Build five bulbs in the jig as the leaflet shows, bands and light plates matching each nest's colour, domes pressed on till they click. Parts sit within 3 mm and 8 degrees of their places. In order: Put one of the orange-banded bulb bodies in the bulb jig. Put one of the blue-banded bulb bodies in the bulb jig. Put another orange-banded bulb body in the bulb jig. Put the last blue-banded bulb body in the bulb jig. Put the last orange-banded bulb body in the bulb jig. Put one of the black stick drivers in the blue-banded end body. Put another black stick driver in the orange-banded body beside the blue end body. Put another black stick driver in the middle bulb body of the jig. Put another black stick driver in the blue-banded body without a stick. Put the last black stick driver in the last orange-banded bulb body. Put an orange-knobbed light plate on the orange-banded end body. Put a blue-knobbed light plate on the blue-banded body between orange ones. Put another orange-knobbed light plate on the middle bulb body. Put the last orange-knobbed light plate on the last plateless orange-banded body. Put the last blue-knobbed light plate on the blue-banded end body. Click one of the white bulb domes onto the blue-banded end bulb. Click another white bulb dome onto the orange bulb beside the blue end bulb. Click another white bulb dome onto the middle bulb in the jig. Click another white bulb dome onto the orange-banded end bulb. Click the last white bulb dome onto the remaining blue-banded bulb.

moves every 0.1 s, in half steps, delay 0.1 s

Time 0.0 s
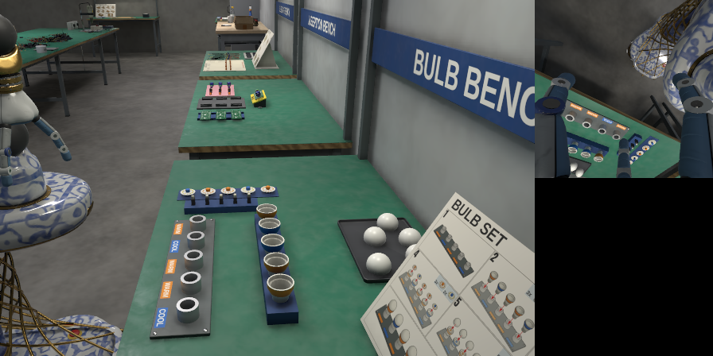C525 R376584457500600501487499599142t500418647i571541647m429541647e311506504

hold
R500496500
R500484500e500484500
R500468500e500466500
R500456500e500456500
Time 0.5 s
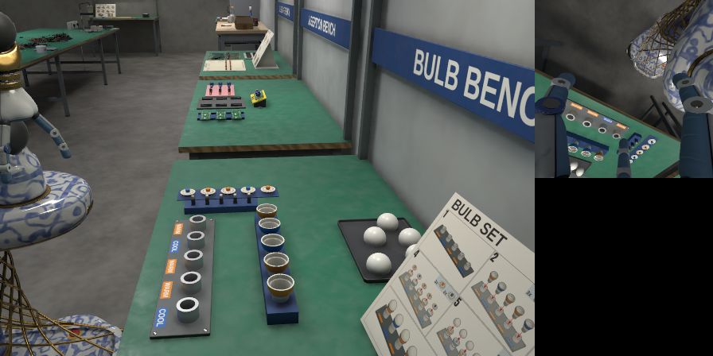C525 R376581457500600500488499599142t500418647i571541647m429541647e311505504

R500446500e498456500
R500446500e498456500
R500452500e500456500
R500458500e500456500
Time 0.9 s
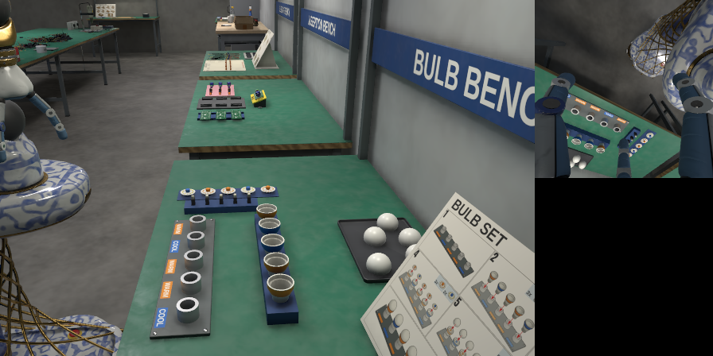C525 R376570457500600500487500599142t500418647i571541647m429541647e311496504

R500458500e502456500
R500456500e500456500
R500456500e500456500
R500460500e502456500
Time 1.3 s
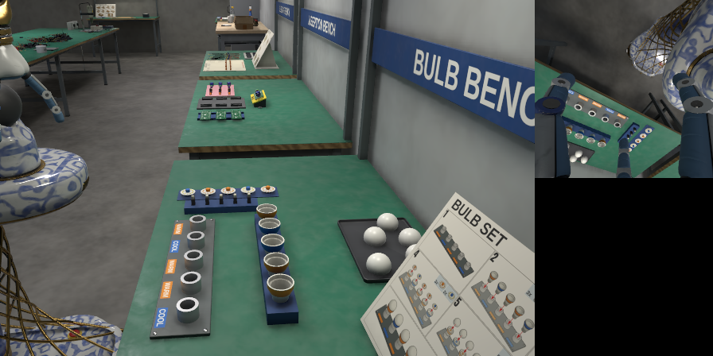C525 R376561457500600500487499599142t500418647i571541647m429541647e311487504

R500470500e504456500
R500484500e502472500
hold
R500500500
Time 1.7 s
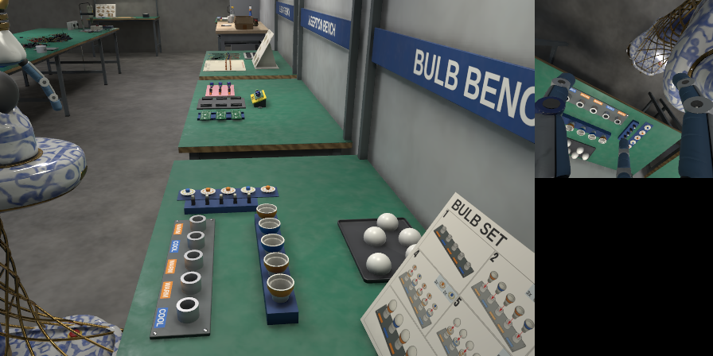C525 R376556457500600501487499599142t500418647i571541647m429541647e312479504

hold
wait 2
B503497500
B510490499
B518481499
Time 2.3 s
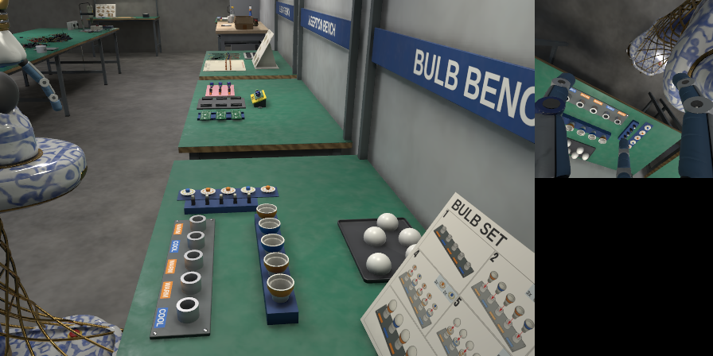C525 R376556457500600500487500599142t500418647i571541647m429541647e312479504

B526472498
B533465498
B539459497
B543455497
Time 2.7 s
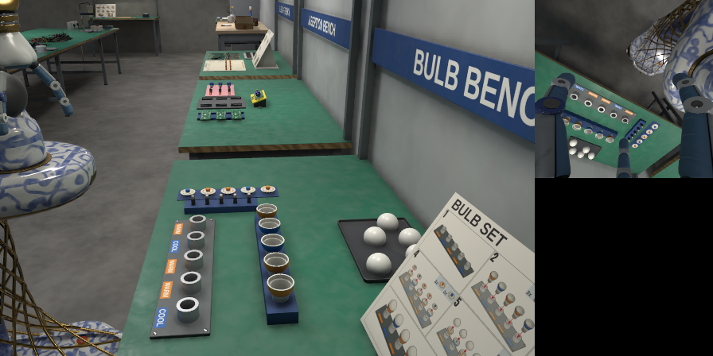C525 R387556447500600500488500599142t500418647i571541647m429541647e323479494

B546452497
B547451497
B546452497
B543454497
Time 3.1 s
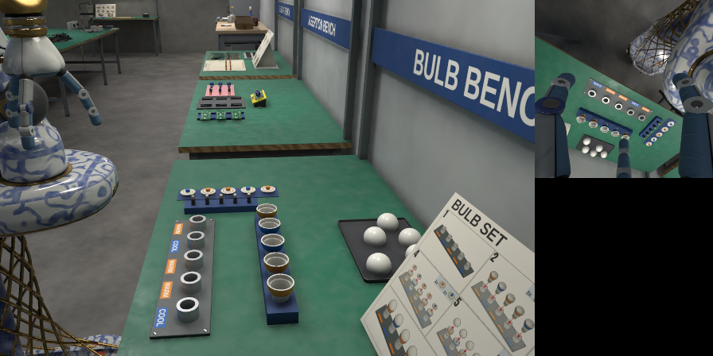C525 R408556429500600501489499599142t500418647i571541647m429541647e344479477

B539458497
B534464498
B528471498
B520479499
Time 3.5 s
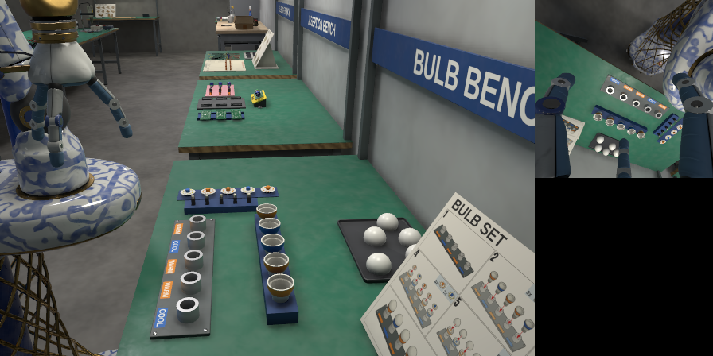C525 R426556413500600501490499599142t500418647i571541647m429541647e363479461

B512488499
hold
hold
hold
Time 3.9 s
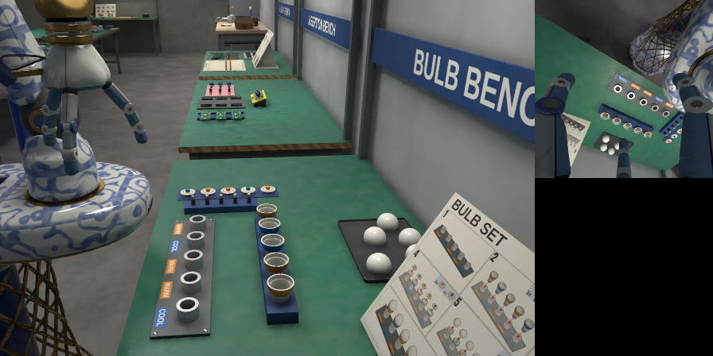C525 R433556407500600501490499599142t500418647i571541647m429541647e369479456

hold
hold
hold
R510486503t500502500i499499500m501499500
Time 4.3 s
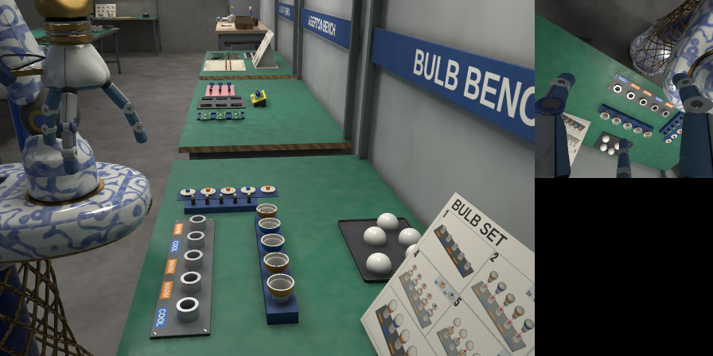C525 R432556408500600501490499599142t500418647i571541647m429541647e369479456

R527474507t500507500i494497500m506497500
R556476515500502500500t500512500i490494500m510494500
R579484521500506500500t500511500i490495500m509495500
R598490525500508500500t500508499i491495499m509495499
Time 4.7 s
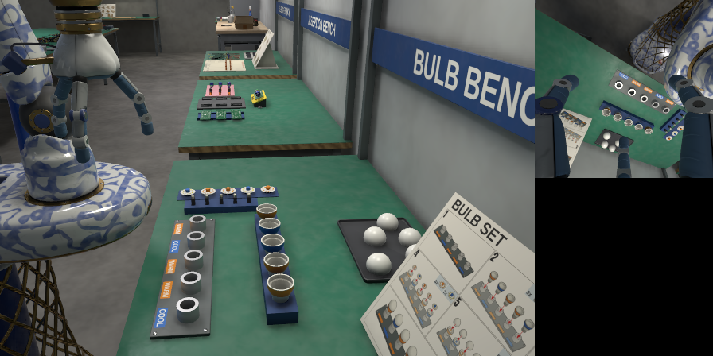C525 R438552409500600500490500600133t500426647i565537647m436537647e373478456

R604494526500510500500t500506500i491495500m509495500
R606498528500512498500t500505500i491494500m509495500
R606502528500514498500t500506500i490494500m510494500
R604504528500514498500t500507500i490494500m510494500
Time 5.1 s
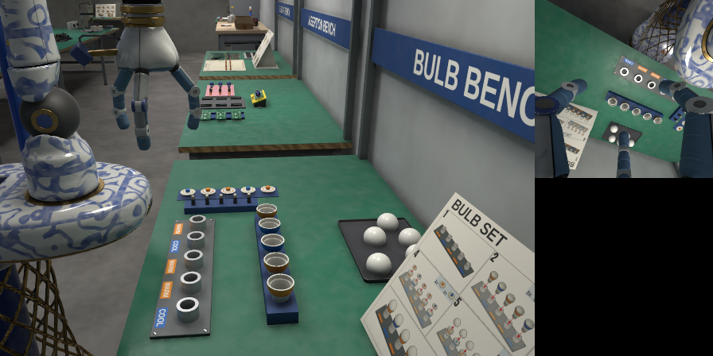C525 R459551415499600500498500600109t500435647i553531647m447531647e393476459

R604512528500516498500t500508500i490494500m510494500
R600526526500516498500t500508500i496498500m504498500
R593542523500518498500t500508500i496498500m504498500
R583560520500518498500t500508500i497498500m504498500
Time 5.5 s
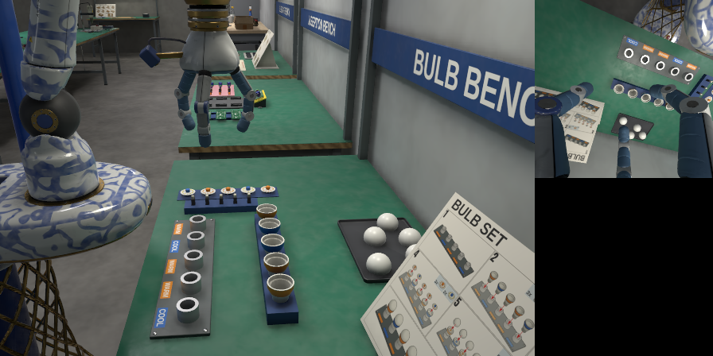C525 R481554421499600500509500600086t500445647i542524647m457525647e414479464

R573576518500518496500t500503500i499500500m501500500
R560588515500516496500t500509499i484491497m516491497
R550594510500516498500t500502500i499499500m501499500e564536513
R539600509500516498500t500508499i492495498m508495498e562538513
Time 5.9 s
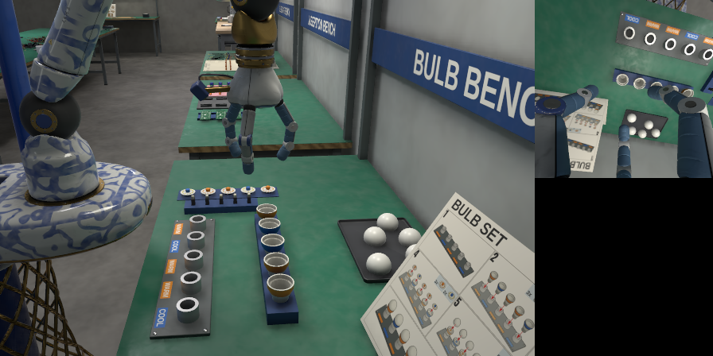C525 R496569425499600500521500598074t500453647i537522646m462522646e430486467

R531602508500516498500t500500501i506503501m494503501e556538509
R523604505500516498500t500499500e551538504
R518606502500514498500e548540500
R514608502500512498500t500499500e548544498
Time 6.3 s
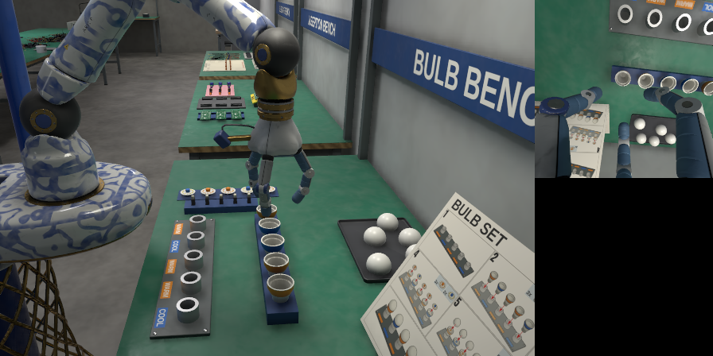C525 R503590427499600500532500595069t500456647i536521646m464521646e443494469

R508606501500512498500i501501500e546544497
R504598500500510498500e542542495
R502586500
R502568500500502498500
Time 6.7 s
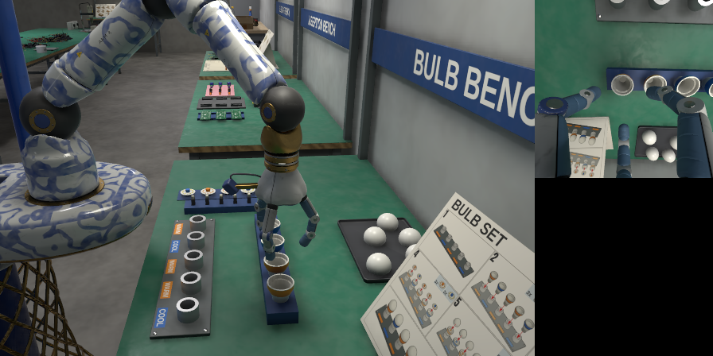C525 R506613427499600500540500592073t500455647i538522647m462522647e453504468

R500546500
R500524498
hold
hold
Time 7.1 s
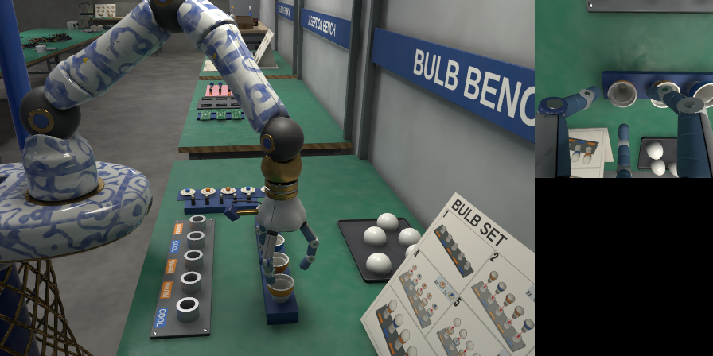C525 R506623427500600500541500591073t500455647i539522647m461522647e458509467

hold
hold
R500514498t500503500i498498500m503499500
R500528496t500505500i496497500m504497500
R500532496t500505500m504497500
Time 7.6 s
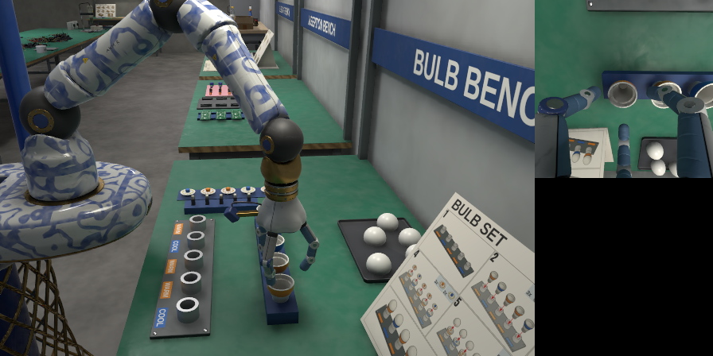C525 R506624427500600500541500591073t500456647i538522647m462522647e458510466

R500528498t500505500i495498500m504497500
R500524500t500505500i495498500m505498500
R500520500t500505500i495498500m505498500
Rt500505500i495497500m505498500
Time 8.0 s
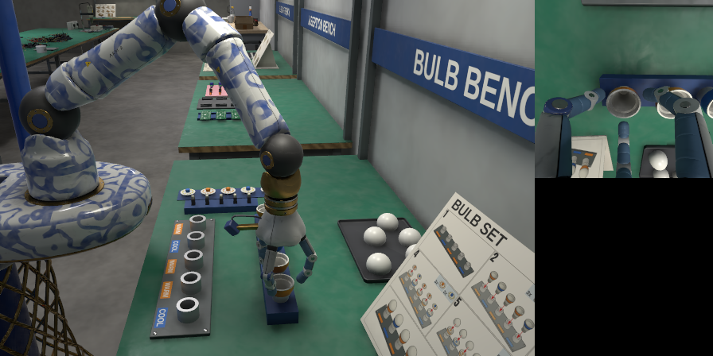C525 R506631427500600500541500591060t500462647i533519647m467519647e460513465

Rt500505500i496497500m505497500
Rt500505500i496497500m505497500
Rt500501500i495497500m501499500
R500500500t500506498i492496497m508495497
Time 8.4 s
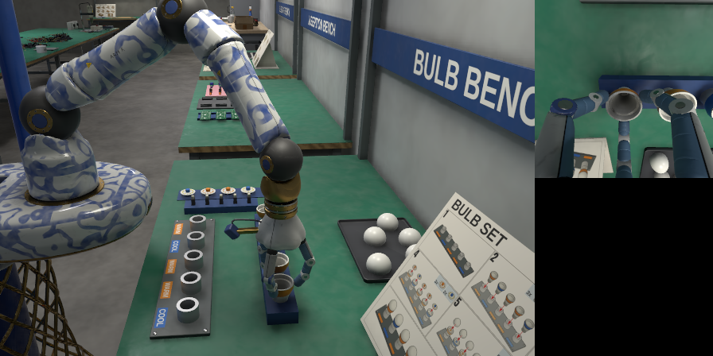C525 R506632426500600500541500591050t500467647i529516647m472517647e461514465

Rt500513496i485491494m516491494
Rt500518493i479488490m522487490
R500496500
R500482500
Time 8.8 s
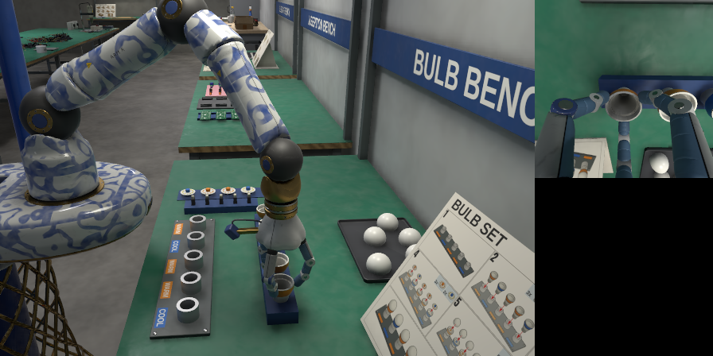C525 R506632426500600500541500591047t500469646i526516646m473516646e461514465

R498464500t500516494i481488491
R492446501e478470517
R481438506
R452444516
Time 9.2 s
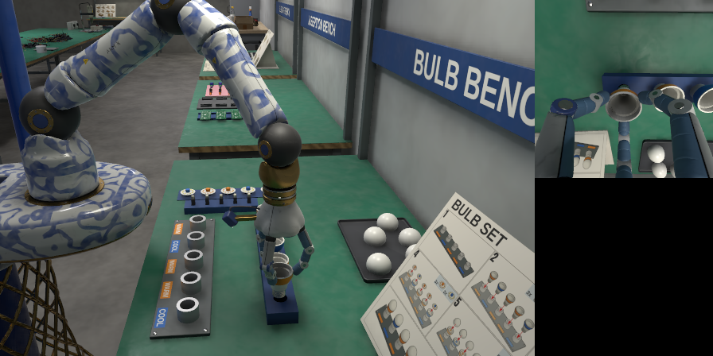C525 R505624427500600500541500591047t500469646i526516646m473516646e458510466

R420458524
R403474530
R397488532
R395498533e443454511
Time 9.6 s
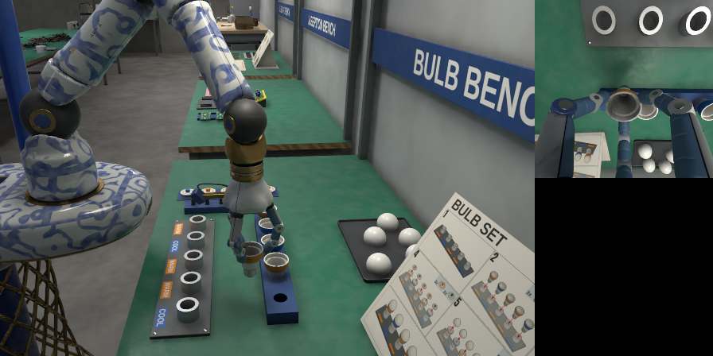C525 R488616432501600500541500591047t500469646i526516646m473516646e446497469

R395502531e445462509
R401506530
R413512527
R436516518
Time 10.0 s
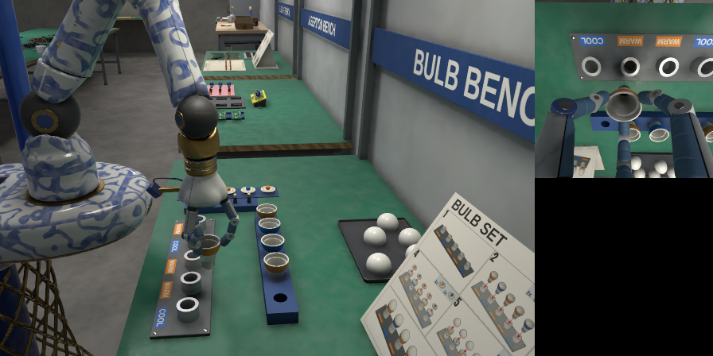C525 R467617438501600500541500591046t500469646i526516646m473516646e434488470

R459518511
R481514506
hold
R500500500
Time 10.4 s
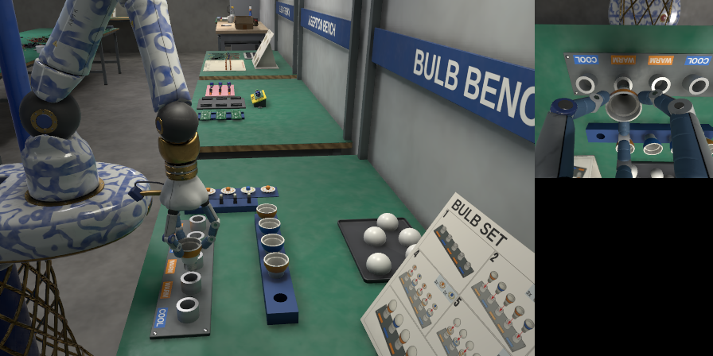C525 R459620440500600500541500591046t500469646i526516646m473516646e431486469

hold
hold
R498510498
R498522496
R498528496
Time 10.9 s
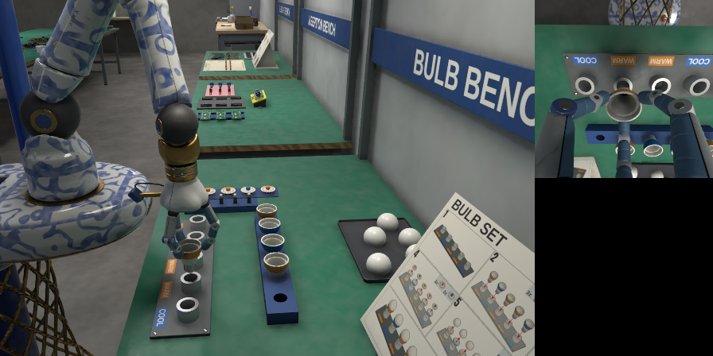C525 R459621440500600500541500591046t500469646i526516646m473516646e432487468

R500526498
R500526500
R500524500
R500520500
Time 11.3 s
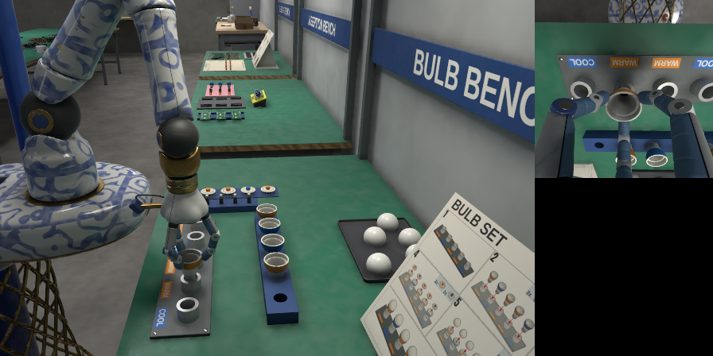C525 R459627440500600500541500591046t500469646i526516646m473516646e437490465

R500516500
hold
hold
hold
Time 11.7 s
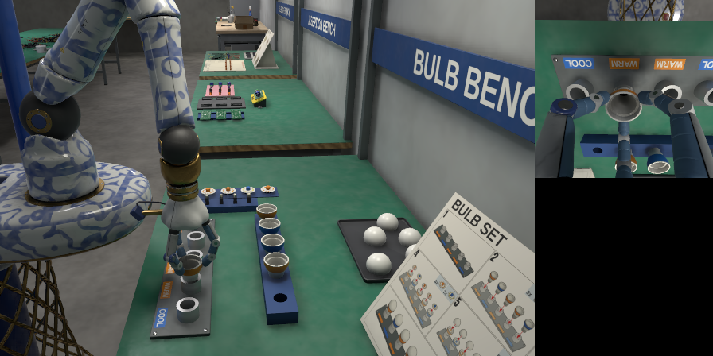C525 R459630440500600500541500591046t500469646i526516646m473516646e439492463

Rt500512496i486491495m516489494
R500500500t500504499i495497499m506496499
Rt500499500i501500500m500501500
Rt500499500i501501500m499501500
Rt500499500i501501500m499501500
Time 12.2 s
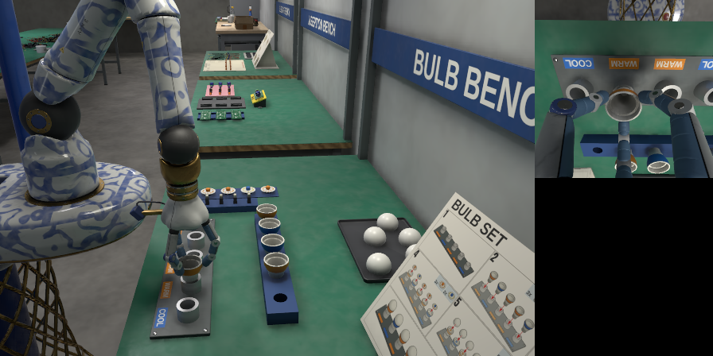C525 R459630440500600500541500591049t500467647i528516647m472517647e439492463

Rt500498500i501501500m498501500
Rt500494500i505503500m495502500
Rt500489500i510505500m491505500
hold
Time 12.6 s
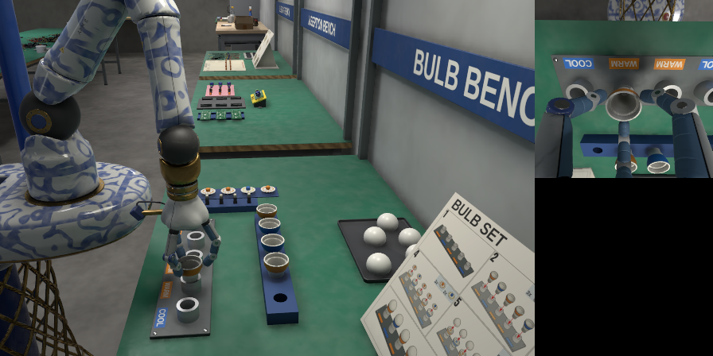C525 R459630440500600500541500591058t500463647i531518647m468519647e439492463

Ri506503500
hold
hold
R500496500
R500482500
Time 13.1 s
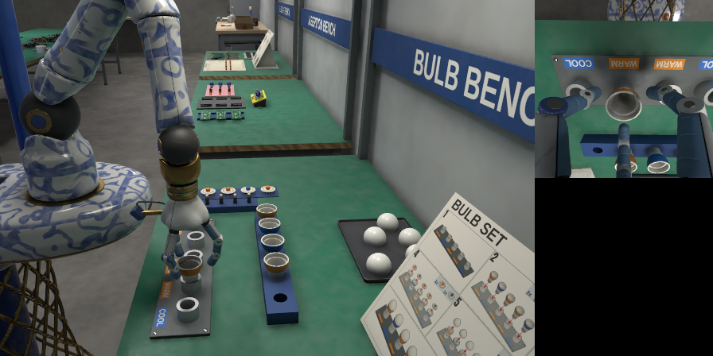C525 R459630440500600500541500591073t500455647i538522647m462522647e439492463

R504466503
R524460515
R548462529e490494554
R569474542e505508558
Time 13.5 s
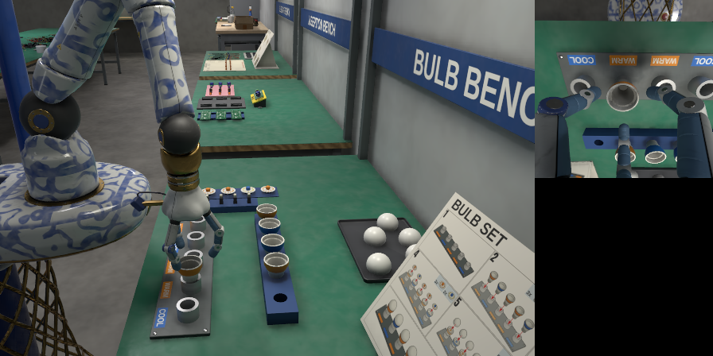C525 R461624441500600500541500591073t500455647i539522647m462522647e435489467

R582486549
R587494550
R587496550
R587500550
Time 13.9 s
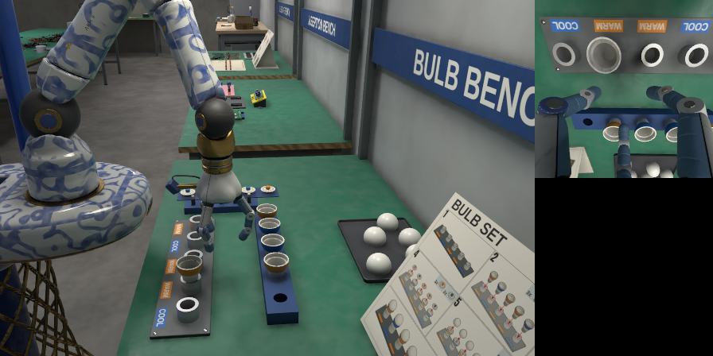C525 R477620450500600500541500591073t500455647i539522647m462522647e438492478

R585504550
R578506547e532536534
R567510538
R548514529
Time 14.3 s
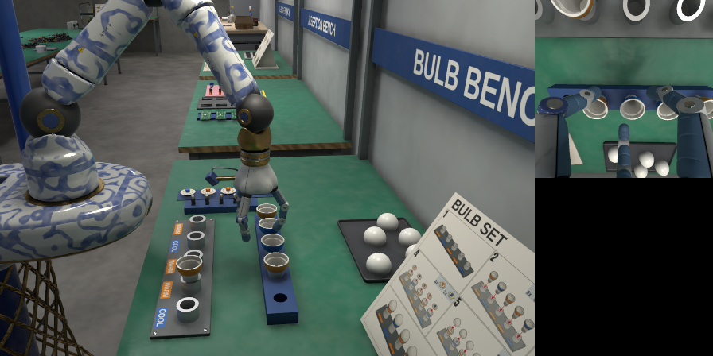C525 R495621461499600500541501591073t500455647i539522647m462522647e445499486

R530518517
R515510506
R504504502
hold
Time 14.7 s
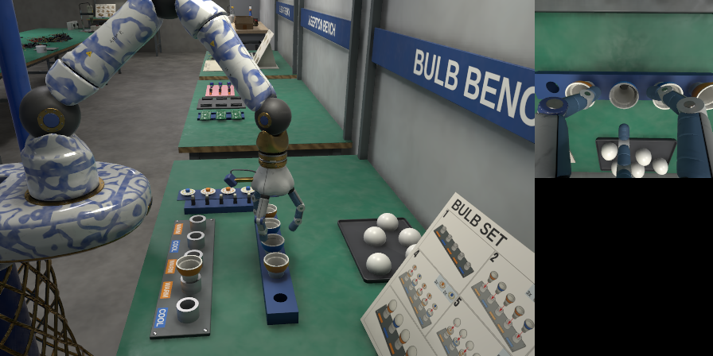C525 R502624465499600500541500591073t500455647i539522647m462522647e449504489

hold
R500512500t500503500i497499500m503498500
R498526500t500505500i496498500m504497500
R498532500t500505500i496497500m505497500
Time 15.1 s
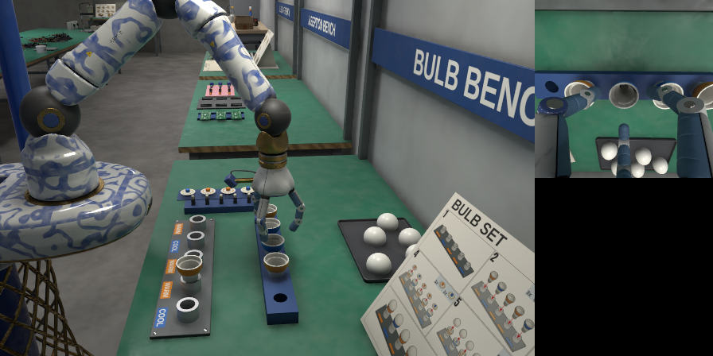C525 R502625465500600500541500591072t500456647i538522647m462522647e450505488

R498530500t500505500i496497500m505497500
R500522500t500505500i495497500m505497500
R500518500t500505500i495498500m505497500
Rt500505500i495497500m505497500
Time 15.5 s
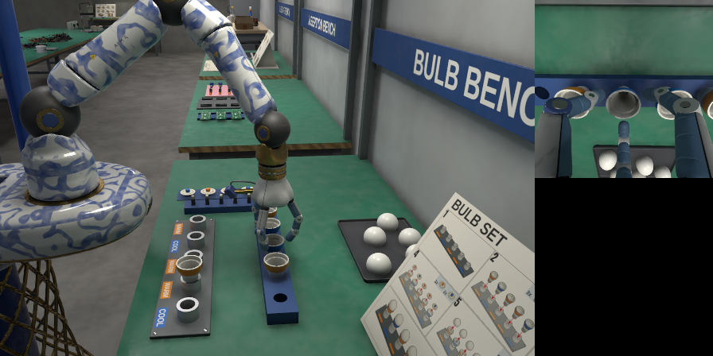C525 R502631465500600500541500591060t500462647i533519647m468519647e453508488

Rt500505500i495497500m505497500
R500500500t500505500i495497500m505497500
Rt500500499i498499500m501499499
Rt500506498i492495497m509495496
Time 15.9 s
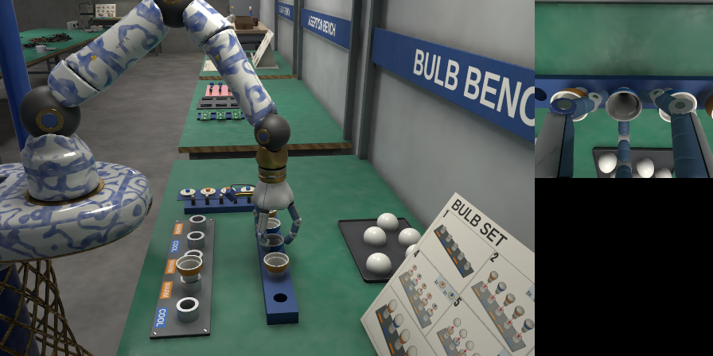C525 R502632465500600500541500591050t500467647i528516647m472516648e453508488

Rt500513496i484491494m517490493
Rt500518494i479488490m522487490
R500496500
R500480500i480489491
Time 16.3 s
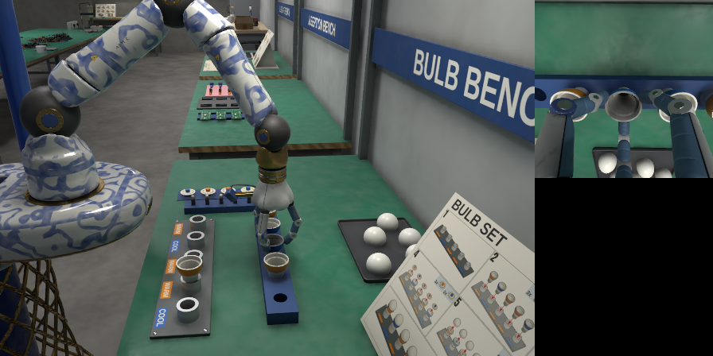C525 R502632465500600500541500591047t500468646i527515646m473516646e453508488

R498462498
R493446493e470470506
R486438484
R465446460
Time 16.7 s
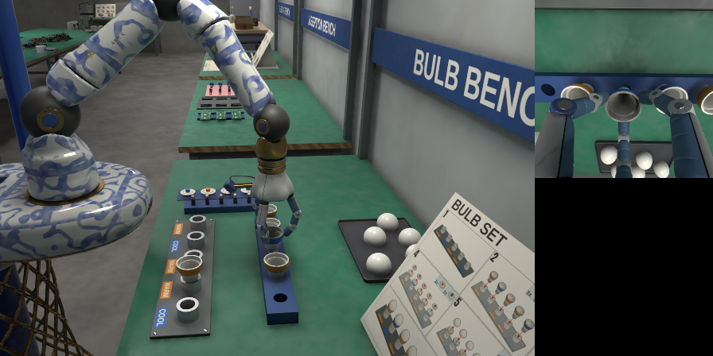C525 R501625465500600500541500591047t500468646i526515646m473515646e450504488

R444460434
R430476420
R426488416
R425496414
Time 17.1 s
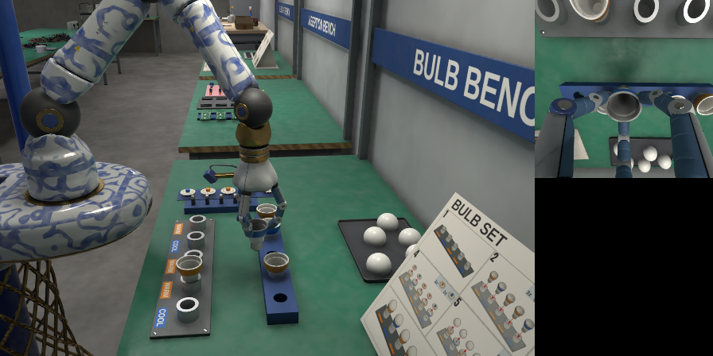C525 R491616453501600500541499591047t500468646i526515646m473515646e442495481

R425500414e485482456
R426502416
R428502416
R430504420
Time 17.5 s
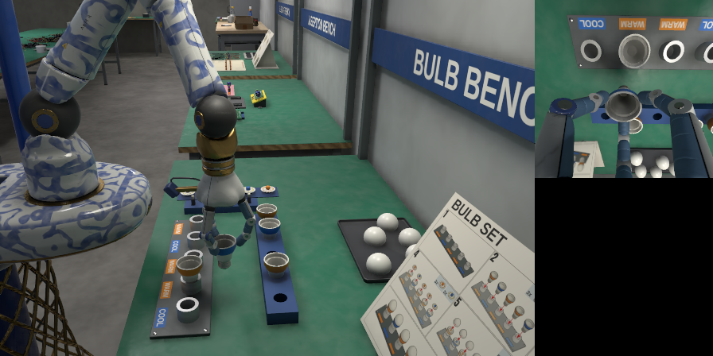C525 R476616435501600501541499591047t500468646i526515646m473515646e438491470

R439510429
R454516451
R470518467
R486512484
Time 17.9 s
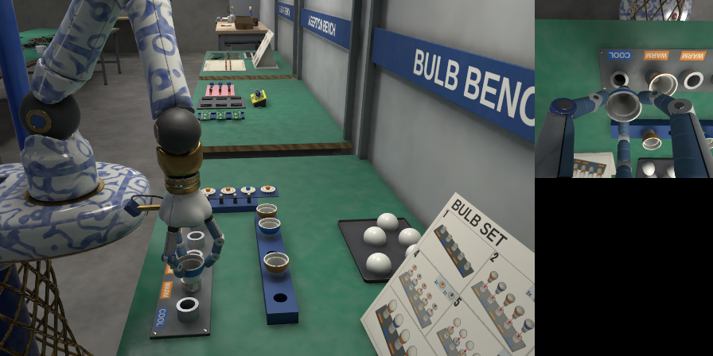C525 R463618421501600501541499591047t500468646i526515646m473515646e436490460

hold
hold
hold
R502512502i481488492m521487491
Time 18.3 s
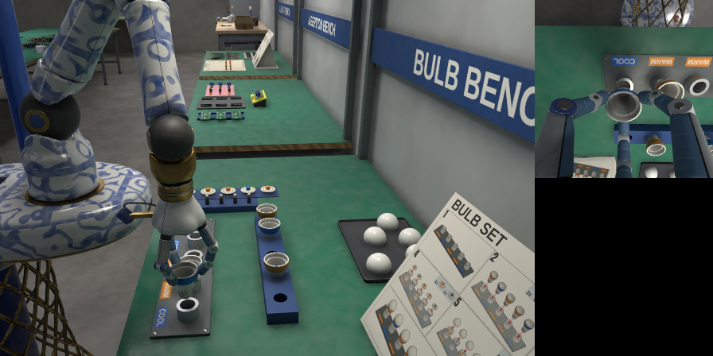C525 R461620419500600500541500591047t500468646i526515646m473515646e437490458

R502522504
R502528502
R500528500
R500528500e521518491
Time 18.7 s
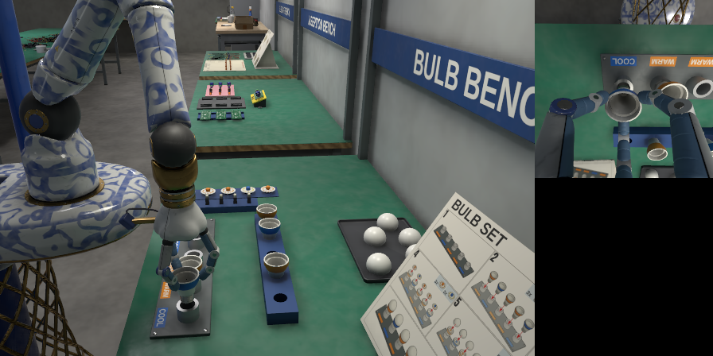C525 R462624419500600500541500591047t500468646i527515646m473515646e440492456

R500526500e519516494
R500520500e513512492
R500514500e509508491
R500508500e505504493
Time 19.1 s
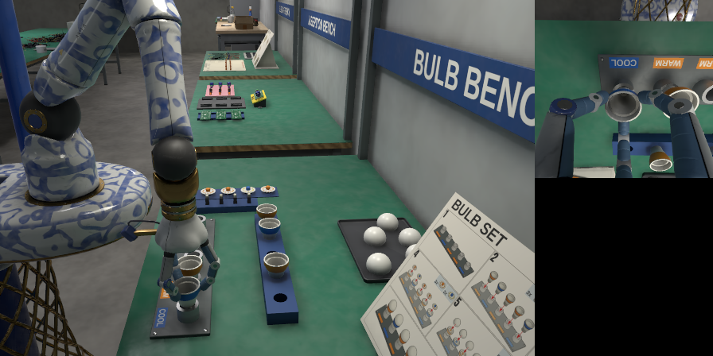C525 R462629419500600500541500591047t500468646i527515646m473515646e443496454

Re502502498
R500500500
hold
Rt500513496i486491495m515489494
Rt500505499i495497499m505496499
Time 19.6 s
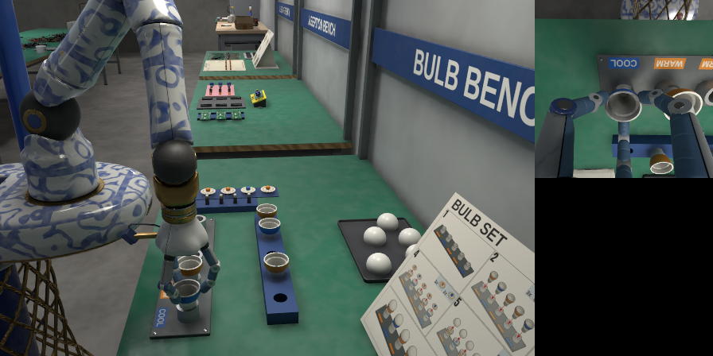C525 R462630419500600500541500591047t500468646i527515646m473515646e444496454

Rt500499500i501500500m500501500
Rt500499500i501500500m499501500
Rt500498500i501501500m499501500
Rt500498500i501501500m498501500
Rt500494500i505503500m495503500
Rt500490500i510506500m490505500
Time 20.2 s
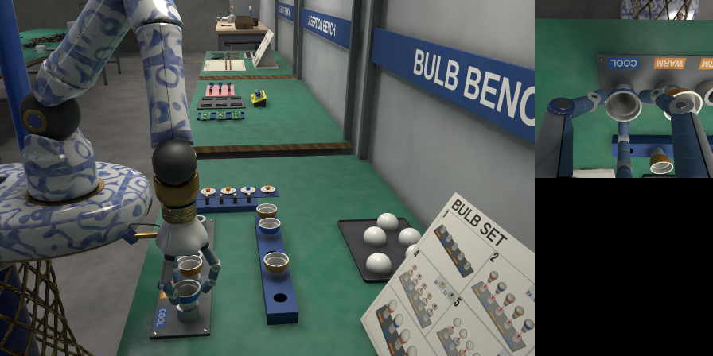C525 R462630419500600500541500591052t500465647i529516647m471517647e444496454

hold
hold
hold
hold
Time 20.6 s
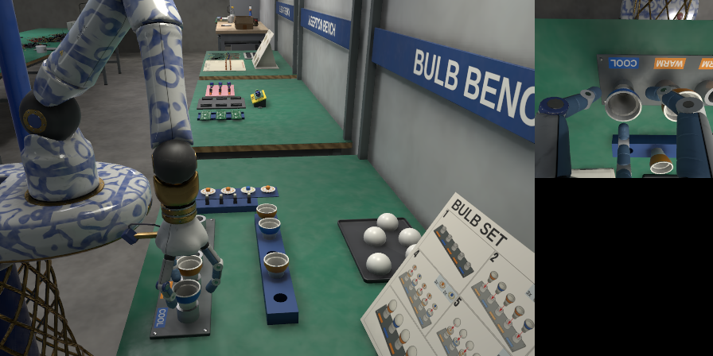C525 R462630419500600500541500591072t500456647i538522647m462522647e444496454

R500496500
R500482500
R504466503
R524458517
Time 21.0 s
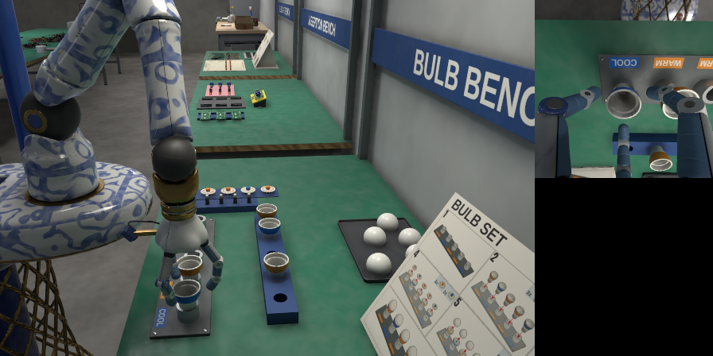C525 R462628419500600500541500591073t500455647i539522647m461522647e443495454

R548460531
R567472542
R580484549
R585494554
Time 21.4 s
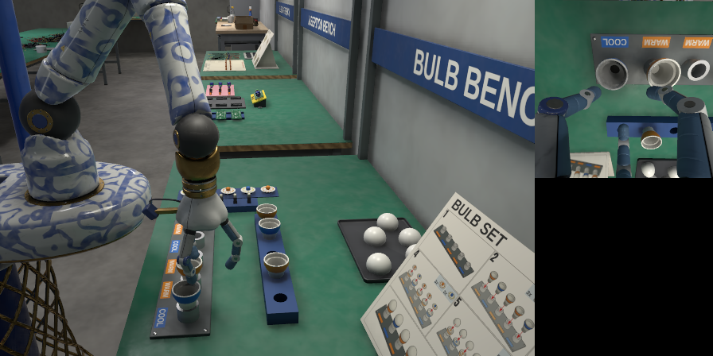C525 R473621426500600500541500591074t500455647i539522647m461522647e441493463

R585498556
R585500554
R583504553e531534541
R576508549
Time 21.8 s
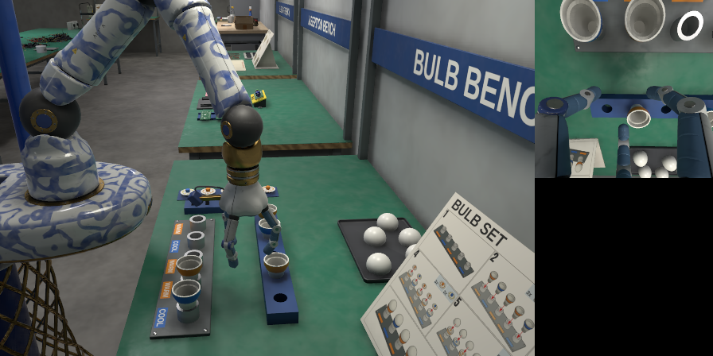C525 R490620437500600500541500591074t500455647i539522647m461522647e447498472

R566510543
R548514529
R530516519
R515512510
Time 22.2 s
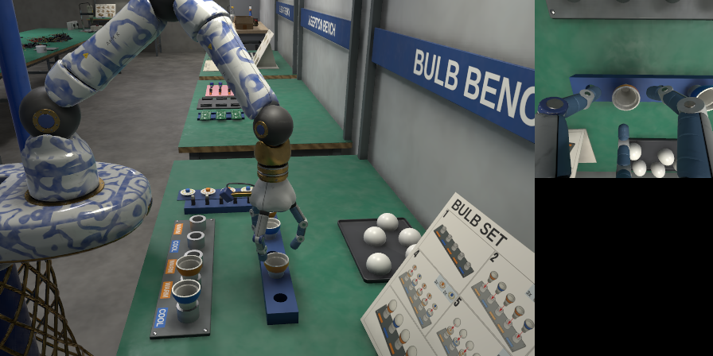C525 R503623445500600500541500591074t500455647i539522647m461522647e453505478

hold
hold
hold
hold
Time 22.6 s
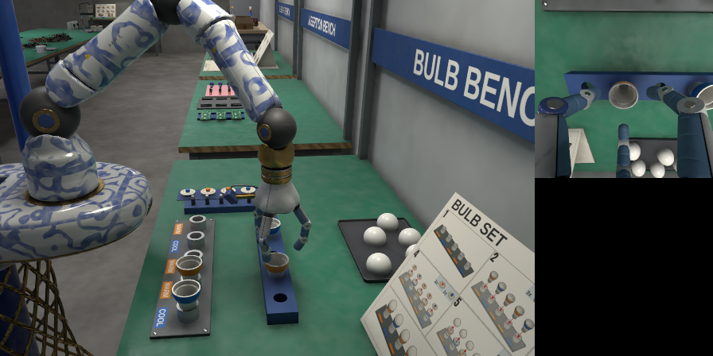C525 R504624446500600500541500591074t500455647i539522647m461522647e454506478

R500512498t500503500i498499500m503499500
R500526498t500505500i496498500m505498500
R500530498t500505500
R500528500t500505500i496498500m505497500
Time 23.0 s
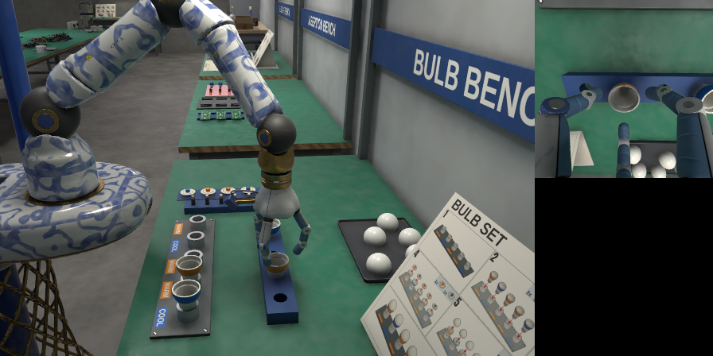C525 R504628446500600500541500591068t500459647i537521647m464521647e455508478

R500522500t500505500i496497500m505497500
R500518500t500505500i496497500m505497500
R500510500t500505500i496497500m505497500
Rt500505500i495498500m505497500
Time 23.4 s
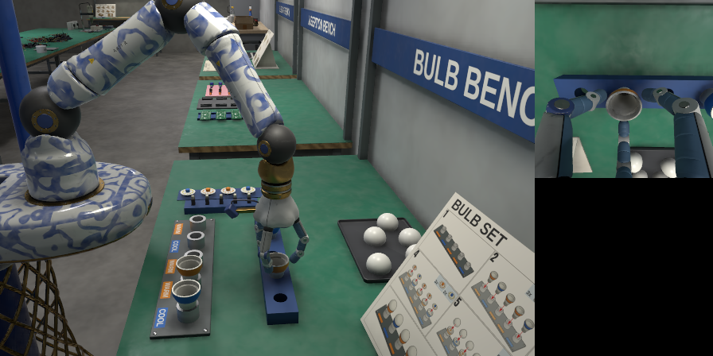C525 R504632446500600500541500591056t500465647i532518647m470518647e457510477

Rt500505500i495498500m505497500
Rt500501500i495498500m501499500
Rt500503499i496498499m505497498
Rt500510497i489493496m513492495
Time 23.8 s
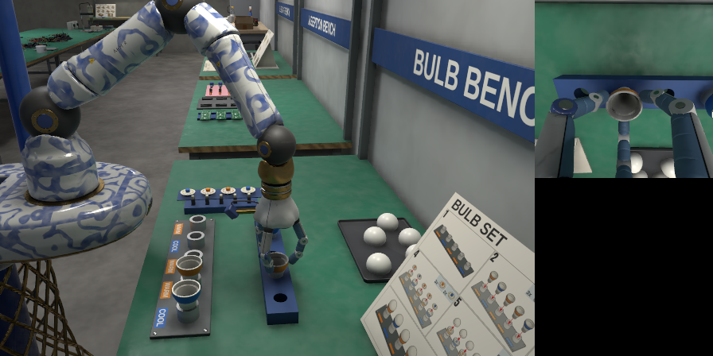C525 R504632446500600500541500591050t500467647i529517647m471516647e458510477

Rt500517494i482489492m521488491
R500496500t500518494i479488491m522487490
R500482500
R498464500
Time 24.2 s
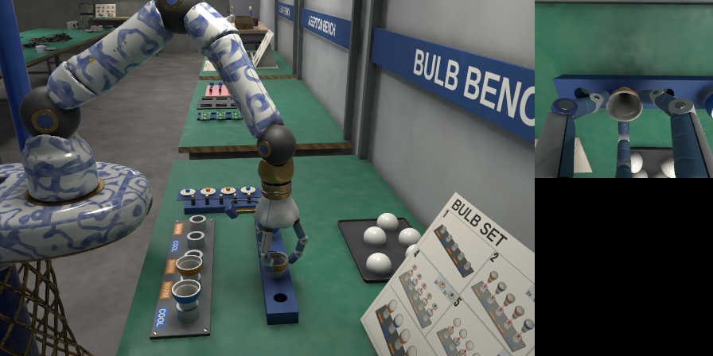C525 R504632446500600500541500591047t500469646i528516646m473515647e457510477

R492446503t500516494e473470513
R481438508
R450446518
R420460526
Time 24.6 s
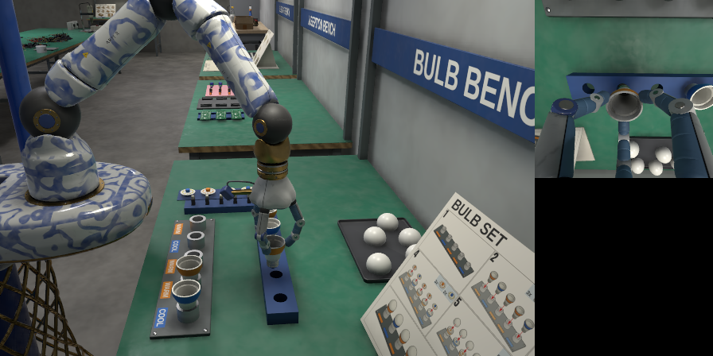C525 R501621447501600500541500591047t500469646i528516646m473515646e452504479

R401476532
R396490537
R394498537e437458510
R395502535
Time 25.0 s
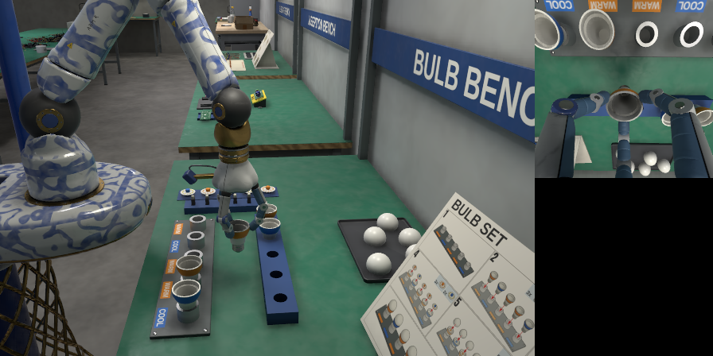C525 R481616453501600500541500591047t500469646i528516646m473515646e438492480

R403506534
R415510530
R436516522
R459520513
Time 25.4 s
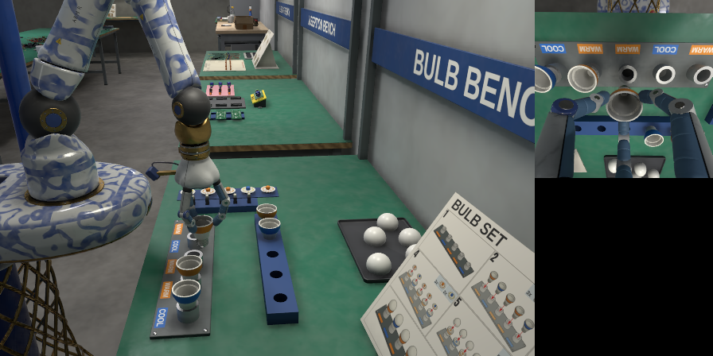C525 R461618460501600500541500591047t500469646i528516646m473515646e426485480

R481514506
hold
hold
hold
R500510498
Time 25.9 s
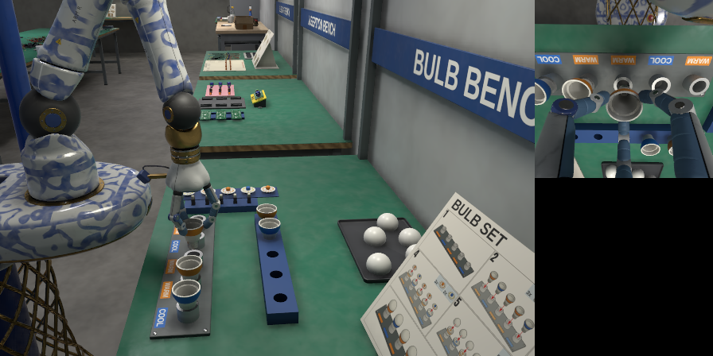C525 R457620461500600500541500591047t500469646i528516646m473515647e426485479

R498522496
R500528496i479490491
R500528498
R500526500
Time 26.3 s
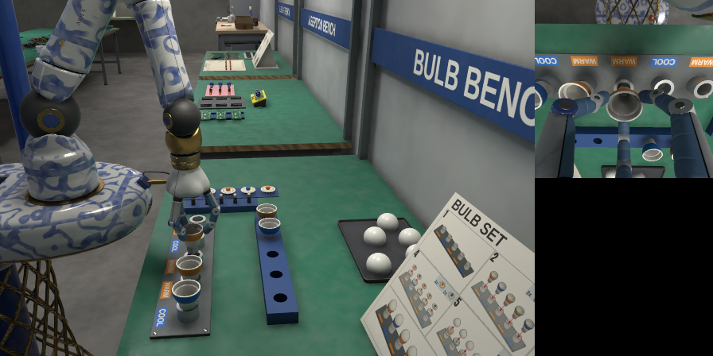C525 R457624461500600500541500591047t500469646i528516646m473515647e430487478

R500524500
R500520500e521512493
R500516500
R498508500
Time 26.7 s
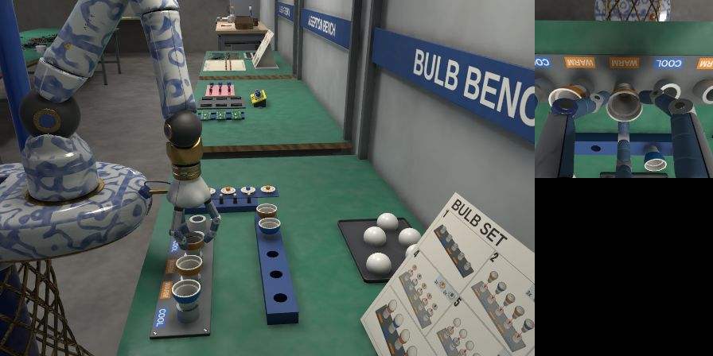C525 R457629461500600500541500591047t500470646i528516646m473515647e435490476

hold
Ri479489491m522489491
hold
Rt500512496i484491494m517491494
R500500500t500504499i494497499m506497499
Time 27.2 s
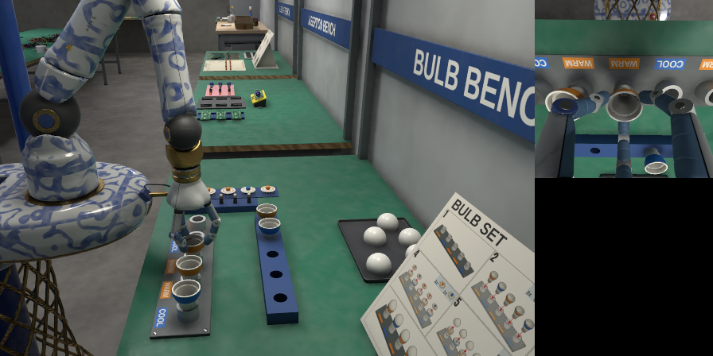C525 R457630461500600500541500591047t500470646i527516646m473516647e436490476

Rt500499500i501500500m499500500
Rt500499500i501501500
Rt500498500i501501500m499500500
Rt500498500i502501500m498501500
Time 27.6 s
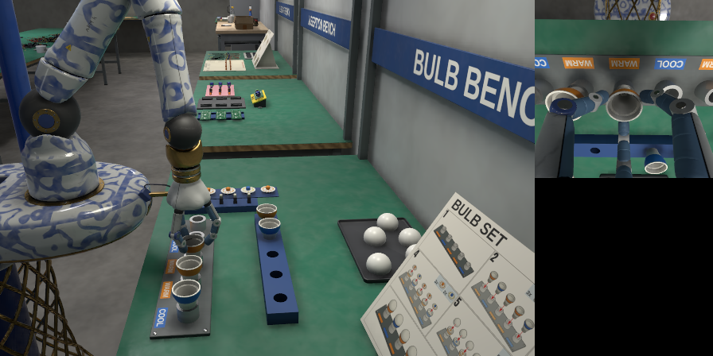C525 R457630461500600500541500591051t500467647i529517647m471517647e436490475

Rt500494500i505503500m495503500
Rt500489500i509505500m490506499
hold
Rm495503500
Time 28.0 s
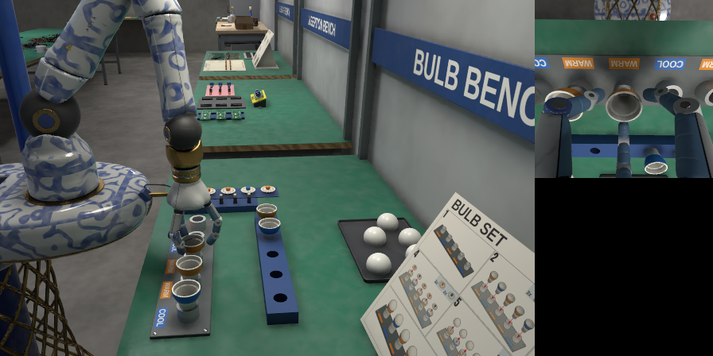C525 R457630461500600500541500591066t500459647i535521647m464520647e437490475

hold
Rt500499500
R500496500i501500500
R502478500
R509458505
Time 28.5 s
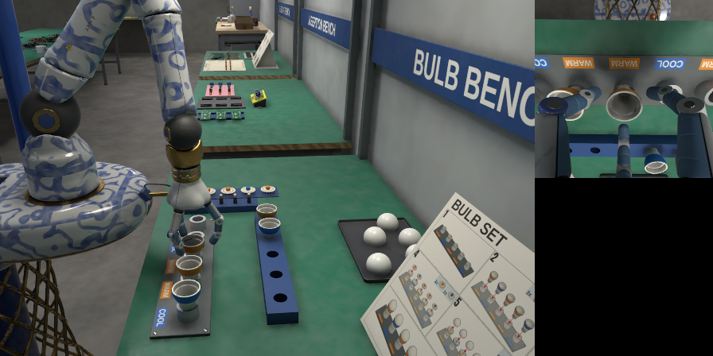C525 R457629461500600500541500591073t500455647i538522647m461522647e436490476

R537454522
R567462538
R590476548
R599488553e525530553
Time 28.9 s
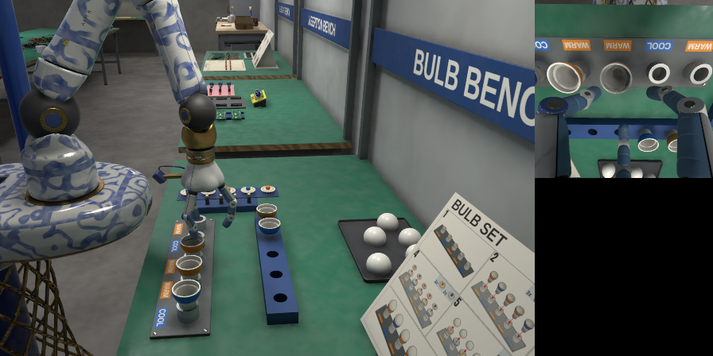C525 R467621466500600500541500591074t500455647i539522647m461522647e430488483

R601496556e534540552
R601502556e538544546
R595506551
R586510546
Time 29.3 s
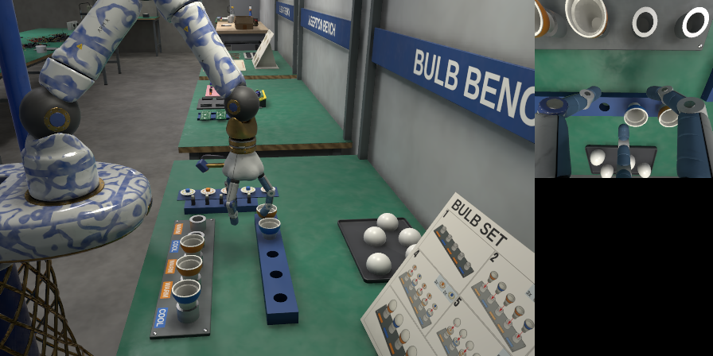C525 R488620477499600499541501591074t500455647i539522647m461522647e436496494

R565516535
R541520523
R519514510
hold
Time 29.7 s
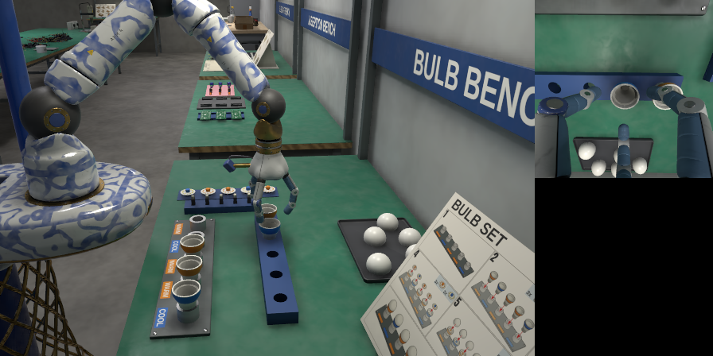C525 R500624484499600500541501591074t500455647i539522647m461522647e443504499

R500500500
hold
R500502500t500503500i498499500m503499500
R500512500t500505500i496498500m505498500
R500524500t500505500
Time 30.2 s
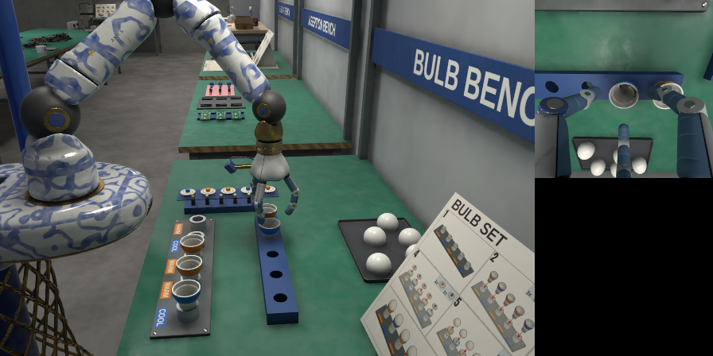C525 R500624484500600500541500591073t500456647i538522647m461522647e444504499

R500530500t500505500i496497500m505497500
R498530500t500505500i496497500m505497500
R500524498t500505500i496497500m505497500
R500518498t500505500i495498500m505497500
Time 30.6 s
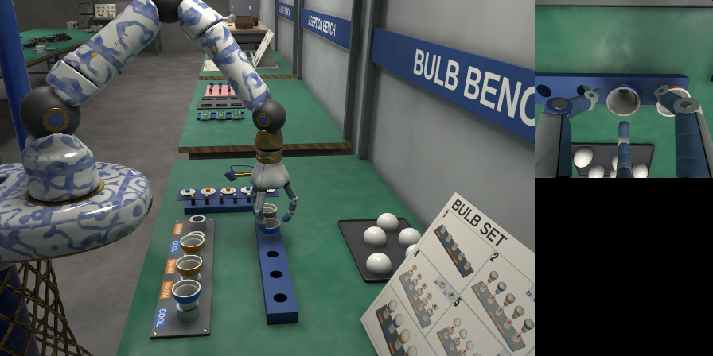C525 R500630484500600500541500591060t500462647i534519647m467519647e447507499

Rt500505500i495498500m505497500
Rt500505500i495498500m505497500
Rt500501500i495497500m501499500
R500500500t500504499i495497499m506496498
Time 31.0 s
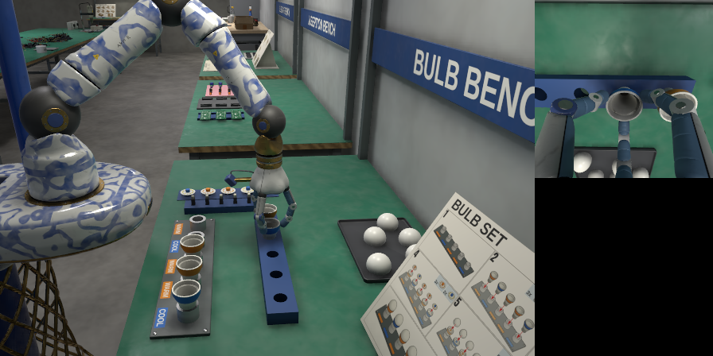C525 R500632484500600500541500591050t500468647i529517647m472517647e448509499

Rt500511496i487492495m514492494
Rt500517494i481489491m522488490
Rt500517494i479488491m522488490
R500496500
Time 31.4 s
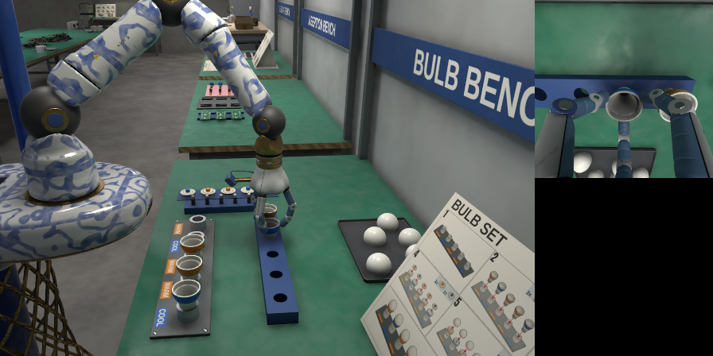C525 R500632484500600500541500591047t500469646i528516646m473516646e448509499

R500482500i480489491e491492507
R498464500e481482506
R494450501
R484444498
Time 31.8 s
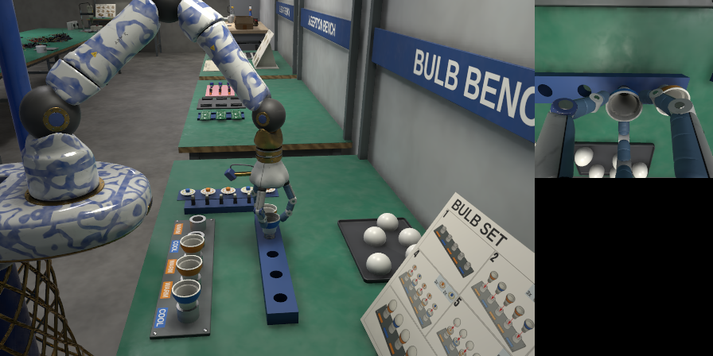C525 R500627484500600500541500591047t500469646i528516646m473516646e446507500

R455448495
R423458497
R403474496
R397488494e436454488
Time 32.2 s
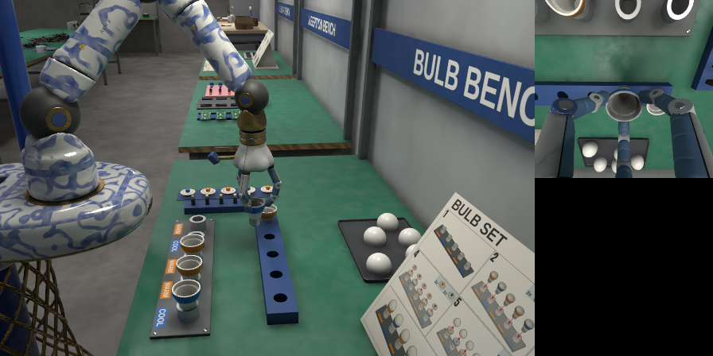C525 R488617484501600500541500591047t500469646i528516646m473516646e436497497

R397496494e440460487
R397502496e445466480
R403506495e455472479
R415510496
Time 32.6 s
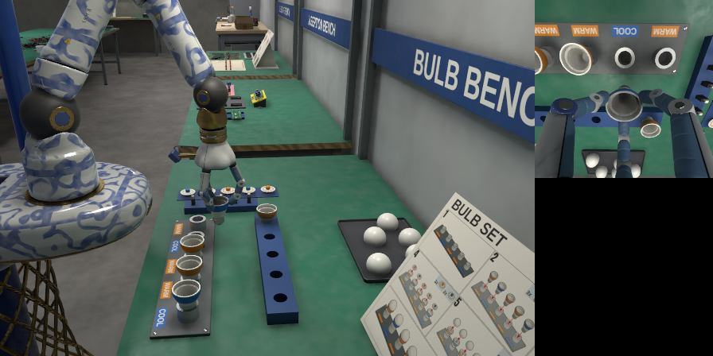C525 R467617482501600500541500591047t500469646i528516646m473516646e423488493

R439514497
R461518497
R482512498
hold
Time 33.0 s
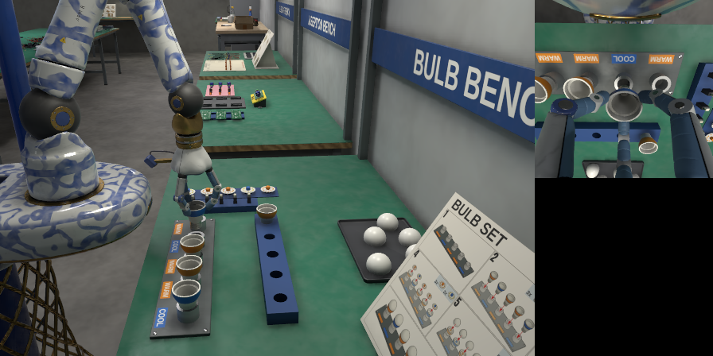C525 R455620482500600500541500591047t500469646i528516646m473516646e419485490

R498500500
hold
R500502500
R502510500
R502522500
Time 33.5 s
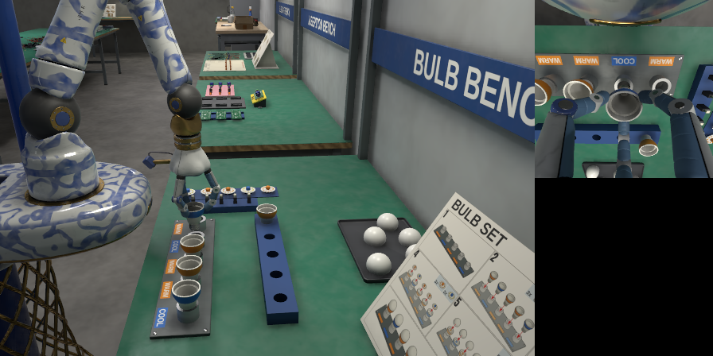C525 R455620482500600500541500591047t500469646i528516646m473516646e419485490

R502528498
R500526498
R500526498i479490491m521487491
R500524500
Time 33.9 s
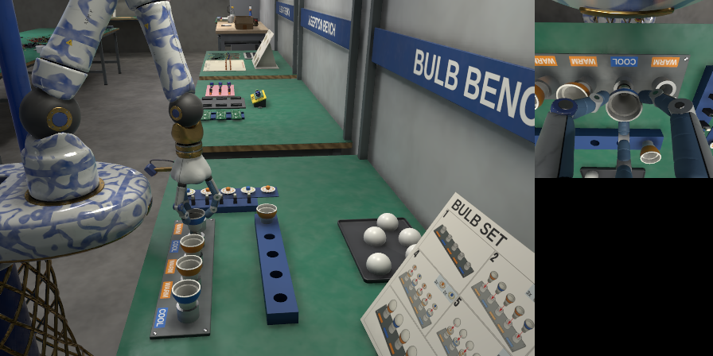C525 R455625481500600500541500591047t500469646i528516646m473516646e425487491

R500520500
R500516500
hold
R500502500
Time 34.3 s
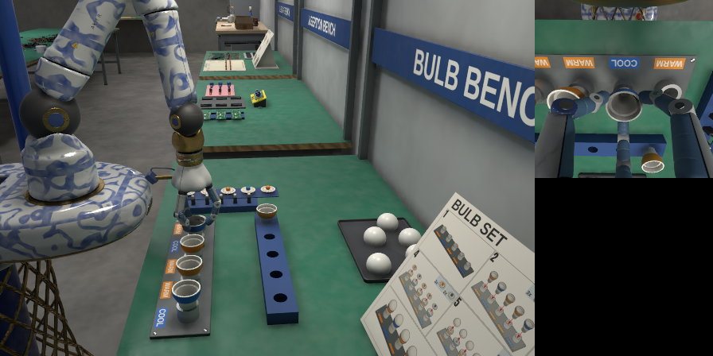C525 R455630481500600500541500591047t500469646i527516646m473515646e431490490

hold
Ri480489491m522489491
Rt500513496i485491494m517492494
Rt500504499i495497499m506497499
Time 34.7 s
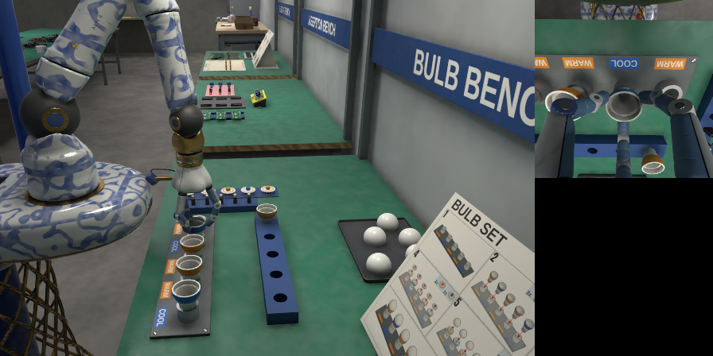C525 R455630482500600500541500591047t500469646i527516646m473515646e431490489

Rt500499500i500501500m499500500
Rt500499500i501501500m499500500
Rt500498500i501501500m498500500
Rt500498500i502501500m498500500
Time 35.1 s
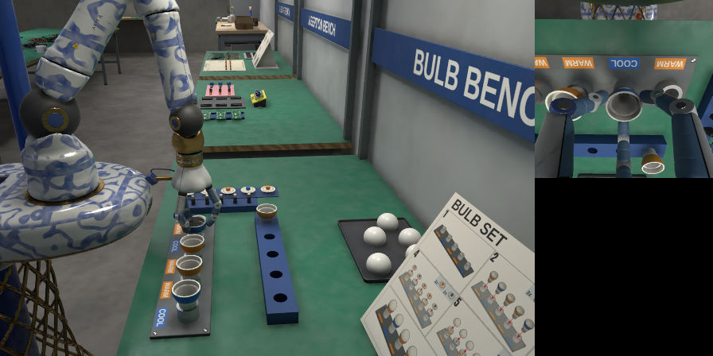C525 R455630482500600500541500591051t500467647i529517647m471516647e431490489

Rt500494500i505502500m495503500
Rt500489500i509505500m491506500
hold
hold
hold
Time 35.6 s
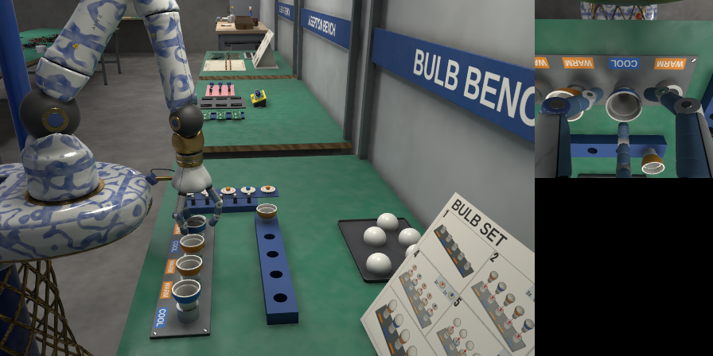C525 R455630482500600500541500591069t500457647i536521647m463521647e431490489

hold
R500496500i501500500
R502478500
R509460505
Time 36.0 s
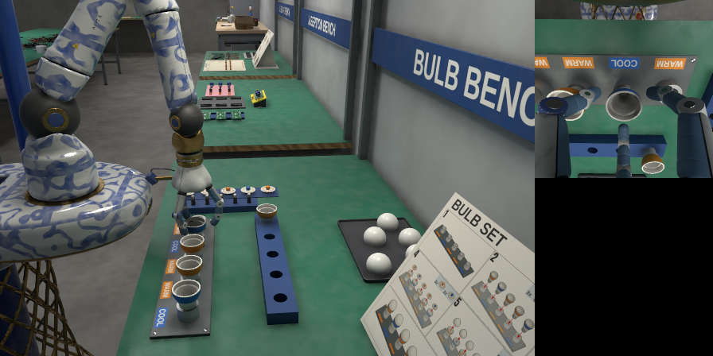C525 R455630481500600500541500591073t500455647i538522647m461522647e431490489

R535454520e457490529
R567462534e479506541
R590476546e507522545
R598488549e528534545
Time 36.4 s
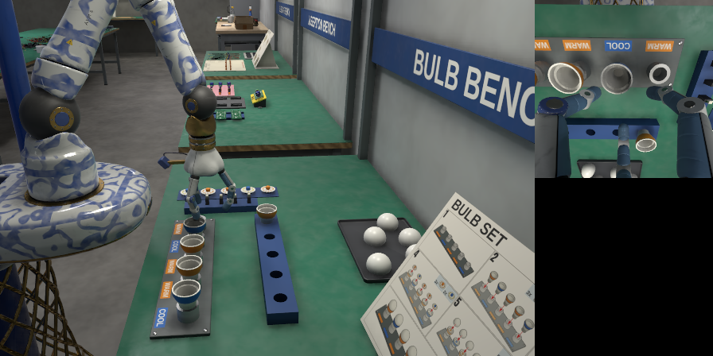C525 R465621487500600500541500591073t500455647i539522647m461522647e423488495

R601496550e537542544
R603500550e541546539
R596506549e544548533
R586510544e541548525
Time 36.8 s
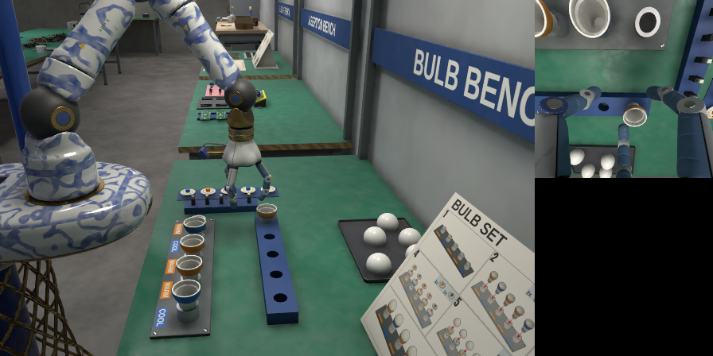C525 R486620497499600499541501591073t500455647i539522647m461522647e430497504

R564516533e534540518
R541520521
R519514510
hold
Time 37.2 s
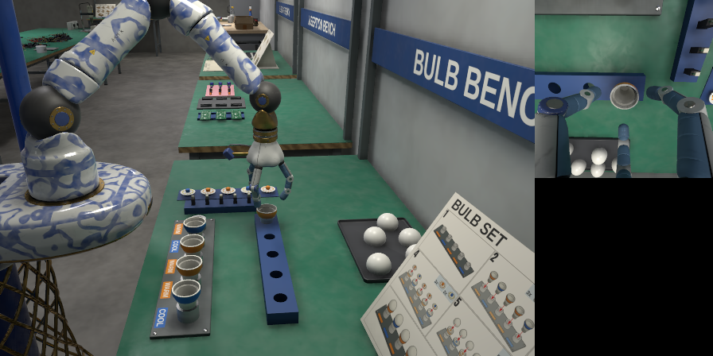C525 R498624504499600499541501591073t500455647i539522647m461522647e438506509

hold
hold
R500512500t500503500i497499500m503499500
R502526500t500505500i496498500m505498500
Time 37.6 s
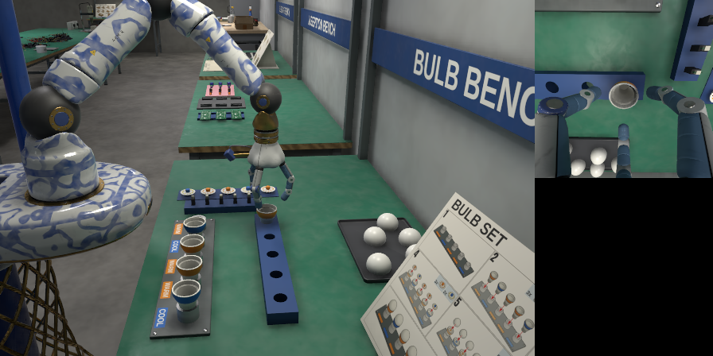C525 R498624504500600500541500591073t500455647i539522647m461522647e439506509

R502532498t500505500i496498500
R500530498t500505500i496497500m505497500
R498522498t500505500i496497500m505497500
R498518500t500505500i496497500m505497500
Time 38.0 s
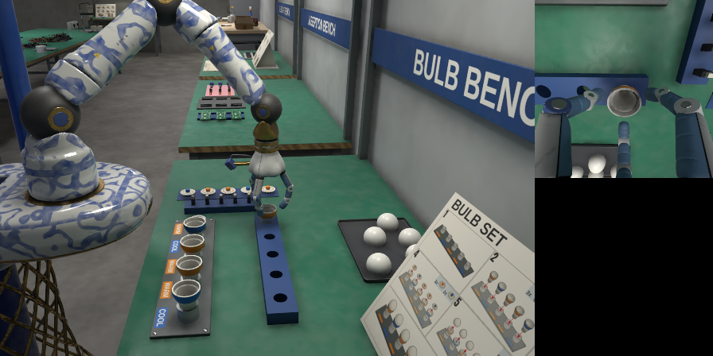C525 R498630503500600500541500591062t500461647i534520647m467519647e441509509

R500510500t500505500i495498500m505497500
Rt500505500i495498500m505497500
Rt500505500i495498500m505497500
Rt500501500i496497500m501499500
Rt500506498i493495498m508495497
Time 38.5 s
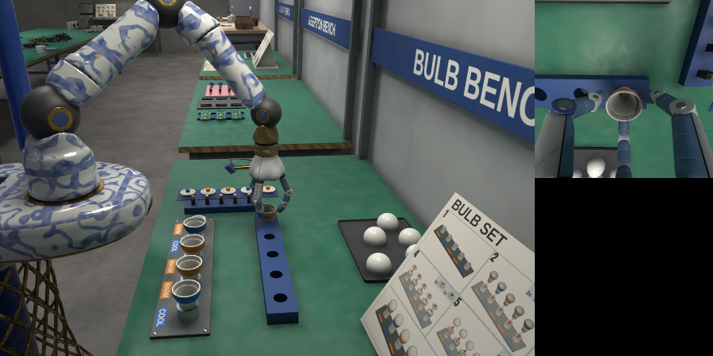C525 R498632503500600500541500591050t500467647i529517647m472516648e443510509

Rt500512496i485491494m516490493
Rt500518493i479488490m523487489
R500496500m522488490
R500482500i480489491
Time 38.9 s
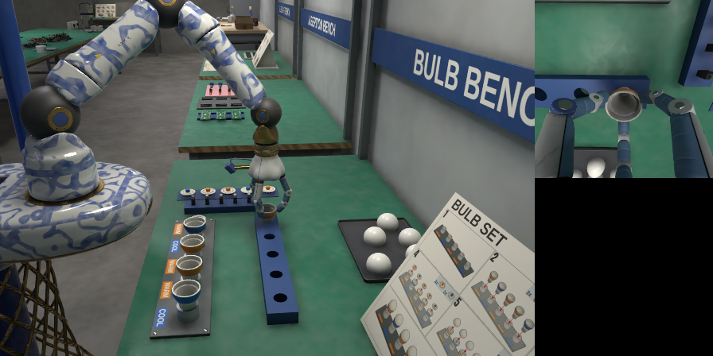C525 R498632503500600500541500591047t500469646i527515646m473515646e443510509

R498464500t500516494
R494450501
R484444500e464466498
R456448499
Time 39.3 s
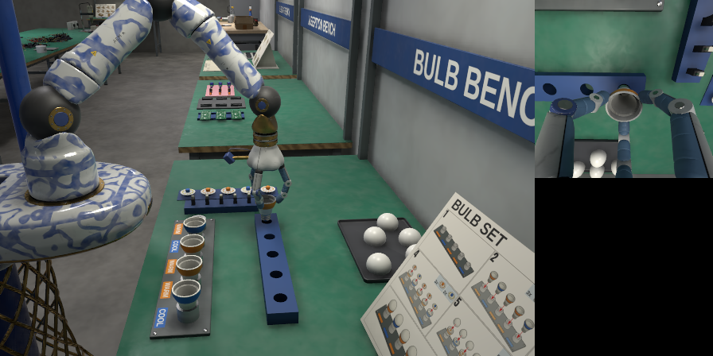C525 R497624504500600500541500591047t500469646i527516646m473516646e439506508

R423458499
R403474499
R395488498
R393498499e438460485
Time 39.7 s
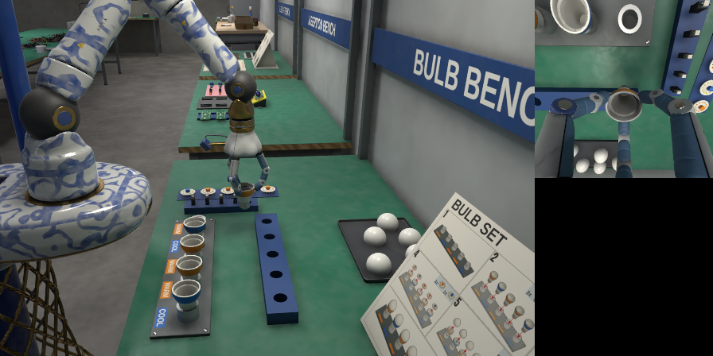C525 R481617503501600500541500591047t500469646i527516646m473516646e427496506

R395502498m521487490e442466485
R403506499500500502500e452472484
R417508500
R440514501
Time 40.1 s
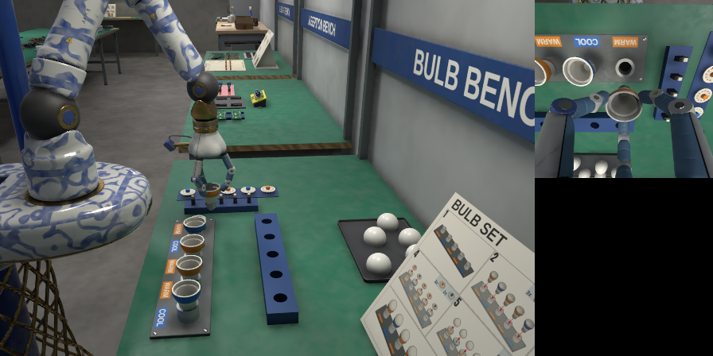C525 R460617503501600500541500591047t500469646i527516646m473515646e415488502

R462518501
R482512498
R494504499
hold
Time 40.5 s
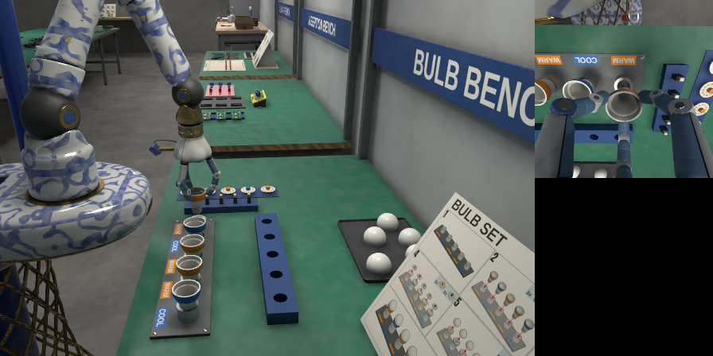C525 R453620503500600500541500591047t500469646i527516646m473515646e413487501

hold
R502510500
R502522498
R502528498i479490491m521487491
R500528500
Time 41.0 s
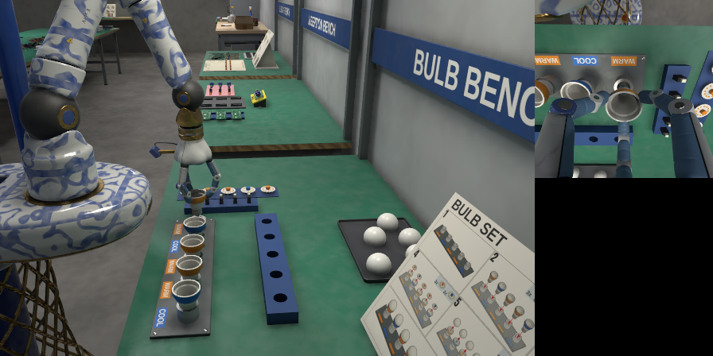C525 R453622502500600500541500591047t500469646i527516646m473515646e415488502

R498526500
R498526500
R500520500
R500516500
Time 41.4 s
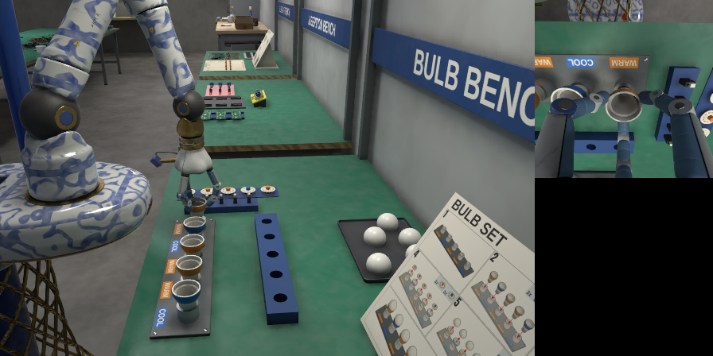C525 R453628502500600500541500591047t500469646i527516646m473515646e421491503

R500508500
hold
hold
Rt500508497i490494496m511494496
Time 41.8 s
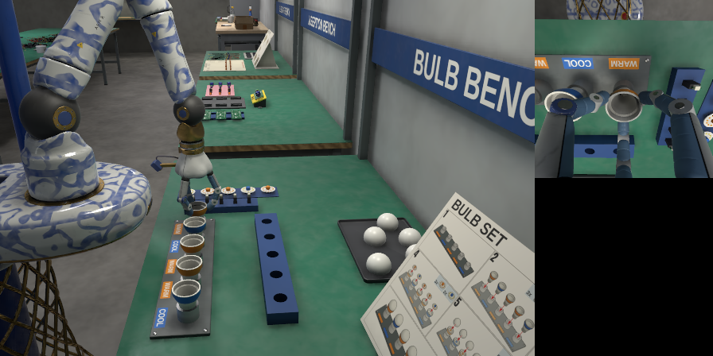C525 R453630502500600500541500591048t500468646i527516646m472515647e423492504

Rt500501500i499500500m501500500
Rt500499500i501500500m499500500
Rt500499500i501501500m499500500
Rt500498500i501501500m499501500
Rt500498500i502501500m498501500
Rt500492500i506503500m493504500
Rt500494500i506503500m494504500
Rm496503500
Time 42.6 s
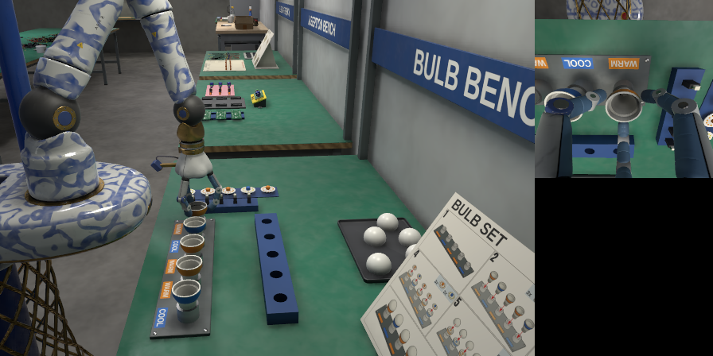C525 R453630503500600500541500591060t500462646i532519647m467518647e423492504

Rt500499500
R500488500i501500500
R498470502
R492460521500496500500
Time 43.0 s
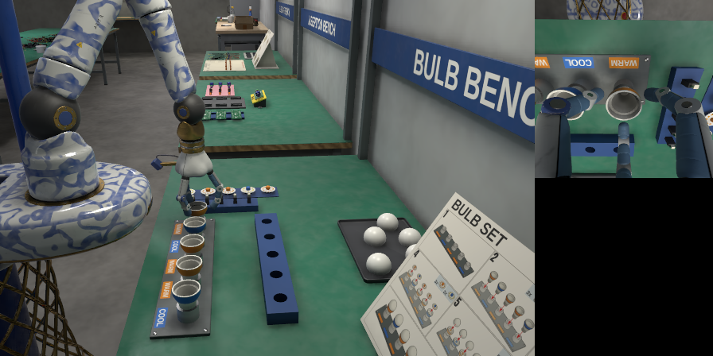C525 R453629503500600500541500591065t500460646i535521646m464520647e422492503

R486468552500488500500e444490519
R487480556500486500500
R494492533
hold
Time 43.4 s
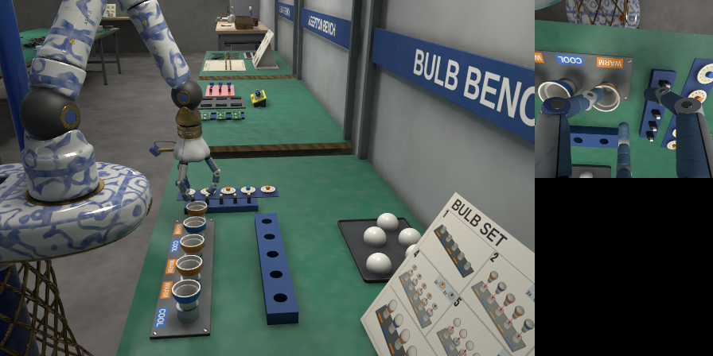C525 R450623511500600500534500594065t500460646i535520646m464520647e412489506

hold
hold
R496488515500498500500t500505500i495497500m505497500
R492476531500496500500t500511500i491494500m510494500
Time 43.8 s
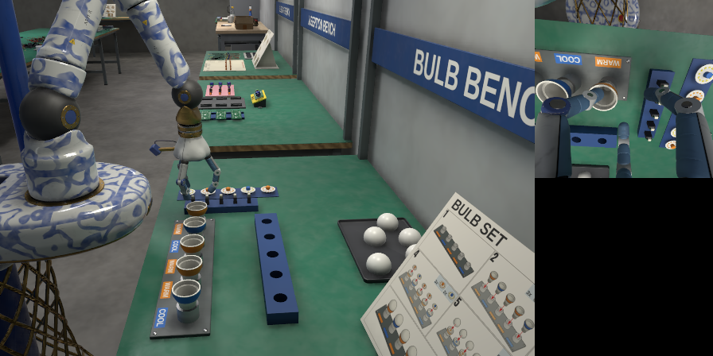C525 R451623512500600500534500594065t500460646i535520647m464520647e412489506

R488478550500484500500t500511500i490494500m511494500
R485490558500472500500t500512500i490494500m511494500
R485500560500466500500t500511500i490494500m510494499
R487506556500464500500t500504499i495497498m506497498
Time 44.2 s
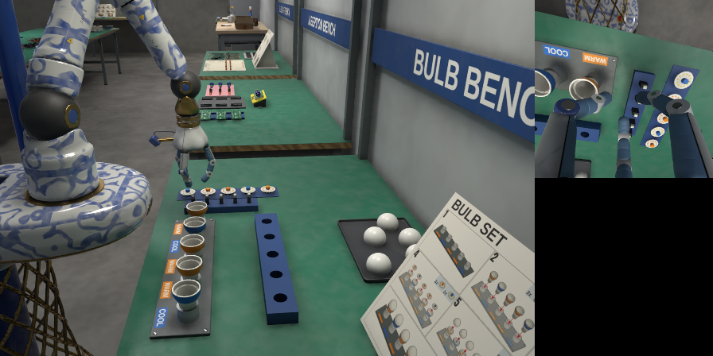C525 R448619522500600500521500598038t500474646i524514647m477513647e406488507

R488516550500462500500t500501500i499499500m502499500
R489528544500464500500t500501500i499500500
R494536531502474500500t500507498i492496497m507496497
R496536517502484500500t500501500i499500500m502499500e517522526
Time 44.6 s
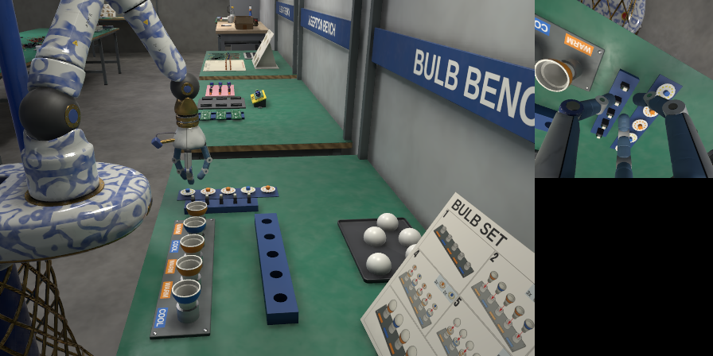C525 R445624532500600499495501600029t500478646i520511646m480511647e406491512

R499522506t500501500i498499500m503498499
Rt500506498i493495497m508495496
R500500498t500500501i500500501m501500500
Rt500505498i494496497m506496497
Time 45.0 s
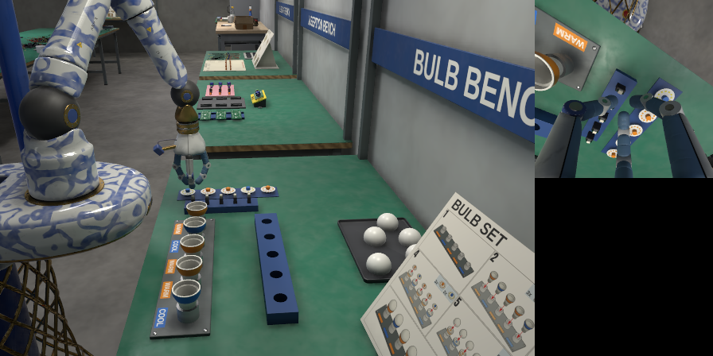C525 R445628534500600500490500600015t500483645i514508644m488507644e409495516

R500502498t500496502i504502503m495503503
R501510492
R500518486
R500526484
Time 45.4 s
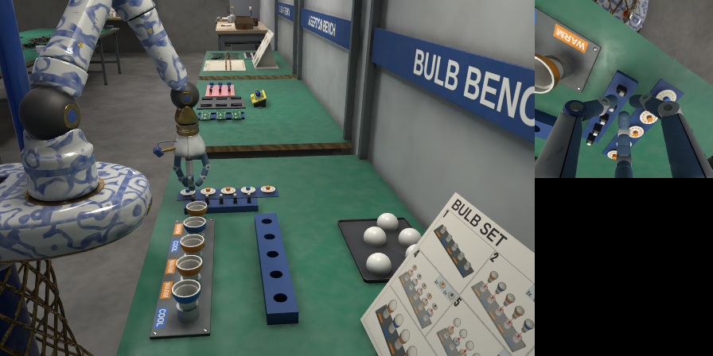C525 R445629532500600500490500600021t500480646i516509646m484509646e410495516

R499528488i501501500
R499526492
R500522496
R500518500
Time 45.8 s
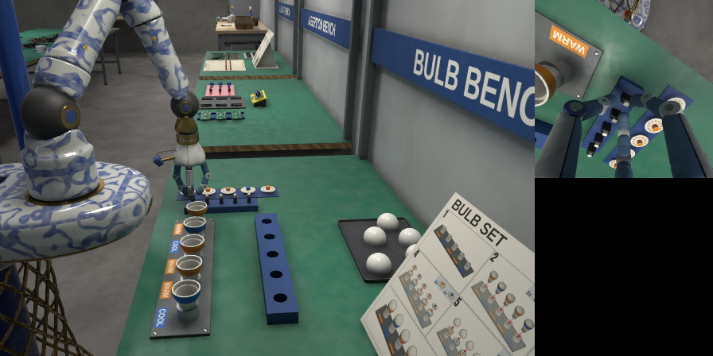C525 R445635530500600500490500600024t500480647i517510647m483510646e414497517

R500516500
hold
hold
hold
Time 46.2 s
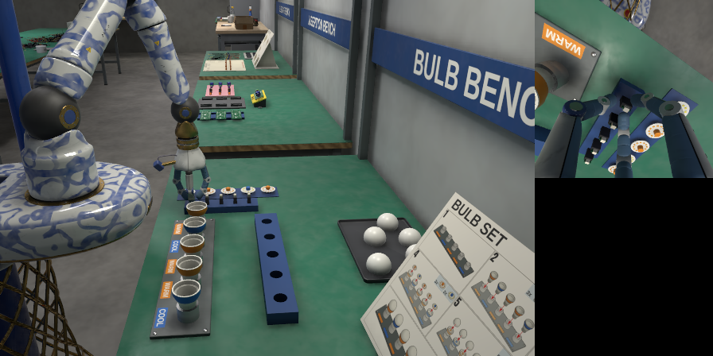C525 R445637530500600500490500600024t500480647i517510647m483510646e417499518

Rt500504500i495497498m504498499
hold
Rt500504500m504498499
Ri496498499m504498499
Ri496498499m504498499
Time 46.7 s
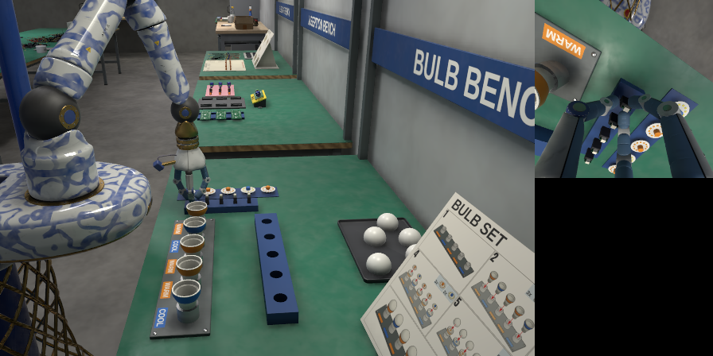C525 R445637530500600500490500600016t500484647i513508645m487508645e417499518

Ri496498499m504498499
Ri496498499m504497498
Ri496498499m505497498
hold
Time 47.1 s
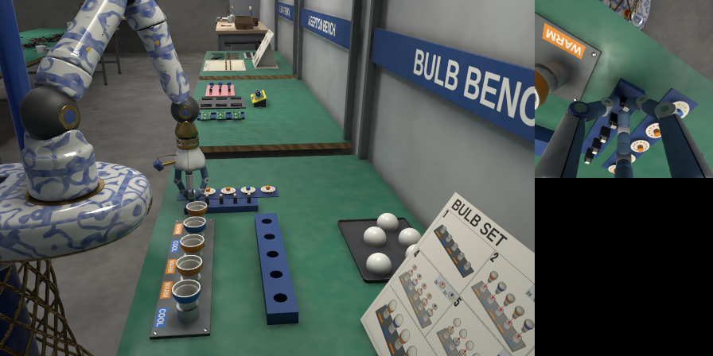C525 R445637530500600500490500600011t500484647i510506645m489506645e417499518

Rm504499499
hold
hold
R500486500i496499498
R500470500
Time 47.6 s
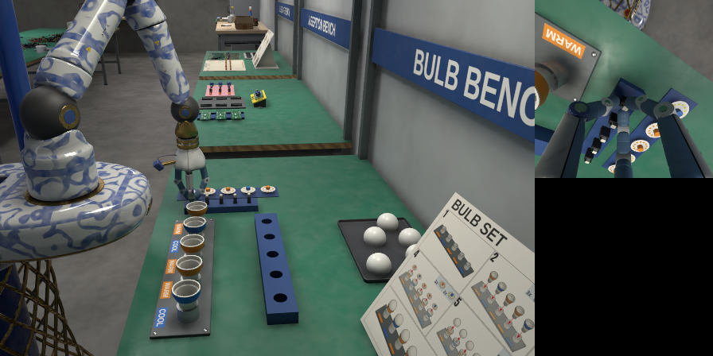C525 R445637530500600500490500600010t500484647i510505645m490505645e417499518

R500454498
R501444494
R506430479
R509420461e459454444
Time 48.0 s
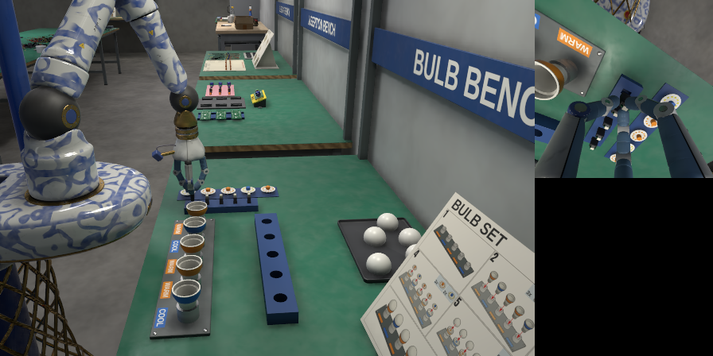C525 R445629530500600501490499600009t500484647i510505645m490505645e411494514

R516430434
R522448411
R526472396
R527488390
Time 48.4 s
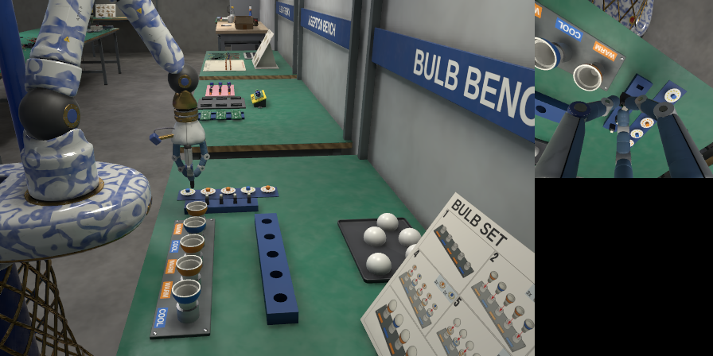C525 R448614517500600501490499600009t500484647i510505645m490505645e406484500

R527496386
R524500384e522494463
R520502385496500500500
R521502387
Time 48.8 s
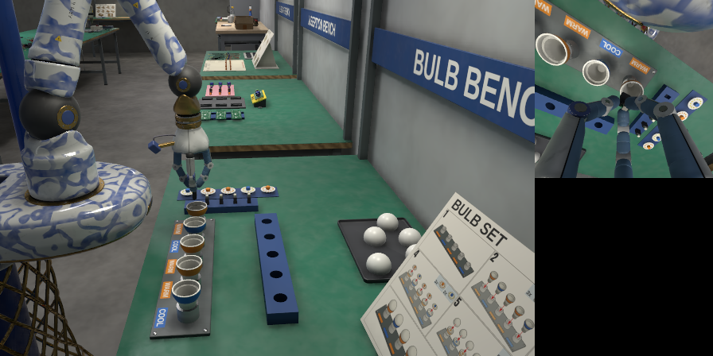C525 R454613494500600501490499600009t500484647i510505645m490505645e410481489

R518502385
R518500383
R514500383
R512502384
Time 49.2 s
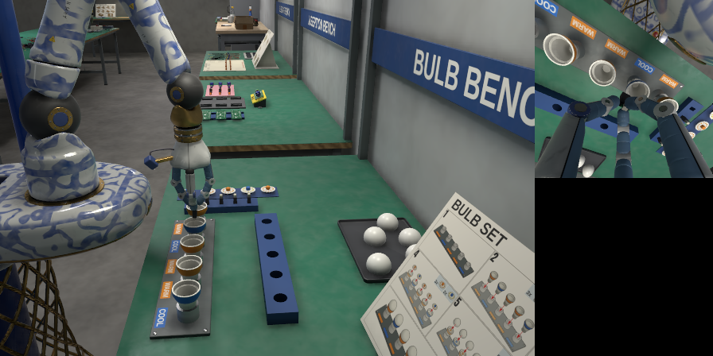C525 R458613471500600501490499600009t500484647i510505645m490505645e416481480

R510502384e539510469
R510502382e541512469
R508502382e542516463
R506502384
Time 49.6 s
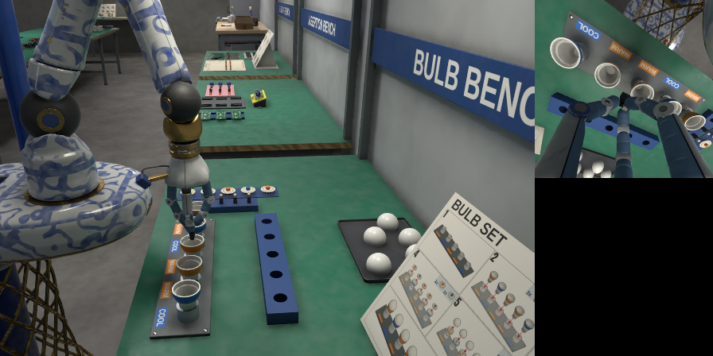C525 R460613447500600501490499600009t500484647i510505645m490505645e423483473

R505506393
R503510405
R502516429
R501518454498500500500
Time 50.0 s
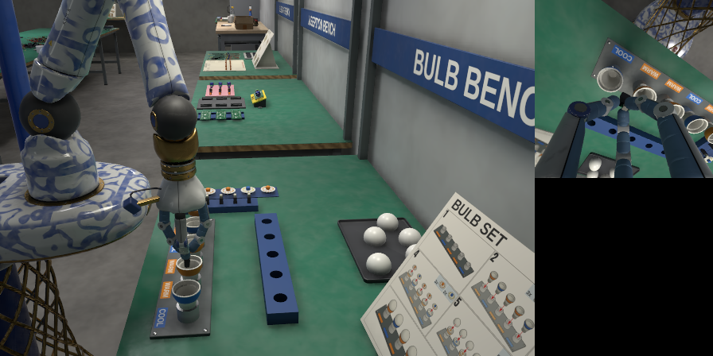C525 R461614425500600501490499600009t500484647i510505645m490505645e431486463

R501512478
hold
hold
hold
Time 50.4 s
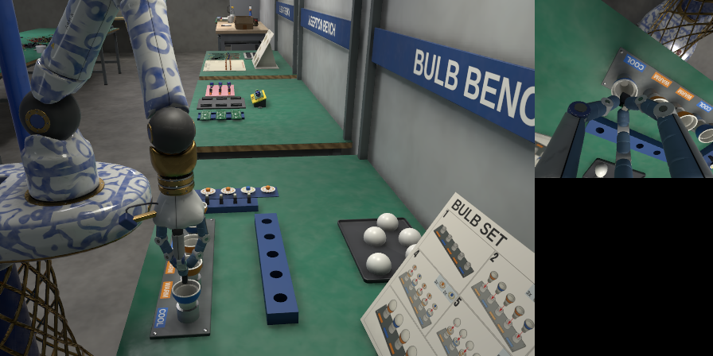C525 R462617418500600501490499600009t500484647i510505645m490505645e435489459

R500516500e504504485
R502530498e511510473
R502536498e514514468
R502534500e512514468
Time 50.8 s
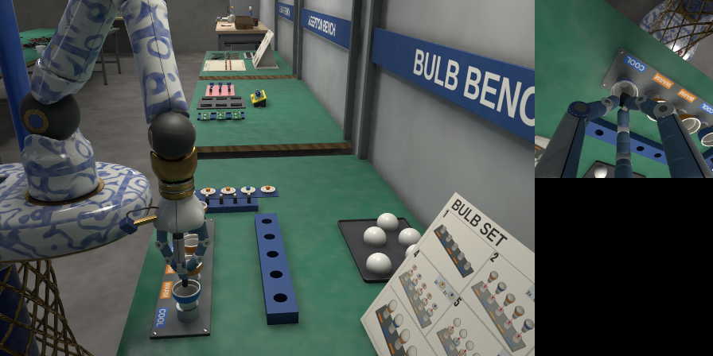C525 R462620418500600500490500600009t500484647i510505645m490505645e436490456

R500528502e509512473
R498524500e508510479
R498520502e506508481
R498518502e506508483
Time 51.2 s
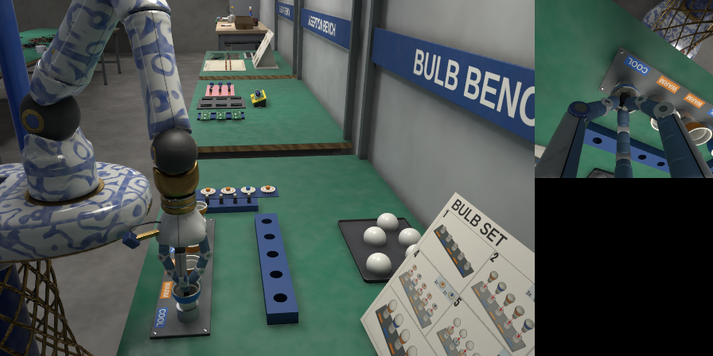C525 R462626418500600500490500600009t500484647i510505645m490505645e439493451

R498512502e503504490
hold
hold
hold
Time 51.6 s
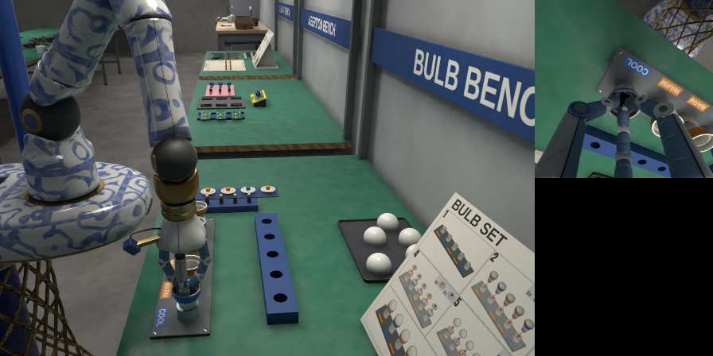C525 R462629419500600500490500600009t500484647i510505645m490505645e439494448

Ri503501500m497501500
hold
Ri502502500m498502500
Ri503502500m498502500
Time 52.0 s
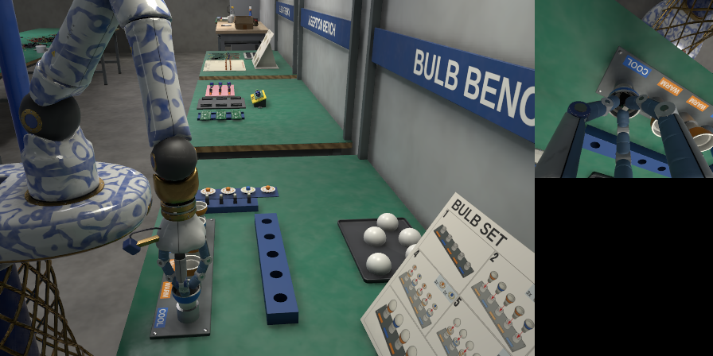C525 R462629419500600500490500600012t500484647i512505645m488505645e439494448

Ri502502501m499502501
Ri501501501
Ri499500501
Ri499500501
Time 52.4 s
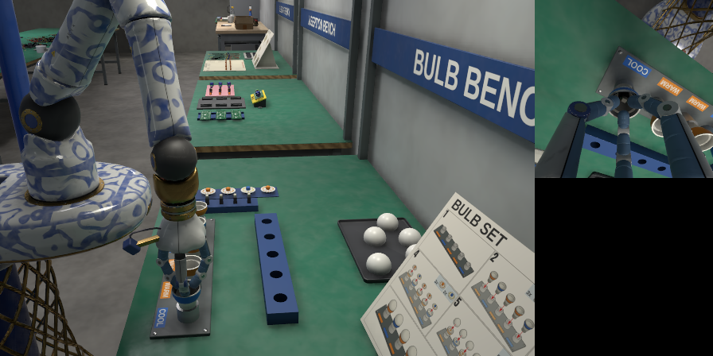C525 R462629419500600500490500600016t500484647i514507645m486508646e439494448

hold
hold
hold
hold
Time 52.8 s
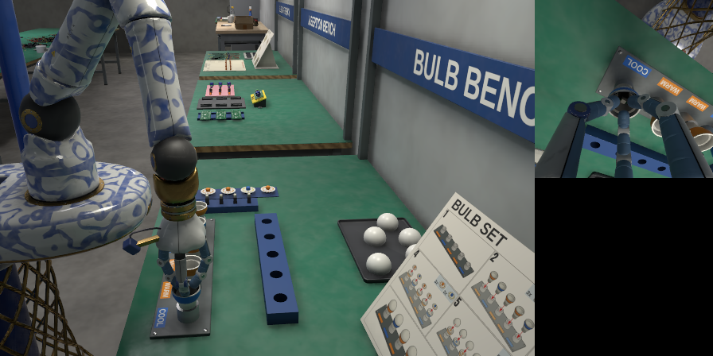C525 R462629419500600500490500600015t500484647i513507646m486508646e439494448

R500480502
R499462510
R497462543
R497474577
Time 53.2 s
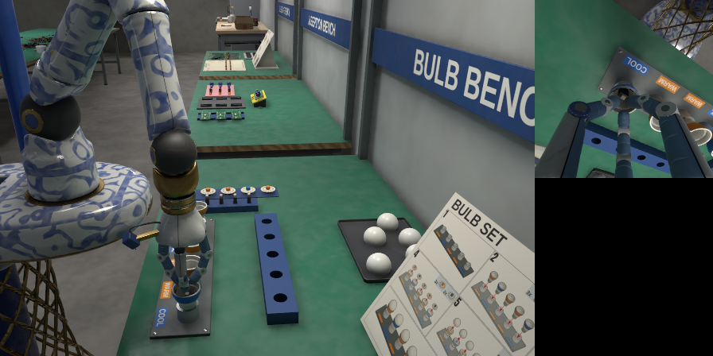C525 R462625419500600500490500600015t500484647i513507646m486508646e437491451

R498486599
R495492607
R495496611
R495500613
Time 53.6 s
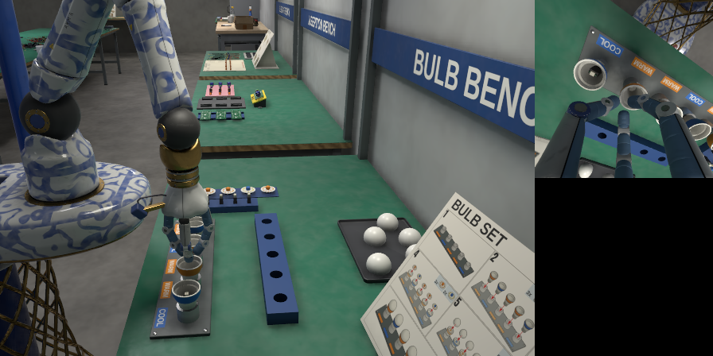C525 R461621438500600500490500600015t500484647i513507646m486508646e431486462

R495500613e483494560
R495500611e481496561
R495498613e479498557
R493500614e478498555
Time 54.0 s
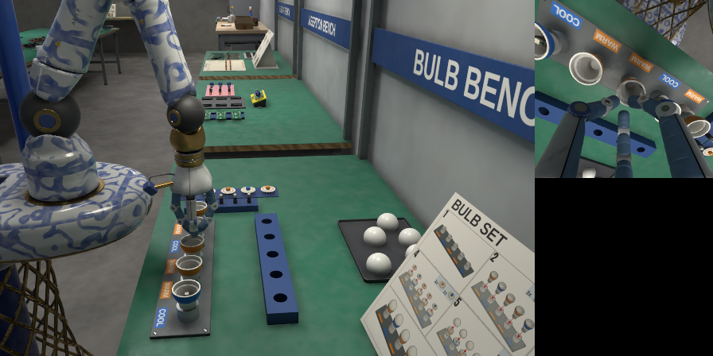C525 R459621462500600499490501600015t500484647i513507646m486508646e427485475

R493500614e478500555
R495500611e478504555
R495498611e478506553
R495498613e478508553
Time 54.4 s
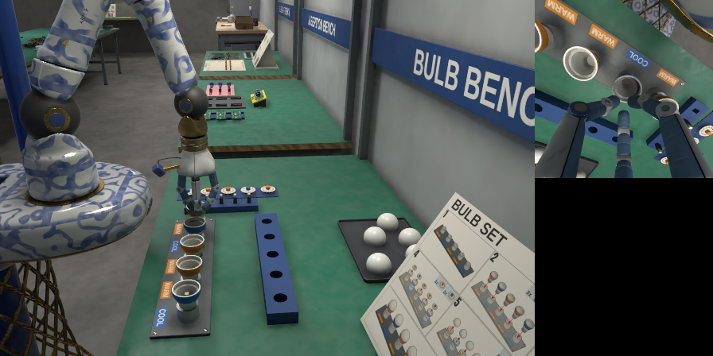C525 R458621485500600499490501600015t500484647i513507646m486508646e422485488

R493498614e478510553
R495500611e478514553
R495502611504500500500e480518553
R495504609
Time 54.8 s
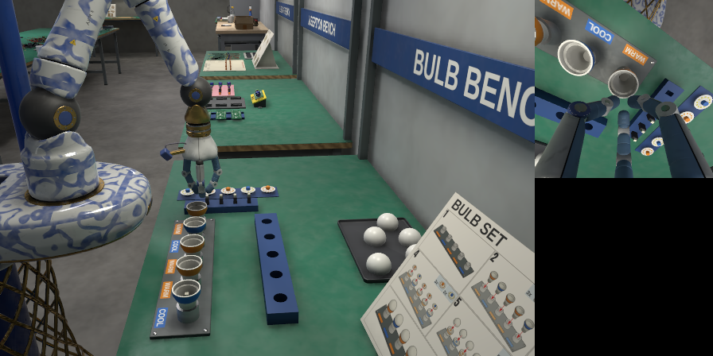C525 R457621509500600499490501600015t500484647i513507646m486508646e417488500

R494512601
R494520587
R497528561
R500530534
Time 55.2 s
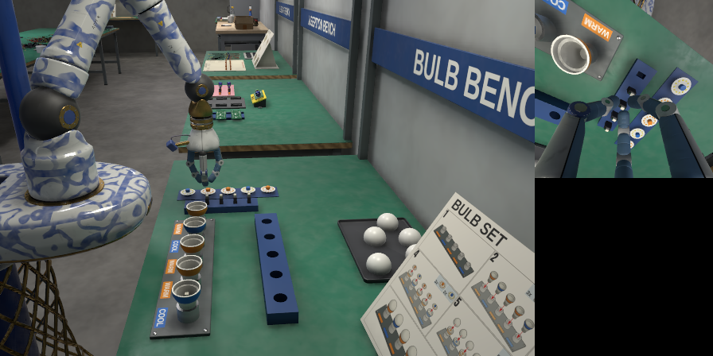C525 R455624530500600499490501600015t500484647i513507646m486508646e415493511

R501520512
hold
hold
R500500500
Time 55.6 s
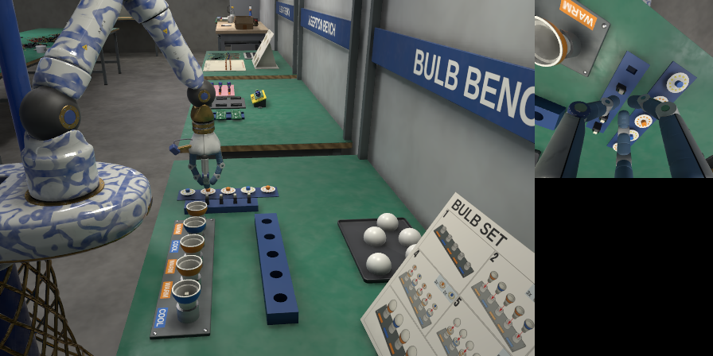C525 R455628534500600500490500600015t500484647i513507646m486508646e416496515

R500502498t500497500i503502501m498502501
R499512490t500496500i504503501m496502501
R498524482i504503500
R498534484m498501500
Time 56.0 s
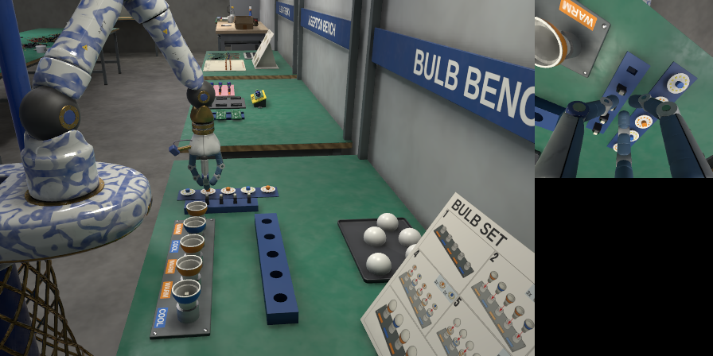C525 R455629534500600500490500600019t500482647i515509647m485509647e417497515

R499536492
R500530496
R500520498
R500510498
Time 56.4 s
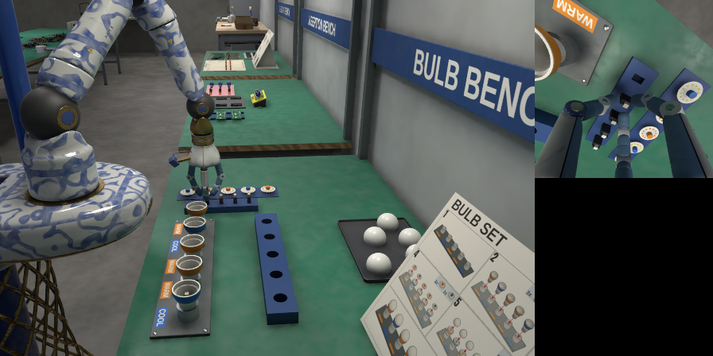C525 R455636532500600500490500600024t500480647i518510646m483510647e422500516

R500504500
hold
hold
R500498500t500504500i498498501m503499501
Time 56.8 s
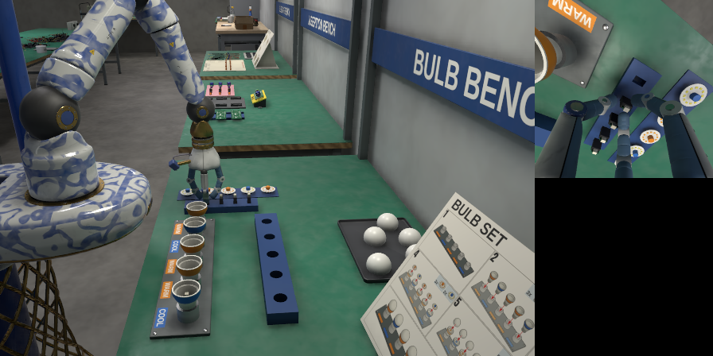C525 R455637531500600500490500600024t500480647i518510646m483510647e423501516

Ri496497499m505497498
Ri495497499m505497498
Ri494497498m506497498
Ri495497498m505497498
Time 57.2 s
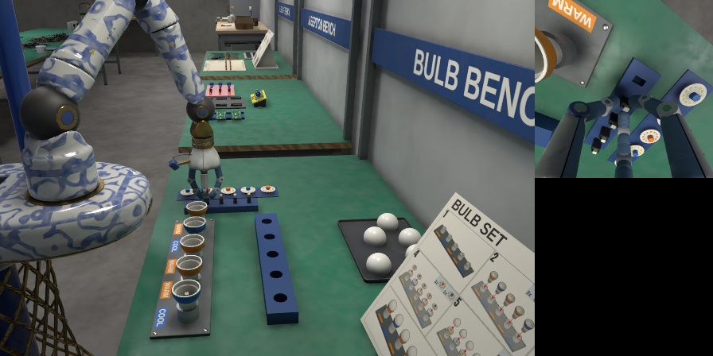C525 R455637531500600500490500600015t500484647i514508646m487507645e423501516

Ri495497498m504497498
Ri495497498m505497498
Ri494498497m505498497
Ri495499498
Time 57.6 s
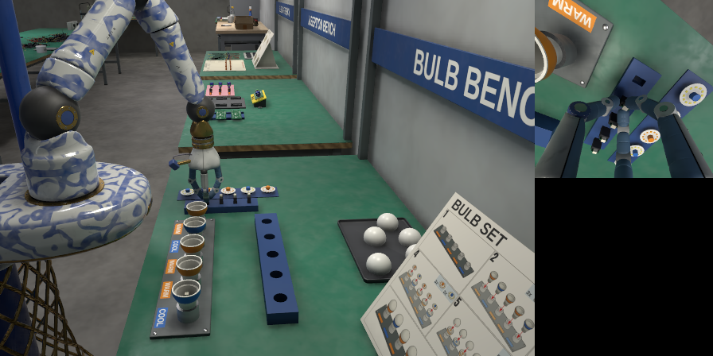C525 R455637531500600500490500600009t500484647i511505645m490504644e423501516

hold
hold
R500486500m504500499
R500470500
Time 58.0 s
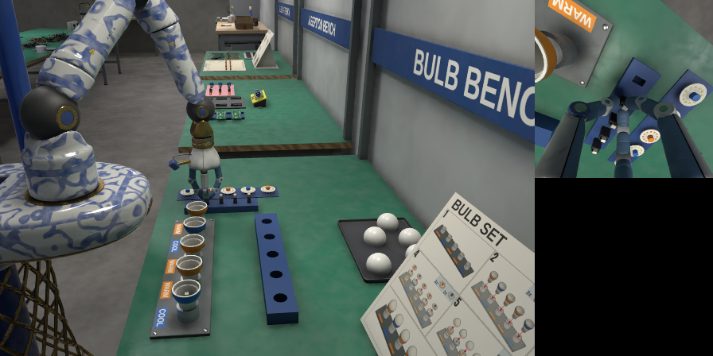C525 R455637531500600500490500600009t500484647i510505645m491504644e423501516

R500458498
R500452496e464474486
R500438486e459464475
R501426472
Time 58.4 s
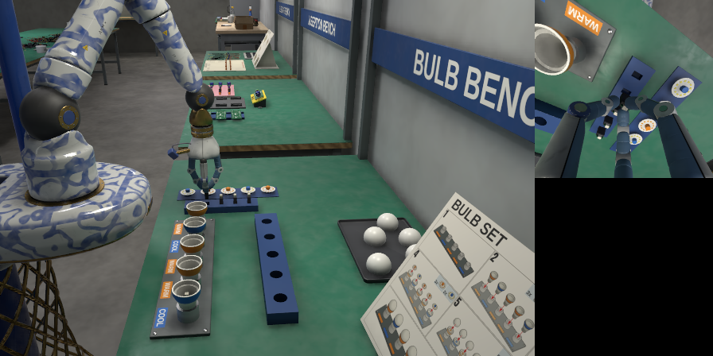C525 R455628531500600501490499600009t500484647i510505645m490504644e418496513

R503428443
R505442421
R505464405498500500500
R504482397
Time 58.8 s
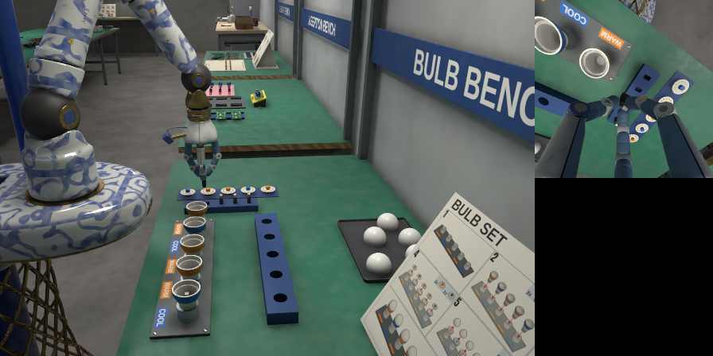C525 R455614518500600501490499600009t500484647i510505645m490504644e411487501

R505494393
R505498391
R505500391
R505500391e510494465
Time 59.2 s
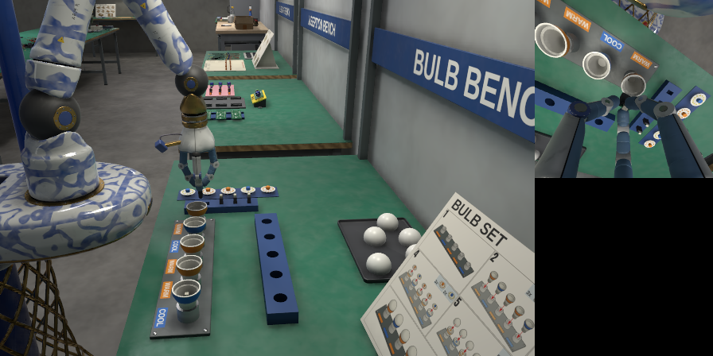C525 R456613496500600501490499600009t500484647i510505645m490504644e412482489

R505500393
R505502393
R505502391
R505500391
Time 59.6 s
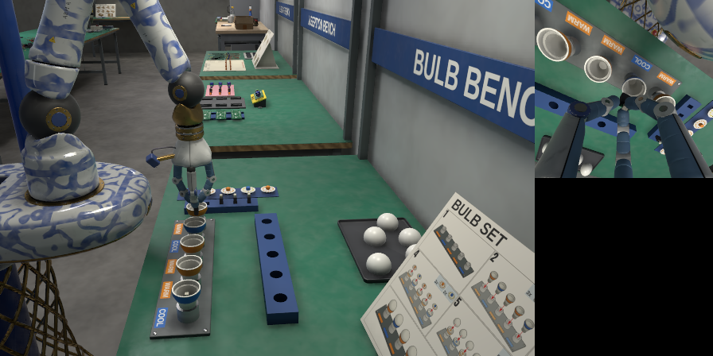C525 R457613473500600501490499600009t500484647i510505645m490504644e415481480

R505502393
R505504393496500500500
R506506401
R504510413e537512475
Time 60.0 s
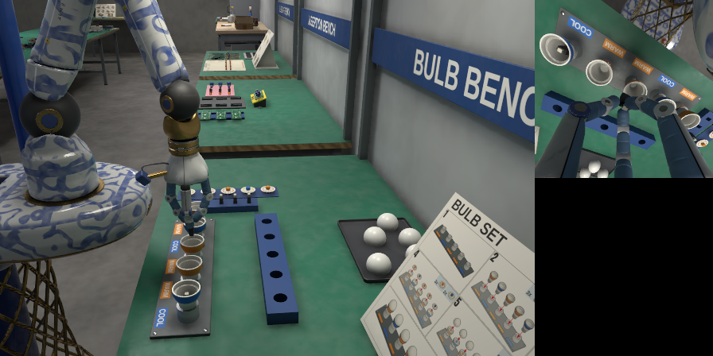C525 R458613451500600501490499600009t500484647i510505645m490504644e420481472

R502516435e536514482
R501520460
R502514482
R501504494
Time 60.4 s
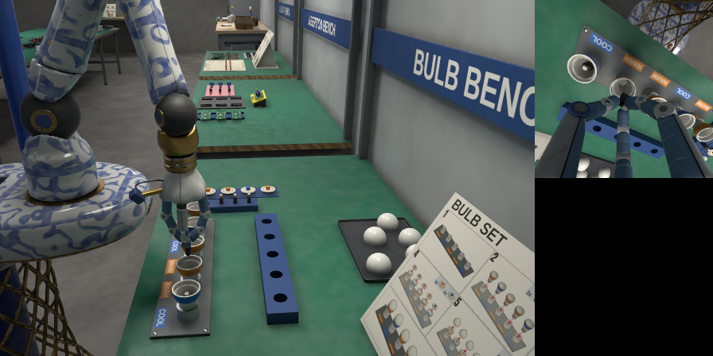C525 R459616440500600500490500600009t500484647i510505645m490504644e427484467

hold
hold
R500514498
R502530496
R502536498
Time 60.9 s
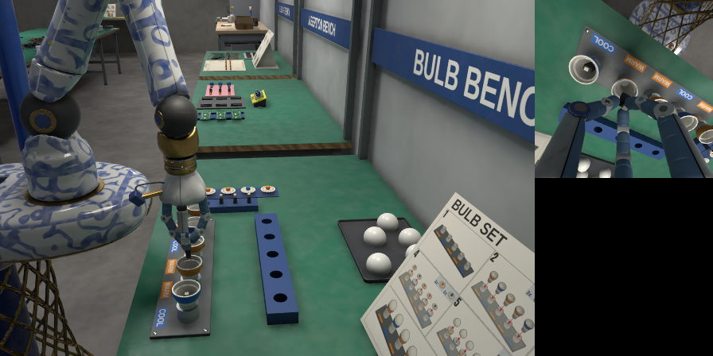C525 R459617439500600500490500600009t500484647i510505645m490504644e428485467

R500534500
R498528500
R498524500
R500522502
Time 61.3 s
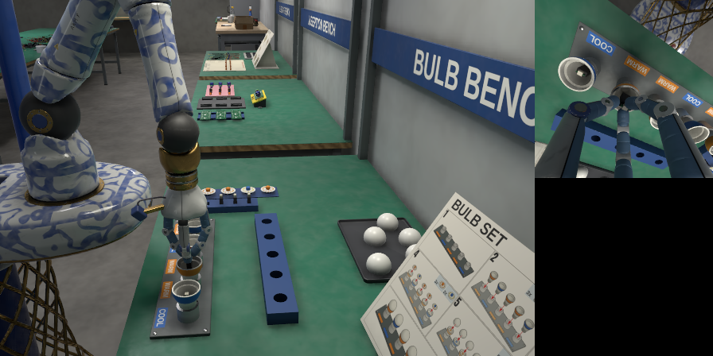C525 R459625439500600500490500600009t500484647i510505645m490504644e435488463

R500518504
R498510502
R498504502
R500500500
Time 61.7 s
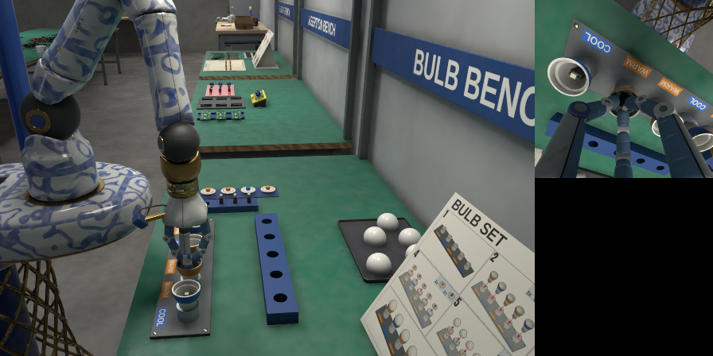C525 R459628439500600500490500600009t500484647i510505645m490504644e438490461

hold
hold
hold
Ri503501500m497501500
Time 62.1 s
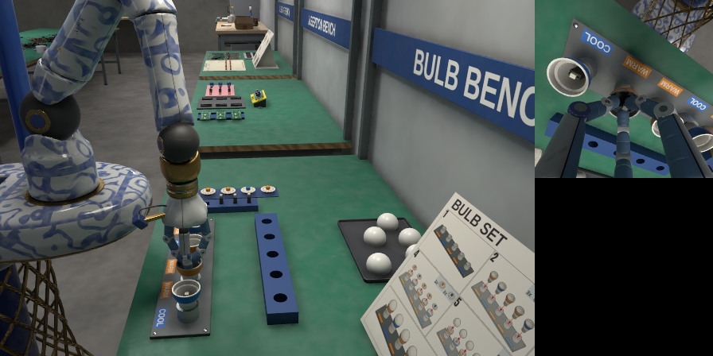C525 R459629439500600500490500600009t500484647i510505645m490504644e438490461

hold
Ri502502500m498502500
Ri502502500m498502500
Ri502502501m498502501
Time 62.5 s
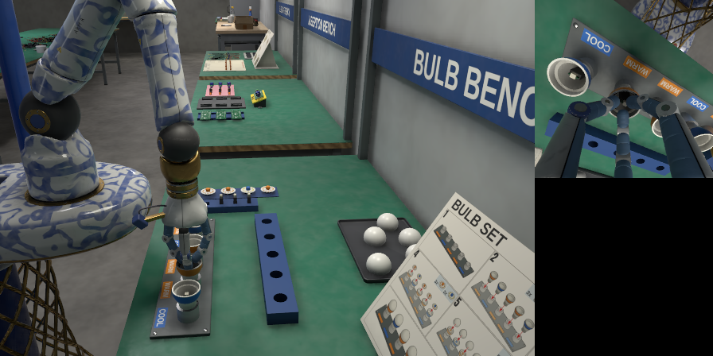C525 R459629439500600500490500600013t500484647i513506645m488506644e438490461

Ri501501502
Ri499500501m500501501
Ri499500501
Rm501500501
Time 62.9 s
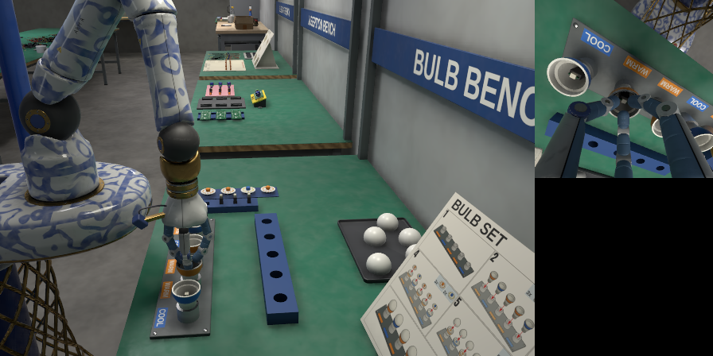C525 R459629439500600500490500600015t500484647i514507646m486507645e438490461

Rm500500501
hold
hold
hold
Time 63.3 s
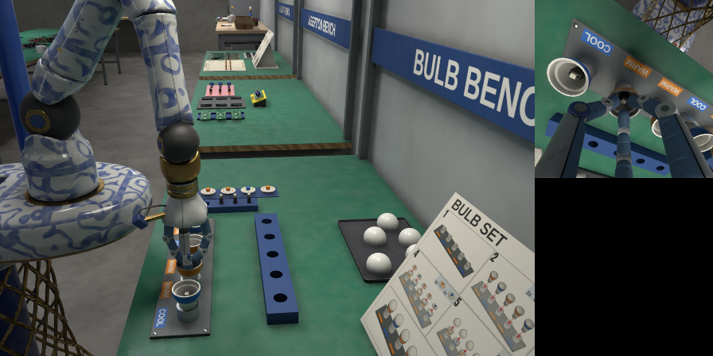C525 R459629439500600500490500600015t500484647i513507647m487508646e438490461

hold
R500478504
R502460514
R504462548
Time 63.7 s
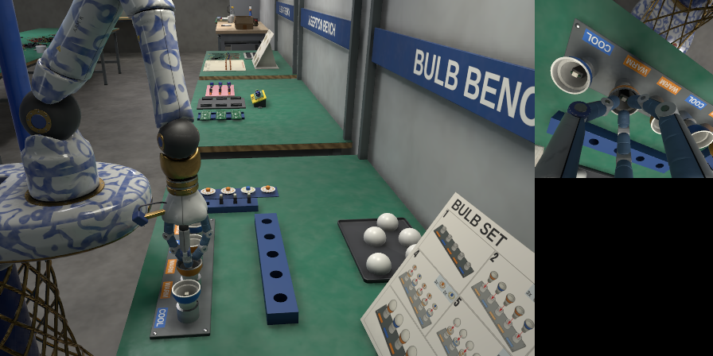C525 R459626440500600500490500600015t500484647i513507647m487508646e436489462

R506474582e469484562
R508486604e474490568
R508494614e475496563
R508498614e479500561
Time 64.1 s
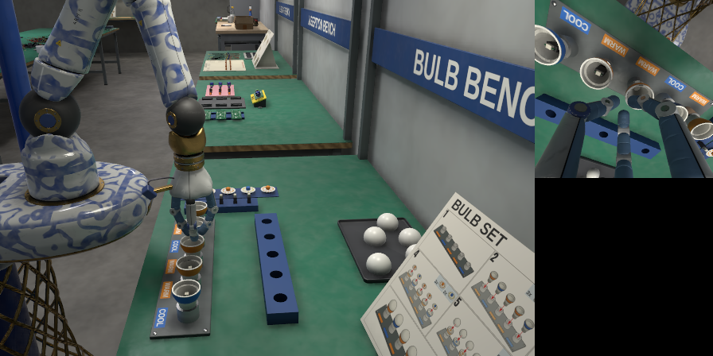C525 R460621457500600499490501600015t500484647i513507647m487508646e429486474

R508498616e479502561
R508500616e481506559
R508500616e479508557
R508500616e479510557
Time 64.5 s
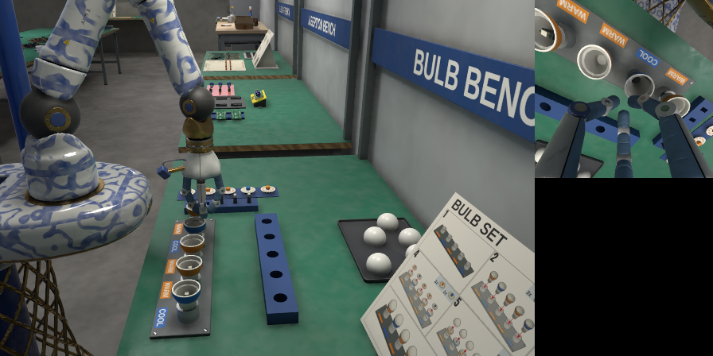C525 R462621481500600499490501600015t500484647i513507647m487508646e425486488

R508498616504500500500e479512557
R508498616
R508500614
R508502614
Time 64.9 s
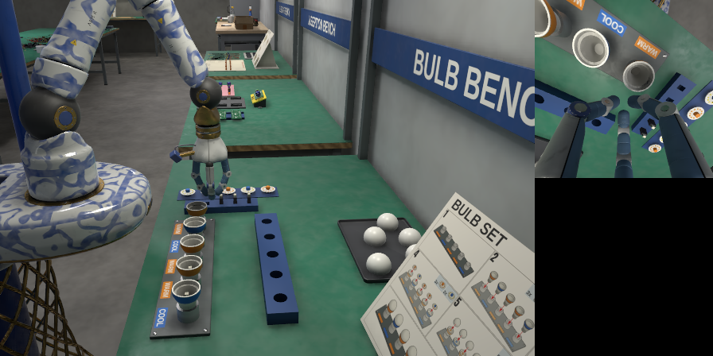C525 R463621506500600500490500600015t500484647i513507647m487508646e420489500

R508504614
R507512606
R507520592e494536553
R505530562
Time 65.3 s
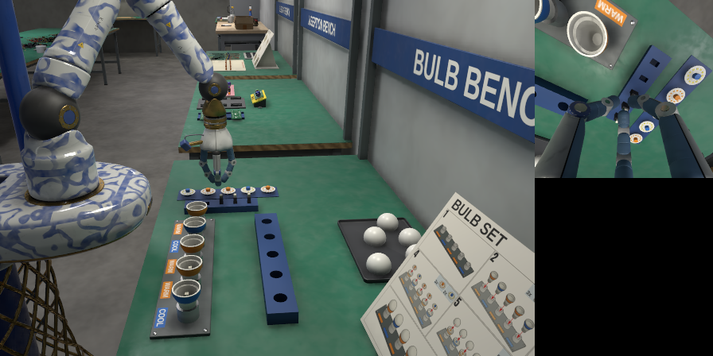C525 R465623528500600499491501600015t500484647i513507647m487508646e417495512

R504532534
R501520512
hold
R500500500
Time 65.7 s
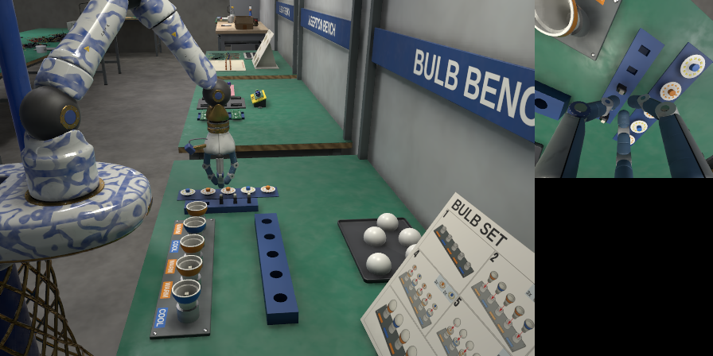C525 R465628535500600500491500600015t500484647i513507647m487508646e418501519

hold
R502502498t500498500i502502500m498502500
R499512490t500496500i504503500m496502500
R496526482
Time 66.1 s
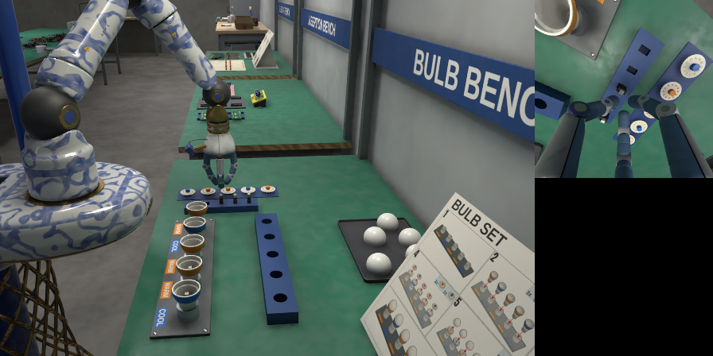C525 R465628535500600500490500600017t500483647i514508647m486508646e419501519

R496534484
R499534492m499501500
R500528498
R500522498
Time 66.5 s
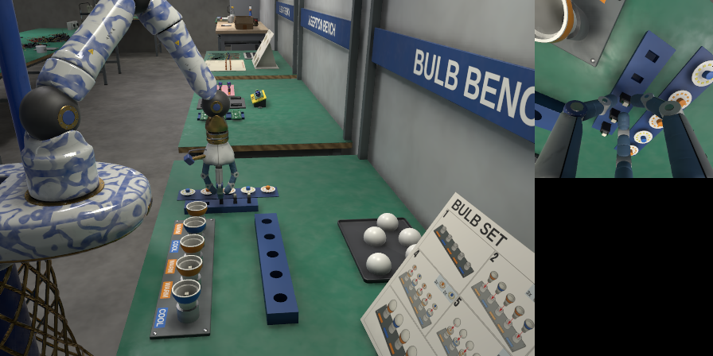C525 R465635533500600500491500600024t500480647i517510647m483510646e422503519

hold
R500504500
hold
hold
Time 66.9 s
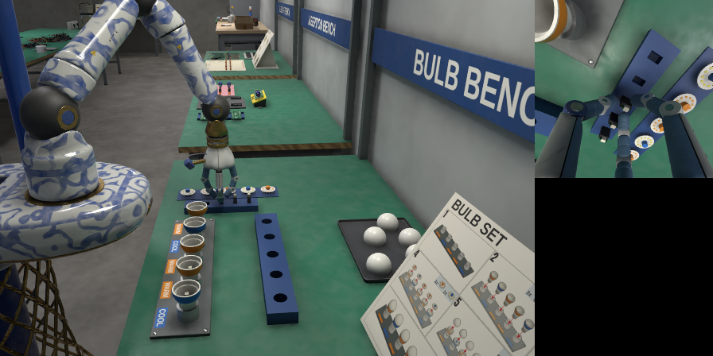C525 R465637533500600500490500600024t500480647i517510647m483510646e424505520

Rt500504500i498498501m503498501
Ri496497499m504497499
Ri495497498m505497498
Ri494497497m506497497
Ri495497498
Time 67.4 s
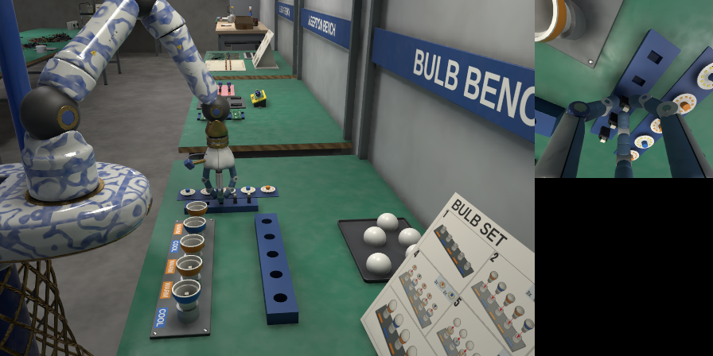C525 R465637533500600500490500600016t500484647i514508646m486508646e424505520

Ri496498499m504498499
Ri496498499m504498499
Ri495498498
Rm505498498
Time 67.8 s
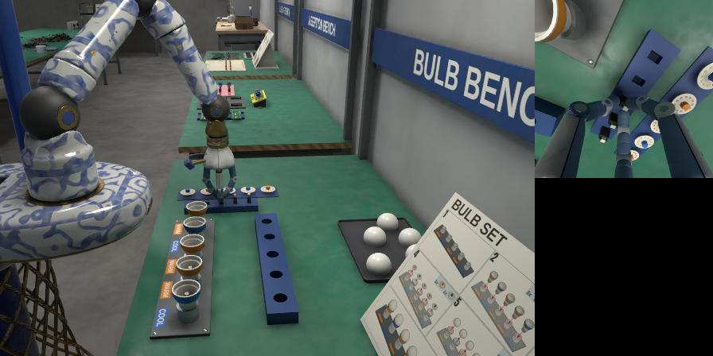C525 R465637533500600500490500600010t500484647i510505645m490506645e424505520

hold
hold
R500484500
R500470498
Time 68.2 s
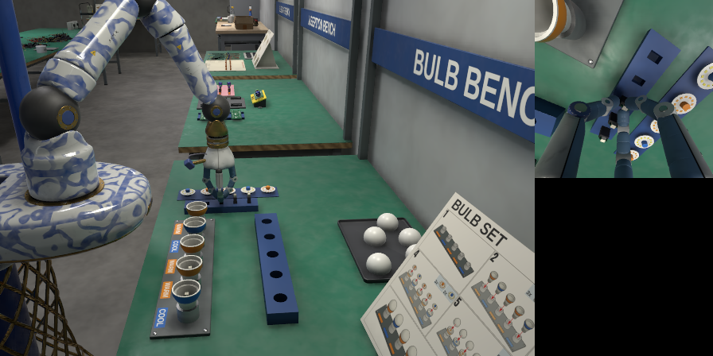C525 R465637533500600500490500600009t500484647i510505645m490505645e424505520

R500456498
R499448494
R498432484e463460474
R496422466
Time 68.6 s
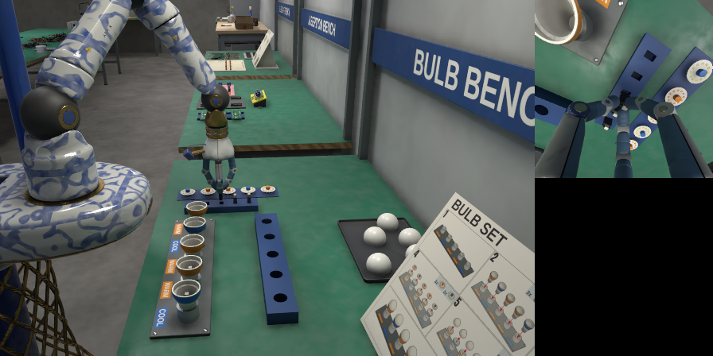C525 R465629532500600500491500600009t500484647i510505645m490504645e420500517

R493430438
R492446414
R490468400
R487486393
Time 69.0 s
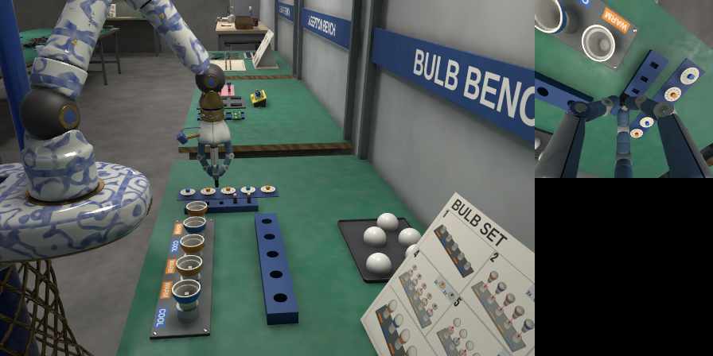C525 R463615520500600501490499600009t500484647i510505645m490504645e414489505

R489496391e502480451
R489500391
R487500391
R487500389
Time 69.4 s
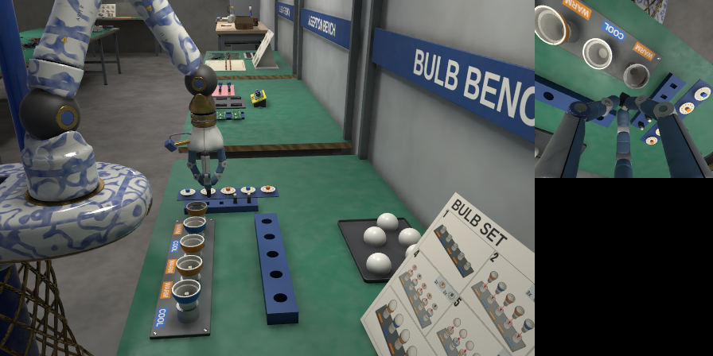C525 R461613498500600501490499600009t500484647i510505645m490504645e414484493

R489502391
R489504393
R490506398496500500500
R491510410e521502477
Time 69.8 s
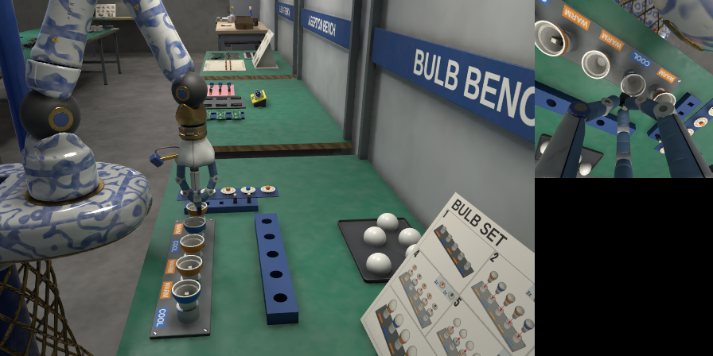C525 R459613475500600501490499600009t500484647i510505645m490504645e416481482

R494516434e527508489
R495520458
R498514480
hold
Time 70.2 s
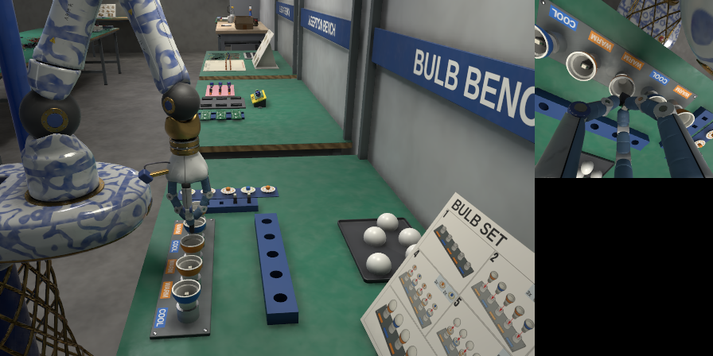C525 R457616461500600500490500600009t500484647i510505645m490504645e421482478

R500500500
hold
R500502498
R500514500
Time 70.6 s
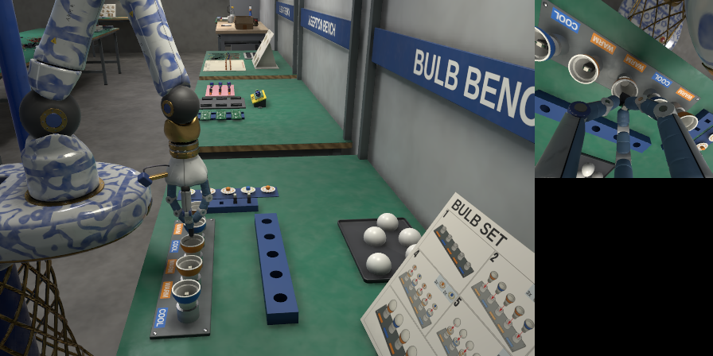C525 R457617460500600500490500600009t500484647i510505645m490504645e422483478

R500528500
R502536500
R500534500
R500528500
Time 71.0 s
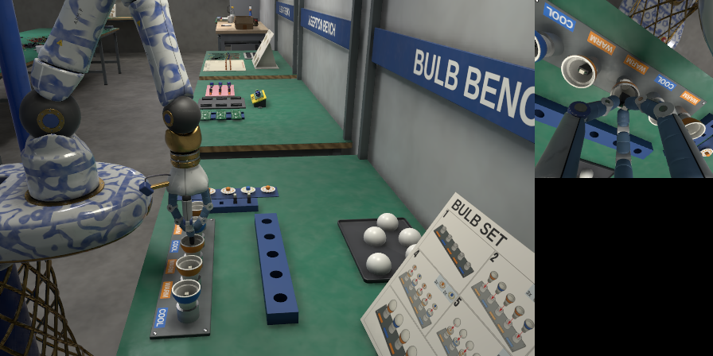C525 R457623460500600500490500600009t500484647i510505645m490504645e427485478

R500522502
R500520502
R498518502
R498512502
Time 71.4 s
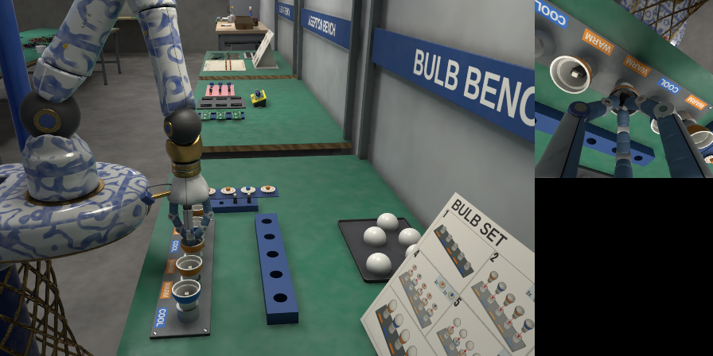C525 R457628461500600500490500600009t500484647i510505645m490504645e433488476

hold
hold
hold
Ri503501500m497501500
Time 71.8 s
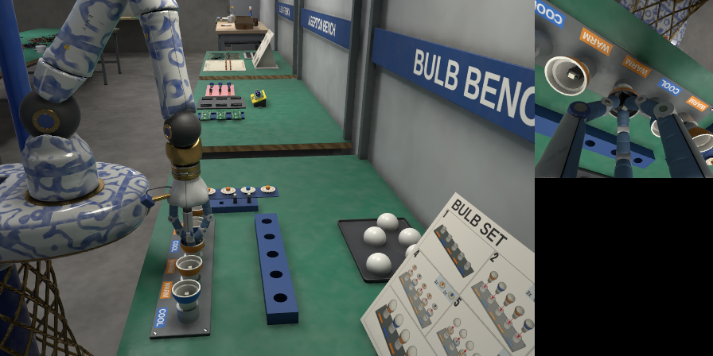C525 R457629461500600500490500600009t500484647i510505645m490504645e435489475

hold
Ri502502500m498502500
Ri502502500m498502500
Ri502502501m498502501
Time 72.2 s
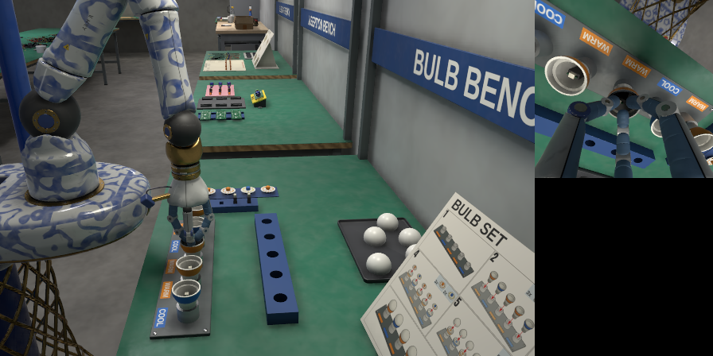C525 R457629461500600500490500600013t500484647i512506645m488506644e435489475

hold
Ri500501501m500501501
hold
Ri499500501m500500501
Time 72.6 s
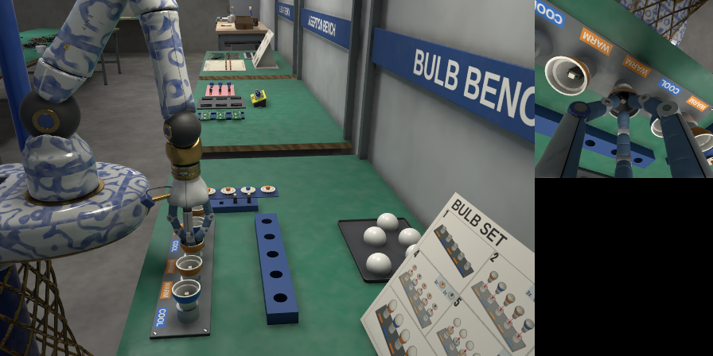C525 R457629461500600500490500600015t500484647i514507646m486507645e435489475

Ri500500501m500500501
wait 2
R500480500
R503464508i500501501
R508462537
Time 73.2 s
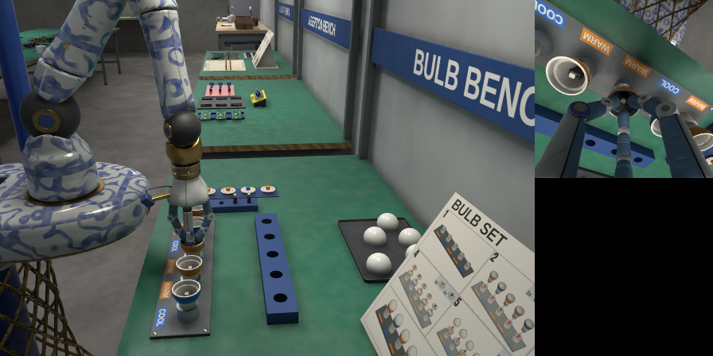C525 R457627461500600500490500600015t500484647i513507646m486508647e433488475

R518474568
R523484592e475502563
R524492602i500499499e482508565
R524496604e485512562
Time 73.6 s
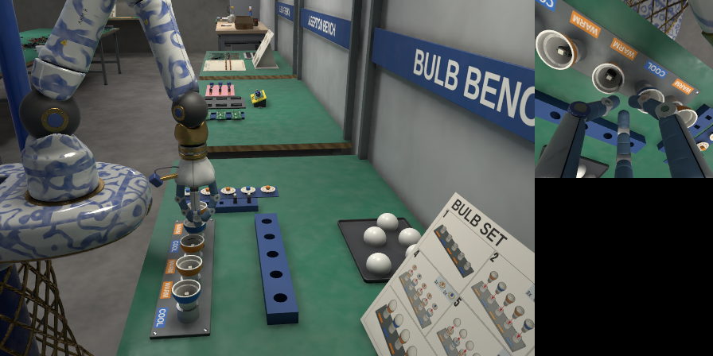C525 R460621473500600499490501600016t500484647i514508647m486508647e426486485

R524500604e487516558
R524500604e487518556
R524500604e488520554
R526498604e490522552
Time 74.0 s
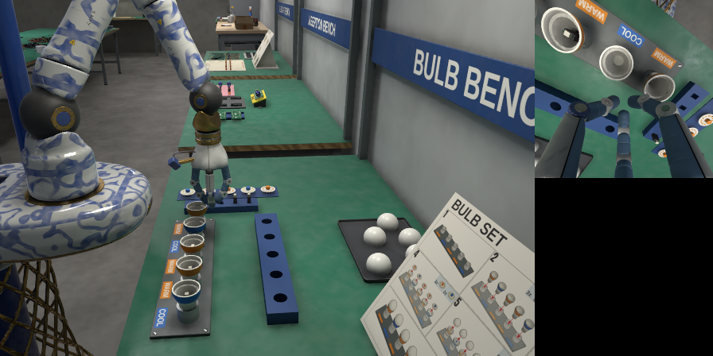C525 R465621495500600499490501600015t500484647i513507646m486508647e422489499

R526500604e490526552
R526502604e494530549
R524506602e496532549
R521514592e501536546
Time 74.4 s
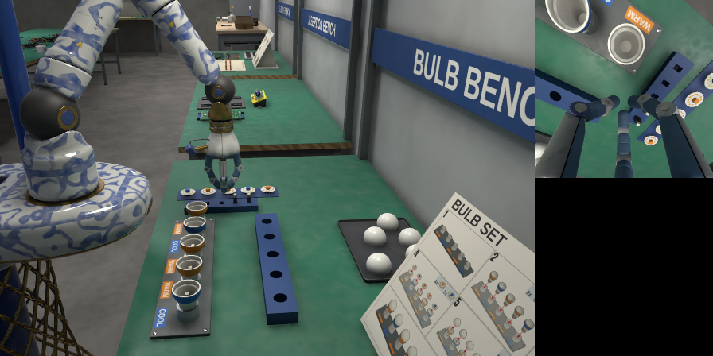C525 R470621517500600499491501600015t500484647i513507646m486508647e420495510

R519524578e507538541
R514530551e512532531
R507530527e512524519
R503518510e509512507
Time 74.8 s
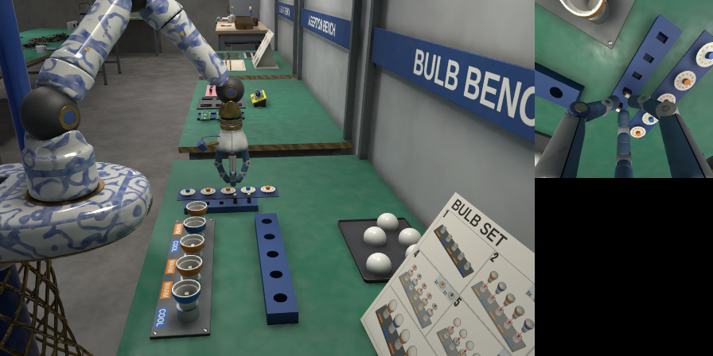C525 R474626533499600499491501600015t500484647i513507646m486508647e421503520

R500506502e504502500
Re500498498
hold
R500502498t500497500i502502500m498502500
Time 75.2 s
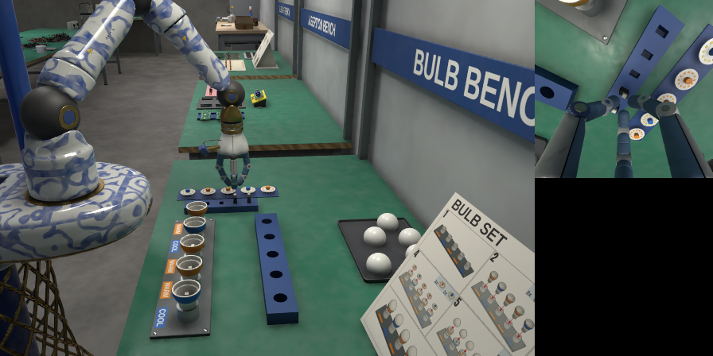C525 R475628534500600499491501600015t500484647i513507646m486508647e422505521

R500514496t500496500i504503500m496502500
R502528496
R502534496m498501500
R500530498
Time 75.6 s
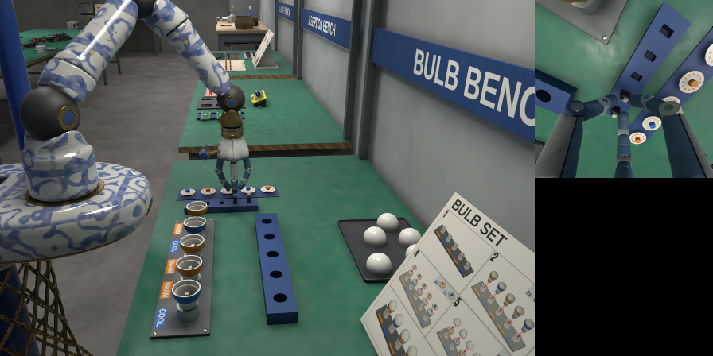C525 R475632534500600499491501600023t500481647i517510646m483509646e424506521

R500524500
R500518500
R500510500
hold
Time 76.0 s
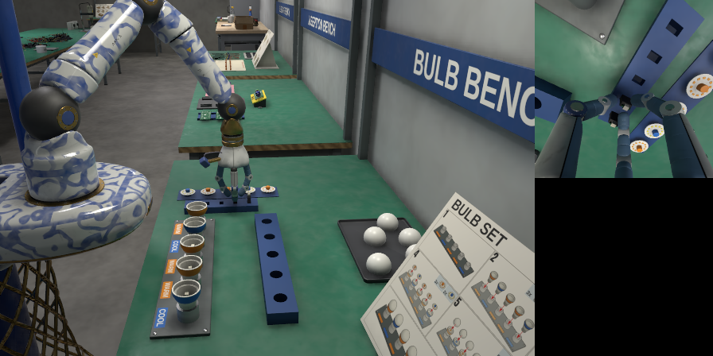C525 R475637534500600499491501600024t500480647i517510646m483510647e427509522

R500500500502500500500
hold
hold
Rt500504500i498498501m503499501
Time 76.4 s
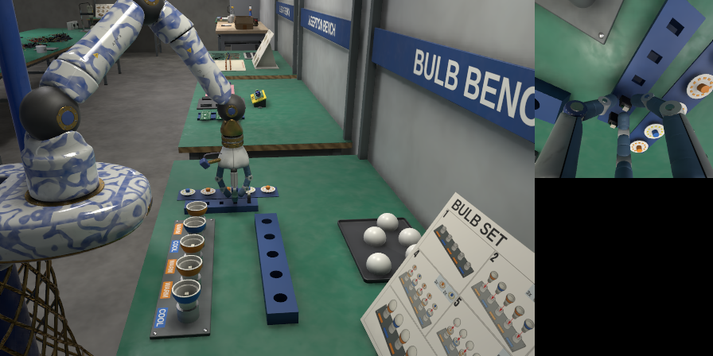C525 R475637534500600500490500600024t500480647i517510646m483510647e427510522

Ri496498499m505498499
Ri495497499m505497498
Ri495497498m506497498
Ri495497498m505497498
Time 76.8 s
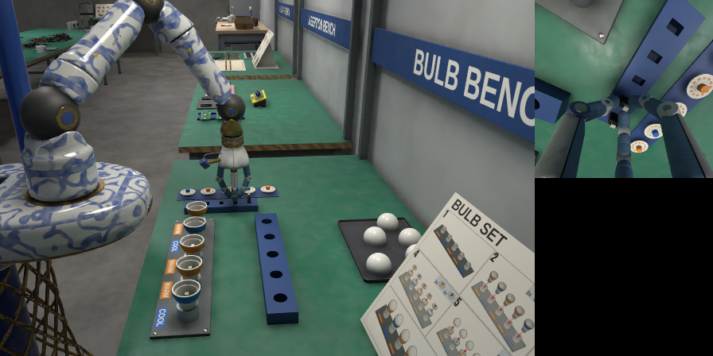C525 R475637534500600500490500600015t500484647i514508646m488507646e427509522

Ri495497498m505497498
Ri495498498m505497498
Ri495498498m506497497
hold
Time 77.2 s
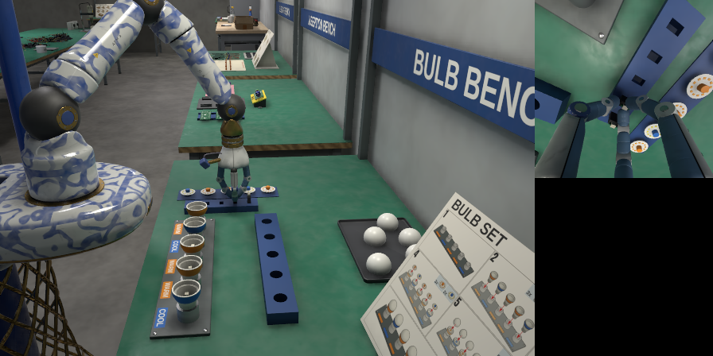C525 R475637534500600500490500600009t500484647i511505645m491505645e427509522

Rm505499497
hold
hold
R500486498m504500498
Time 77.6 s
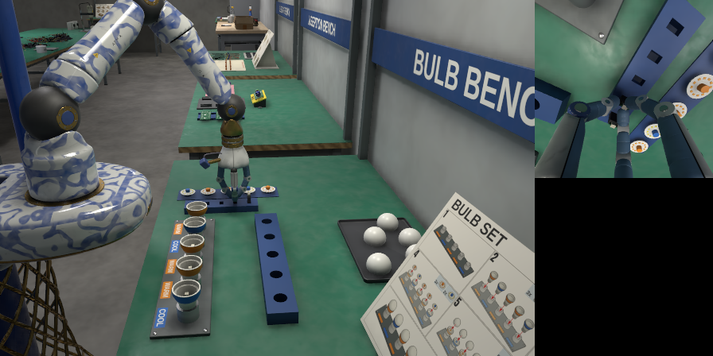C525 R475637534500600500490500600009t500484647i511505645m491504644e427509522

R500472498
R498460498e477480497
R498454498
R495440491
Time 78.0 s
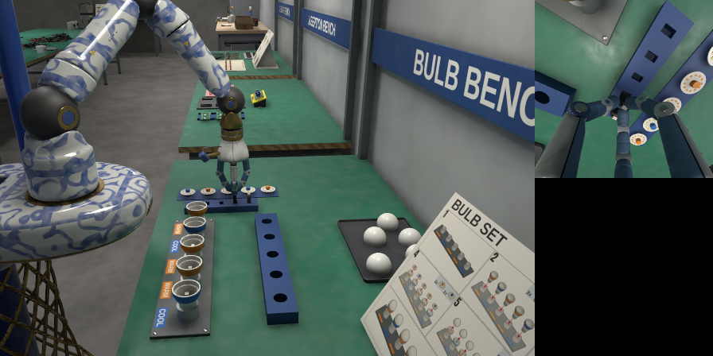C525 R474631533500600500491500600009t500484647i511505645m491504644e425507521

R491428475
R482430452
R474440431
R468460415
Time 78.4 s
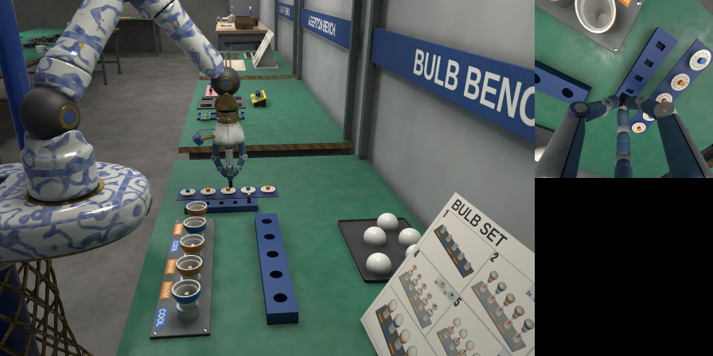C525 R472617526500600501490499600009t500484647i511505645m491504644e418497514

R465478408e480462448
R464492404
R464498402
R464502402
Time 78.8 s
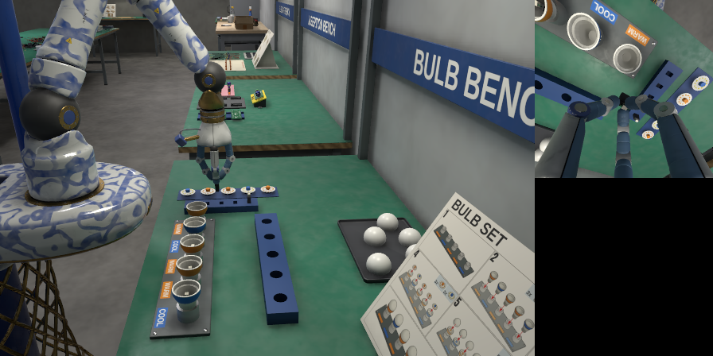C525 R464613507500600501490499600009t500484647i511505645m491504644e414488502

R464504404
R465508411
R471510423
R479516444
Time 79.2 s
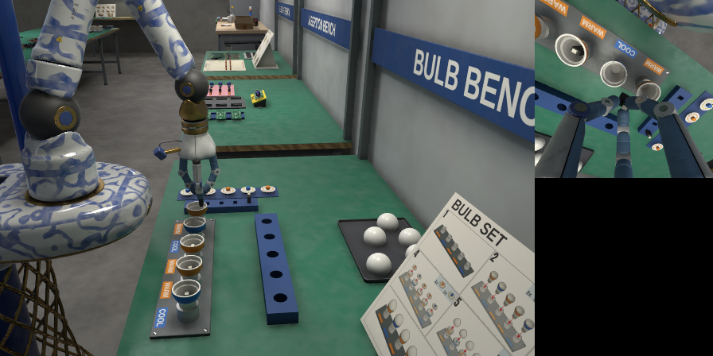C525 R457614488500600501490499600009t500484647i511505645m491504644e414483490

R488518465
R494514483
R497504494498500500500
hold
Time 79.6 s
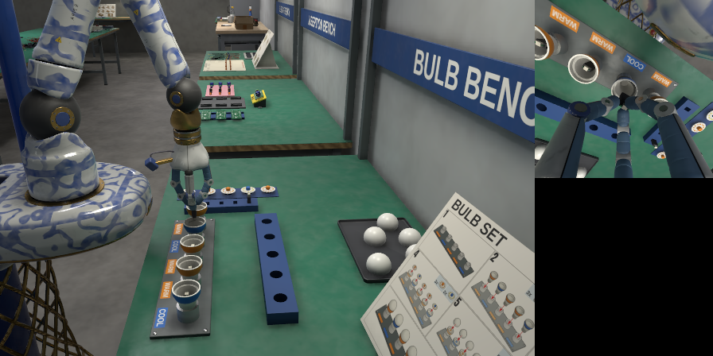C525 R455617481500600501490499600009t500484647i511505645m491504644e416483487

hold
R500516498e516510514
R500530498
R502536500
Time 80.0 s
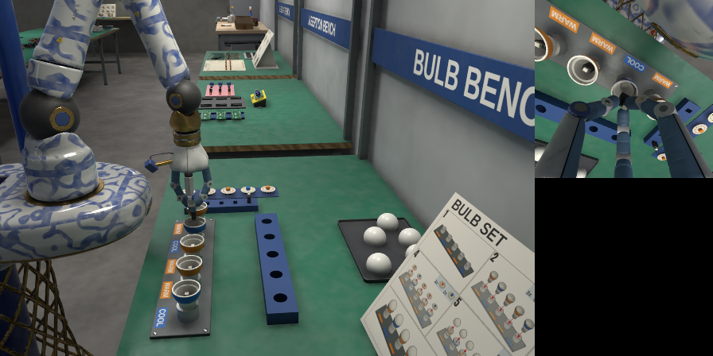C525 R455619481500600500490500600009t500484647i511505645m491504644e417483488

R500534500
R500528500
R500524502
R500520502
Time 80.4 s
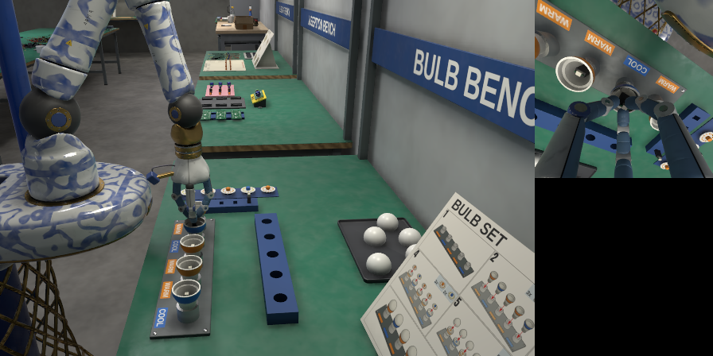C525 R455626481500600500490500600009t500484647i511505645m491504644e425487490

R500518502
R498512502
hold
hold
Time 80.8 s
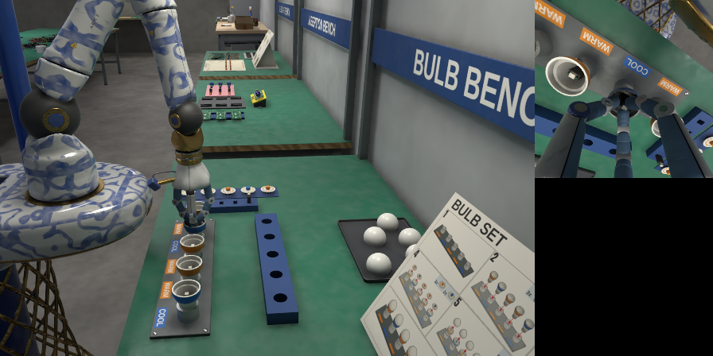C525 R455629482500600500490500600009t500484647i511505645m491504644e429489489

hold
Ri503501500m497501500
hold
Ri502502500m498502500
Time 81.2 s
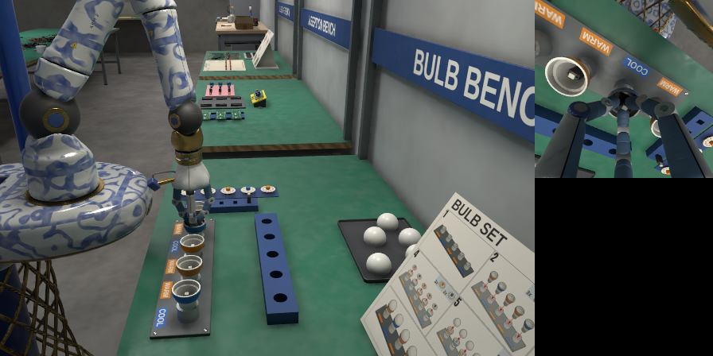C525 R455629482500600500490500600011t500484647i512505645m490505644e429489489

Ri502502500m498502500
Ri502502501m497503501
Ri501501502m498502502
Ri499500501m500500501
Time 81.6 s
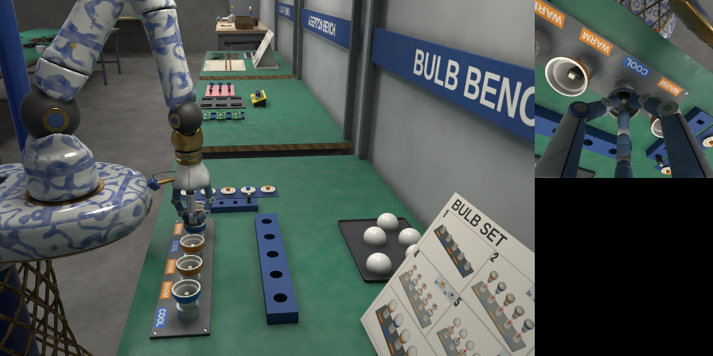C525 R455629482500600500490500600015t500484647i514507645m487507644e429489489

Ri499501501m501500501
Ri499501501m500500501
hold
hold
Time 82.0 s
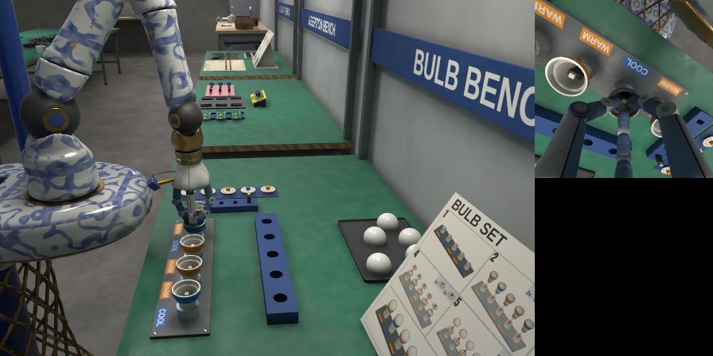C525 R455629482500600500490500600015t500484647i513508646m487507646e429489489

Ri501500500
Ri502500499
R500496500i503500500
R502482500i502500500
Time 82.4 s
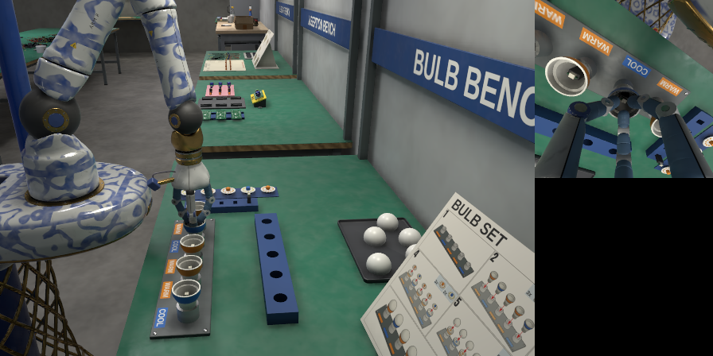C525 R455629482500600500490500600015t500484647i513507646m487507646e429489489

R505466505i500500501
R516464530i499500500
R531472557
R543484577
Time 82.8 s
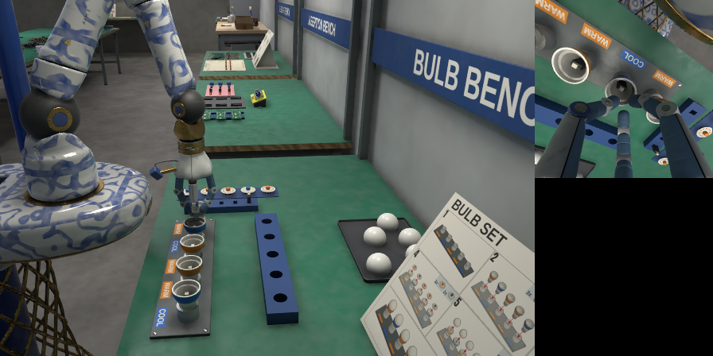C525 R457623486500600500490500600016t500484647i514507647m486507646e423487491

R549492587i499500500e493522559
R549496591e497528561
R551498591
R551500589
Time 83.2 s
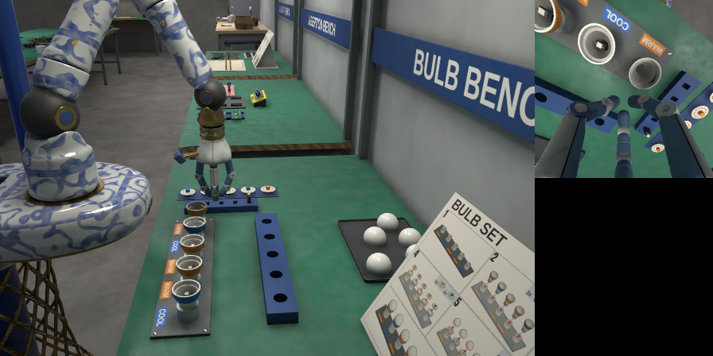C525 R467621504500600499490501600015t500484647i514507646m486507646e421491503

R551500589
R549502591
R549506589e512544547
R544516579e515546544
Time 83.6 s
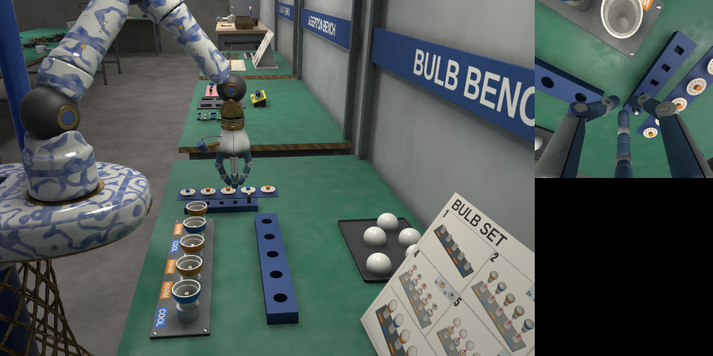C525 R477621523499600499491501600015t500484647i513507646m486507646e423498513

R536524566e518544536
R525530543e519536524
R515530522e516526514
R505518507e509512507
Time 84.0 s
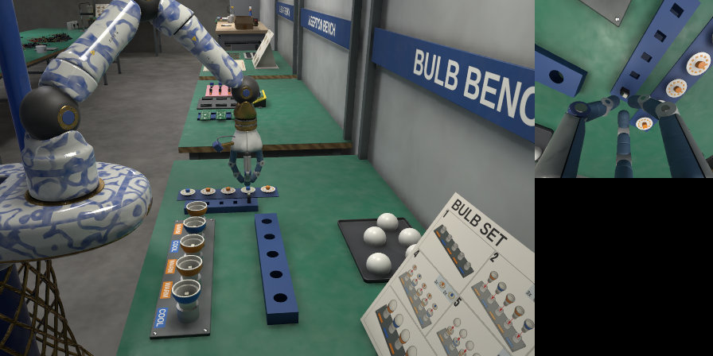C525 R484627535499600499491501600015t500484647i513507646m486507646e426508521

hold
R500500500
hold
R500502498t500497499i502502500m498502500
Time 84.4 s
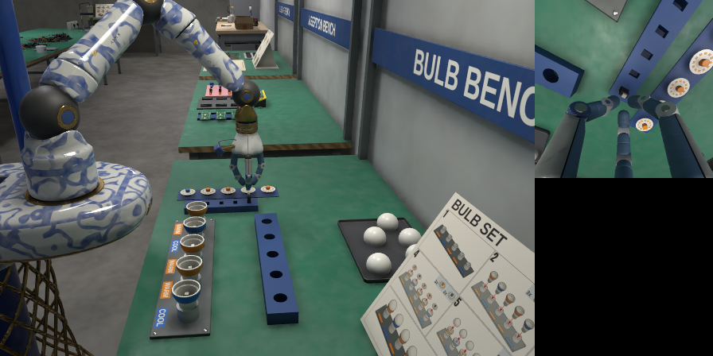C525 R485628535500600500490500600015t500484647i513507646m486507646e427510522

R500514496t500496499i504503500m496503500
R500526496t500496500
R502532496
R502532496
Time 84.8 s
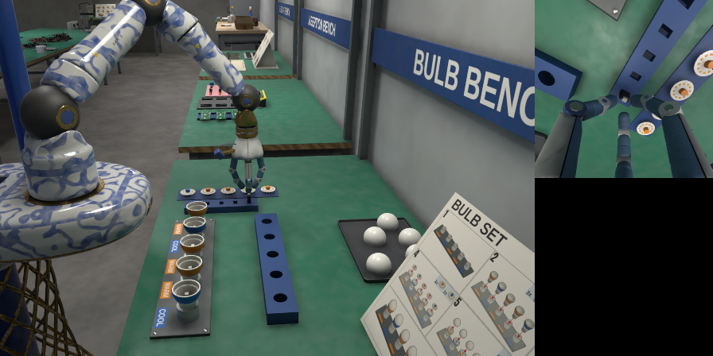C525 R484632535500600500491500600023t500481646i517510646m483510646e428511523

R500526498
R500518500
R500510500
hold
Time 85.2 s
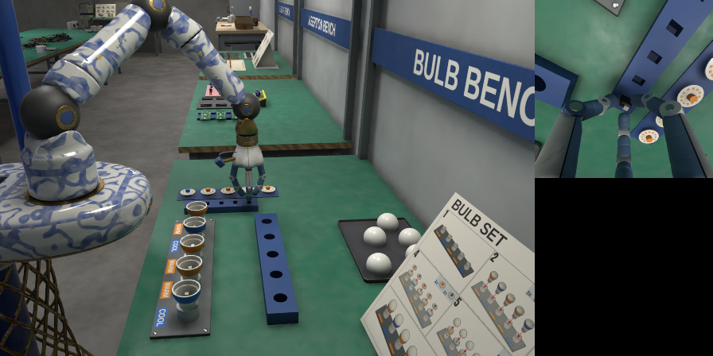C525 R485637535500600500490500600024t500480647i517510646m483510646e431514524

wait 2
Rt500504500i496497499m504498499
hold
Rt500504500i496497499m504498499
Ri496498499m504497499
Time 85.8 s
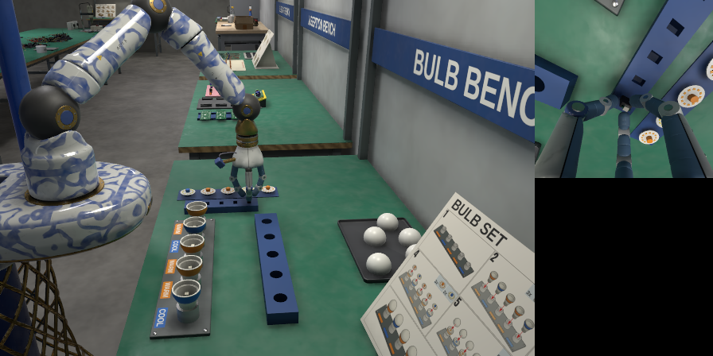C525 R485637535500600500491500600019t500483647i515508646m485509646e431514524

Ri496498499m504497499
Ri496498498m504498499
Ri496498498m504498499
Ri496498498m504498498
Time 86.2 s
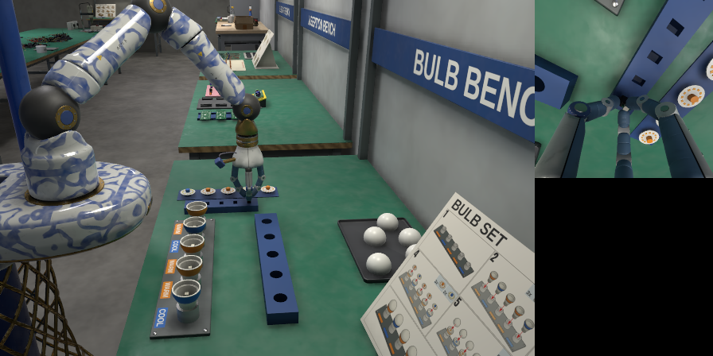C525 R485637535500600500491500600011t500485647i511506645m489506645e431514524

Rm504498498
Ri496499499
Rm504499499
hold
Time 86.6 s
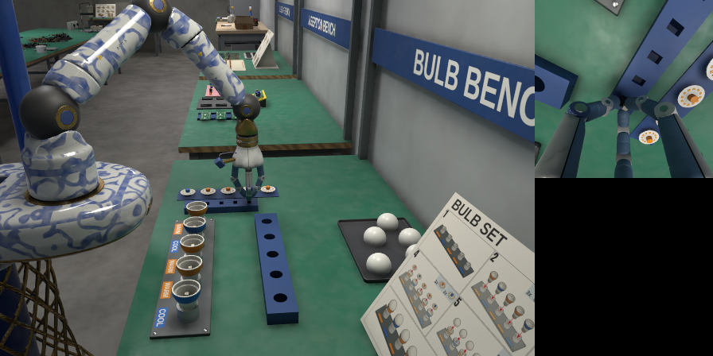C525 R485637535500600500491500600009t500485647i510505644m490505644e431514524

R500498500
R500486500
R500472500
R498460498
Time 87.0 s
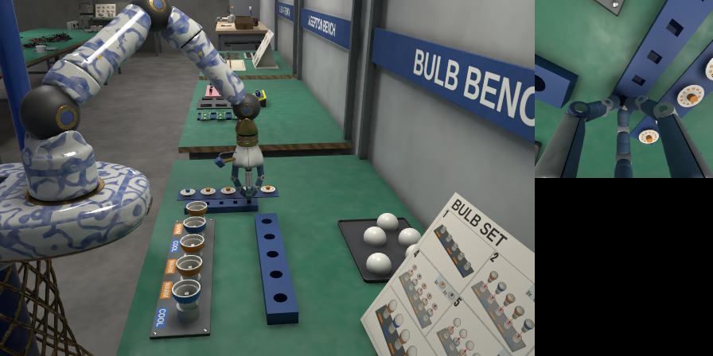C525 R485636535500600500491500600009t500485647i510505645m490505645e431514523

R498450496
R491434491e466462486
R482422482
R463424464
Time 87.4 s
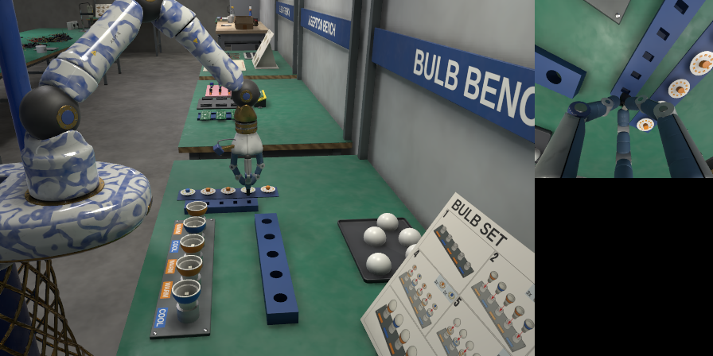C525 R484626534500600500491500600009t500485647i510505645m490505645e426507521

R447436446
R436456433
R429476428
R426494424e462458452
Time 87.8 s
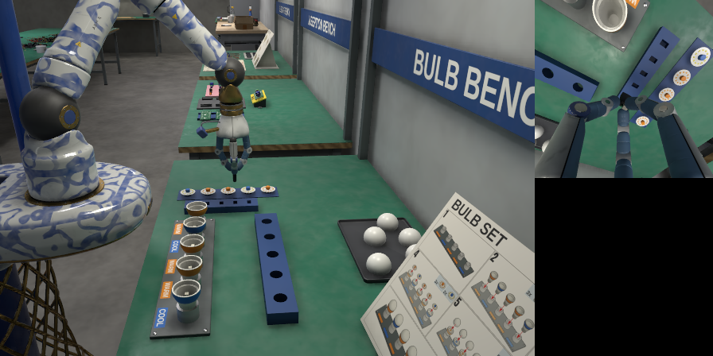C525 R474612524501600501490499600009t500485647i510505645m490505645e416494511

R426504424
R431512430
R440518439
R459524457
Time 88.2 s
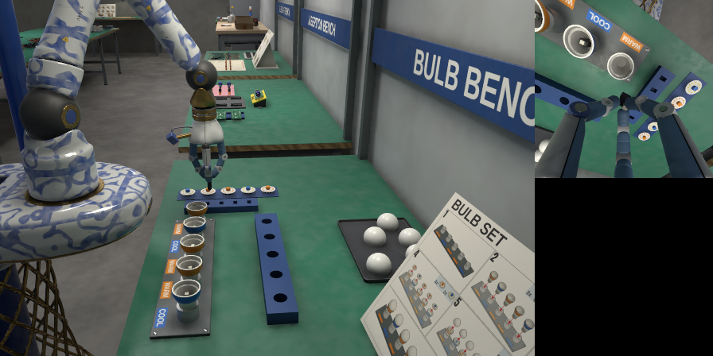C525 R459612508501600501490499600009t500485647i510505645m490505645e410485500

R475524475
R489516489
hold
R500502500
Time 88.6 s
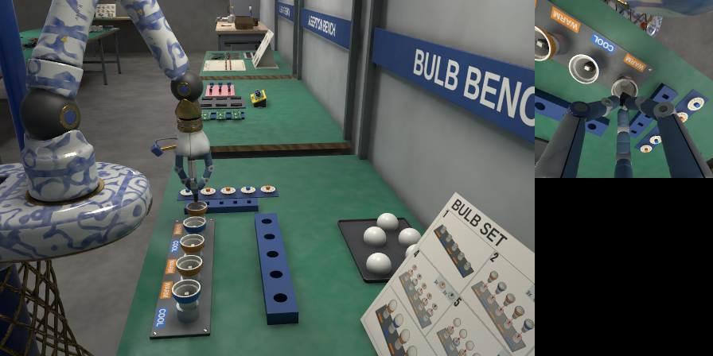C525 R453617502500600500490500600009t500485647i510505645m490505645e410484497

hold
R502502500
R502514500
R502528498
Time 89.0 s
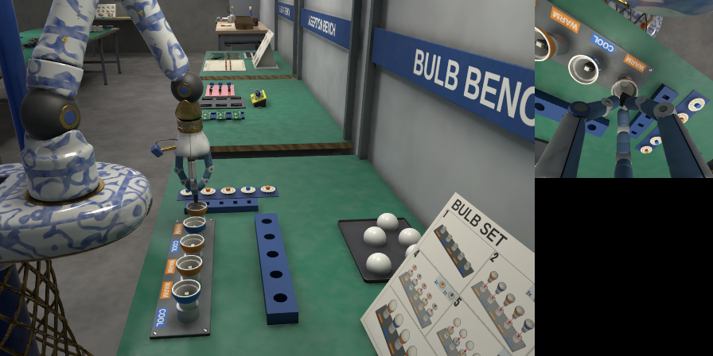C525 R453617502500600500490500600009t500485647i510505645m490505645e411485498

R500536498
R500534500
R500528500
R500522502
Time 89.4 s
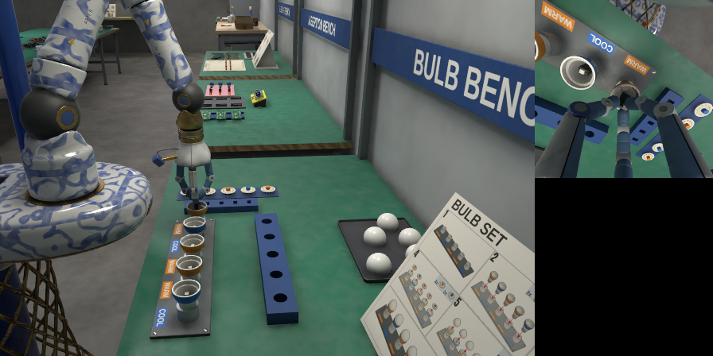C525 R453624502500600500490500600009t500485647i510505645m490505645e417488501

R498520502e517512510
R498518502e515512510
R498512502
hold
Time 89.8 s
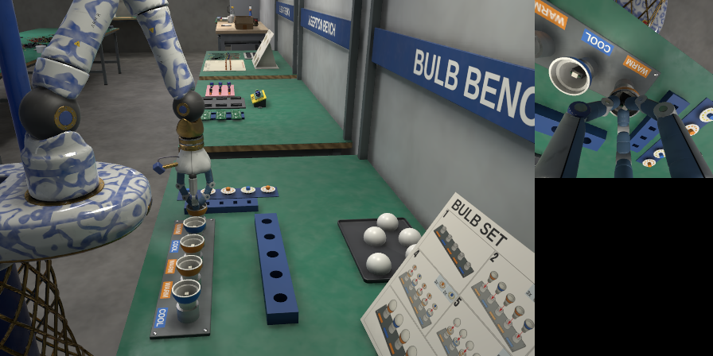C525 R453628502500600500490500600009t500485647i510505645m490505645e421491503

hold
hold
Ri503501500m497501500
hold
Ri502502500m498502500
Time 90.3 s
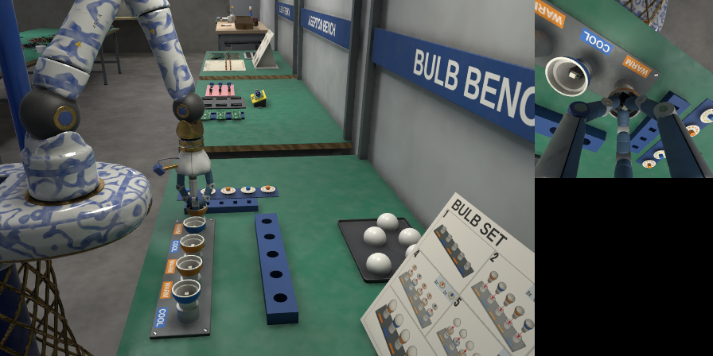C525 R453629502500600500490500600010t500485647i510505645m490505645e421491503

Ri502502500m498502500
Ri502502501m498502501
hold
Ri500500501m500501501
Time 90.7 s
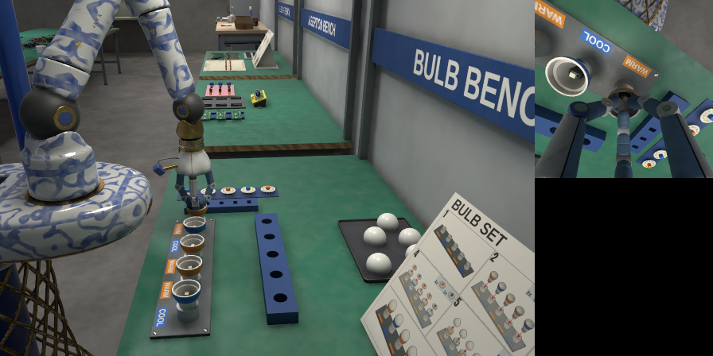C525 R453629502500600500490500600014t500485647i513507645m487507645e421491503

hold
Ri500500501
hold
hold
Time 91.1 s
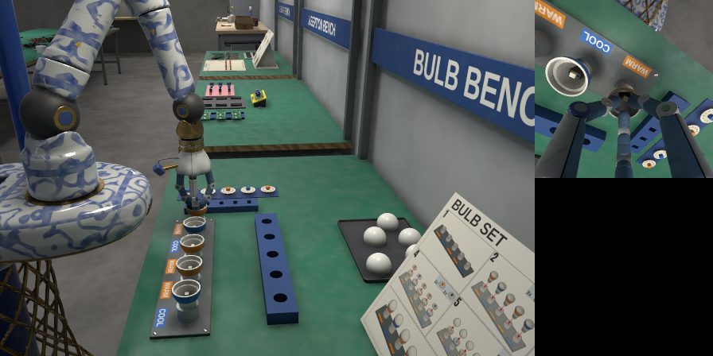C525 R453629502500600500490500600015t500485647i513507646m487508646e421491503

Ri500501501
R500490500
R500472500
R501462506m500500501
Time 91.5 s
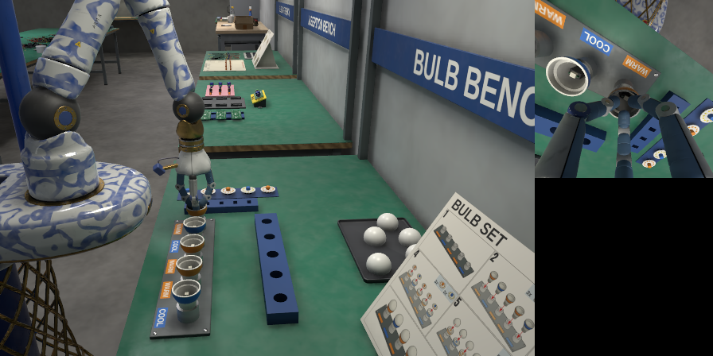C525 R453628502500600500490500600015t500485647i514508647m487508646e421491503

R500466516
R500478518
R501490510
hold
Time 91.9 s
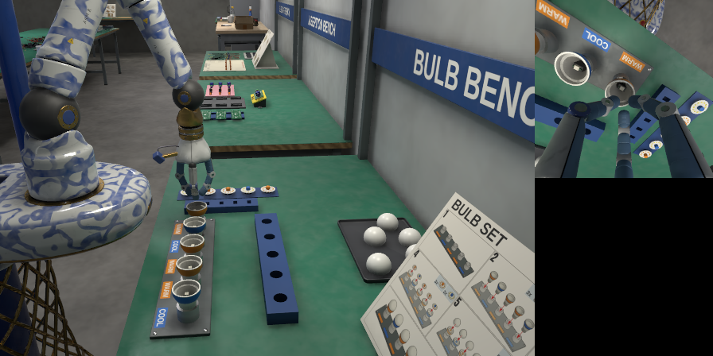C525 R453622505500600500490500600015t500485647i514508647m486508647e414487502

hold
hold
Rt500497501i503501501m497501501
Rt500481506i516509505m484509505
Rt500460505i537521505m463521505
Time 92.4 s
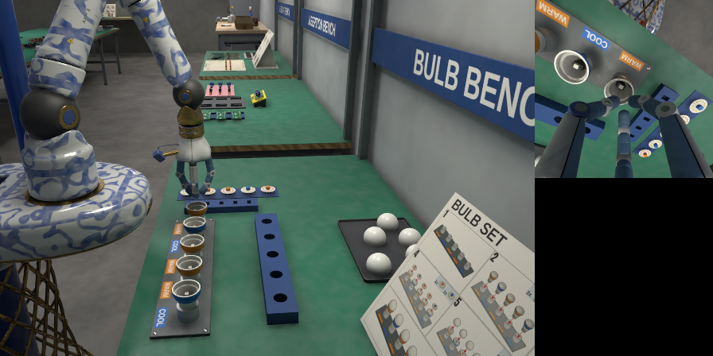C525 R453621505500600500490500600016t500484647i514508647m486508647e414487502

Rt500448501i549528500m451528500
Rt500455495i542524495m458524495
Rt500471494
Rt500487496
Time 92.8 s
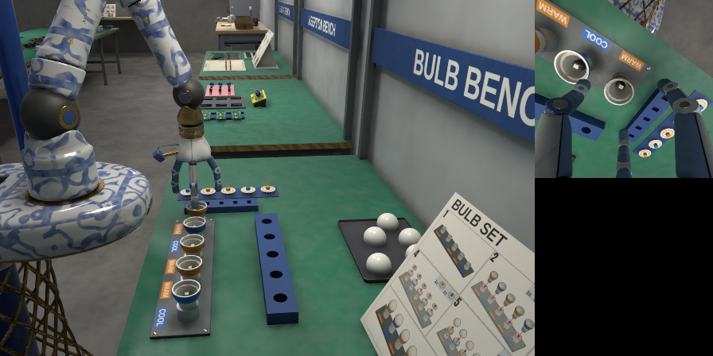C525 R453621505500600500490500600123t500431651i561535651m440535651e414487502

hold
Ri501501499
hold
R499494508t500510500i495497500m504498500
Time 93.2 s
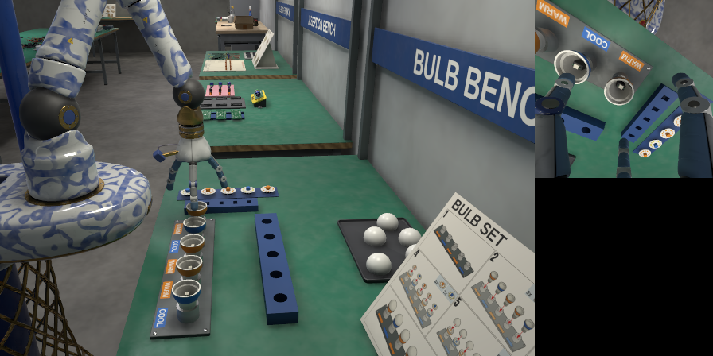C525 R453621505500600500490500600142t500418647i571541647m430541647e414487502

R498486520t500513500i491495500m509495500
R500482532500502500500t500511499i491495499m509495499
R501486538500506500500t500507499i492495499m508495499
R501492544500512500500t500506500i491495499m509495499
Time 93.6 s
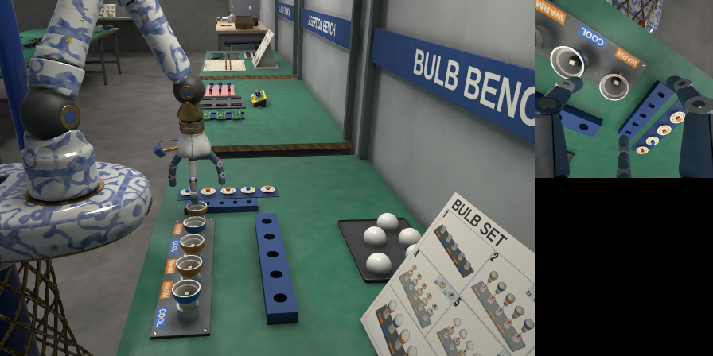C525 R452619509500600500491500600126t500430647i562536647m438536647e411487503

R499496544500516500500t500505500i490494500m510494500
R499496544502520500500t500505500i490494500m510494500e481512528
R499496544502522500500t500506500i489494500m511494500e481512528
R499498544500524500500t500507500i490494500m510494500
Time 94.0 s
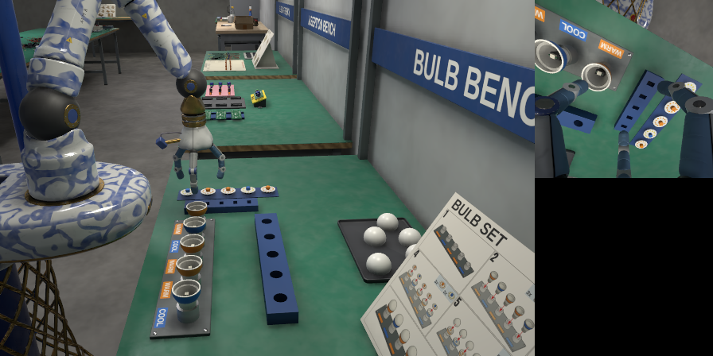C525 R453618518500600500502500600104t500437647i551529647m449529647e407489508

R499500544500524500500t500508500i490494499m511494499
R499498544502526500500t500508500i490494495m511494495
R499498544502528500500t500508500i490494491m511494491
R499500544500528500500t500508500i489494488m511494488
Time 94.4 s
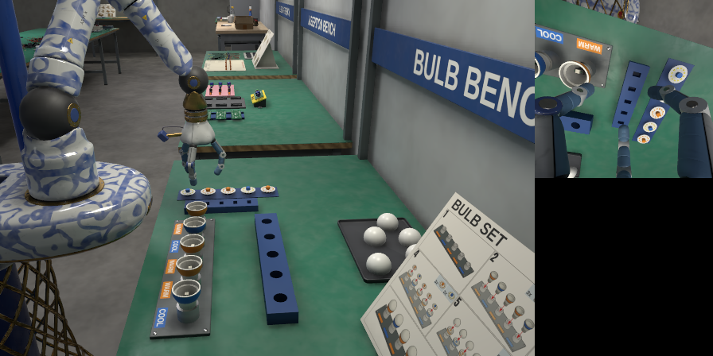C525 R452618527500600500520500598078t500447647i538522645m462522645e403491513

R499500544500528500500t500510496i490494491m510494491
R499500544502528500500t500512492i490494495m509495495
R499502544502530500500t500512489i491495498m508495498
R499506544500530500500t500512490i490495499m510494499e483524530
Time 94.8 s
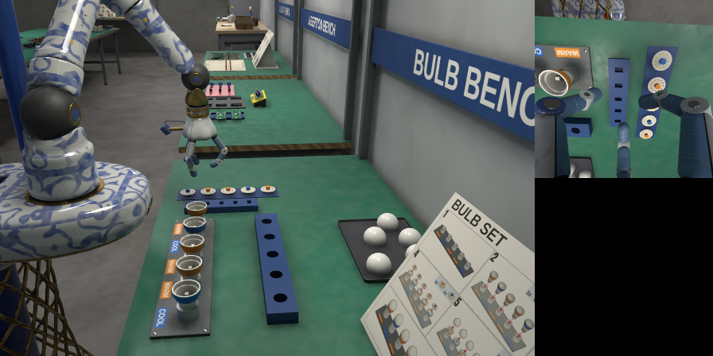C525 R452618537500600500540500592049t500459643i525514633m475514633e400495519

R499508544502528500500t500510494i495497500m505497500e483526530
R499510542502528500500t500507497i496497500m504497500
R499514540502528500500t500505499i497498500m503498500
R501520538500526500500t500505500
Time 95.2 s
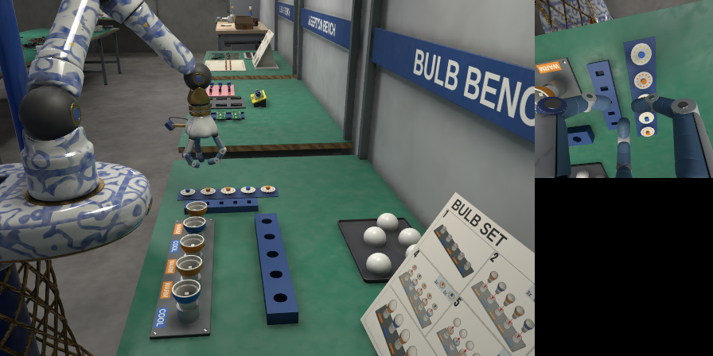C525 R452619546500600500559500581028t500473633i517510633m483510633e397501525

R500524536500524500500t500505500
R500528532502522500500t500506500
R499534526502522500500t500505500
R500538520502520500500t500501499i498499499m502499499
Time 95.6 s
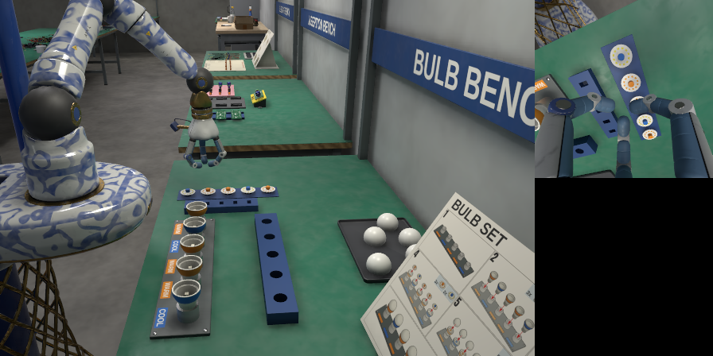C525 R452624554500600500573500569020t500479633i515508633m486508633e396507531

R500540514500516500500t500502498i495497497m504498497
R499540510500512500500t500502500i501500500m500501500e503532522
R501538506i502501501e504528518
R500528502502502500500
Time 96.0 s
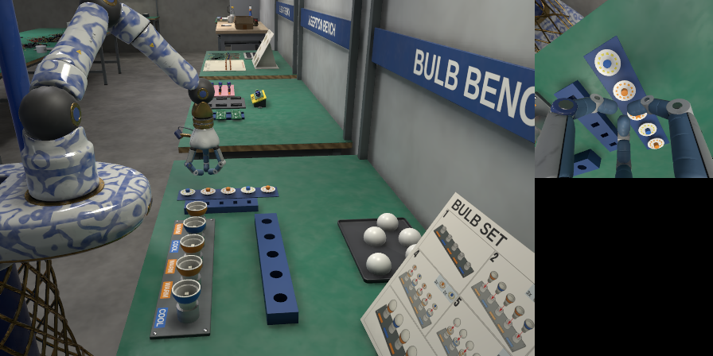C525 R452633557500600499581501559014t500482631i512507631m488507631e397514536

R500514500
hold
hold
hold
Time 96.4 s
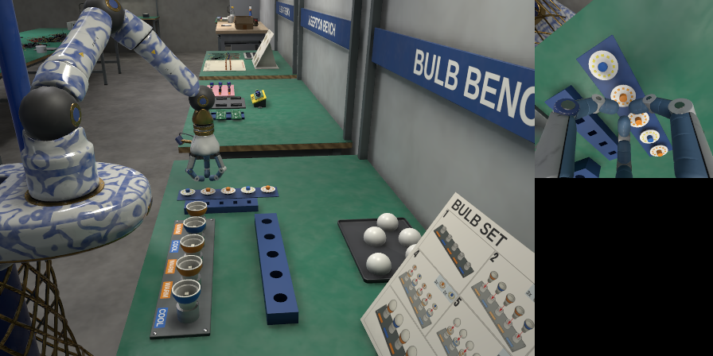C525 R452637558500600500581500558017t500483632i515508632m486509632e398516537

R502516498
R502532498
R502540498
R500538498
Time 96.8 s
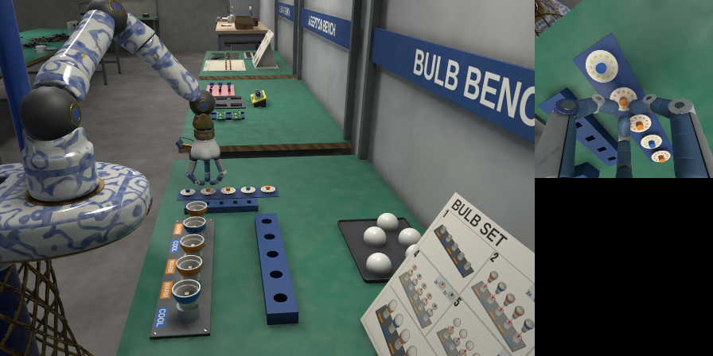C525 R452641557500600500581500559017t500483632i515508633m486509632e400518538

R500530500
R500522500
hold
R500504498
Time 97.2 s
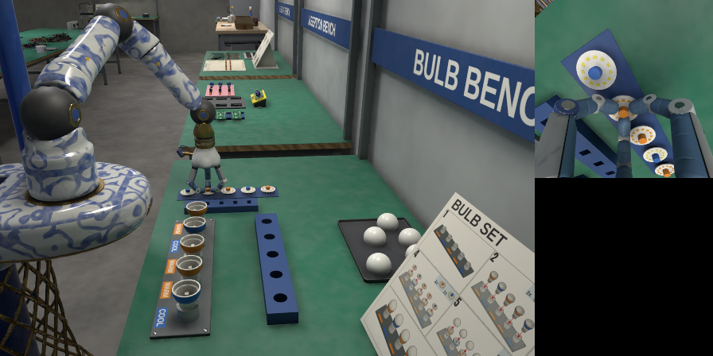C525 R452647557500600500581500559017t500484632i514508632m486509632e402522540

hold
Rm499500501
Rt500502501i498499501m501498501
Rt500504501i496498501m503497501
Rt500504501m504497501
Rt500501500i496498500m504498500
Ri499499499m501499499
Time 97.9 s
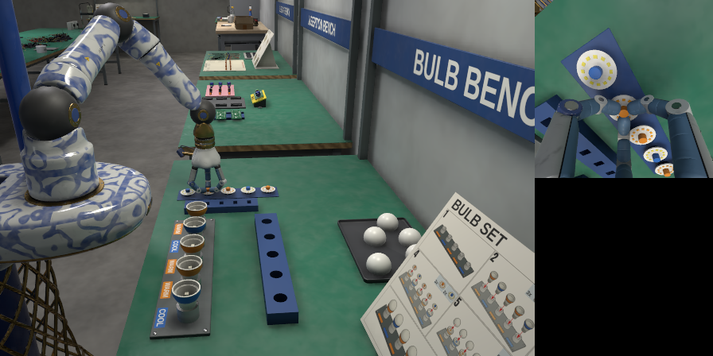C525 R452646557500600500581500559011t500487633i512507633m488507633e403522540

Rt500503498i496498497m504497497
Rt500506497i493496495m507496495
Rt500506496i492496494m509495494
hold
R500500500t500505497m508495495
R500498500
R500496500
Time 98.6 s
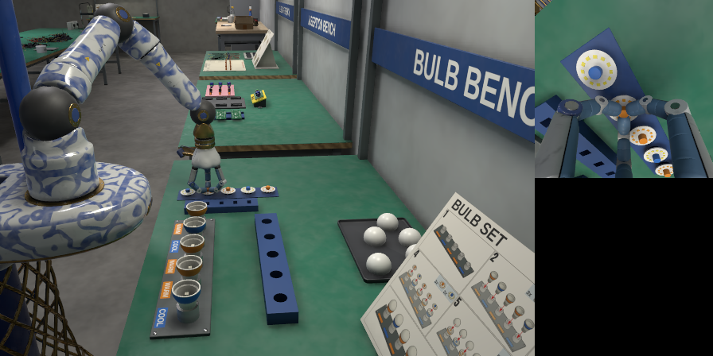C525 R452647557500600500581500559009t500488631i511506631m489506632e403522540

R500494500
R500484500
R500472498e485486496
R500456496
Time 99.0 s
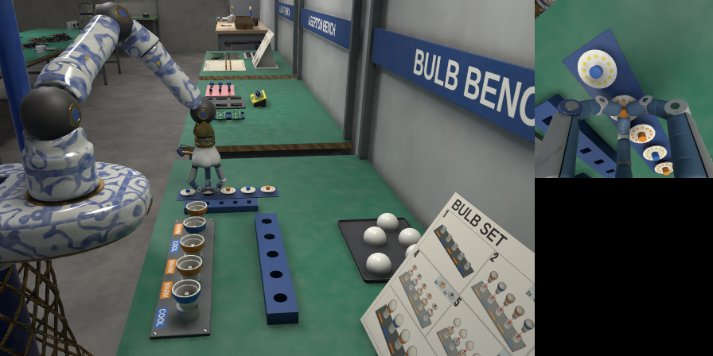C525 R452645557500600500581500559009t500488632i511506631m489506632e402521540

R499440494
R500422486
R501412472
R501412456e477440456
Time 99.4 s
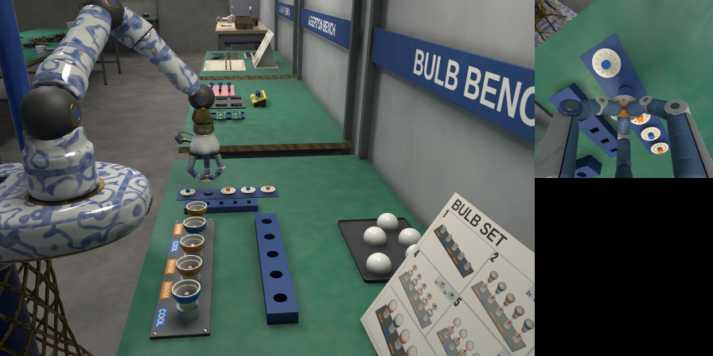C525 R452633556500600500581500559009t500488632i511506631m489506632e398513535

R501422437
R500440419
R501460405
R502478399
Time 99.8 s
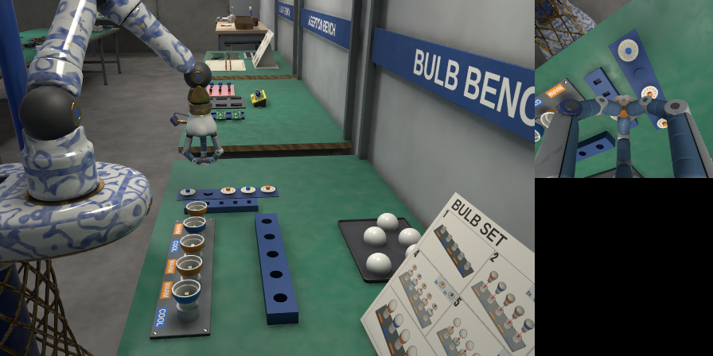C525 R452617544500600501581499559009t500488632i511506631m489506632e395500525

R502492395e513468458
R501500393
R502502395
R503506405
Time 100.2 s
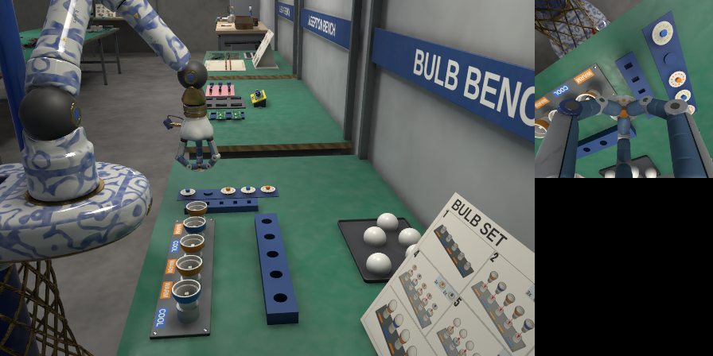C525 R452614522500600501581499559009t500488632i511506631m489506632e398491514

R502510415
R501516437e525498491
R499518460e521506504
R500514482e513506505
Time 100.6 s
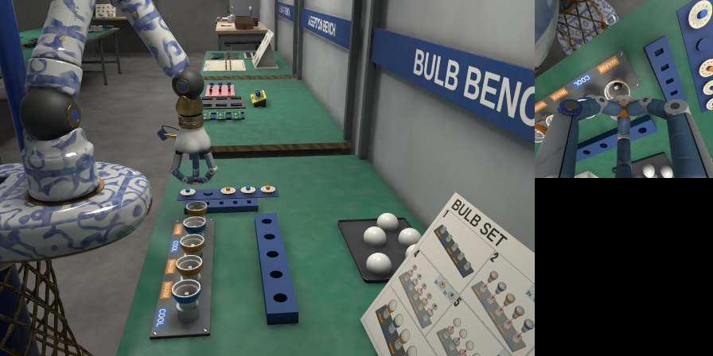C525 R453616505500600501581499559009t500488632i511506631m489506632e404488507

R501506494498502500500e504502502
Re500500502
hold
R500498504
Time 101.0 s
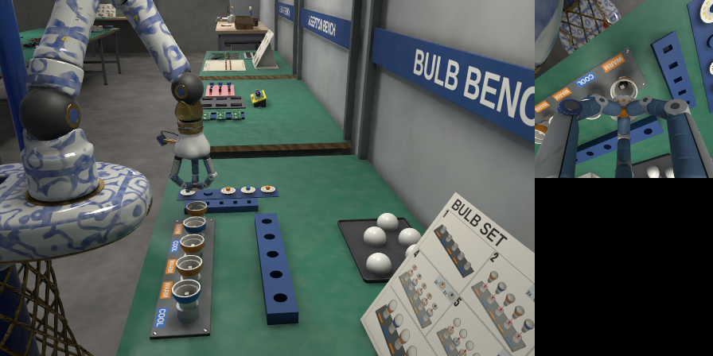C525 R453618502500600500581500558009t500488632i511506631m489506632e406489508

R500488516
R500480536
R500482564
R498488587e466516534
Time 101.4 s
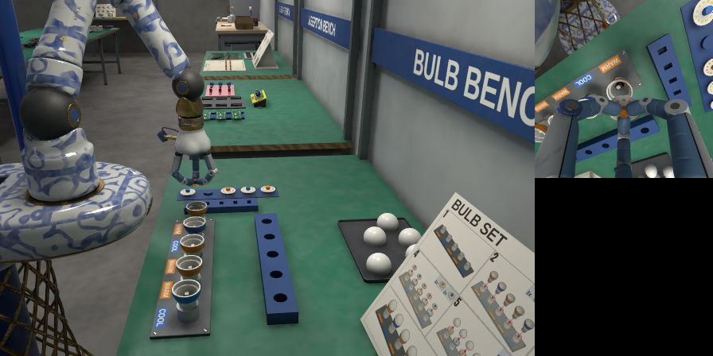C525 R453616506500600500581500558009t500488632i511506631m489506632e404488508

R498494601e465524544
R499496607e471530546
R499500609e477532545
R499506611e481536547
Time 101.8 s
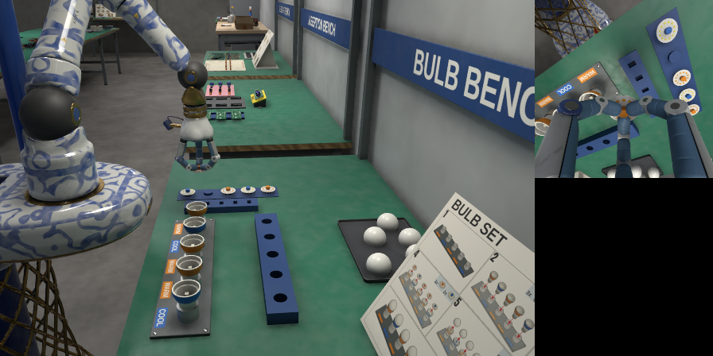C525 R452614526500600499581501558009t500488632i511506631m489506632e397493517

R499522607e490544550
R500540599i493496496m508494494e500552552
R500566581e510560553
R501584558e518564550
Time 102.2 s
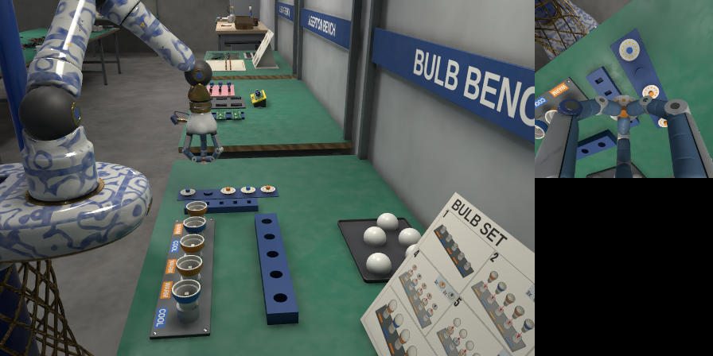C525 R452618548500600499581501558009t500488632i511506631m489506632e394503528

R502592534e523560542
R500588518e526552533
R501570506e523540521
R502550500
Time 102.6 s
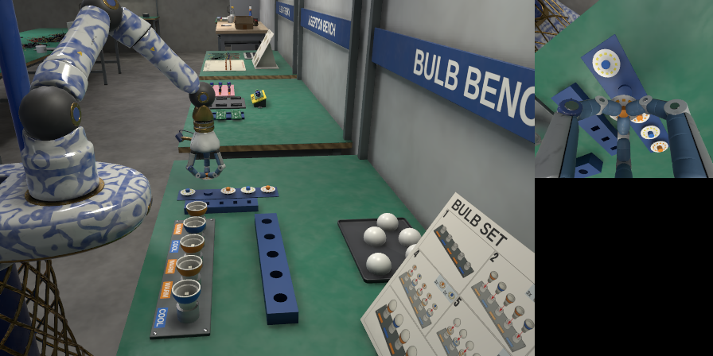C525 R452636557499600499581501558009t500488632i510506632m489506632e398517538

R502530498
R502520498
R500514500
R500512500
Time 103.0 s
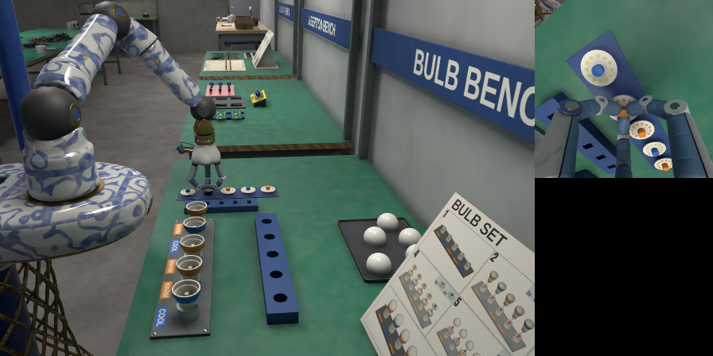C525 R452644557500600500582501558009t500488632i510506632m489506632e401521540

hold
R500502498
hold
hold
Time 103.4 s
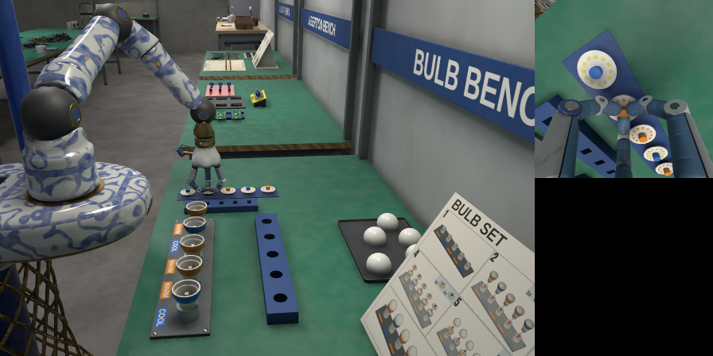C525 R452646557500600500582500558009t500488632i510506632m489506632e402522540

Rt500504498i495497497m506496496
Rt500501499i498499499m502499499
Rt500499500i501500500m499500500
Rt500499500i501501500m499501500
Rt500498500i502501500m499501500
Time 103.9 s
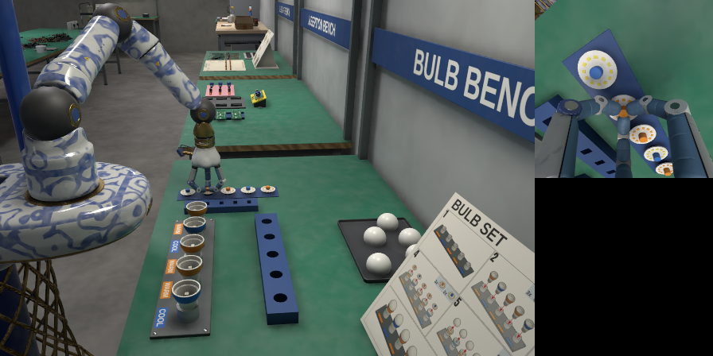C525 R452646557500600500582500558010t500487632i511506632m488506632e402522540

Rt500498499m498501499
Rt500498499i502501499
Rt500499500i502501500m498501500
R500498500t500499501
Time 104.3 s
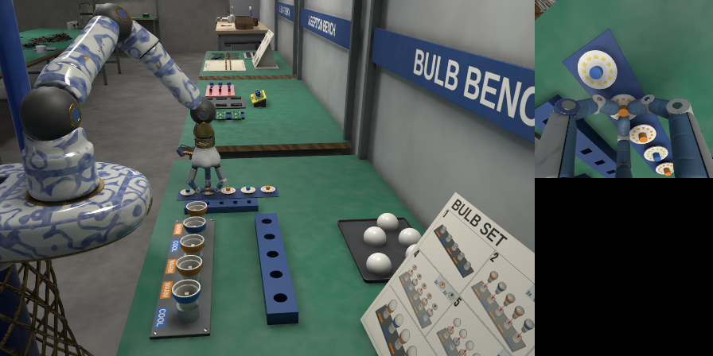C525 R452646557500600500582500558015t500484631i513507632m486507632e402522540

R500486500i501501501
R500474498
R501464494
R501462488
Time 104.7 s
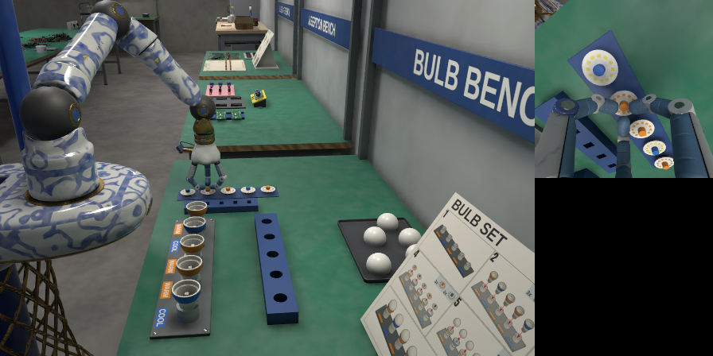C525 R452643557500600500582500558017t500483632i514508633m485508632e401520539

R500470482
R500482480
R501492488
hold
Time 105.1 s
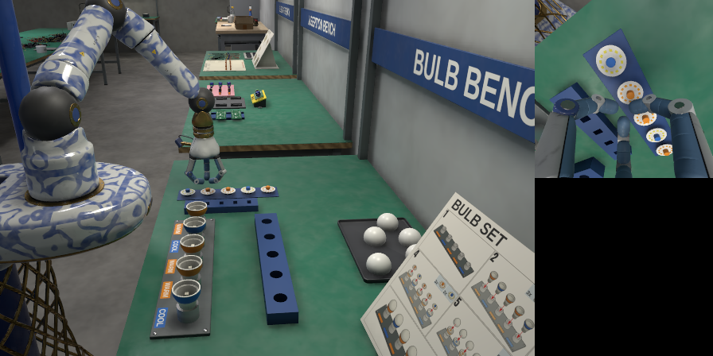C525 R452637554500600500582500558017t500483632i514508633m485508632e400515536

hold
hold
Rt500497502i503502502m497502503
Rt500484511i514509511m486509512
Rt500461517i535520517m466520517
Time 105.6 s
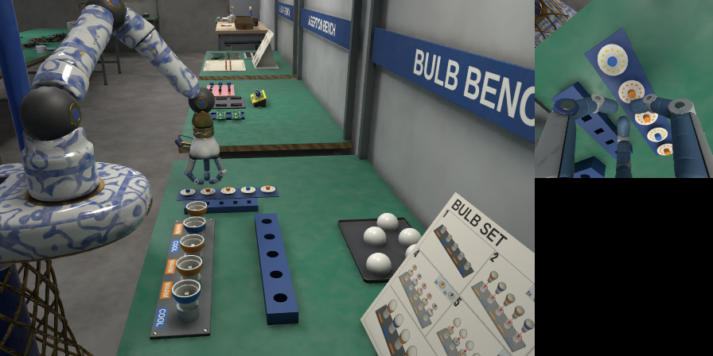C525 R452637553500600500582500558021t500481634i516509634m484509634e400515536

Rt500449512i548528511m452528511
Rt500454502i542524502m458524502
Rt500472497
hold
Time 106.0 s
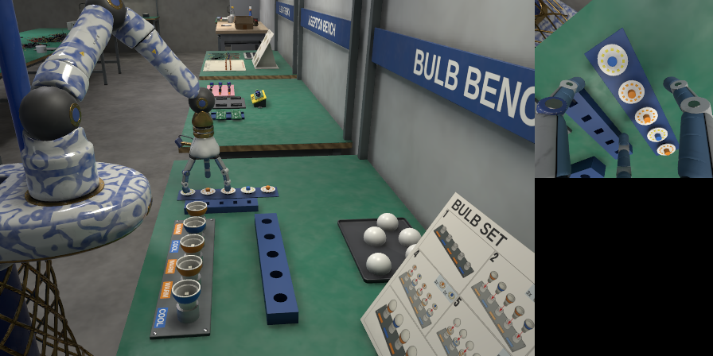C525 R452637553500600500582500558134t500426648i565538648m435538648e400515536

hold
hold
R500480498t500510500i495497500m505497500e487490495
R499460494500498500500t500513500i490494500m510494500e482478488
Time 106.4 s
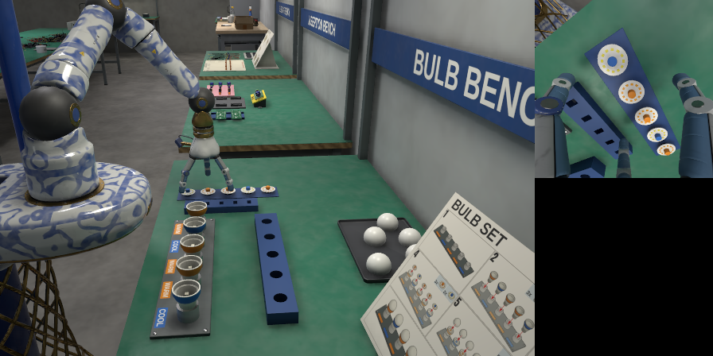C525 R452637553500600500582500558142t500419647i570541647m430541647e400515536

R500442482500492500500t500511500i490494500m510494500e483460474
R500434470500488500500t500507500i491494500m509495500e486450463
R500438450500482500500t500506500i490494500m510495500
R500450432500476500500i490494500m510495500
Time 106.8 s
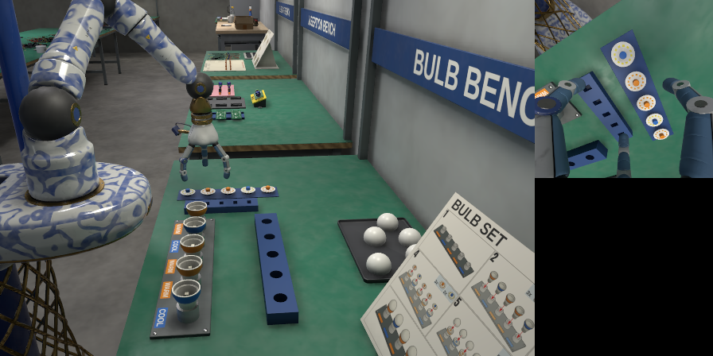C525 R452625549500600501578500563118t500433647i558533647m442533647e397507531

R502466419498474500500t500505500i490495500m509495500
R502480415498472500500t500506500i490495500m509494500
R501492411498472500500t500508500i490494500m510494500e519466457
R501498409498470500500t500508500i496498500m509495500e521472459
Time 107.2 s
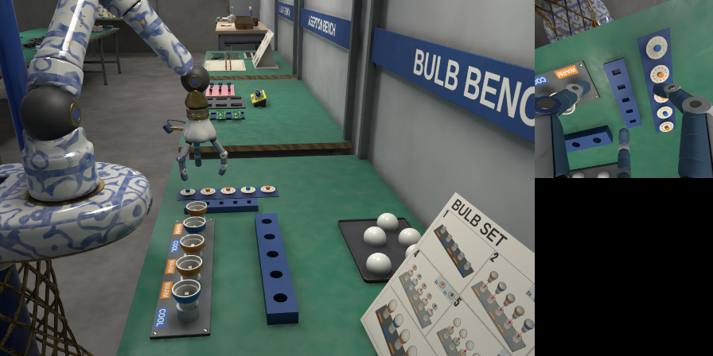C525 R452618532500600501563499577095t500440647i545526647m454527647e399496520

R501502409498472500500t500508500i496498500m504498500e527474458
R501504411498474500500t500508500i497498500m503498500e531476458
R500506415498480500500t500508500e530482462
R501510425498484500500t500501499i494496499m506496499e530488468
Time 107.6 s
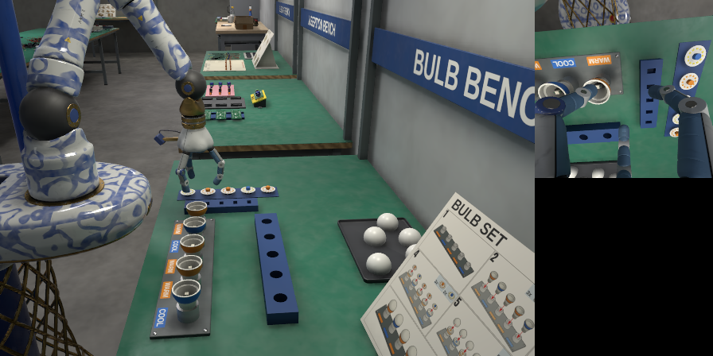C525 R453619513500600501547499588079t500451647i540523647m460523647e405490510

R501514443t500501500i499499500m501500500e528496483
R502518464498496500500t500502500
R500512482m498501500
R499504494i501501500
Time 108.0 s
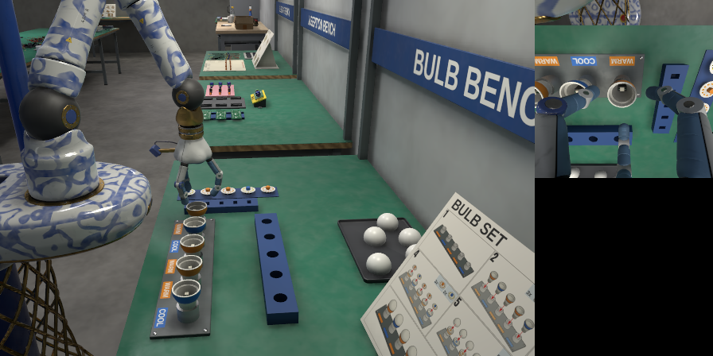C525 R453622503500600500542500591074t500454647i538522647m462522647e411489505

hold
hold
R500514500t500503500i497499500m502499500
R500528500t500505500i496497500m504498500
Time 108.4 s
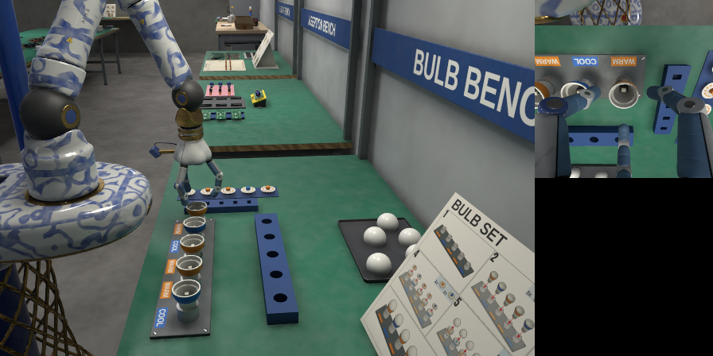C525 R453622503500600500542500591074t500455647i539522647m461522647e412489505

R500532500t500505500i496497500
R500528500t500505500i496497500m504497500
R500522500t500505500i495498500m504497500
R500516500t500506500i495498500m504497500
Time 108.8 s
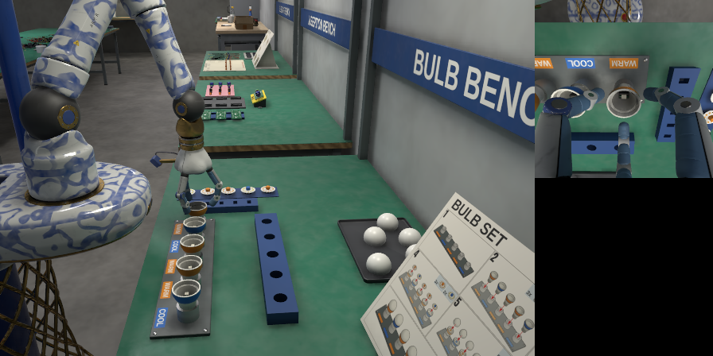C525 R453628502500600500542500591063t500461647i534519647m466520647e418492507

R500510500t500506500i495497500m505498500
Rt500506500i495497500m505498500
Rt500506500i495497500m505498500
Rt500501500i495497500m500499500
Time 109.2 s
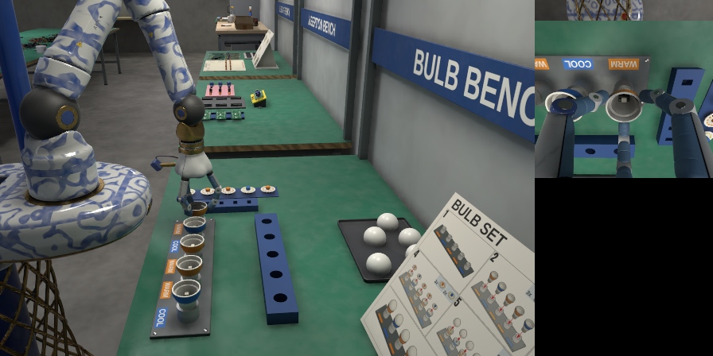C525 R453630502500600500542500591051t500468647i529517647m470517647e420493508

Rt500504498i495497498m505497498
Rt500511496i487493495m513492495
Rt500517493i481489491m521488491
R500496500t500518494i480488491m522488491
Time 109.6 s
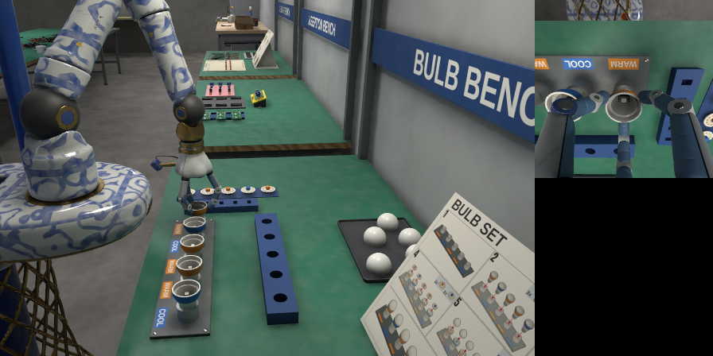C525 R453630503500600500542500591047t500469646i527516647m471517646e420493508

R500484500
R500472500
R500468500m520487491
R500470500
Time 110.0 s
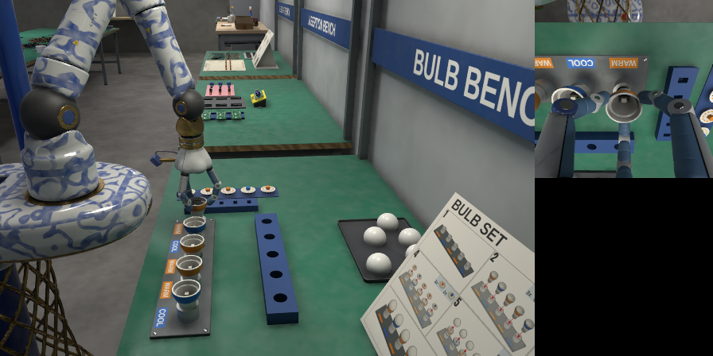C525 R453626503500600500542500591046t500470646i526515646m472517646e417491507

R504480500501500506500
R508492499499500512500
R512500499500500516500
R512502499500500516500e522520519
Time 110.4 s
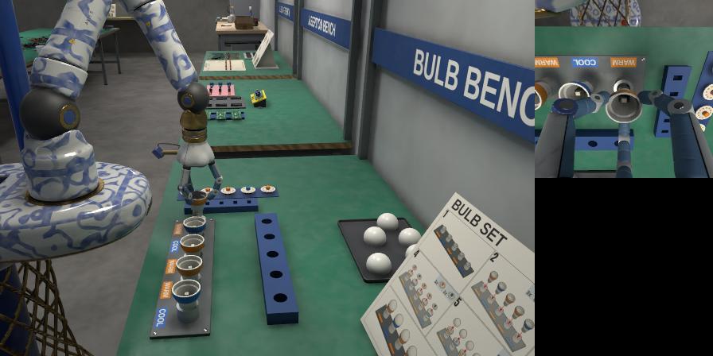C525 R453623502494600500542502591046t500470646i526515646m472517646e415490506

R508502499500500514500
R506500499499500512500
hold
hold
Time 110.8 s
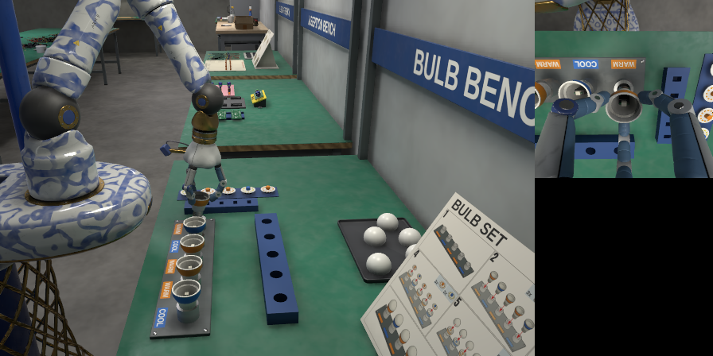C525 R455623502484599500541507591046t500470646i526515646m472517646e419494509

R498500500502500496500
R494500501501500490500
R492498501500500486500
R488498501500500484500
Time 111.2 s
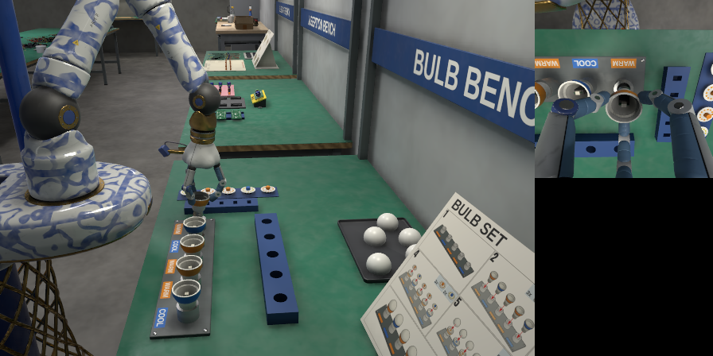C525 R454623502489599500541504591046t500470646i526516646m472517646e418493509

R490498501500500484500
R490500499498500486500
R494510499499500492500
R498522500
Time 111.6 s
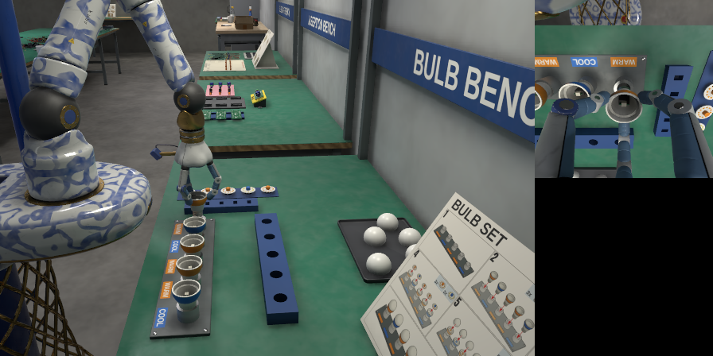C525 R453623502499600500542500591046t500470646i526516646m472517646e414490506

R502526500500498500500
R500526500
R500520500
R500514500m520486491
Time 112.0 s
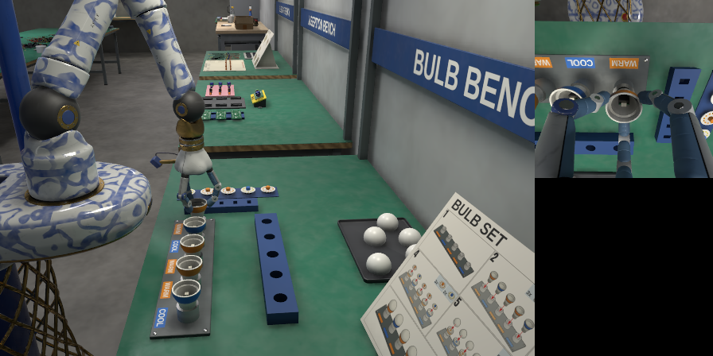C525 R453629502500600500541500591046t500470646i526515646m472517646e418492507

R500508500
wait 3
Rt500509497i490494496m510493496
Rt500501500i499500500m501500500
Rt500499500i501500500m499500500
Rt500498500i501500500m499501500
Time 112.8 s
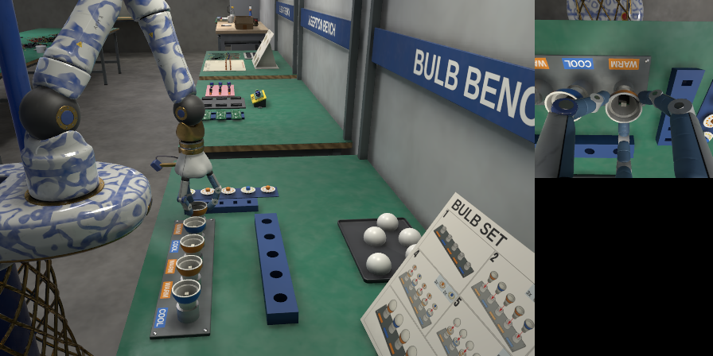C525 R453630502500600500541500591049t500469647i527516647m470517646e420493507

Rt500498500i502501500m499501500
Rt500498500i502501500m498501500
Rt500492500i508504500m493504500
Rt500489500i509505500m492505500
Rm494503500
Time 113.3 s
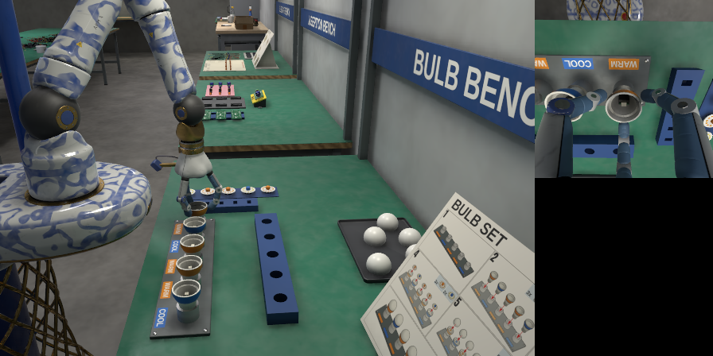C525 R453630503500600500541500591061t500462647i533519647m466520646e420493507

hold
Ri502501500
hold
R500490500
R500472500
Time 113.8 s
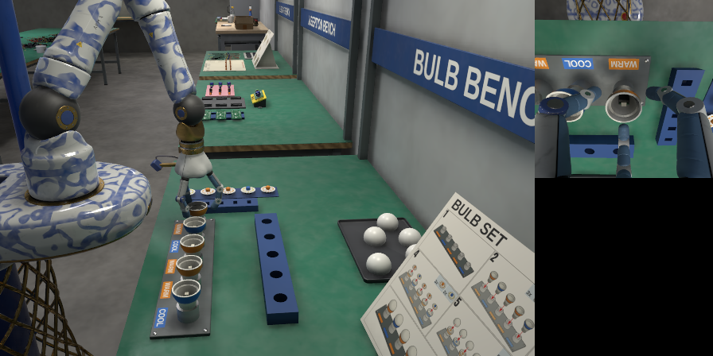C525 R453630503500600500541500591072t500456647i538522647m462522646e420493507

R499462506e458482499
R500466516e458488503
R500478518e470494504
Re486498504
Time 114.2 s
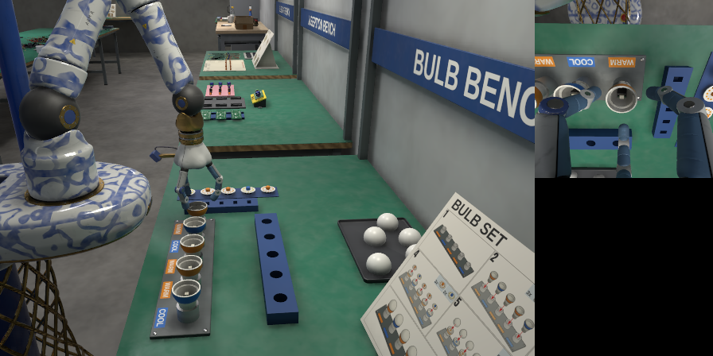C525 R452624504500600500541500591072t500455647i538522647m462522646e413490507

hold
hold
hold
Rt500498501i502501501m498501501
Rt500489502i510506502m490506502
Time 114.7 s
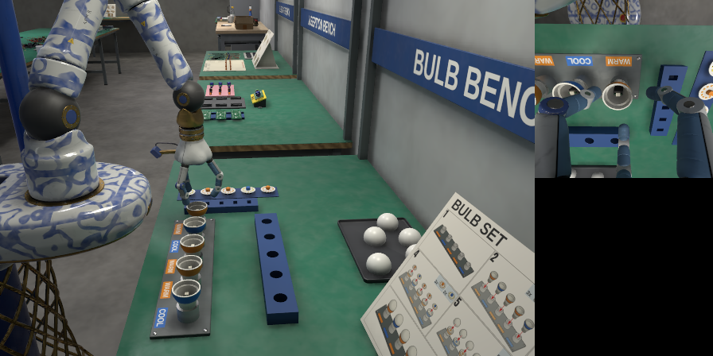C525 R452623505500600500541500591073t500455647i538522647m462522646e412490507

Rt500476502i521512502m479512502
R500498500t500471500i527516500m473516500
Rt500475498i523513498m477513498
hold
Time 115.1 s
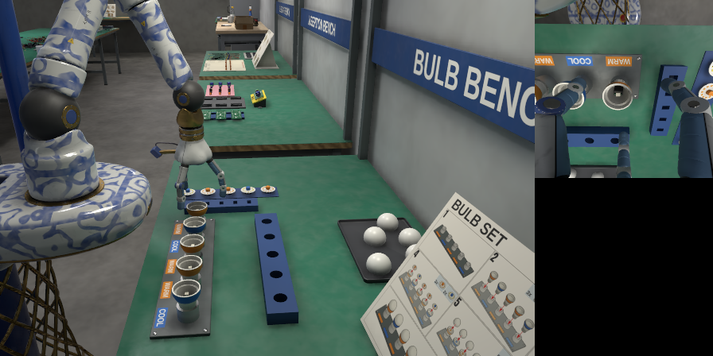C525 R452623505500600500541500591128t500428649i562536649m438536649e412490507

Rt500494498
Rt500498499i502501499
hold
R501496508t500510500i496498500m505498500
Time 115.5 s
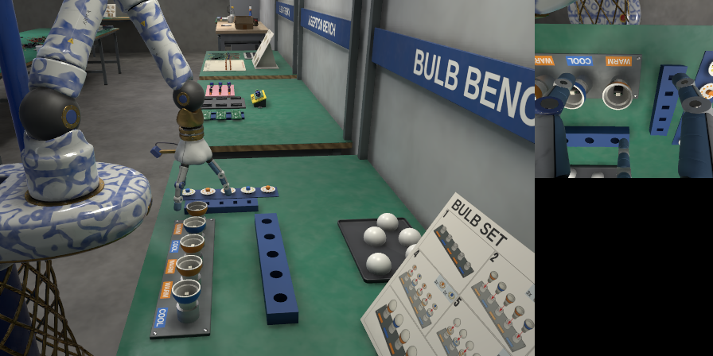C525 R452623505500600500541500591142t500418647i571541647m429540647e412490507

R500486520t500513500i490495500m509495500
R498482534t500511500i490494500m509495500
R499486542500504500500t500507499i491495499m509495499
R500492546500508500500t500506500i491495499m509495499
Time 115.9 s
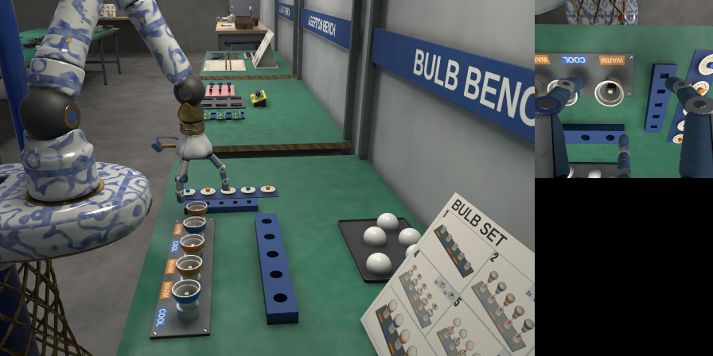C525 R452620510500600500541500591124t500431647i561535647m439535647e409489508

R499494546500510500500t500505500i491495500m509495500
R500496546502510500500t500505500i490494500m510494500
R500498548502512500500t500506500i490494500m510494500
R500498546500514500500t500507500i490494500m510494500e481514528
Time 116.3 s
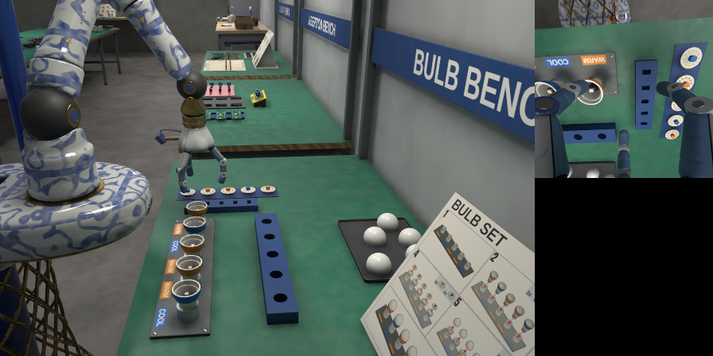C525 R452619520500600500548500588102t500438647i549529647m450529647e405491512

R500498546500514500500t500508500i490494499m510494499e479516529
R500500548502514500500t500508500i490494495m510494495e483516524
R501500546502514500500t500508500i490494491m510494491
R500500546500516500500t500508500i489494488m511494488
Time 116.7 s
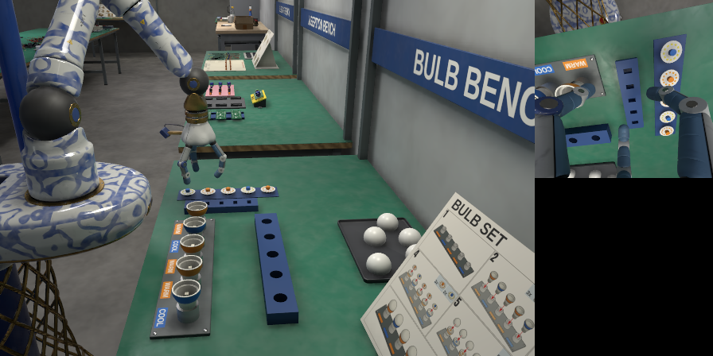C525 R452619530500600500557500582075t500448647i536521644m463521644e401495518

R500500546500516500500t500510496i490494491m511494491
R500502546502516500500t500512492i490494495m510494495
R499504546502516500500t500512489i491495498m509495498
R500508546500516500500t500512490i491495499m509495499
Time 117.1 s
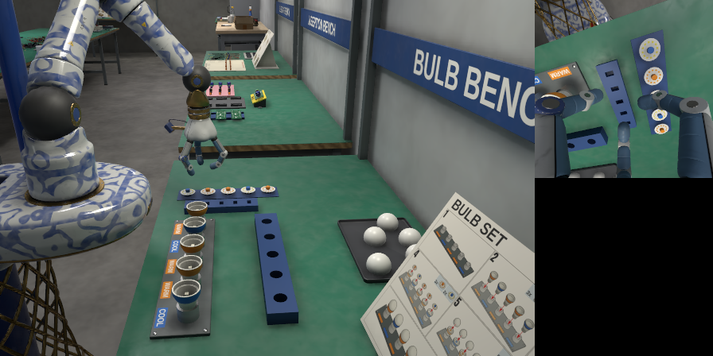C525 R452619540500600500566500575046t500462641i524514633m476514633e398498523

R500510546500514500500t500510494i495497500m505497500
R499516544502514500500t500507497i495497500m505497500e491528527
R499520540502514500500t500505499
R500526536502512500500t500504500
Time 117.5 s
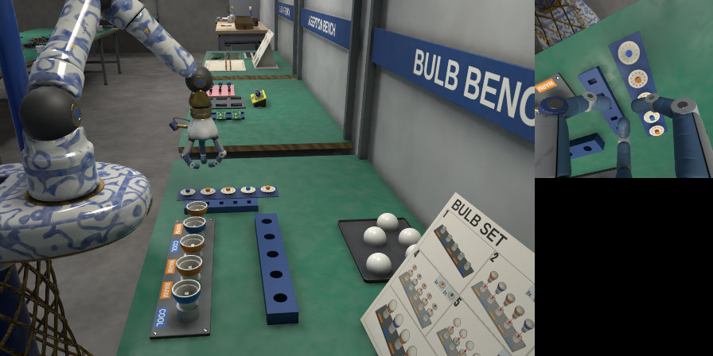C525 R452622549500600500574500567027t500474633i516510633m484509633e396504528

R500532532502512500500t500504500
R501538526500512500500t500506500
R500542520500510500500t500506500
R499542512502506500500t500501500i499499500m501499500
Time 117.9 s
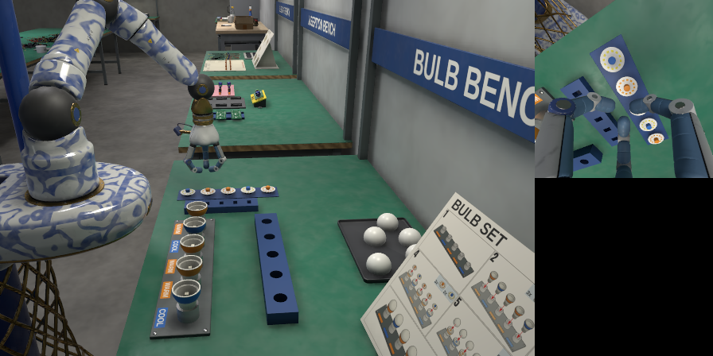C525 R452630556500600499580501560021t500480633i515509633m485509633e396511534

R499538506502504500500t500502498i496497497m505497497
R500528502t500502500i499500500m501500500
R500514502t500503499i497498498m503498498
R500504500t500501501i502501501m498501501
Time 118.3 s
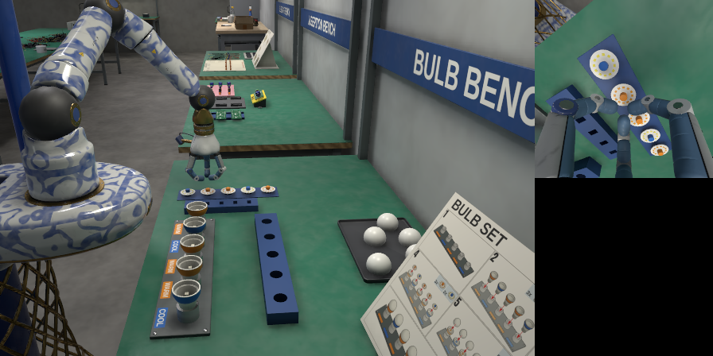C525 R452637557500600500581500558015t500483632i513507632m488507632e399516537

Rm498501501
hold
R500508500e497508506
R500522498
R500534498
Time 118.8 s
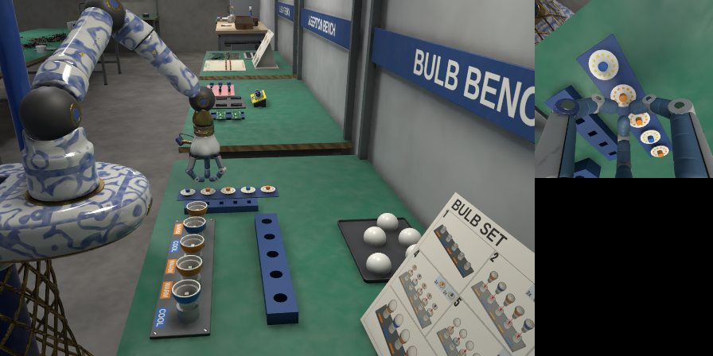C525 R452638557500600500581500558017t500483633i514508632m486508632e399517538

R502538500
R500532500
R500526500
R500516498
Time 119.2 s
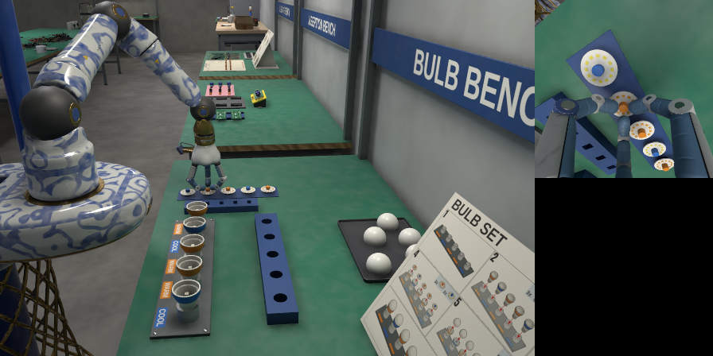C525 R452645557500600500581500558017t500483633i514508632m486508633e401521540

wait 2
R500502500
hold
Rt500505501i496498501m504498501
hold
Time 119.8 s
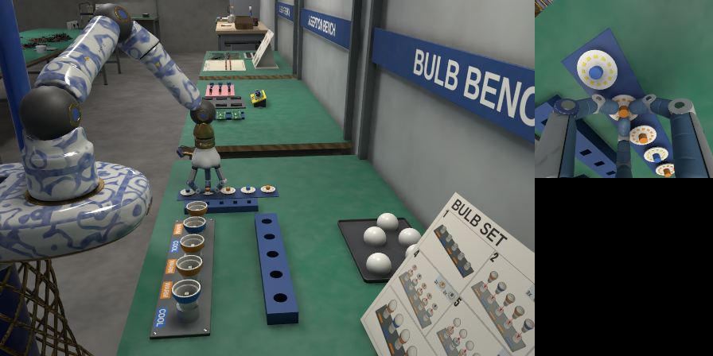C525 R452647557500600500581500558017t500484632i514508632m486508632e402522540

Ri496498500m504498500
Rt500500499i499500500m500499500
Rt500502498i497498497m504497497
Rt500505497i493496495m507496495
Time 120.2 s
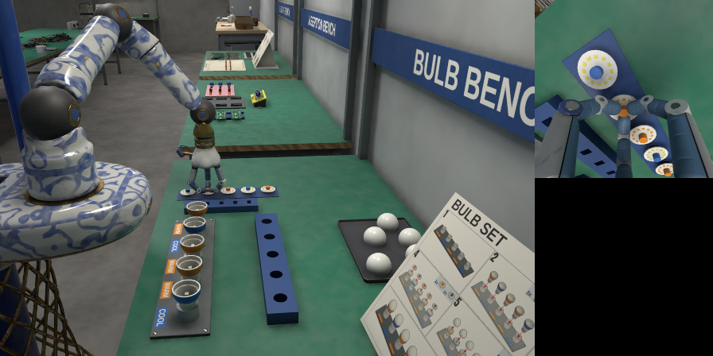C525 R452646557500600500581500558011t500487633i511506633m489507633e402522540

Rt500507496i491495494m509495494
hold
Ri492496495
R500500500
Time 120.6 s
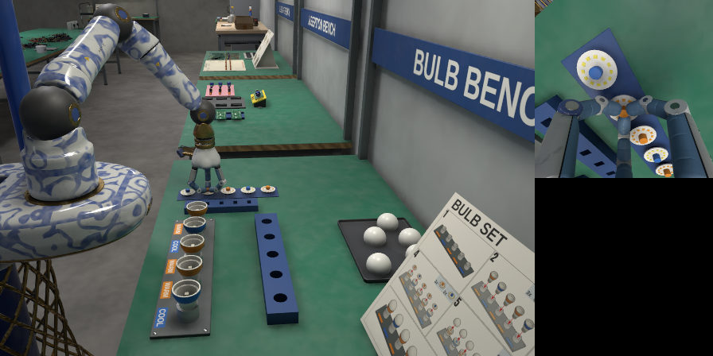C525 R452647557500600500581500558008t500488632i510506632m490506632e402522540

R500498500
hold
R500490498
R500478498
R500464498
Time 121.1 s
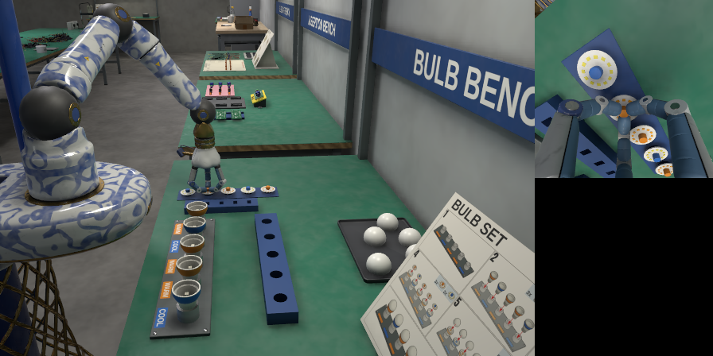C525 R452646557500600500581500558008t500488632i510506632m490506632e402522540

R500448498e478470486
R499430490e473460479
R500416480
R500412464
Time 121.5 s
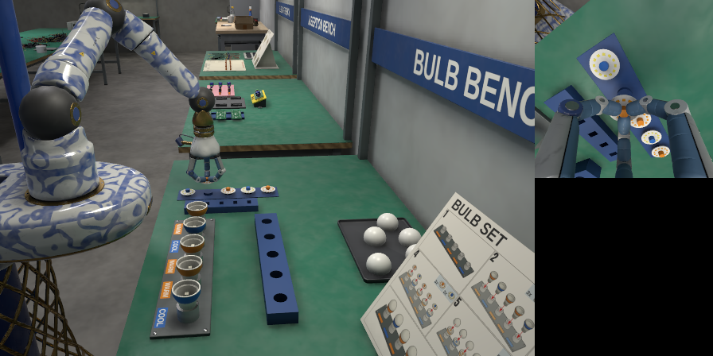C525 R452635556500600500581500558008t500488632i510506632m490506632e398515537

R502416445
R499430428
R500448413e492448449
R501468403e500456454
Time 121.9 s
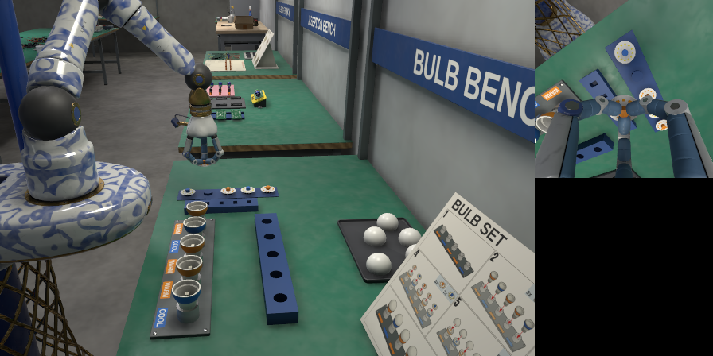C525 R452618546500600501581499558008t500488632i510506632m490506632e395501526

R502486397e511462456
R503496393e519468457
R501502393
R500504399
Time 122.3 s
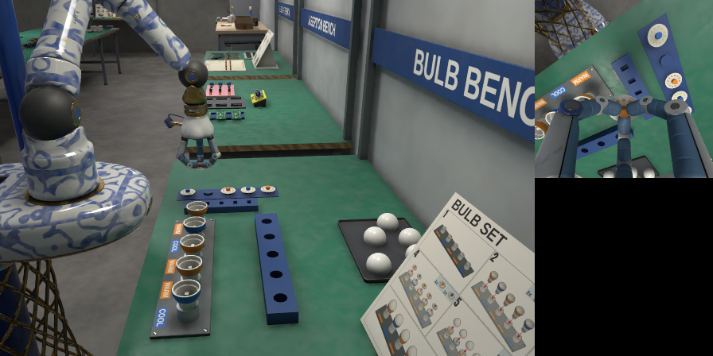C525 R452614525500600501581499558008t500488632i510506632m490506632e397492516

R501508409
R501514427
R500518450
R501516472
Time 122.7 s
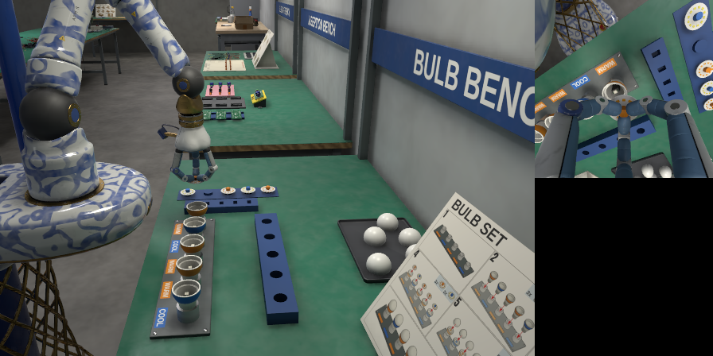C525 R453616506500600501581500558008t500488632i510506632m490506632e404488508

R501508488
hold
hold
hold
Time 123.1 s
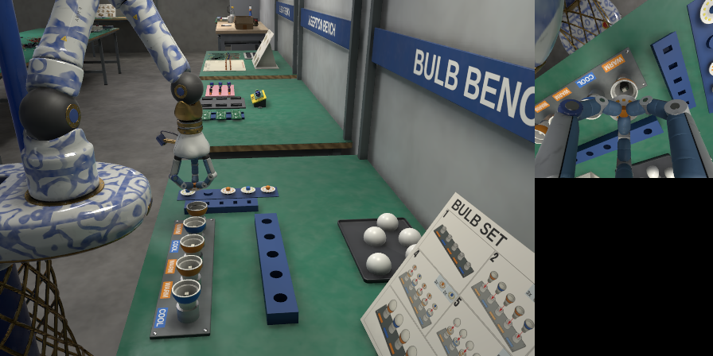C525 R452618502500600500581500558008t500488632i510506632m490506632e406488507

R502520500i493495495m508494494e514512516
R502540500e529522525
R502550500e539526524
R500546500e542524517
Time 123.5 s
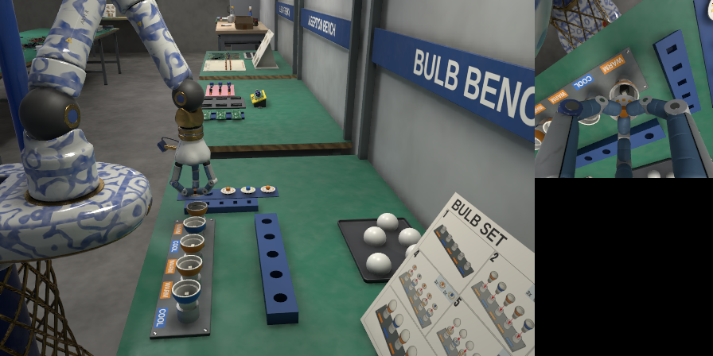C525 R453623502500600500581500558008t500488632i511506632m490506632e409491510

R500536498e533518510
R500526500e525512505
R500518500
R500516500
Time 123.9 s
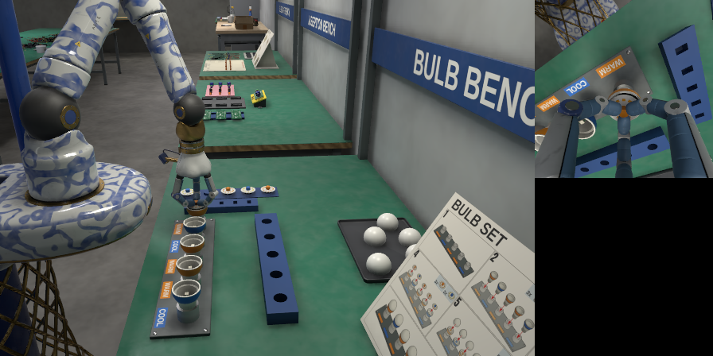C525 R453630502500600500581500558008t500488632i511506632m490506632e416495513

R500510500
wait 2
Rt500504498i494497496m506496496
Rt500501499i498499499m502499499
Rt500499500i501500500m499500500
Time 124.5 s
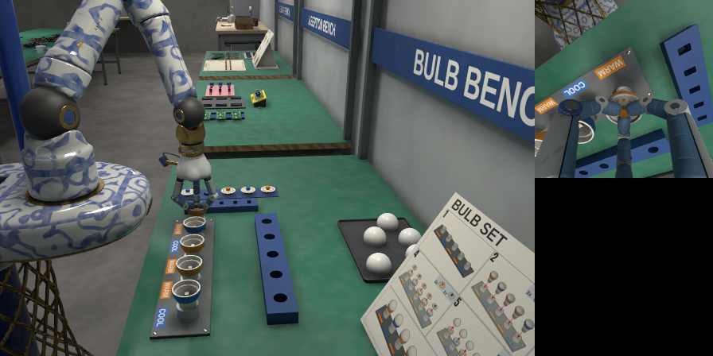C525 R453632502500600500581500558008t500488632i511506632m490506632e419496513

Rt500498500i501501500m499501500
Rt500498500i502501500m498501500
Rt500497500i502501500m498501500
Ri503501500m498501500
Rt500497501m497501501
R500498500i503501501
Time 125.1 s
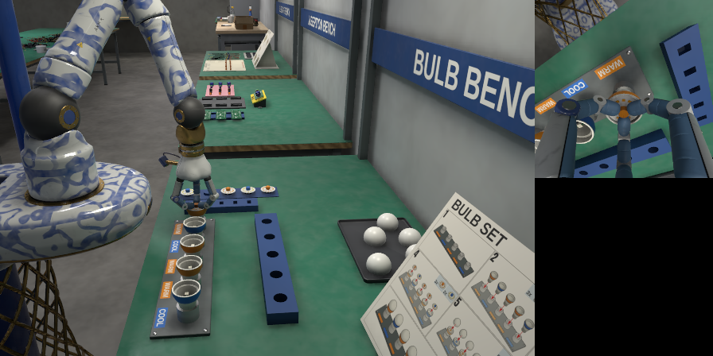C525 R453632502500600500581500558012t500485631i512507631m488507631e419496513

R498482504t500497502
R496466515i501501501m498502501
R485464544t500500501m499501501
R477474577
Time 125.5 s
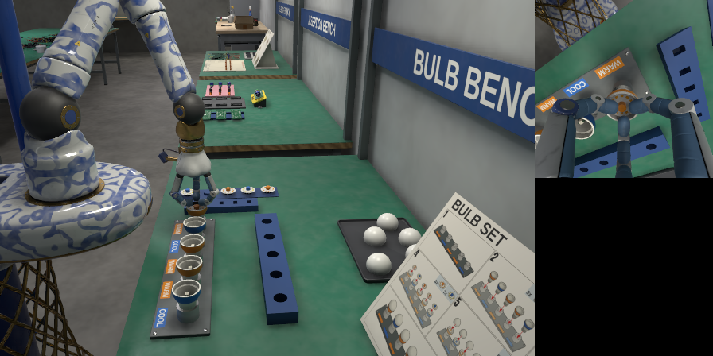C525 R452628504500600500581500558018t500483632i515508632m486508632e415494513

R471486598e430510537
R468494606
R467498609
R467502609
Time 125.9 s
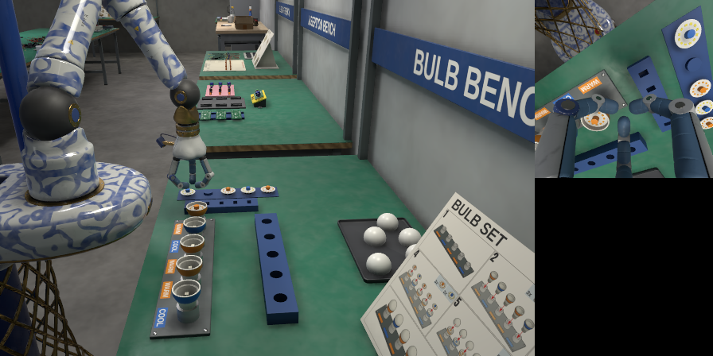C525 R447625522500600500581500558018t500483633i515508632m485509633e401495519

R466506607e452530538
R468514605e459538541
R473532592e473544542
R479546573
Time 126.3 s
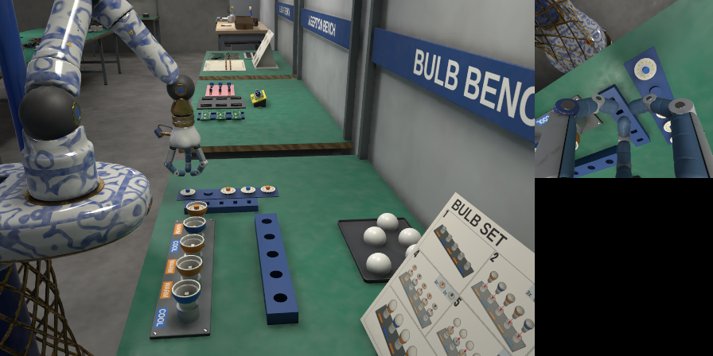C525 R440626545500600499581501558018t500483633i515508632m485509633e390502527

R487548544
R494542521
R498526504
hold
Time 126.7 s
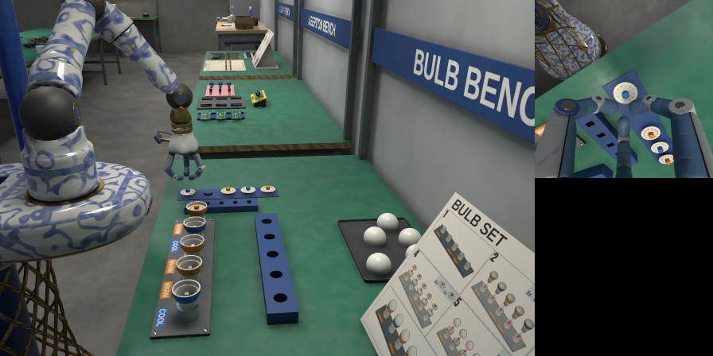C525 R436636555500600499581501558018t500483633i515508632m485509633e389511534

hold
hold
R502516502
R502532502
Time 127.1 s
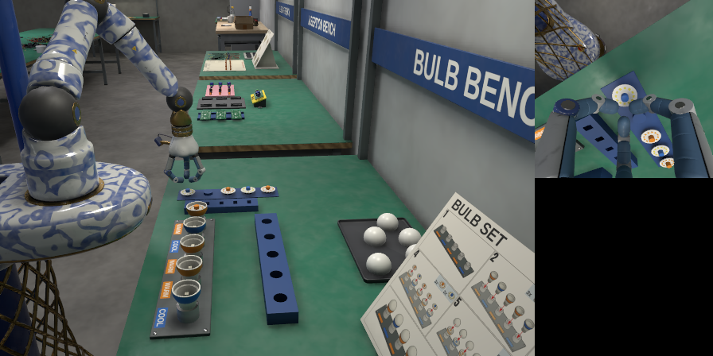C525 R436637555500600500581500558018t500483633i515508632m485509633e390511535

R502538502
R500534500
R500528498e505520511
R500520498
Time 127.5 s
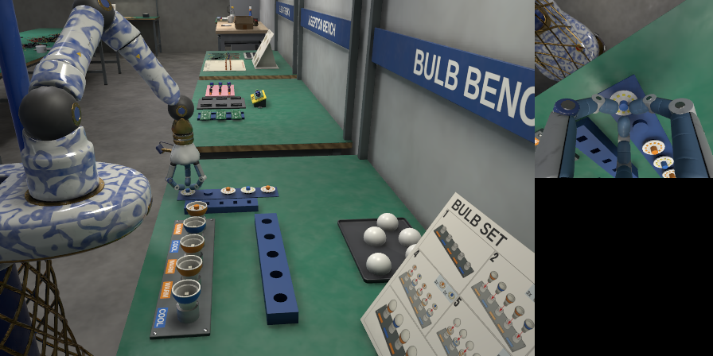C525 R437644556500600500581500558018t500483633i515508632m485509633e393516537

R500510500
hold
R500502500
Rt500499500
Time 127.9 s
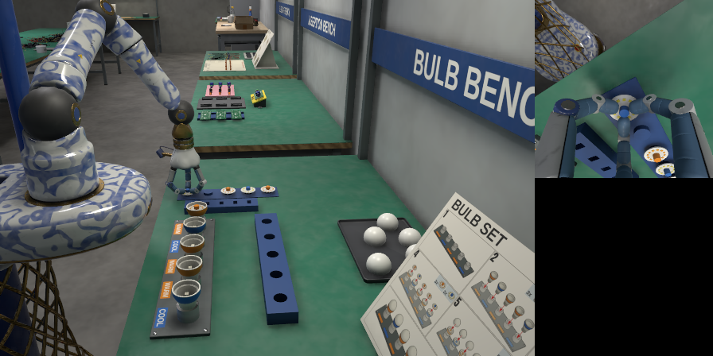C525 R437647556500600500581500558018t500483632i515508632m485508632e393518539

hold
Rt500502501i498499501m502499501
Rt500504501i496498501m504498501
Rm504498500
Rt500504500i496498500m504497500
Rt500500499i499500499m501499499
Rt500502498i496498497m504498497
Rt500504497i493496495m507496495
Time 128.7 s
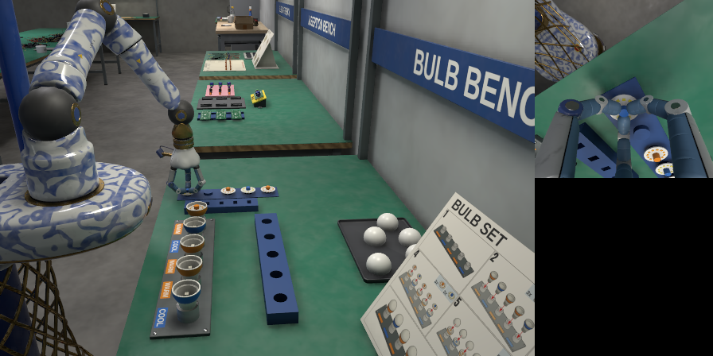C525 R437646556500600500581500558010t500487633i512507633m489506633e393518539

Rt500506496i491495494m509495494
hold
Ri492496495m508496495
R500498500t500505497
hold
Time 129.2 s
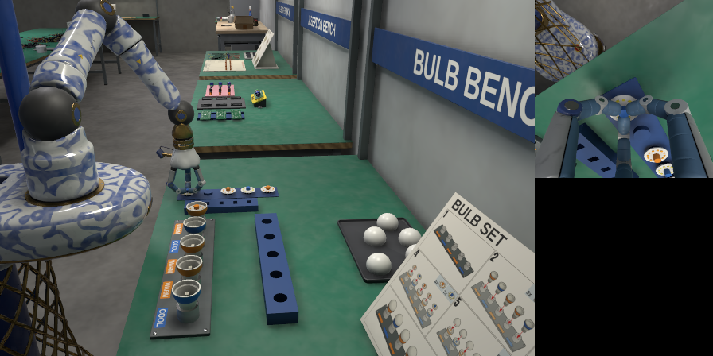C525 R437647556500600500581500558009t500487631i511506632m490506632e393518539

R500494500
R500484500
R500472498
R502452496
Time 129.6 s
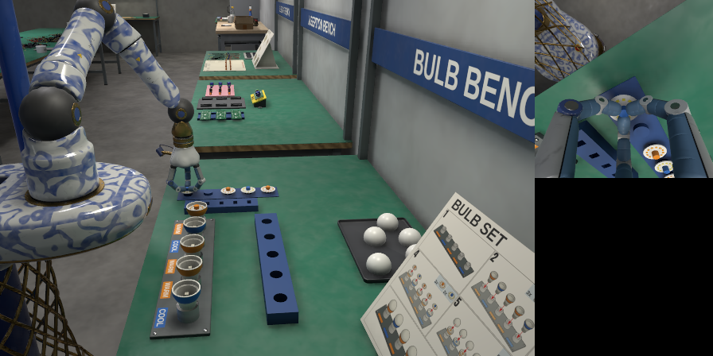C525 R437644556500600500581500558009t500487632i511506632m490506632e392517538

R503436490
R507420473
R512416452e484440452
R516430430
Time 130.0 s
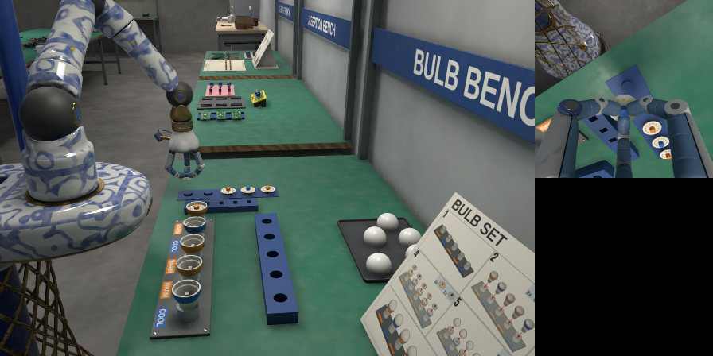C525 R438630552500600500581500558009t500487632i511506632m490506632e390507532

R522452411
R526474398
R527488392e536468461
R525498392e538476467
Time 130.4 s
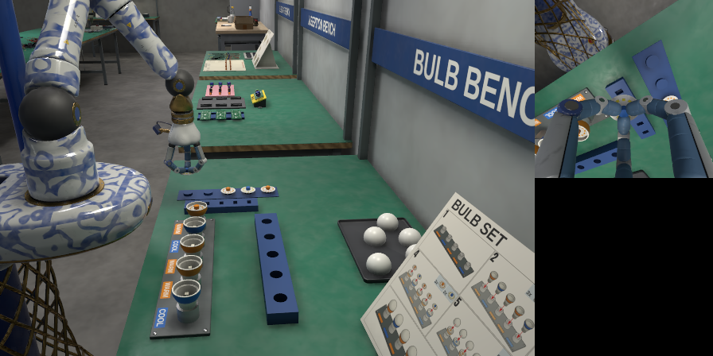C525 R442621533500600501581500558009t500487632i511506632m490506632e392496520

R525500392e544478467
R527502390e550480464
R527500390e552484462
R525502392e552488462
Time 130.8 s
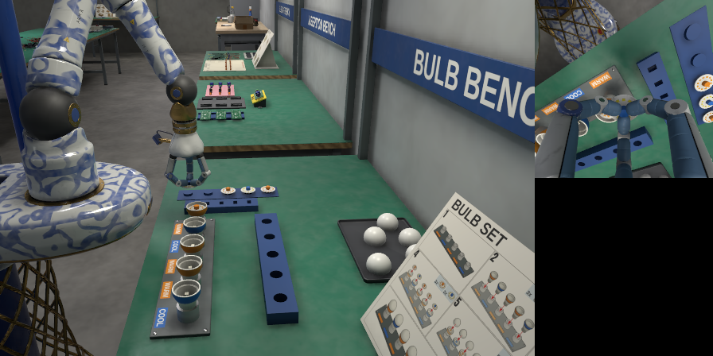C525 R448621510500600501581500559009t500487632i511506632m490506632e402491512

R525504392e554492463
R524506400
R522510411
R514516434
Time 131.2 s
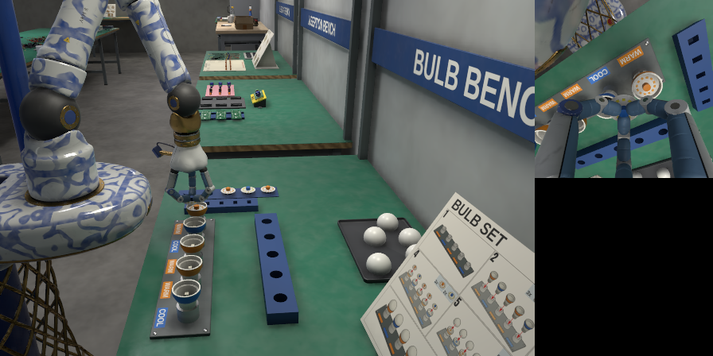C525 R453622489500600501581500559009t500487632i511506632m490506632e414488503

R509520459
R504514479
hold
hold
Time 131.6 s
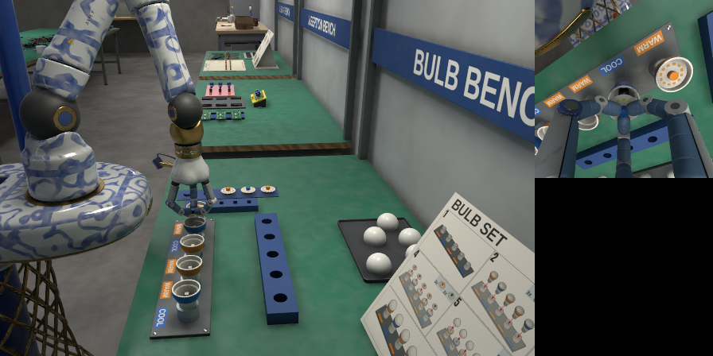C525 R455625481500600501581500559009t500487632i511506632m490506632e422490499

hold
R502514500
R502526500i493495495m507495495
R500528500
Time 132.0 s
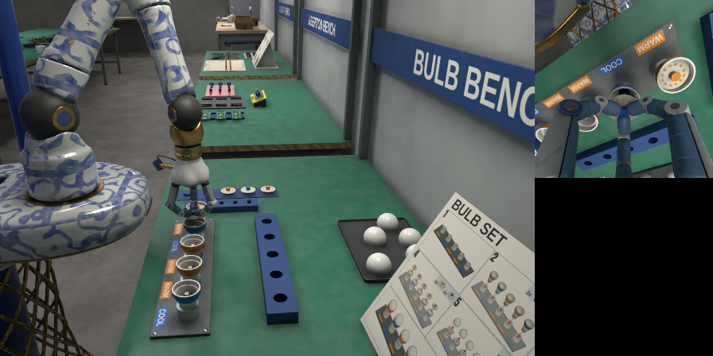C525 R455627481500600500581500558009t500487632i511506632m490506632e424490499

R500520500
R498516498
R500514500
R500510500
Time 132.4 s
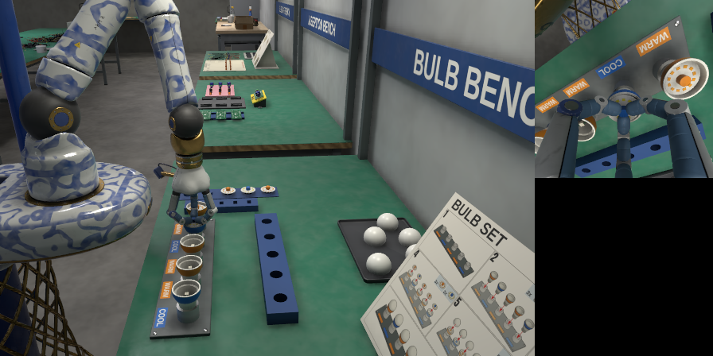C525 R455631481500600500581500558009t500487632i511506632m490506632e429493499

hold
hold
Rt500504498i494496496m506497496
Rt500501499i498499499m502499499
Rt500499500i501500500m499500500
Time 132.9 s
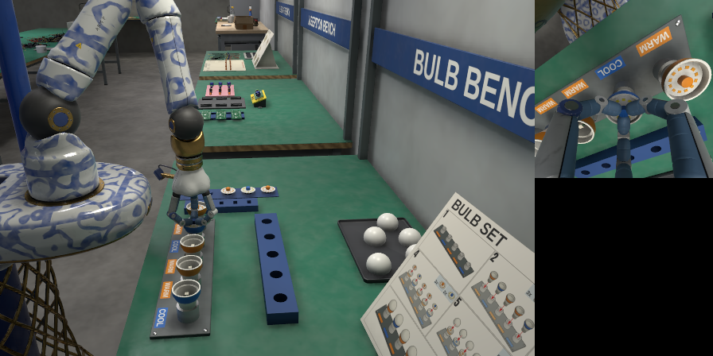C525 R455632481500600500581500558009t500487631i511506632m490506632e430494498

Rt500498500i501501500m499501500
Rt500498500i502501500m498501500
Rt500497500i502501500m497501500
Ri503501501
Rt500497501i503502501m497501501
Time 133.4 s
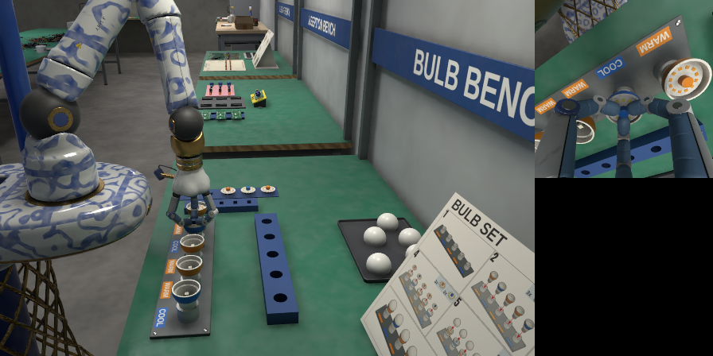C525 R455632481500600500581500558012t500485630i512506631m488507631e430494498

R500498502m498502501
R500482504t500497502m498502501
R502466514i502501501
R507464545t500500501e444488537
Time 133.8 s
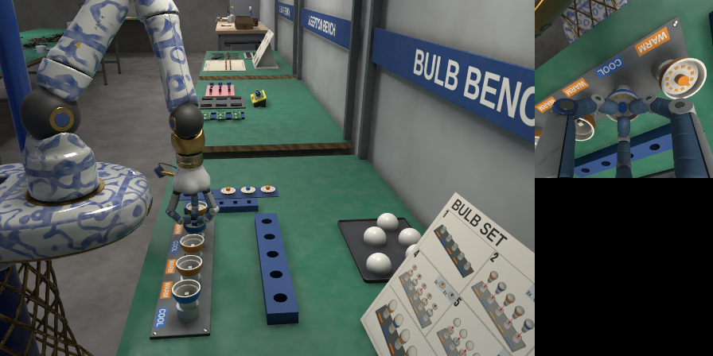C525 R455630482500600500581500558018t500483632i515508632m486508632e429493499

R513474579m499500501e444502557
R516486601
R517494607
R519498610
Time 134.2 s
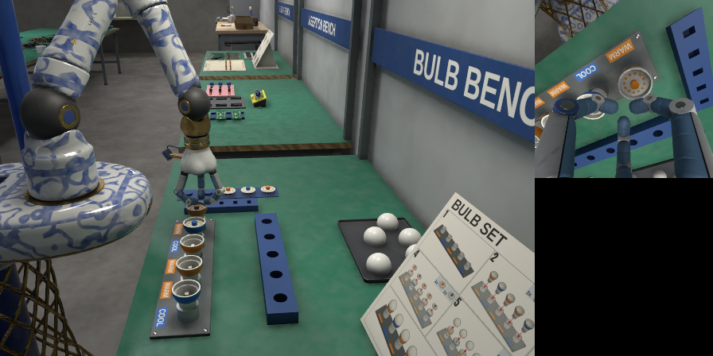C525 R457625499500600500581500558019t500483633i515508632m485508632e418492508

R519500612i500501501e464530557
R519500610
R517498611
R519500610
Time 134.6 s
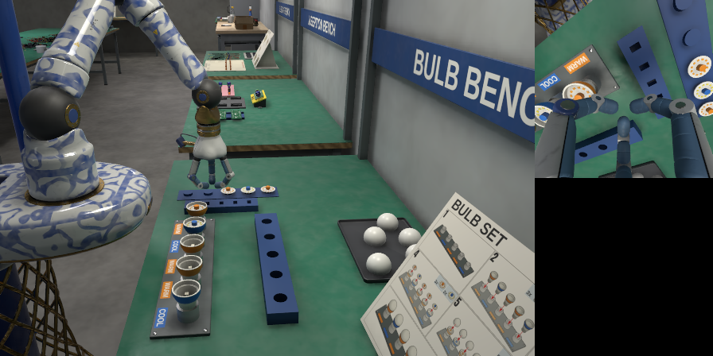C525 R461625522500600499581501558019t500483633i515509633m485508633e410499520

R519502610e483542544
R519506610e487548546
R517514607
R515532593
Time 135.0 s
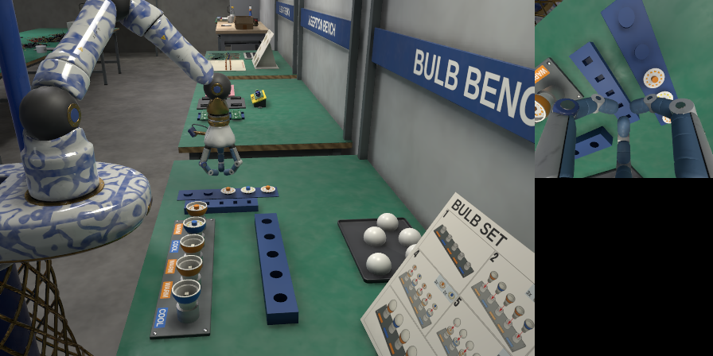C525 R465626545500600499581501558019t500483633i515509633m485508633e406508530

R515546573
R511548543
R504542520
R503526506
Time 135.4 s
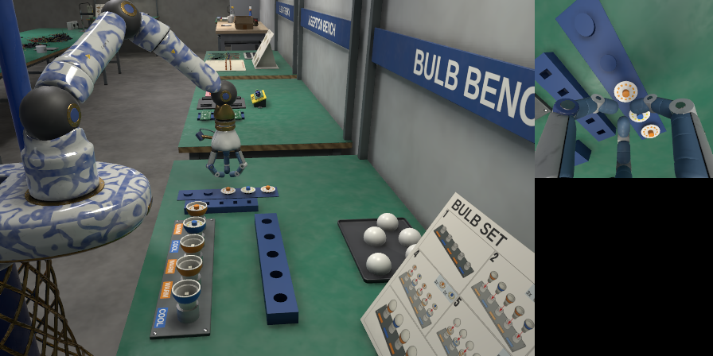C525 R467635558499600499581501558019t500483632i515509633m485508633e409519537

hold
hold
hold
R500516498i499499499m501500500
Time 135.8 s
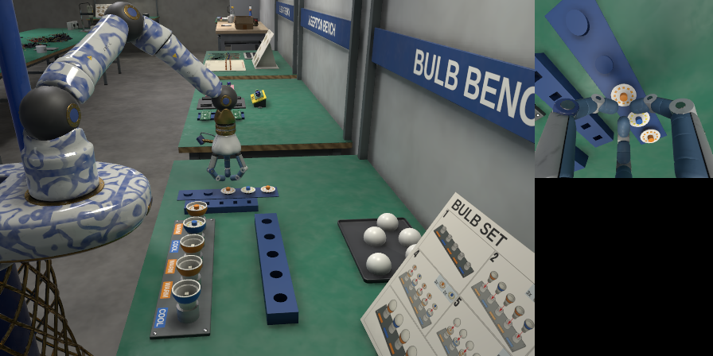C525 R468637559500600500581500558019t500483633i515509633m485508633e410521538

R500532500i499499500e503524512
R500538500
R500536500
R500530500
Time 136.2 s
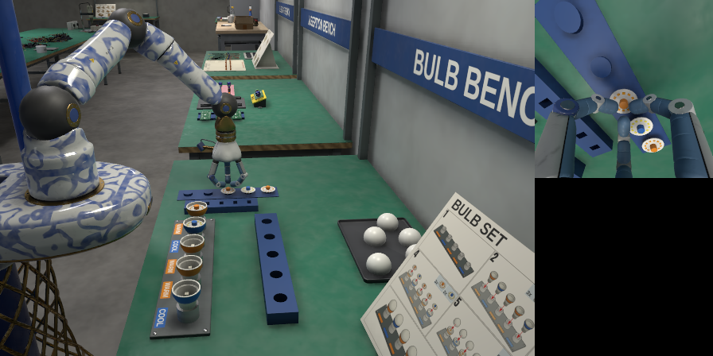C525 R467643559500600500581500558018t500483633i515508633m486508633e411525540

R502522500
hold
hold
hold
Rt500504500i496498500m504498500
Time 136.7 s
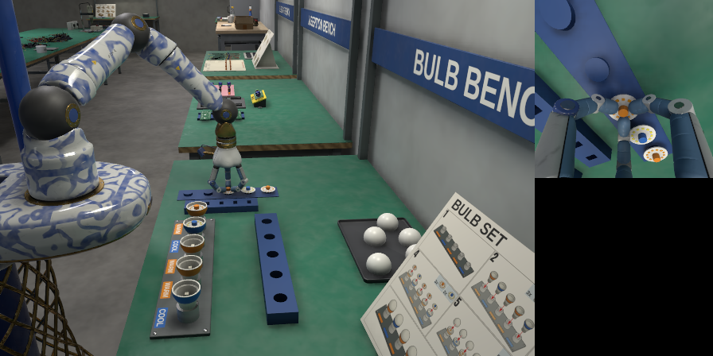C525 R468647559500600500581500558017t500483632i514508632m486508632e412528541

hold
Rt500504500i496498500m504498500
Rt500499500i500500501m504498500
Rt500501499i498498498m502498498
Rt500504498i494497496m505497496
Rt500507496i491495494m507496494
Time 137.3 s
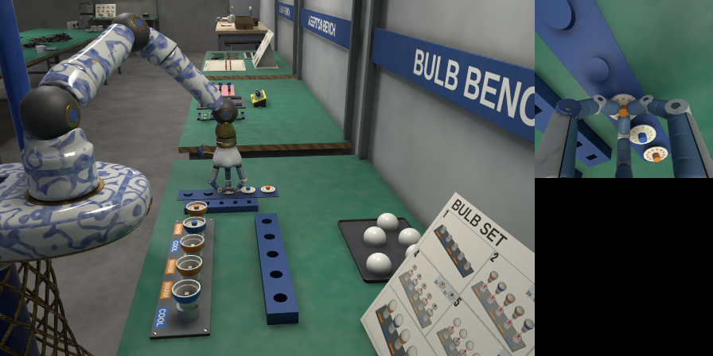C525 R468647559500600500581500558010t500486632i511506632m490506632e412528540

R498502500
Rt500505497
R500500500
R500498500
R500496500
R500488498
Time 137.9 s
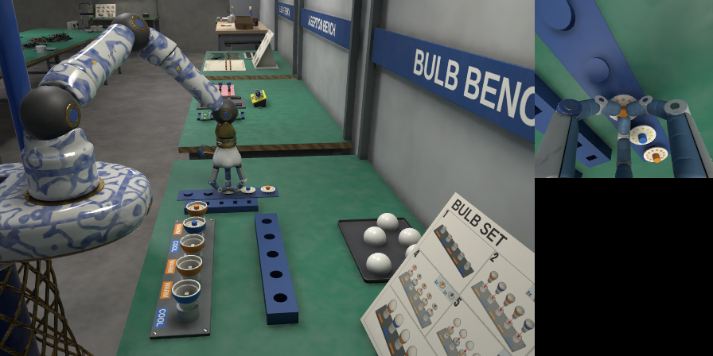C525 R468647559500600500581500558009t500487632i510506632m490506631e412528541

R500478498
R500462498
R499444494
R498428482
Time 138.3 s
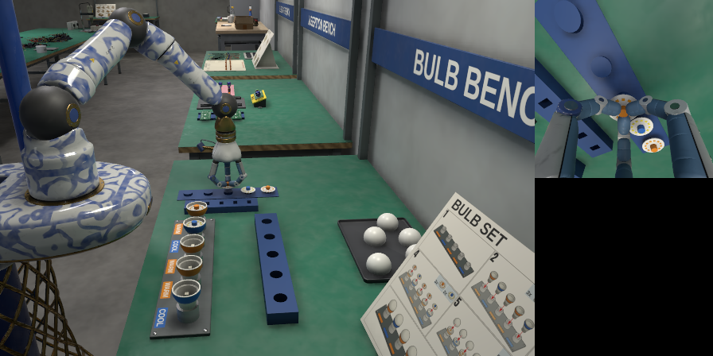C525 R468641559500600500581500558009t500487632i510506632m490506631e411524539

R495416462e472440471
R493420440
R490438419
R490462402
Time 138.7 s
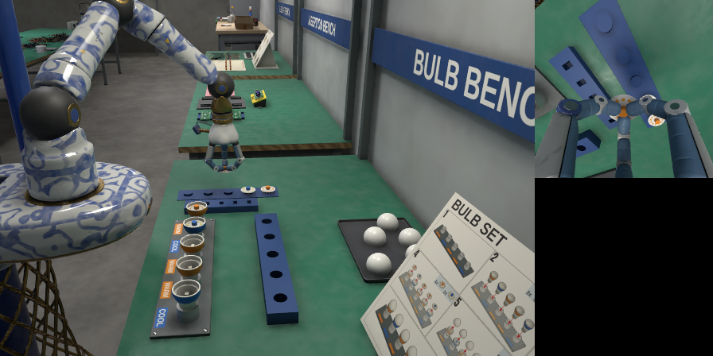C525 R466625549500600501581499558009t500487632i510506632m490506631e407512533

R489482395
R489494391e511462460
R489500389e514468462
R489502389e519470459
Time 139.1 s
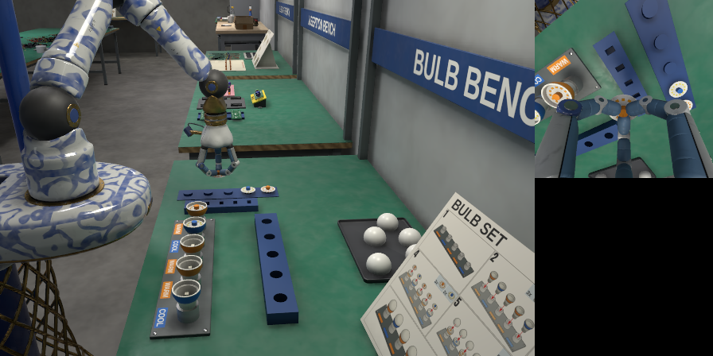C525 R464621528500600501581499558009t500487632i510506632m490506631e408501523

R489500389e525470455
R487500389e527472454
R487500391
R489500391
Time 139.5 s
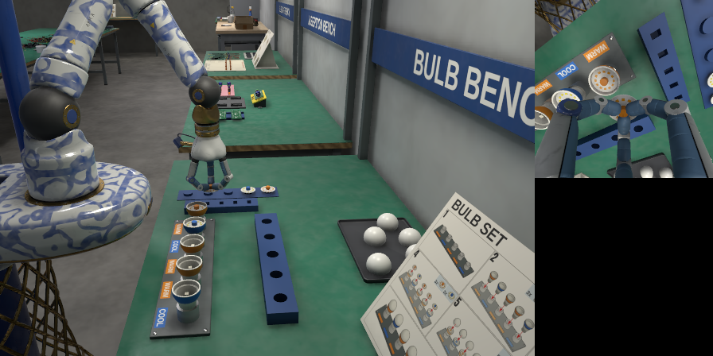C525 R462621504500600501581499558009t500487632i510506632m490506631e413494513

R489500389
R487502389
R487502391e534490452
R489504395
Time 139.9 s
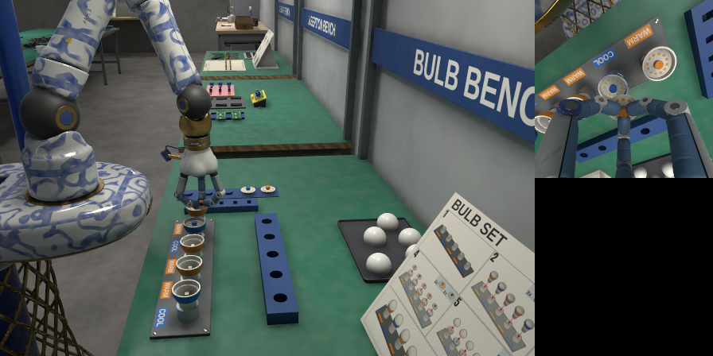C525 R459621482500600501581499558009t500487632i510506632m490506631e420489500

R488508403
R491514423
R494518446496500500500
R496516470
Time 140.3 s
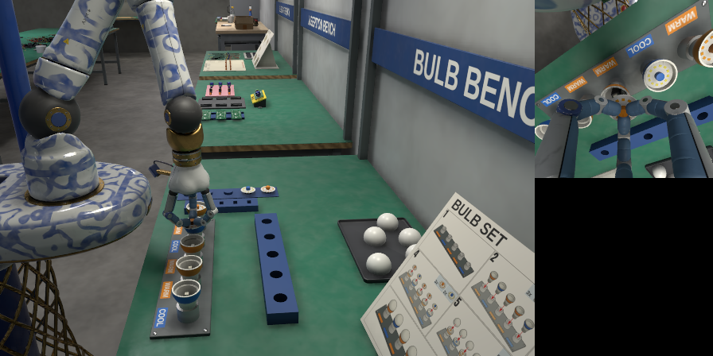C525 R457623463500600501581499558009t500487632i510506632m490506631e428488490

R499510488
hold
R500500500
hold
R500506500
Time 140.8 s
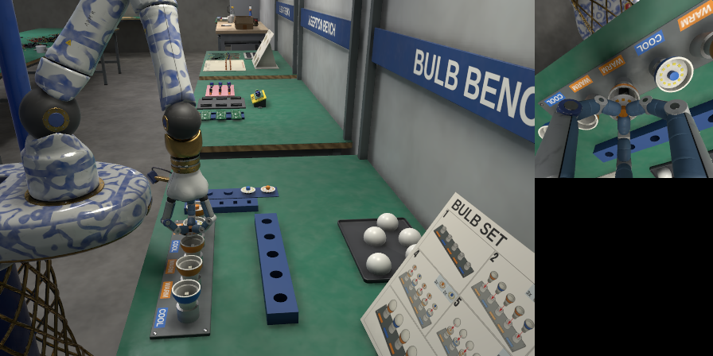C525 R457625461500600500581500559009t500487632i510506632m490506631e432490488

R500520502
R500528502
R500524500e526516495
R500518500e520512496
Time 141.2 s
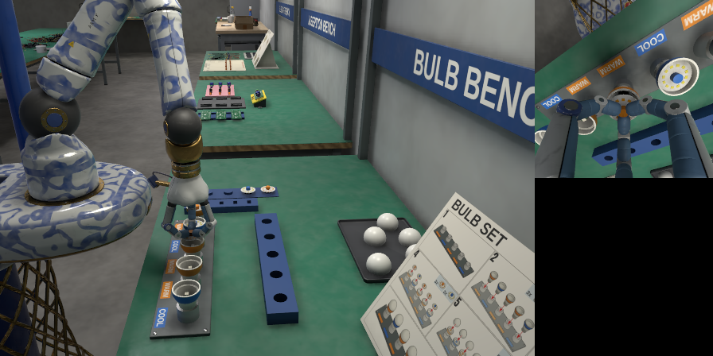C525 R457628461500600500581500559009t500487632i510506632m490506631e435492487

R500516500e517510492
R500512500e511506493
Re505504495
Ri493494495
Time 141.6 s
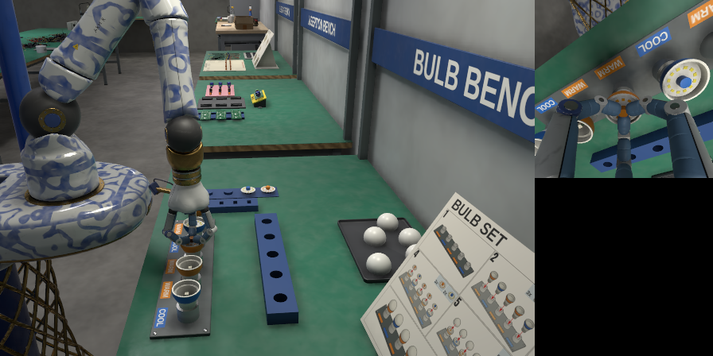C525 R457632461500600500581500559009t500487632i510506632m490506631e439494485

hold
hold
Rt500503499i496497498m503498498
Rt500501500i499500500m501500500
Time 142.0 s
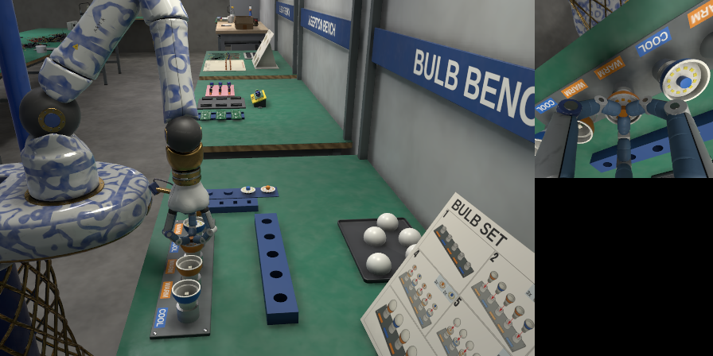C525 R457632461500600500581500559009t500487632i510506632m490506631e439494485

Rt500499500i501501500m499500500
Rt500498500i502501500m499501500
Rt500497500i502501500m498501500
Rt500497500i503501500m498501500
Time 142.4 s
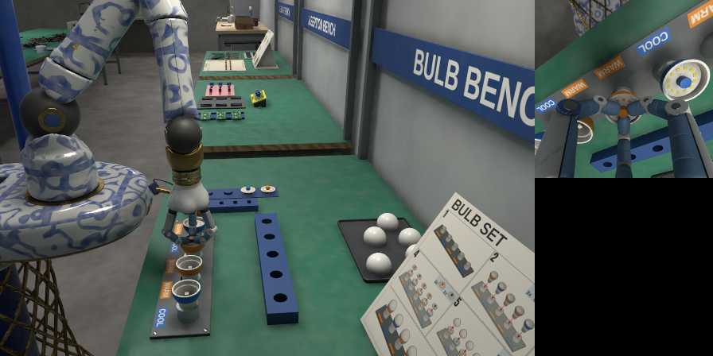C525 R457632461500600500581500559011t500486632i511507631m489507632e439494485

Rt500497500m498501500
Ri503501501m498501500
R500490500t500497501
R502472504i503501502
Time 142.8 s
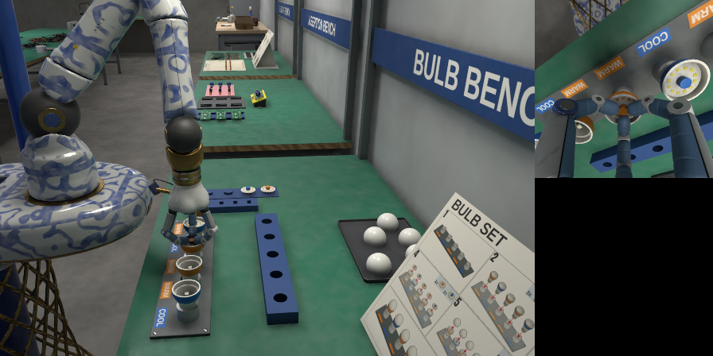C525 R457632461500600500581500559014t500484631i512507630m487507631e439494485

R511464525t500500501i502501501m499501501
R523470556m499501501
R534482583
R540490598e470514570
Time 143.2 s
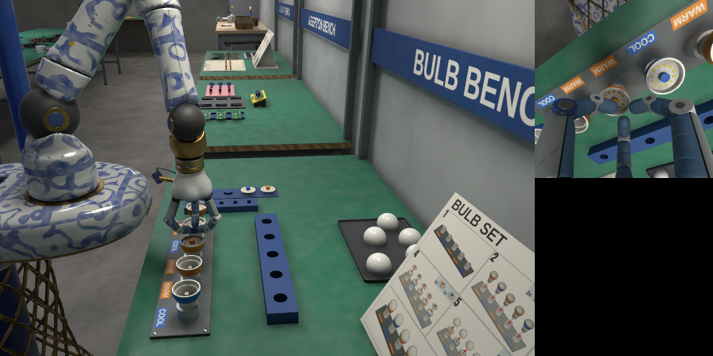C525 R459626466500600500581500559018t500482632i515508632m486508632e432491491

R540496602502500500500e474520570
R542498602
R542498602
R542500602
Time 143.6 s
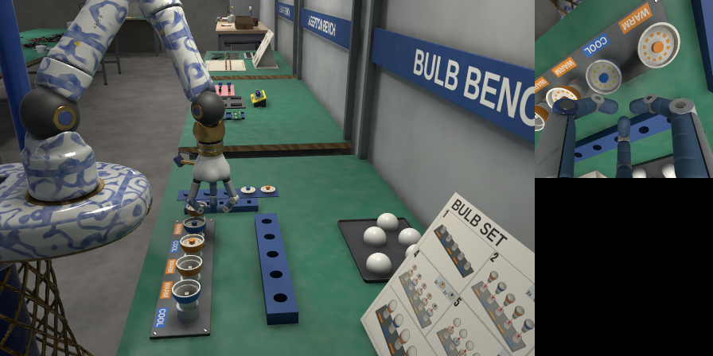C525 R468625487500600500581501558019t500483632i515508632m485509632e426495506

R541500604
R541500604e486536552
R542498602e488540552
R542500602
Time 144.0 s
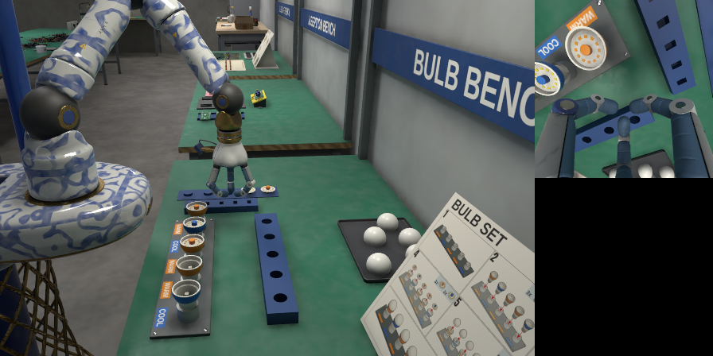C525 R476625509499600499581501558019t500483632i515508632m485509632e423502518

R542500602
R542500600
R542500600
R542500600e508552533
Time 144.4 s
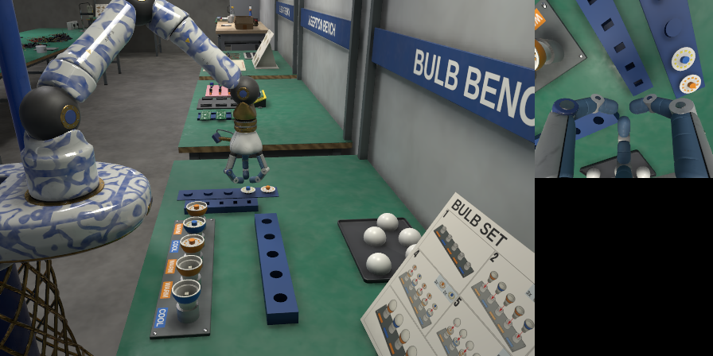C525 R485625530499600499581501558019t500483632i515508632m485509632e422511527

R542504602
R540510602
R539524592
R535538576
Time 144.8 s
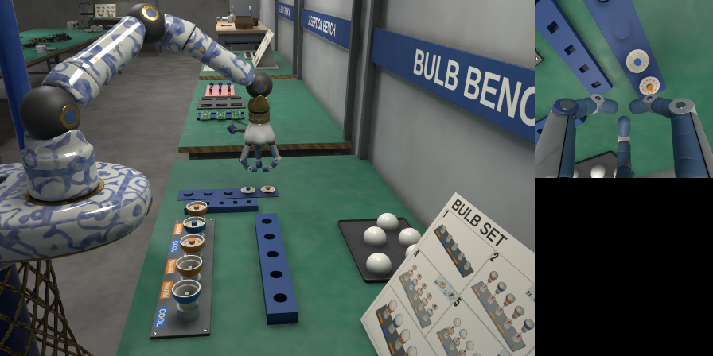C525 R493626552499600499581501558019t500483632i515508632m485509632e425524533

R525546553
R513546529
R505534509
hold
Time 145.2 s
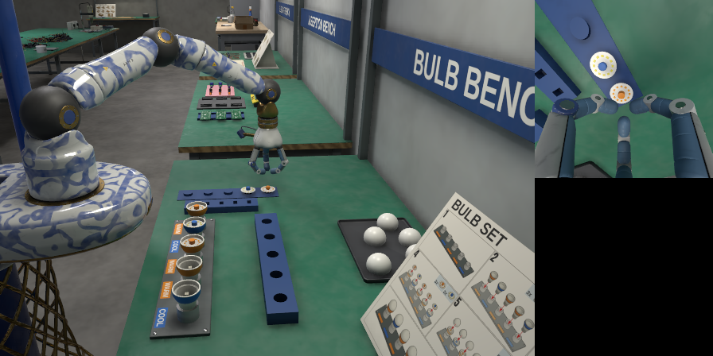C525 R498634564499600499581501558019t500483632i515508632m485509632e431537536

R502502500
hold
hold
R499516492i499500500
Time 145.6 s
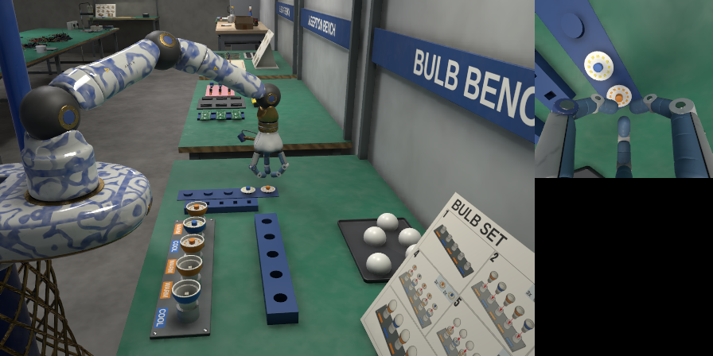C525 R499636564500600500581500558019t500483632i515508632m485509632e432538536

R498532486e499518506
R501540488e499524506
R499538494e504522503
R500530498
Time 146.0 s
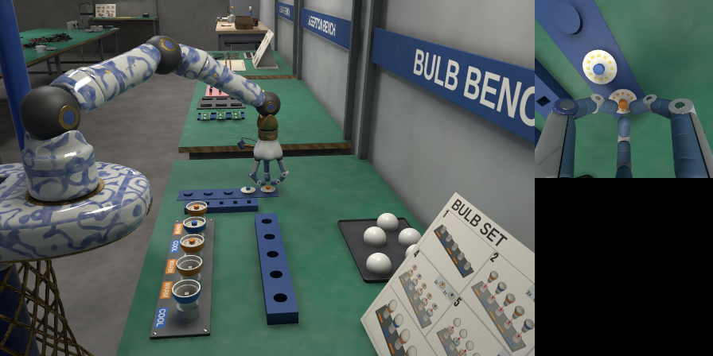C525 R499643562500600500581500558018t500483632i514508632m485509632e432541536

R500522500
R500512500
hold
Rt500501501
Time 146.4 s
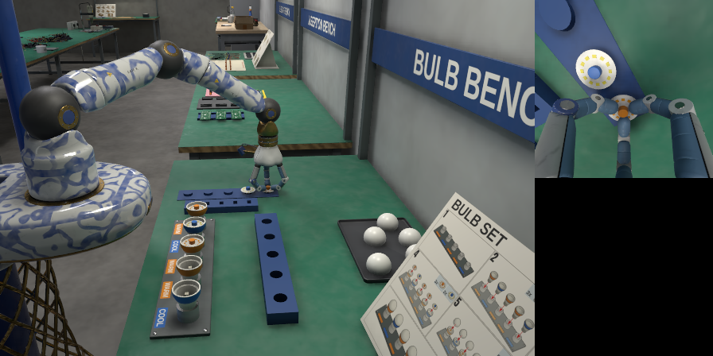C525 R499647562500600500581500558018t500483632i514508632m486509632e433544536

Ri500500501
Rm500499501
Rt500502501i498499501m502499501
Rt500504500i496498500m504497500
Rt500504500i496497500
R500502500t500499500i496497500m504497500
Rt500500499i499499499m501499499
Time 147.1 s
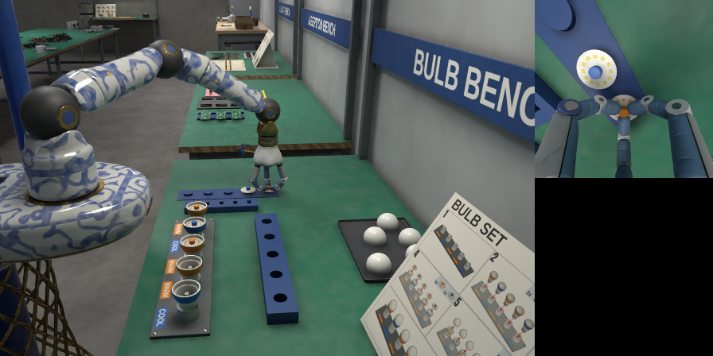C525 R499647562500600500581500558011t500487632i511507632m488507632e433543536

Rt500503498i496498497m504498497
Rt500507496i493497494m507497494
Ri492496494m508496494
hold
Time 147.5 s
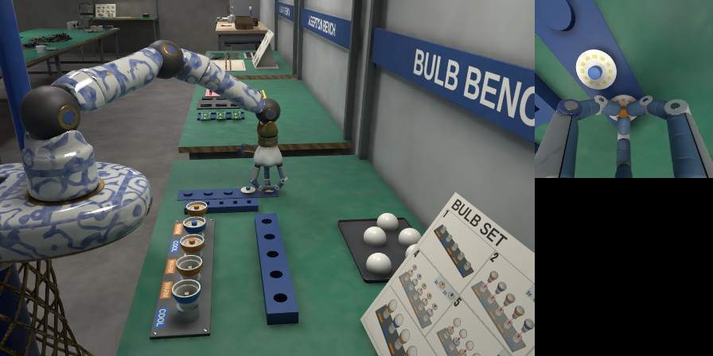C525 R499647562500600500581500558009t500487631i510506631m489506631e433544536

Ri493495495
R500498500
hold
R500496500
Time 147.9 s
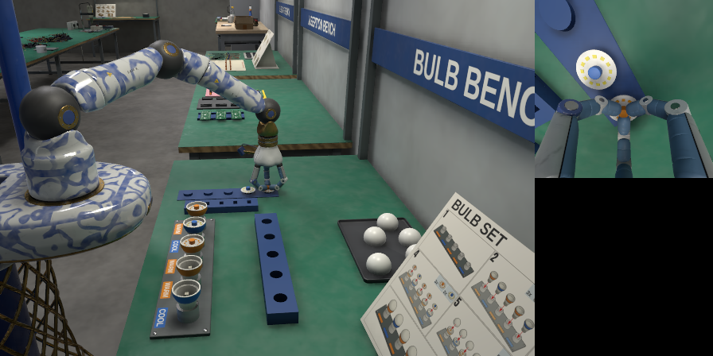C525 R499647562500600500581500558009t500487631i510506631m489506631e433544536

R500484500
R500468498
R499446494
R496430486
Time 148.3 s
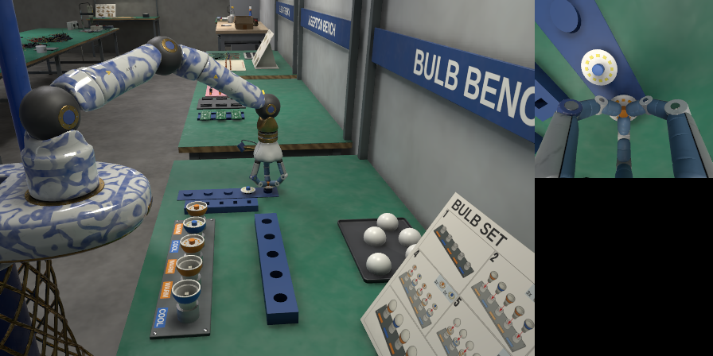C525 R499642562500600500581500558009t500487631i510506631m489506631e433541536

R490416469
R482414448
R475430424e465420480
R471452407e467430478
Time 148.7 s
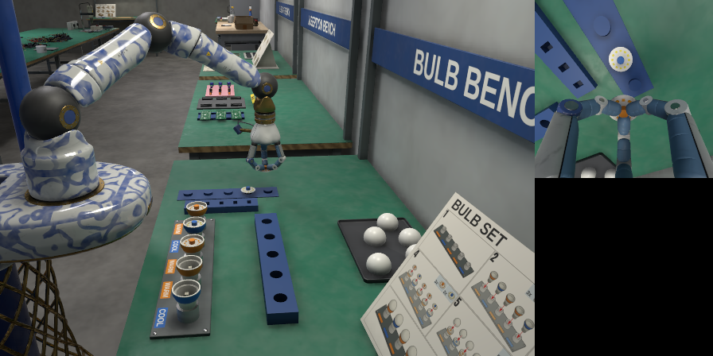C525 R496625554500600501581499558009t500487631i510506631m489506631e428527533

R467476395
R465492391
R465498389
R465500389
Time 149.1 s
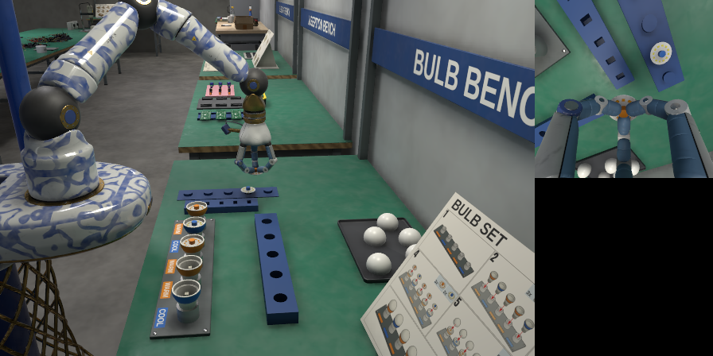C525 R489621533500600501581499558009t500487631i510506631m489506631e423512527

R464500387e498460464
R464500387
R465500389
R465502389
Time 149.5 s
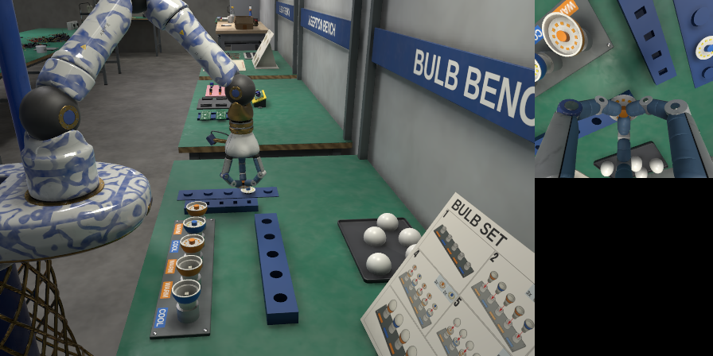C525 R482621510500600501581499558009t500487631i510506631m489506631e423503518

R465500389e513472454
R465500389
R465500391
R465500389
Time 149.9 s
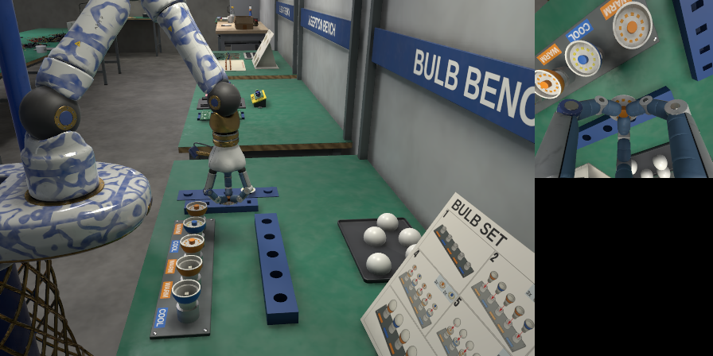C525 R474621487500600501581499558009t500487631i510506631m489506631e426496507

R465500389
R465500389m507495495e522488445
R465502391
R465502391
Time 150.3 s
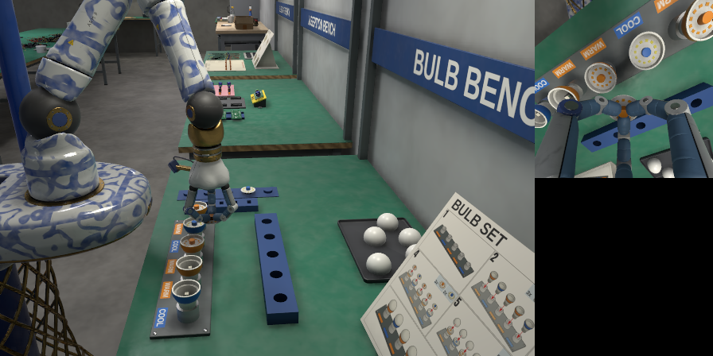C525 R467621463500600501581499559009t500487631i510506631m489506631e431491494

R466506399
R469510409
R478516432
R487518455e527514477
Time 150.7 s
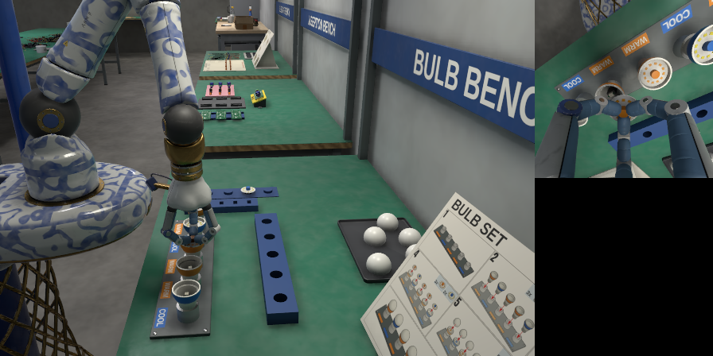C525 R460622443500600501581499558009t500487631i510506631m489506631e436490479

R493512479e517510494
R497504494498500500500e506504499
Re500500502
hold
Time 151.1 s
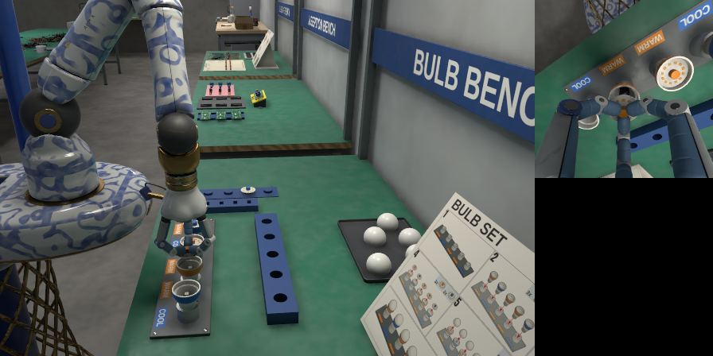C525 R459625439500600500581500558009t500487631i510506631m489506631e439492476

R500502502
R500514502
R500526500
R500526500
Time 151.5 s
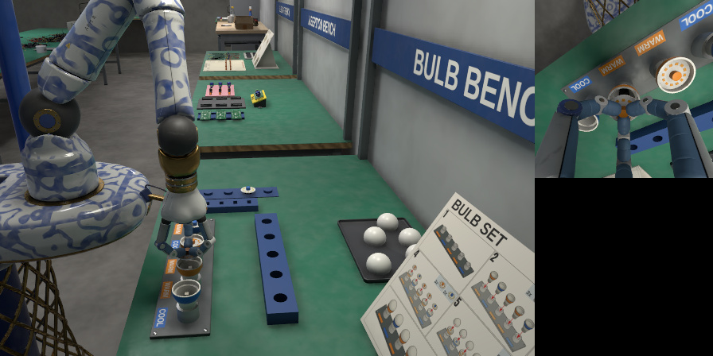C525 R459627440500600500581500558009t500487631i510506631m489506631e440493476

R500520500
R498516500
R500516500
R500510500
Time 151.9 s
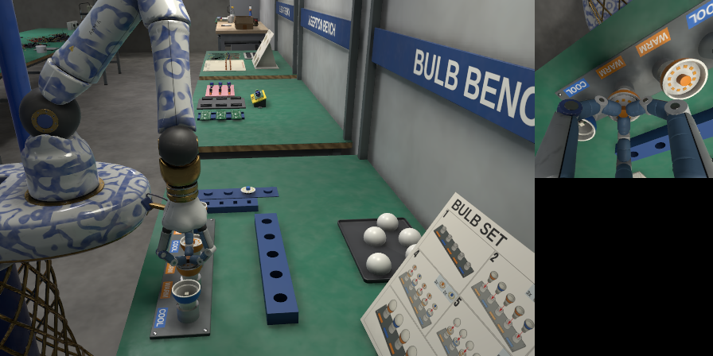C525 R459631440500600500581500558009t500487631i510506631m489506631e444495473

hold
hold
Rt500503499i497497498m503497498
Rt500500499i499500500m501500500
Rt500499500i501501500m499501500
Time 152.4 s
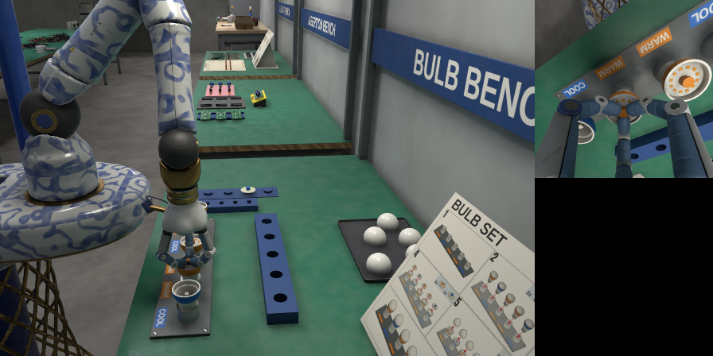C525 R459632440500600500581500558009t500487632i510506631m489506631e445496472

Rt500498500i501501500m499501500
Rt500498500i502501500m498501500
Rt500497500i502501500
Ri502501500m498501500
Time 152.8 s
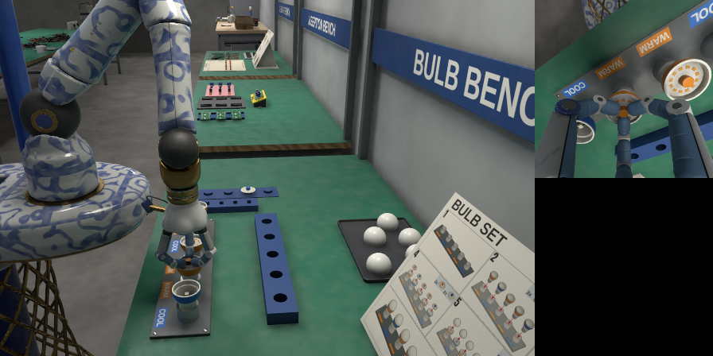C525 R459632440500600500581500558013t500485631i512507632m487507632e445496472

Rt500498500i502501500m498501499
R500490502i502501500
R501472506m499500500
R505464528t500499501
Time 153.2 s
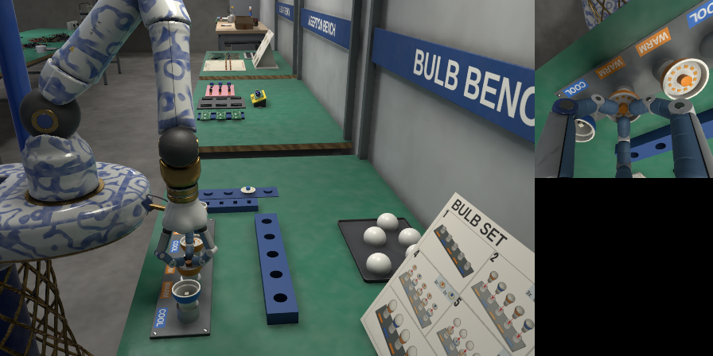C525 R459630440500600500581500558017t500483631i514508631m486508631e444495472

R513470561i501500501m499500501
R519482588
R522490602e467498574
R523496608m500501501e469504576
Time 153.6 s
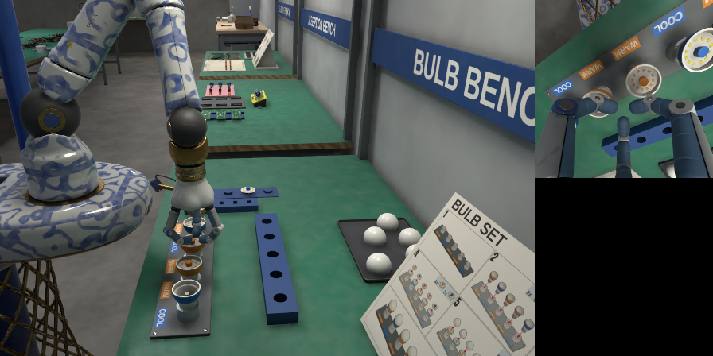C525 R462625454500600500581500558019t500482632i515508632m485508632e437492482

R523498610e470506570
R521500610e471508564
R521500608e469512562
R523500608e469514558
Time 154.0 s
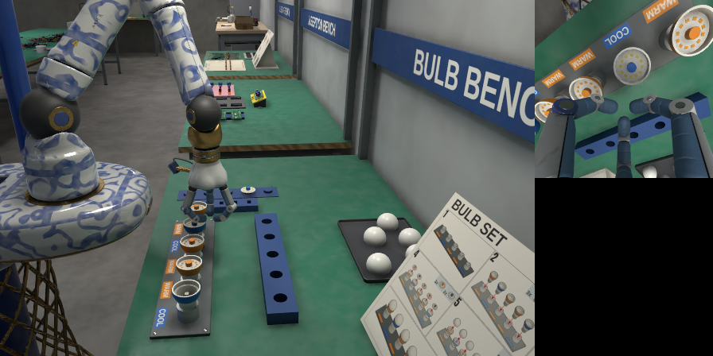C525 R466625476500600499581501558019t500482632i515508632m485509633e430493498

R523498608e470518556
R523498608e472520554
R523500608e474522551
R521500608e476526549
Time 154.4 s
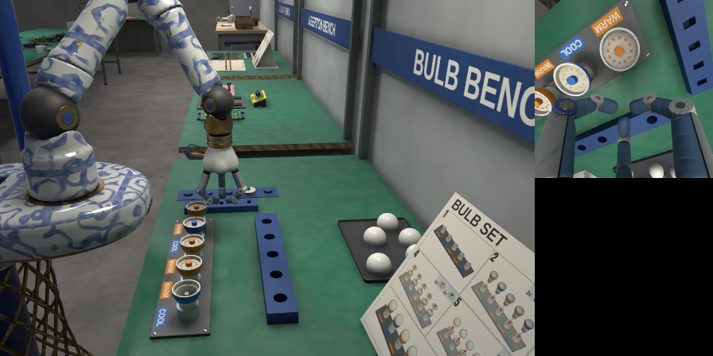C525 R471625499500600499581501558019t500482632i515508632m485509633e424497511

R521500606e477528547
R521498606e479532545
R523498608e483534542
R523500608e487536540
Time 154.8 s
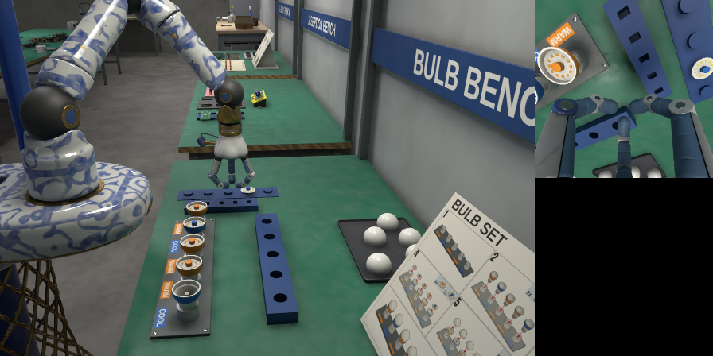C525 R475624522499600499581501558019t500482632i515508632m485509633e418504522

R523500608e492540537
R523504606e496544537
R523512606e502550536
R520526596e510556533
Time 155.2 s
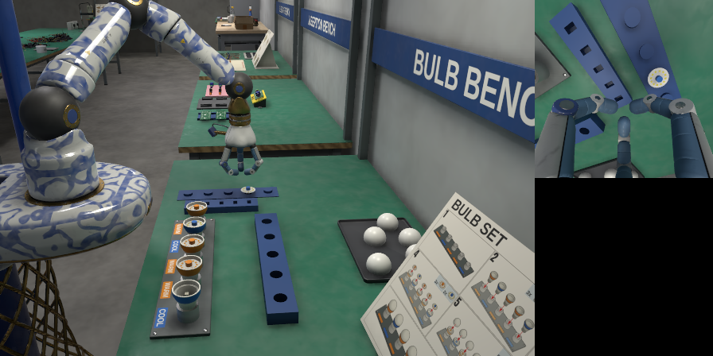C525 R480625544499600499581501558019t500482632i515508632m485509633e416513531

R515542579e513558529
R513548555e517554522
R508548529
R505534509
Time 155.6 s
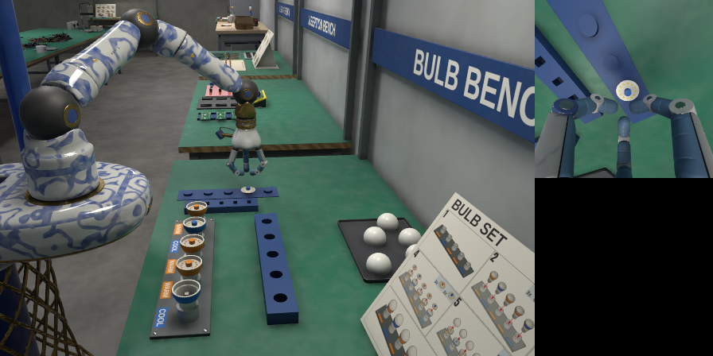C525 R483634560499600499581501558019t500482632i515508632m485509633e419525537

hold
R500502498
R500500498
hold
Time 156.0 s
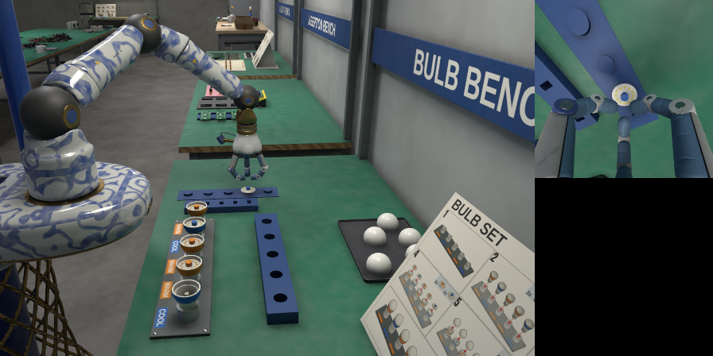C525 R483637560500600500581501558019t500482632i515508632m485509633e420528538

R500508500t500501500i498499499m502498499
R500524500t500504498i495497497m505497497
R500536502t500501500i500500501m500499500
R500538500t500500501i501501501m499501501
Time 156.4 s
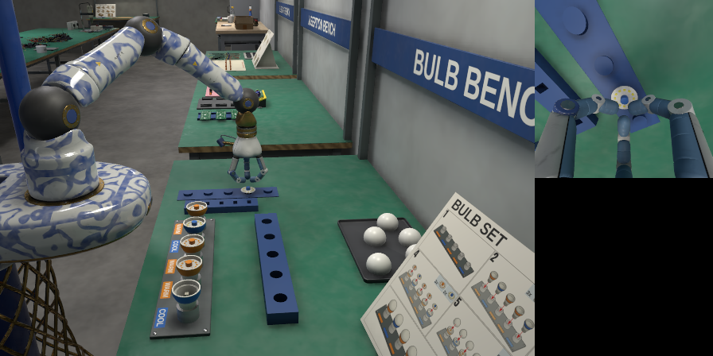C525 R483640560500600500581500558013t500484631i512507631m488507631e421529538

R500532500
R500526500
R500516500
hold
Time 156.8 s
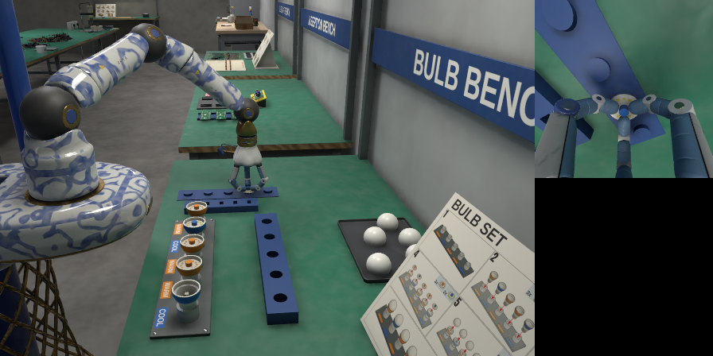C525 R483647560500600500581500558017t500484632i514508632m486508632e423534539

hold
Rt500505500i496498500m504497500
hold
Ri496498500
Rt500499500i500499500m500499500
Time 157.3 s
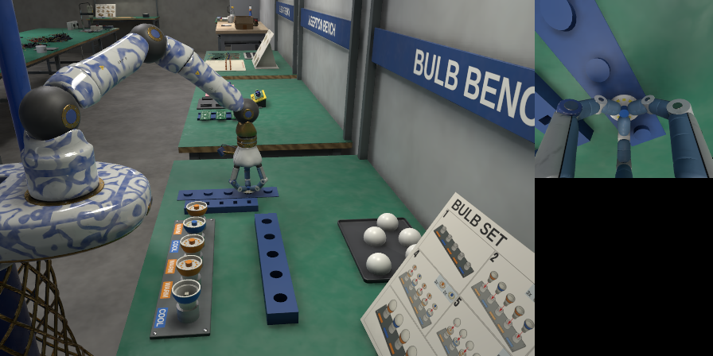C525 R483647560500600500581500558011t500487632i512507632m488507632e423534539

Rt500502498i497498497m503498497
Rt500505497i494496495m507496495
Rt500506496i492495494m508495494
hold
Rt500505497m507496495
R500498500
hold
R500496500
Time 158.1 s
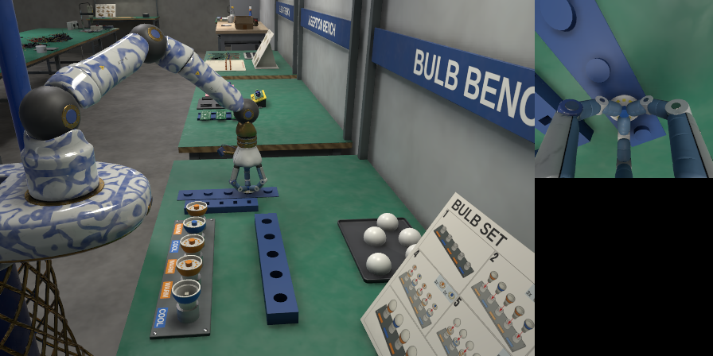C525 R483647560500600500581500558009t500488631i511506631m489506631e423534539

R500488500
R500476500
R500458496e485474496
R499438492e481462492
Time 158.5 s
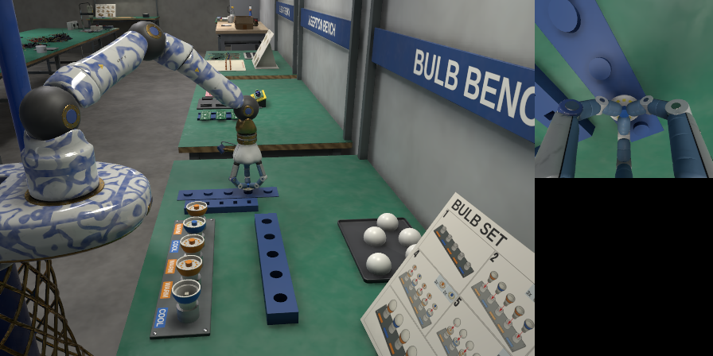C525 R483643560500600500581500558009t500488631i511506631m489506631e422532539

R497422478e476446485
R493412457500500500500
R490422431
R487442407
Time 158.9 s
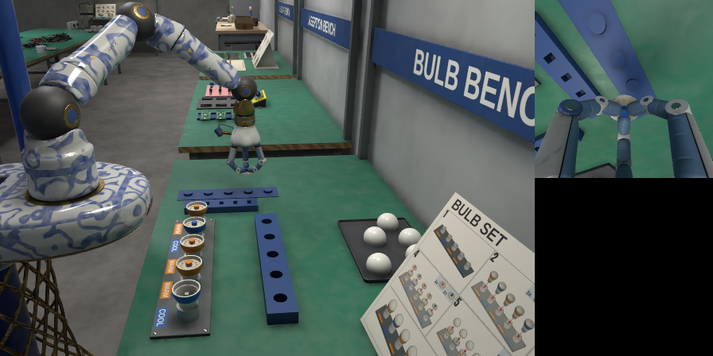C525 R482627554500600501581499558009t500488631i511506631m489506631e418521535

R485468393
R482486385e499452462
R482496383
R482500383
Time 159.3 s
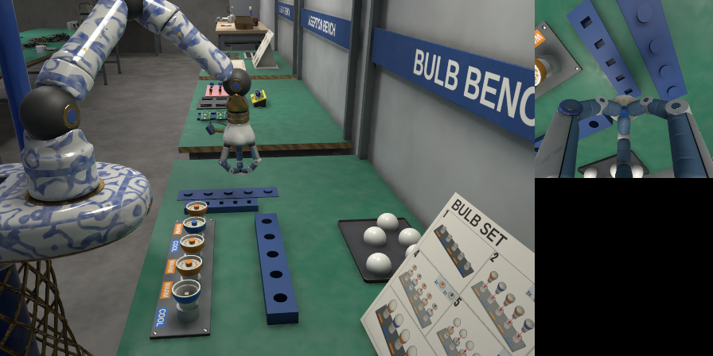C525 R479621532500600501581499558009t500488631i511506631m489506631e416507526

R482500383
R482500383e519470455
R482500383e521474457
R482502383e525476453
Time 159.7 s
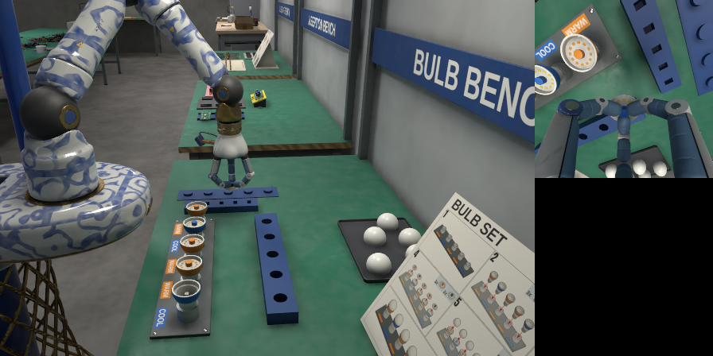C525 R475621508500600501581499559009t500488631i511506631m489506631e420499516

R482502383e528478448
R482500383e528482446
R482498385
R482500385
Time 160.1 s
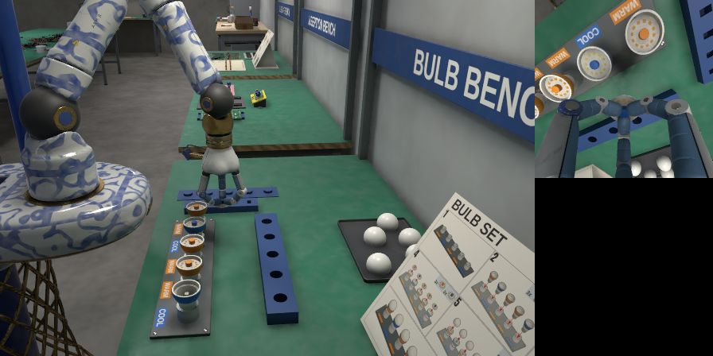C525 R471621483500600501581499558009t500488631i511506631m489506631e425494505

R482500383
R482500383e534496444
R482500383
R482500385
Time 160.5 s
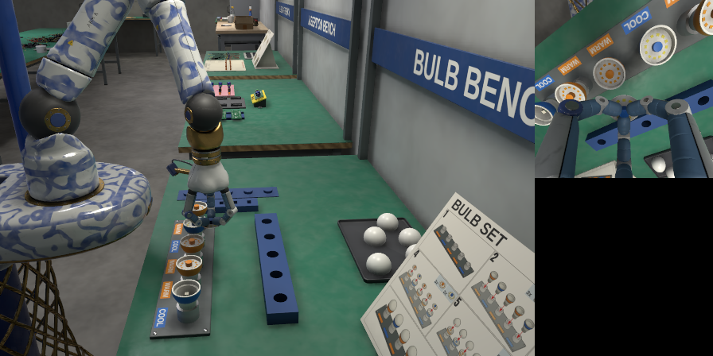C525 R468621459500600501581499558009t500488631i511506631m489506631e432491491

R482500385
R482500385
R483504389e534514444
R484508397e534520448
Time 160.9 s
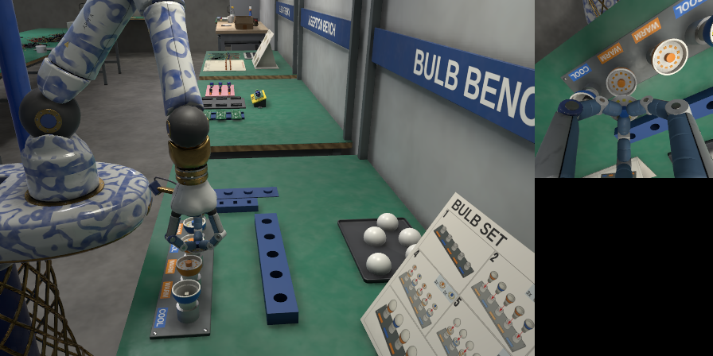C525 R464621435500600501581499559009t500488631i511506631m489506631e439492476

R486512417e530520450
R491518441e525518459
R494516466e517514474
R498508486498500500500e507506489
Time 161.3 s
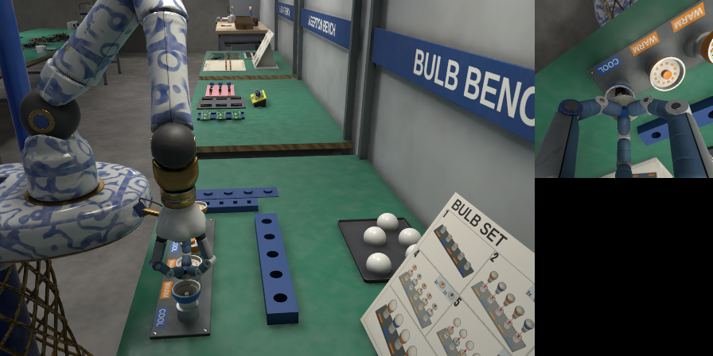C525 R462624420500600501581499558009t500488631i511506631m489506631e445496466

Re500500498
R500500502498500500500
R500500502
hold
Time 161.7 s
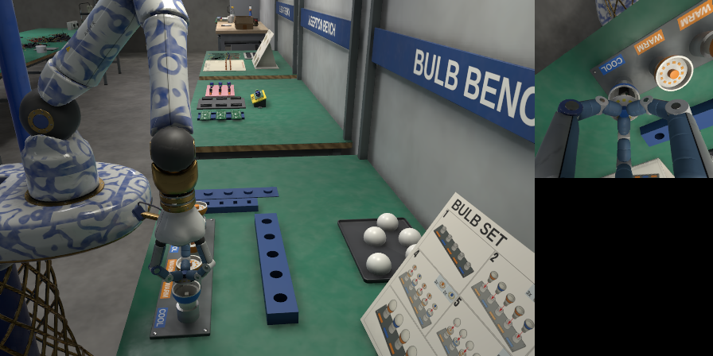C525 R462625419500600500581500558009t500488631i511506631m489506631e446497464

R500506500
R500520502
R500528502
R500524500
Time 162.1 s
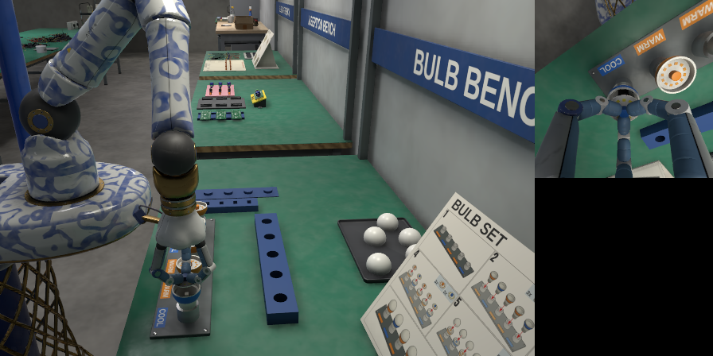C525 R462628419500600500581500558009t500488631i511506631m489506631e447498464

R500518500
R498516500
R500512500
hold
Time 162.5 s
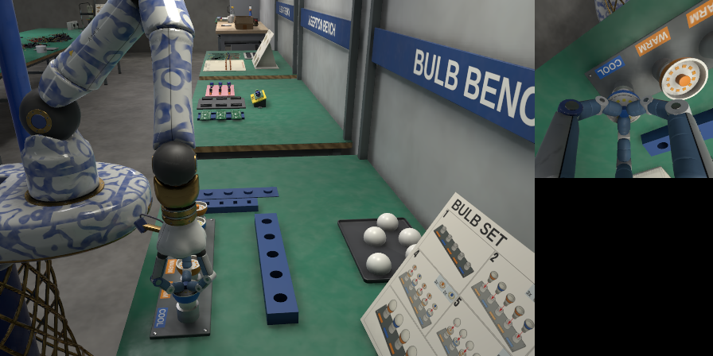C525 R462632419500600500581500558009t500488631i511506631m489506631e449500461

hold
hold
Rt500503499i496498498m504498498
Rt500500501i499500500m501500500
Rt500499500i501500500m499500500
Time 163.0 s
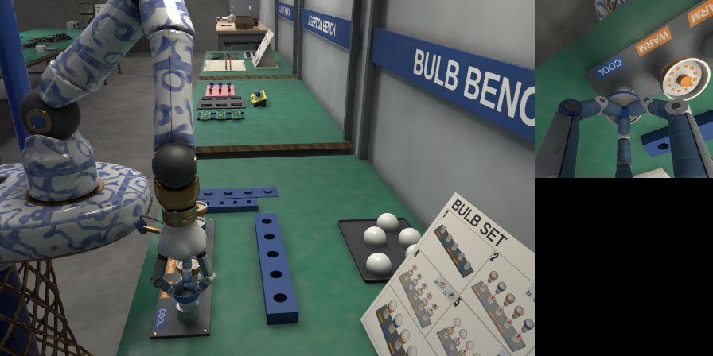C525 R462632419500600500581500558009t500488632i511506631m489506631e450500461

Rt500498499i502501499m499501499
Rt500498499i502501499m498501499
Rt500498500i502501500
Rt500498500m498501500
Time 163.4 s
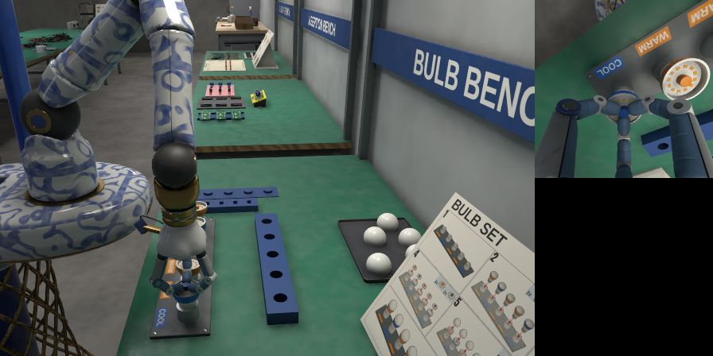C525 R462632419500600500581500558013t500486631i513507631m488507631e450500461

Rt500499500
R500494500
R500480500
R502466502t500499501
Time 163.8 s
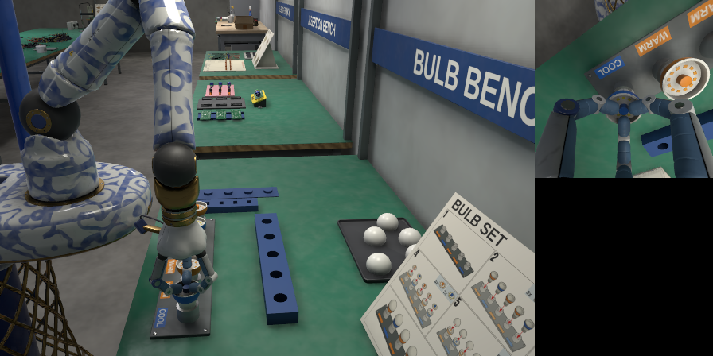C525 R462631419500600500581500558016t500484631i514508631m486508631e449500461

R511456505i501501501m499500501
R517462508t500499501
R521474508t500499500m499501501
R517488506t500499500
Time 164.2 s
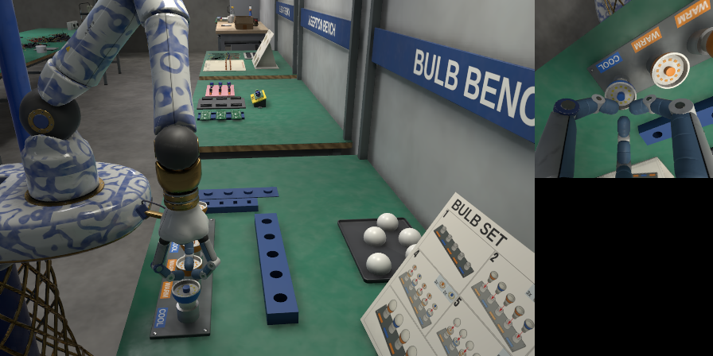C525 R464624420500600500581500558017t500483632i514509632m485508632e445496465

R510496503
hold
hold
hold
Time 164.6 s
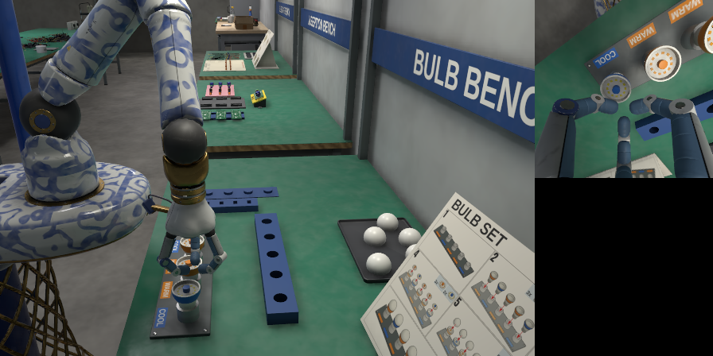C525 R466622421500600500581500558019t500483632i515509632m485509632e445496467

Rt500497503i503501503m497501503
Rt500484511i515508511m486508511
Rt500464516i535520517m466520517
Rt500449511i548527511m453527511
Rt500457503i541524502m458524502
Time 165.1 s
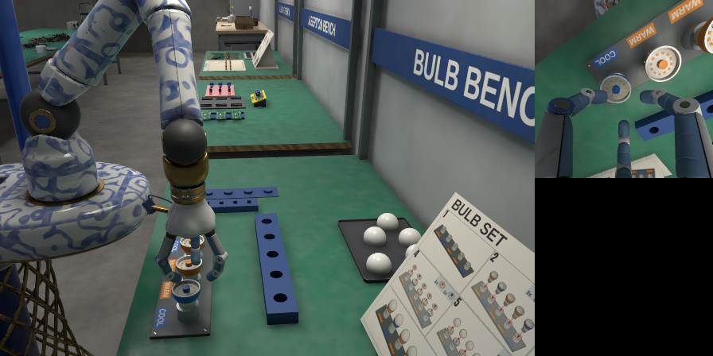C525 R466622421500600500581500558071t500457647i538522648m463522648e445496467

Rt500471498m475514497
hold
hold
hold
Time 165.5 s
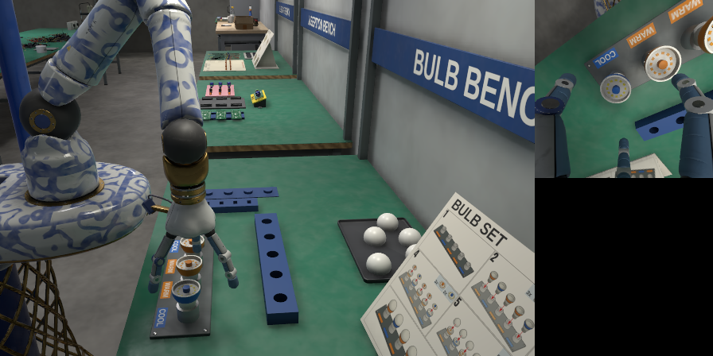C525 R466622421500600500581500558142t500419647i570540646m430541647e445496467

R515490506t500508500i495497501m504498500
R534480514t500513500i490494501m509495500
R557480525500498496500i490494500m509495499e504506534
R576486533499496492500t500508499i491495499m509495499
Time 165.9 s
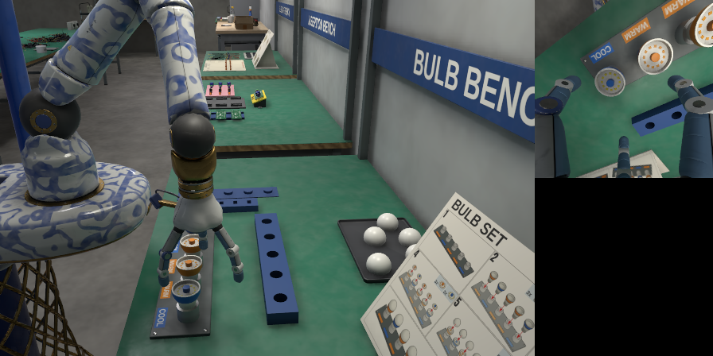C525 R471620423500600500581500559130t500428647i563536647m436537647e445496469

R589494540497492490500t500505499i491495499m509495499
R596498543497490488500t500505500i490494500m510494500
R598498545498490484500t500505500i490494500m511494500
R598498545498488484500t500507500i489494500m511494500e515516520
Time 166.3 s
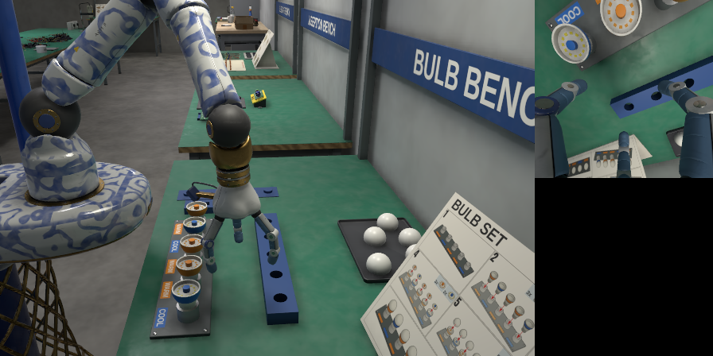C525 R490619431507600498577495563107t500436647i551530647m448530646e447499476

R598498543498488482500t500508500i490494500m511494500e517520520
R598500543496486480500t500508500i496497500m505497500
R598500541496486480500t500508500i496497500m504497500
R598500543498486480500t500508500i497498500m504498500
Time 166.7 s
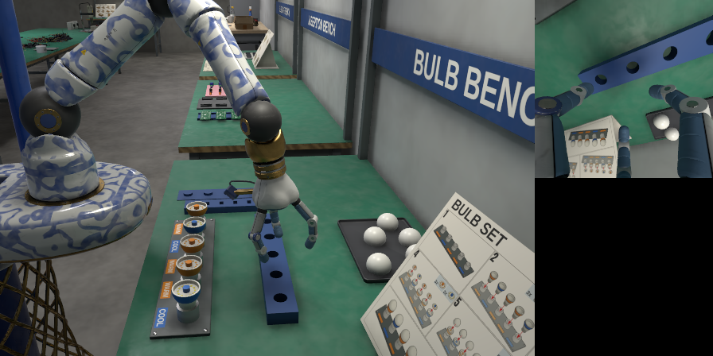C525 R510618440519598497570488570085t500445647i542524647m458525646e451503480

R598500543497486478500t500509500
R598500543495486478500t500501500i494497500m505497500e519526510
R598498541495486478500t500504500i490495499m509494499e522530512
R598500543495486478500t500501500i499500500m501499500e523534507
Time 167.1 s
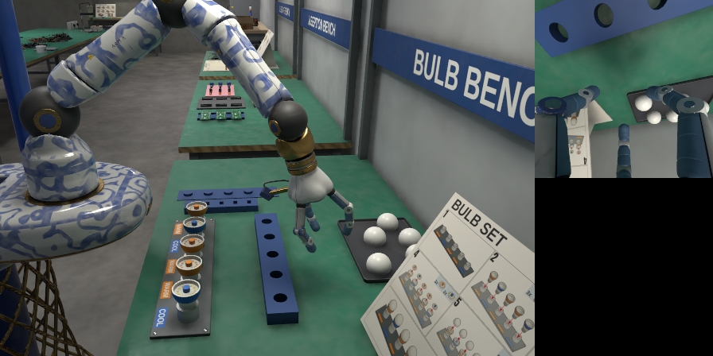C525 R531619449533594497561481577073t500453647i537521647m463522646e455508482

R598500541498486480500t500503500i503502500m497502500
R598500541498486480500
R600500540496488480500
R598502541496490482500
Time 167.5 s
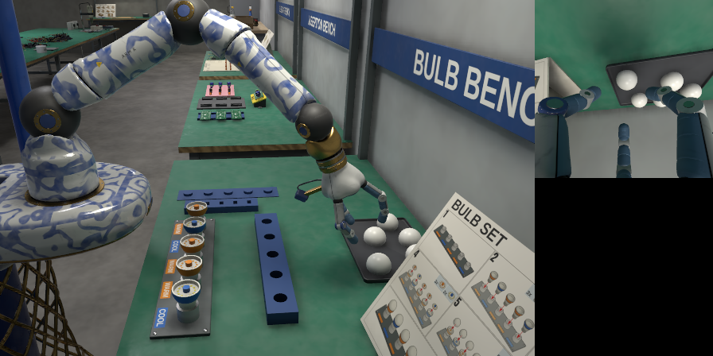C525 R552619459545589499550476583072t500455647i538522646m462522646e460516484

R596512543498490484500
R593524539498490486500e534580502
R578542531499492488500e530586500
R559554523499494490500
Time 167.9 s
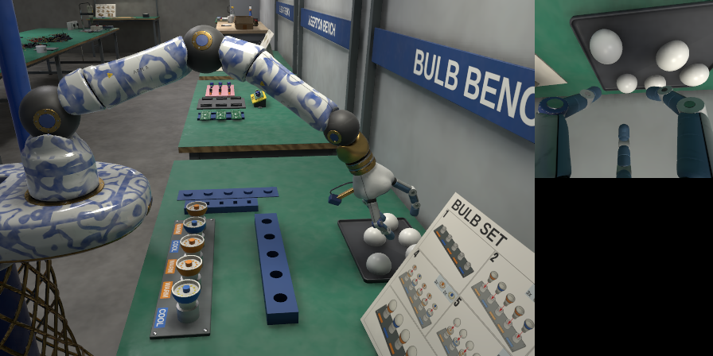C525 R572622467553585501542473587073t500456647i538522646m461522646e467531485

R534552512
R514542502
R504524498
R502508498
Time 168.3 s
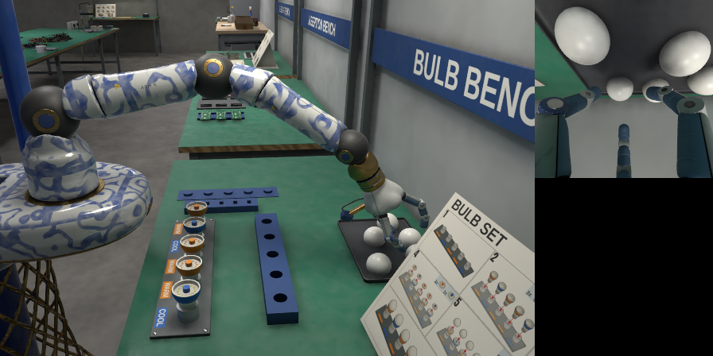C525 R578632470556583501540472588073t500456647i538522646m461522646e471545484

hold
hold
R505510493t500505500i496497500m504497500
R513522490
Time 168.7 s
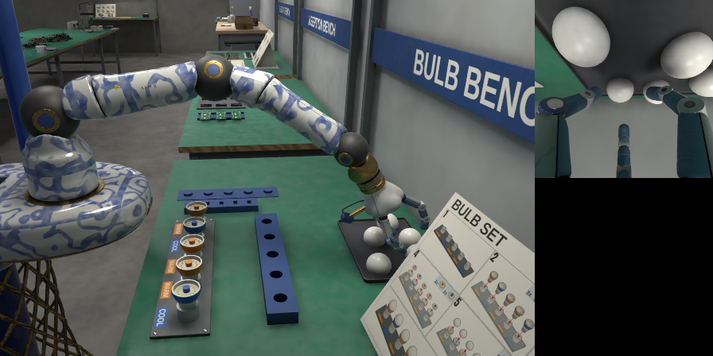C525 R579632470556583501539472588073t500456647i538522646m461522646e471545483

R517530490t500505500i496498500m504498500
R517530494t500505500i496498500m504498500
R518526498t500505500i496498500m504498500
R516524500t500505500i496498500m504498500
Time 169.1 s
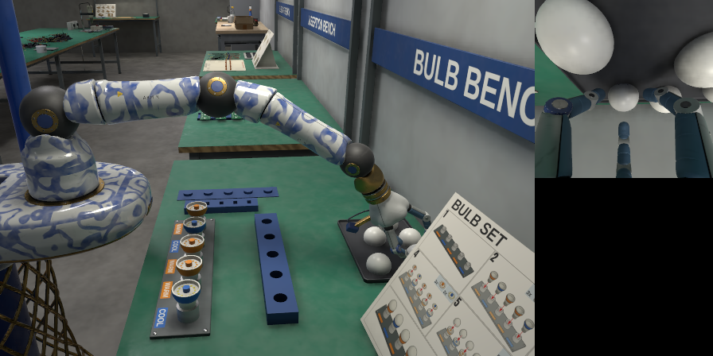C525 R582638468556583501540472588061t500463647i533519647m466519646e473553480

R512518501t500505500i496498500m504498500
R510514501t500505500i496498500m504498500
Rt500505500i496498500m504498500
Rt500505500i496498500m504498500
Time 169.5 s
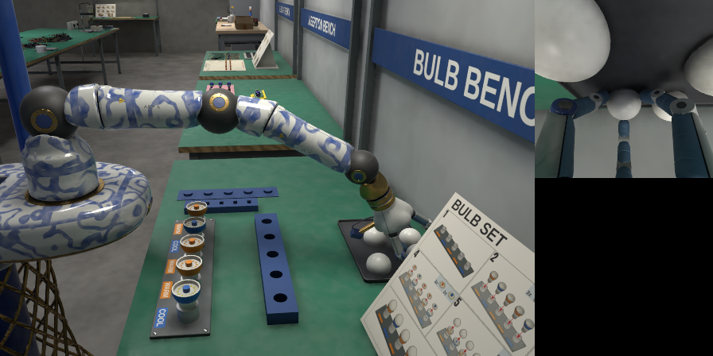C525 R585642468556583501540472587050t500469647i529517646m471517646e474561477

Rt500501500i496497500m499500500
Rt500508497i490494497m509494497
Rt500516493i481489491m520488491
R500498500t500523490i474485486m528484486
R500484498t500521491
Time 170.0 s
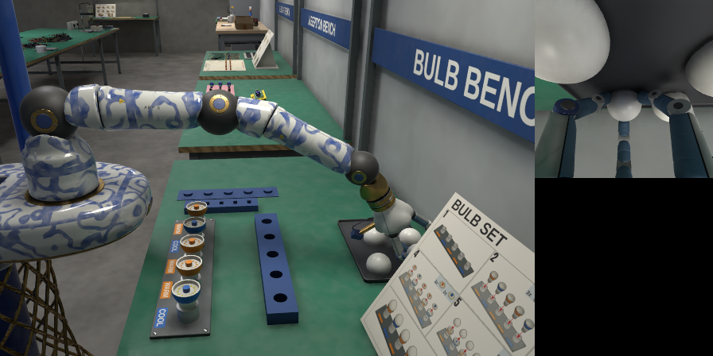C525 R585642468556583501539472587044t500472646i525515646m473516646e474562477

R500466498m526485487
R496442498500504500500
R490424497500508500500
R475410493500516500500
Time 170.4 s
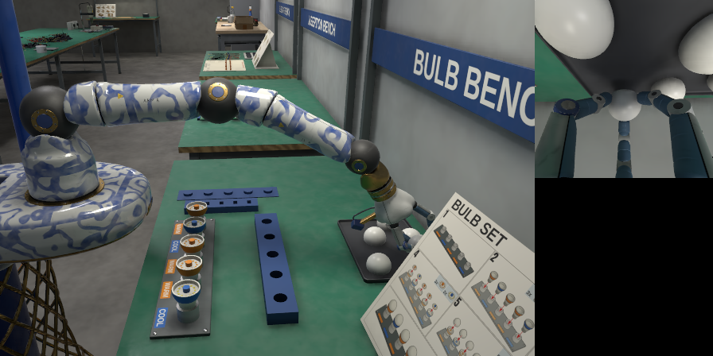C525 R584634468556583500541472587042t500473646i525515646m473516646e474556478

R460406487500524500500e472406556
R439418479500532502500
R420436471498536502500
R407460465498538500500
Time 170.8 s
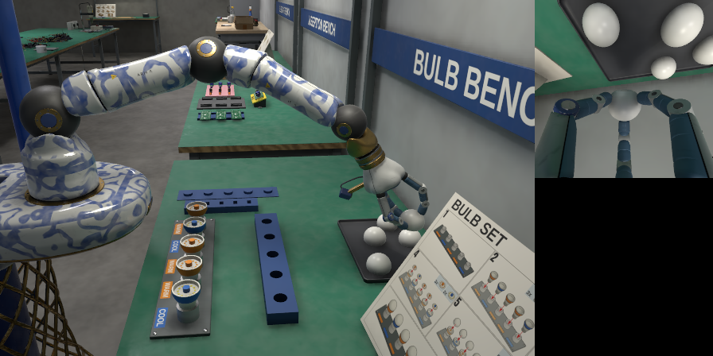C525 R574616464555583491556471578042t500473646i525515646m473516646e468537489

R405480463500538500500
R407494465500538502500
R411500466500540502500e461486559
R414500468498540502500
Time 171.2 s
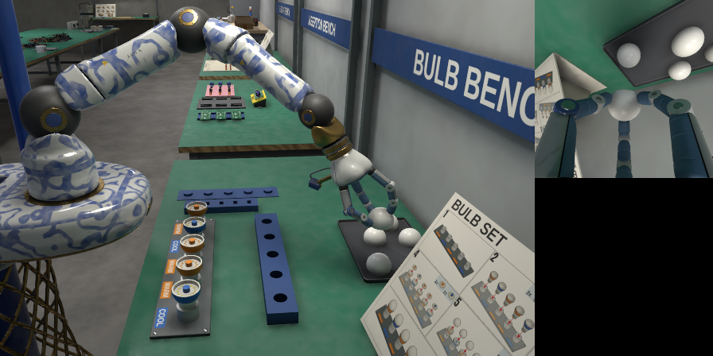C525 R555612457551583477574471560042t500473646i525515646m474516646e458522499

R416500470498540502500
R418500468498540500500
R420500467498540500500
R420500469500540502500
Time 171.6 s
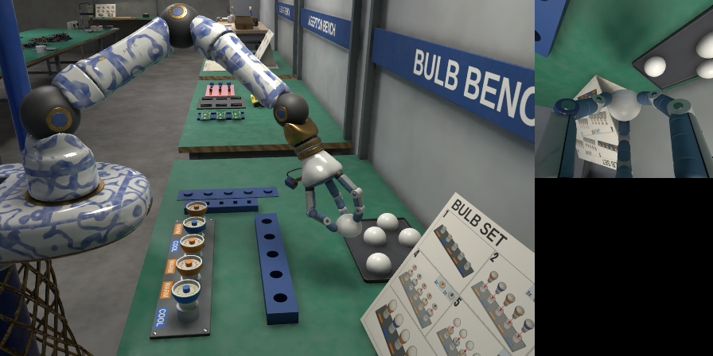C525 R537612450543583463588471537042t500473646i525515646m473516646e451521510

R420500469500540502500e475524547
R420500467498540500500e477528545
R420500469498538500500e479526541
R418500468498538502500
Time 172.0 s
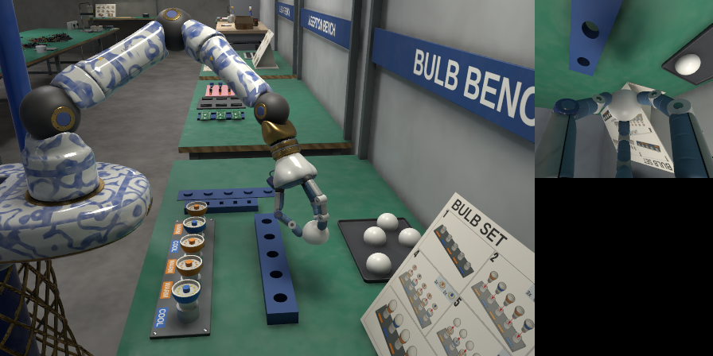C525 R519612443531583453595471511042t500473646i525515646m473516646e445524518

R415500466500540502500
R411500464500540500500
R407500463498540500500e486520522
R403500461498538502500e490520519
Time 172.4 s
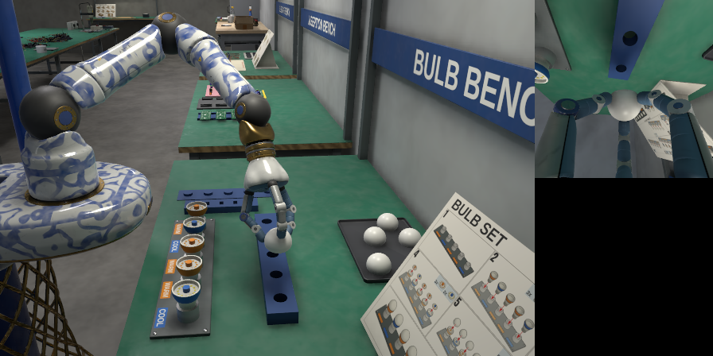C525 R501612436517583447595471485042t500473646i525515646m473516646e441526524

R401500462500536502500e493514513
R398502458500534500500
R398502458498532500500
R405504461498524502500
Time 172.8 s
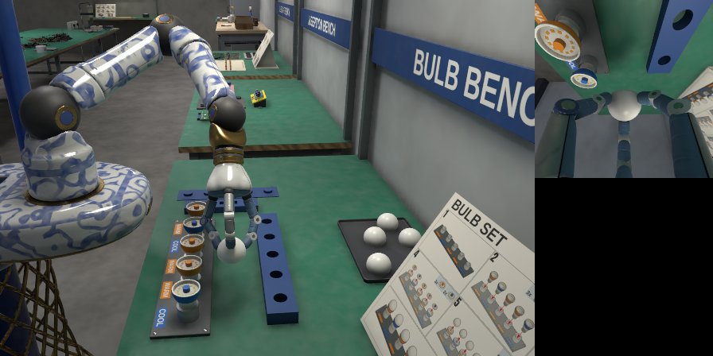C525 R479613428503583445588471462042t500473646i525515646m474516646e440528526

R416510468500516502500
R437516475500510502500e508486485
R458518483e510494487
R481512492e505496495
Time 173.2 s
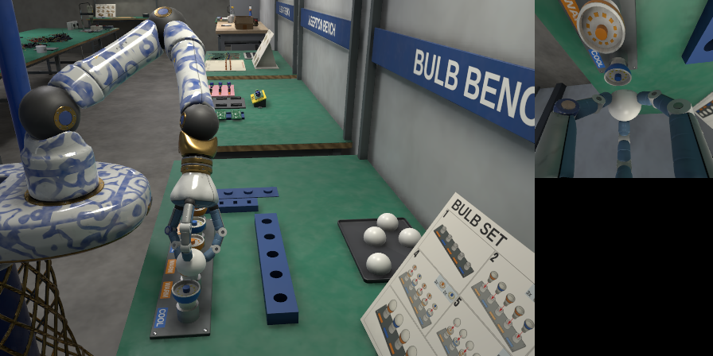C525 R463615421496583444584472453042t500473646i525515646m474516646e440524523

R494504497e502500498
hold
hold
R498518500
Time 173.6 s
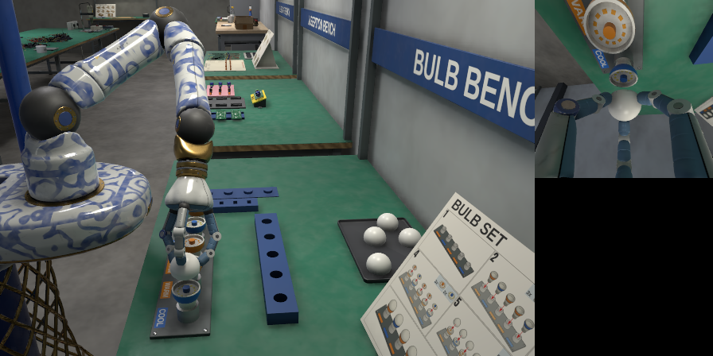C525 R462616421496583444584472453042t500473646i525515646m474516646e441523522

R496536502
R498538502
R498530502
R500522500
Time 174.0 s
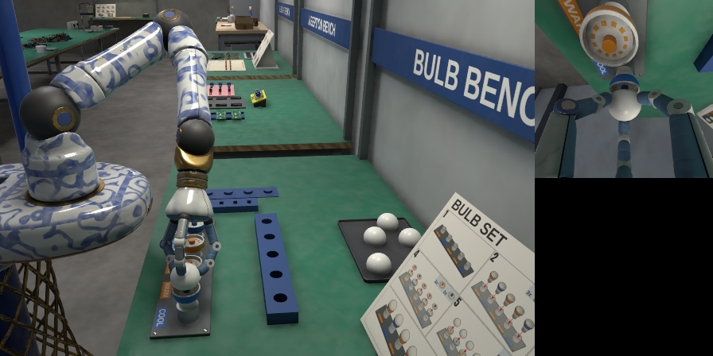C525 R461622421496583444584472453042t500473646i525515646m474516646e444525520

R500518500
R500518500
R500518500
R500520500
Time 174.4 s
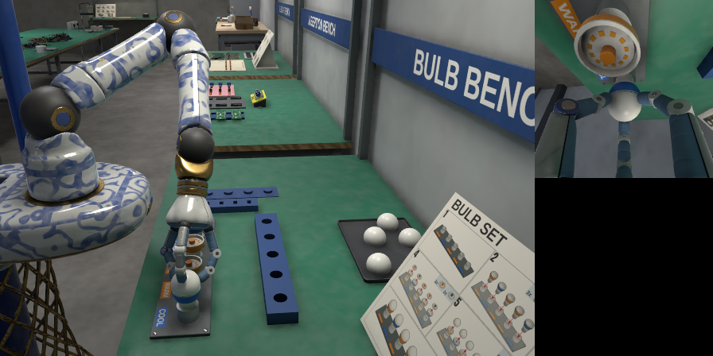C525 R461626421496583444584472453043t500473646i525516646m473517646e446525519

R502522500e513504490
R502520500e511504491
R502516500e511500489
R502506498e505496491
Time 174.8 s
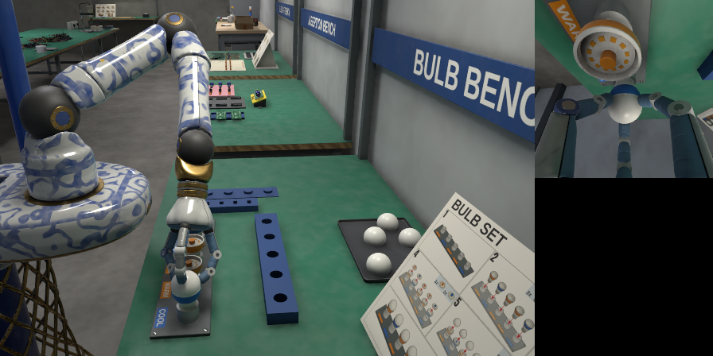C525 R461627421496582443584471453043t500475645i523518645m471518645e446526519

R502496498504500500500e501492494
R500488498
R500482500m526485488
R500486500
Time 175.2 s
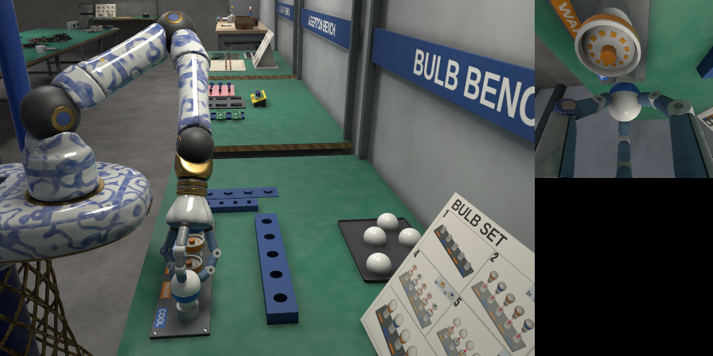C525 R461625421496583444584472453042t500473645i524516646m473516645e446526519

Rt500520491i475486487m524485489
R500498500
hold
hold
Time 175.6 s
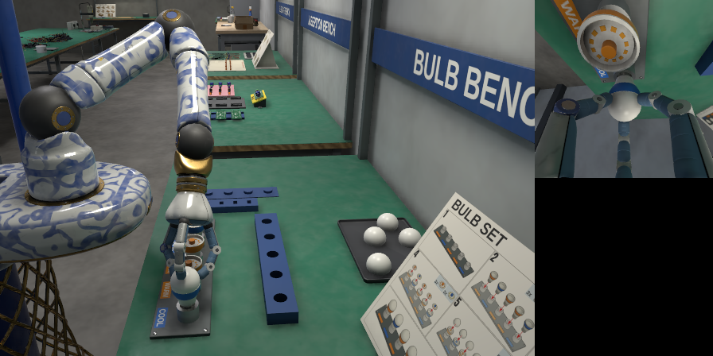C525 R461624421496583444584472453042t500474645i524516646m472516645e445525519

hold
R502506500t500515494i481489491m519489492
R500510500t500505498i493496498m507496498
R500510500t500499500i501500500m499500500
R500508502t500499500i501500500m499500500
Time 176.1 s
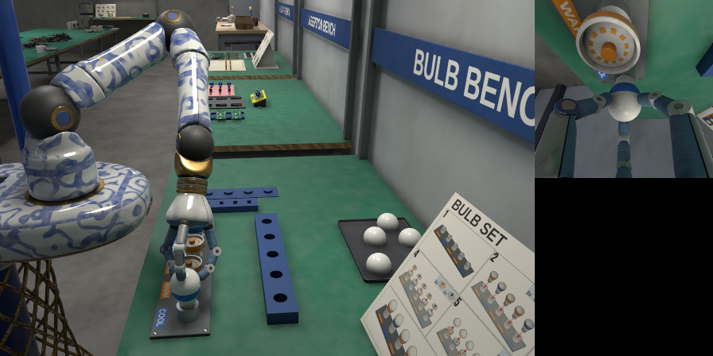C525 R461625421496583444584472453043t500473646i524517646m472516646e445525519

Rt500499500i501501500m499501500
R500502500t500498500i501501500m499501500
Rt500493500i505502500m496502500
R500498500t500486500i511504500m489506500
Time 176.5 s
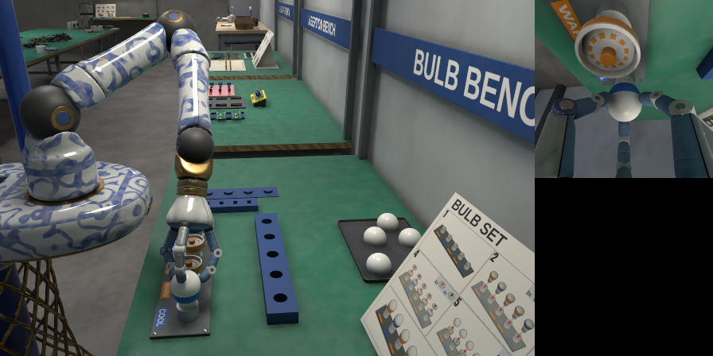C525 R461626421496583444584472453048t500471646i526518646m470518646e446525519

R501482512i511504500m487507500
R505464524t500492500m493504500
R523454538500496500500m500500501
R546454545498492502500
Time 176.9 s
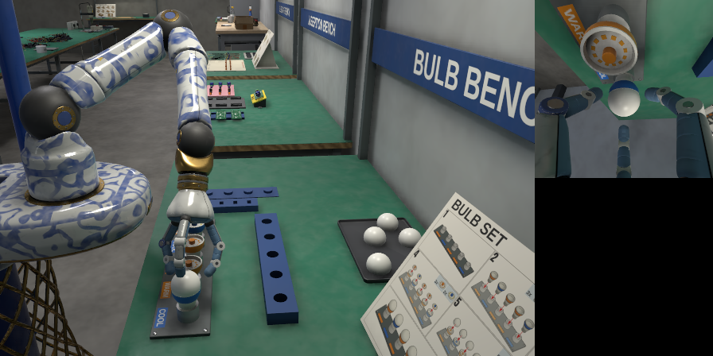C525 R462622424497583444584472453073t500457646i537522646m459524646e442525522

R569468554498480502500e457524545
R580484561498470502500t500499501m501499500
R580494559498464504500
R577498555498462504500
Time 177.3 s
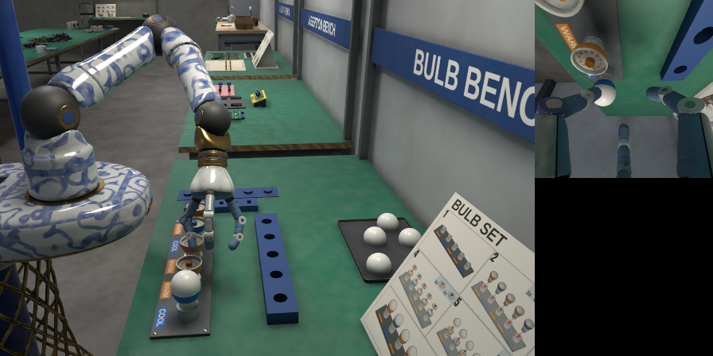C525 R474616435503583444589473465073t500456646i538522646m461522647e433528531

R571500552498462502500
R566500548498462502500
R562500547498462504500e494492499
R560498543498462502500
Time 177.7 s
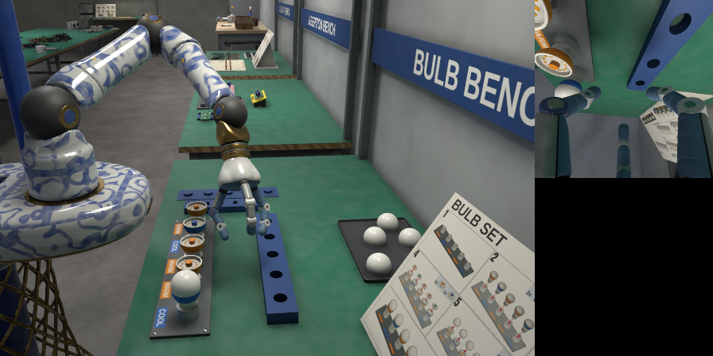C525 R490615446516582445596475491073t500455647i538522646m461522647e430527533

R557500541498462502500
R555500540498462502500
R555500538498462504500
R553498538498462502500
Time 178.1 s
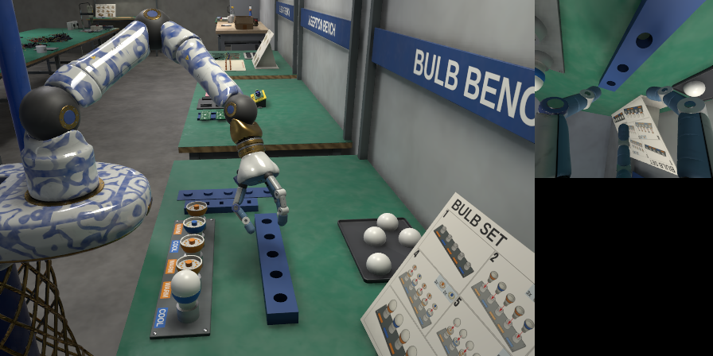C525 R502616455528582450596478518073t500455647i538522646m461522647e430524531

R553498538498462502500
R551498536498462502500
R551500536498462504500
R553500536498462504500
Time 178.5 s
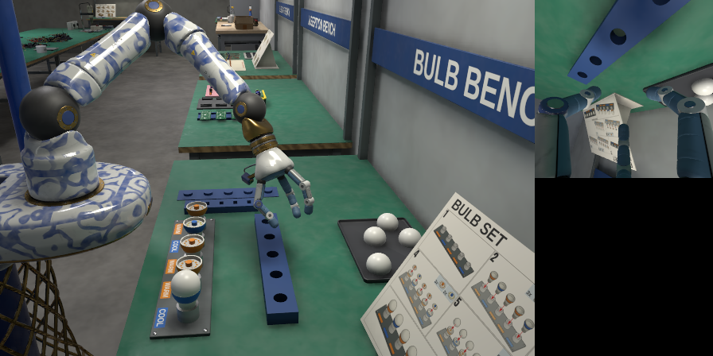C525 R514615463539582457588481543073t500455647i538522646m461522647e433518525

R553498536498464502500
R553498536498464502500e524478461
R551498538500462504500e527480456
R553500538500462504500e531482452
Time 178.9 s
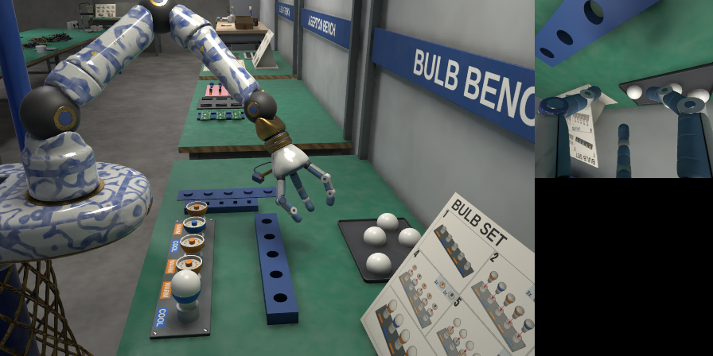C525 R525615471547582467574484566073t500455647i538522646m461522647e438514518

R555498536498462502500
R555498536498462502500
R555500540498462504500
R557500541498462504500
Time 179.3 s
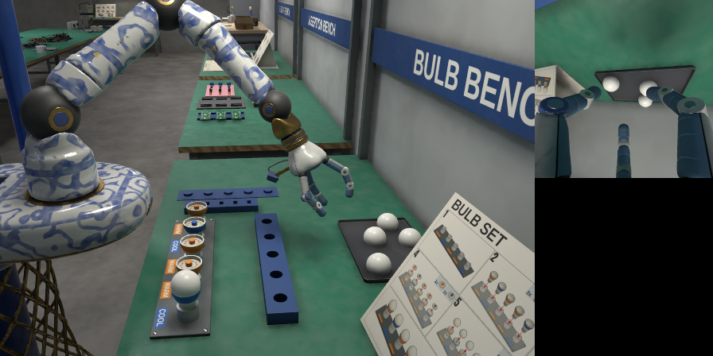C525 R537615480552583480553487584073t500455647i538522646m461522647e444511509

R561500541498462504500
R564500543500462504500
R566502547500462504500
R570506548498462502500
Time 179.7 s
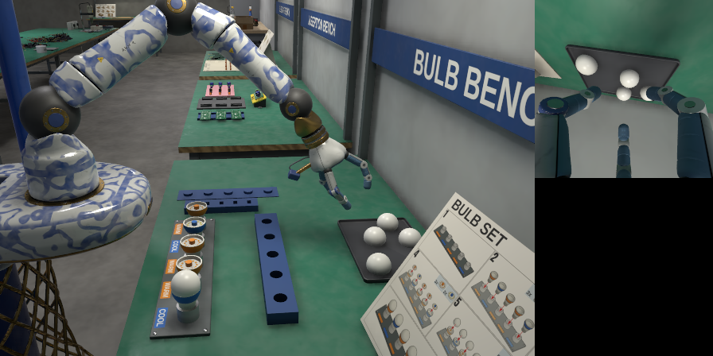C525 R550615489552585493529490595073t500455647i538522646m461522647e452514501

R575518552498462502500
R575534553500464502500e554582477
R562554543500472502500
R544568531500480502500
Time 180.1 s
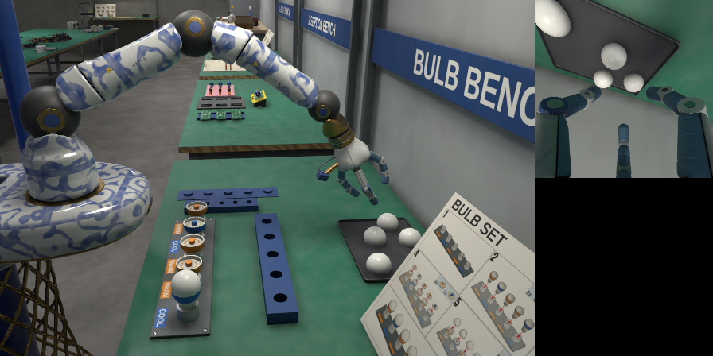C525 R565619500550586506503491600073t500455647i538522646m461522647e462527495

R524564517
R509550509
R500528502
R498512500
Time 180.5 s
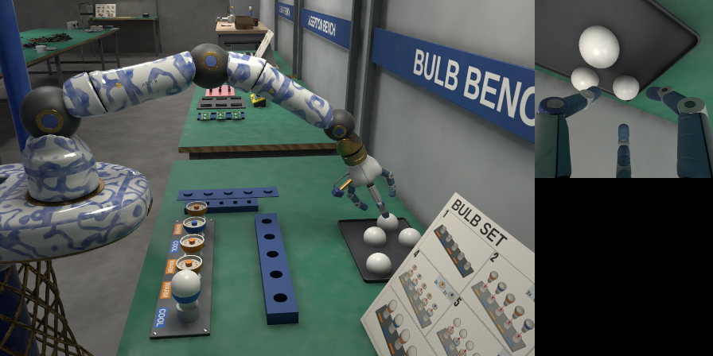C525 R571631505549587510494492599073t500455647i538522646m461522647e468541493

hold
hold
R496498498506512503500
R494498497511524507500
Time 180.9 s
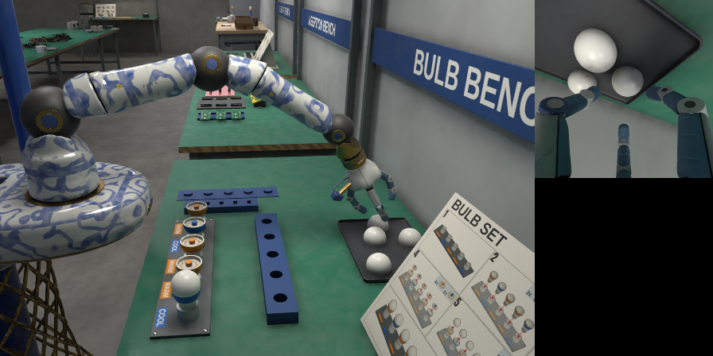C525 R571632505549587510494491599073t500455647i538522646m461522647e468542493

R492498497513530509500
R494500497513530509500
R494498499513530507500
R494498499513530507500
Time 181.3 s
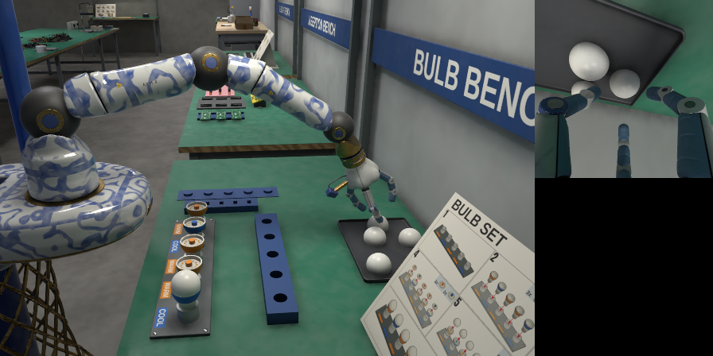C525 R570632504546588509514483597073t500455647i538522646m461522647e467542495

R494498499515532508500
R496500497515530508500
R496500497513530509500
R494500497513530509500
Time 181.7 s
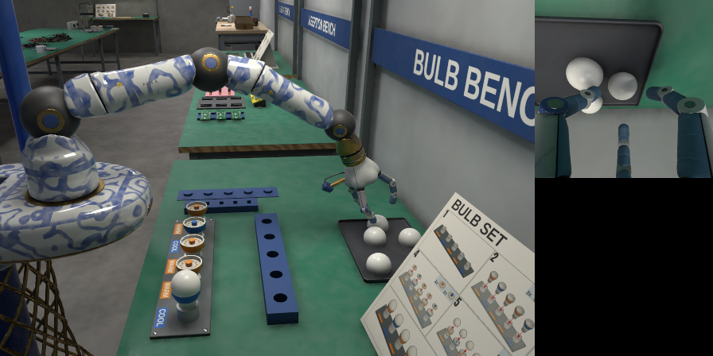C525 R569632504543590508537475589073t500455647i538522646m461522647e467543496

R494498499513530509500
R494498499513530509500
R492498497513530509500
R492498497513528507500
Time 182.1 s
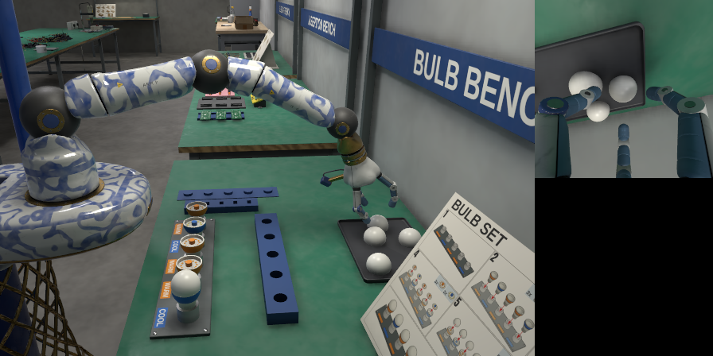C525 R567632503539592507557470576073t500455647i538522646m461522647e467544496

R494498497508518503500
hold
hold
hold
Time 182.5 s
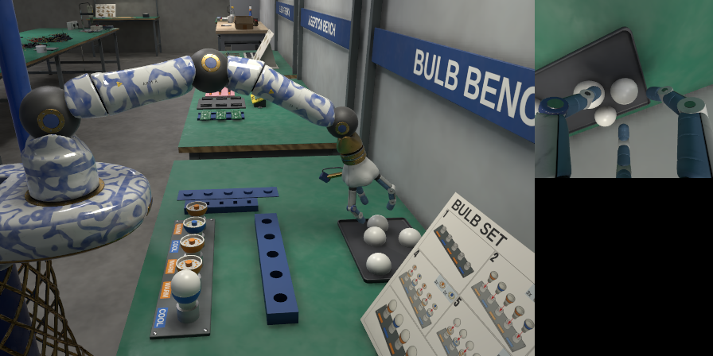C525 R566632503537593508568467566073t500455647i538522646m461522647e467544496

R499484494
R496472486e496480502
R492472471497492504500
R489484461493484507500
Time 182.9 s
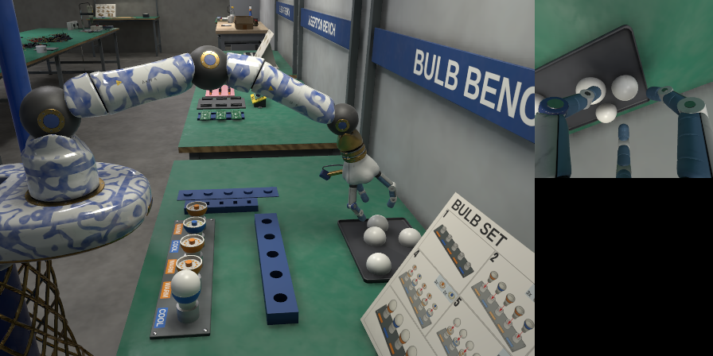C525 R566629502537593508568467566073t500455647i538522646m461522647e467542496

R491492457489476509500
R492500463487474510500
R492506469485472510500
R492510471485472510500
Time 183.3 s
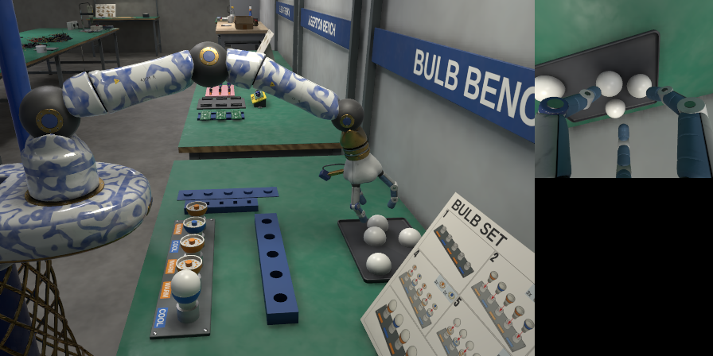C525 R563627494531595507558476578073t500455647i538522646m461522647e468540492

R495518476489478507500
R496522482493484505500
R497518490
hold
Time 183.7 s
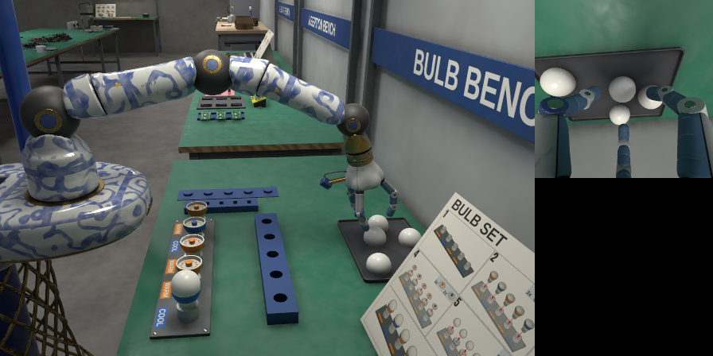C525 R562631488525597503546485588073t500455647i538522646m461522647e470544489

R500500500500500500500
hold
R502502500t500503500i498498501m503499500
R506514501t500505500i496497501m505498500
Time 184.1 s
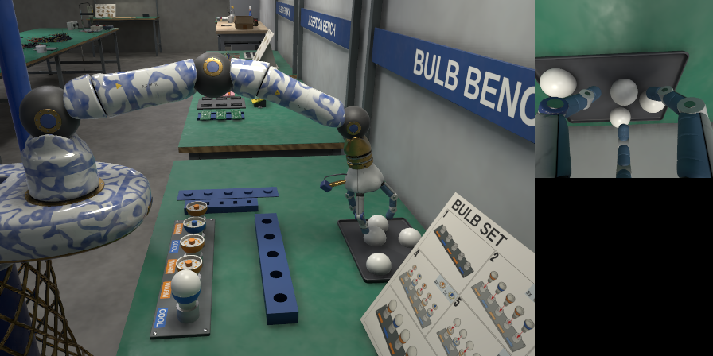C525 R562631488524597503545486588073t500455647i538522646m461522647e470545488

R510530503t500505500i496497500
R512538503t500506500i495497500m505497500
R512538501t500506500i495497500m505497500
R508530501t500506500i495498500m505497500
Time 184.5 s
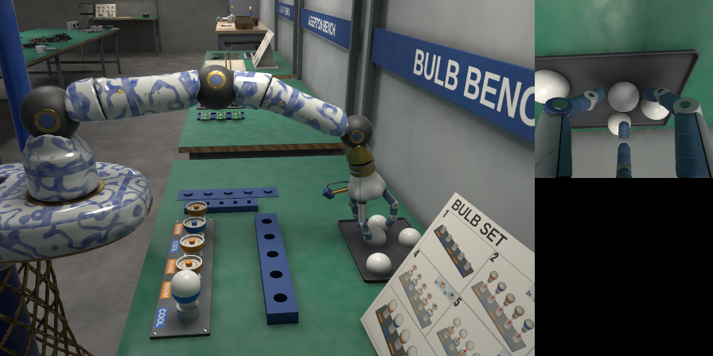C525 R564638489524597503545486588061t500462647i533519647m467520647e471551487

R506522501t500506500i495497500m505497500
R502512500t500506500i495497500m505497500
Rt500506500i495497500m505497500
Rt500501499i499499499m501499499
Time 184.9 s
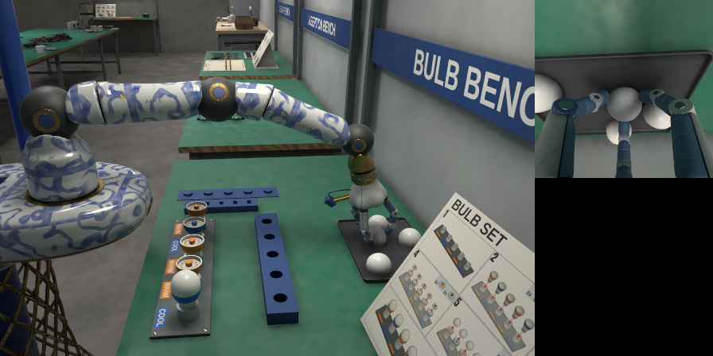C525 R565642489524597503545486588048t500469647i528516647m472517647e472557485

Rt500509497i489493496m512493496
Rt500517493i479487490m522487490
Rt500523491i472484486m528484486
Rt500522491
R500496500
R502484500
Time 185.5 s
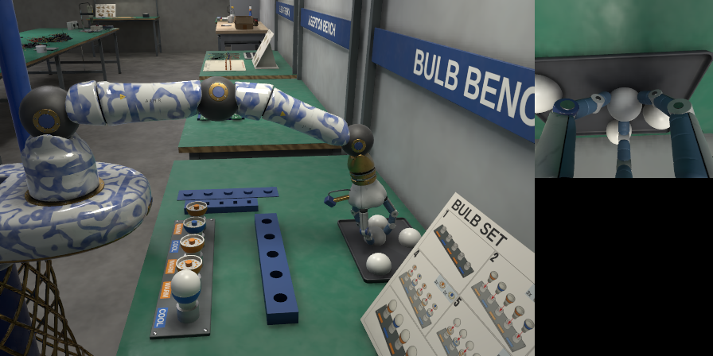C525 R565642489524597503545486588044t500471646i526515646m473516646e472557485

R500466500
R496446498500504500500
R492428497500510500500
R479412490500520500500e481420528
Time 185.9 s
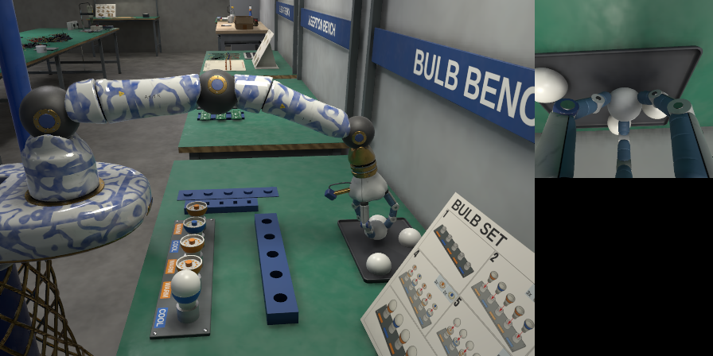C525 R565635489524597503545486588044t500471646i526515646m473516646e472552486

R464406484500530500500e466404538
R447418476500536502500e457406541
R434440472500538502500e454414540
R430462468500540502500
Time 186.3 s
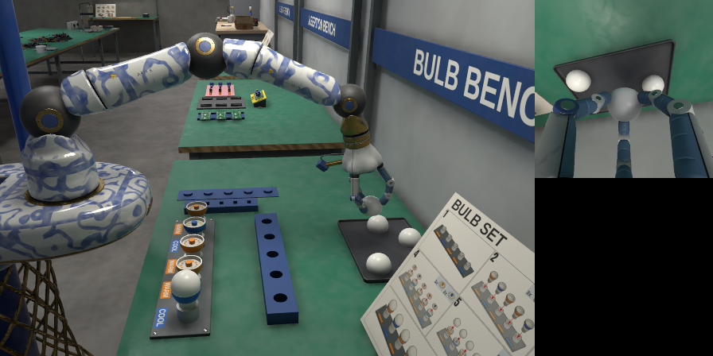C525 R558618485525597499561485578044t500471646i526515646m473516646e465533493

R428478468498540502500
R430490468498540502500
R432496470498540500500
R432500470500538500500
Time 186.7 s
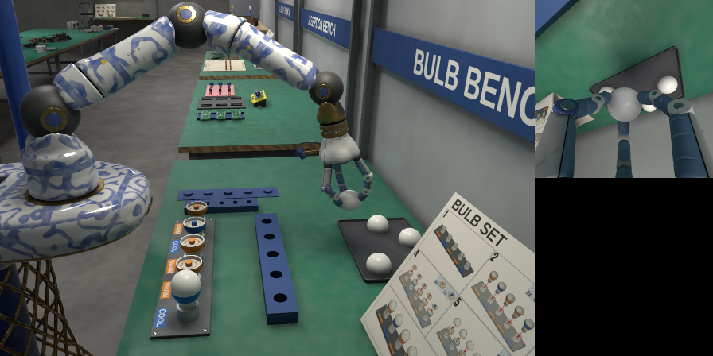C525 R543612479523597492581486557044t500471646i526515646m473516646e456519499

R434500472500538502500
R436500471500540502500
R438500471498540502500e473490527
R438500473498538502500e473492527
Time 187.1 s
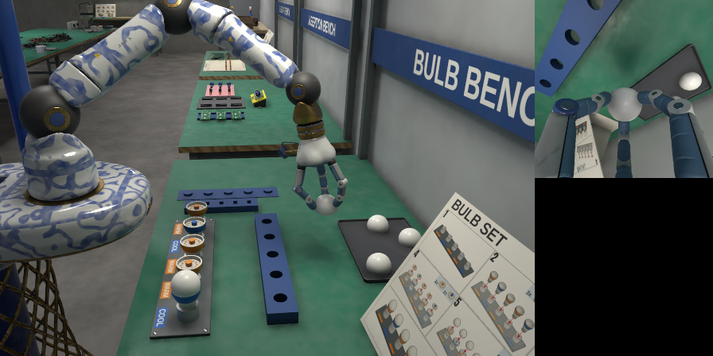C525 R529612472520597486593485532044t500471646i526515646m473516646e449513504

R438502473500538502500e475492523
R438500473500538500500
R438500473500538500500
R438500473500538502500
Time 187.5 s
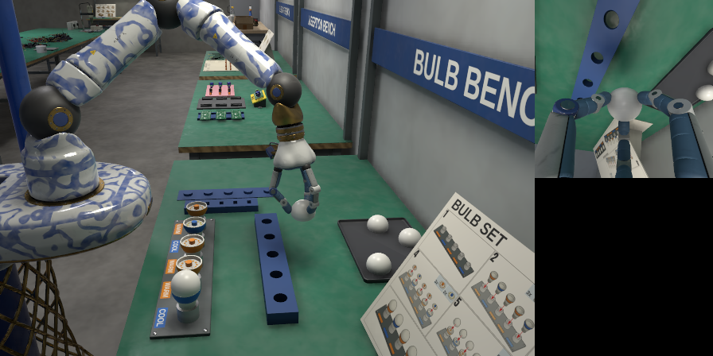C525 R516612466515597481599485505044t500471646i526515646m473516646e443510508

R438500471500538502500
R436500469498538502500
R434500470498538502500
R434500470500540500500
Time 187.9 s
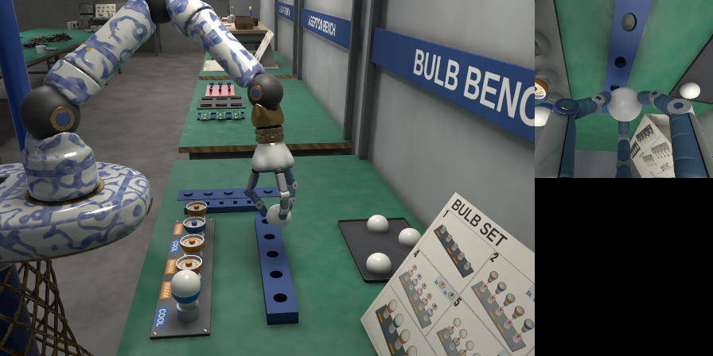C525 R503612460509597478597486478044t500471646i526515646m473516646e439508510

R432500468500540500500e483496512
R426500467500538502500e485496512
R421500465500538502500e485494508
R413500460500538502500e484488502
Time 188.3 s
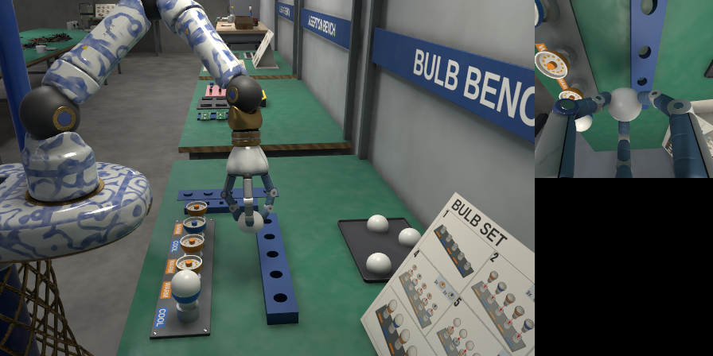C525 R488612453503597476586486452044t500471646i526515646m473516646e435506512

R408502457498536502500
R410506458498530500500
R417510462500522500500
R436514471500512502500
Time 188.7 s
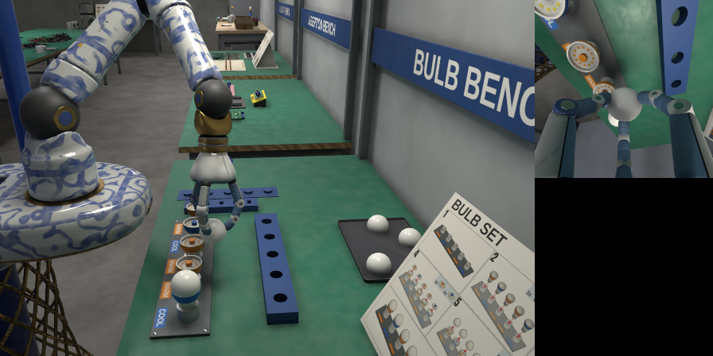C525 R469613445497597476571486431044t500471646i526515646m473516646e432502511

R459518481
R481514492
Rm528486486
hold
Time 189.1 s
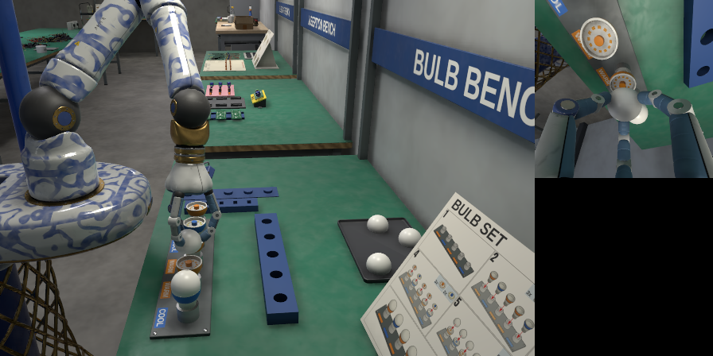C525 R459616440495597476568486428044t500471646i526515646m473516646e433500507

hold
R500518502
R500534502e526516495
R500536502
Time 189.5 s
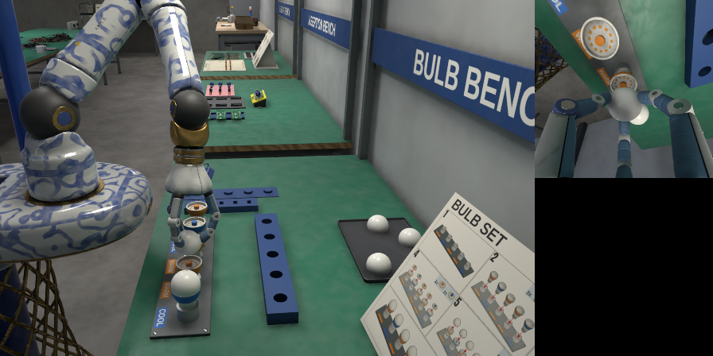C525 R459617441495597476568486428044t500472646i526515646m474516646e433500507

R500526502
R500520500
R500518500
R500518500
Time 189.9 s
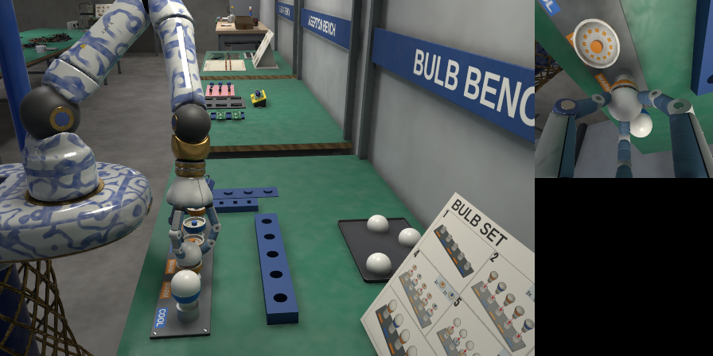C525 R459623441494597476568486428044t500472646i526515646m474516646e438503505

R500516500
R500516500
R502520500t500519492i473485487m527484486
hold
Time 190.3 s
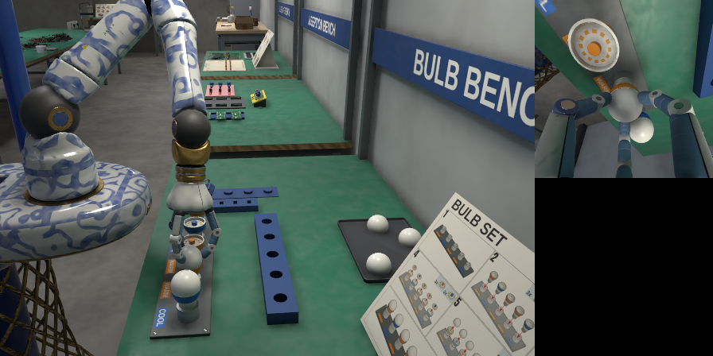C525 R459626441495597476568486428044t500472646i526516646m474517646e440504504

hold
R500506500
R500496500
R500488498
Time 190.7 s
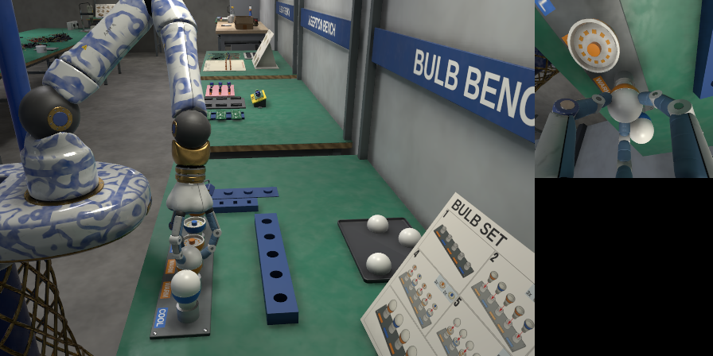C525 R459626441495597476568486428044t500472645i525516646m473517646e440504504

R500480498
R500484500t500520491i474484486m526484487
hold
hold
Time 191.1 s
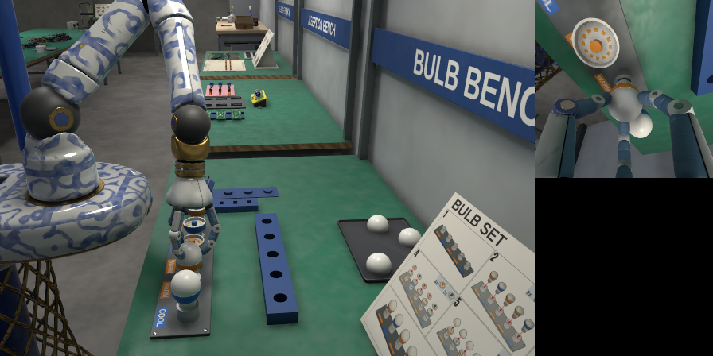C525 R459623441495597476568486428043t500472646i526516646m473516646e438502505

hold
R500504500t500511497i486492495m514492495
R500508500t500500501i499500500m501500500
R500510500t500499500i501500500m499500500
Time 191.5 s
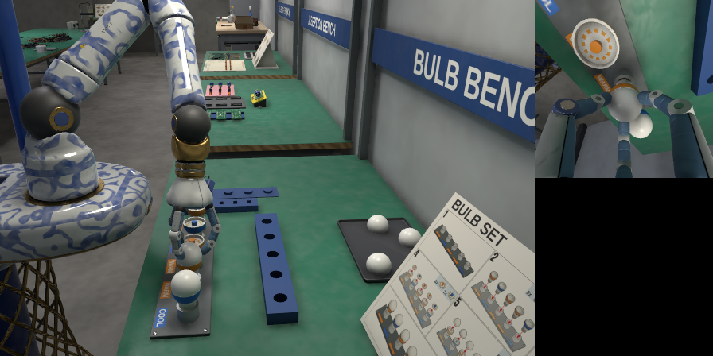C525 R459624441495597476568486428045t500471646i526516646m473516646e438503505

R500508500t500499499i501501500m499501500
Rt500499499i501501500m499501500
Rt500498499i501501499m499501499
Rt500491501i507504500m493504500
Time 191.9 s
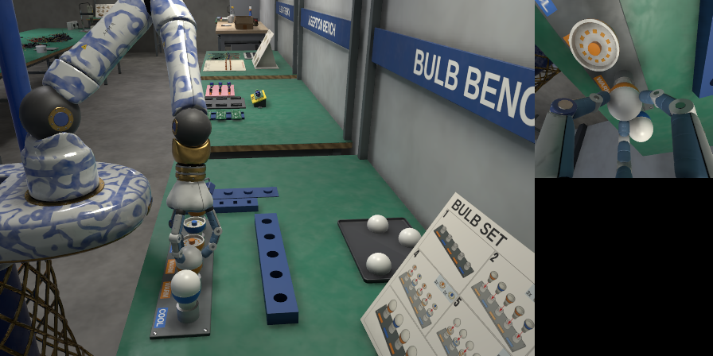C525 R459625441494597476568486428049t500469646i528517647m471517646e439503504

R500496500t500487501i510505500m490505500
R500480504m492504500
R505462509m496502500
R526454519500498500500e466498536
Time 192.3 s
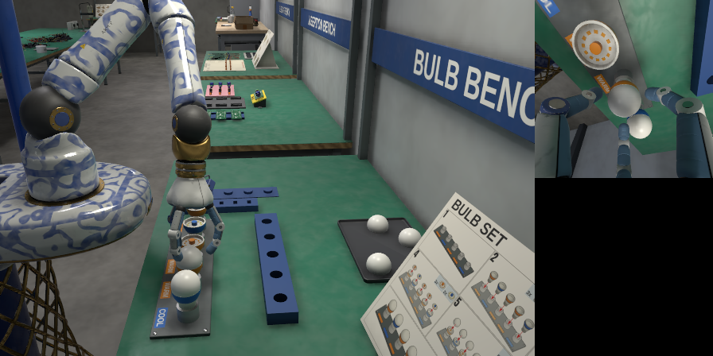C525 R459622441495597476568486428071t500457647i537522647m462522646e438502505

R553456526500494498500e474510539
R578470531498486496500
R595486535495478495500
R601496536495470493500
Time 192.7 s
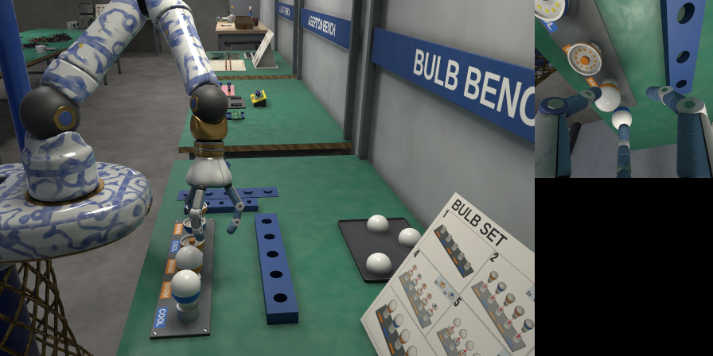C525 R472614447498597475572484433072t500456647i538522647m462522646e432503512

R599498538497466490500
R595498535497464488500
R591500533495464489500e512512503
R586500532495464489500e514512500
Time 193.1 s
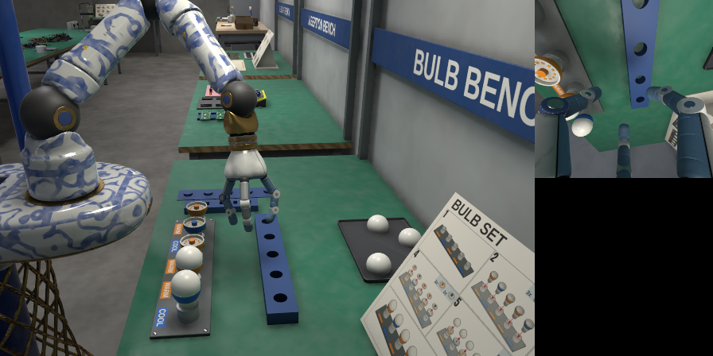C525 R493614454510596473585477452072t500456647i538522647m462522646e435507513

R582500530497464490500e517508492
R580500527497464488500
R578500527495464489500
R576500527495464489500
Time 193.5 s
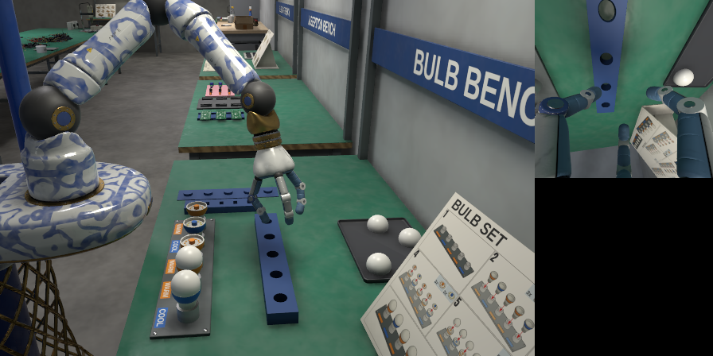C525 R510614461524594474592470476072t500456647i538522647m462522646e438509513

R574500527495464489500
R574500525497464488500
R576498525497464490500
R576498525495464491500
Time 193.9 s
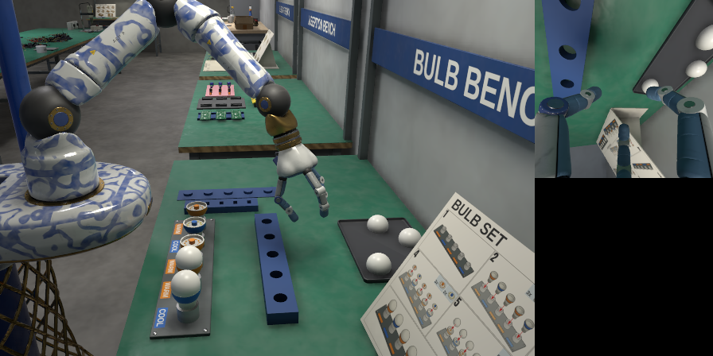C525 R526614467536591479593463501072t500456647i538522647m462522646e443510508

R576500525495464489500
R578500527497464488500e532510464
R580500527497464488500
R582500528497464488500
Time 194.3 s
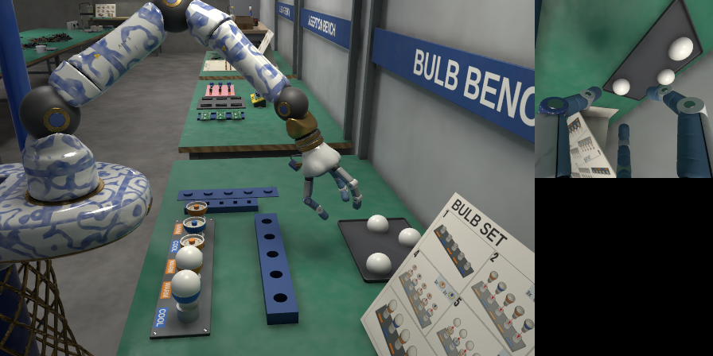C525 R543614473547587486587458526072t500456647i538522647m462522646e449512502

R586500528495464489500
R590502530495464491500
R595510533497464490500
R592528531497466490500
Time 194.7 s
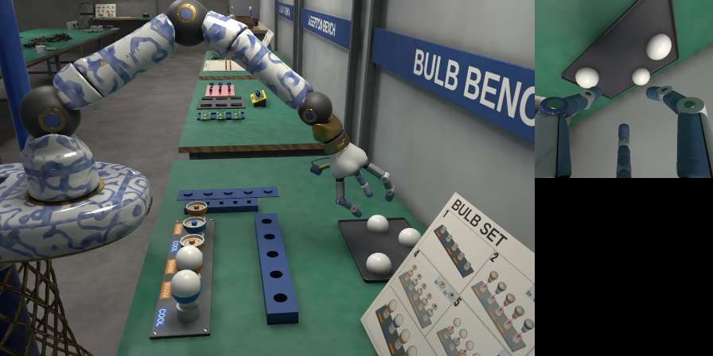C525 R561615480555584496574454549072t500456647i538522647m462522646e457518495

R586546528497470490500
R565564522499478492500
R542572513499484494500
R521564506e520560485
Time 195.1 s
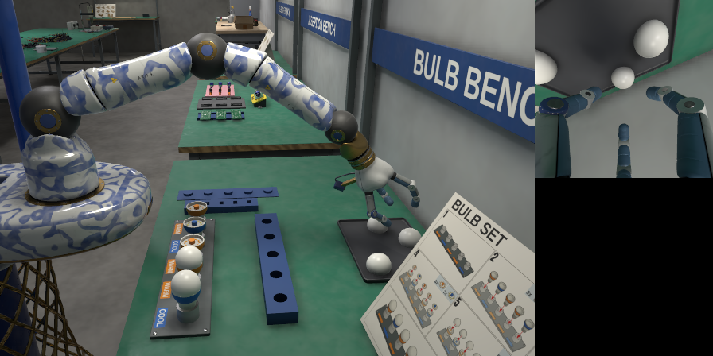C525 R577625486558581505561452563072t500456647i538522647m462522646e468535488

R508546503e511540495
R502526500e503518496
Re502506498
hold
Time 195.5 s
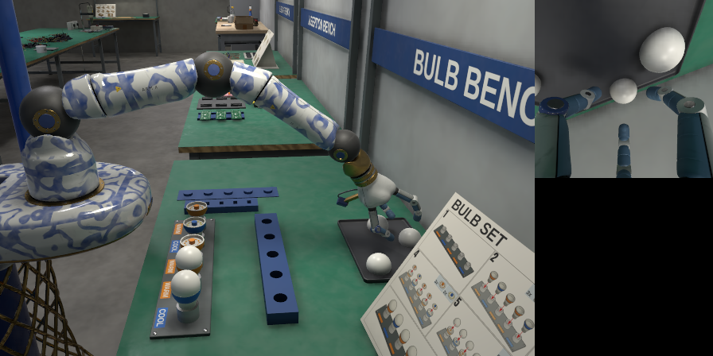C525 R579634486559580506559451564072t500456647i538522647m462522646e470544486

hold
hold
Re502494486
Re505490471
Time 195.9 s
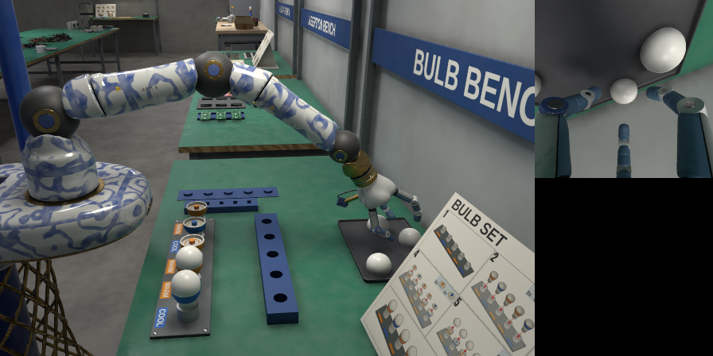C525 R579634486559580506559451564072t500456647i538522647m462522646e471544486

Re504490467
Re506494469
Re503494473
R502500498e503498471
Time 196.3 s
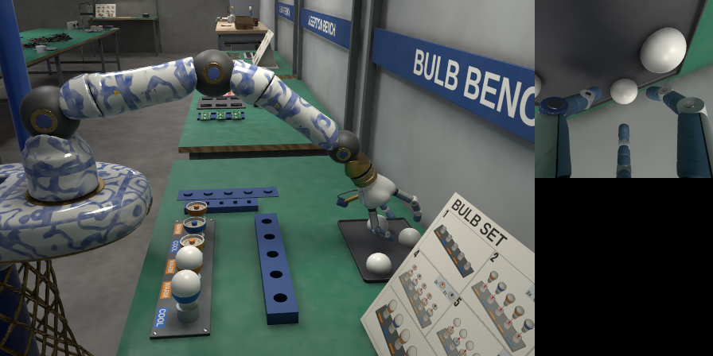C525 R579634486559580506559451564072t500456647i538522647m462522646e471542480

Re503500471
Re503500473
Re503500473
R502504500t500505500i496498500m504498500
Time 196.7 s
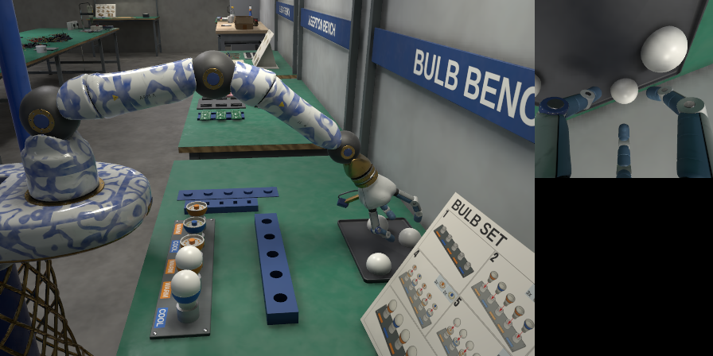C525 R579634486559580506559451564072t500456647i538522647m462522646e472542475

R512518501i496497500e506530485
R520530502t500505500i496497500m504498500
R524534501500500498500t500505500i496497500m504498500
R523530503t500505500i496498500m504497500
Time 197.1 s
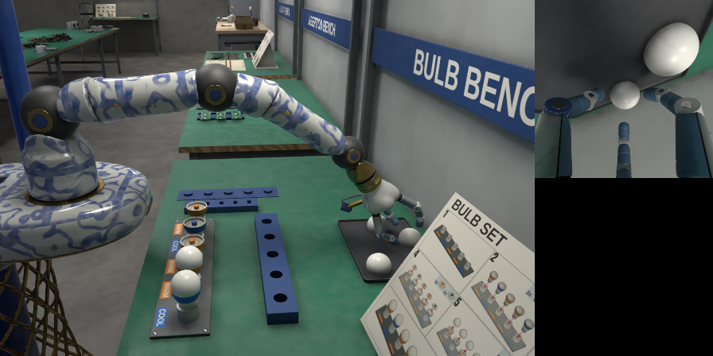C525 R582638486559580506559451564063t500461647i534520647m466520646e474548471

R516524502t500505500i495498500m504497500
R510516501t500505500i495498500m504497500
R504510502t500504500i496497500m504498500
Rt500504501i496497500m504498500
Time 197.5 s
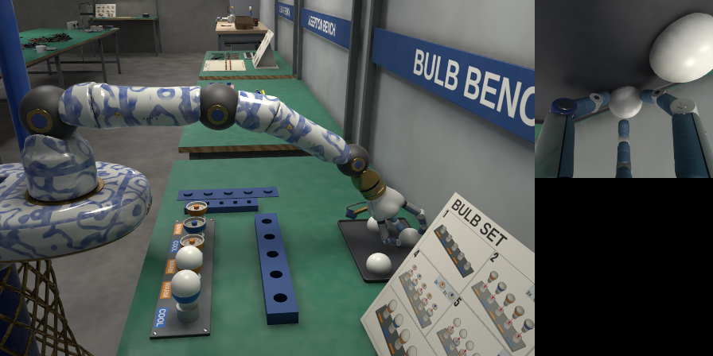C525 R585642486560580506559451564049t500470646i529517647m470517646e474558472

Rt500498501i500499500m504498500
Rm504498500
Rm501499500
Rt500507498i490494496m507496497
Rt500515495i480488492m517490493
R500498502t500522491i472483486m526485486
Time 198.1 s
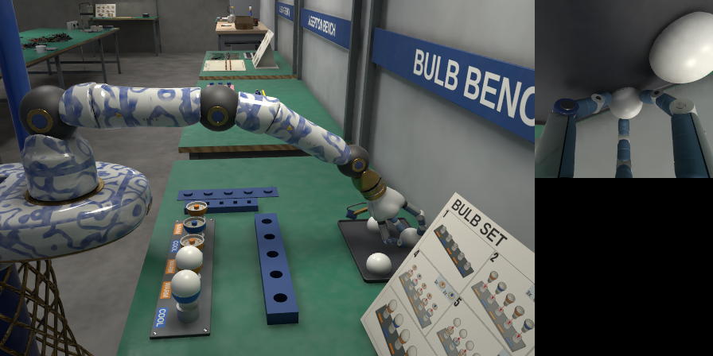C525 R585642487560580506559451564044t500472646i528517646m474515646e474559472

R500482500
R498462500t500518492i477485489m522487489
R494438501500502500500t500516493i480486490m518490492
R486420504500506500500t500508498i487492495m508496497
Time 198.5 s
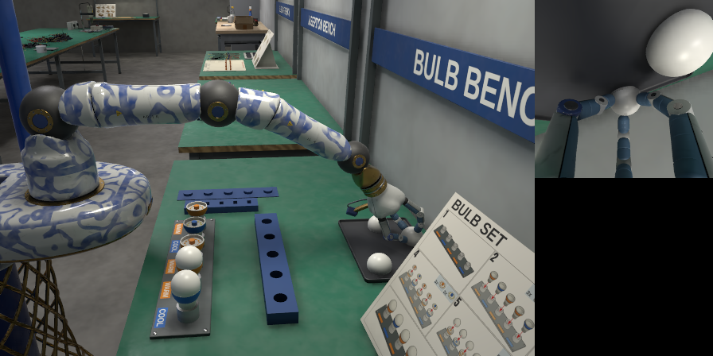C525 R585638487560580506559451564024t500481643i520512644m484509642e474555472

R470408506500510502500t500503501i497498500m502499501
R459414507500512502500t500490507i510506509m490506509
R468448504t500495506i508505508m492505508
Rt500502504i505503506m495503506
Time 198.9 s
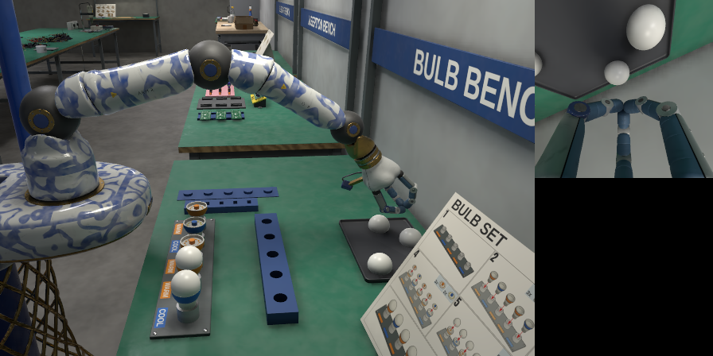C525 R580621488560580503562451560005t500489642i509505641m491505641e470534475

Rt500509501i499500502m501499502
Rt500509500i496498500m504498500
Rt500507500i496498500m505497500
Rt500504500i496497500m505497500
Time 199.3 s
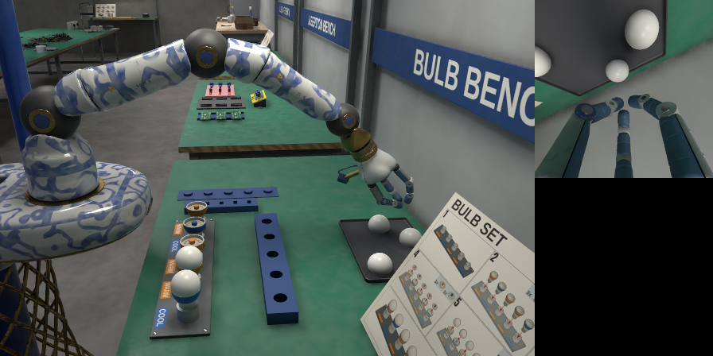C525 R578619488560580502563451560009t500492647i513508647m487507647e469532475

R497492504t500490500i502501500m498502500
R489476511t500483500i508504500m492505500
R477470527498496502500t500480500i513507500m487508500
R463478547495486511500t500481500i515509500m484509500
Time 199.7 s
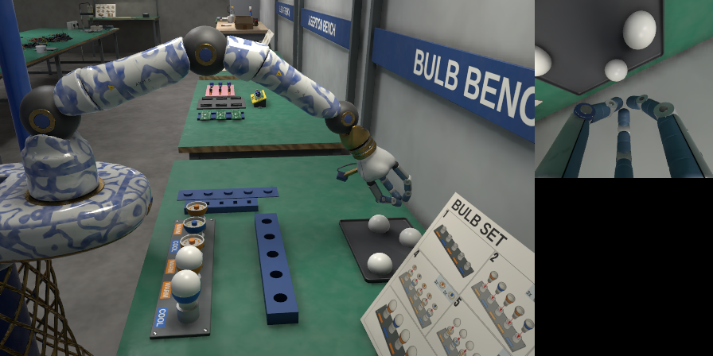C525 R577617489560580502563451560013t500486647i513507647m488507647e468530476

R455500558492478519500t500482500i516510500m484509500
R460524551490472521500t500483500i516510500m483509500
R470544538491470523500t500488500i512507500m488507500
R483562524489472524500
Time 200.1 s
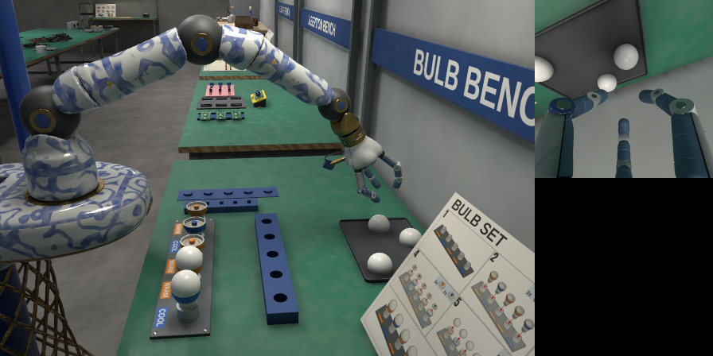C525 R569616499551586506559461571057t500462647i531518647m469518647e466526478

R491566513490476519500
R495560507495484513500
R496540502499492506500
R498518500
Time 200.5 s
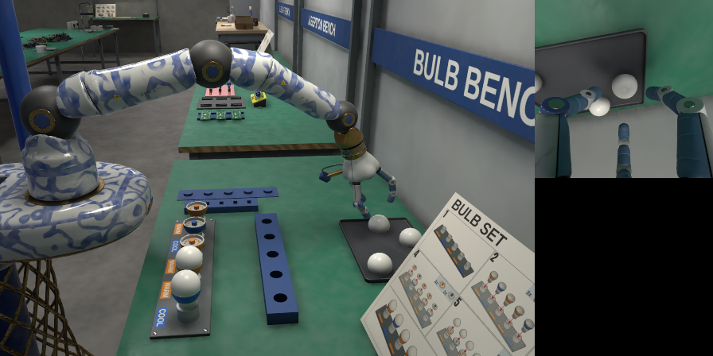C525 R566629503537592508550473582072t500456647i538522647m462522647e471538477

hold
hold
hold
hold
R508514503t500506500i496497500m505497500
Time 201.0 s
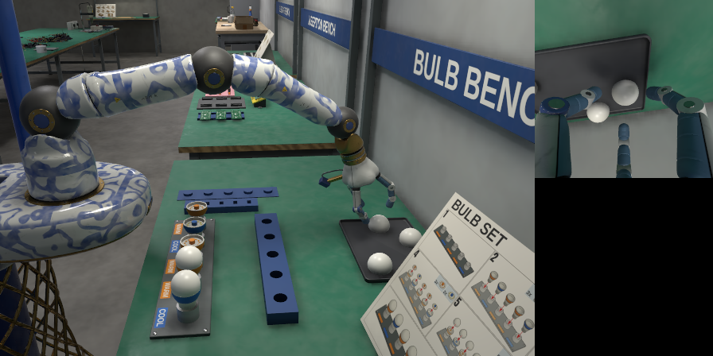C525 R566632503537593508549474583072t500456647i538522647m462522647e471540477

R517528506
R521538508t500506500i496498500
R517536504t500506500i495498500m505497500
R512530503t500506500i495498500m505497500
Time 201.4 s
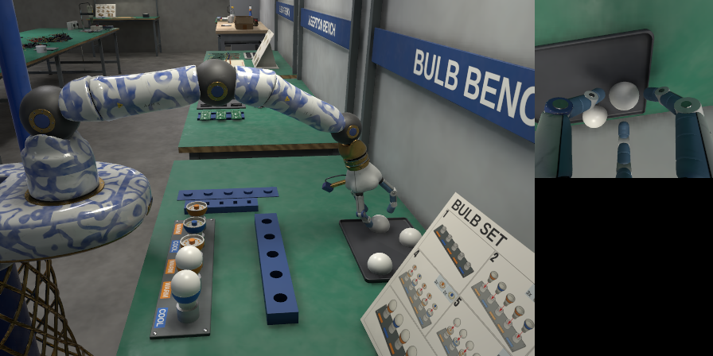C525 R568637504536593508549474583062t500462647i535520647m466520647e473548478

R508522501t500506500i496497500m505497500
Rt500506500i496497500m505497500
R502502500t500506500i496497500m505497500
Rt500501499i495498500m500500499
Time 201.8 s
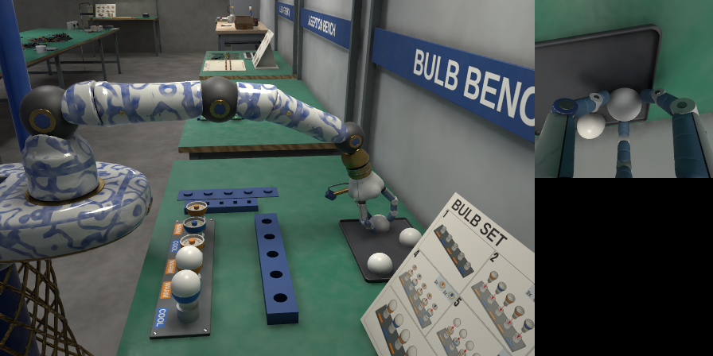C525 R570642504536593508549474583050t500469647i530517647m471517647e473556479

Rt500502499i499500500m502499499
Rt500511496i490494496m512492495
Rt500519493i480488491m523487490
R500500500t500524490i473484486m529483485
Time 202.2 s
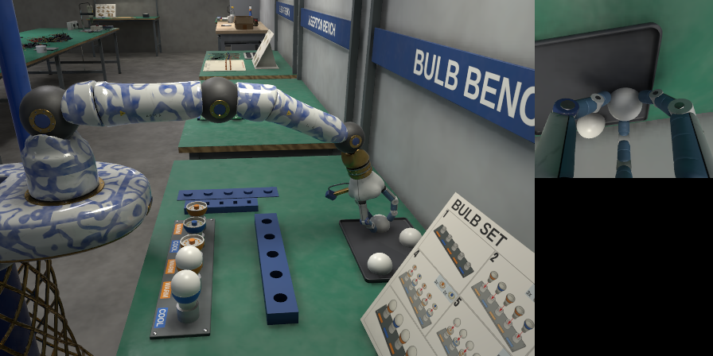C525 R570641504537593508549473583046t500471647i527516647m473516646e473556480

R500498500t500522490
R500486500
R500470500m527484486
R498448498500504500500t500521491
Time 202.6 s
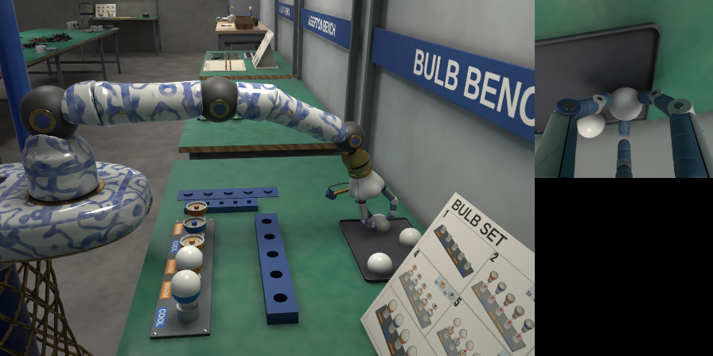C525 R570641504537593508549473583042t500474646i526515646m474515646e473555479

R492432497500508500500
R479414492500516500500
R462406488500524500500
R441416481500530500500
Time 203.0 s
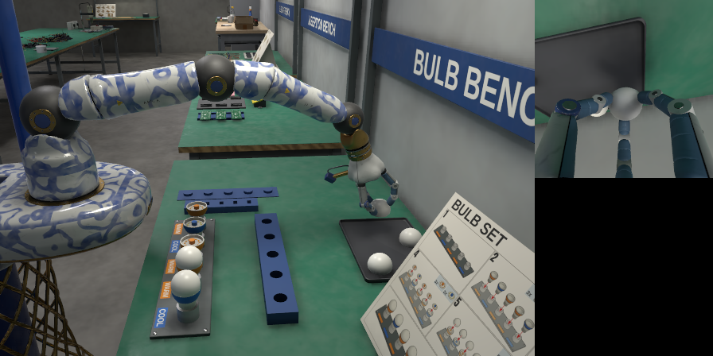C525 R569627504538593506554473580042t500474646i526515646m475516646e471541479

R424434475500534502500
R416458470500538502500
R414478470500538502500
R414492470500538502500
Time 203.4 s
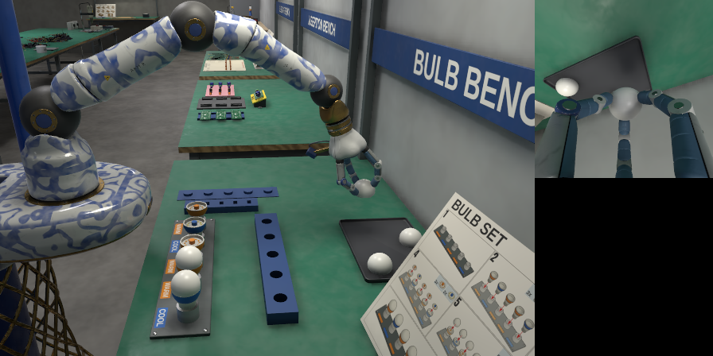C525 R554613498538592497571472565042t500474646i526515646m475516646e461517481

R416498472498538502500
R420500473498538502500
R422502475500538502500
R424502473500538502500
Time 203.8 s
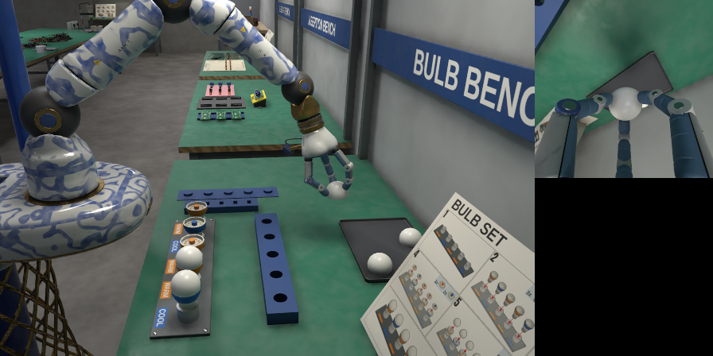C525 R537612492536592487586473543042t500474646i526515646m475516646e451505487

R424502473498538502500
R424500475498538502500
R424500475500538502500
R426500475500538502500
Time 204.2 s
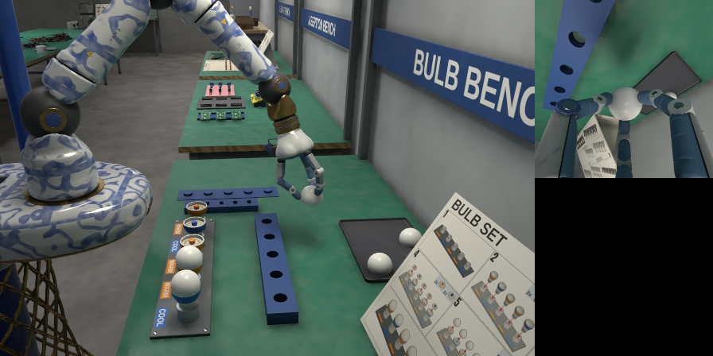C525 R521612486531593478595473518042t500474646i526515646m475516646e442499493

R426502475498538500500
R424500475498538500500
R420500471500538502500
R418500470500538502500
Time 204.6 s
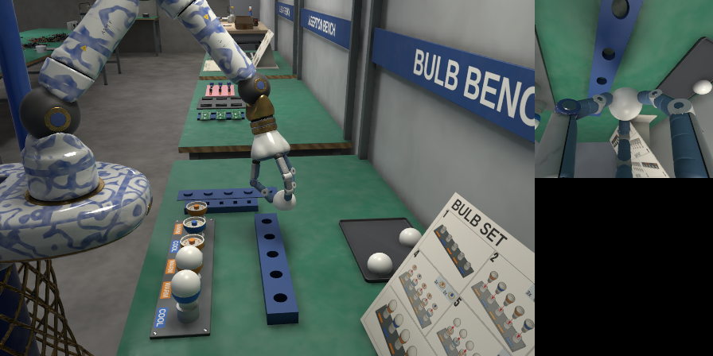C525 R505612480524593470596473492042t500474646i526515646m475516646e434495497

R416502470500538502500
R412500470500538500500
R405500467498536502500i473485486m526483486
R401500463498534502500
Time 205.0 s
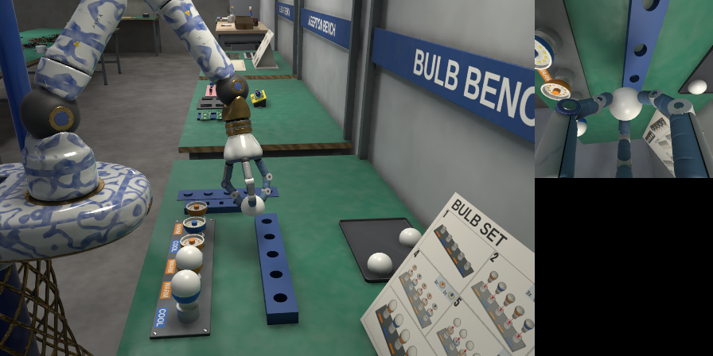C525 R487612473515593466590473466042t500474646i526515646m475516646e426491498

R401502463500532502500
R407506467500526500500
R418510470500518502500
R439516479
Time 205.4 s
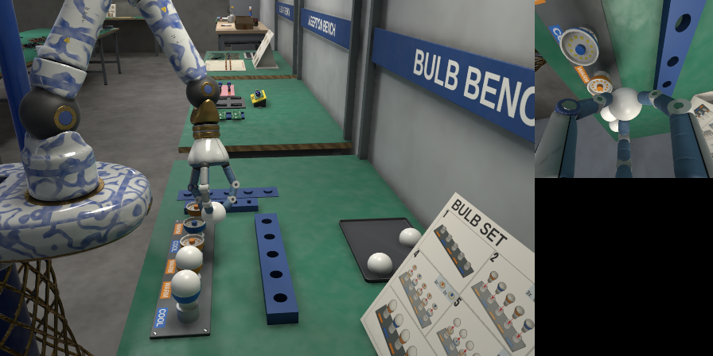C525 R466613466507593463580473446042t500474646i526515646m474515646e418486497

R460518485
R481512492
hold
R500500500
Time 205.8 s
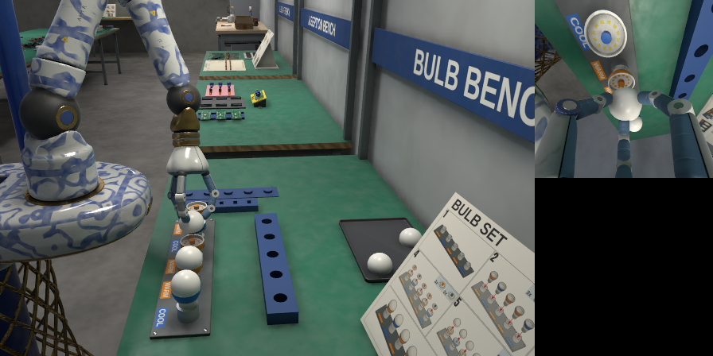C525 R456616462505593463578474444042t500474646i526515646m474515646e417486497

hold
R500504500
R500518498
R498534498
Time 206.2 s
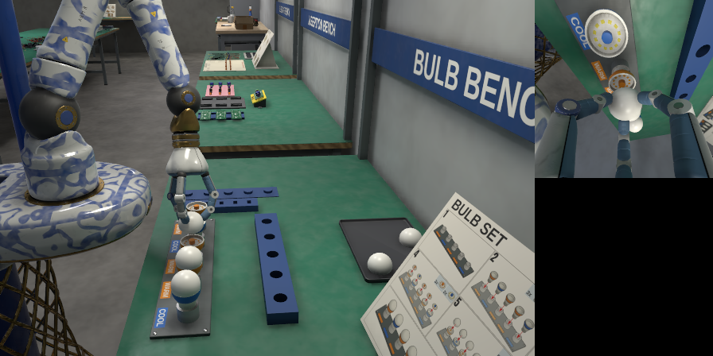C525 R456617462505593463578474444042t500474646i526515646m474515646e417486497

R498534500t500520491m527485486
R500526500
R500520500
R500518500
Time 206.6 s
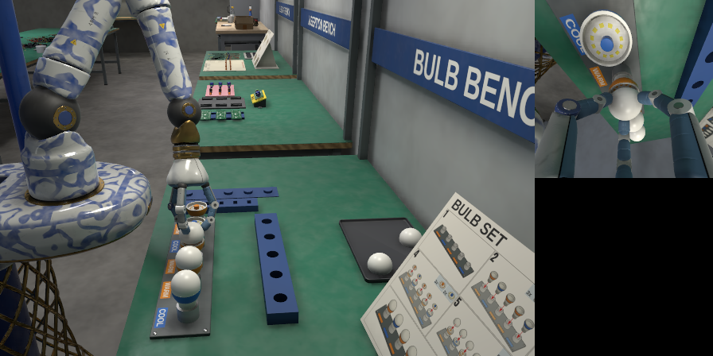C525 R456623462504593463578474444042t500474646i526515646m474515646e423491501

R500516500
R500518500
R500520500500500500500
R502522500t500520491i475484487m528483486
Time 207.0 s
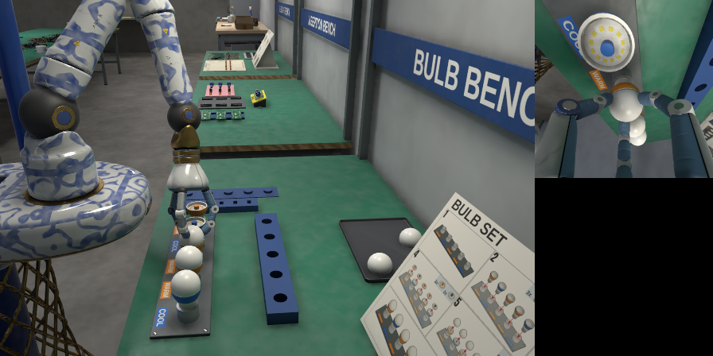C525 R456626462505593463578473444042t500475645i525517646m474516646e426493503

R502520498
R502518496
R502508496
R502498496
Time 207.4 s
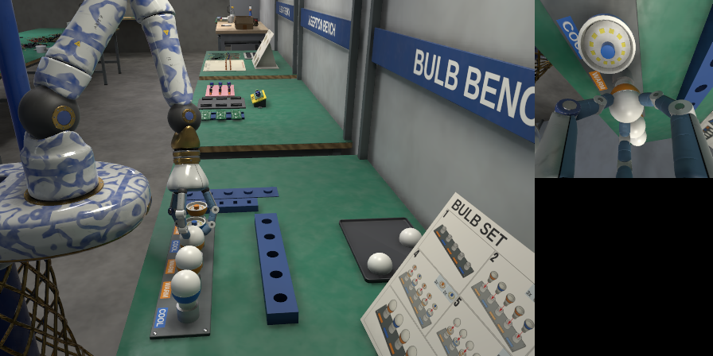C525 R456626462505592462578473444042t500476645i525518645m473517645e426494504

R502490496
R500484498
Rt500521491i475485487m526484487
R498494500
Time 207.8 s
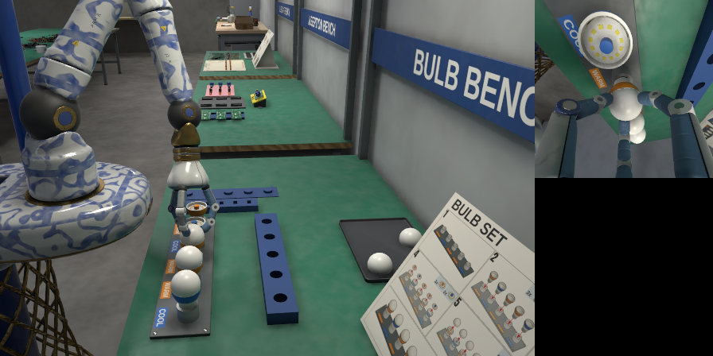C525 R456624462505593463578474444041t500474646i526516646m474516646e424492502

R500498500
hold
Rt500516493i481488491m520488491
R500502500t500506498i493496498m507496498
R500504500t500499500i501500500m499500500
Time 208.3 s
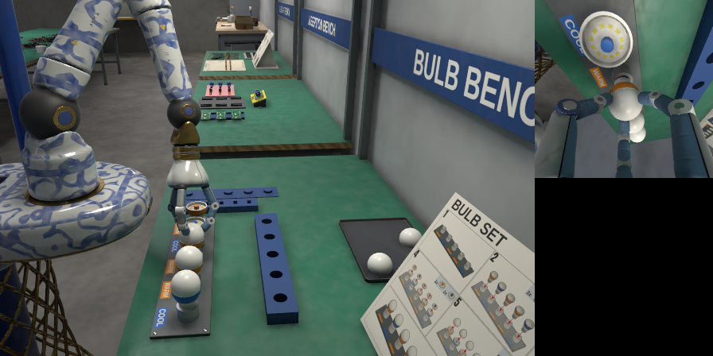C525 R456623462505593463578474444042t500474646i526516646m474516646e423491502

R500508500t500499500i501500500m499500500
R500508500t500499500i501500500m499500500
Rt500498500i501501500m499501500
Rt500493500i505503500m496503500
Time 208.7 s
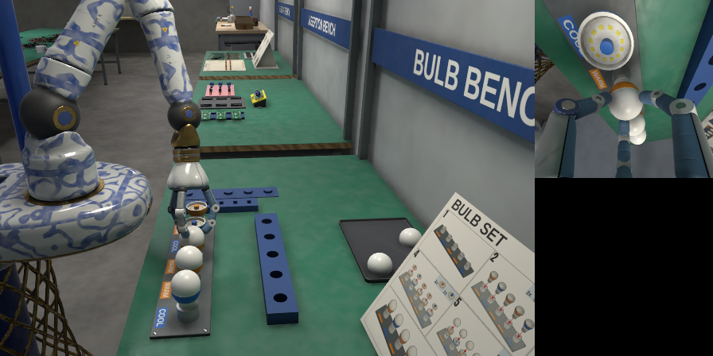C525 R456625462504593463578474444047t500472646i528517646m472517647e425492503

Rt500485500i512506500m490506500
R500498500t500486500
R499482508i506503500m494503500
R502464514
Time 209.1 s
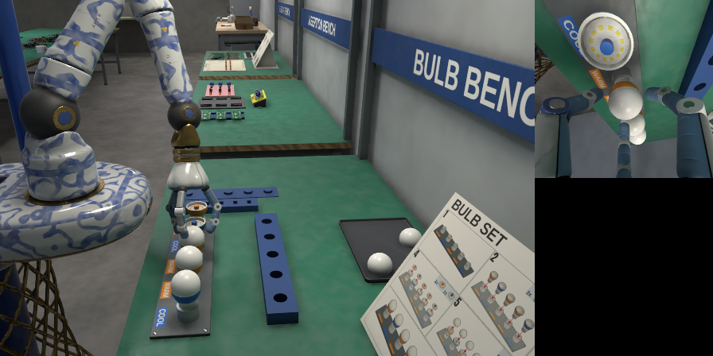C525 R456624462504593463578474444070t500457646i538522646m463522647e425492503

R524452517500498498500
R554454518498494498500m499500500
R581470519496484498500
R597484519494474499500
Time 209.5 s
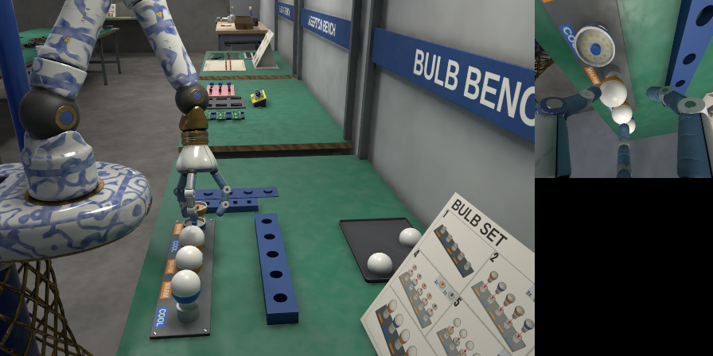C525 R464615466507593463580473446073t500456646i538523646m462522647e418488499

R601494518494466499500
R599498516494464497500
R592500515493464495500
R586500514493464495500
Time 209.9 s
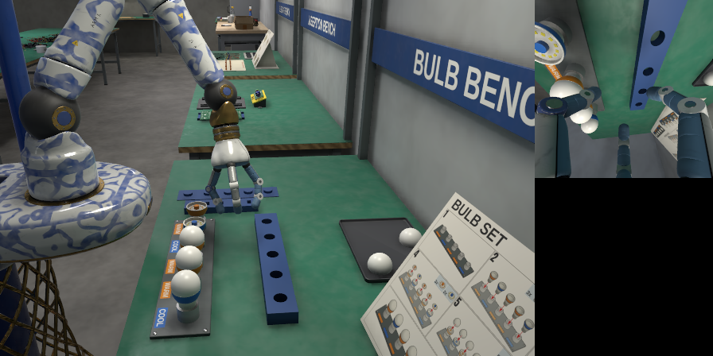C525 R485614470517591461590470468073t500456646i538523646m462522647e425492501

R580500513494462497500
R576500513496462497500
R574500513496462497500
R572500512493462495500
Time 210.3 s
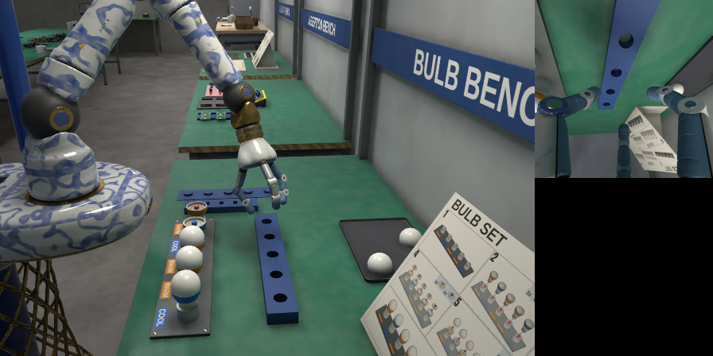C525 R502614473528589464594467494073t500456646i538523646m462522647e431496502

R570500512493464495500
R568500512494464497500
R570500512496464497500
R570500510496464497500
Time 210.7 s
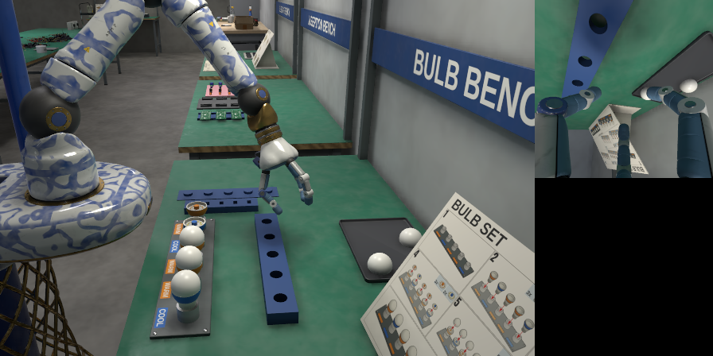C525 R517614476539586468592466521073t500456646i538523646m462522647e437499500

R568500510493462495500
R568500510493462495500
R570500510494464497500
R572498510496464497500
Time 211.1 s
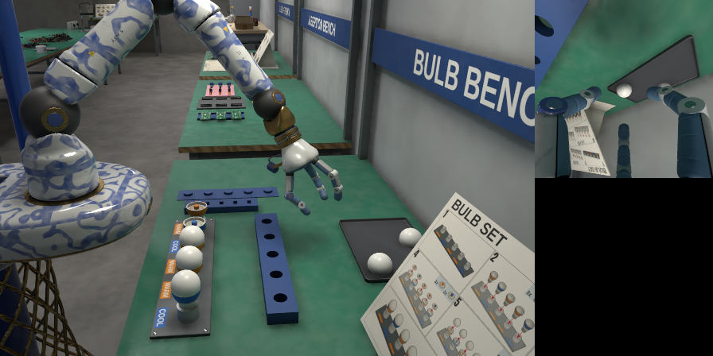C525 R532614478549584476582465546073t500455646i538523646m462522647e444503496

R572500510496464497500
R574500511494464497500
R576500513494462497500
R580500513496462497500
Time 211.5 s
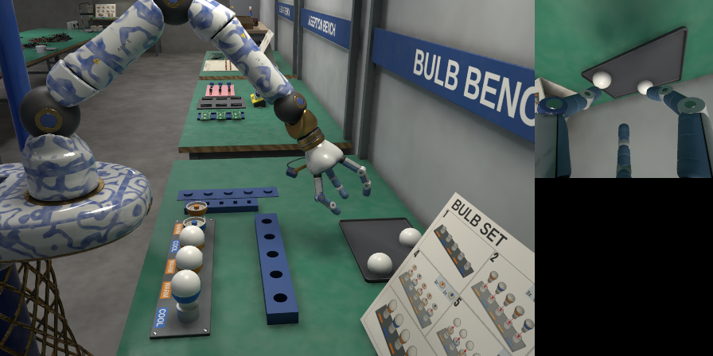C525 R548614481555582486567467567073t500455646i538523646m462522647e452507487

R586504512496464497500
R590512513496464497500
R590530513496464497500
R586548512495466495500
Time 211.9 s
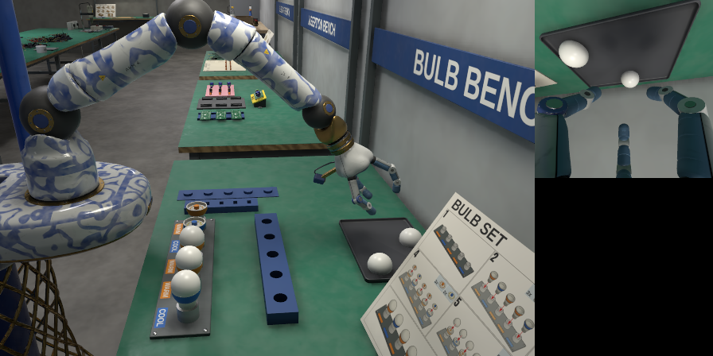C525 R566616485558581498546469583073t500455646i538523646m462522647e462517473

R565566508496474497500
R541574505498482496500
R521564504
R506548503
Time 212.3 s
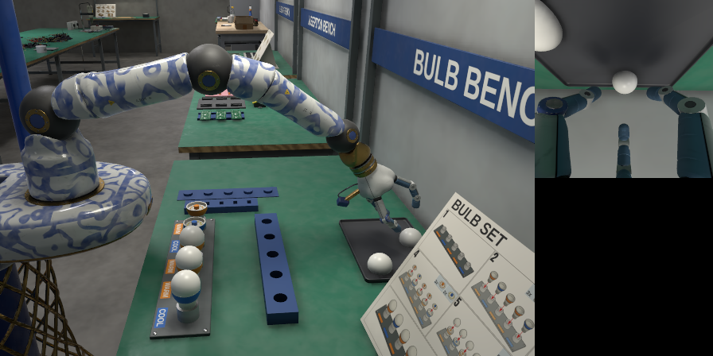C525 R579629486560580506531470590073t500455646i538523646m462522647e472538465

R500526504
R498510502
hold
hold
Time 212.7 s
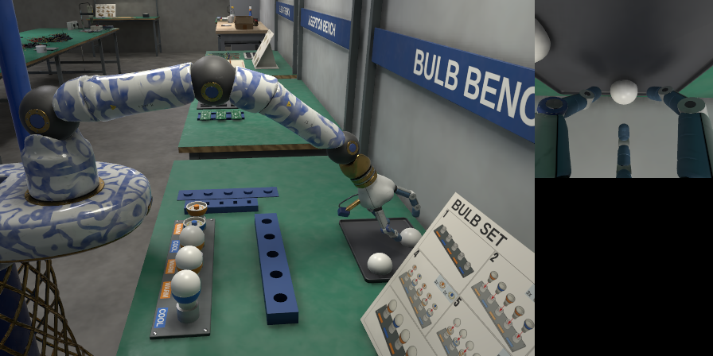C525 R579634487560580506531470590073t500455646i538523646m462522647e473543465

R510514501t500502500i498498500m502499500
R520526502t500505500i496497500m504497500
R526534501m504497500
R524530501t500505500i496498500m505497500
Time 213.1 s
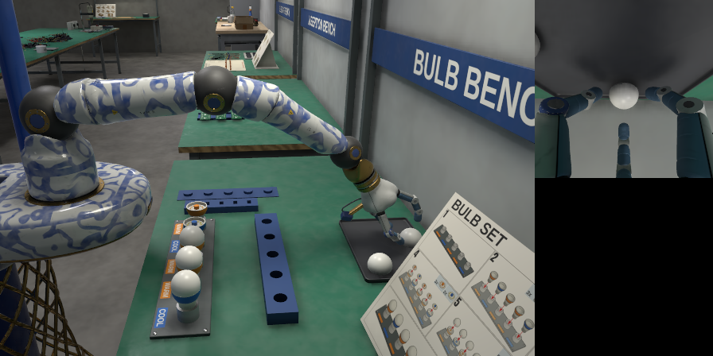C525 R582637487560580506531470590067t500459646i536521646m464521647e474548466

R518524502t500504500i496498500m505498500
R512518503t500505500i496498500m505498500
R506510501t500504500i496498500m505497500
Rt500504500i496498500m505497500
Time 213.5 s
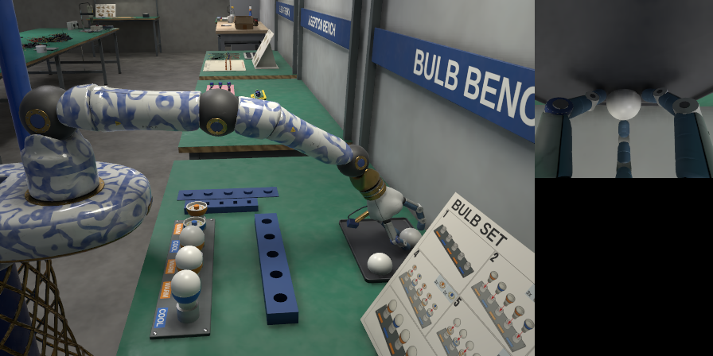C525 R585642487560580506531470590056t500464646i532519646m469518647e475560467

Rt500504500i496497500m505497500
Rt500504500i496497500m500500499
Rt500501500i496498500
Rt500503499i496498499m506497498
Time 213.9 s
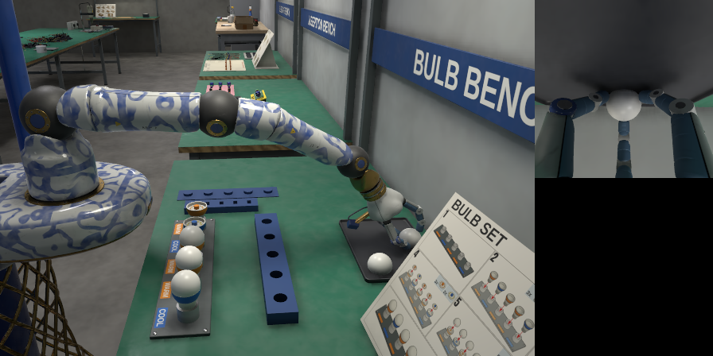C525 R585642487560580506531470590049t500468647i528516647m472517647e475560467

Rt500511496i487492495m517490494
R500496500t500519493i478486489m526485489
R500484500t500522491i474485486m528484486
R500466500i474486487m526485487
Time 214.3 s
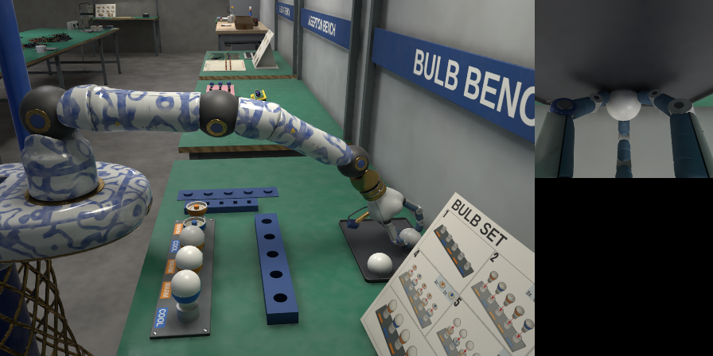C525 R585642487560580506531470590044t500469646i526514646m475515646e475560467

R496444500m525485487
R490424501500504500500
R474410505500508500500t500520492
R457406509500512502500
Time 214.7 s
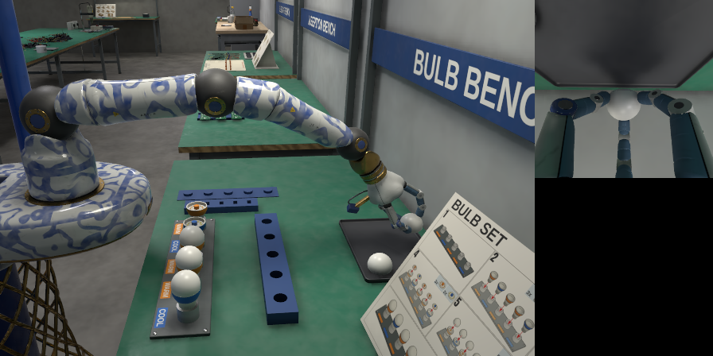C525 R584629487561579505532470590043t500470646i526515646m475515646e474549466

R433418512500514502500
R413438512500516502500
R399464516500520502500e441392561
R391484517500522502500e437414580
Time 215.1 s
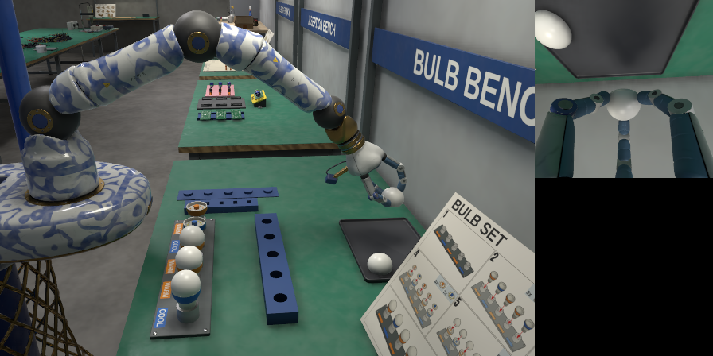C525 R569614489561579499541469586043t500470646i526515646m475515646e466523472

R389496517498522502500e433432595
R387498517498524502500e428448603
R388500519500524500500e424462604
R390500519500526500500e419474598
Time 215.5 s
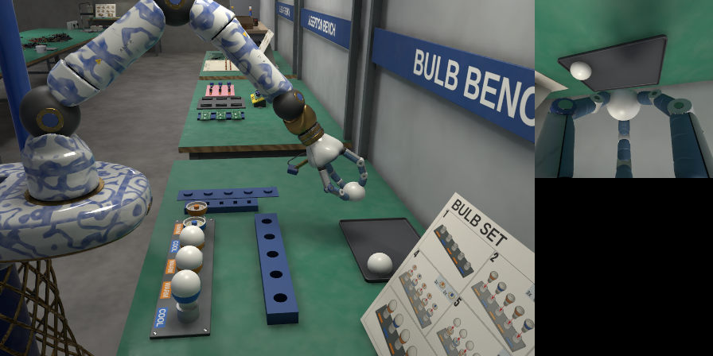C525 R546613492560580489555469578043t500470646i526515646m475515646e452508491

R389500517498526502500m524484487e418482590
R387502518498526502500e417486578
R388502519500526500500e416488569
R390502519500526500500e416490558
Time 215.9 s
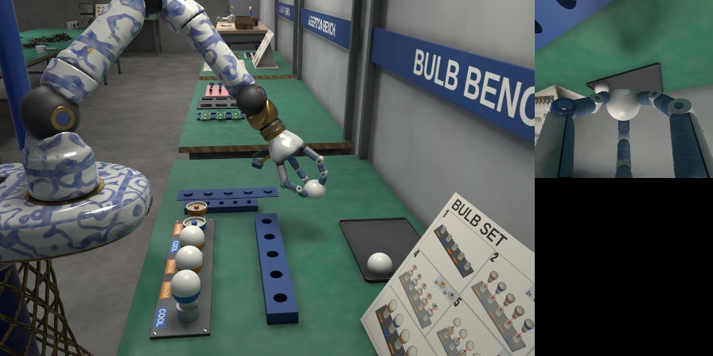C525 R522613495557580479568469567043t500470646i525515646m475514646e434503510

R390502519498524502500e417490546
R389502517498524502500
R387502518498524502500
R387502518498522500500
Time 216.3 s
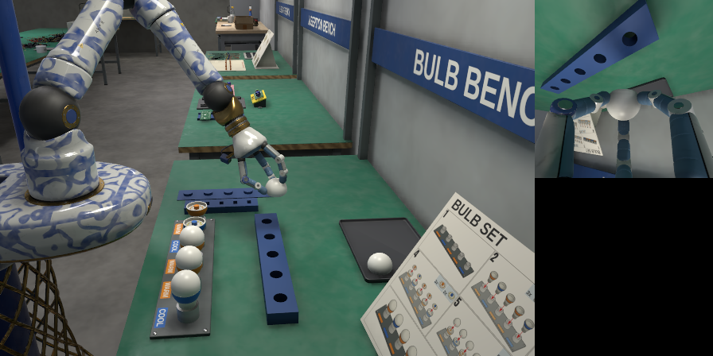C525 R499613498552580470579469554043t500470646i525515646m475514646e416501520

R389502517498520500500
R390502519500520502500
R389502517500518502500
R389504517498516502500
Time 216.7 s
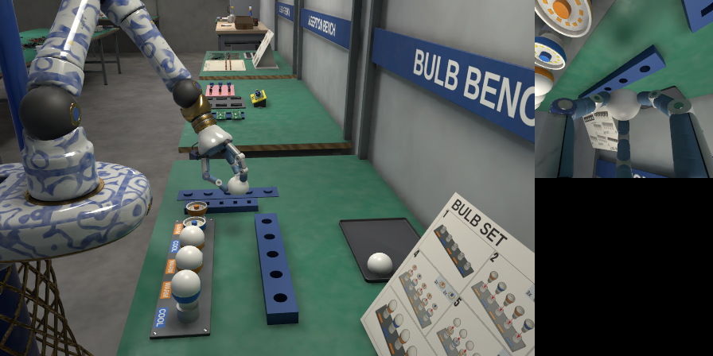C525 R476613501547580463586469542043t500470646i525515646m475514646e399498523

R395506517498512500500
R407510515500508502500
R431516510500504502500
R457520507
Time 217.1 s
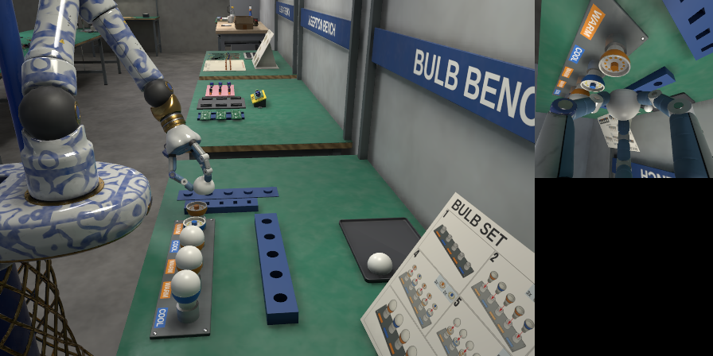C525 R455614503544580459588469535043t500470646i525515646m475514646e385496521

R479516507
R492506503
hold
hold
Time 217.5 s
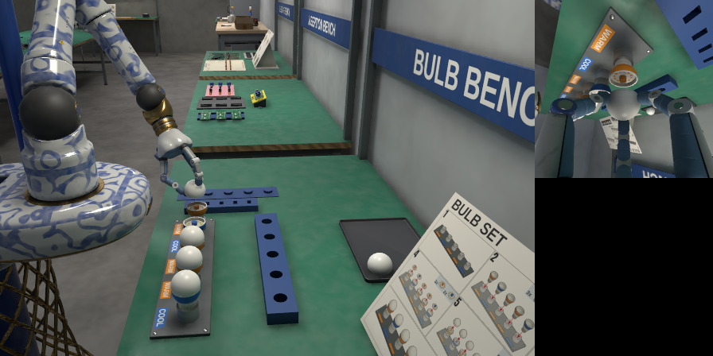C525 R451617504544580459589470535043t500470646i525515646m475514646e381498522

R498518500
R498534500
R498534500t500521492i476485488
R500526502
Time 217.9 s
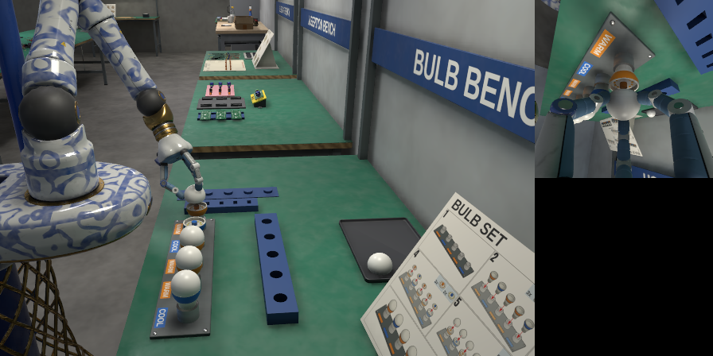C525 R451621504544580458589470535043t500470646i525515646m475514646e382501525

R500520500
R500518500
R500518500
R500520500
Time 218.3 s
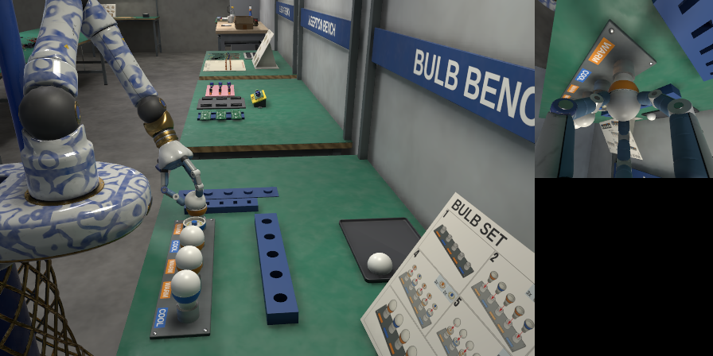C525 R450625504544580458589470535043t500470646i525515645m474515646e382505529

R502522500t500519492i477485488m528484486
R502524500
hold
hold
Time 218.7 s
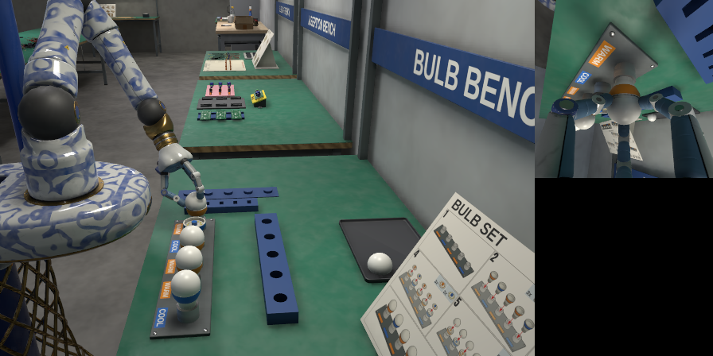C525 R450627504544579458589470535044t500474644i520520644m469518647e382506531

R504506500
R502496500
R502488500
R502484500
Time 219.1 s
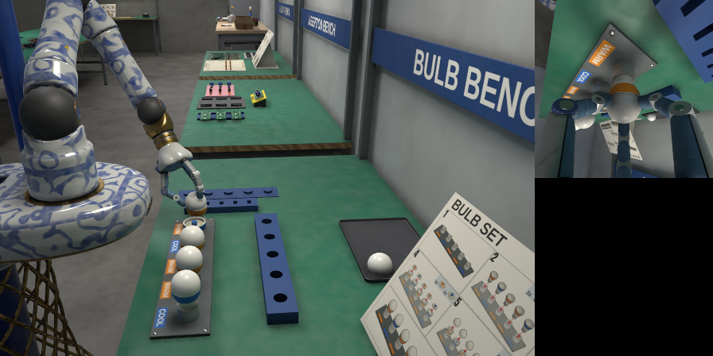C525 R450626504544580458589470535043t500473645i522518645m471516647e382506530

R502486500t500519492i477485488m527484486
hold
R500498500i476487488m525484487
hold
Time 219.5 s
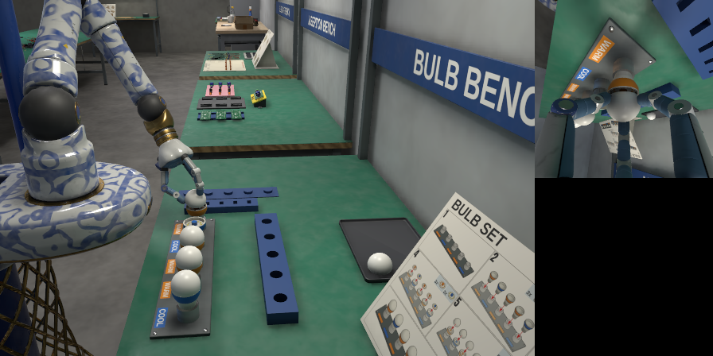C525 R451624504544580459589470535043t500471645i523516645m473516647e382504528

R500504498t500523490i472485485m530481484
R500520500t500527487i469482481m534479479
R500536500
R500534500i469481480m535479478
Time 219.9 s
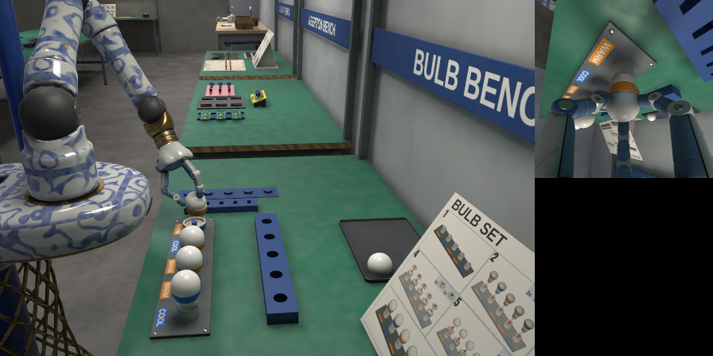C525 R451626504544580458589470535043t500472645i521518645m471516647e382505530

R498532502t500525488i472477481m539478477
hold
hold
R504508500
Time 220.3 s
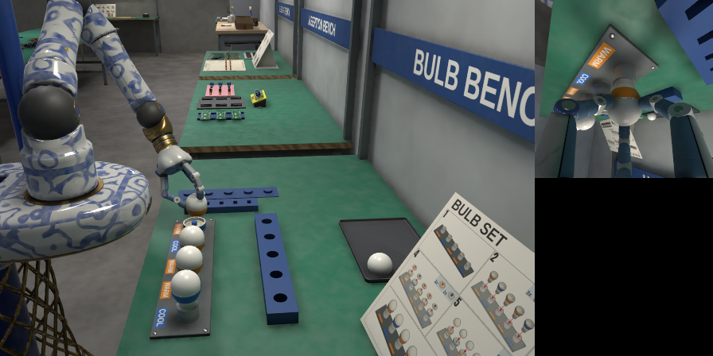C525 R450628504545578457588469536043t500476643i519520644m468519645e381509533

R504494500
R504486500
R502480500i472478481m538478479
R498484498m536479480
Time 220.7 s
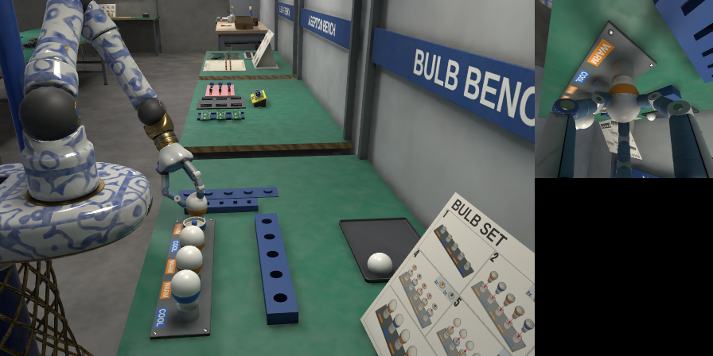C525 R451626504544579458588469536042t500472645i522516645m473516645e381507531

R498492498t500527486i469482480m534479480
hold
hold
R498504502t500520491i476485487m527483487
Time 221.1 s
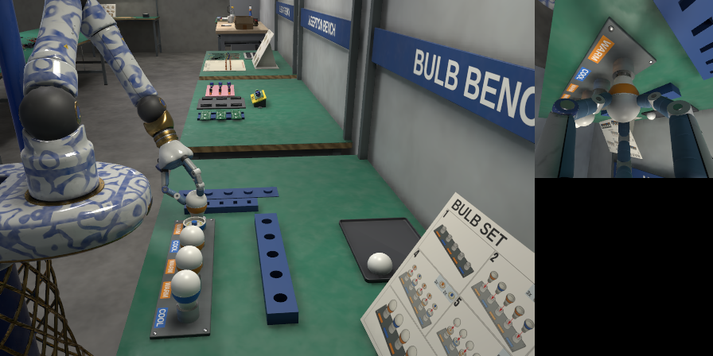C525 R451624504544579458588469535042t500473645i522517645m472516645e382505529

R498510502t500507498i491495497m510494497
R498510502t500499500i501500500m501500500
R498508500t500499500i501500500m500501500
Rt500499500i501500500m499500500
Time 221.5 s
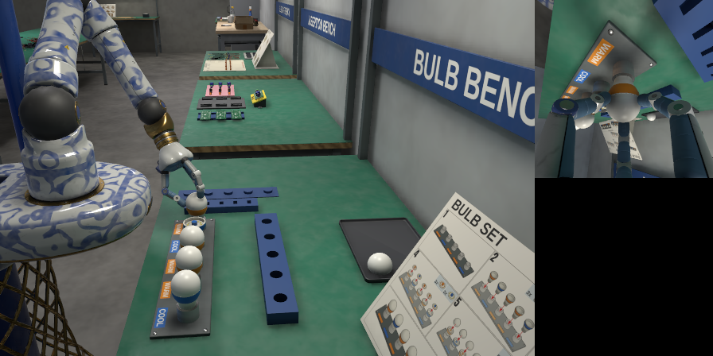C525 R451626504544580458588470535046t500470646i523517646m471517646e382506530

R500502500t500498500i501501500m499500500
Rt500494500i506503500m496502500
R498498500t500487500i515506500m490506500
R491484507i513504501m488506500
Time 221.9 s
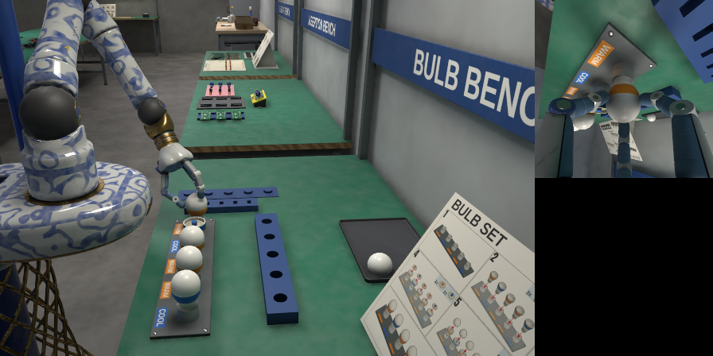C525 R451626504544580458589470535054t500466646i527519646m467519646e382506530

R488468514t500492501m494503501
R505452505m500500501
R531444492500498502500i501500500m502499500
R563454474500492504500
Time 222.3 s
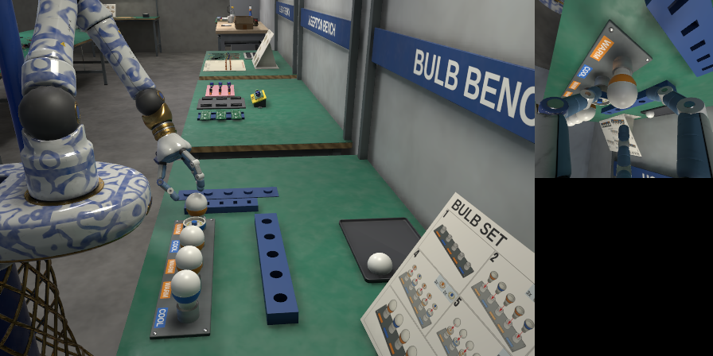C525 R451619506544580459589470535074t500456647i538523647m460523647e381501525

R586474462501486506500
R597488456501482508500
R601494456501480510500
R601498454503478510500
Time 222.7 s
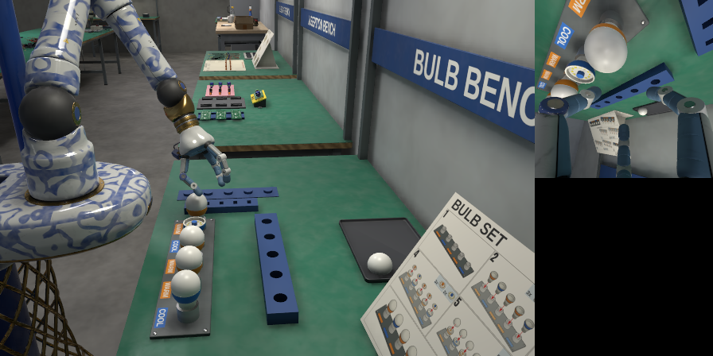C525 R468614498543583464586475544073t500456647i538523646m461522647e394495519

R601498454503476512500
R599500454503476512500
R601500454504474514500
R601500454504472514500
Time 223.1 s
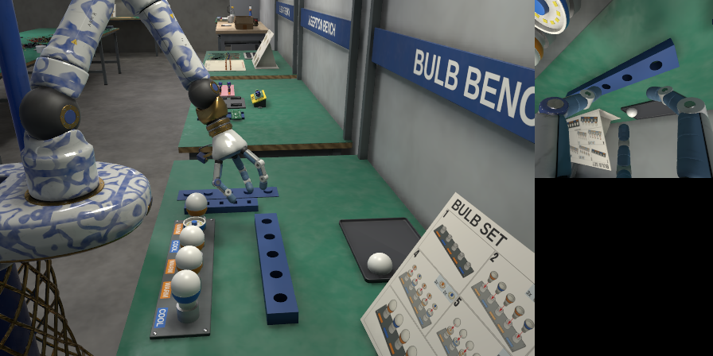C525 R489614489540588473580481557073t500456647i538523646m461522647e415492509

R601498454504472514500
R599496454506474513500
R599496452506474513500
R601498452506472513500
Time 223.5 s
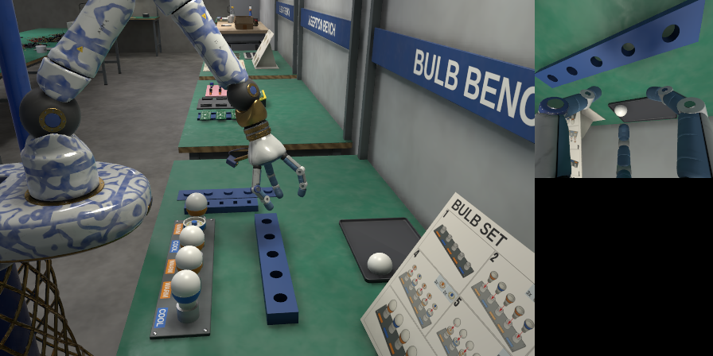C525 R510614481535592483569488572073t500456647i538523646m461522647e436492488

R601500452506472513500
R599502452504474514500
R597502454504476514500
R599504456503478512500
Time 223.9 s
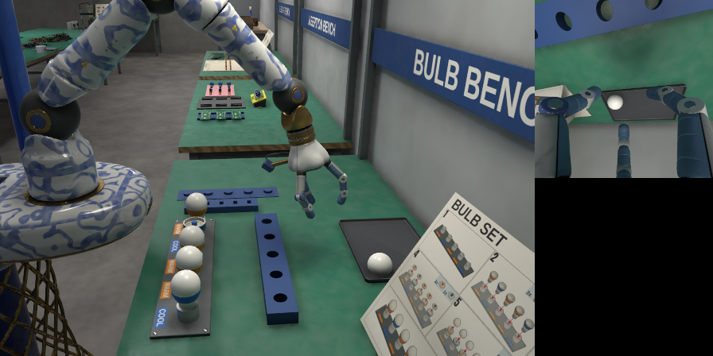C525 R531613472527596491555492583073t500456647i538523646m461522647e450501467

R599508456503478510500
R596524458503480510500
R588542461503482508500
R565560472502488504500
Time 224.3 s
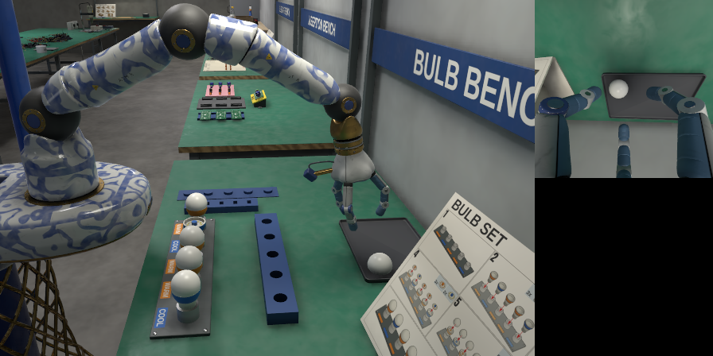C525 R552617463519598497542494591073t500456647i538523646m461522647e464520456

R544568483500492502500
R523562493
R510548499
R502524500
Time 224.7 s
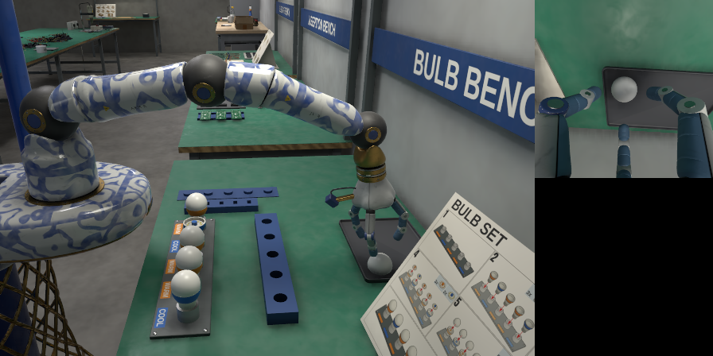C525 R560629459517599499537494593073t500456647i538523646m461522647e472541455

R500508500
hold
hold
R504516502t500503500i498498500m502499500
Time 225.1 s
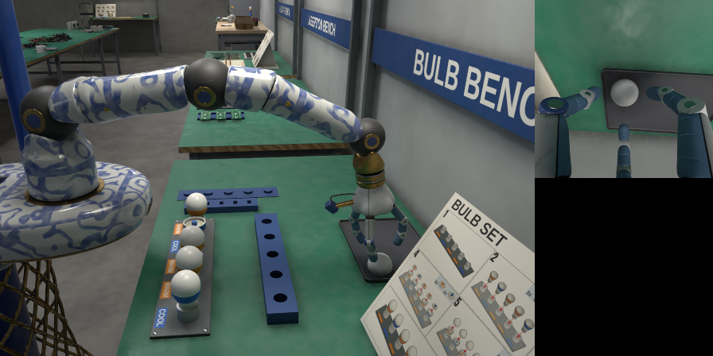C525 R560632459517598499538494593073t500456647i538523646m461522647e472543455

R508532503t500505500i496497500m504498500
R508540501t500505500
R506536499t500506500i496498500m504497500
R506530499t500506500i496498500m504497500
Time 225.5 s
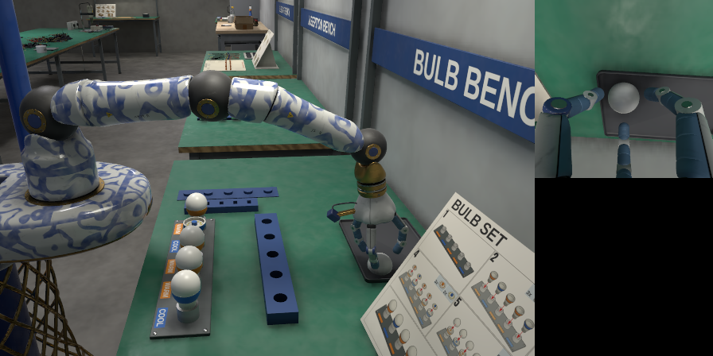C525 R561638459517599499537494593065t500460647i535520646m464521647e473549456

R504522500t500506500i496498500m504497500
R502512500t500506500i496497500m504498500
Rt500506500i496497500m505498500
Rt500506500i496498500m505498500
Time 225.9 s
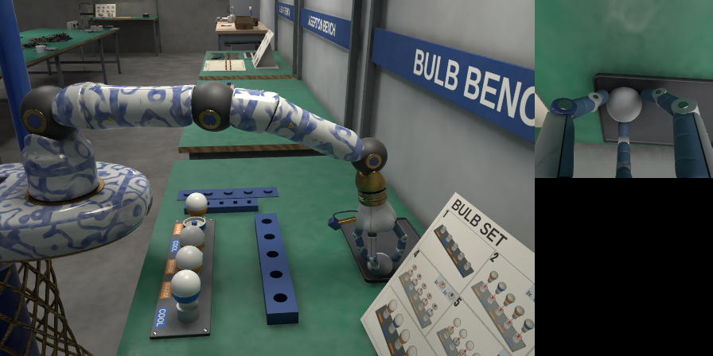C525 R562642459517598499538494593053t500468647i530517646m469518647e474554457

Rt500506500i496498500m504498500
Rt500506498i493496498m507496498
Rt500516493i479488491m521487491
Rt500526487i467481481m533480481
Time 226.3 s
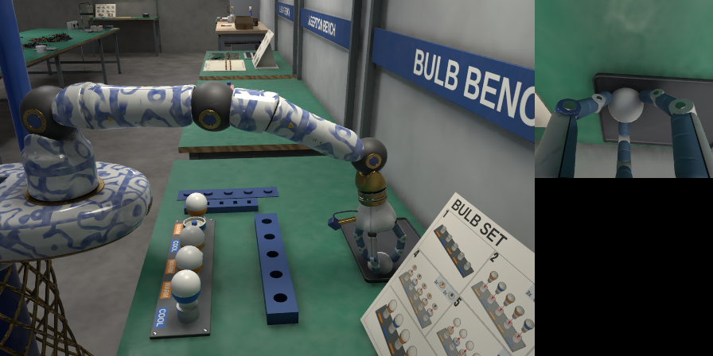C525 R562642459517598499538494593047t500472647i528517647m471517647e474554457

R500498500t500529484i464479477m536479477
R500486500t500528485i465479478
R498468500t500527486
R496446500500502500500m535479478
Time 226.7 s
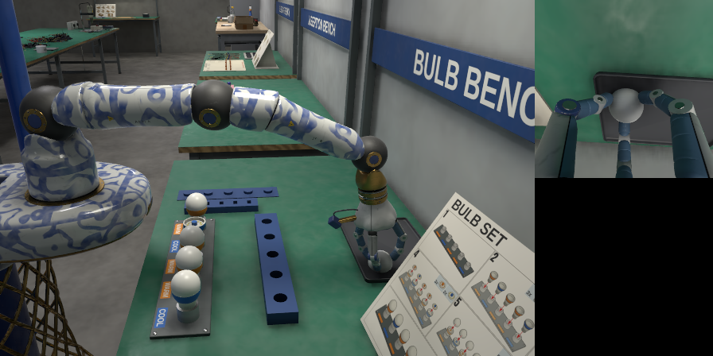C525 R562640459517598499537494593043t500474646i527516646m473516646e474553457

R490426501500506500500
R476412505502512500500
R459406509502520500500
R437418516500526502500
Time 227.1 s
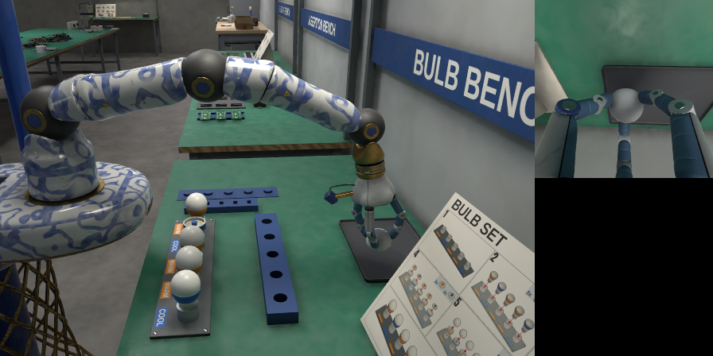C525 R559624460518598498543494590043t500474646i527516646m473516646e471539456

R418436520500528502500
R402462524500530502500
R394480523500534502500
R392494525500536502500
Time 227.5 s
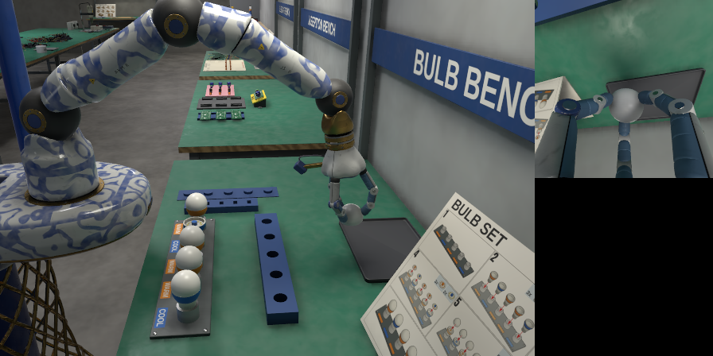C525 R541613464517598494561494579043t500474646i527516646m473516646e461514457

R392498525502538502500
R392500525502538502500
R392500523500538502500
R394500525500538502500
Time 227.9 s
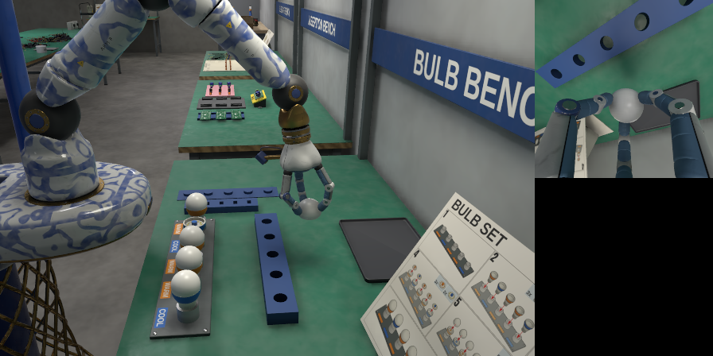C525 R518612469516598491580493560043t500474646i527516646m473516646e449499464

R394500525500538502500
R392502525500538502500
R392502525500536502500
R392500525500534502500
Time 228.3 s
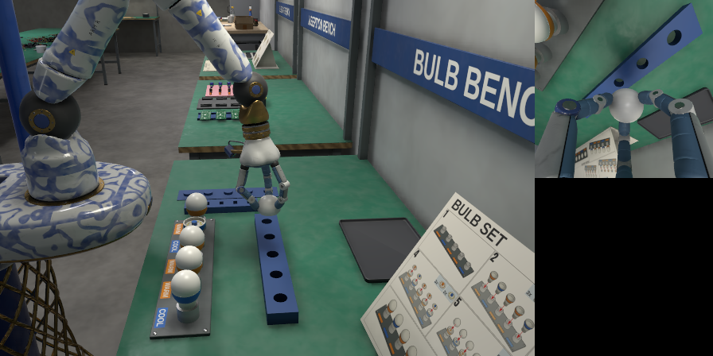C525 R495612473513598487593493536043t500474646i527516646m473516646e437490472

R392500525500532502500
R390502527500530502500
R392504525500526504500
R400506524500520502500
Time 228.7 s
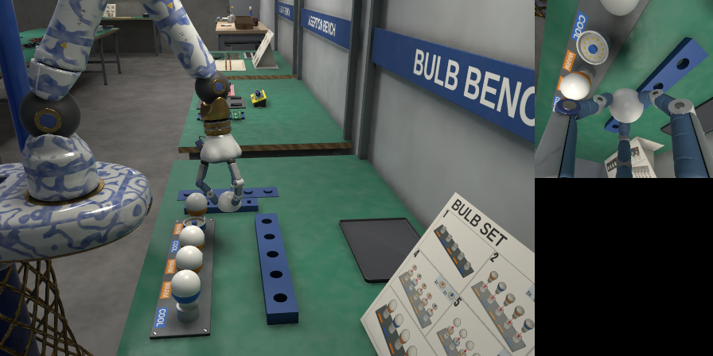C525 R472613478509598485599493514043t500474646i527516646m473516646e424484477

R412510521500514502500
R433516516500508502500
R459520509
R480514504
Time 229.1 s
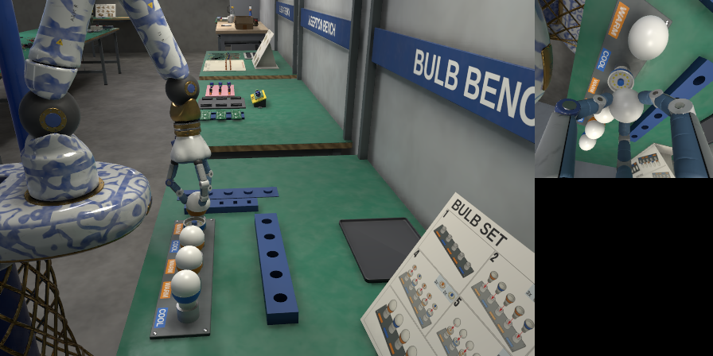C525 R456615482508598484600493505043t500474646i527516646m473516646e416481479

Rt500526487i465480478
hold
hold
R496518500
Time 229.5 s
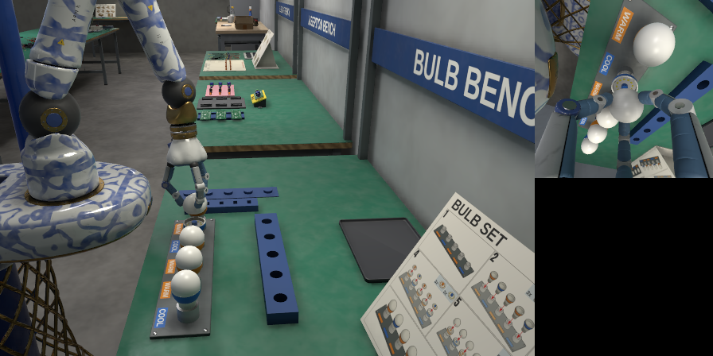C525 R454616482507598484600494505043t500474646i527516646m473516646e417481480

R494534501
R496536500
R498526500
R498520500
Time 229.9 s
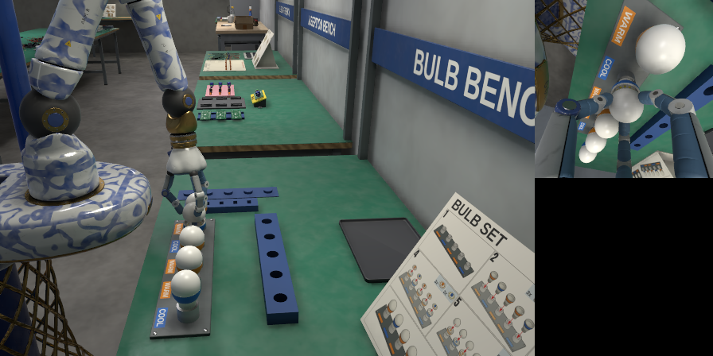C525 R453622482507598484600494505043t500474646i527516646m473516646e421484485

R500518500
R502520500
R500522500
R500526500
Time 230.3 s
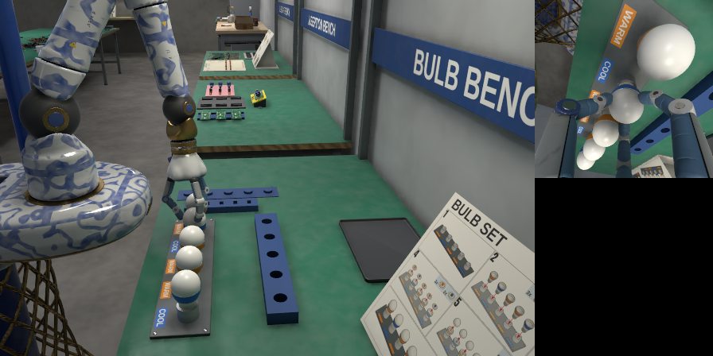C525 R453626482507598484600494505043t500474646i526516645m473516646e425486488

R500530500t500527486i466479479m535479479
R502530500
R502526498
R502512498
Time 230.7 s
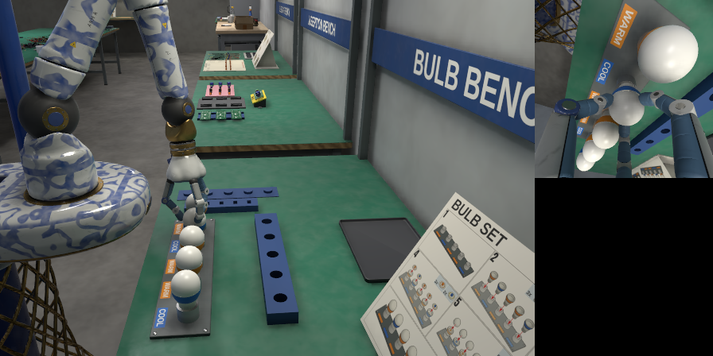C525 R453626482508598483600493505043t500475644i525517645m472517645e426487490

R502498500
R502488498e497492476
R500482498
R500484498
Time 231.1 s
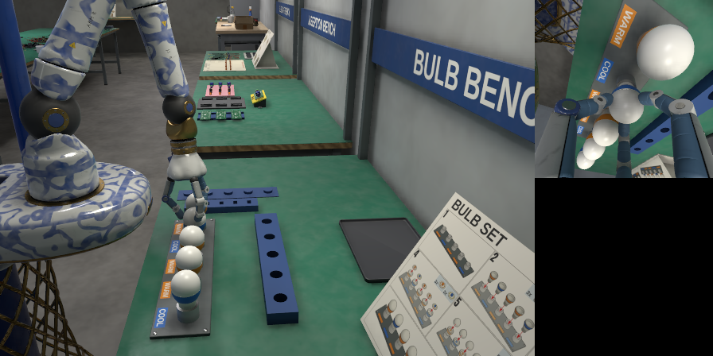C525 R454625482507598484600494505043t500475645i526516645m472516645e425486487

hold
hold
hold
R500504500t500521491i473484487m527484487
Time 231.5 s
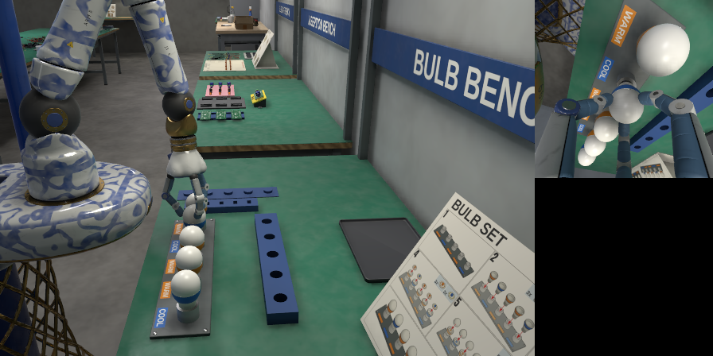C525 R454623482507598484600494505043t500475645i526516645m472516645e423485485

R500510500t500507497i490494497m510494497
R500512502t500499500i501500500m500500501
R500508500t500499500m499500500
R500504500t500499500i501501500m499501500
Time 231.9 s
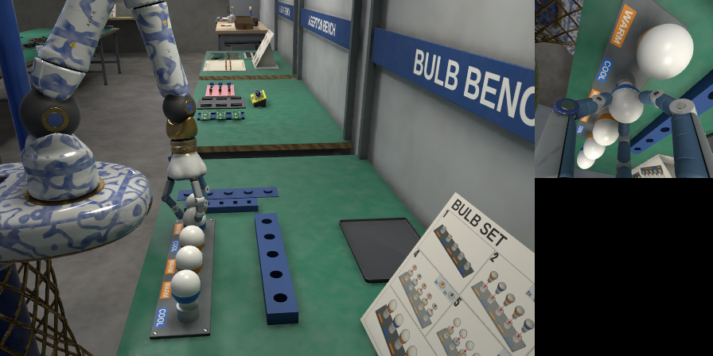C525 R454625482507598484600494505047t500472646i528517646m471517646e425486487

Rt500499499i501501499m499501499
Rt500493500i504502500m496503500
R498498500t500484500i511506500m489506500
R498482502t500486501i509504501
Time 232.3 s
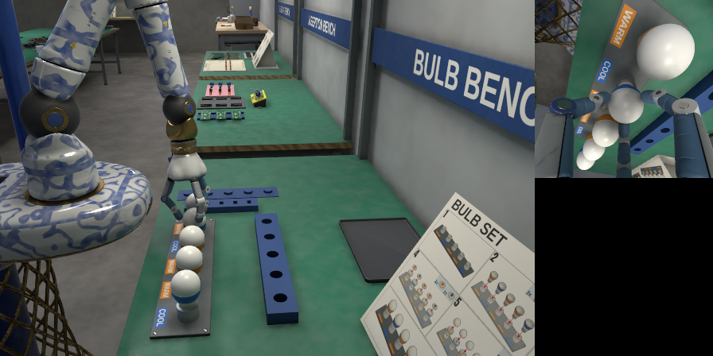C525 R454626482507598484600494505055t500468645i531519646m468519646e425486487

R497460506m495503501
R497436506m500500501
R497420506
R498414504m501499500
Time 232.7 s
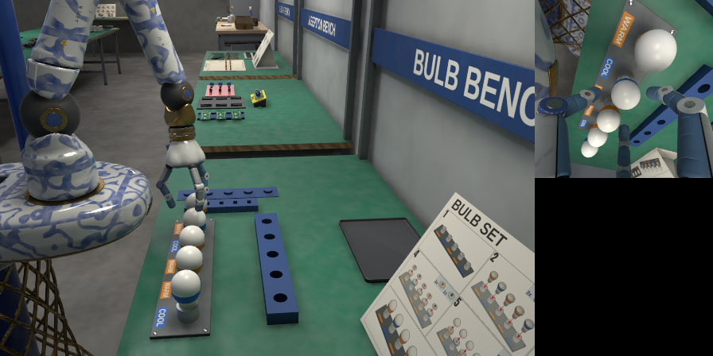C525 R453616483507598484600494505073t500456646i538522647m461523647e418482481

R498418502
R500434500
R500452500
R500476500
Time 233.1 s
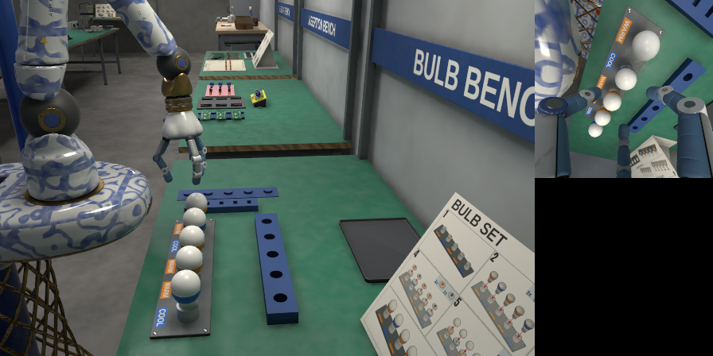C525 R453600484507598484600493506073t500456646i538522647m462522647e402476471

hold
R502500500
hold
hold
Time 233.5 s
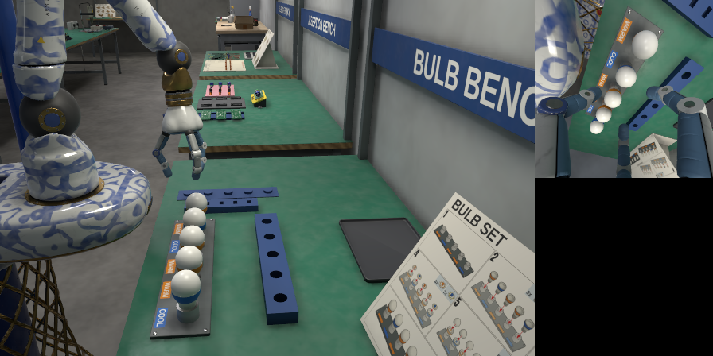C525 R453598484507598484600494505073t500456646i538522647m462522647e399476470

hold
hold
hold
hold
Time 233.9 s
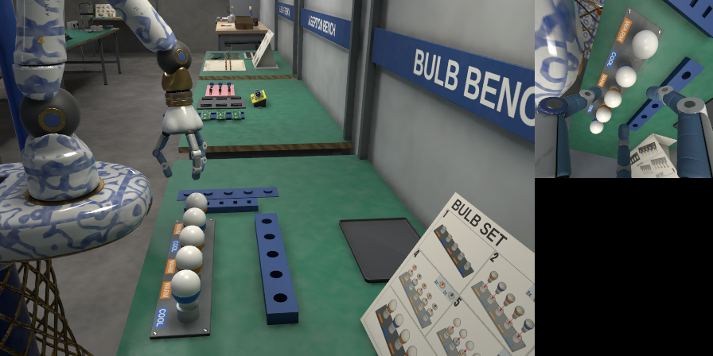C525 R453598484507598484600494505073t500456646i538522647m462522647e399476470

hold
hold
hold
hold
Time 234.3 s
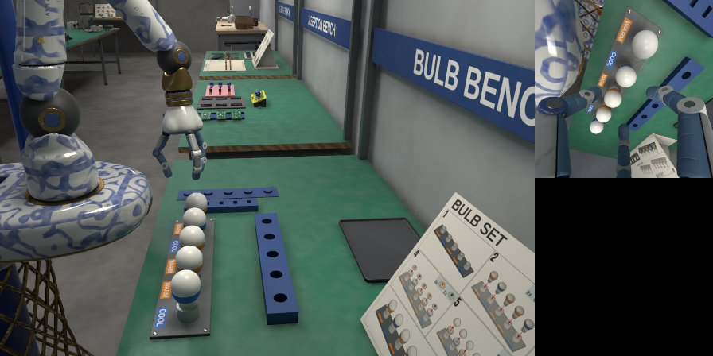C525 R453598484507598484600494505073t500456646i538522647m462522647e400476470

done
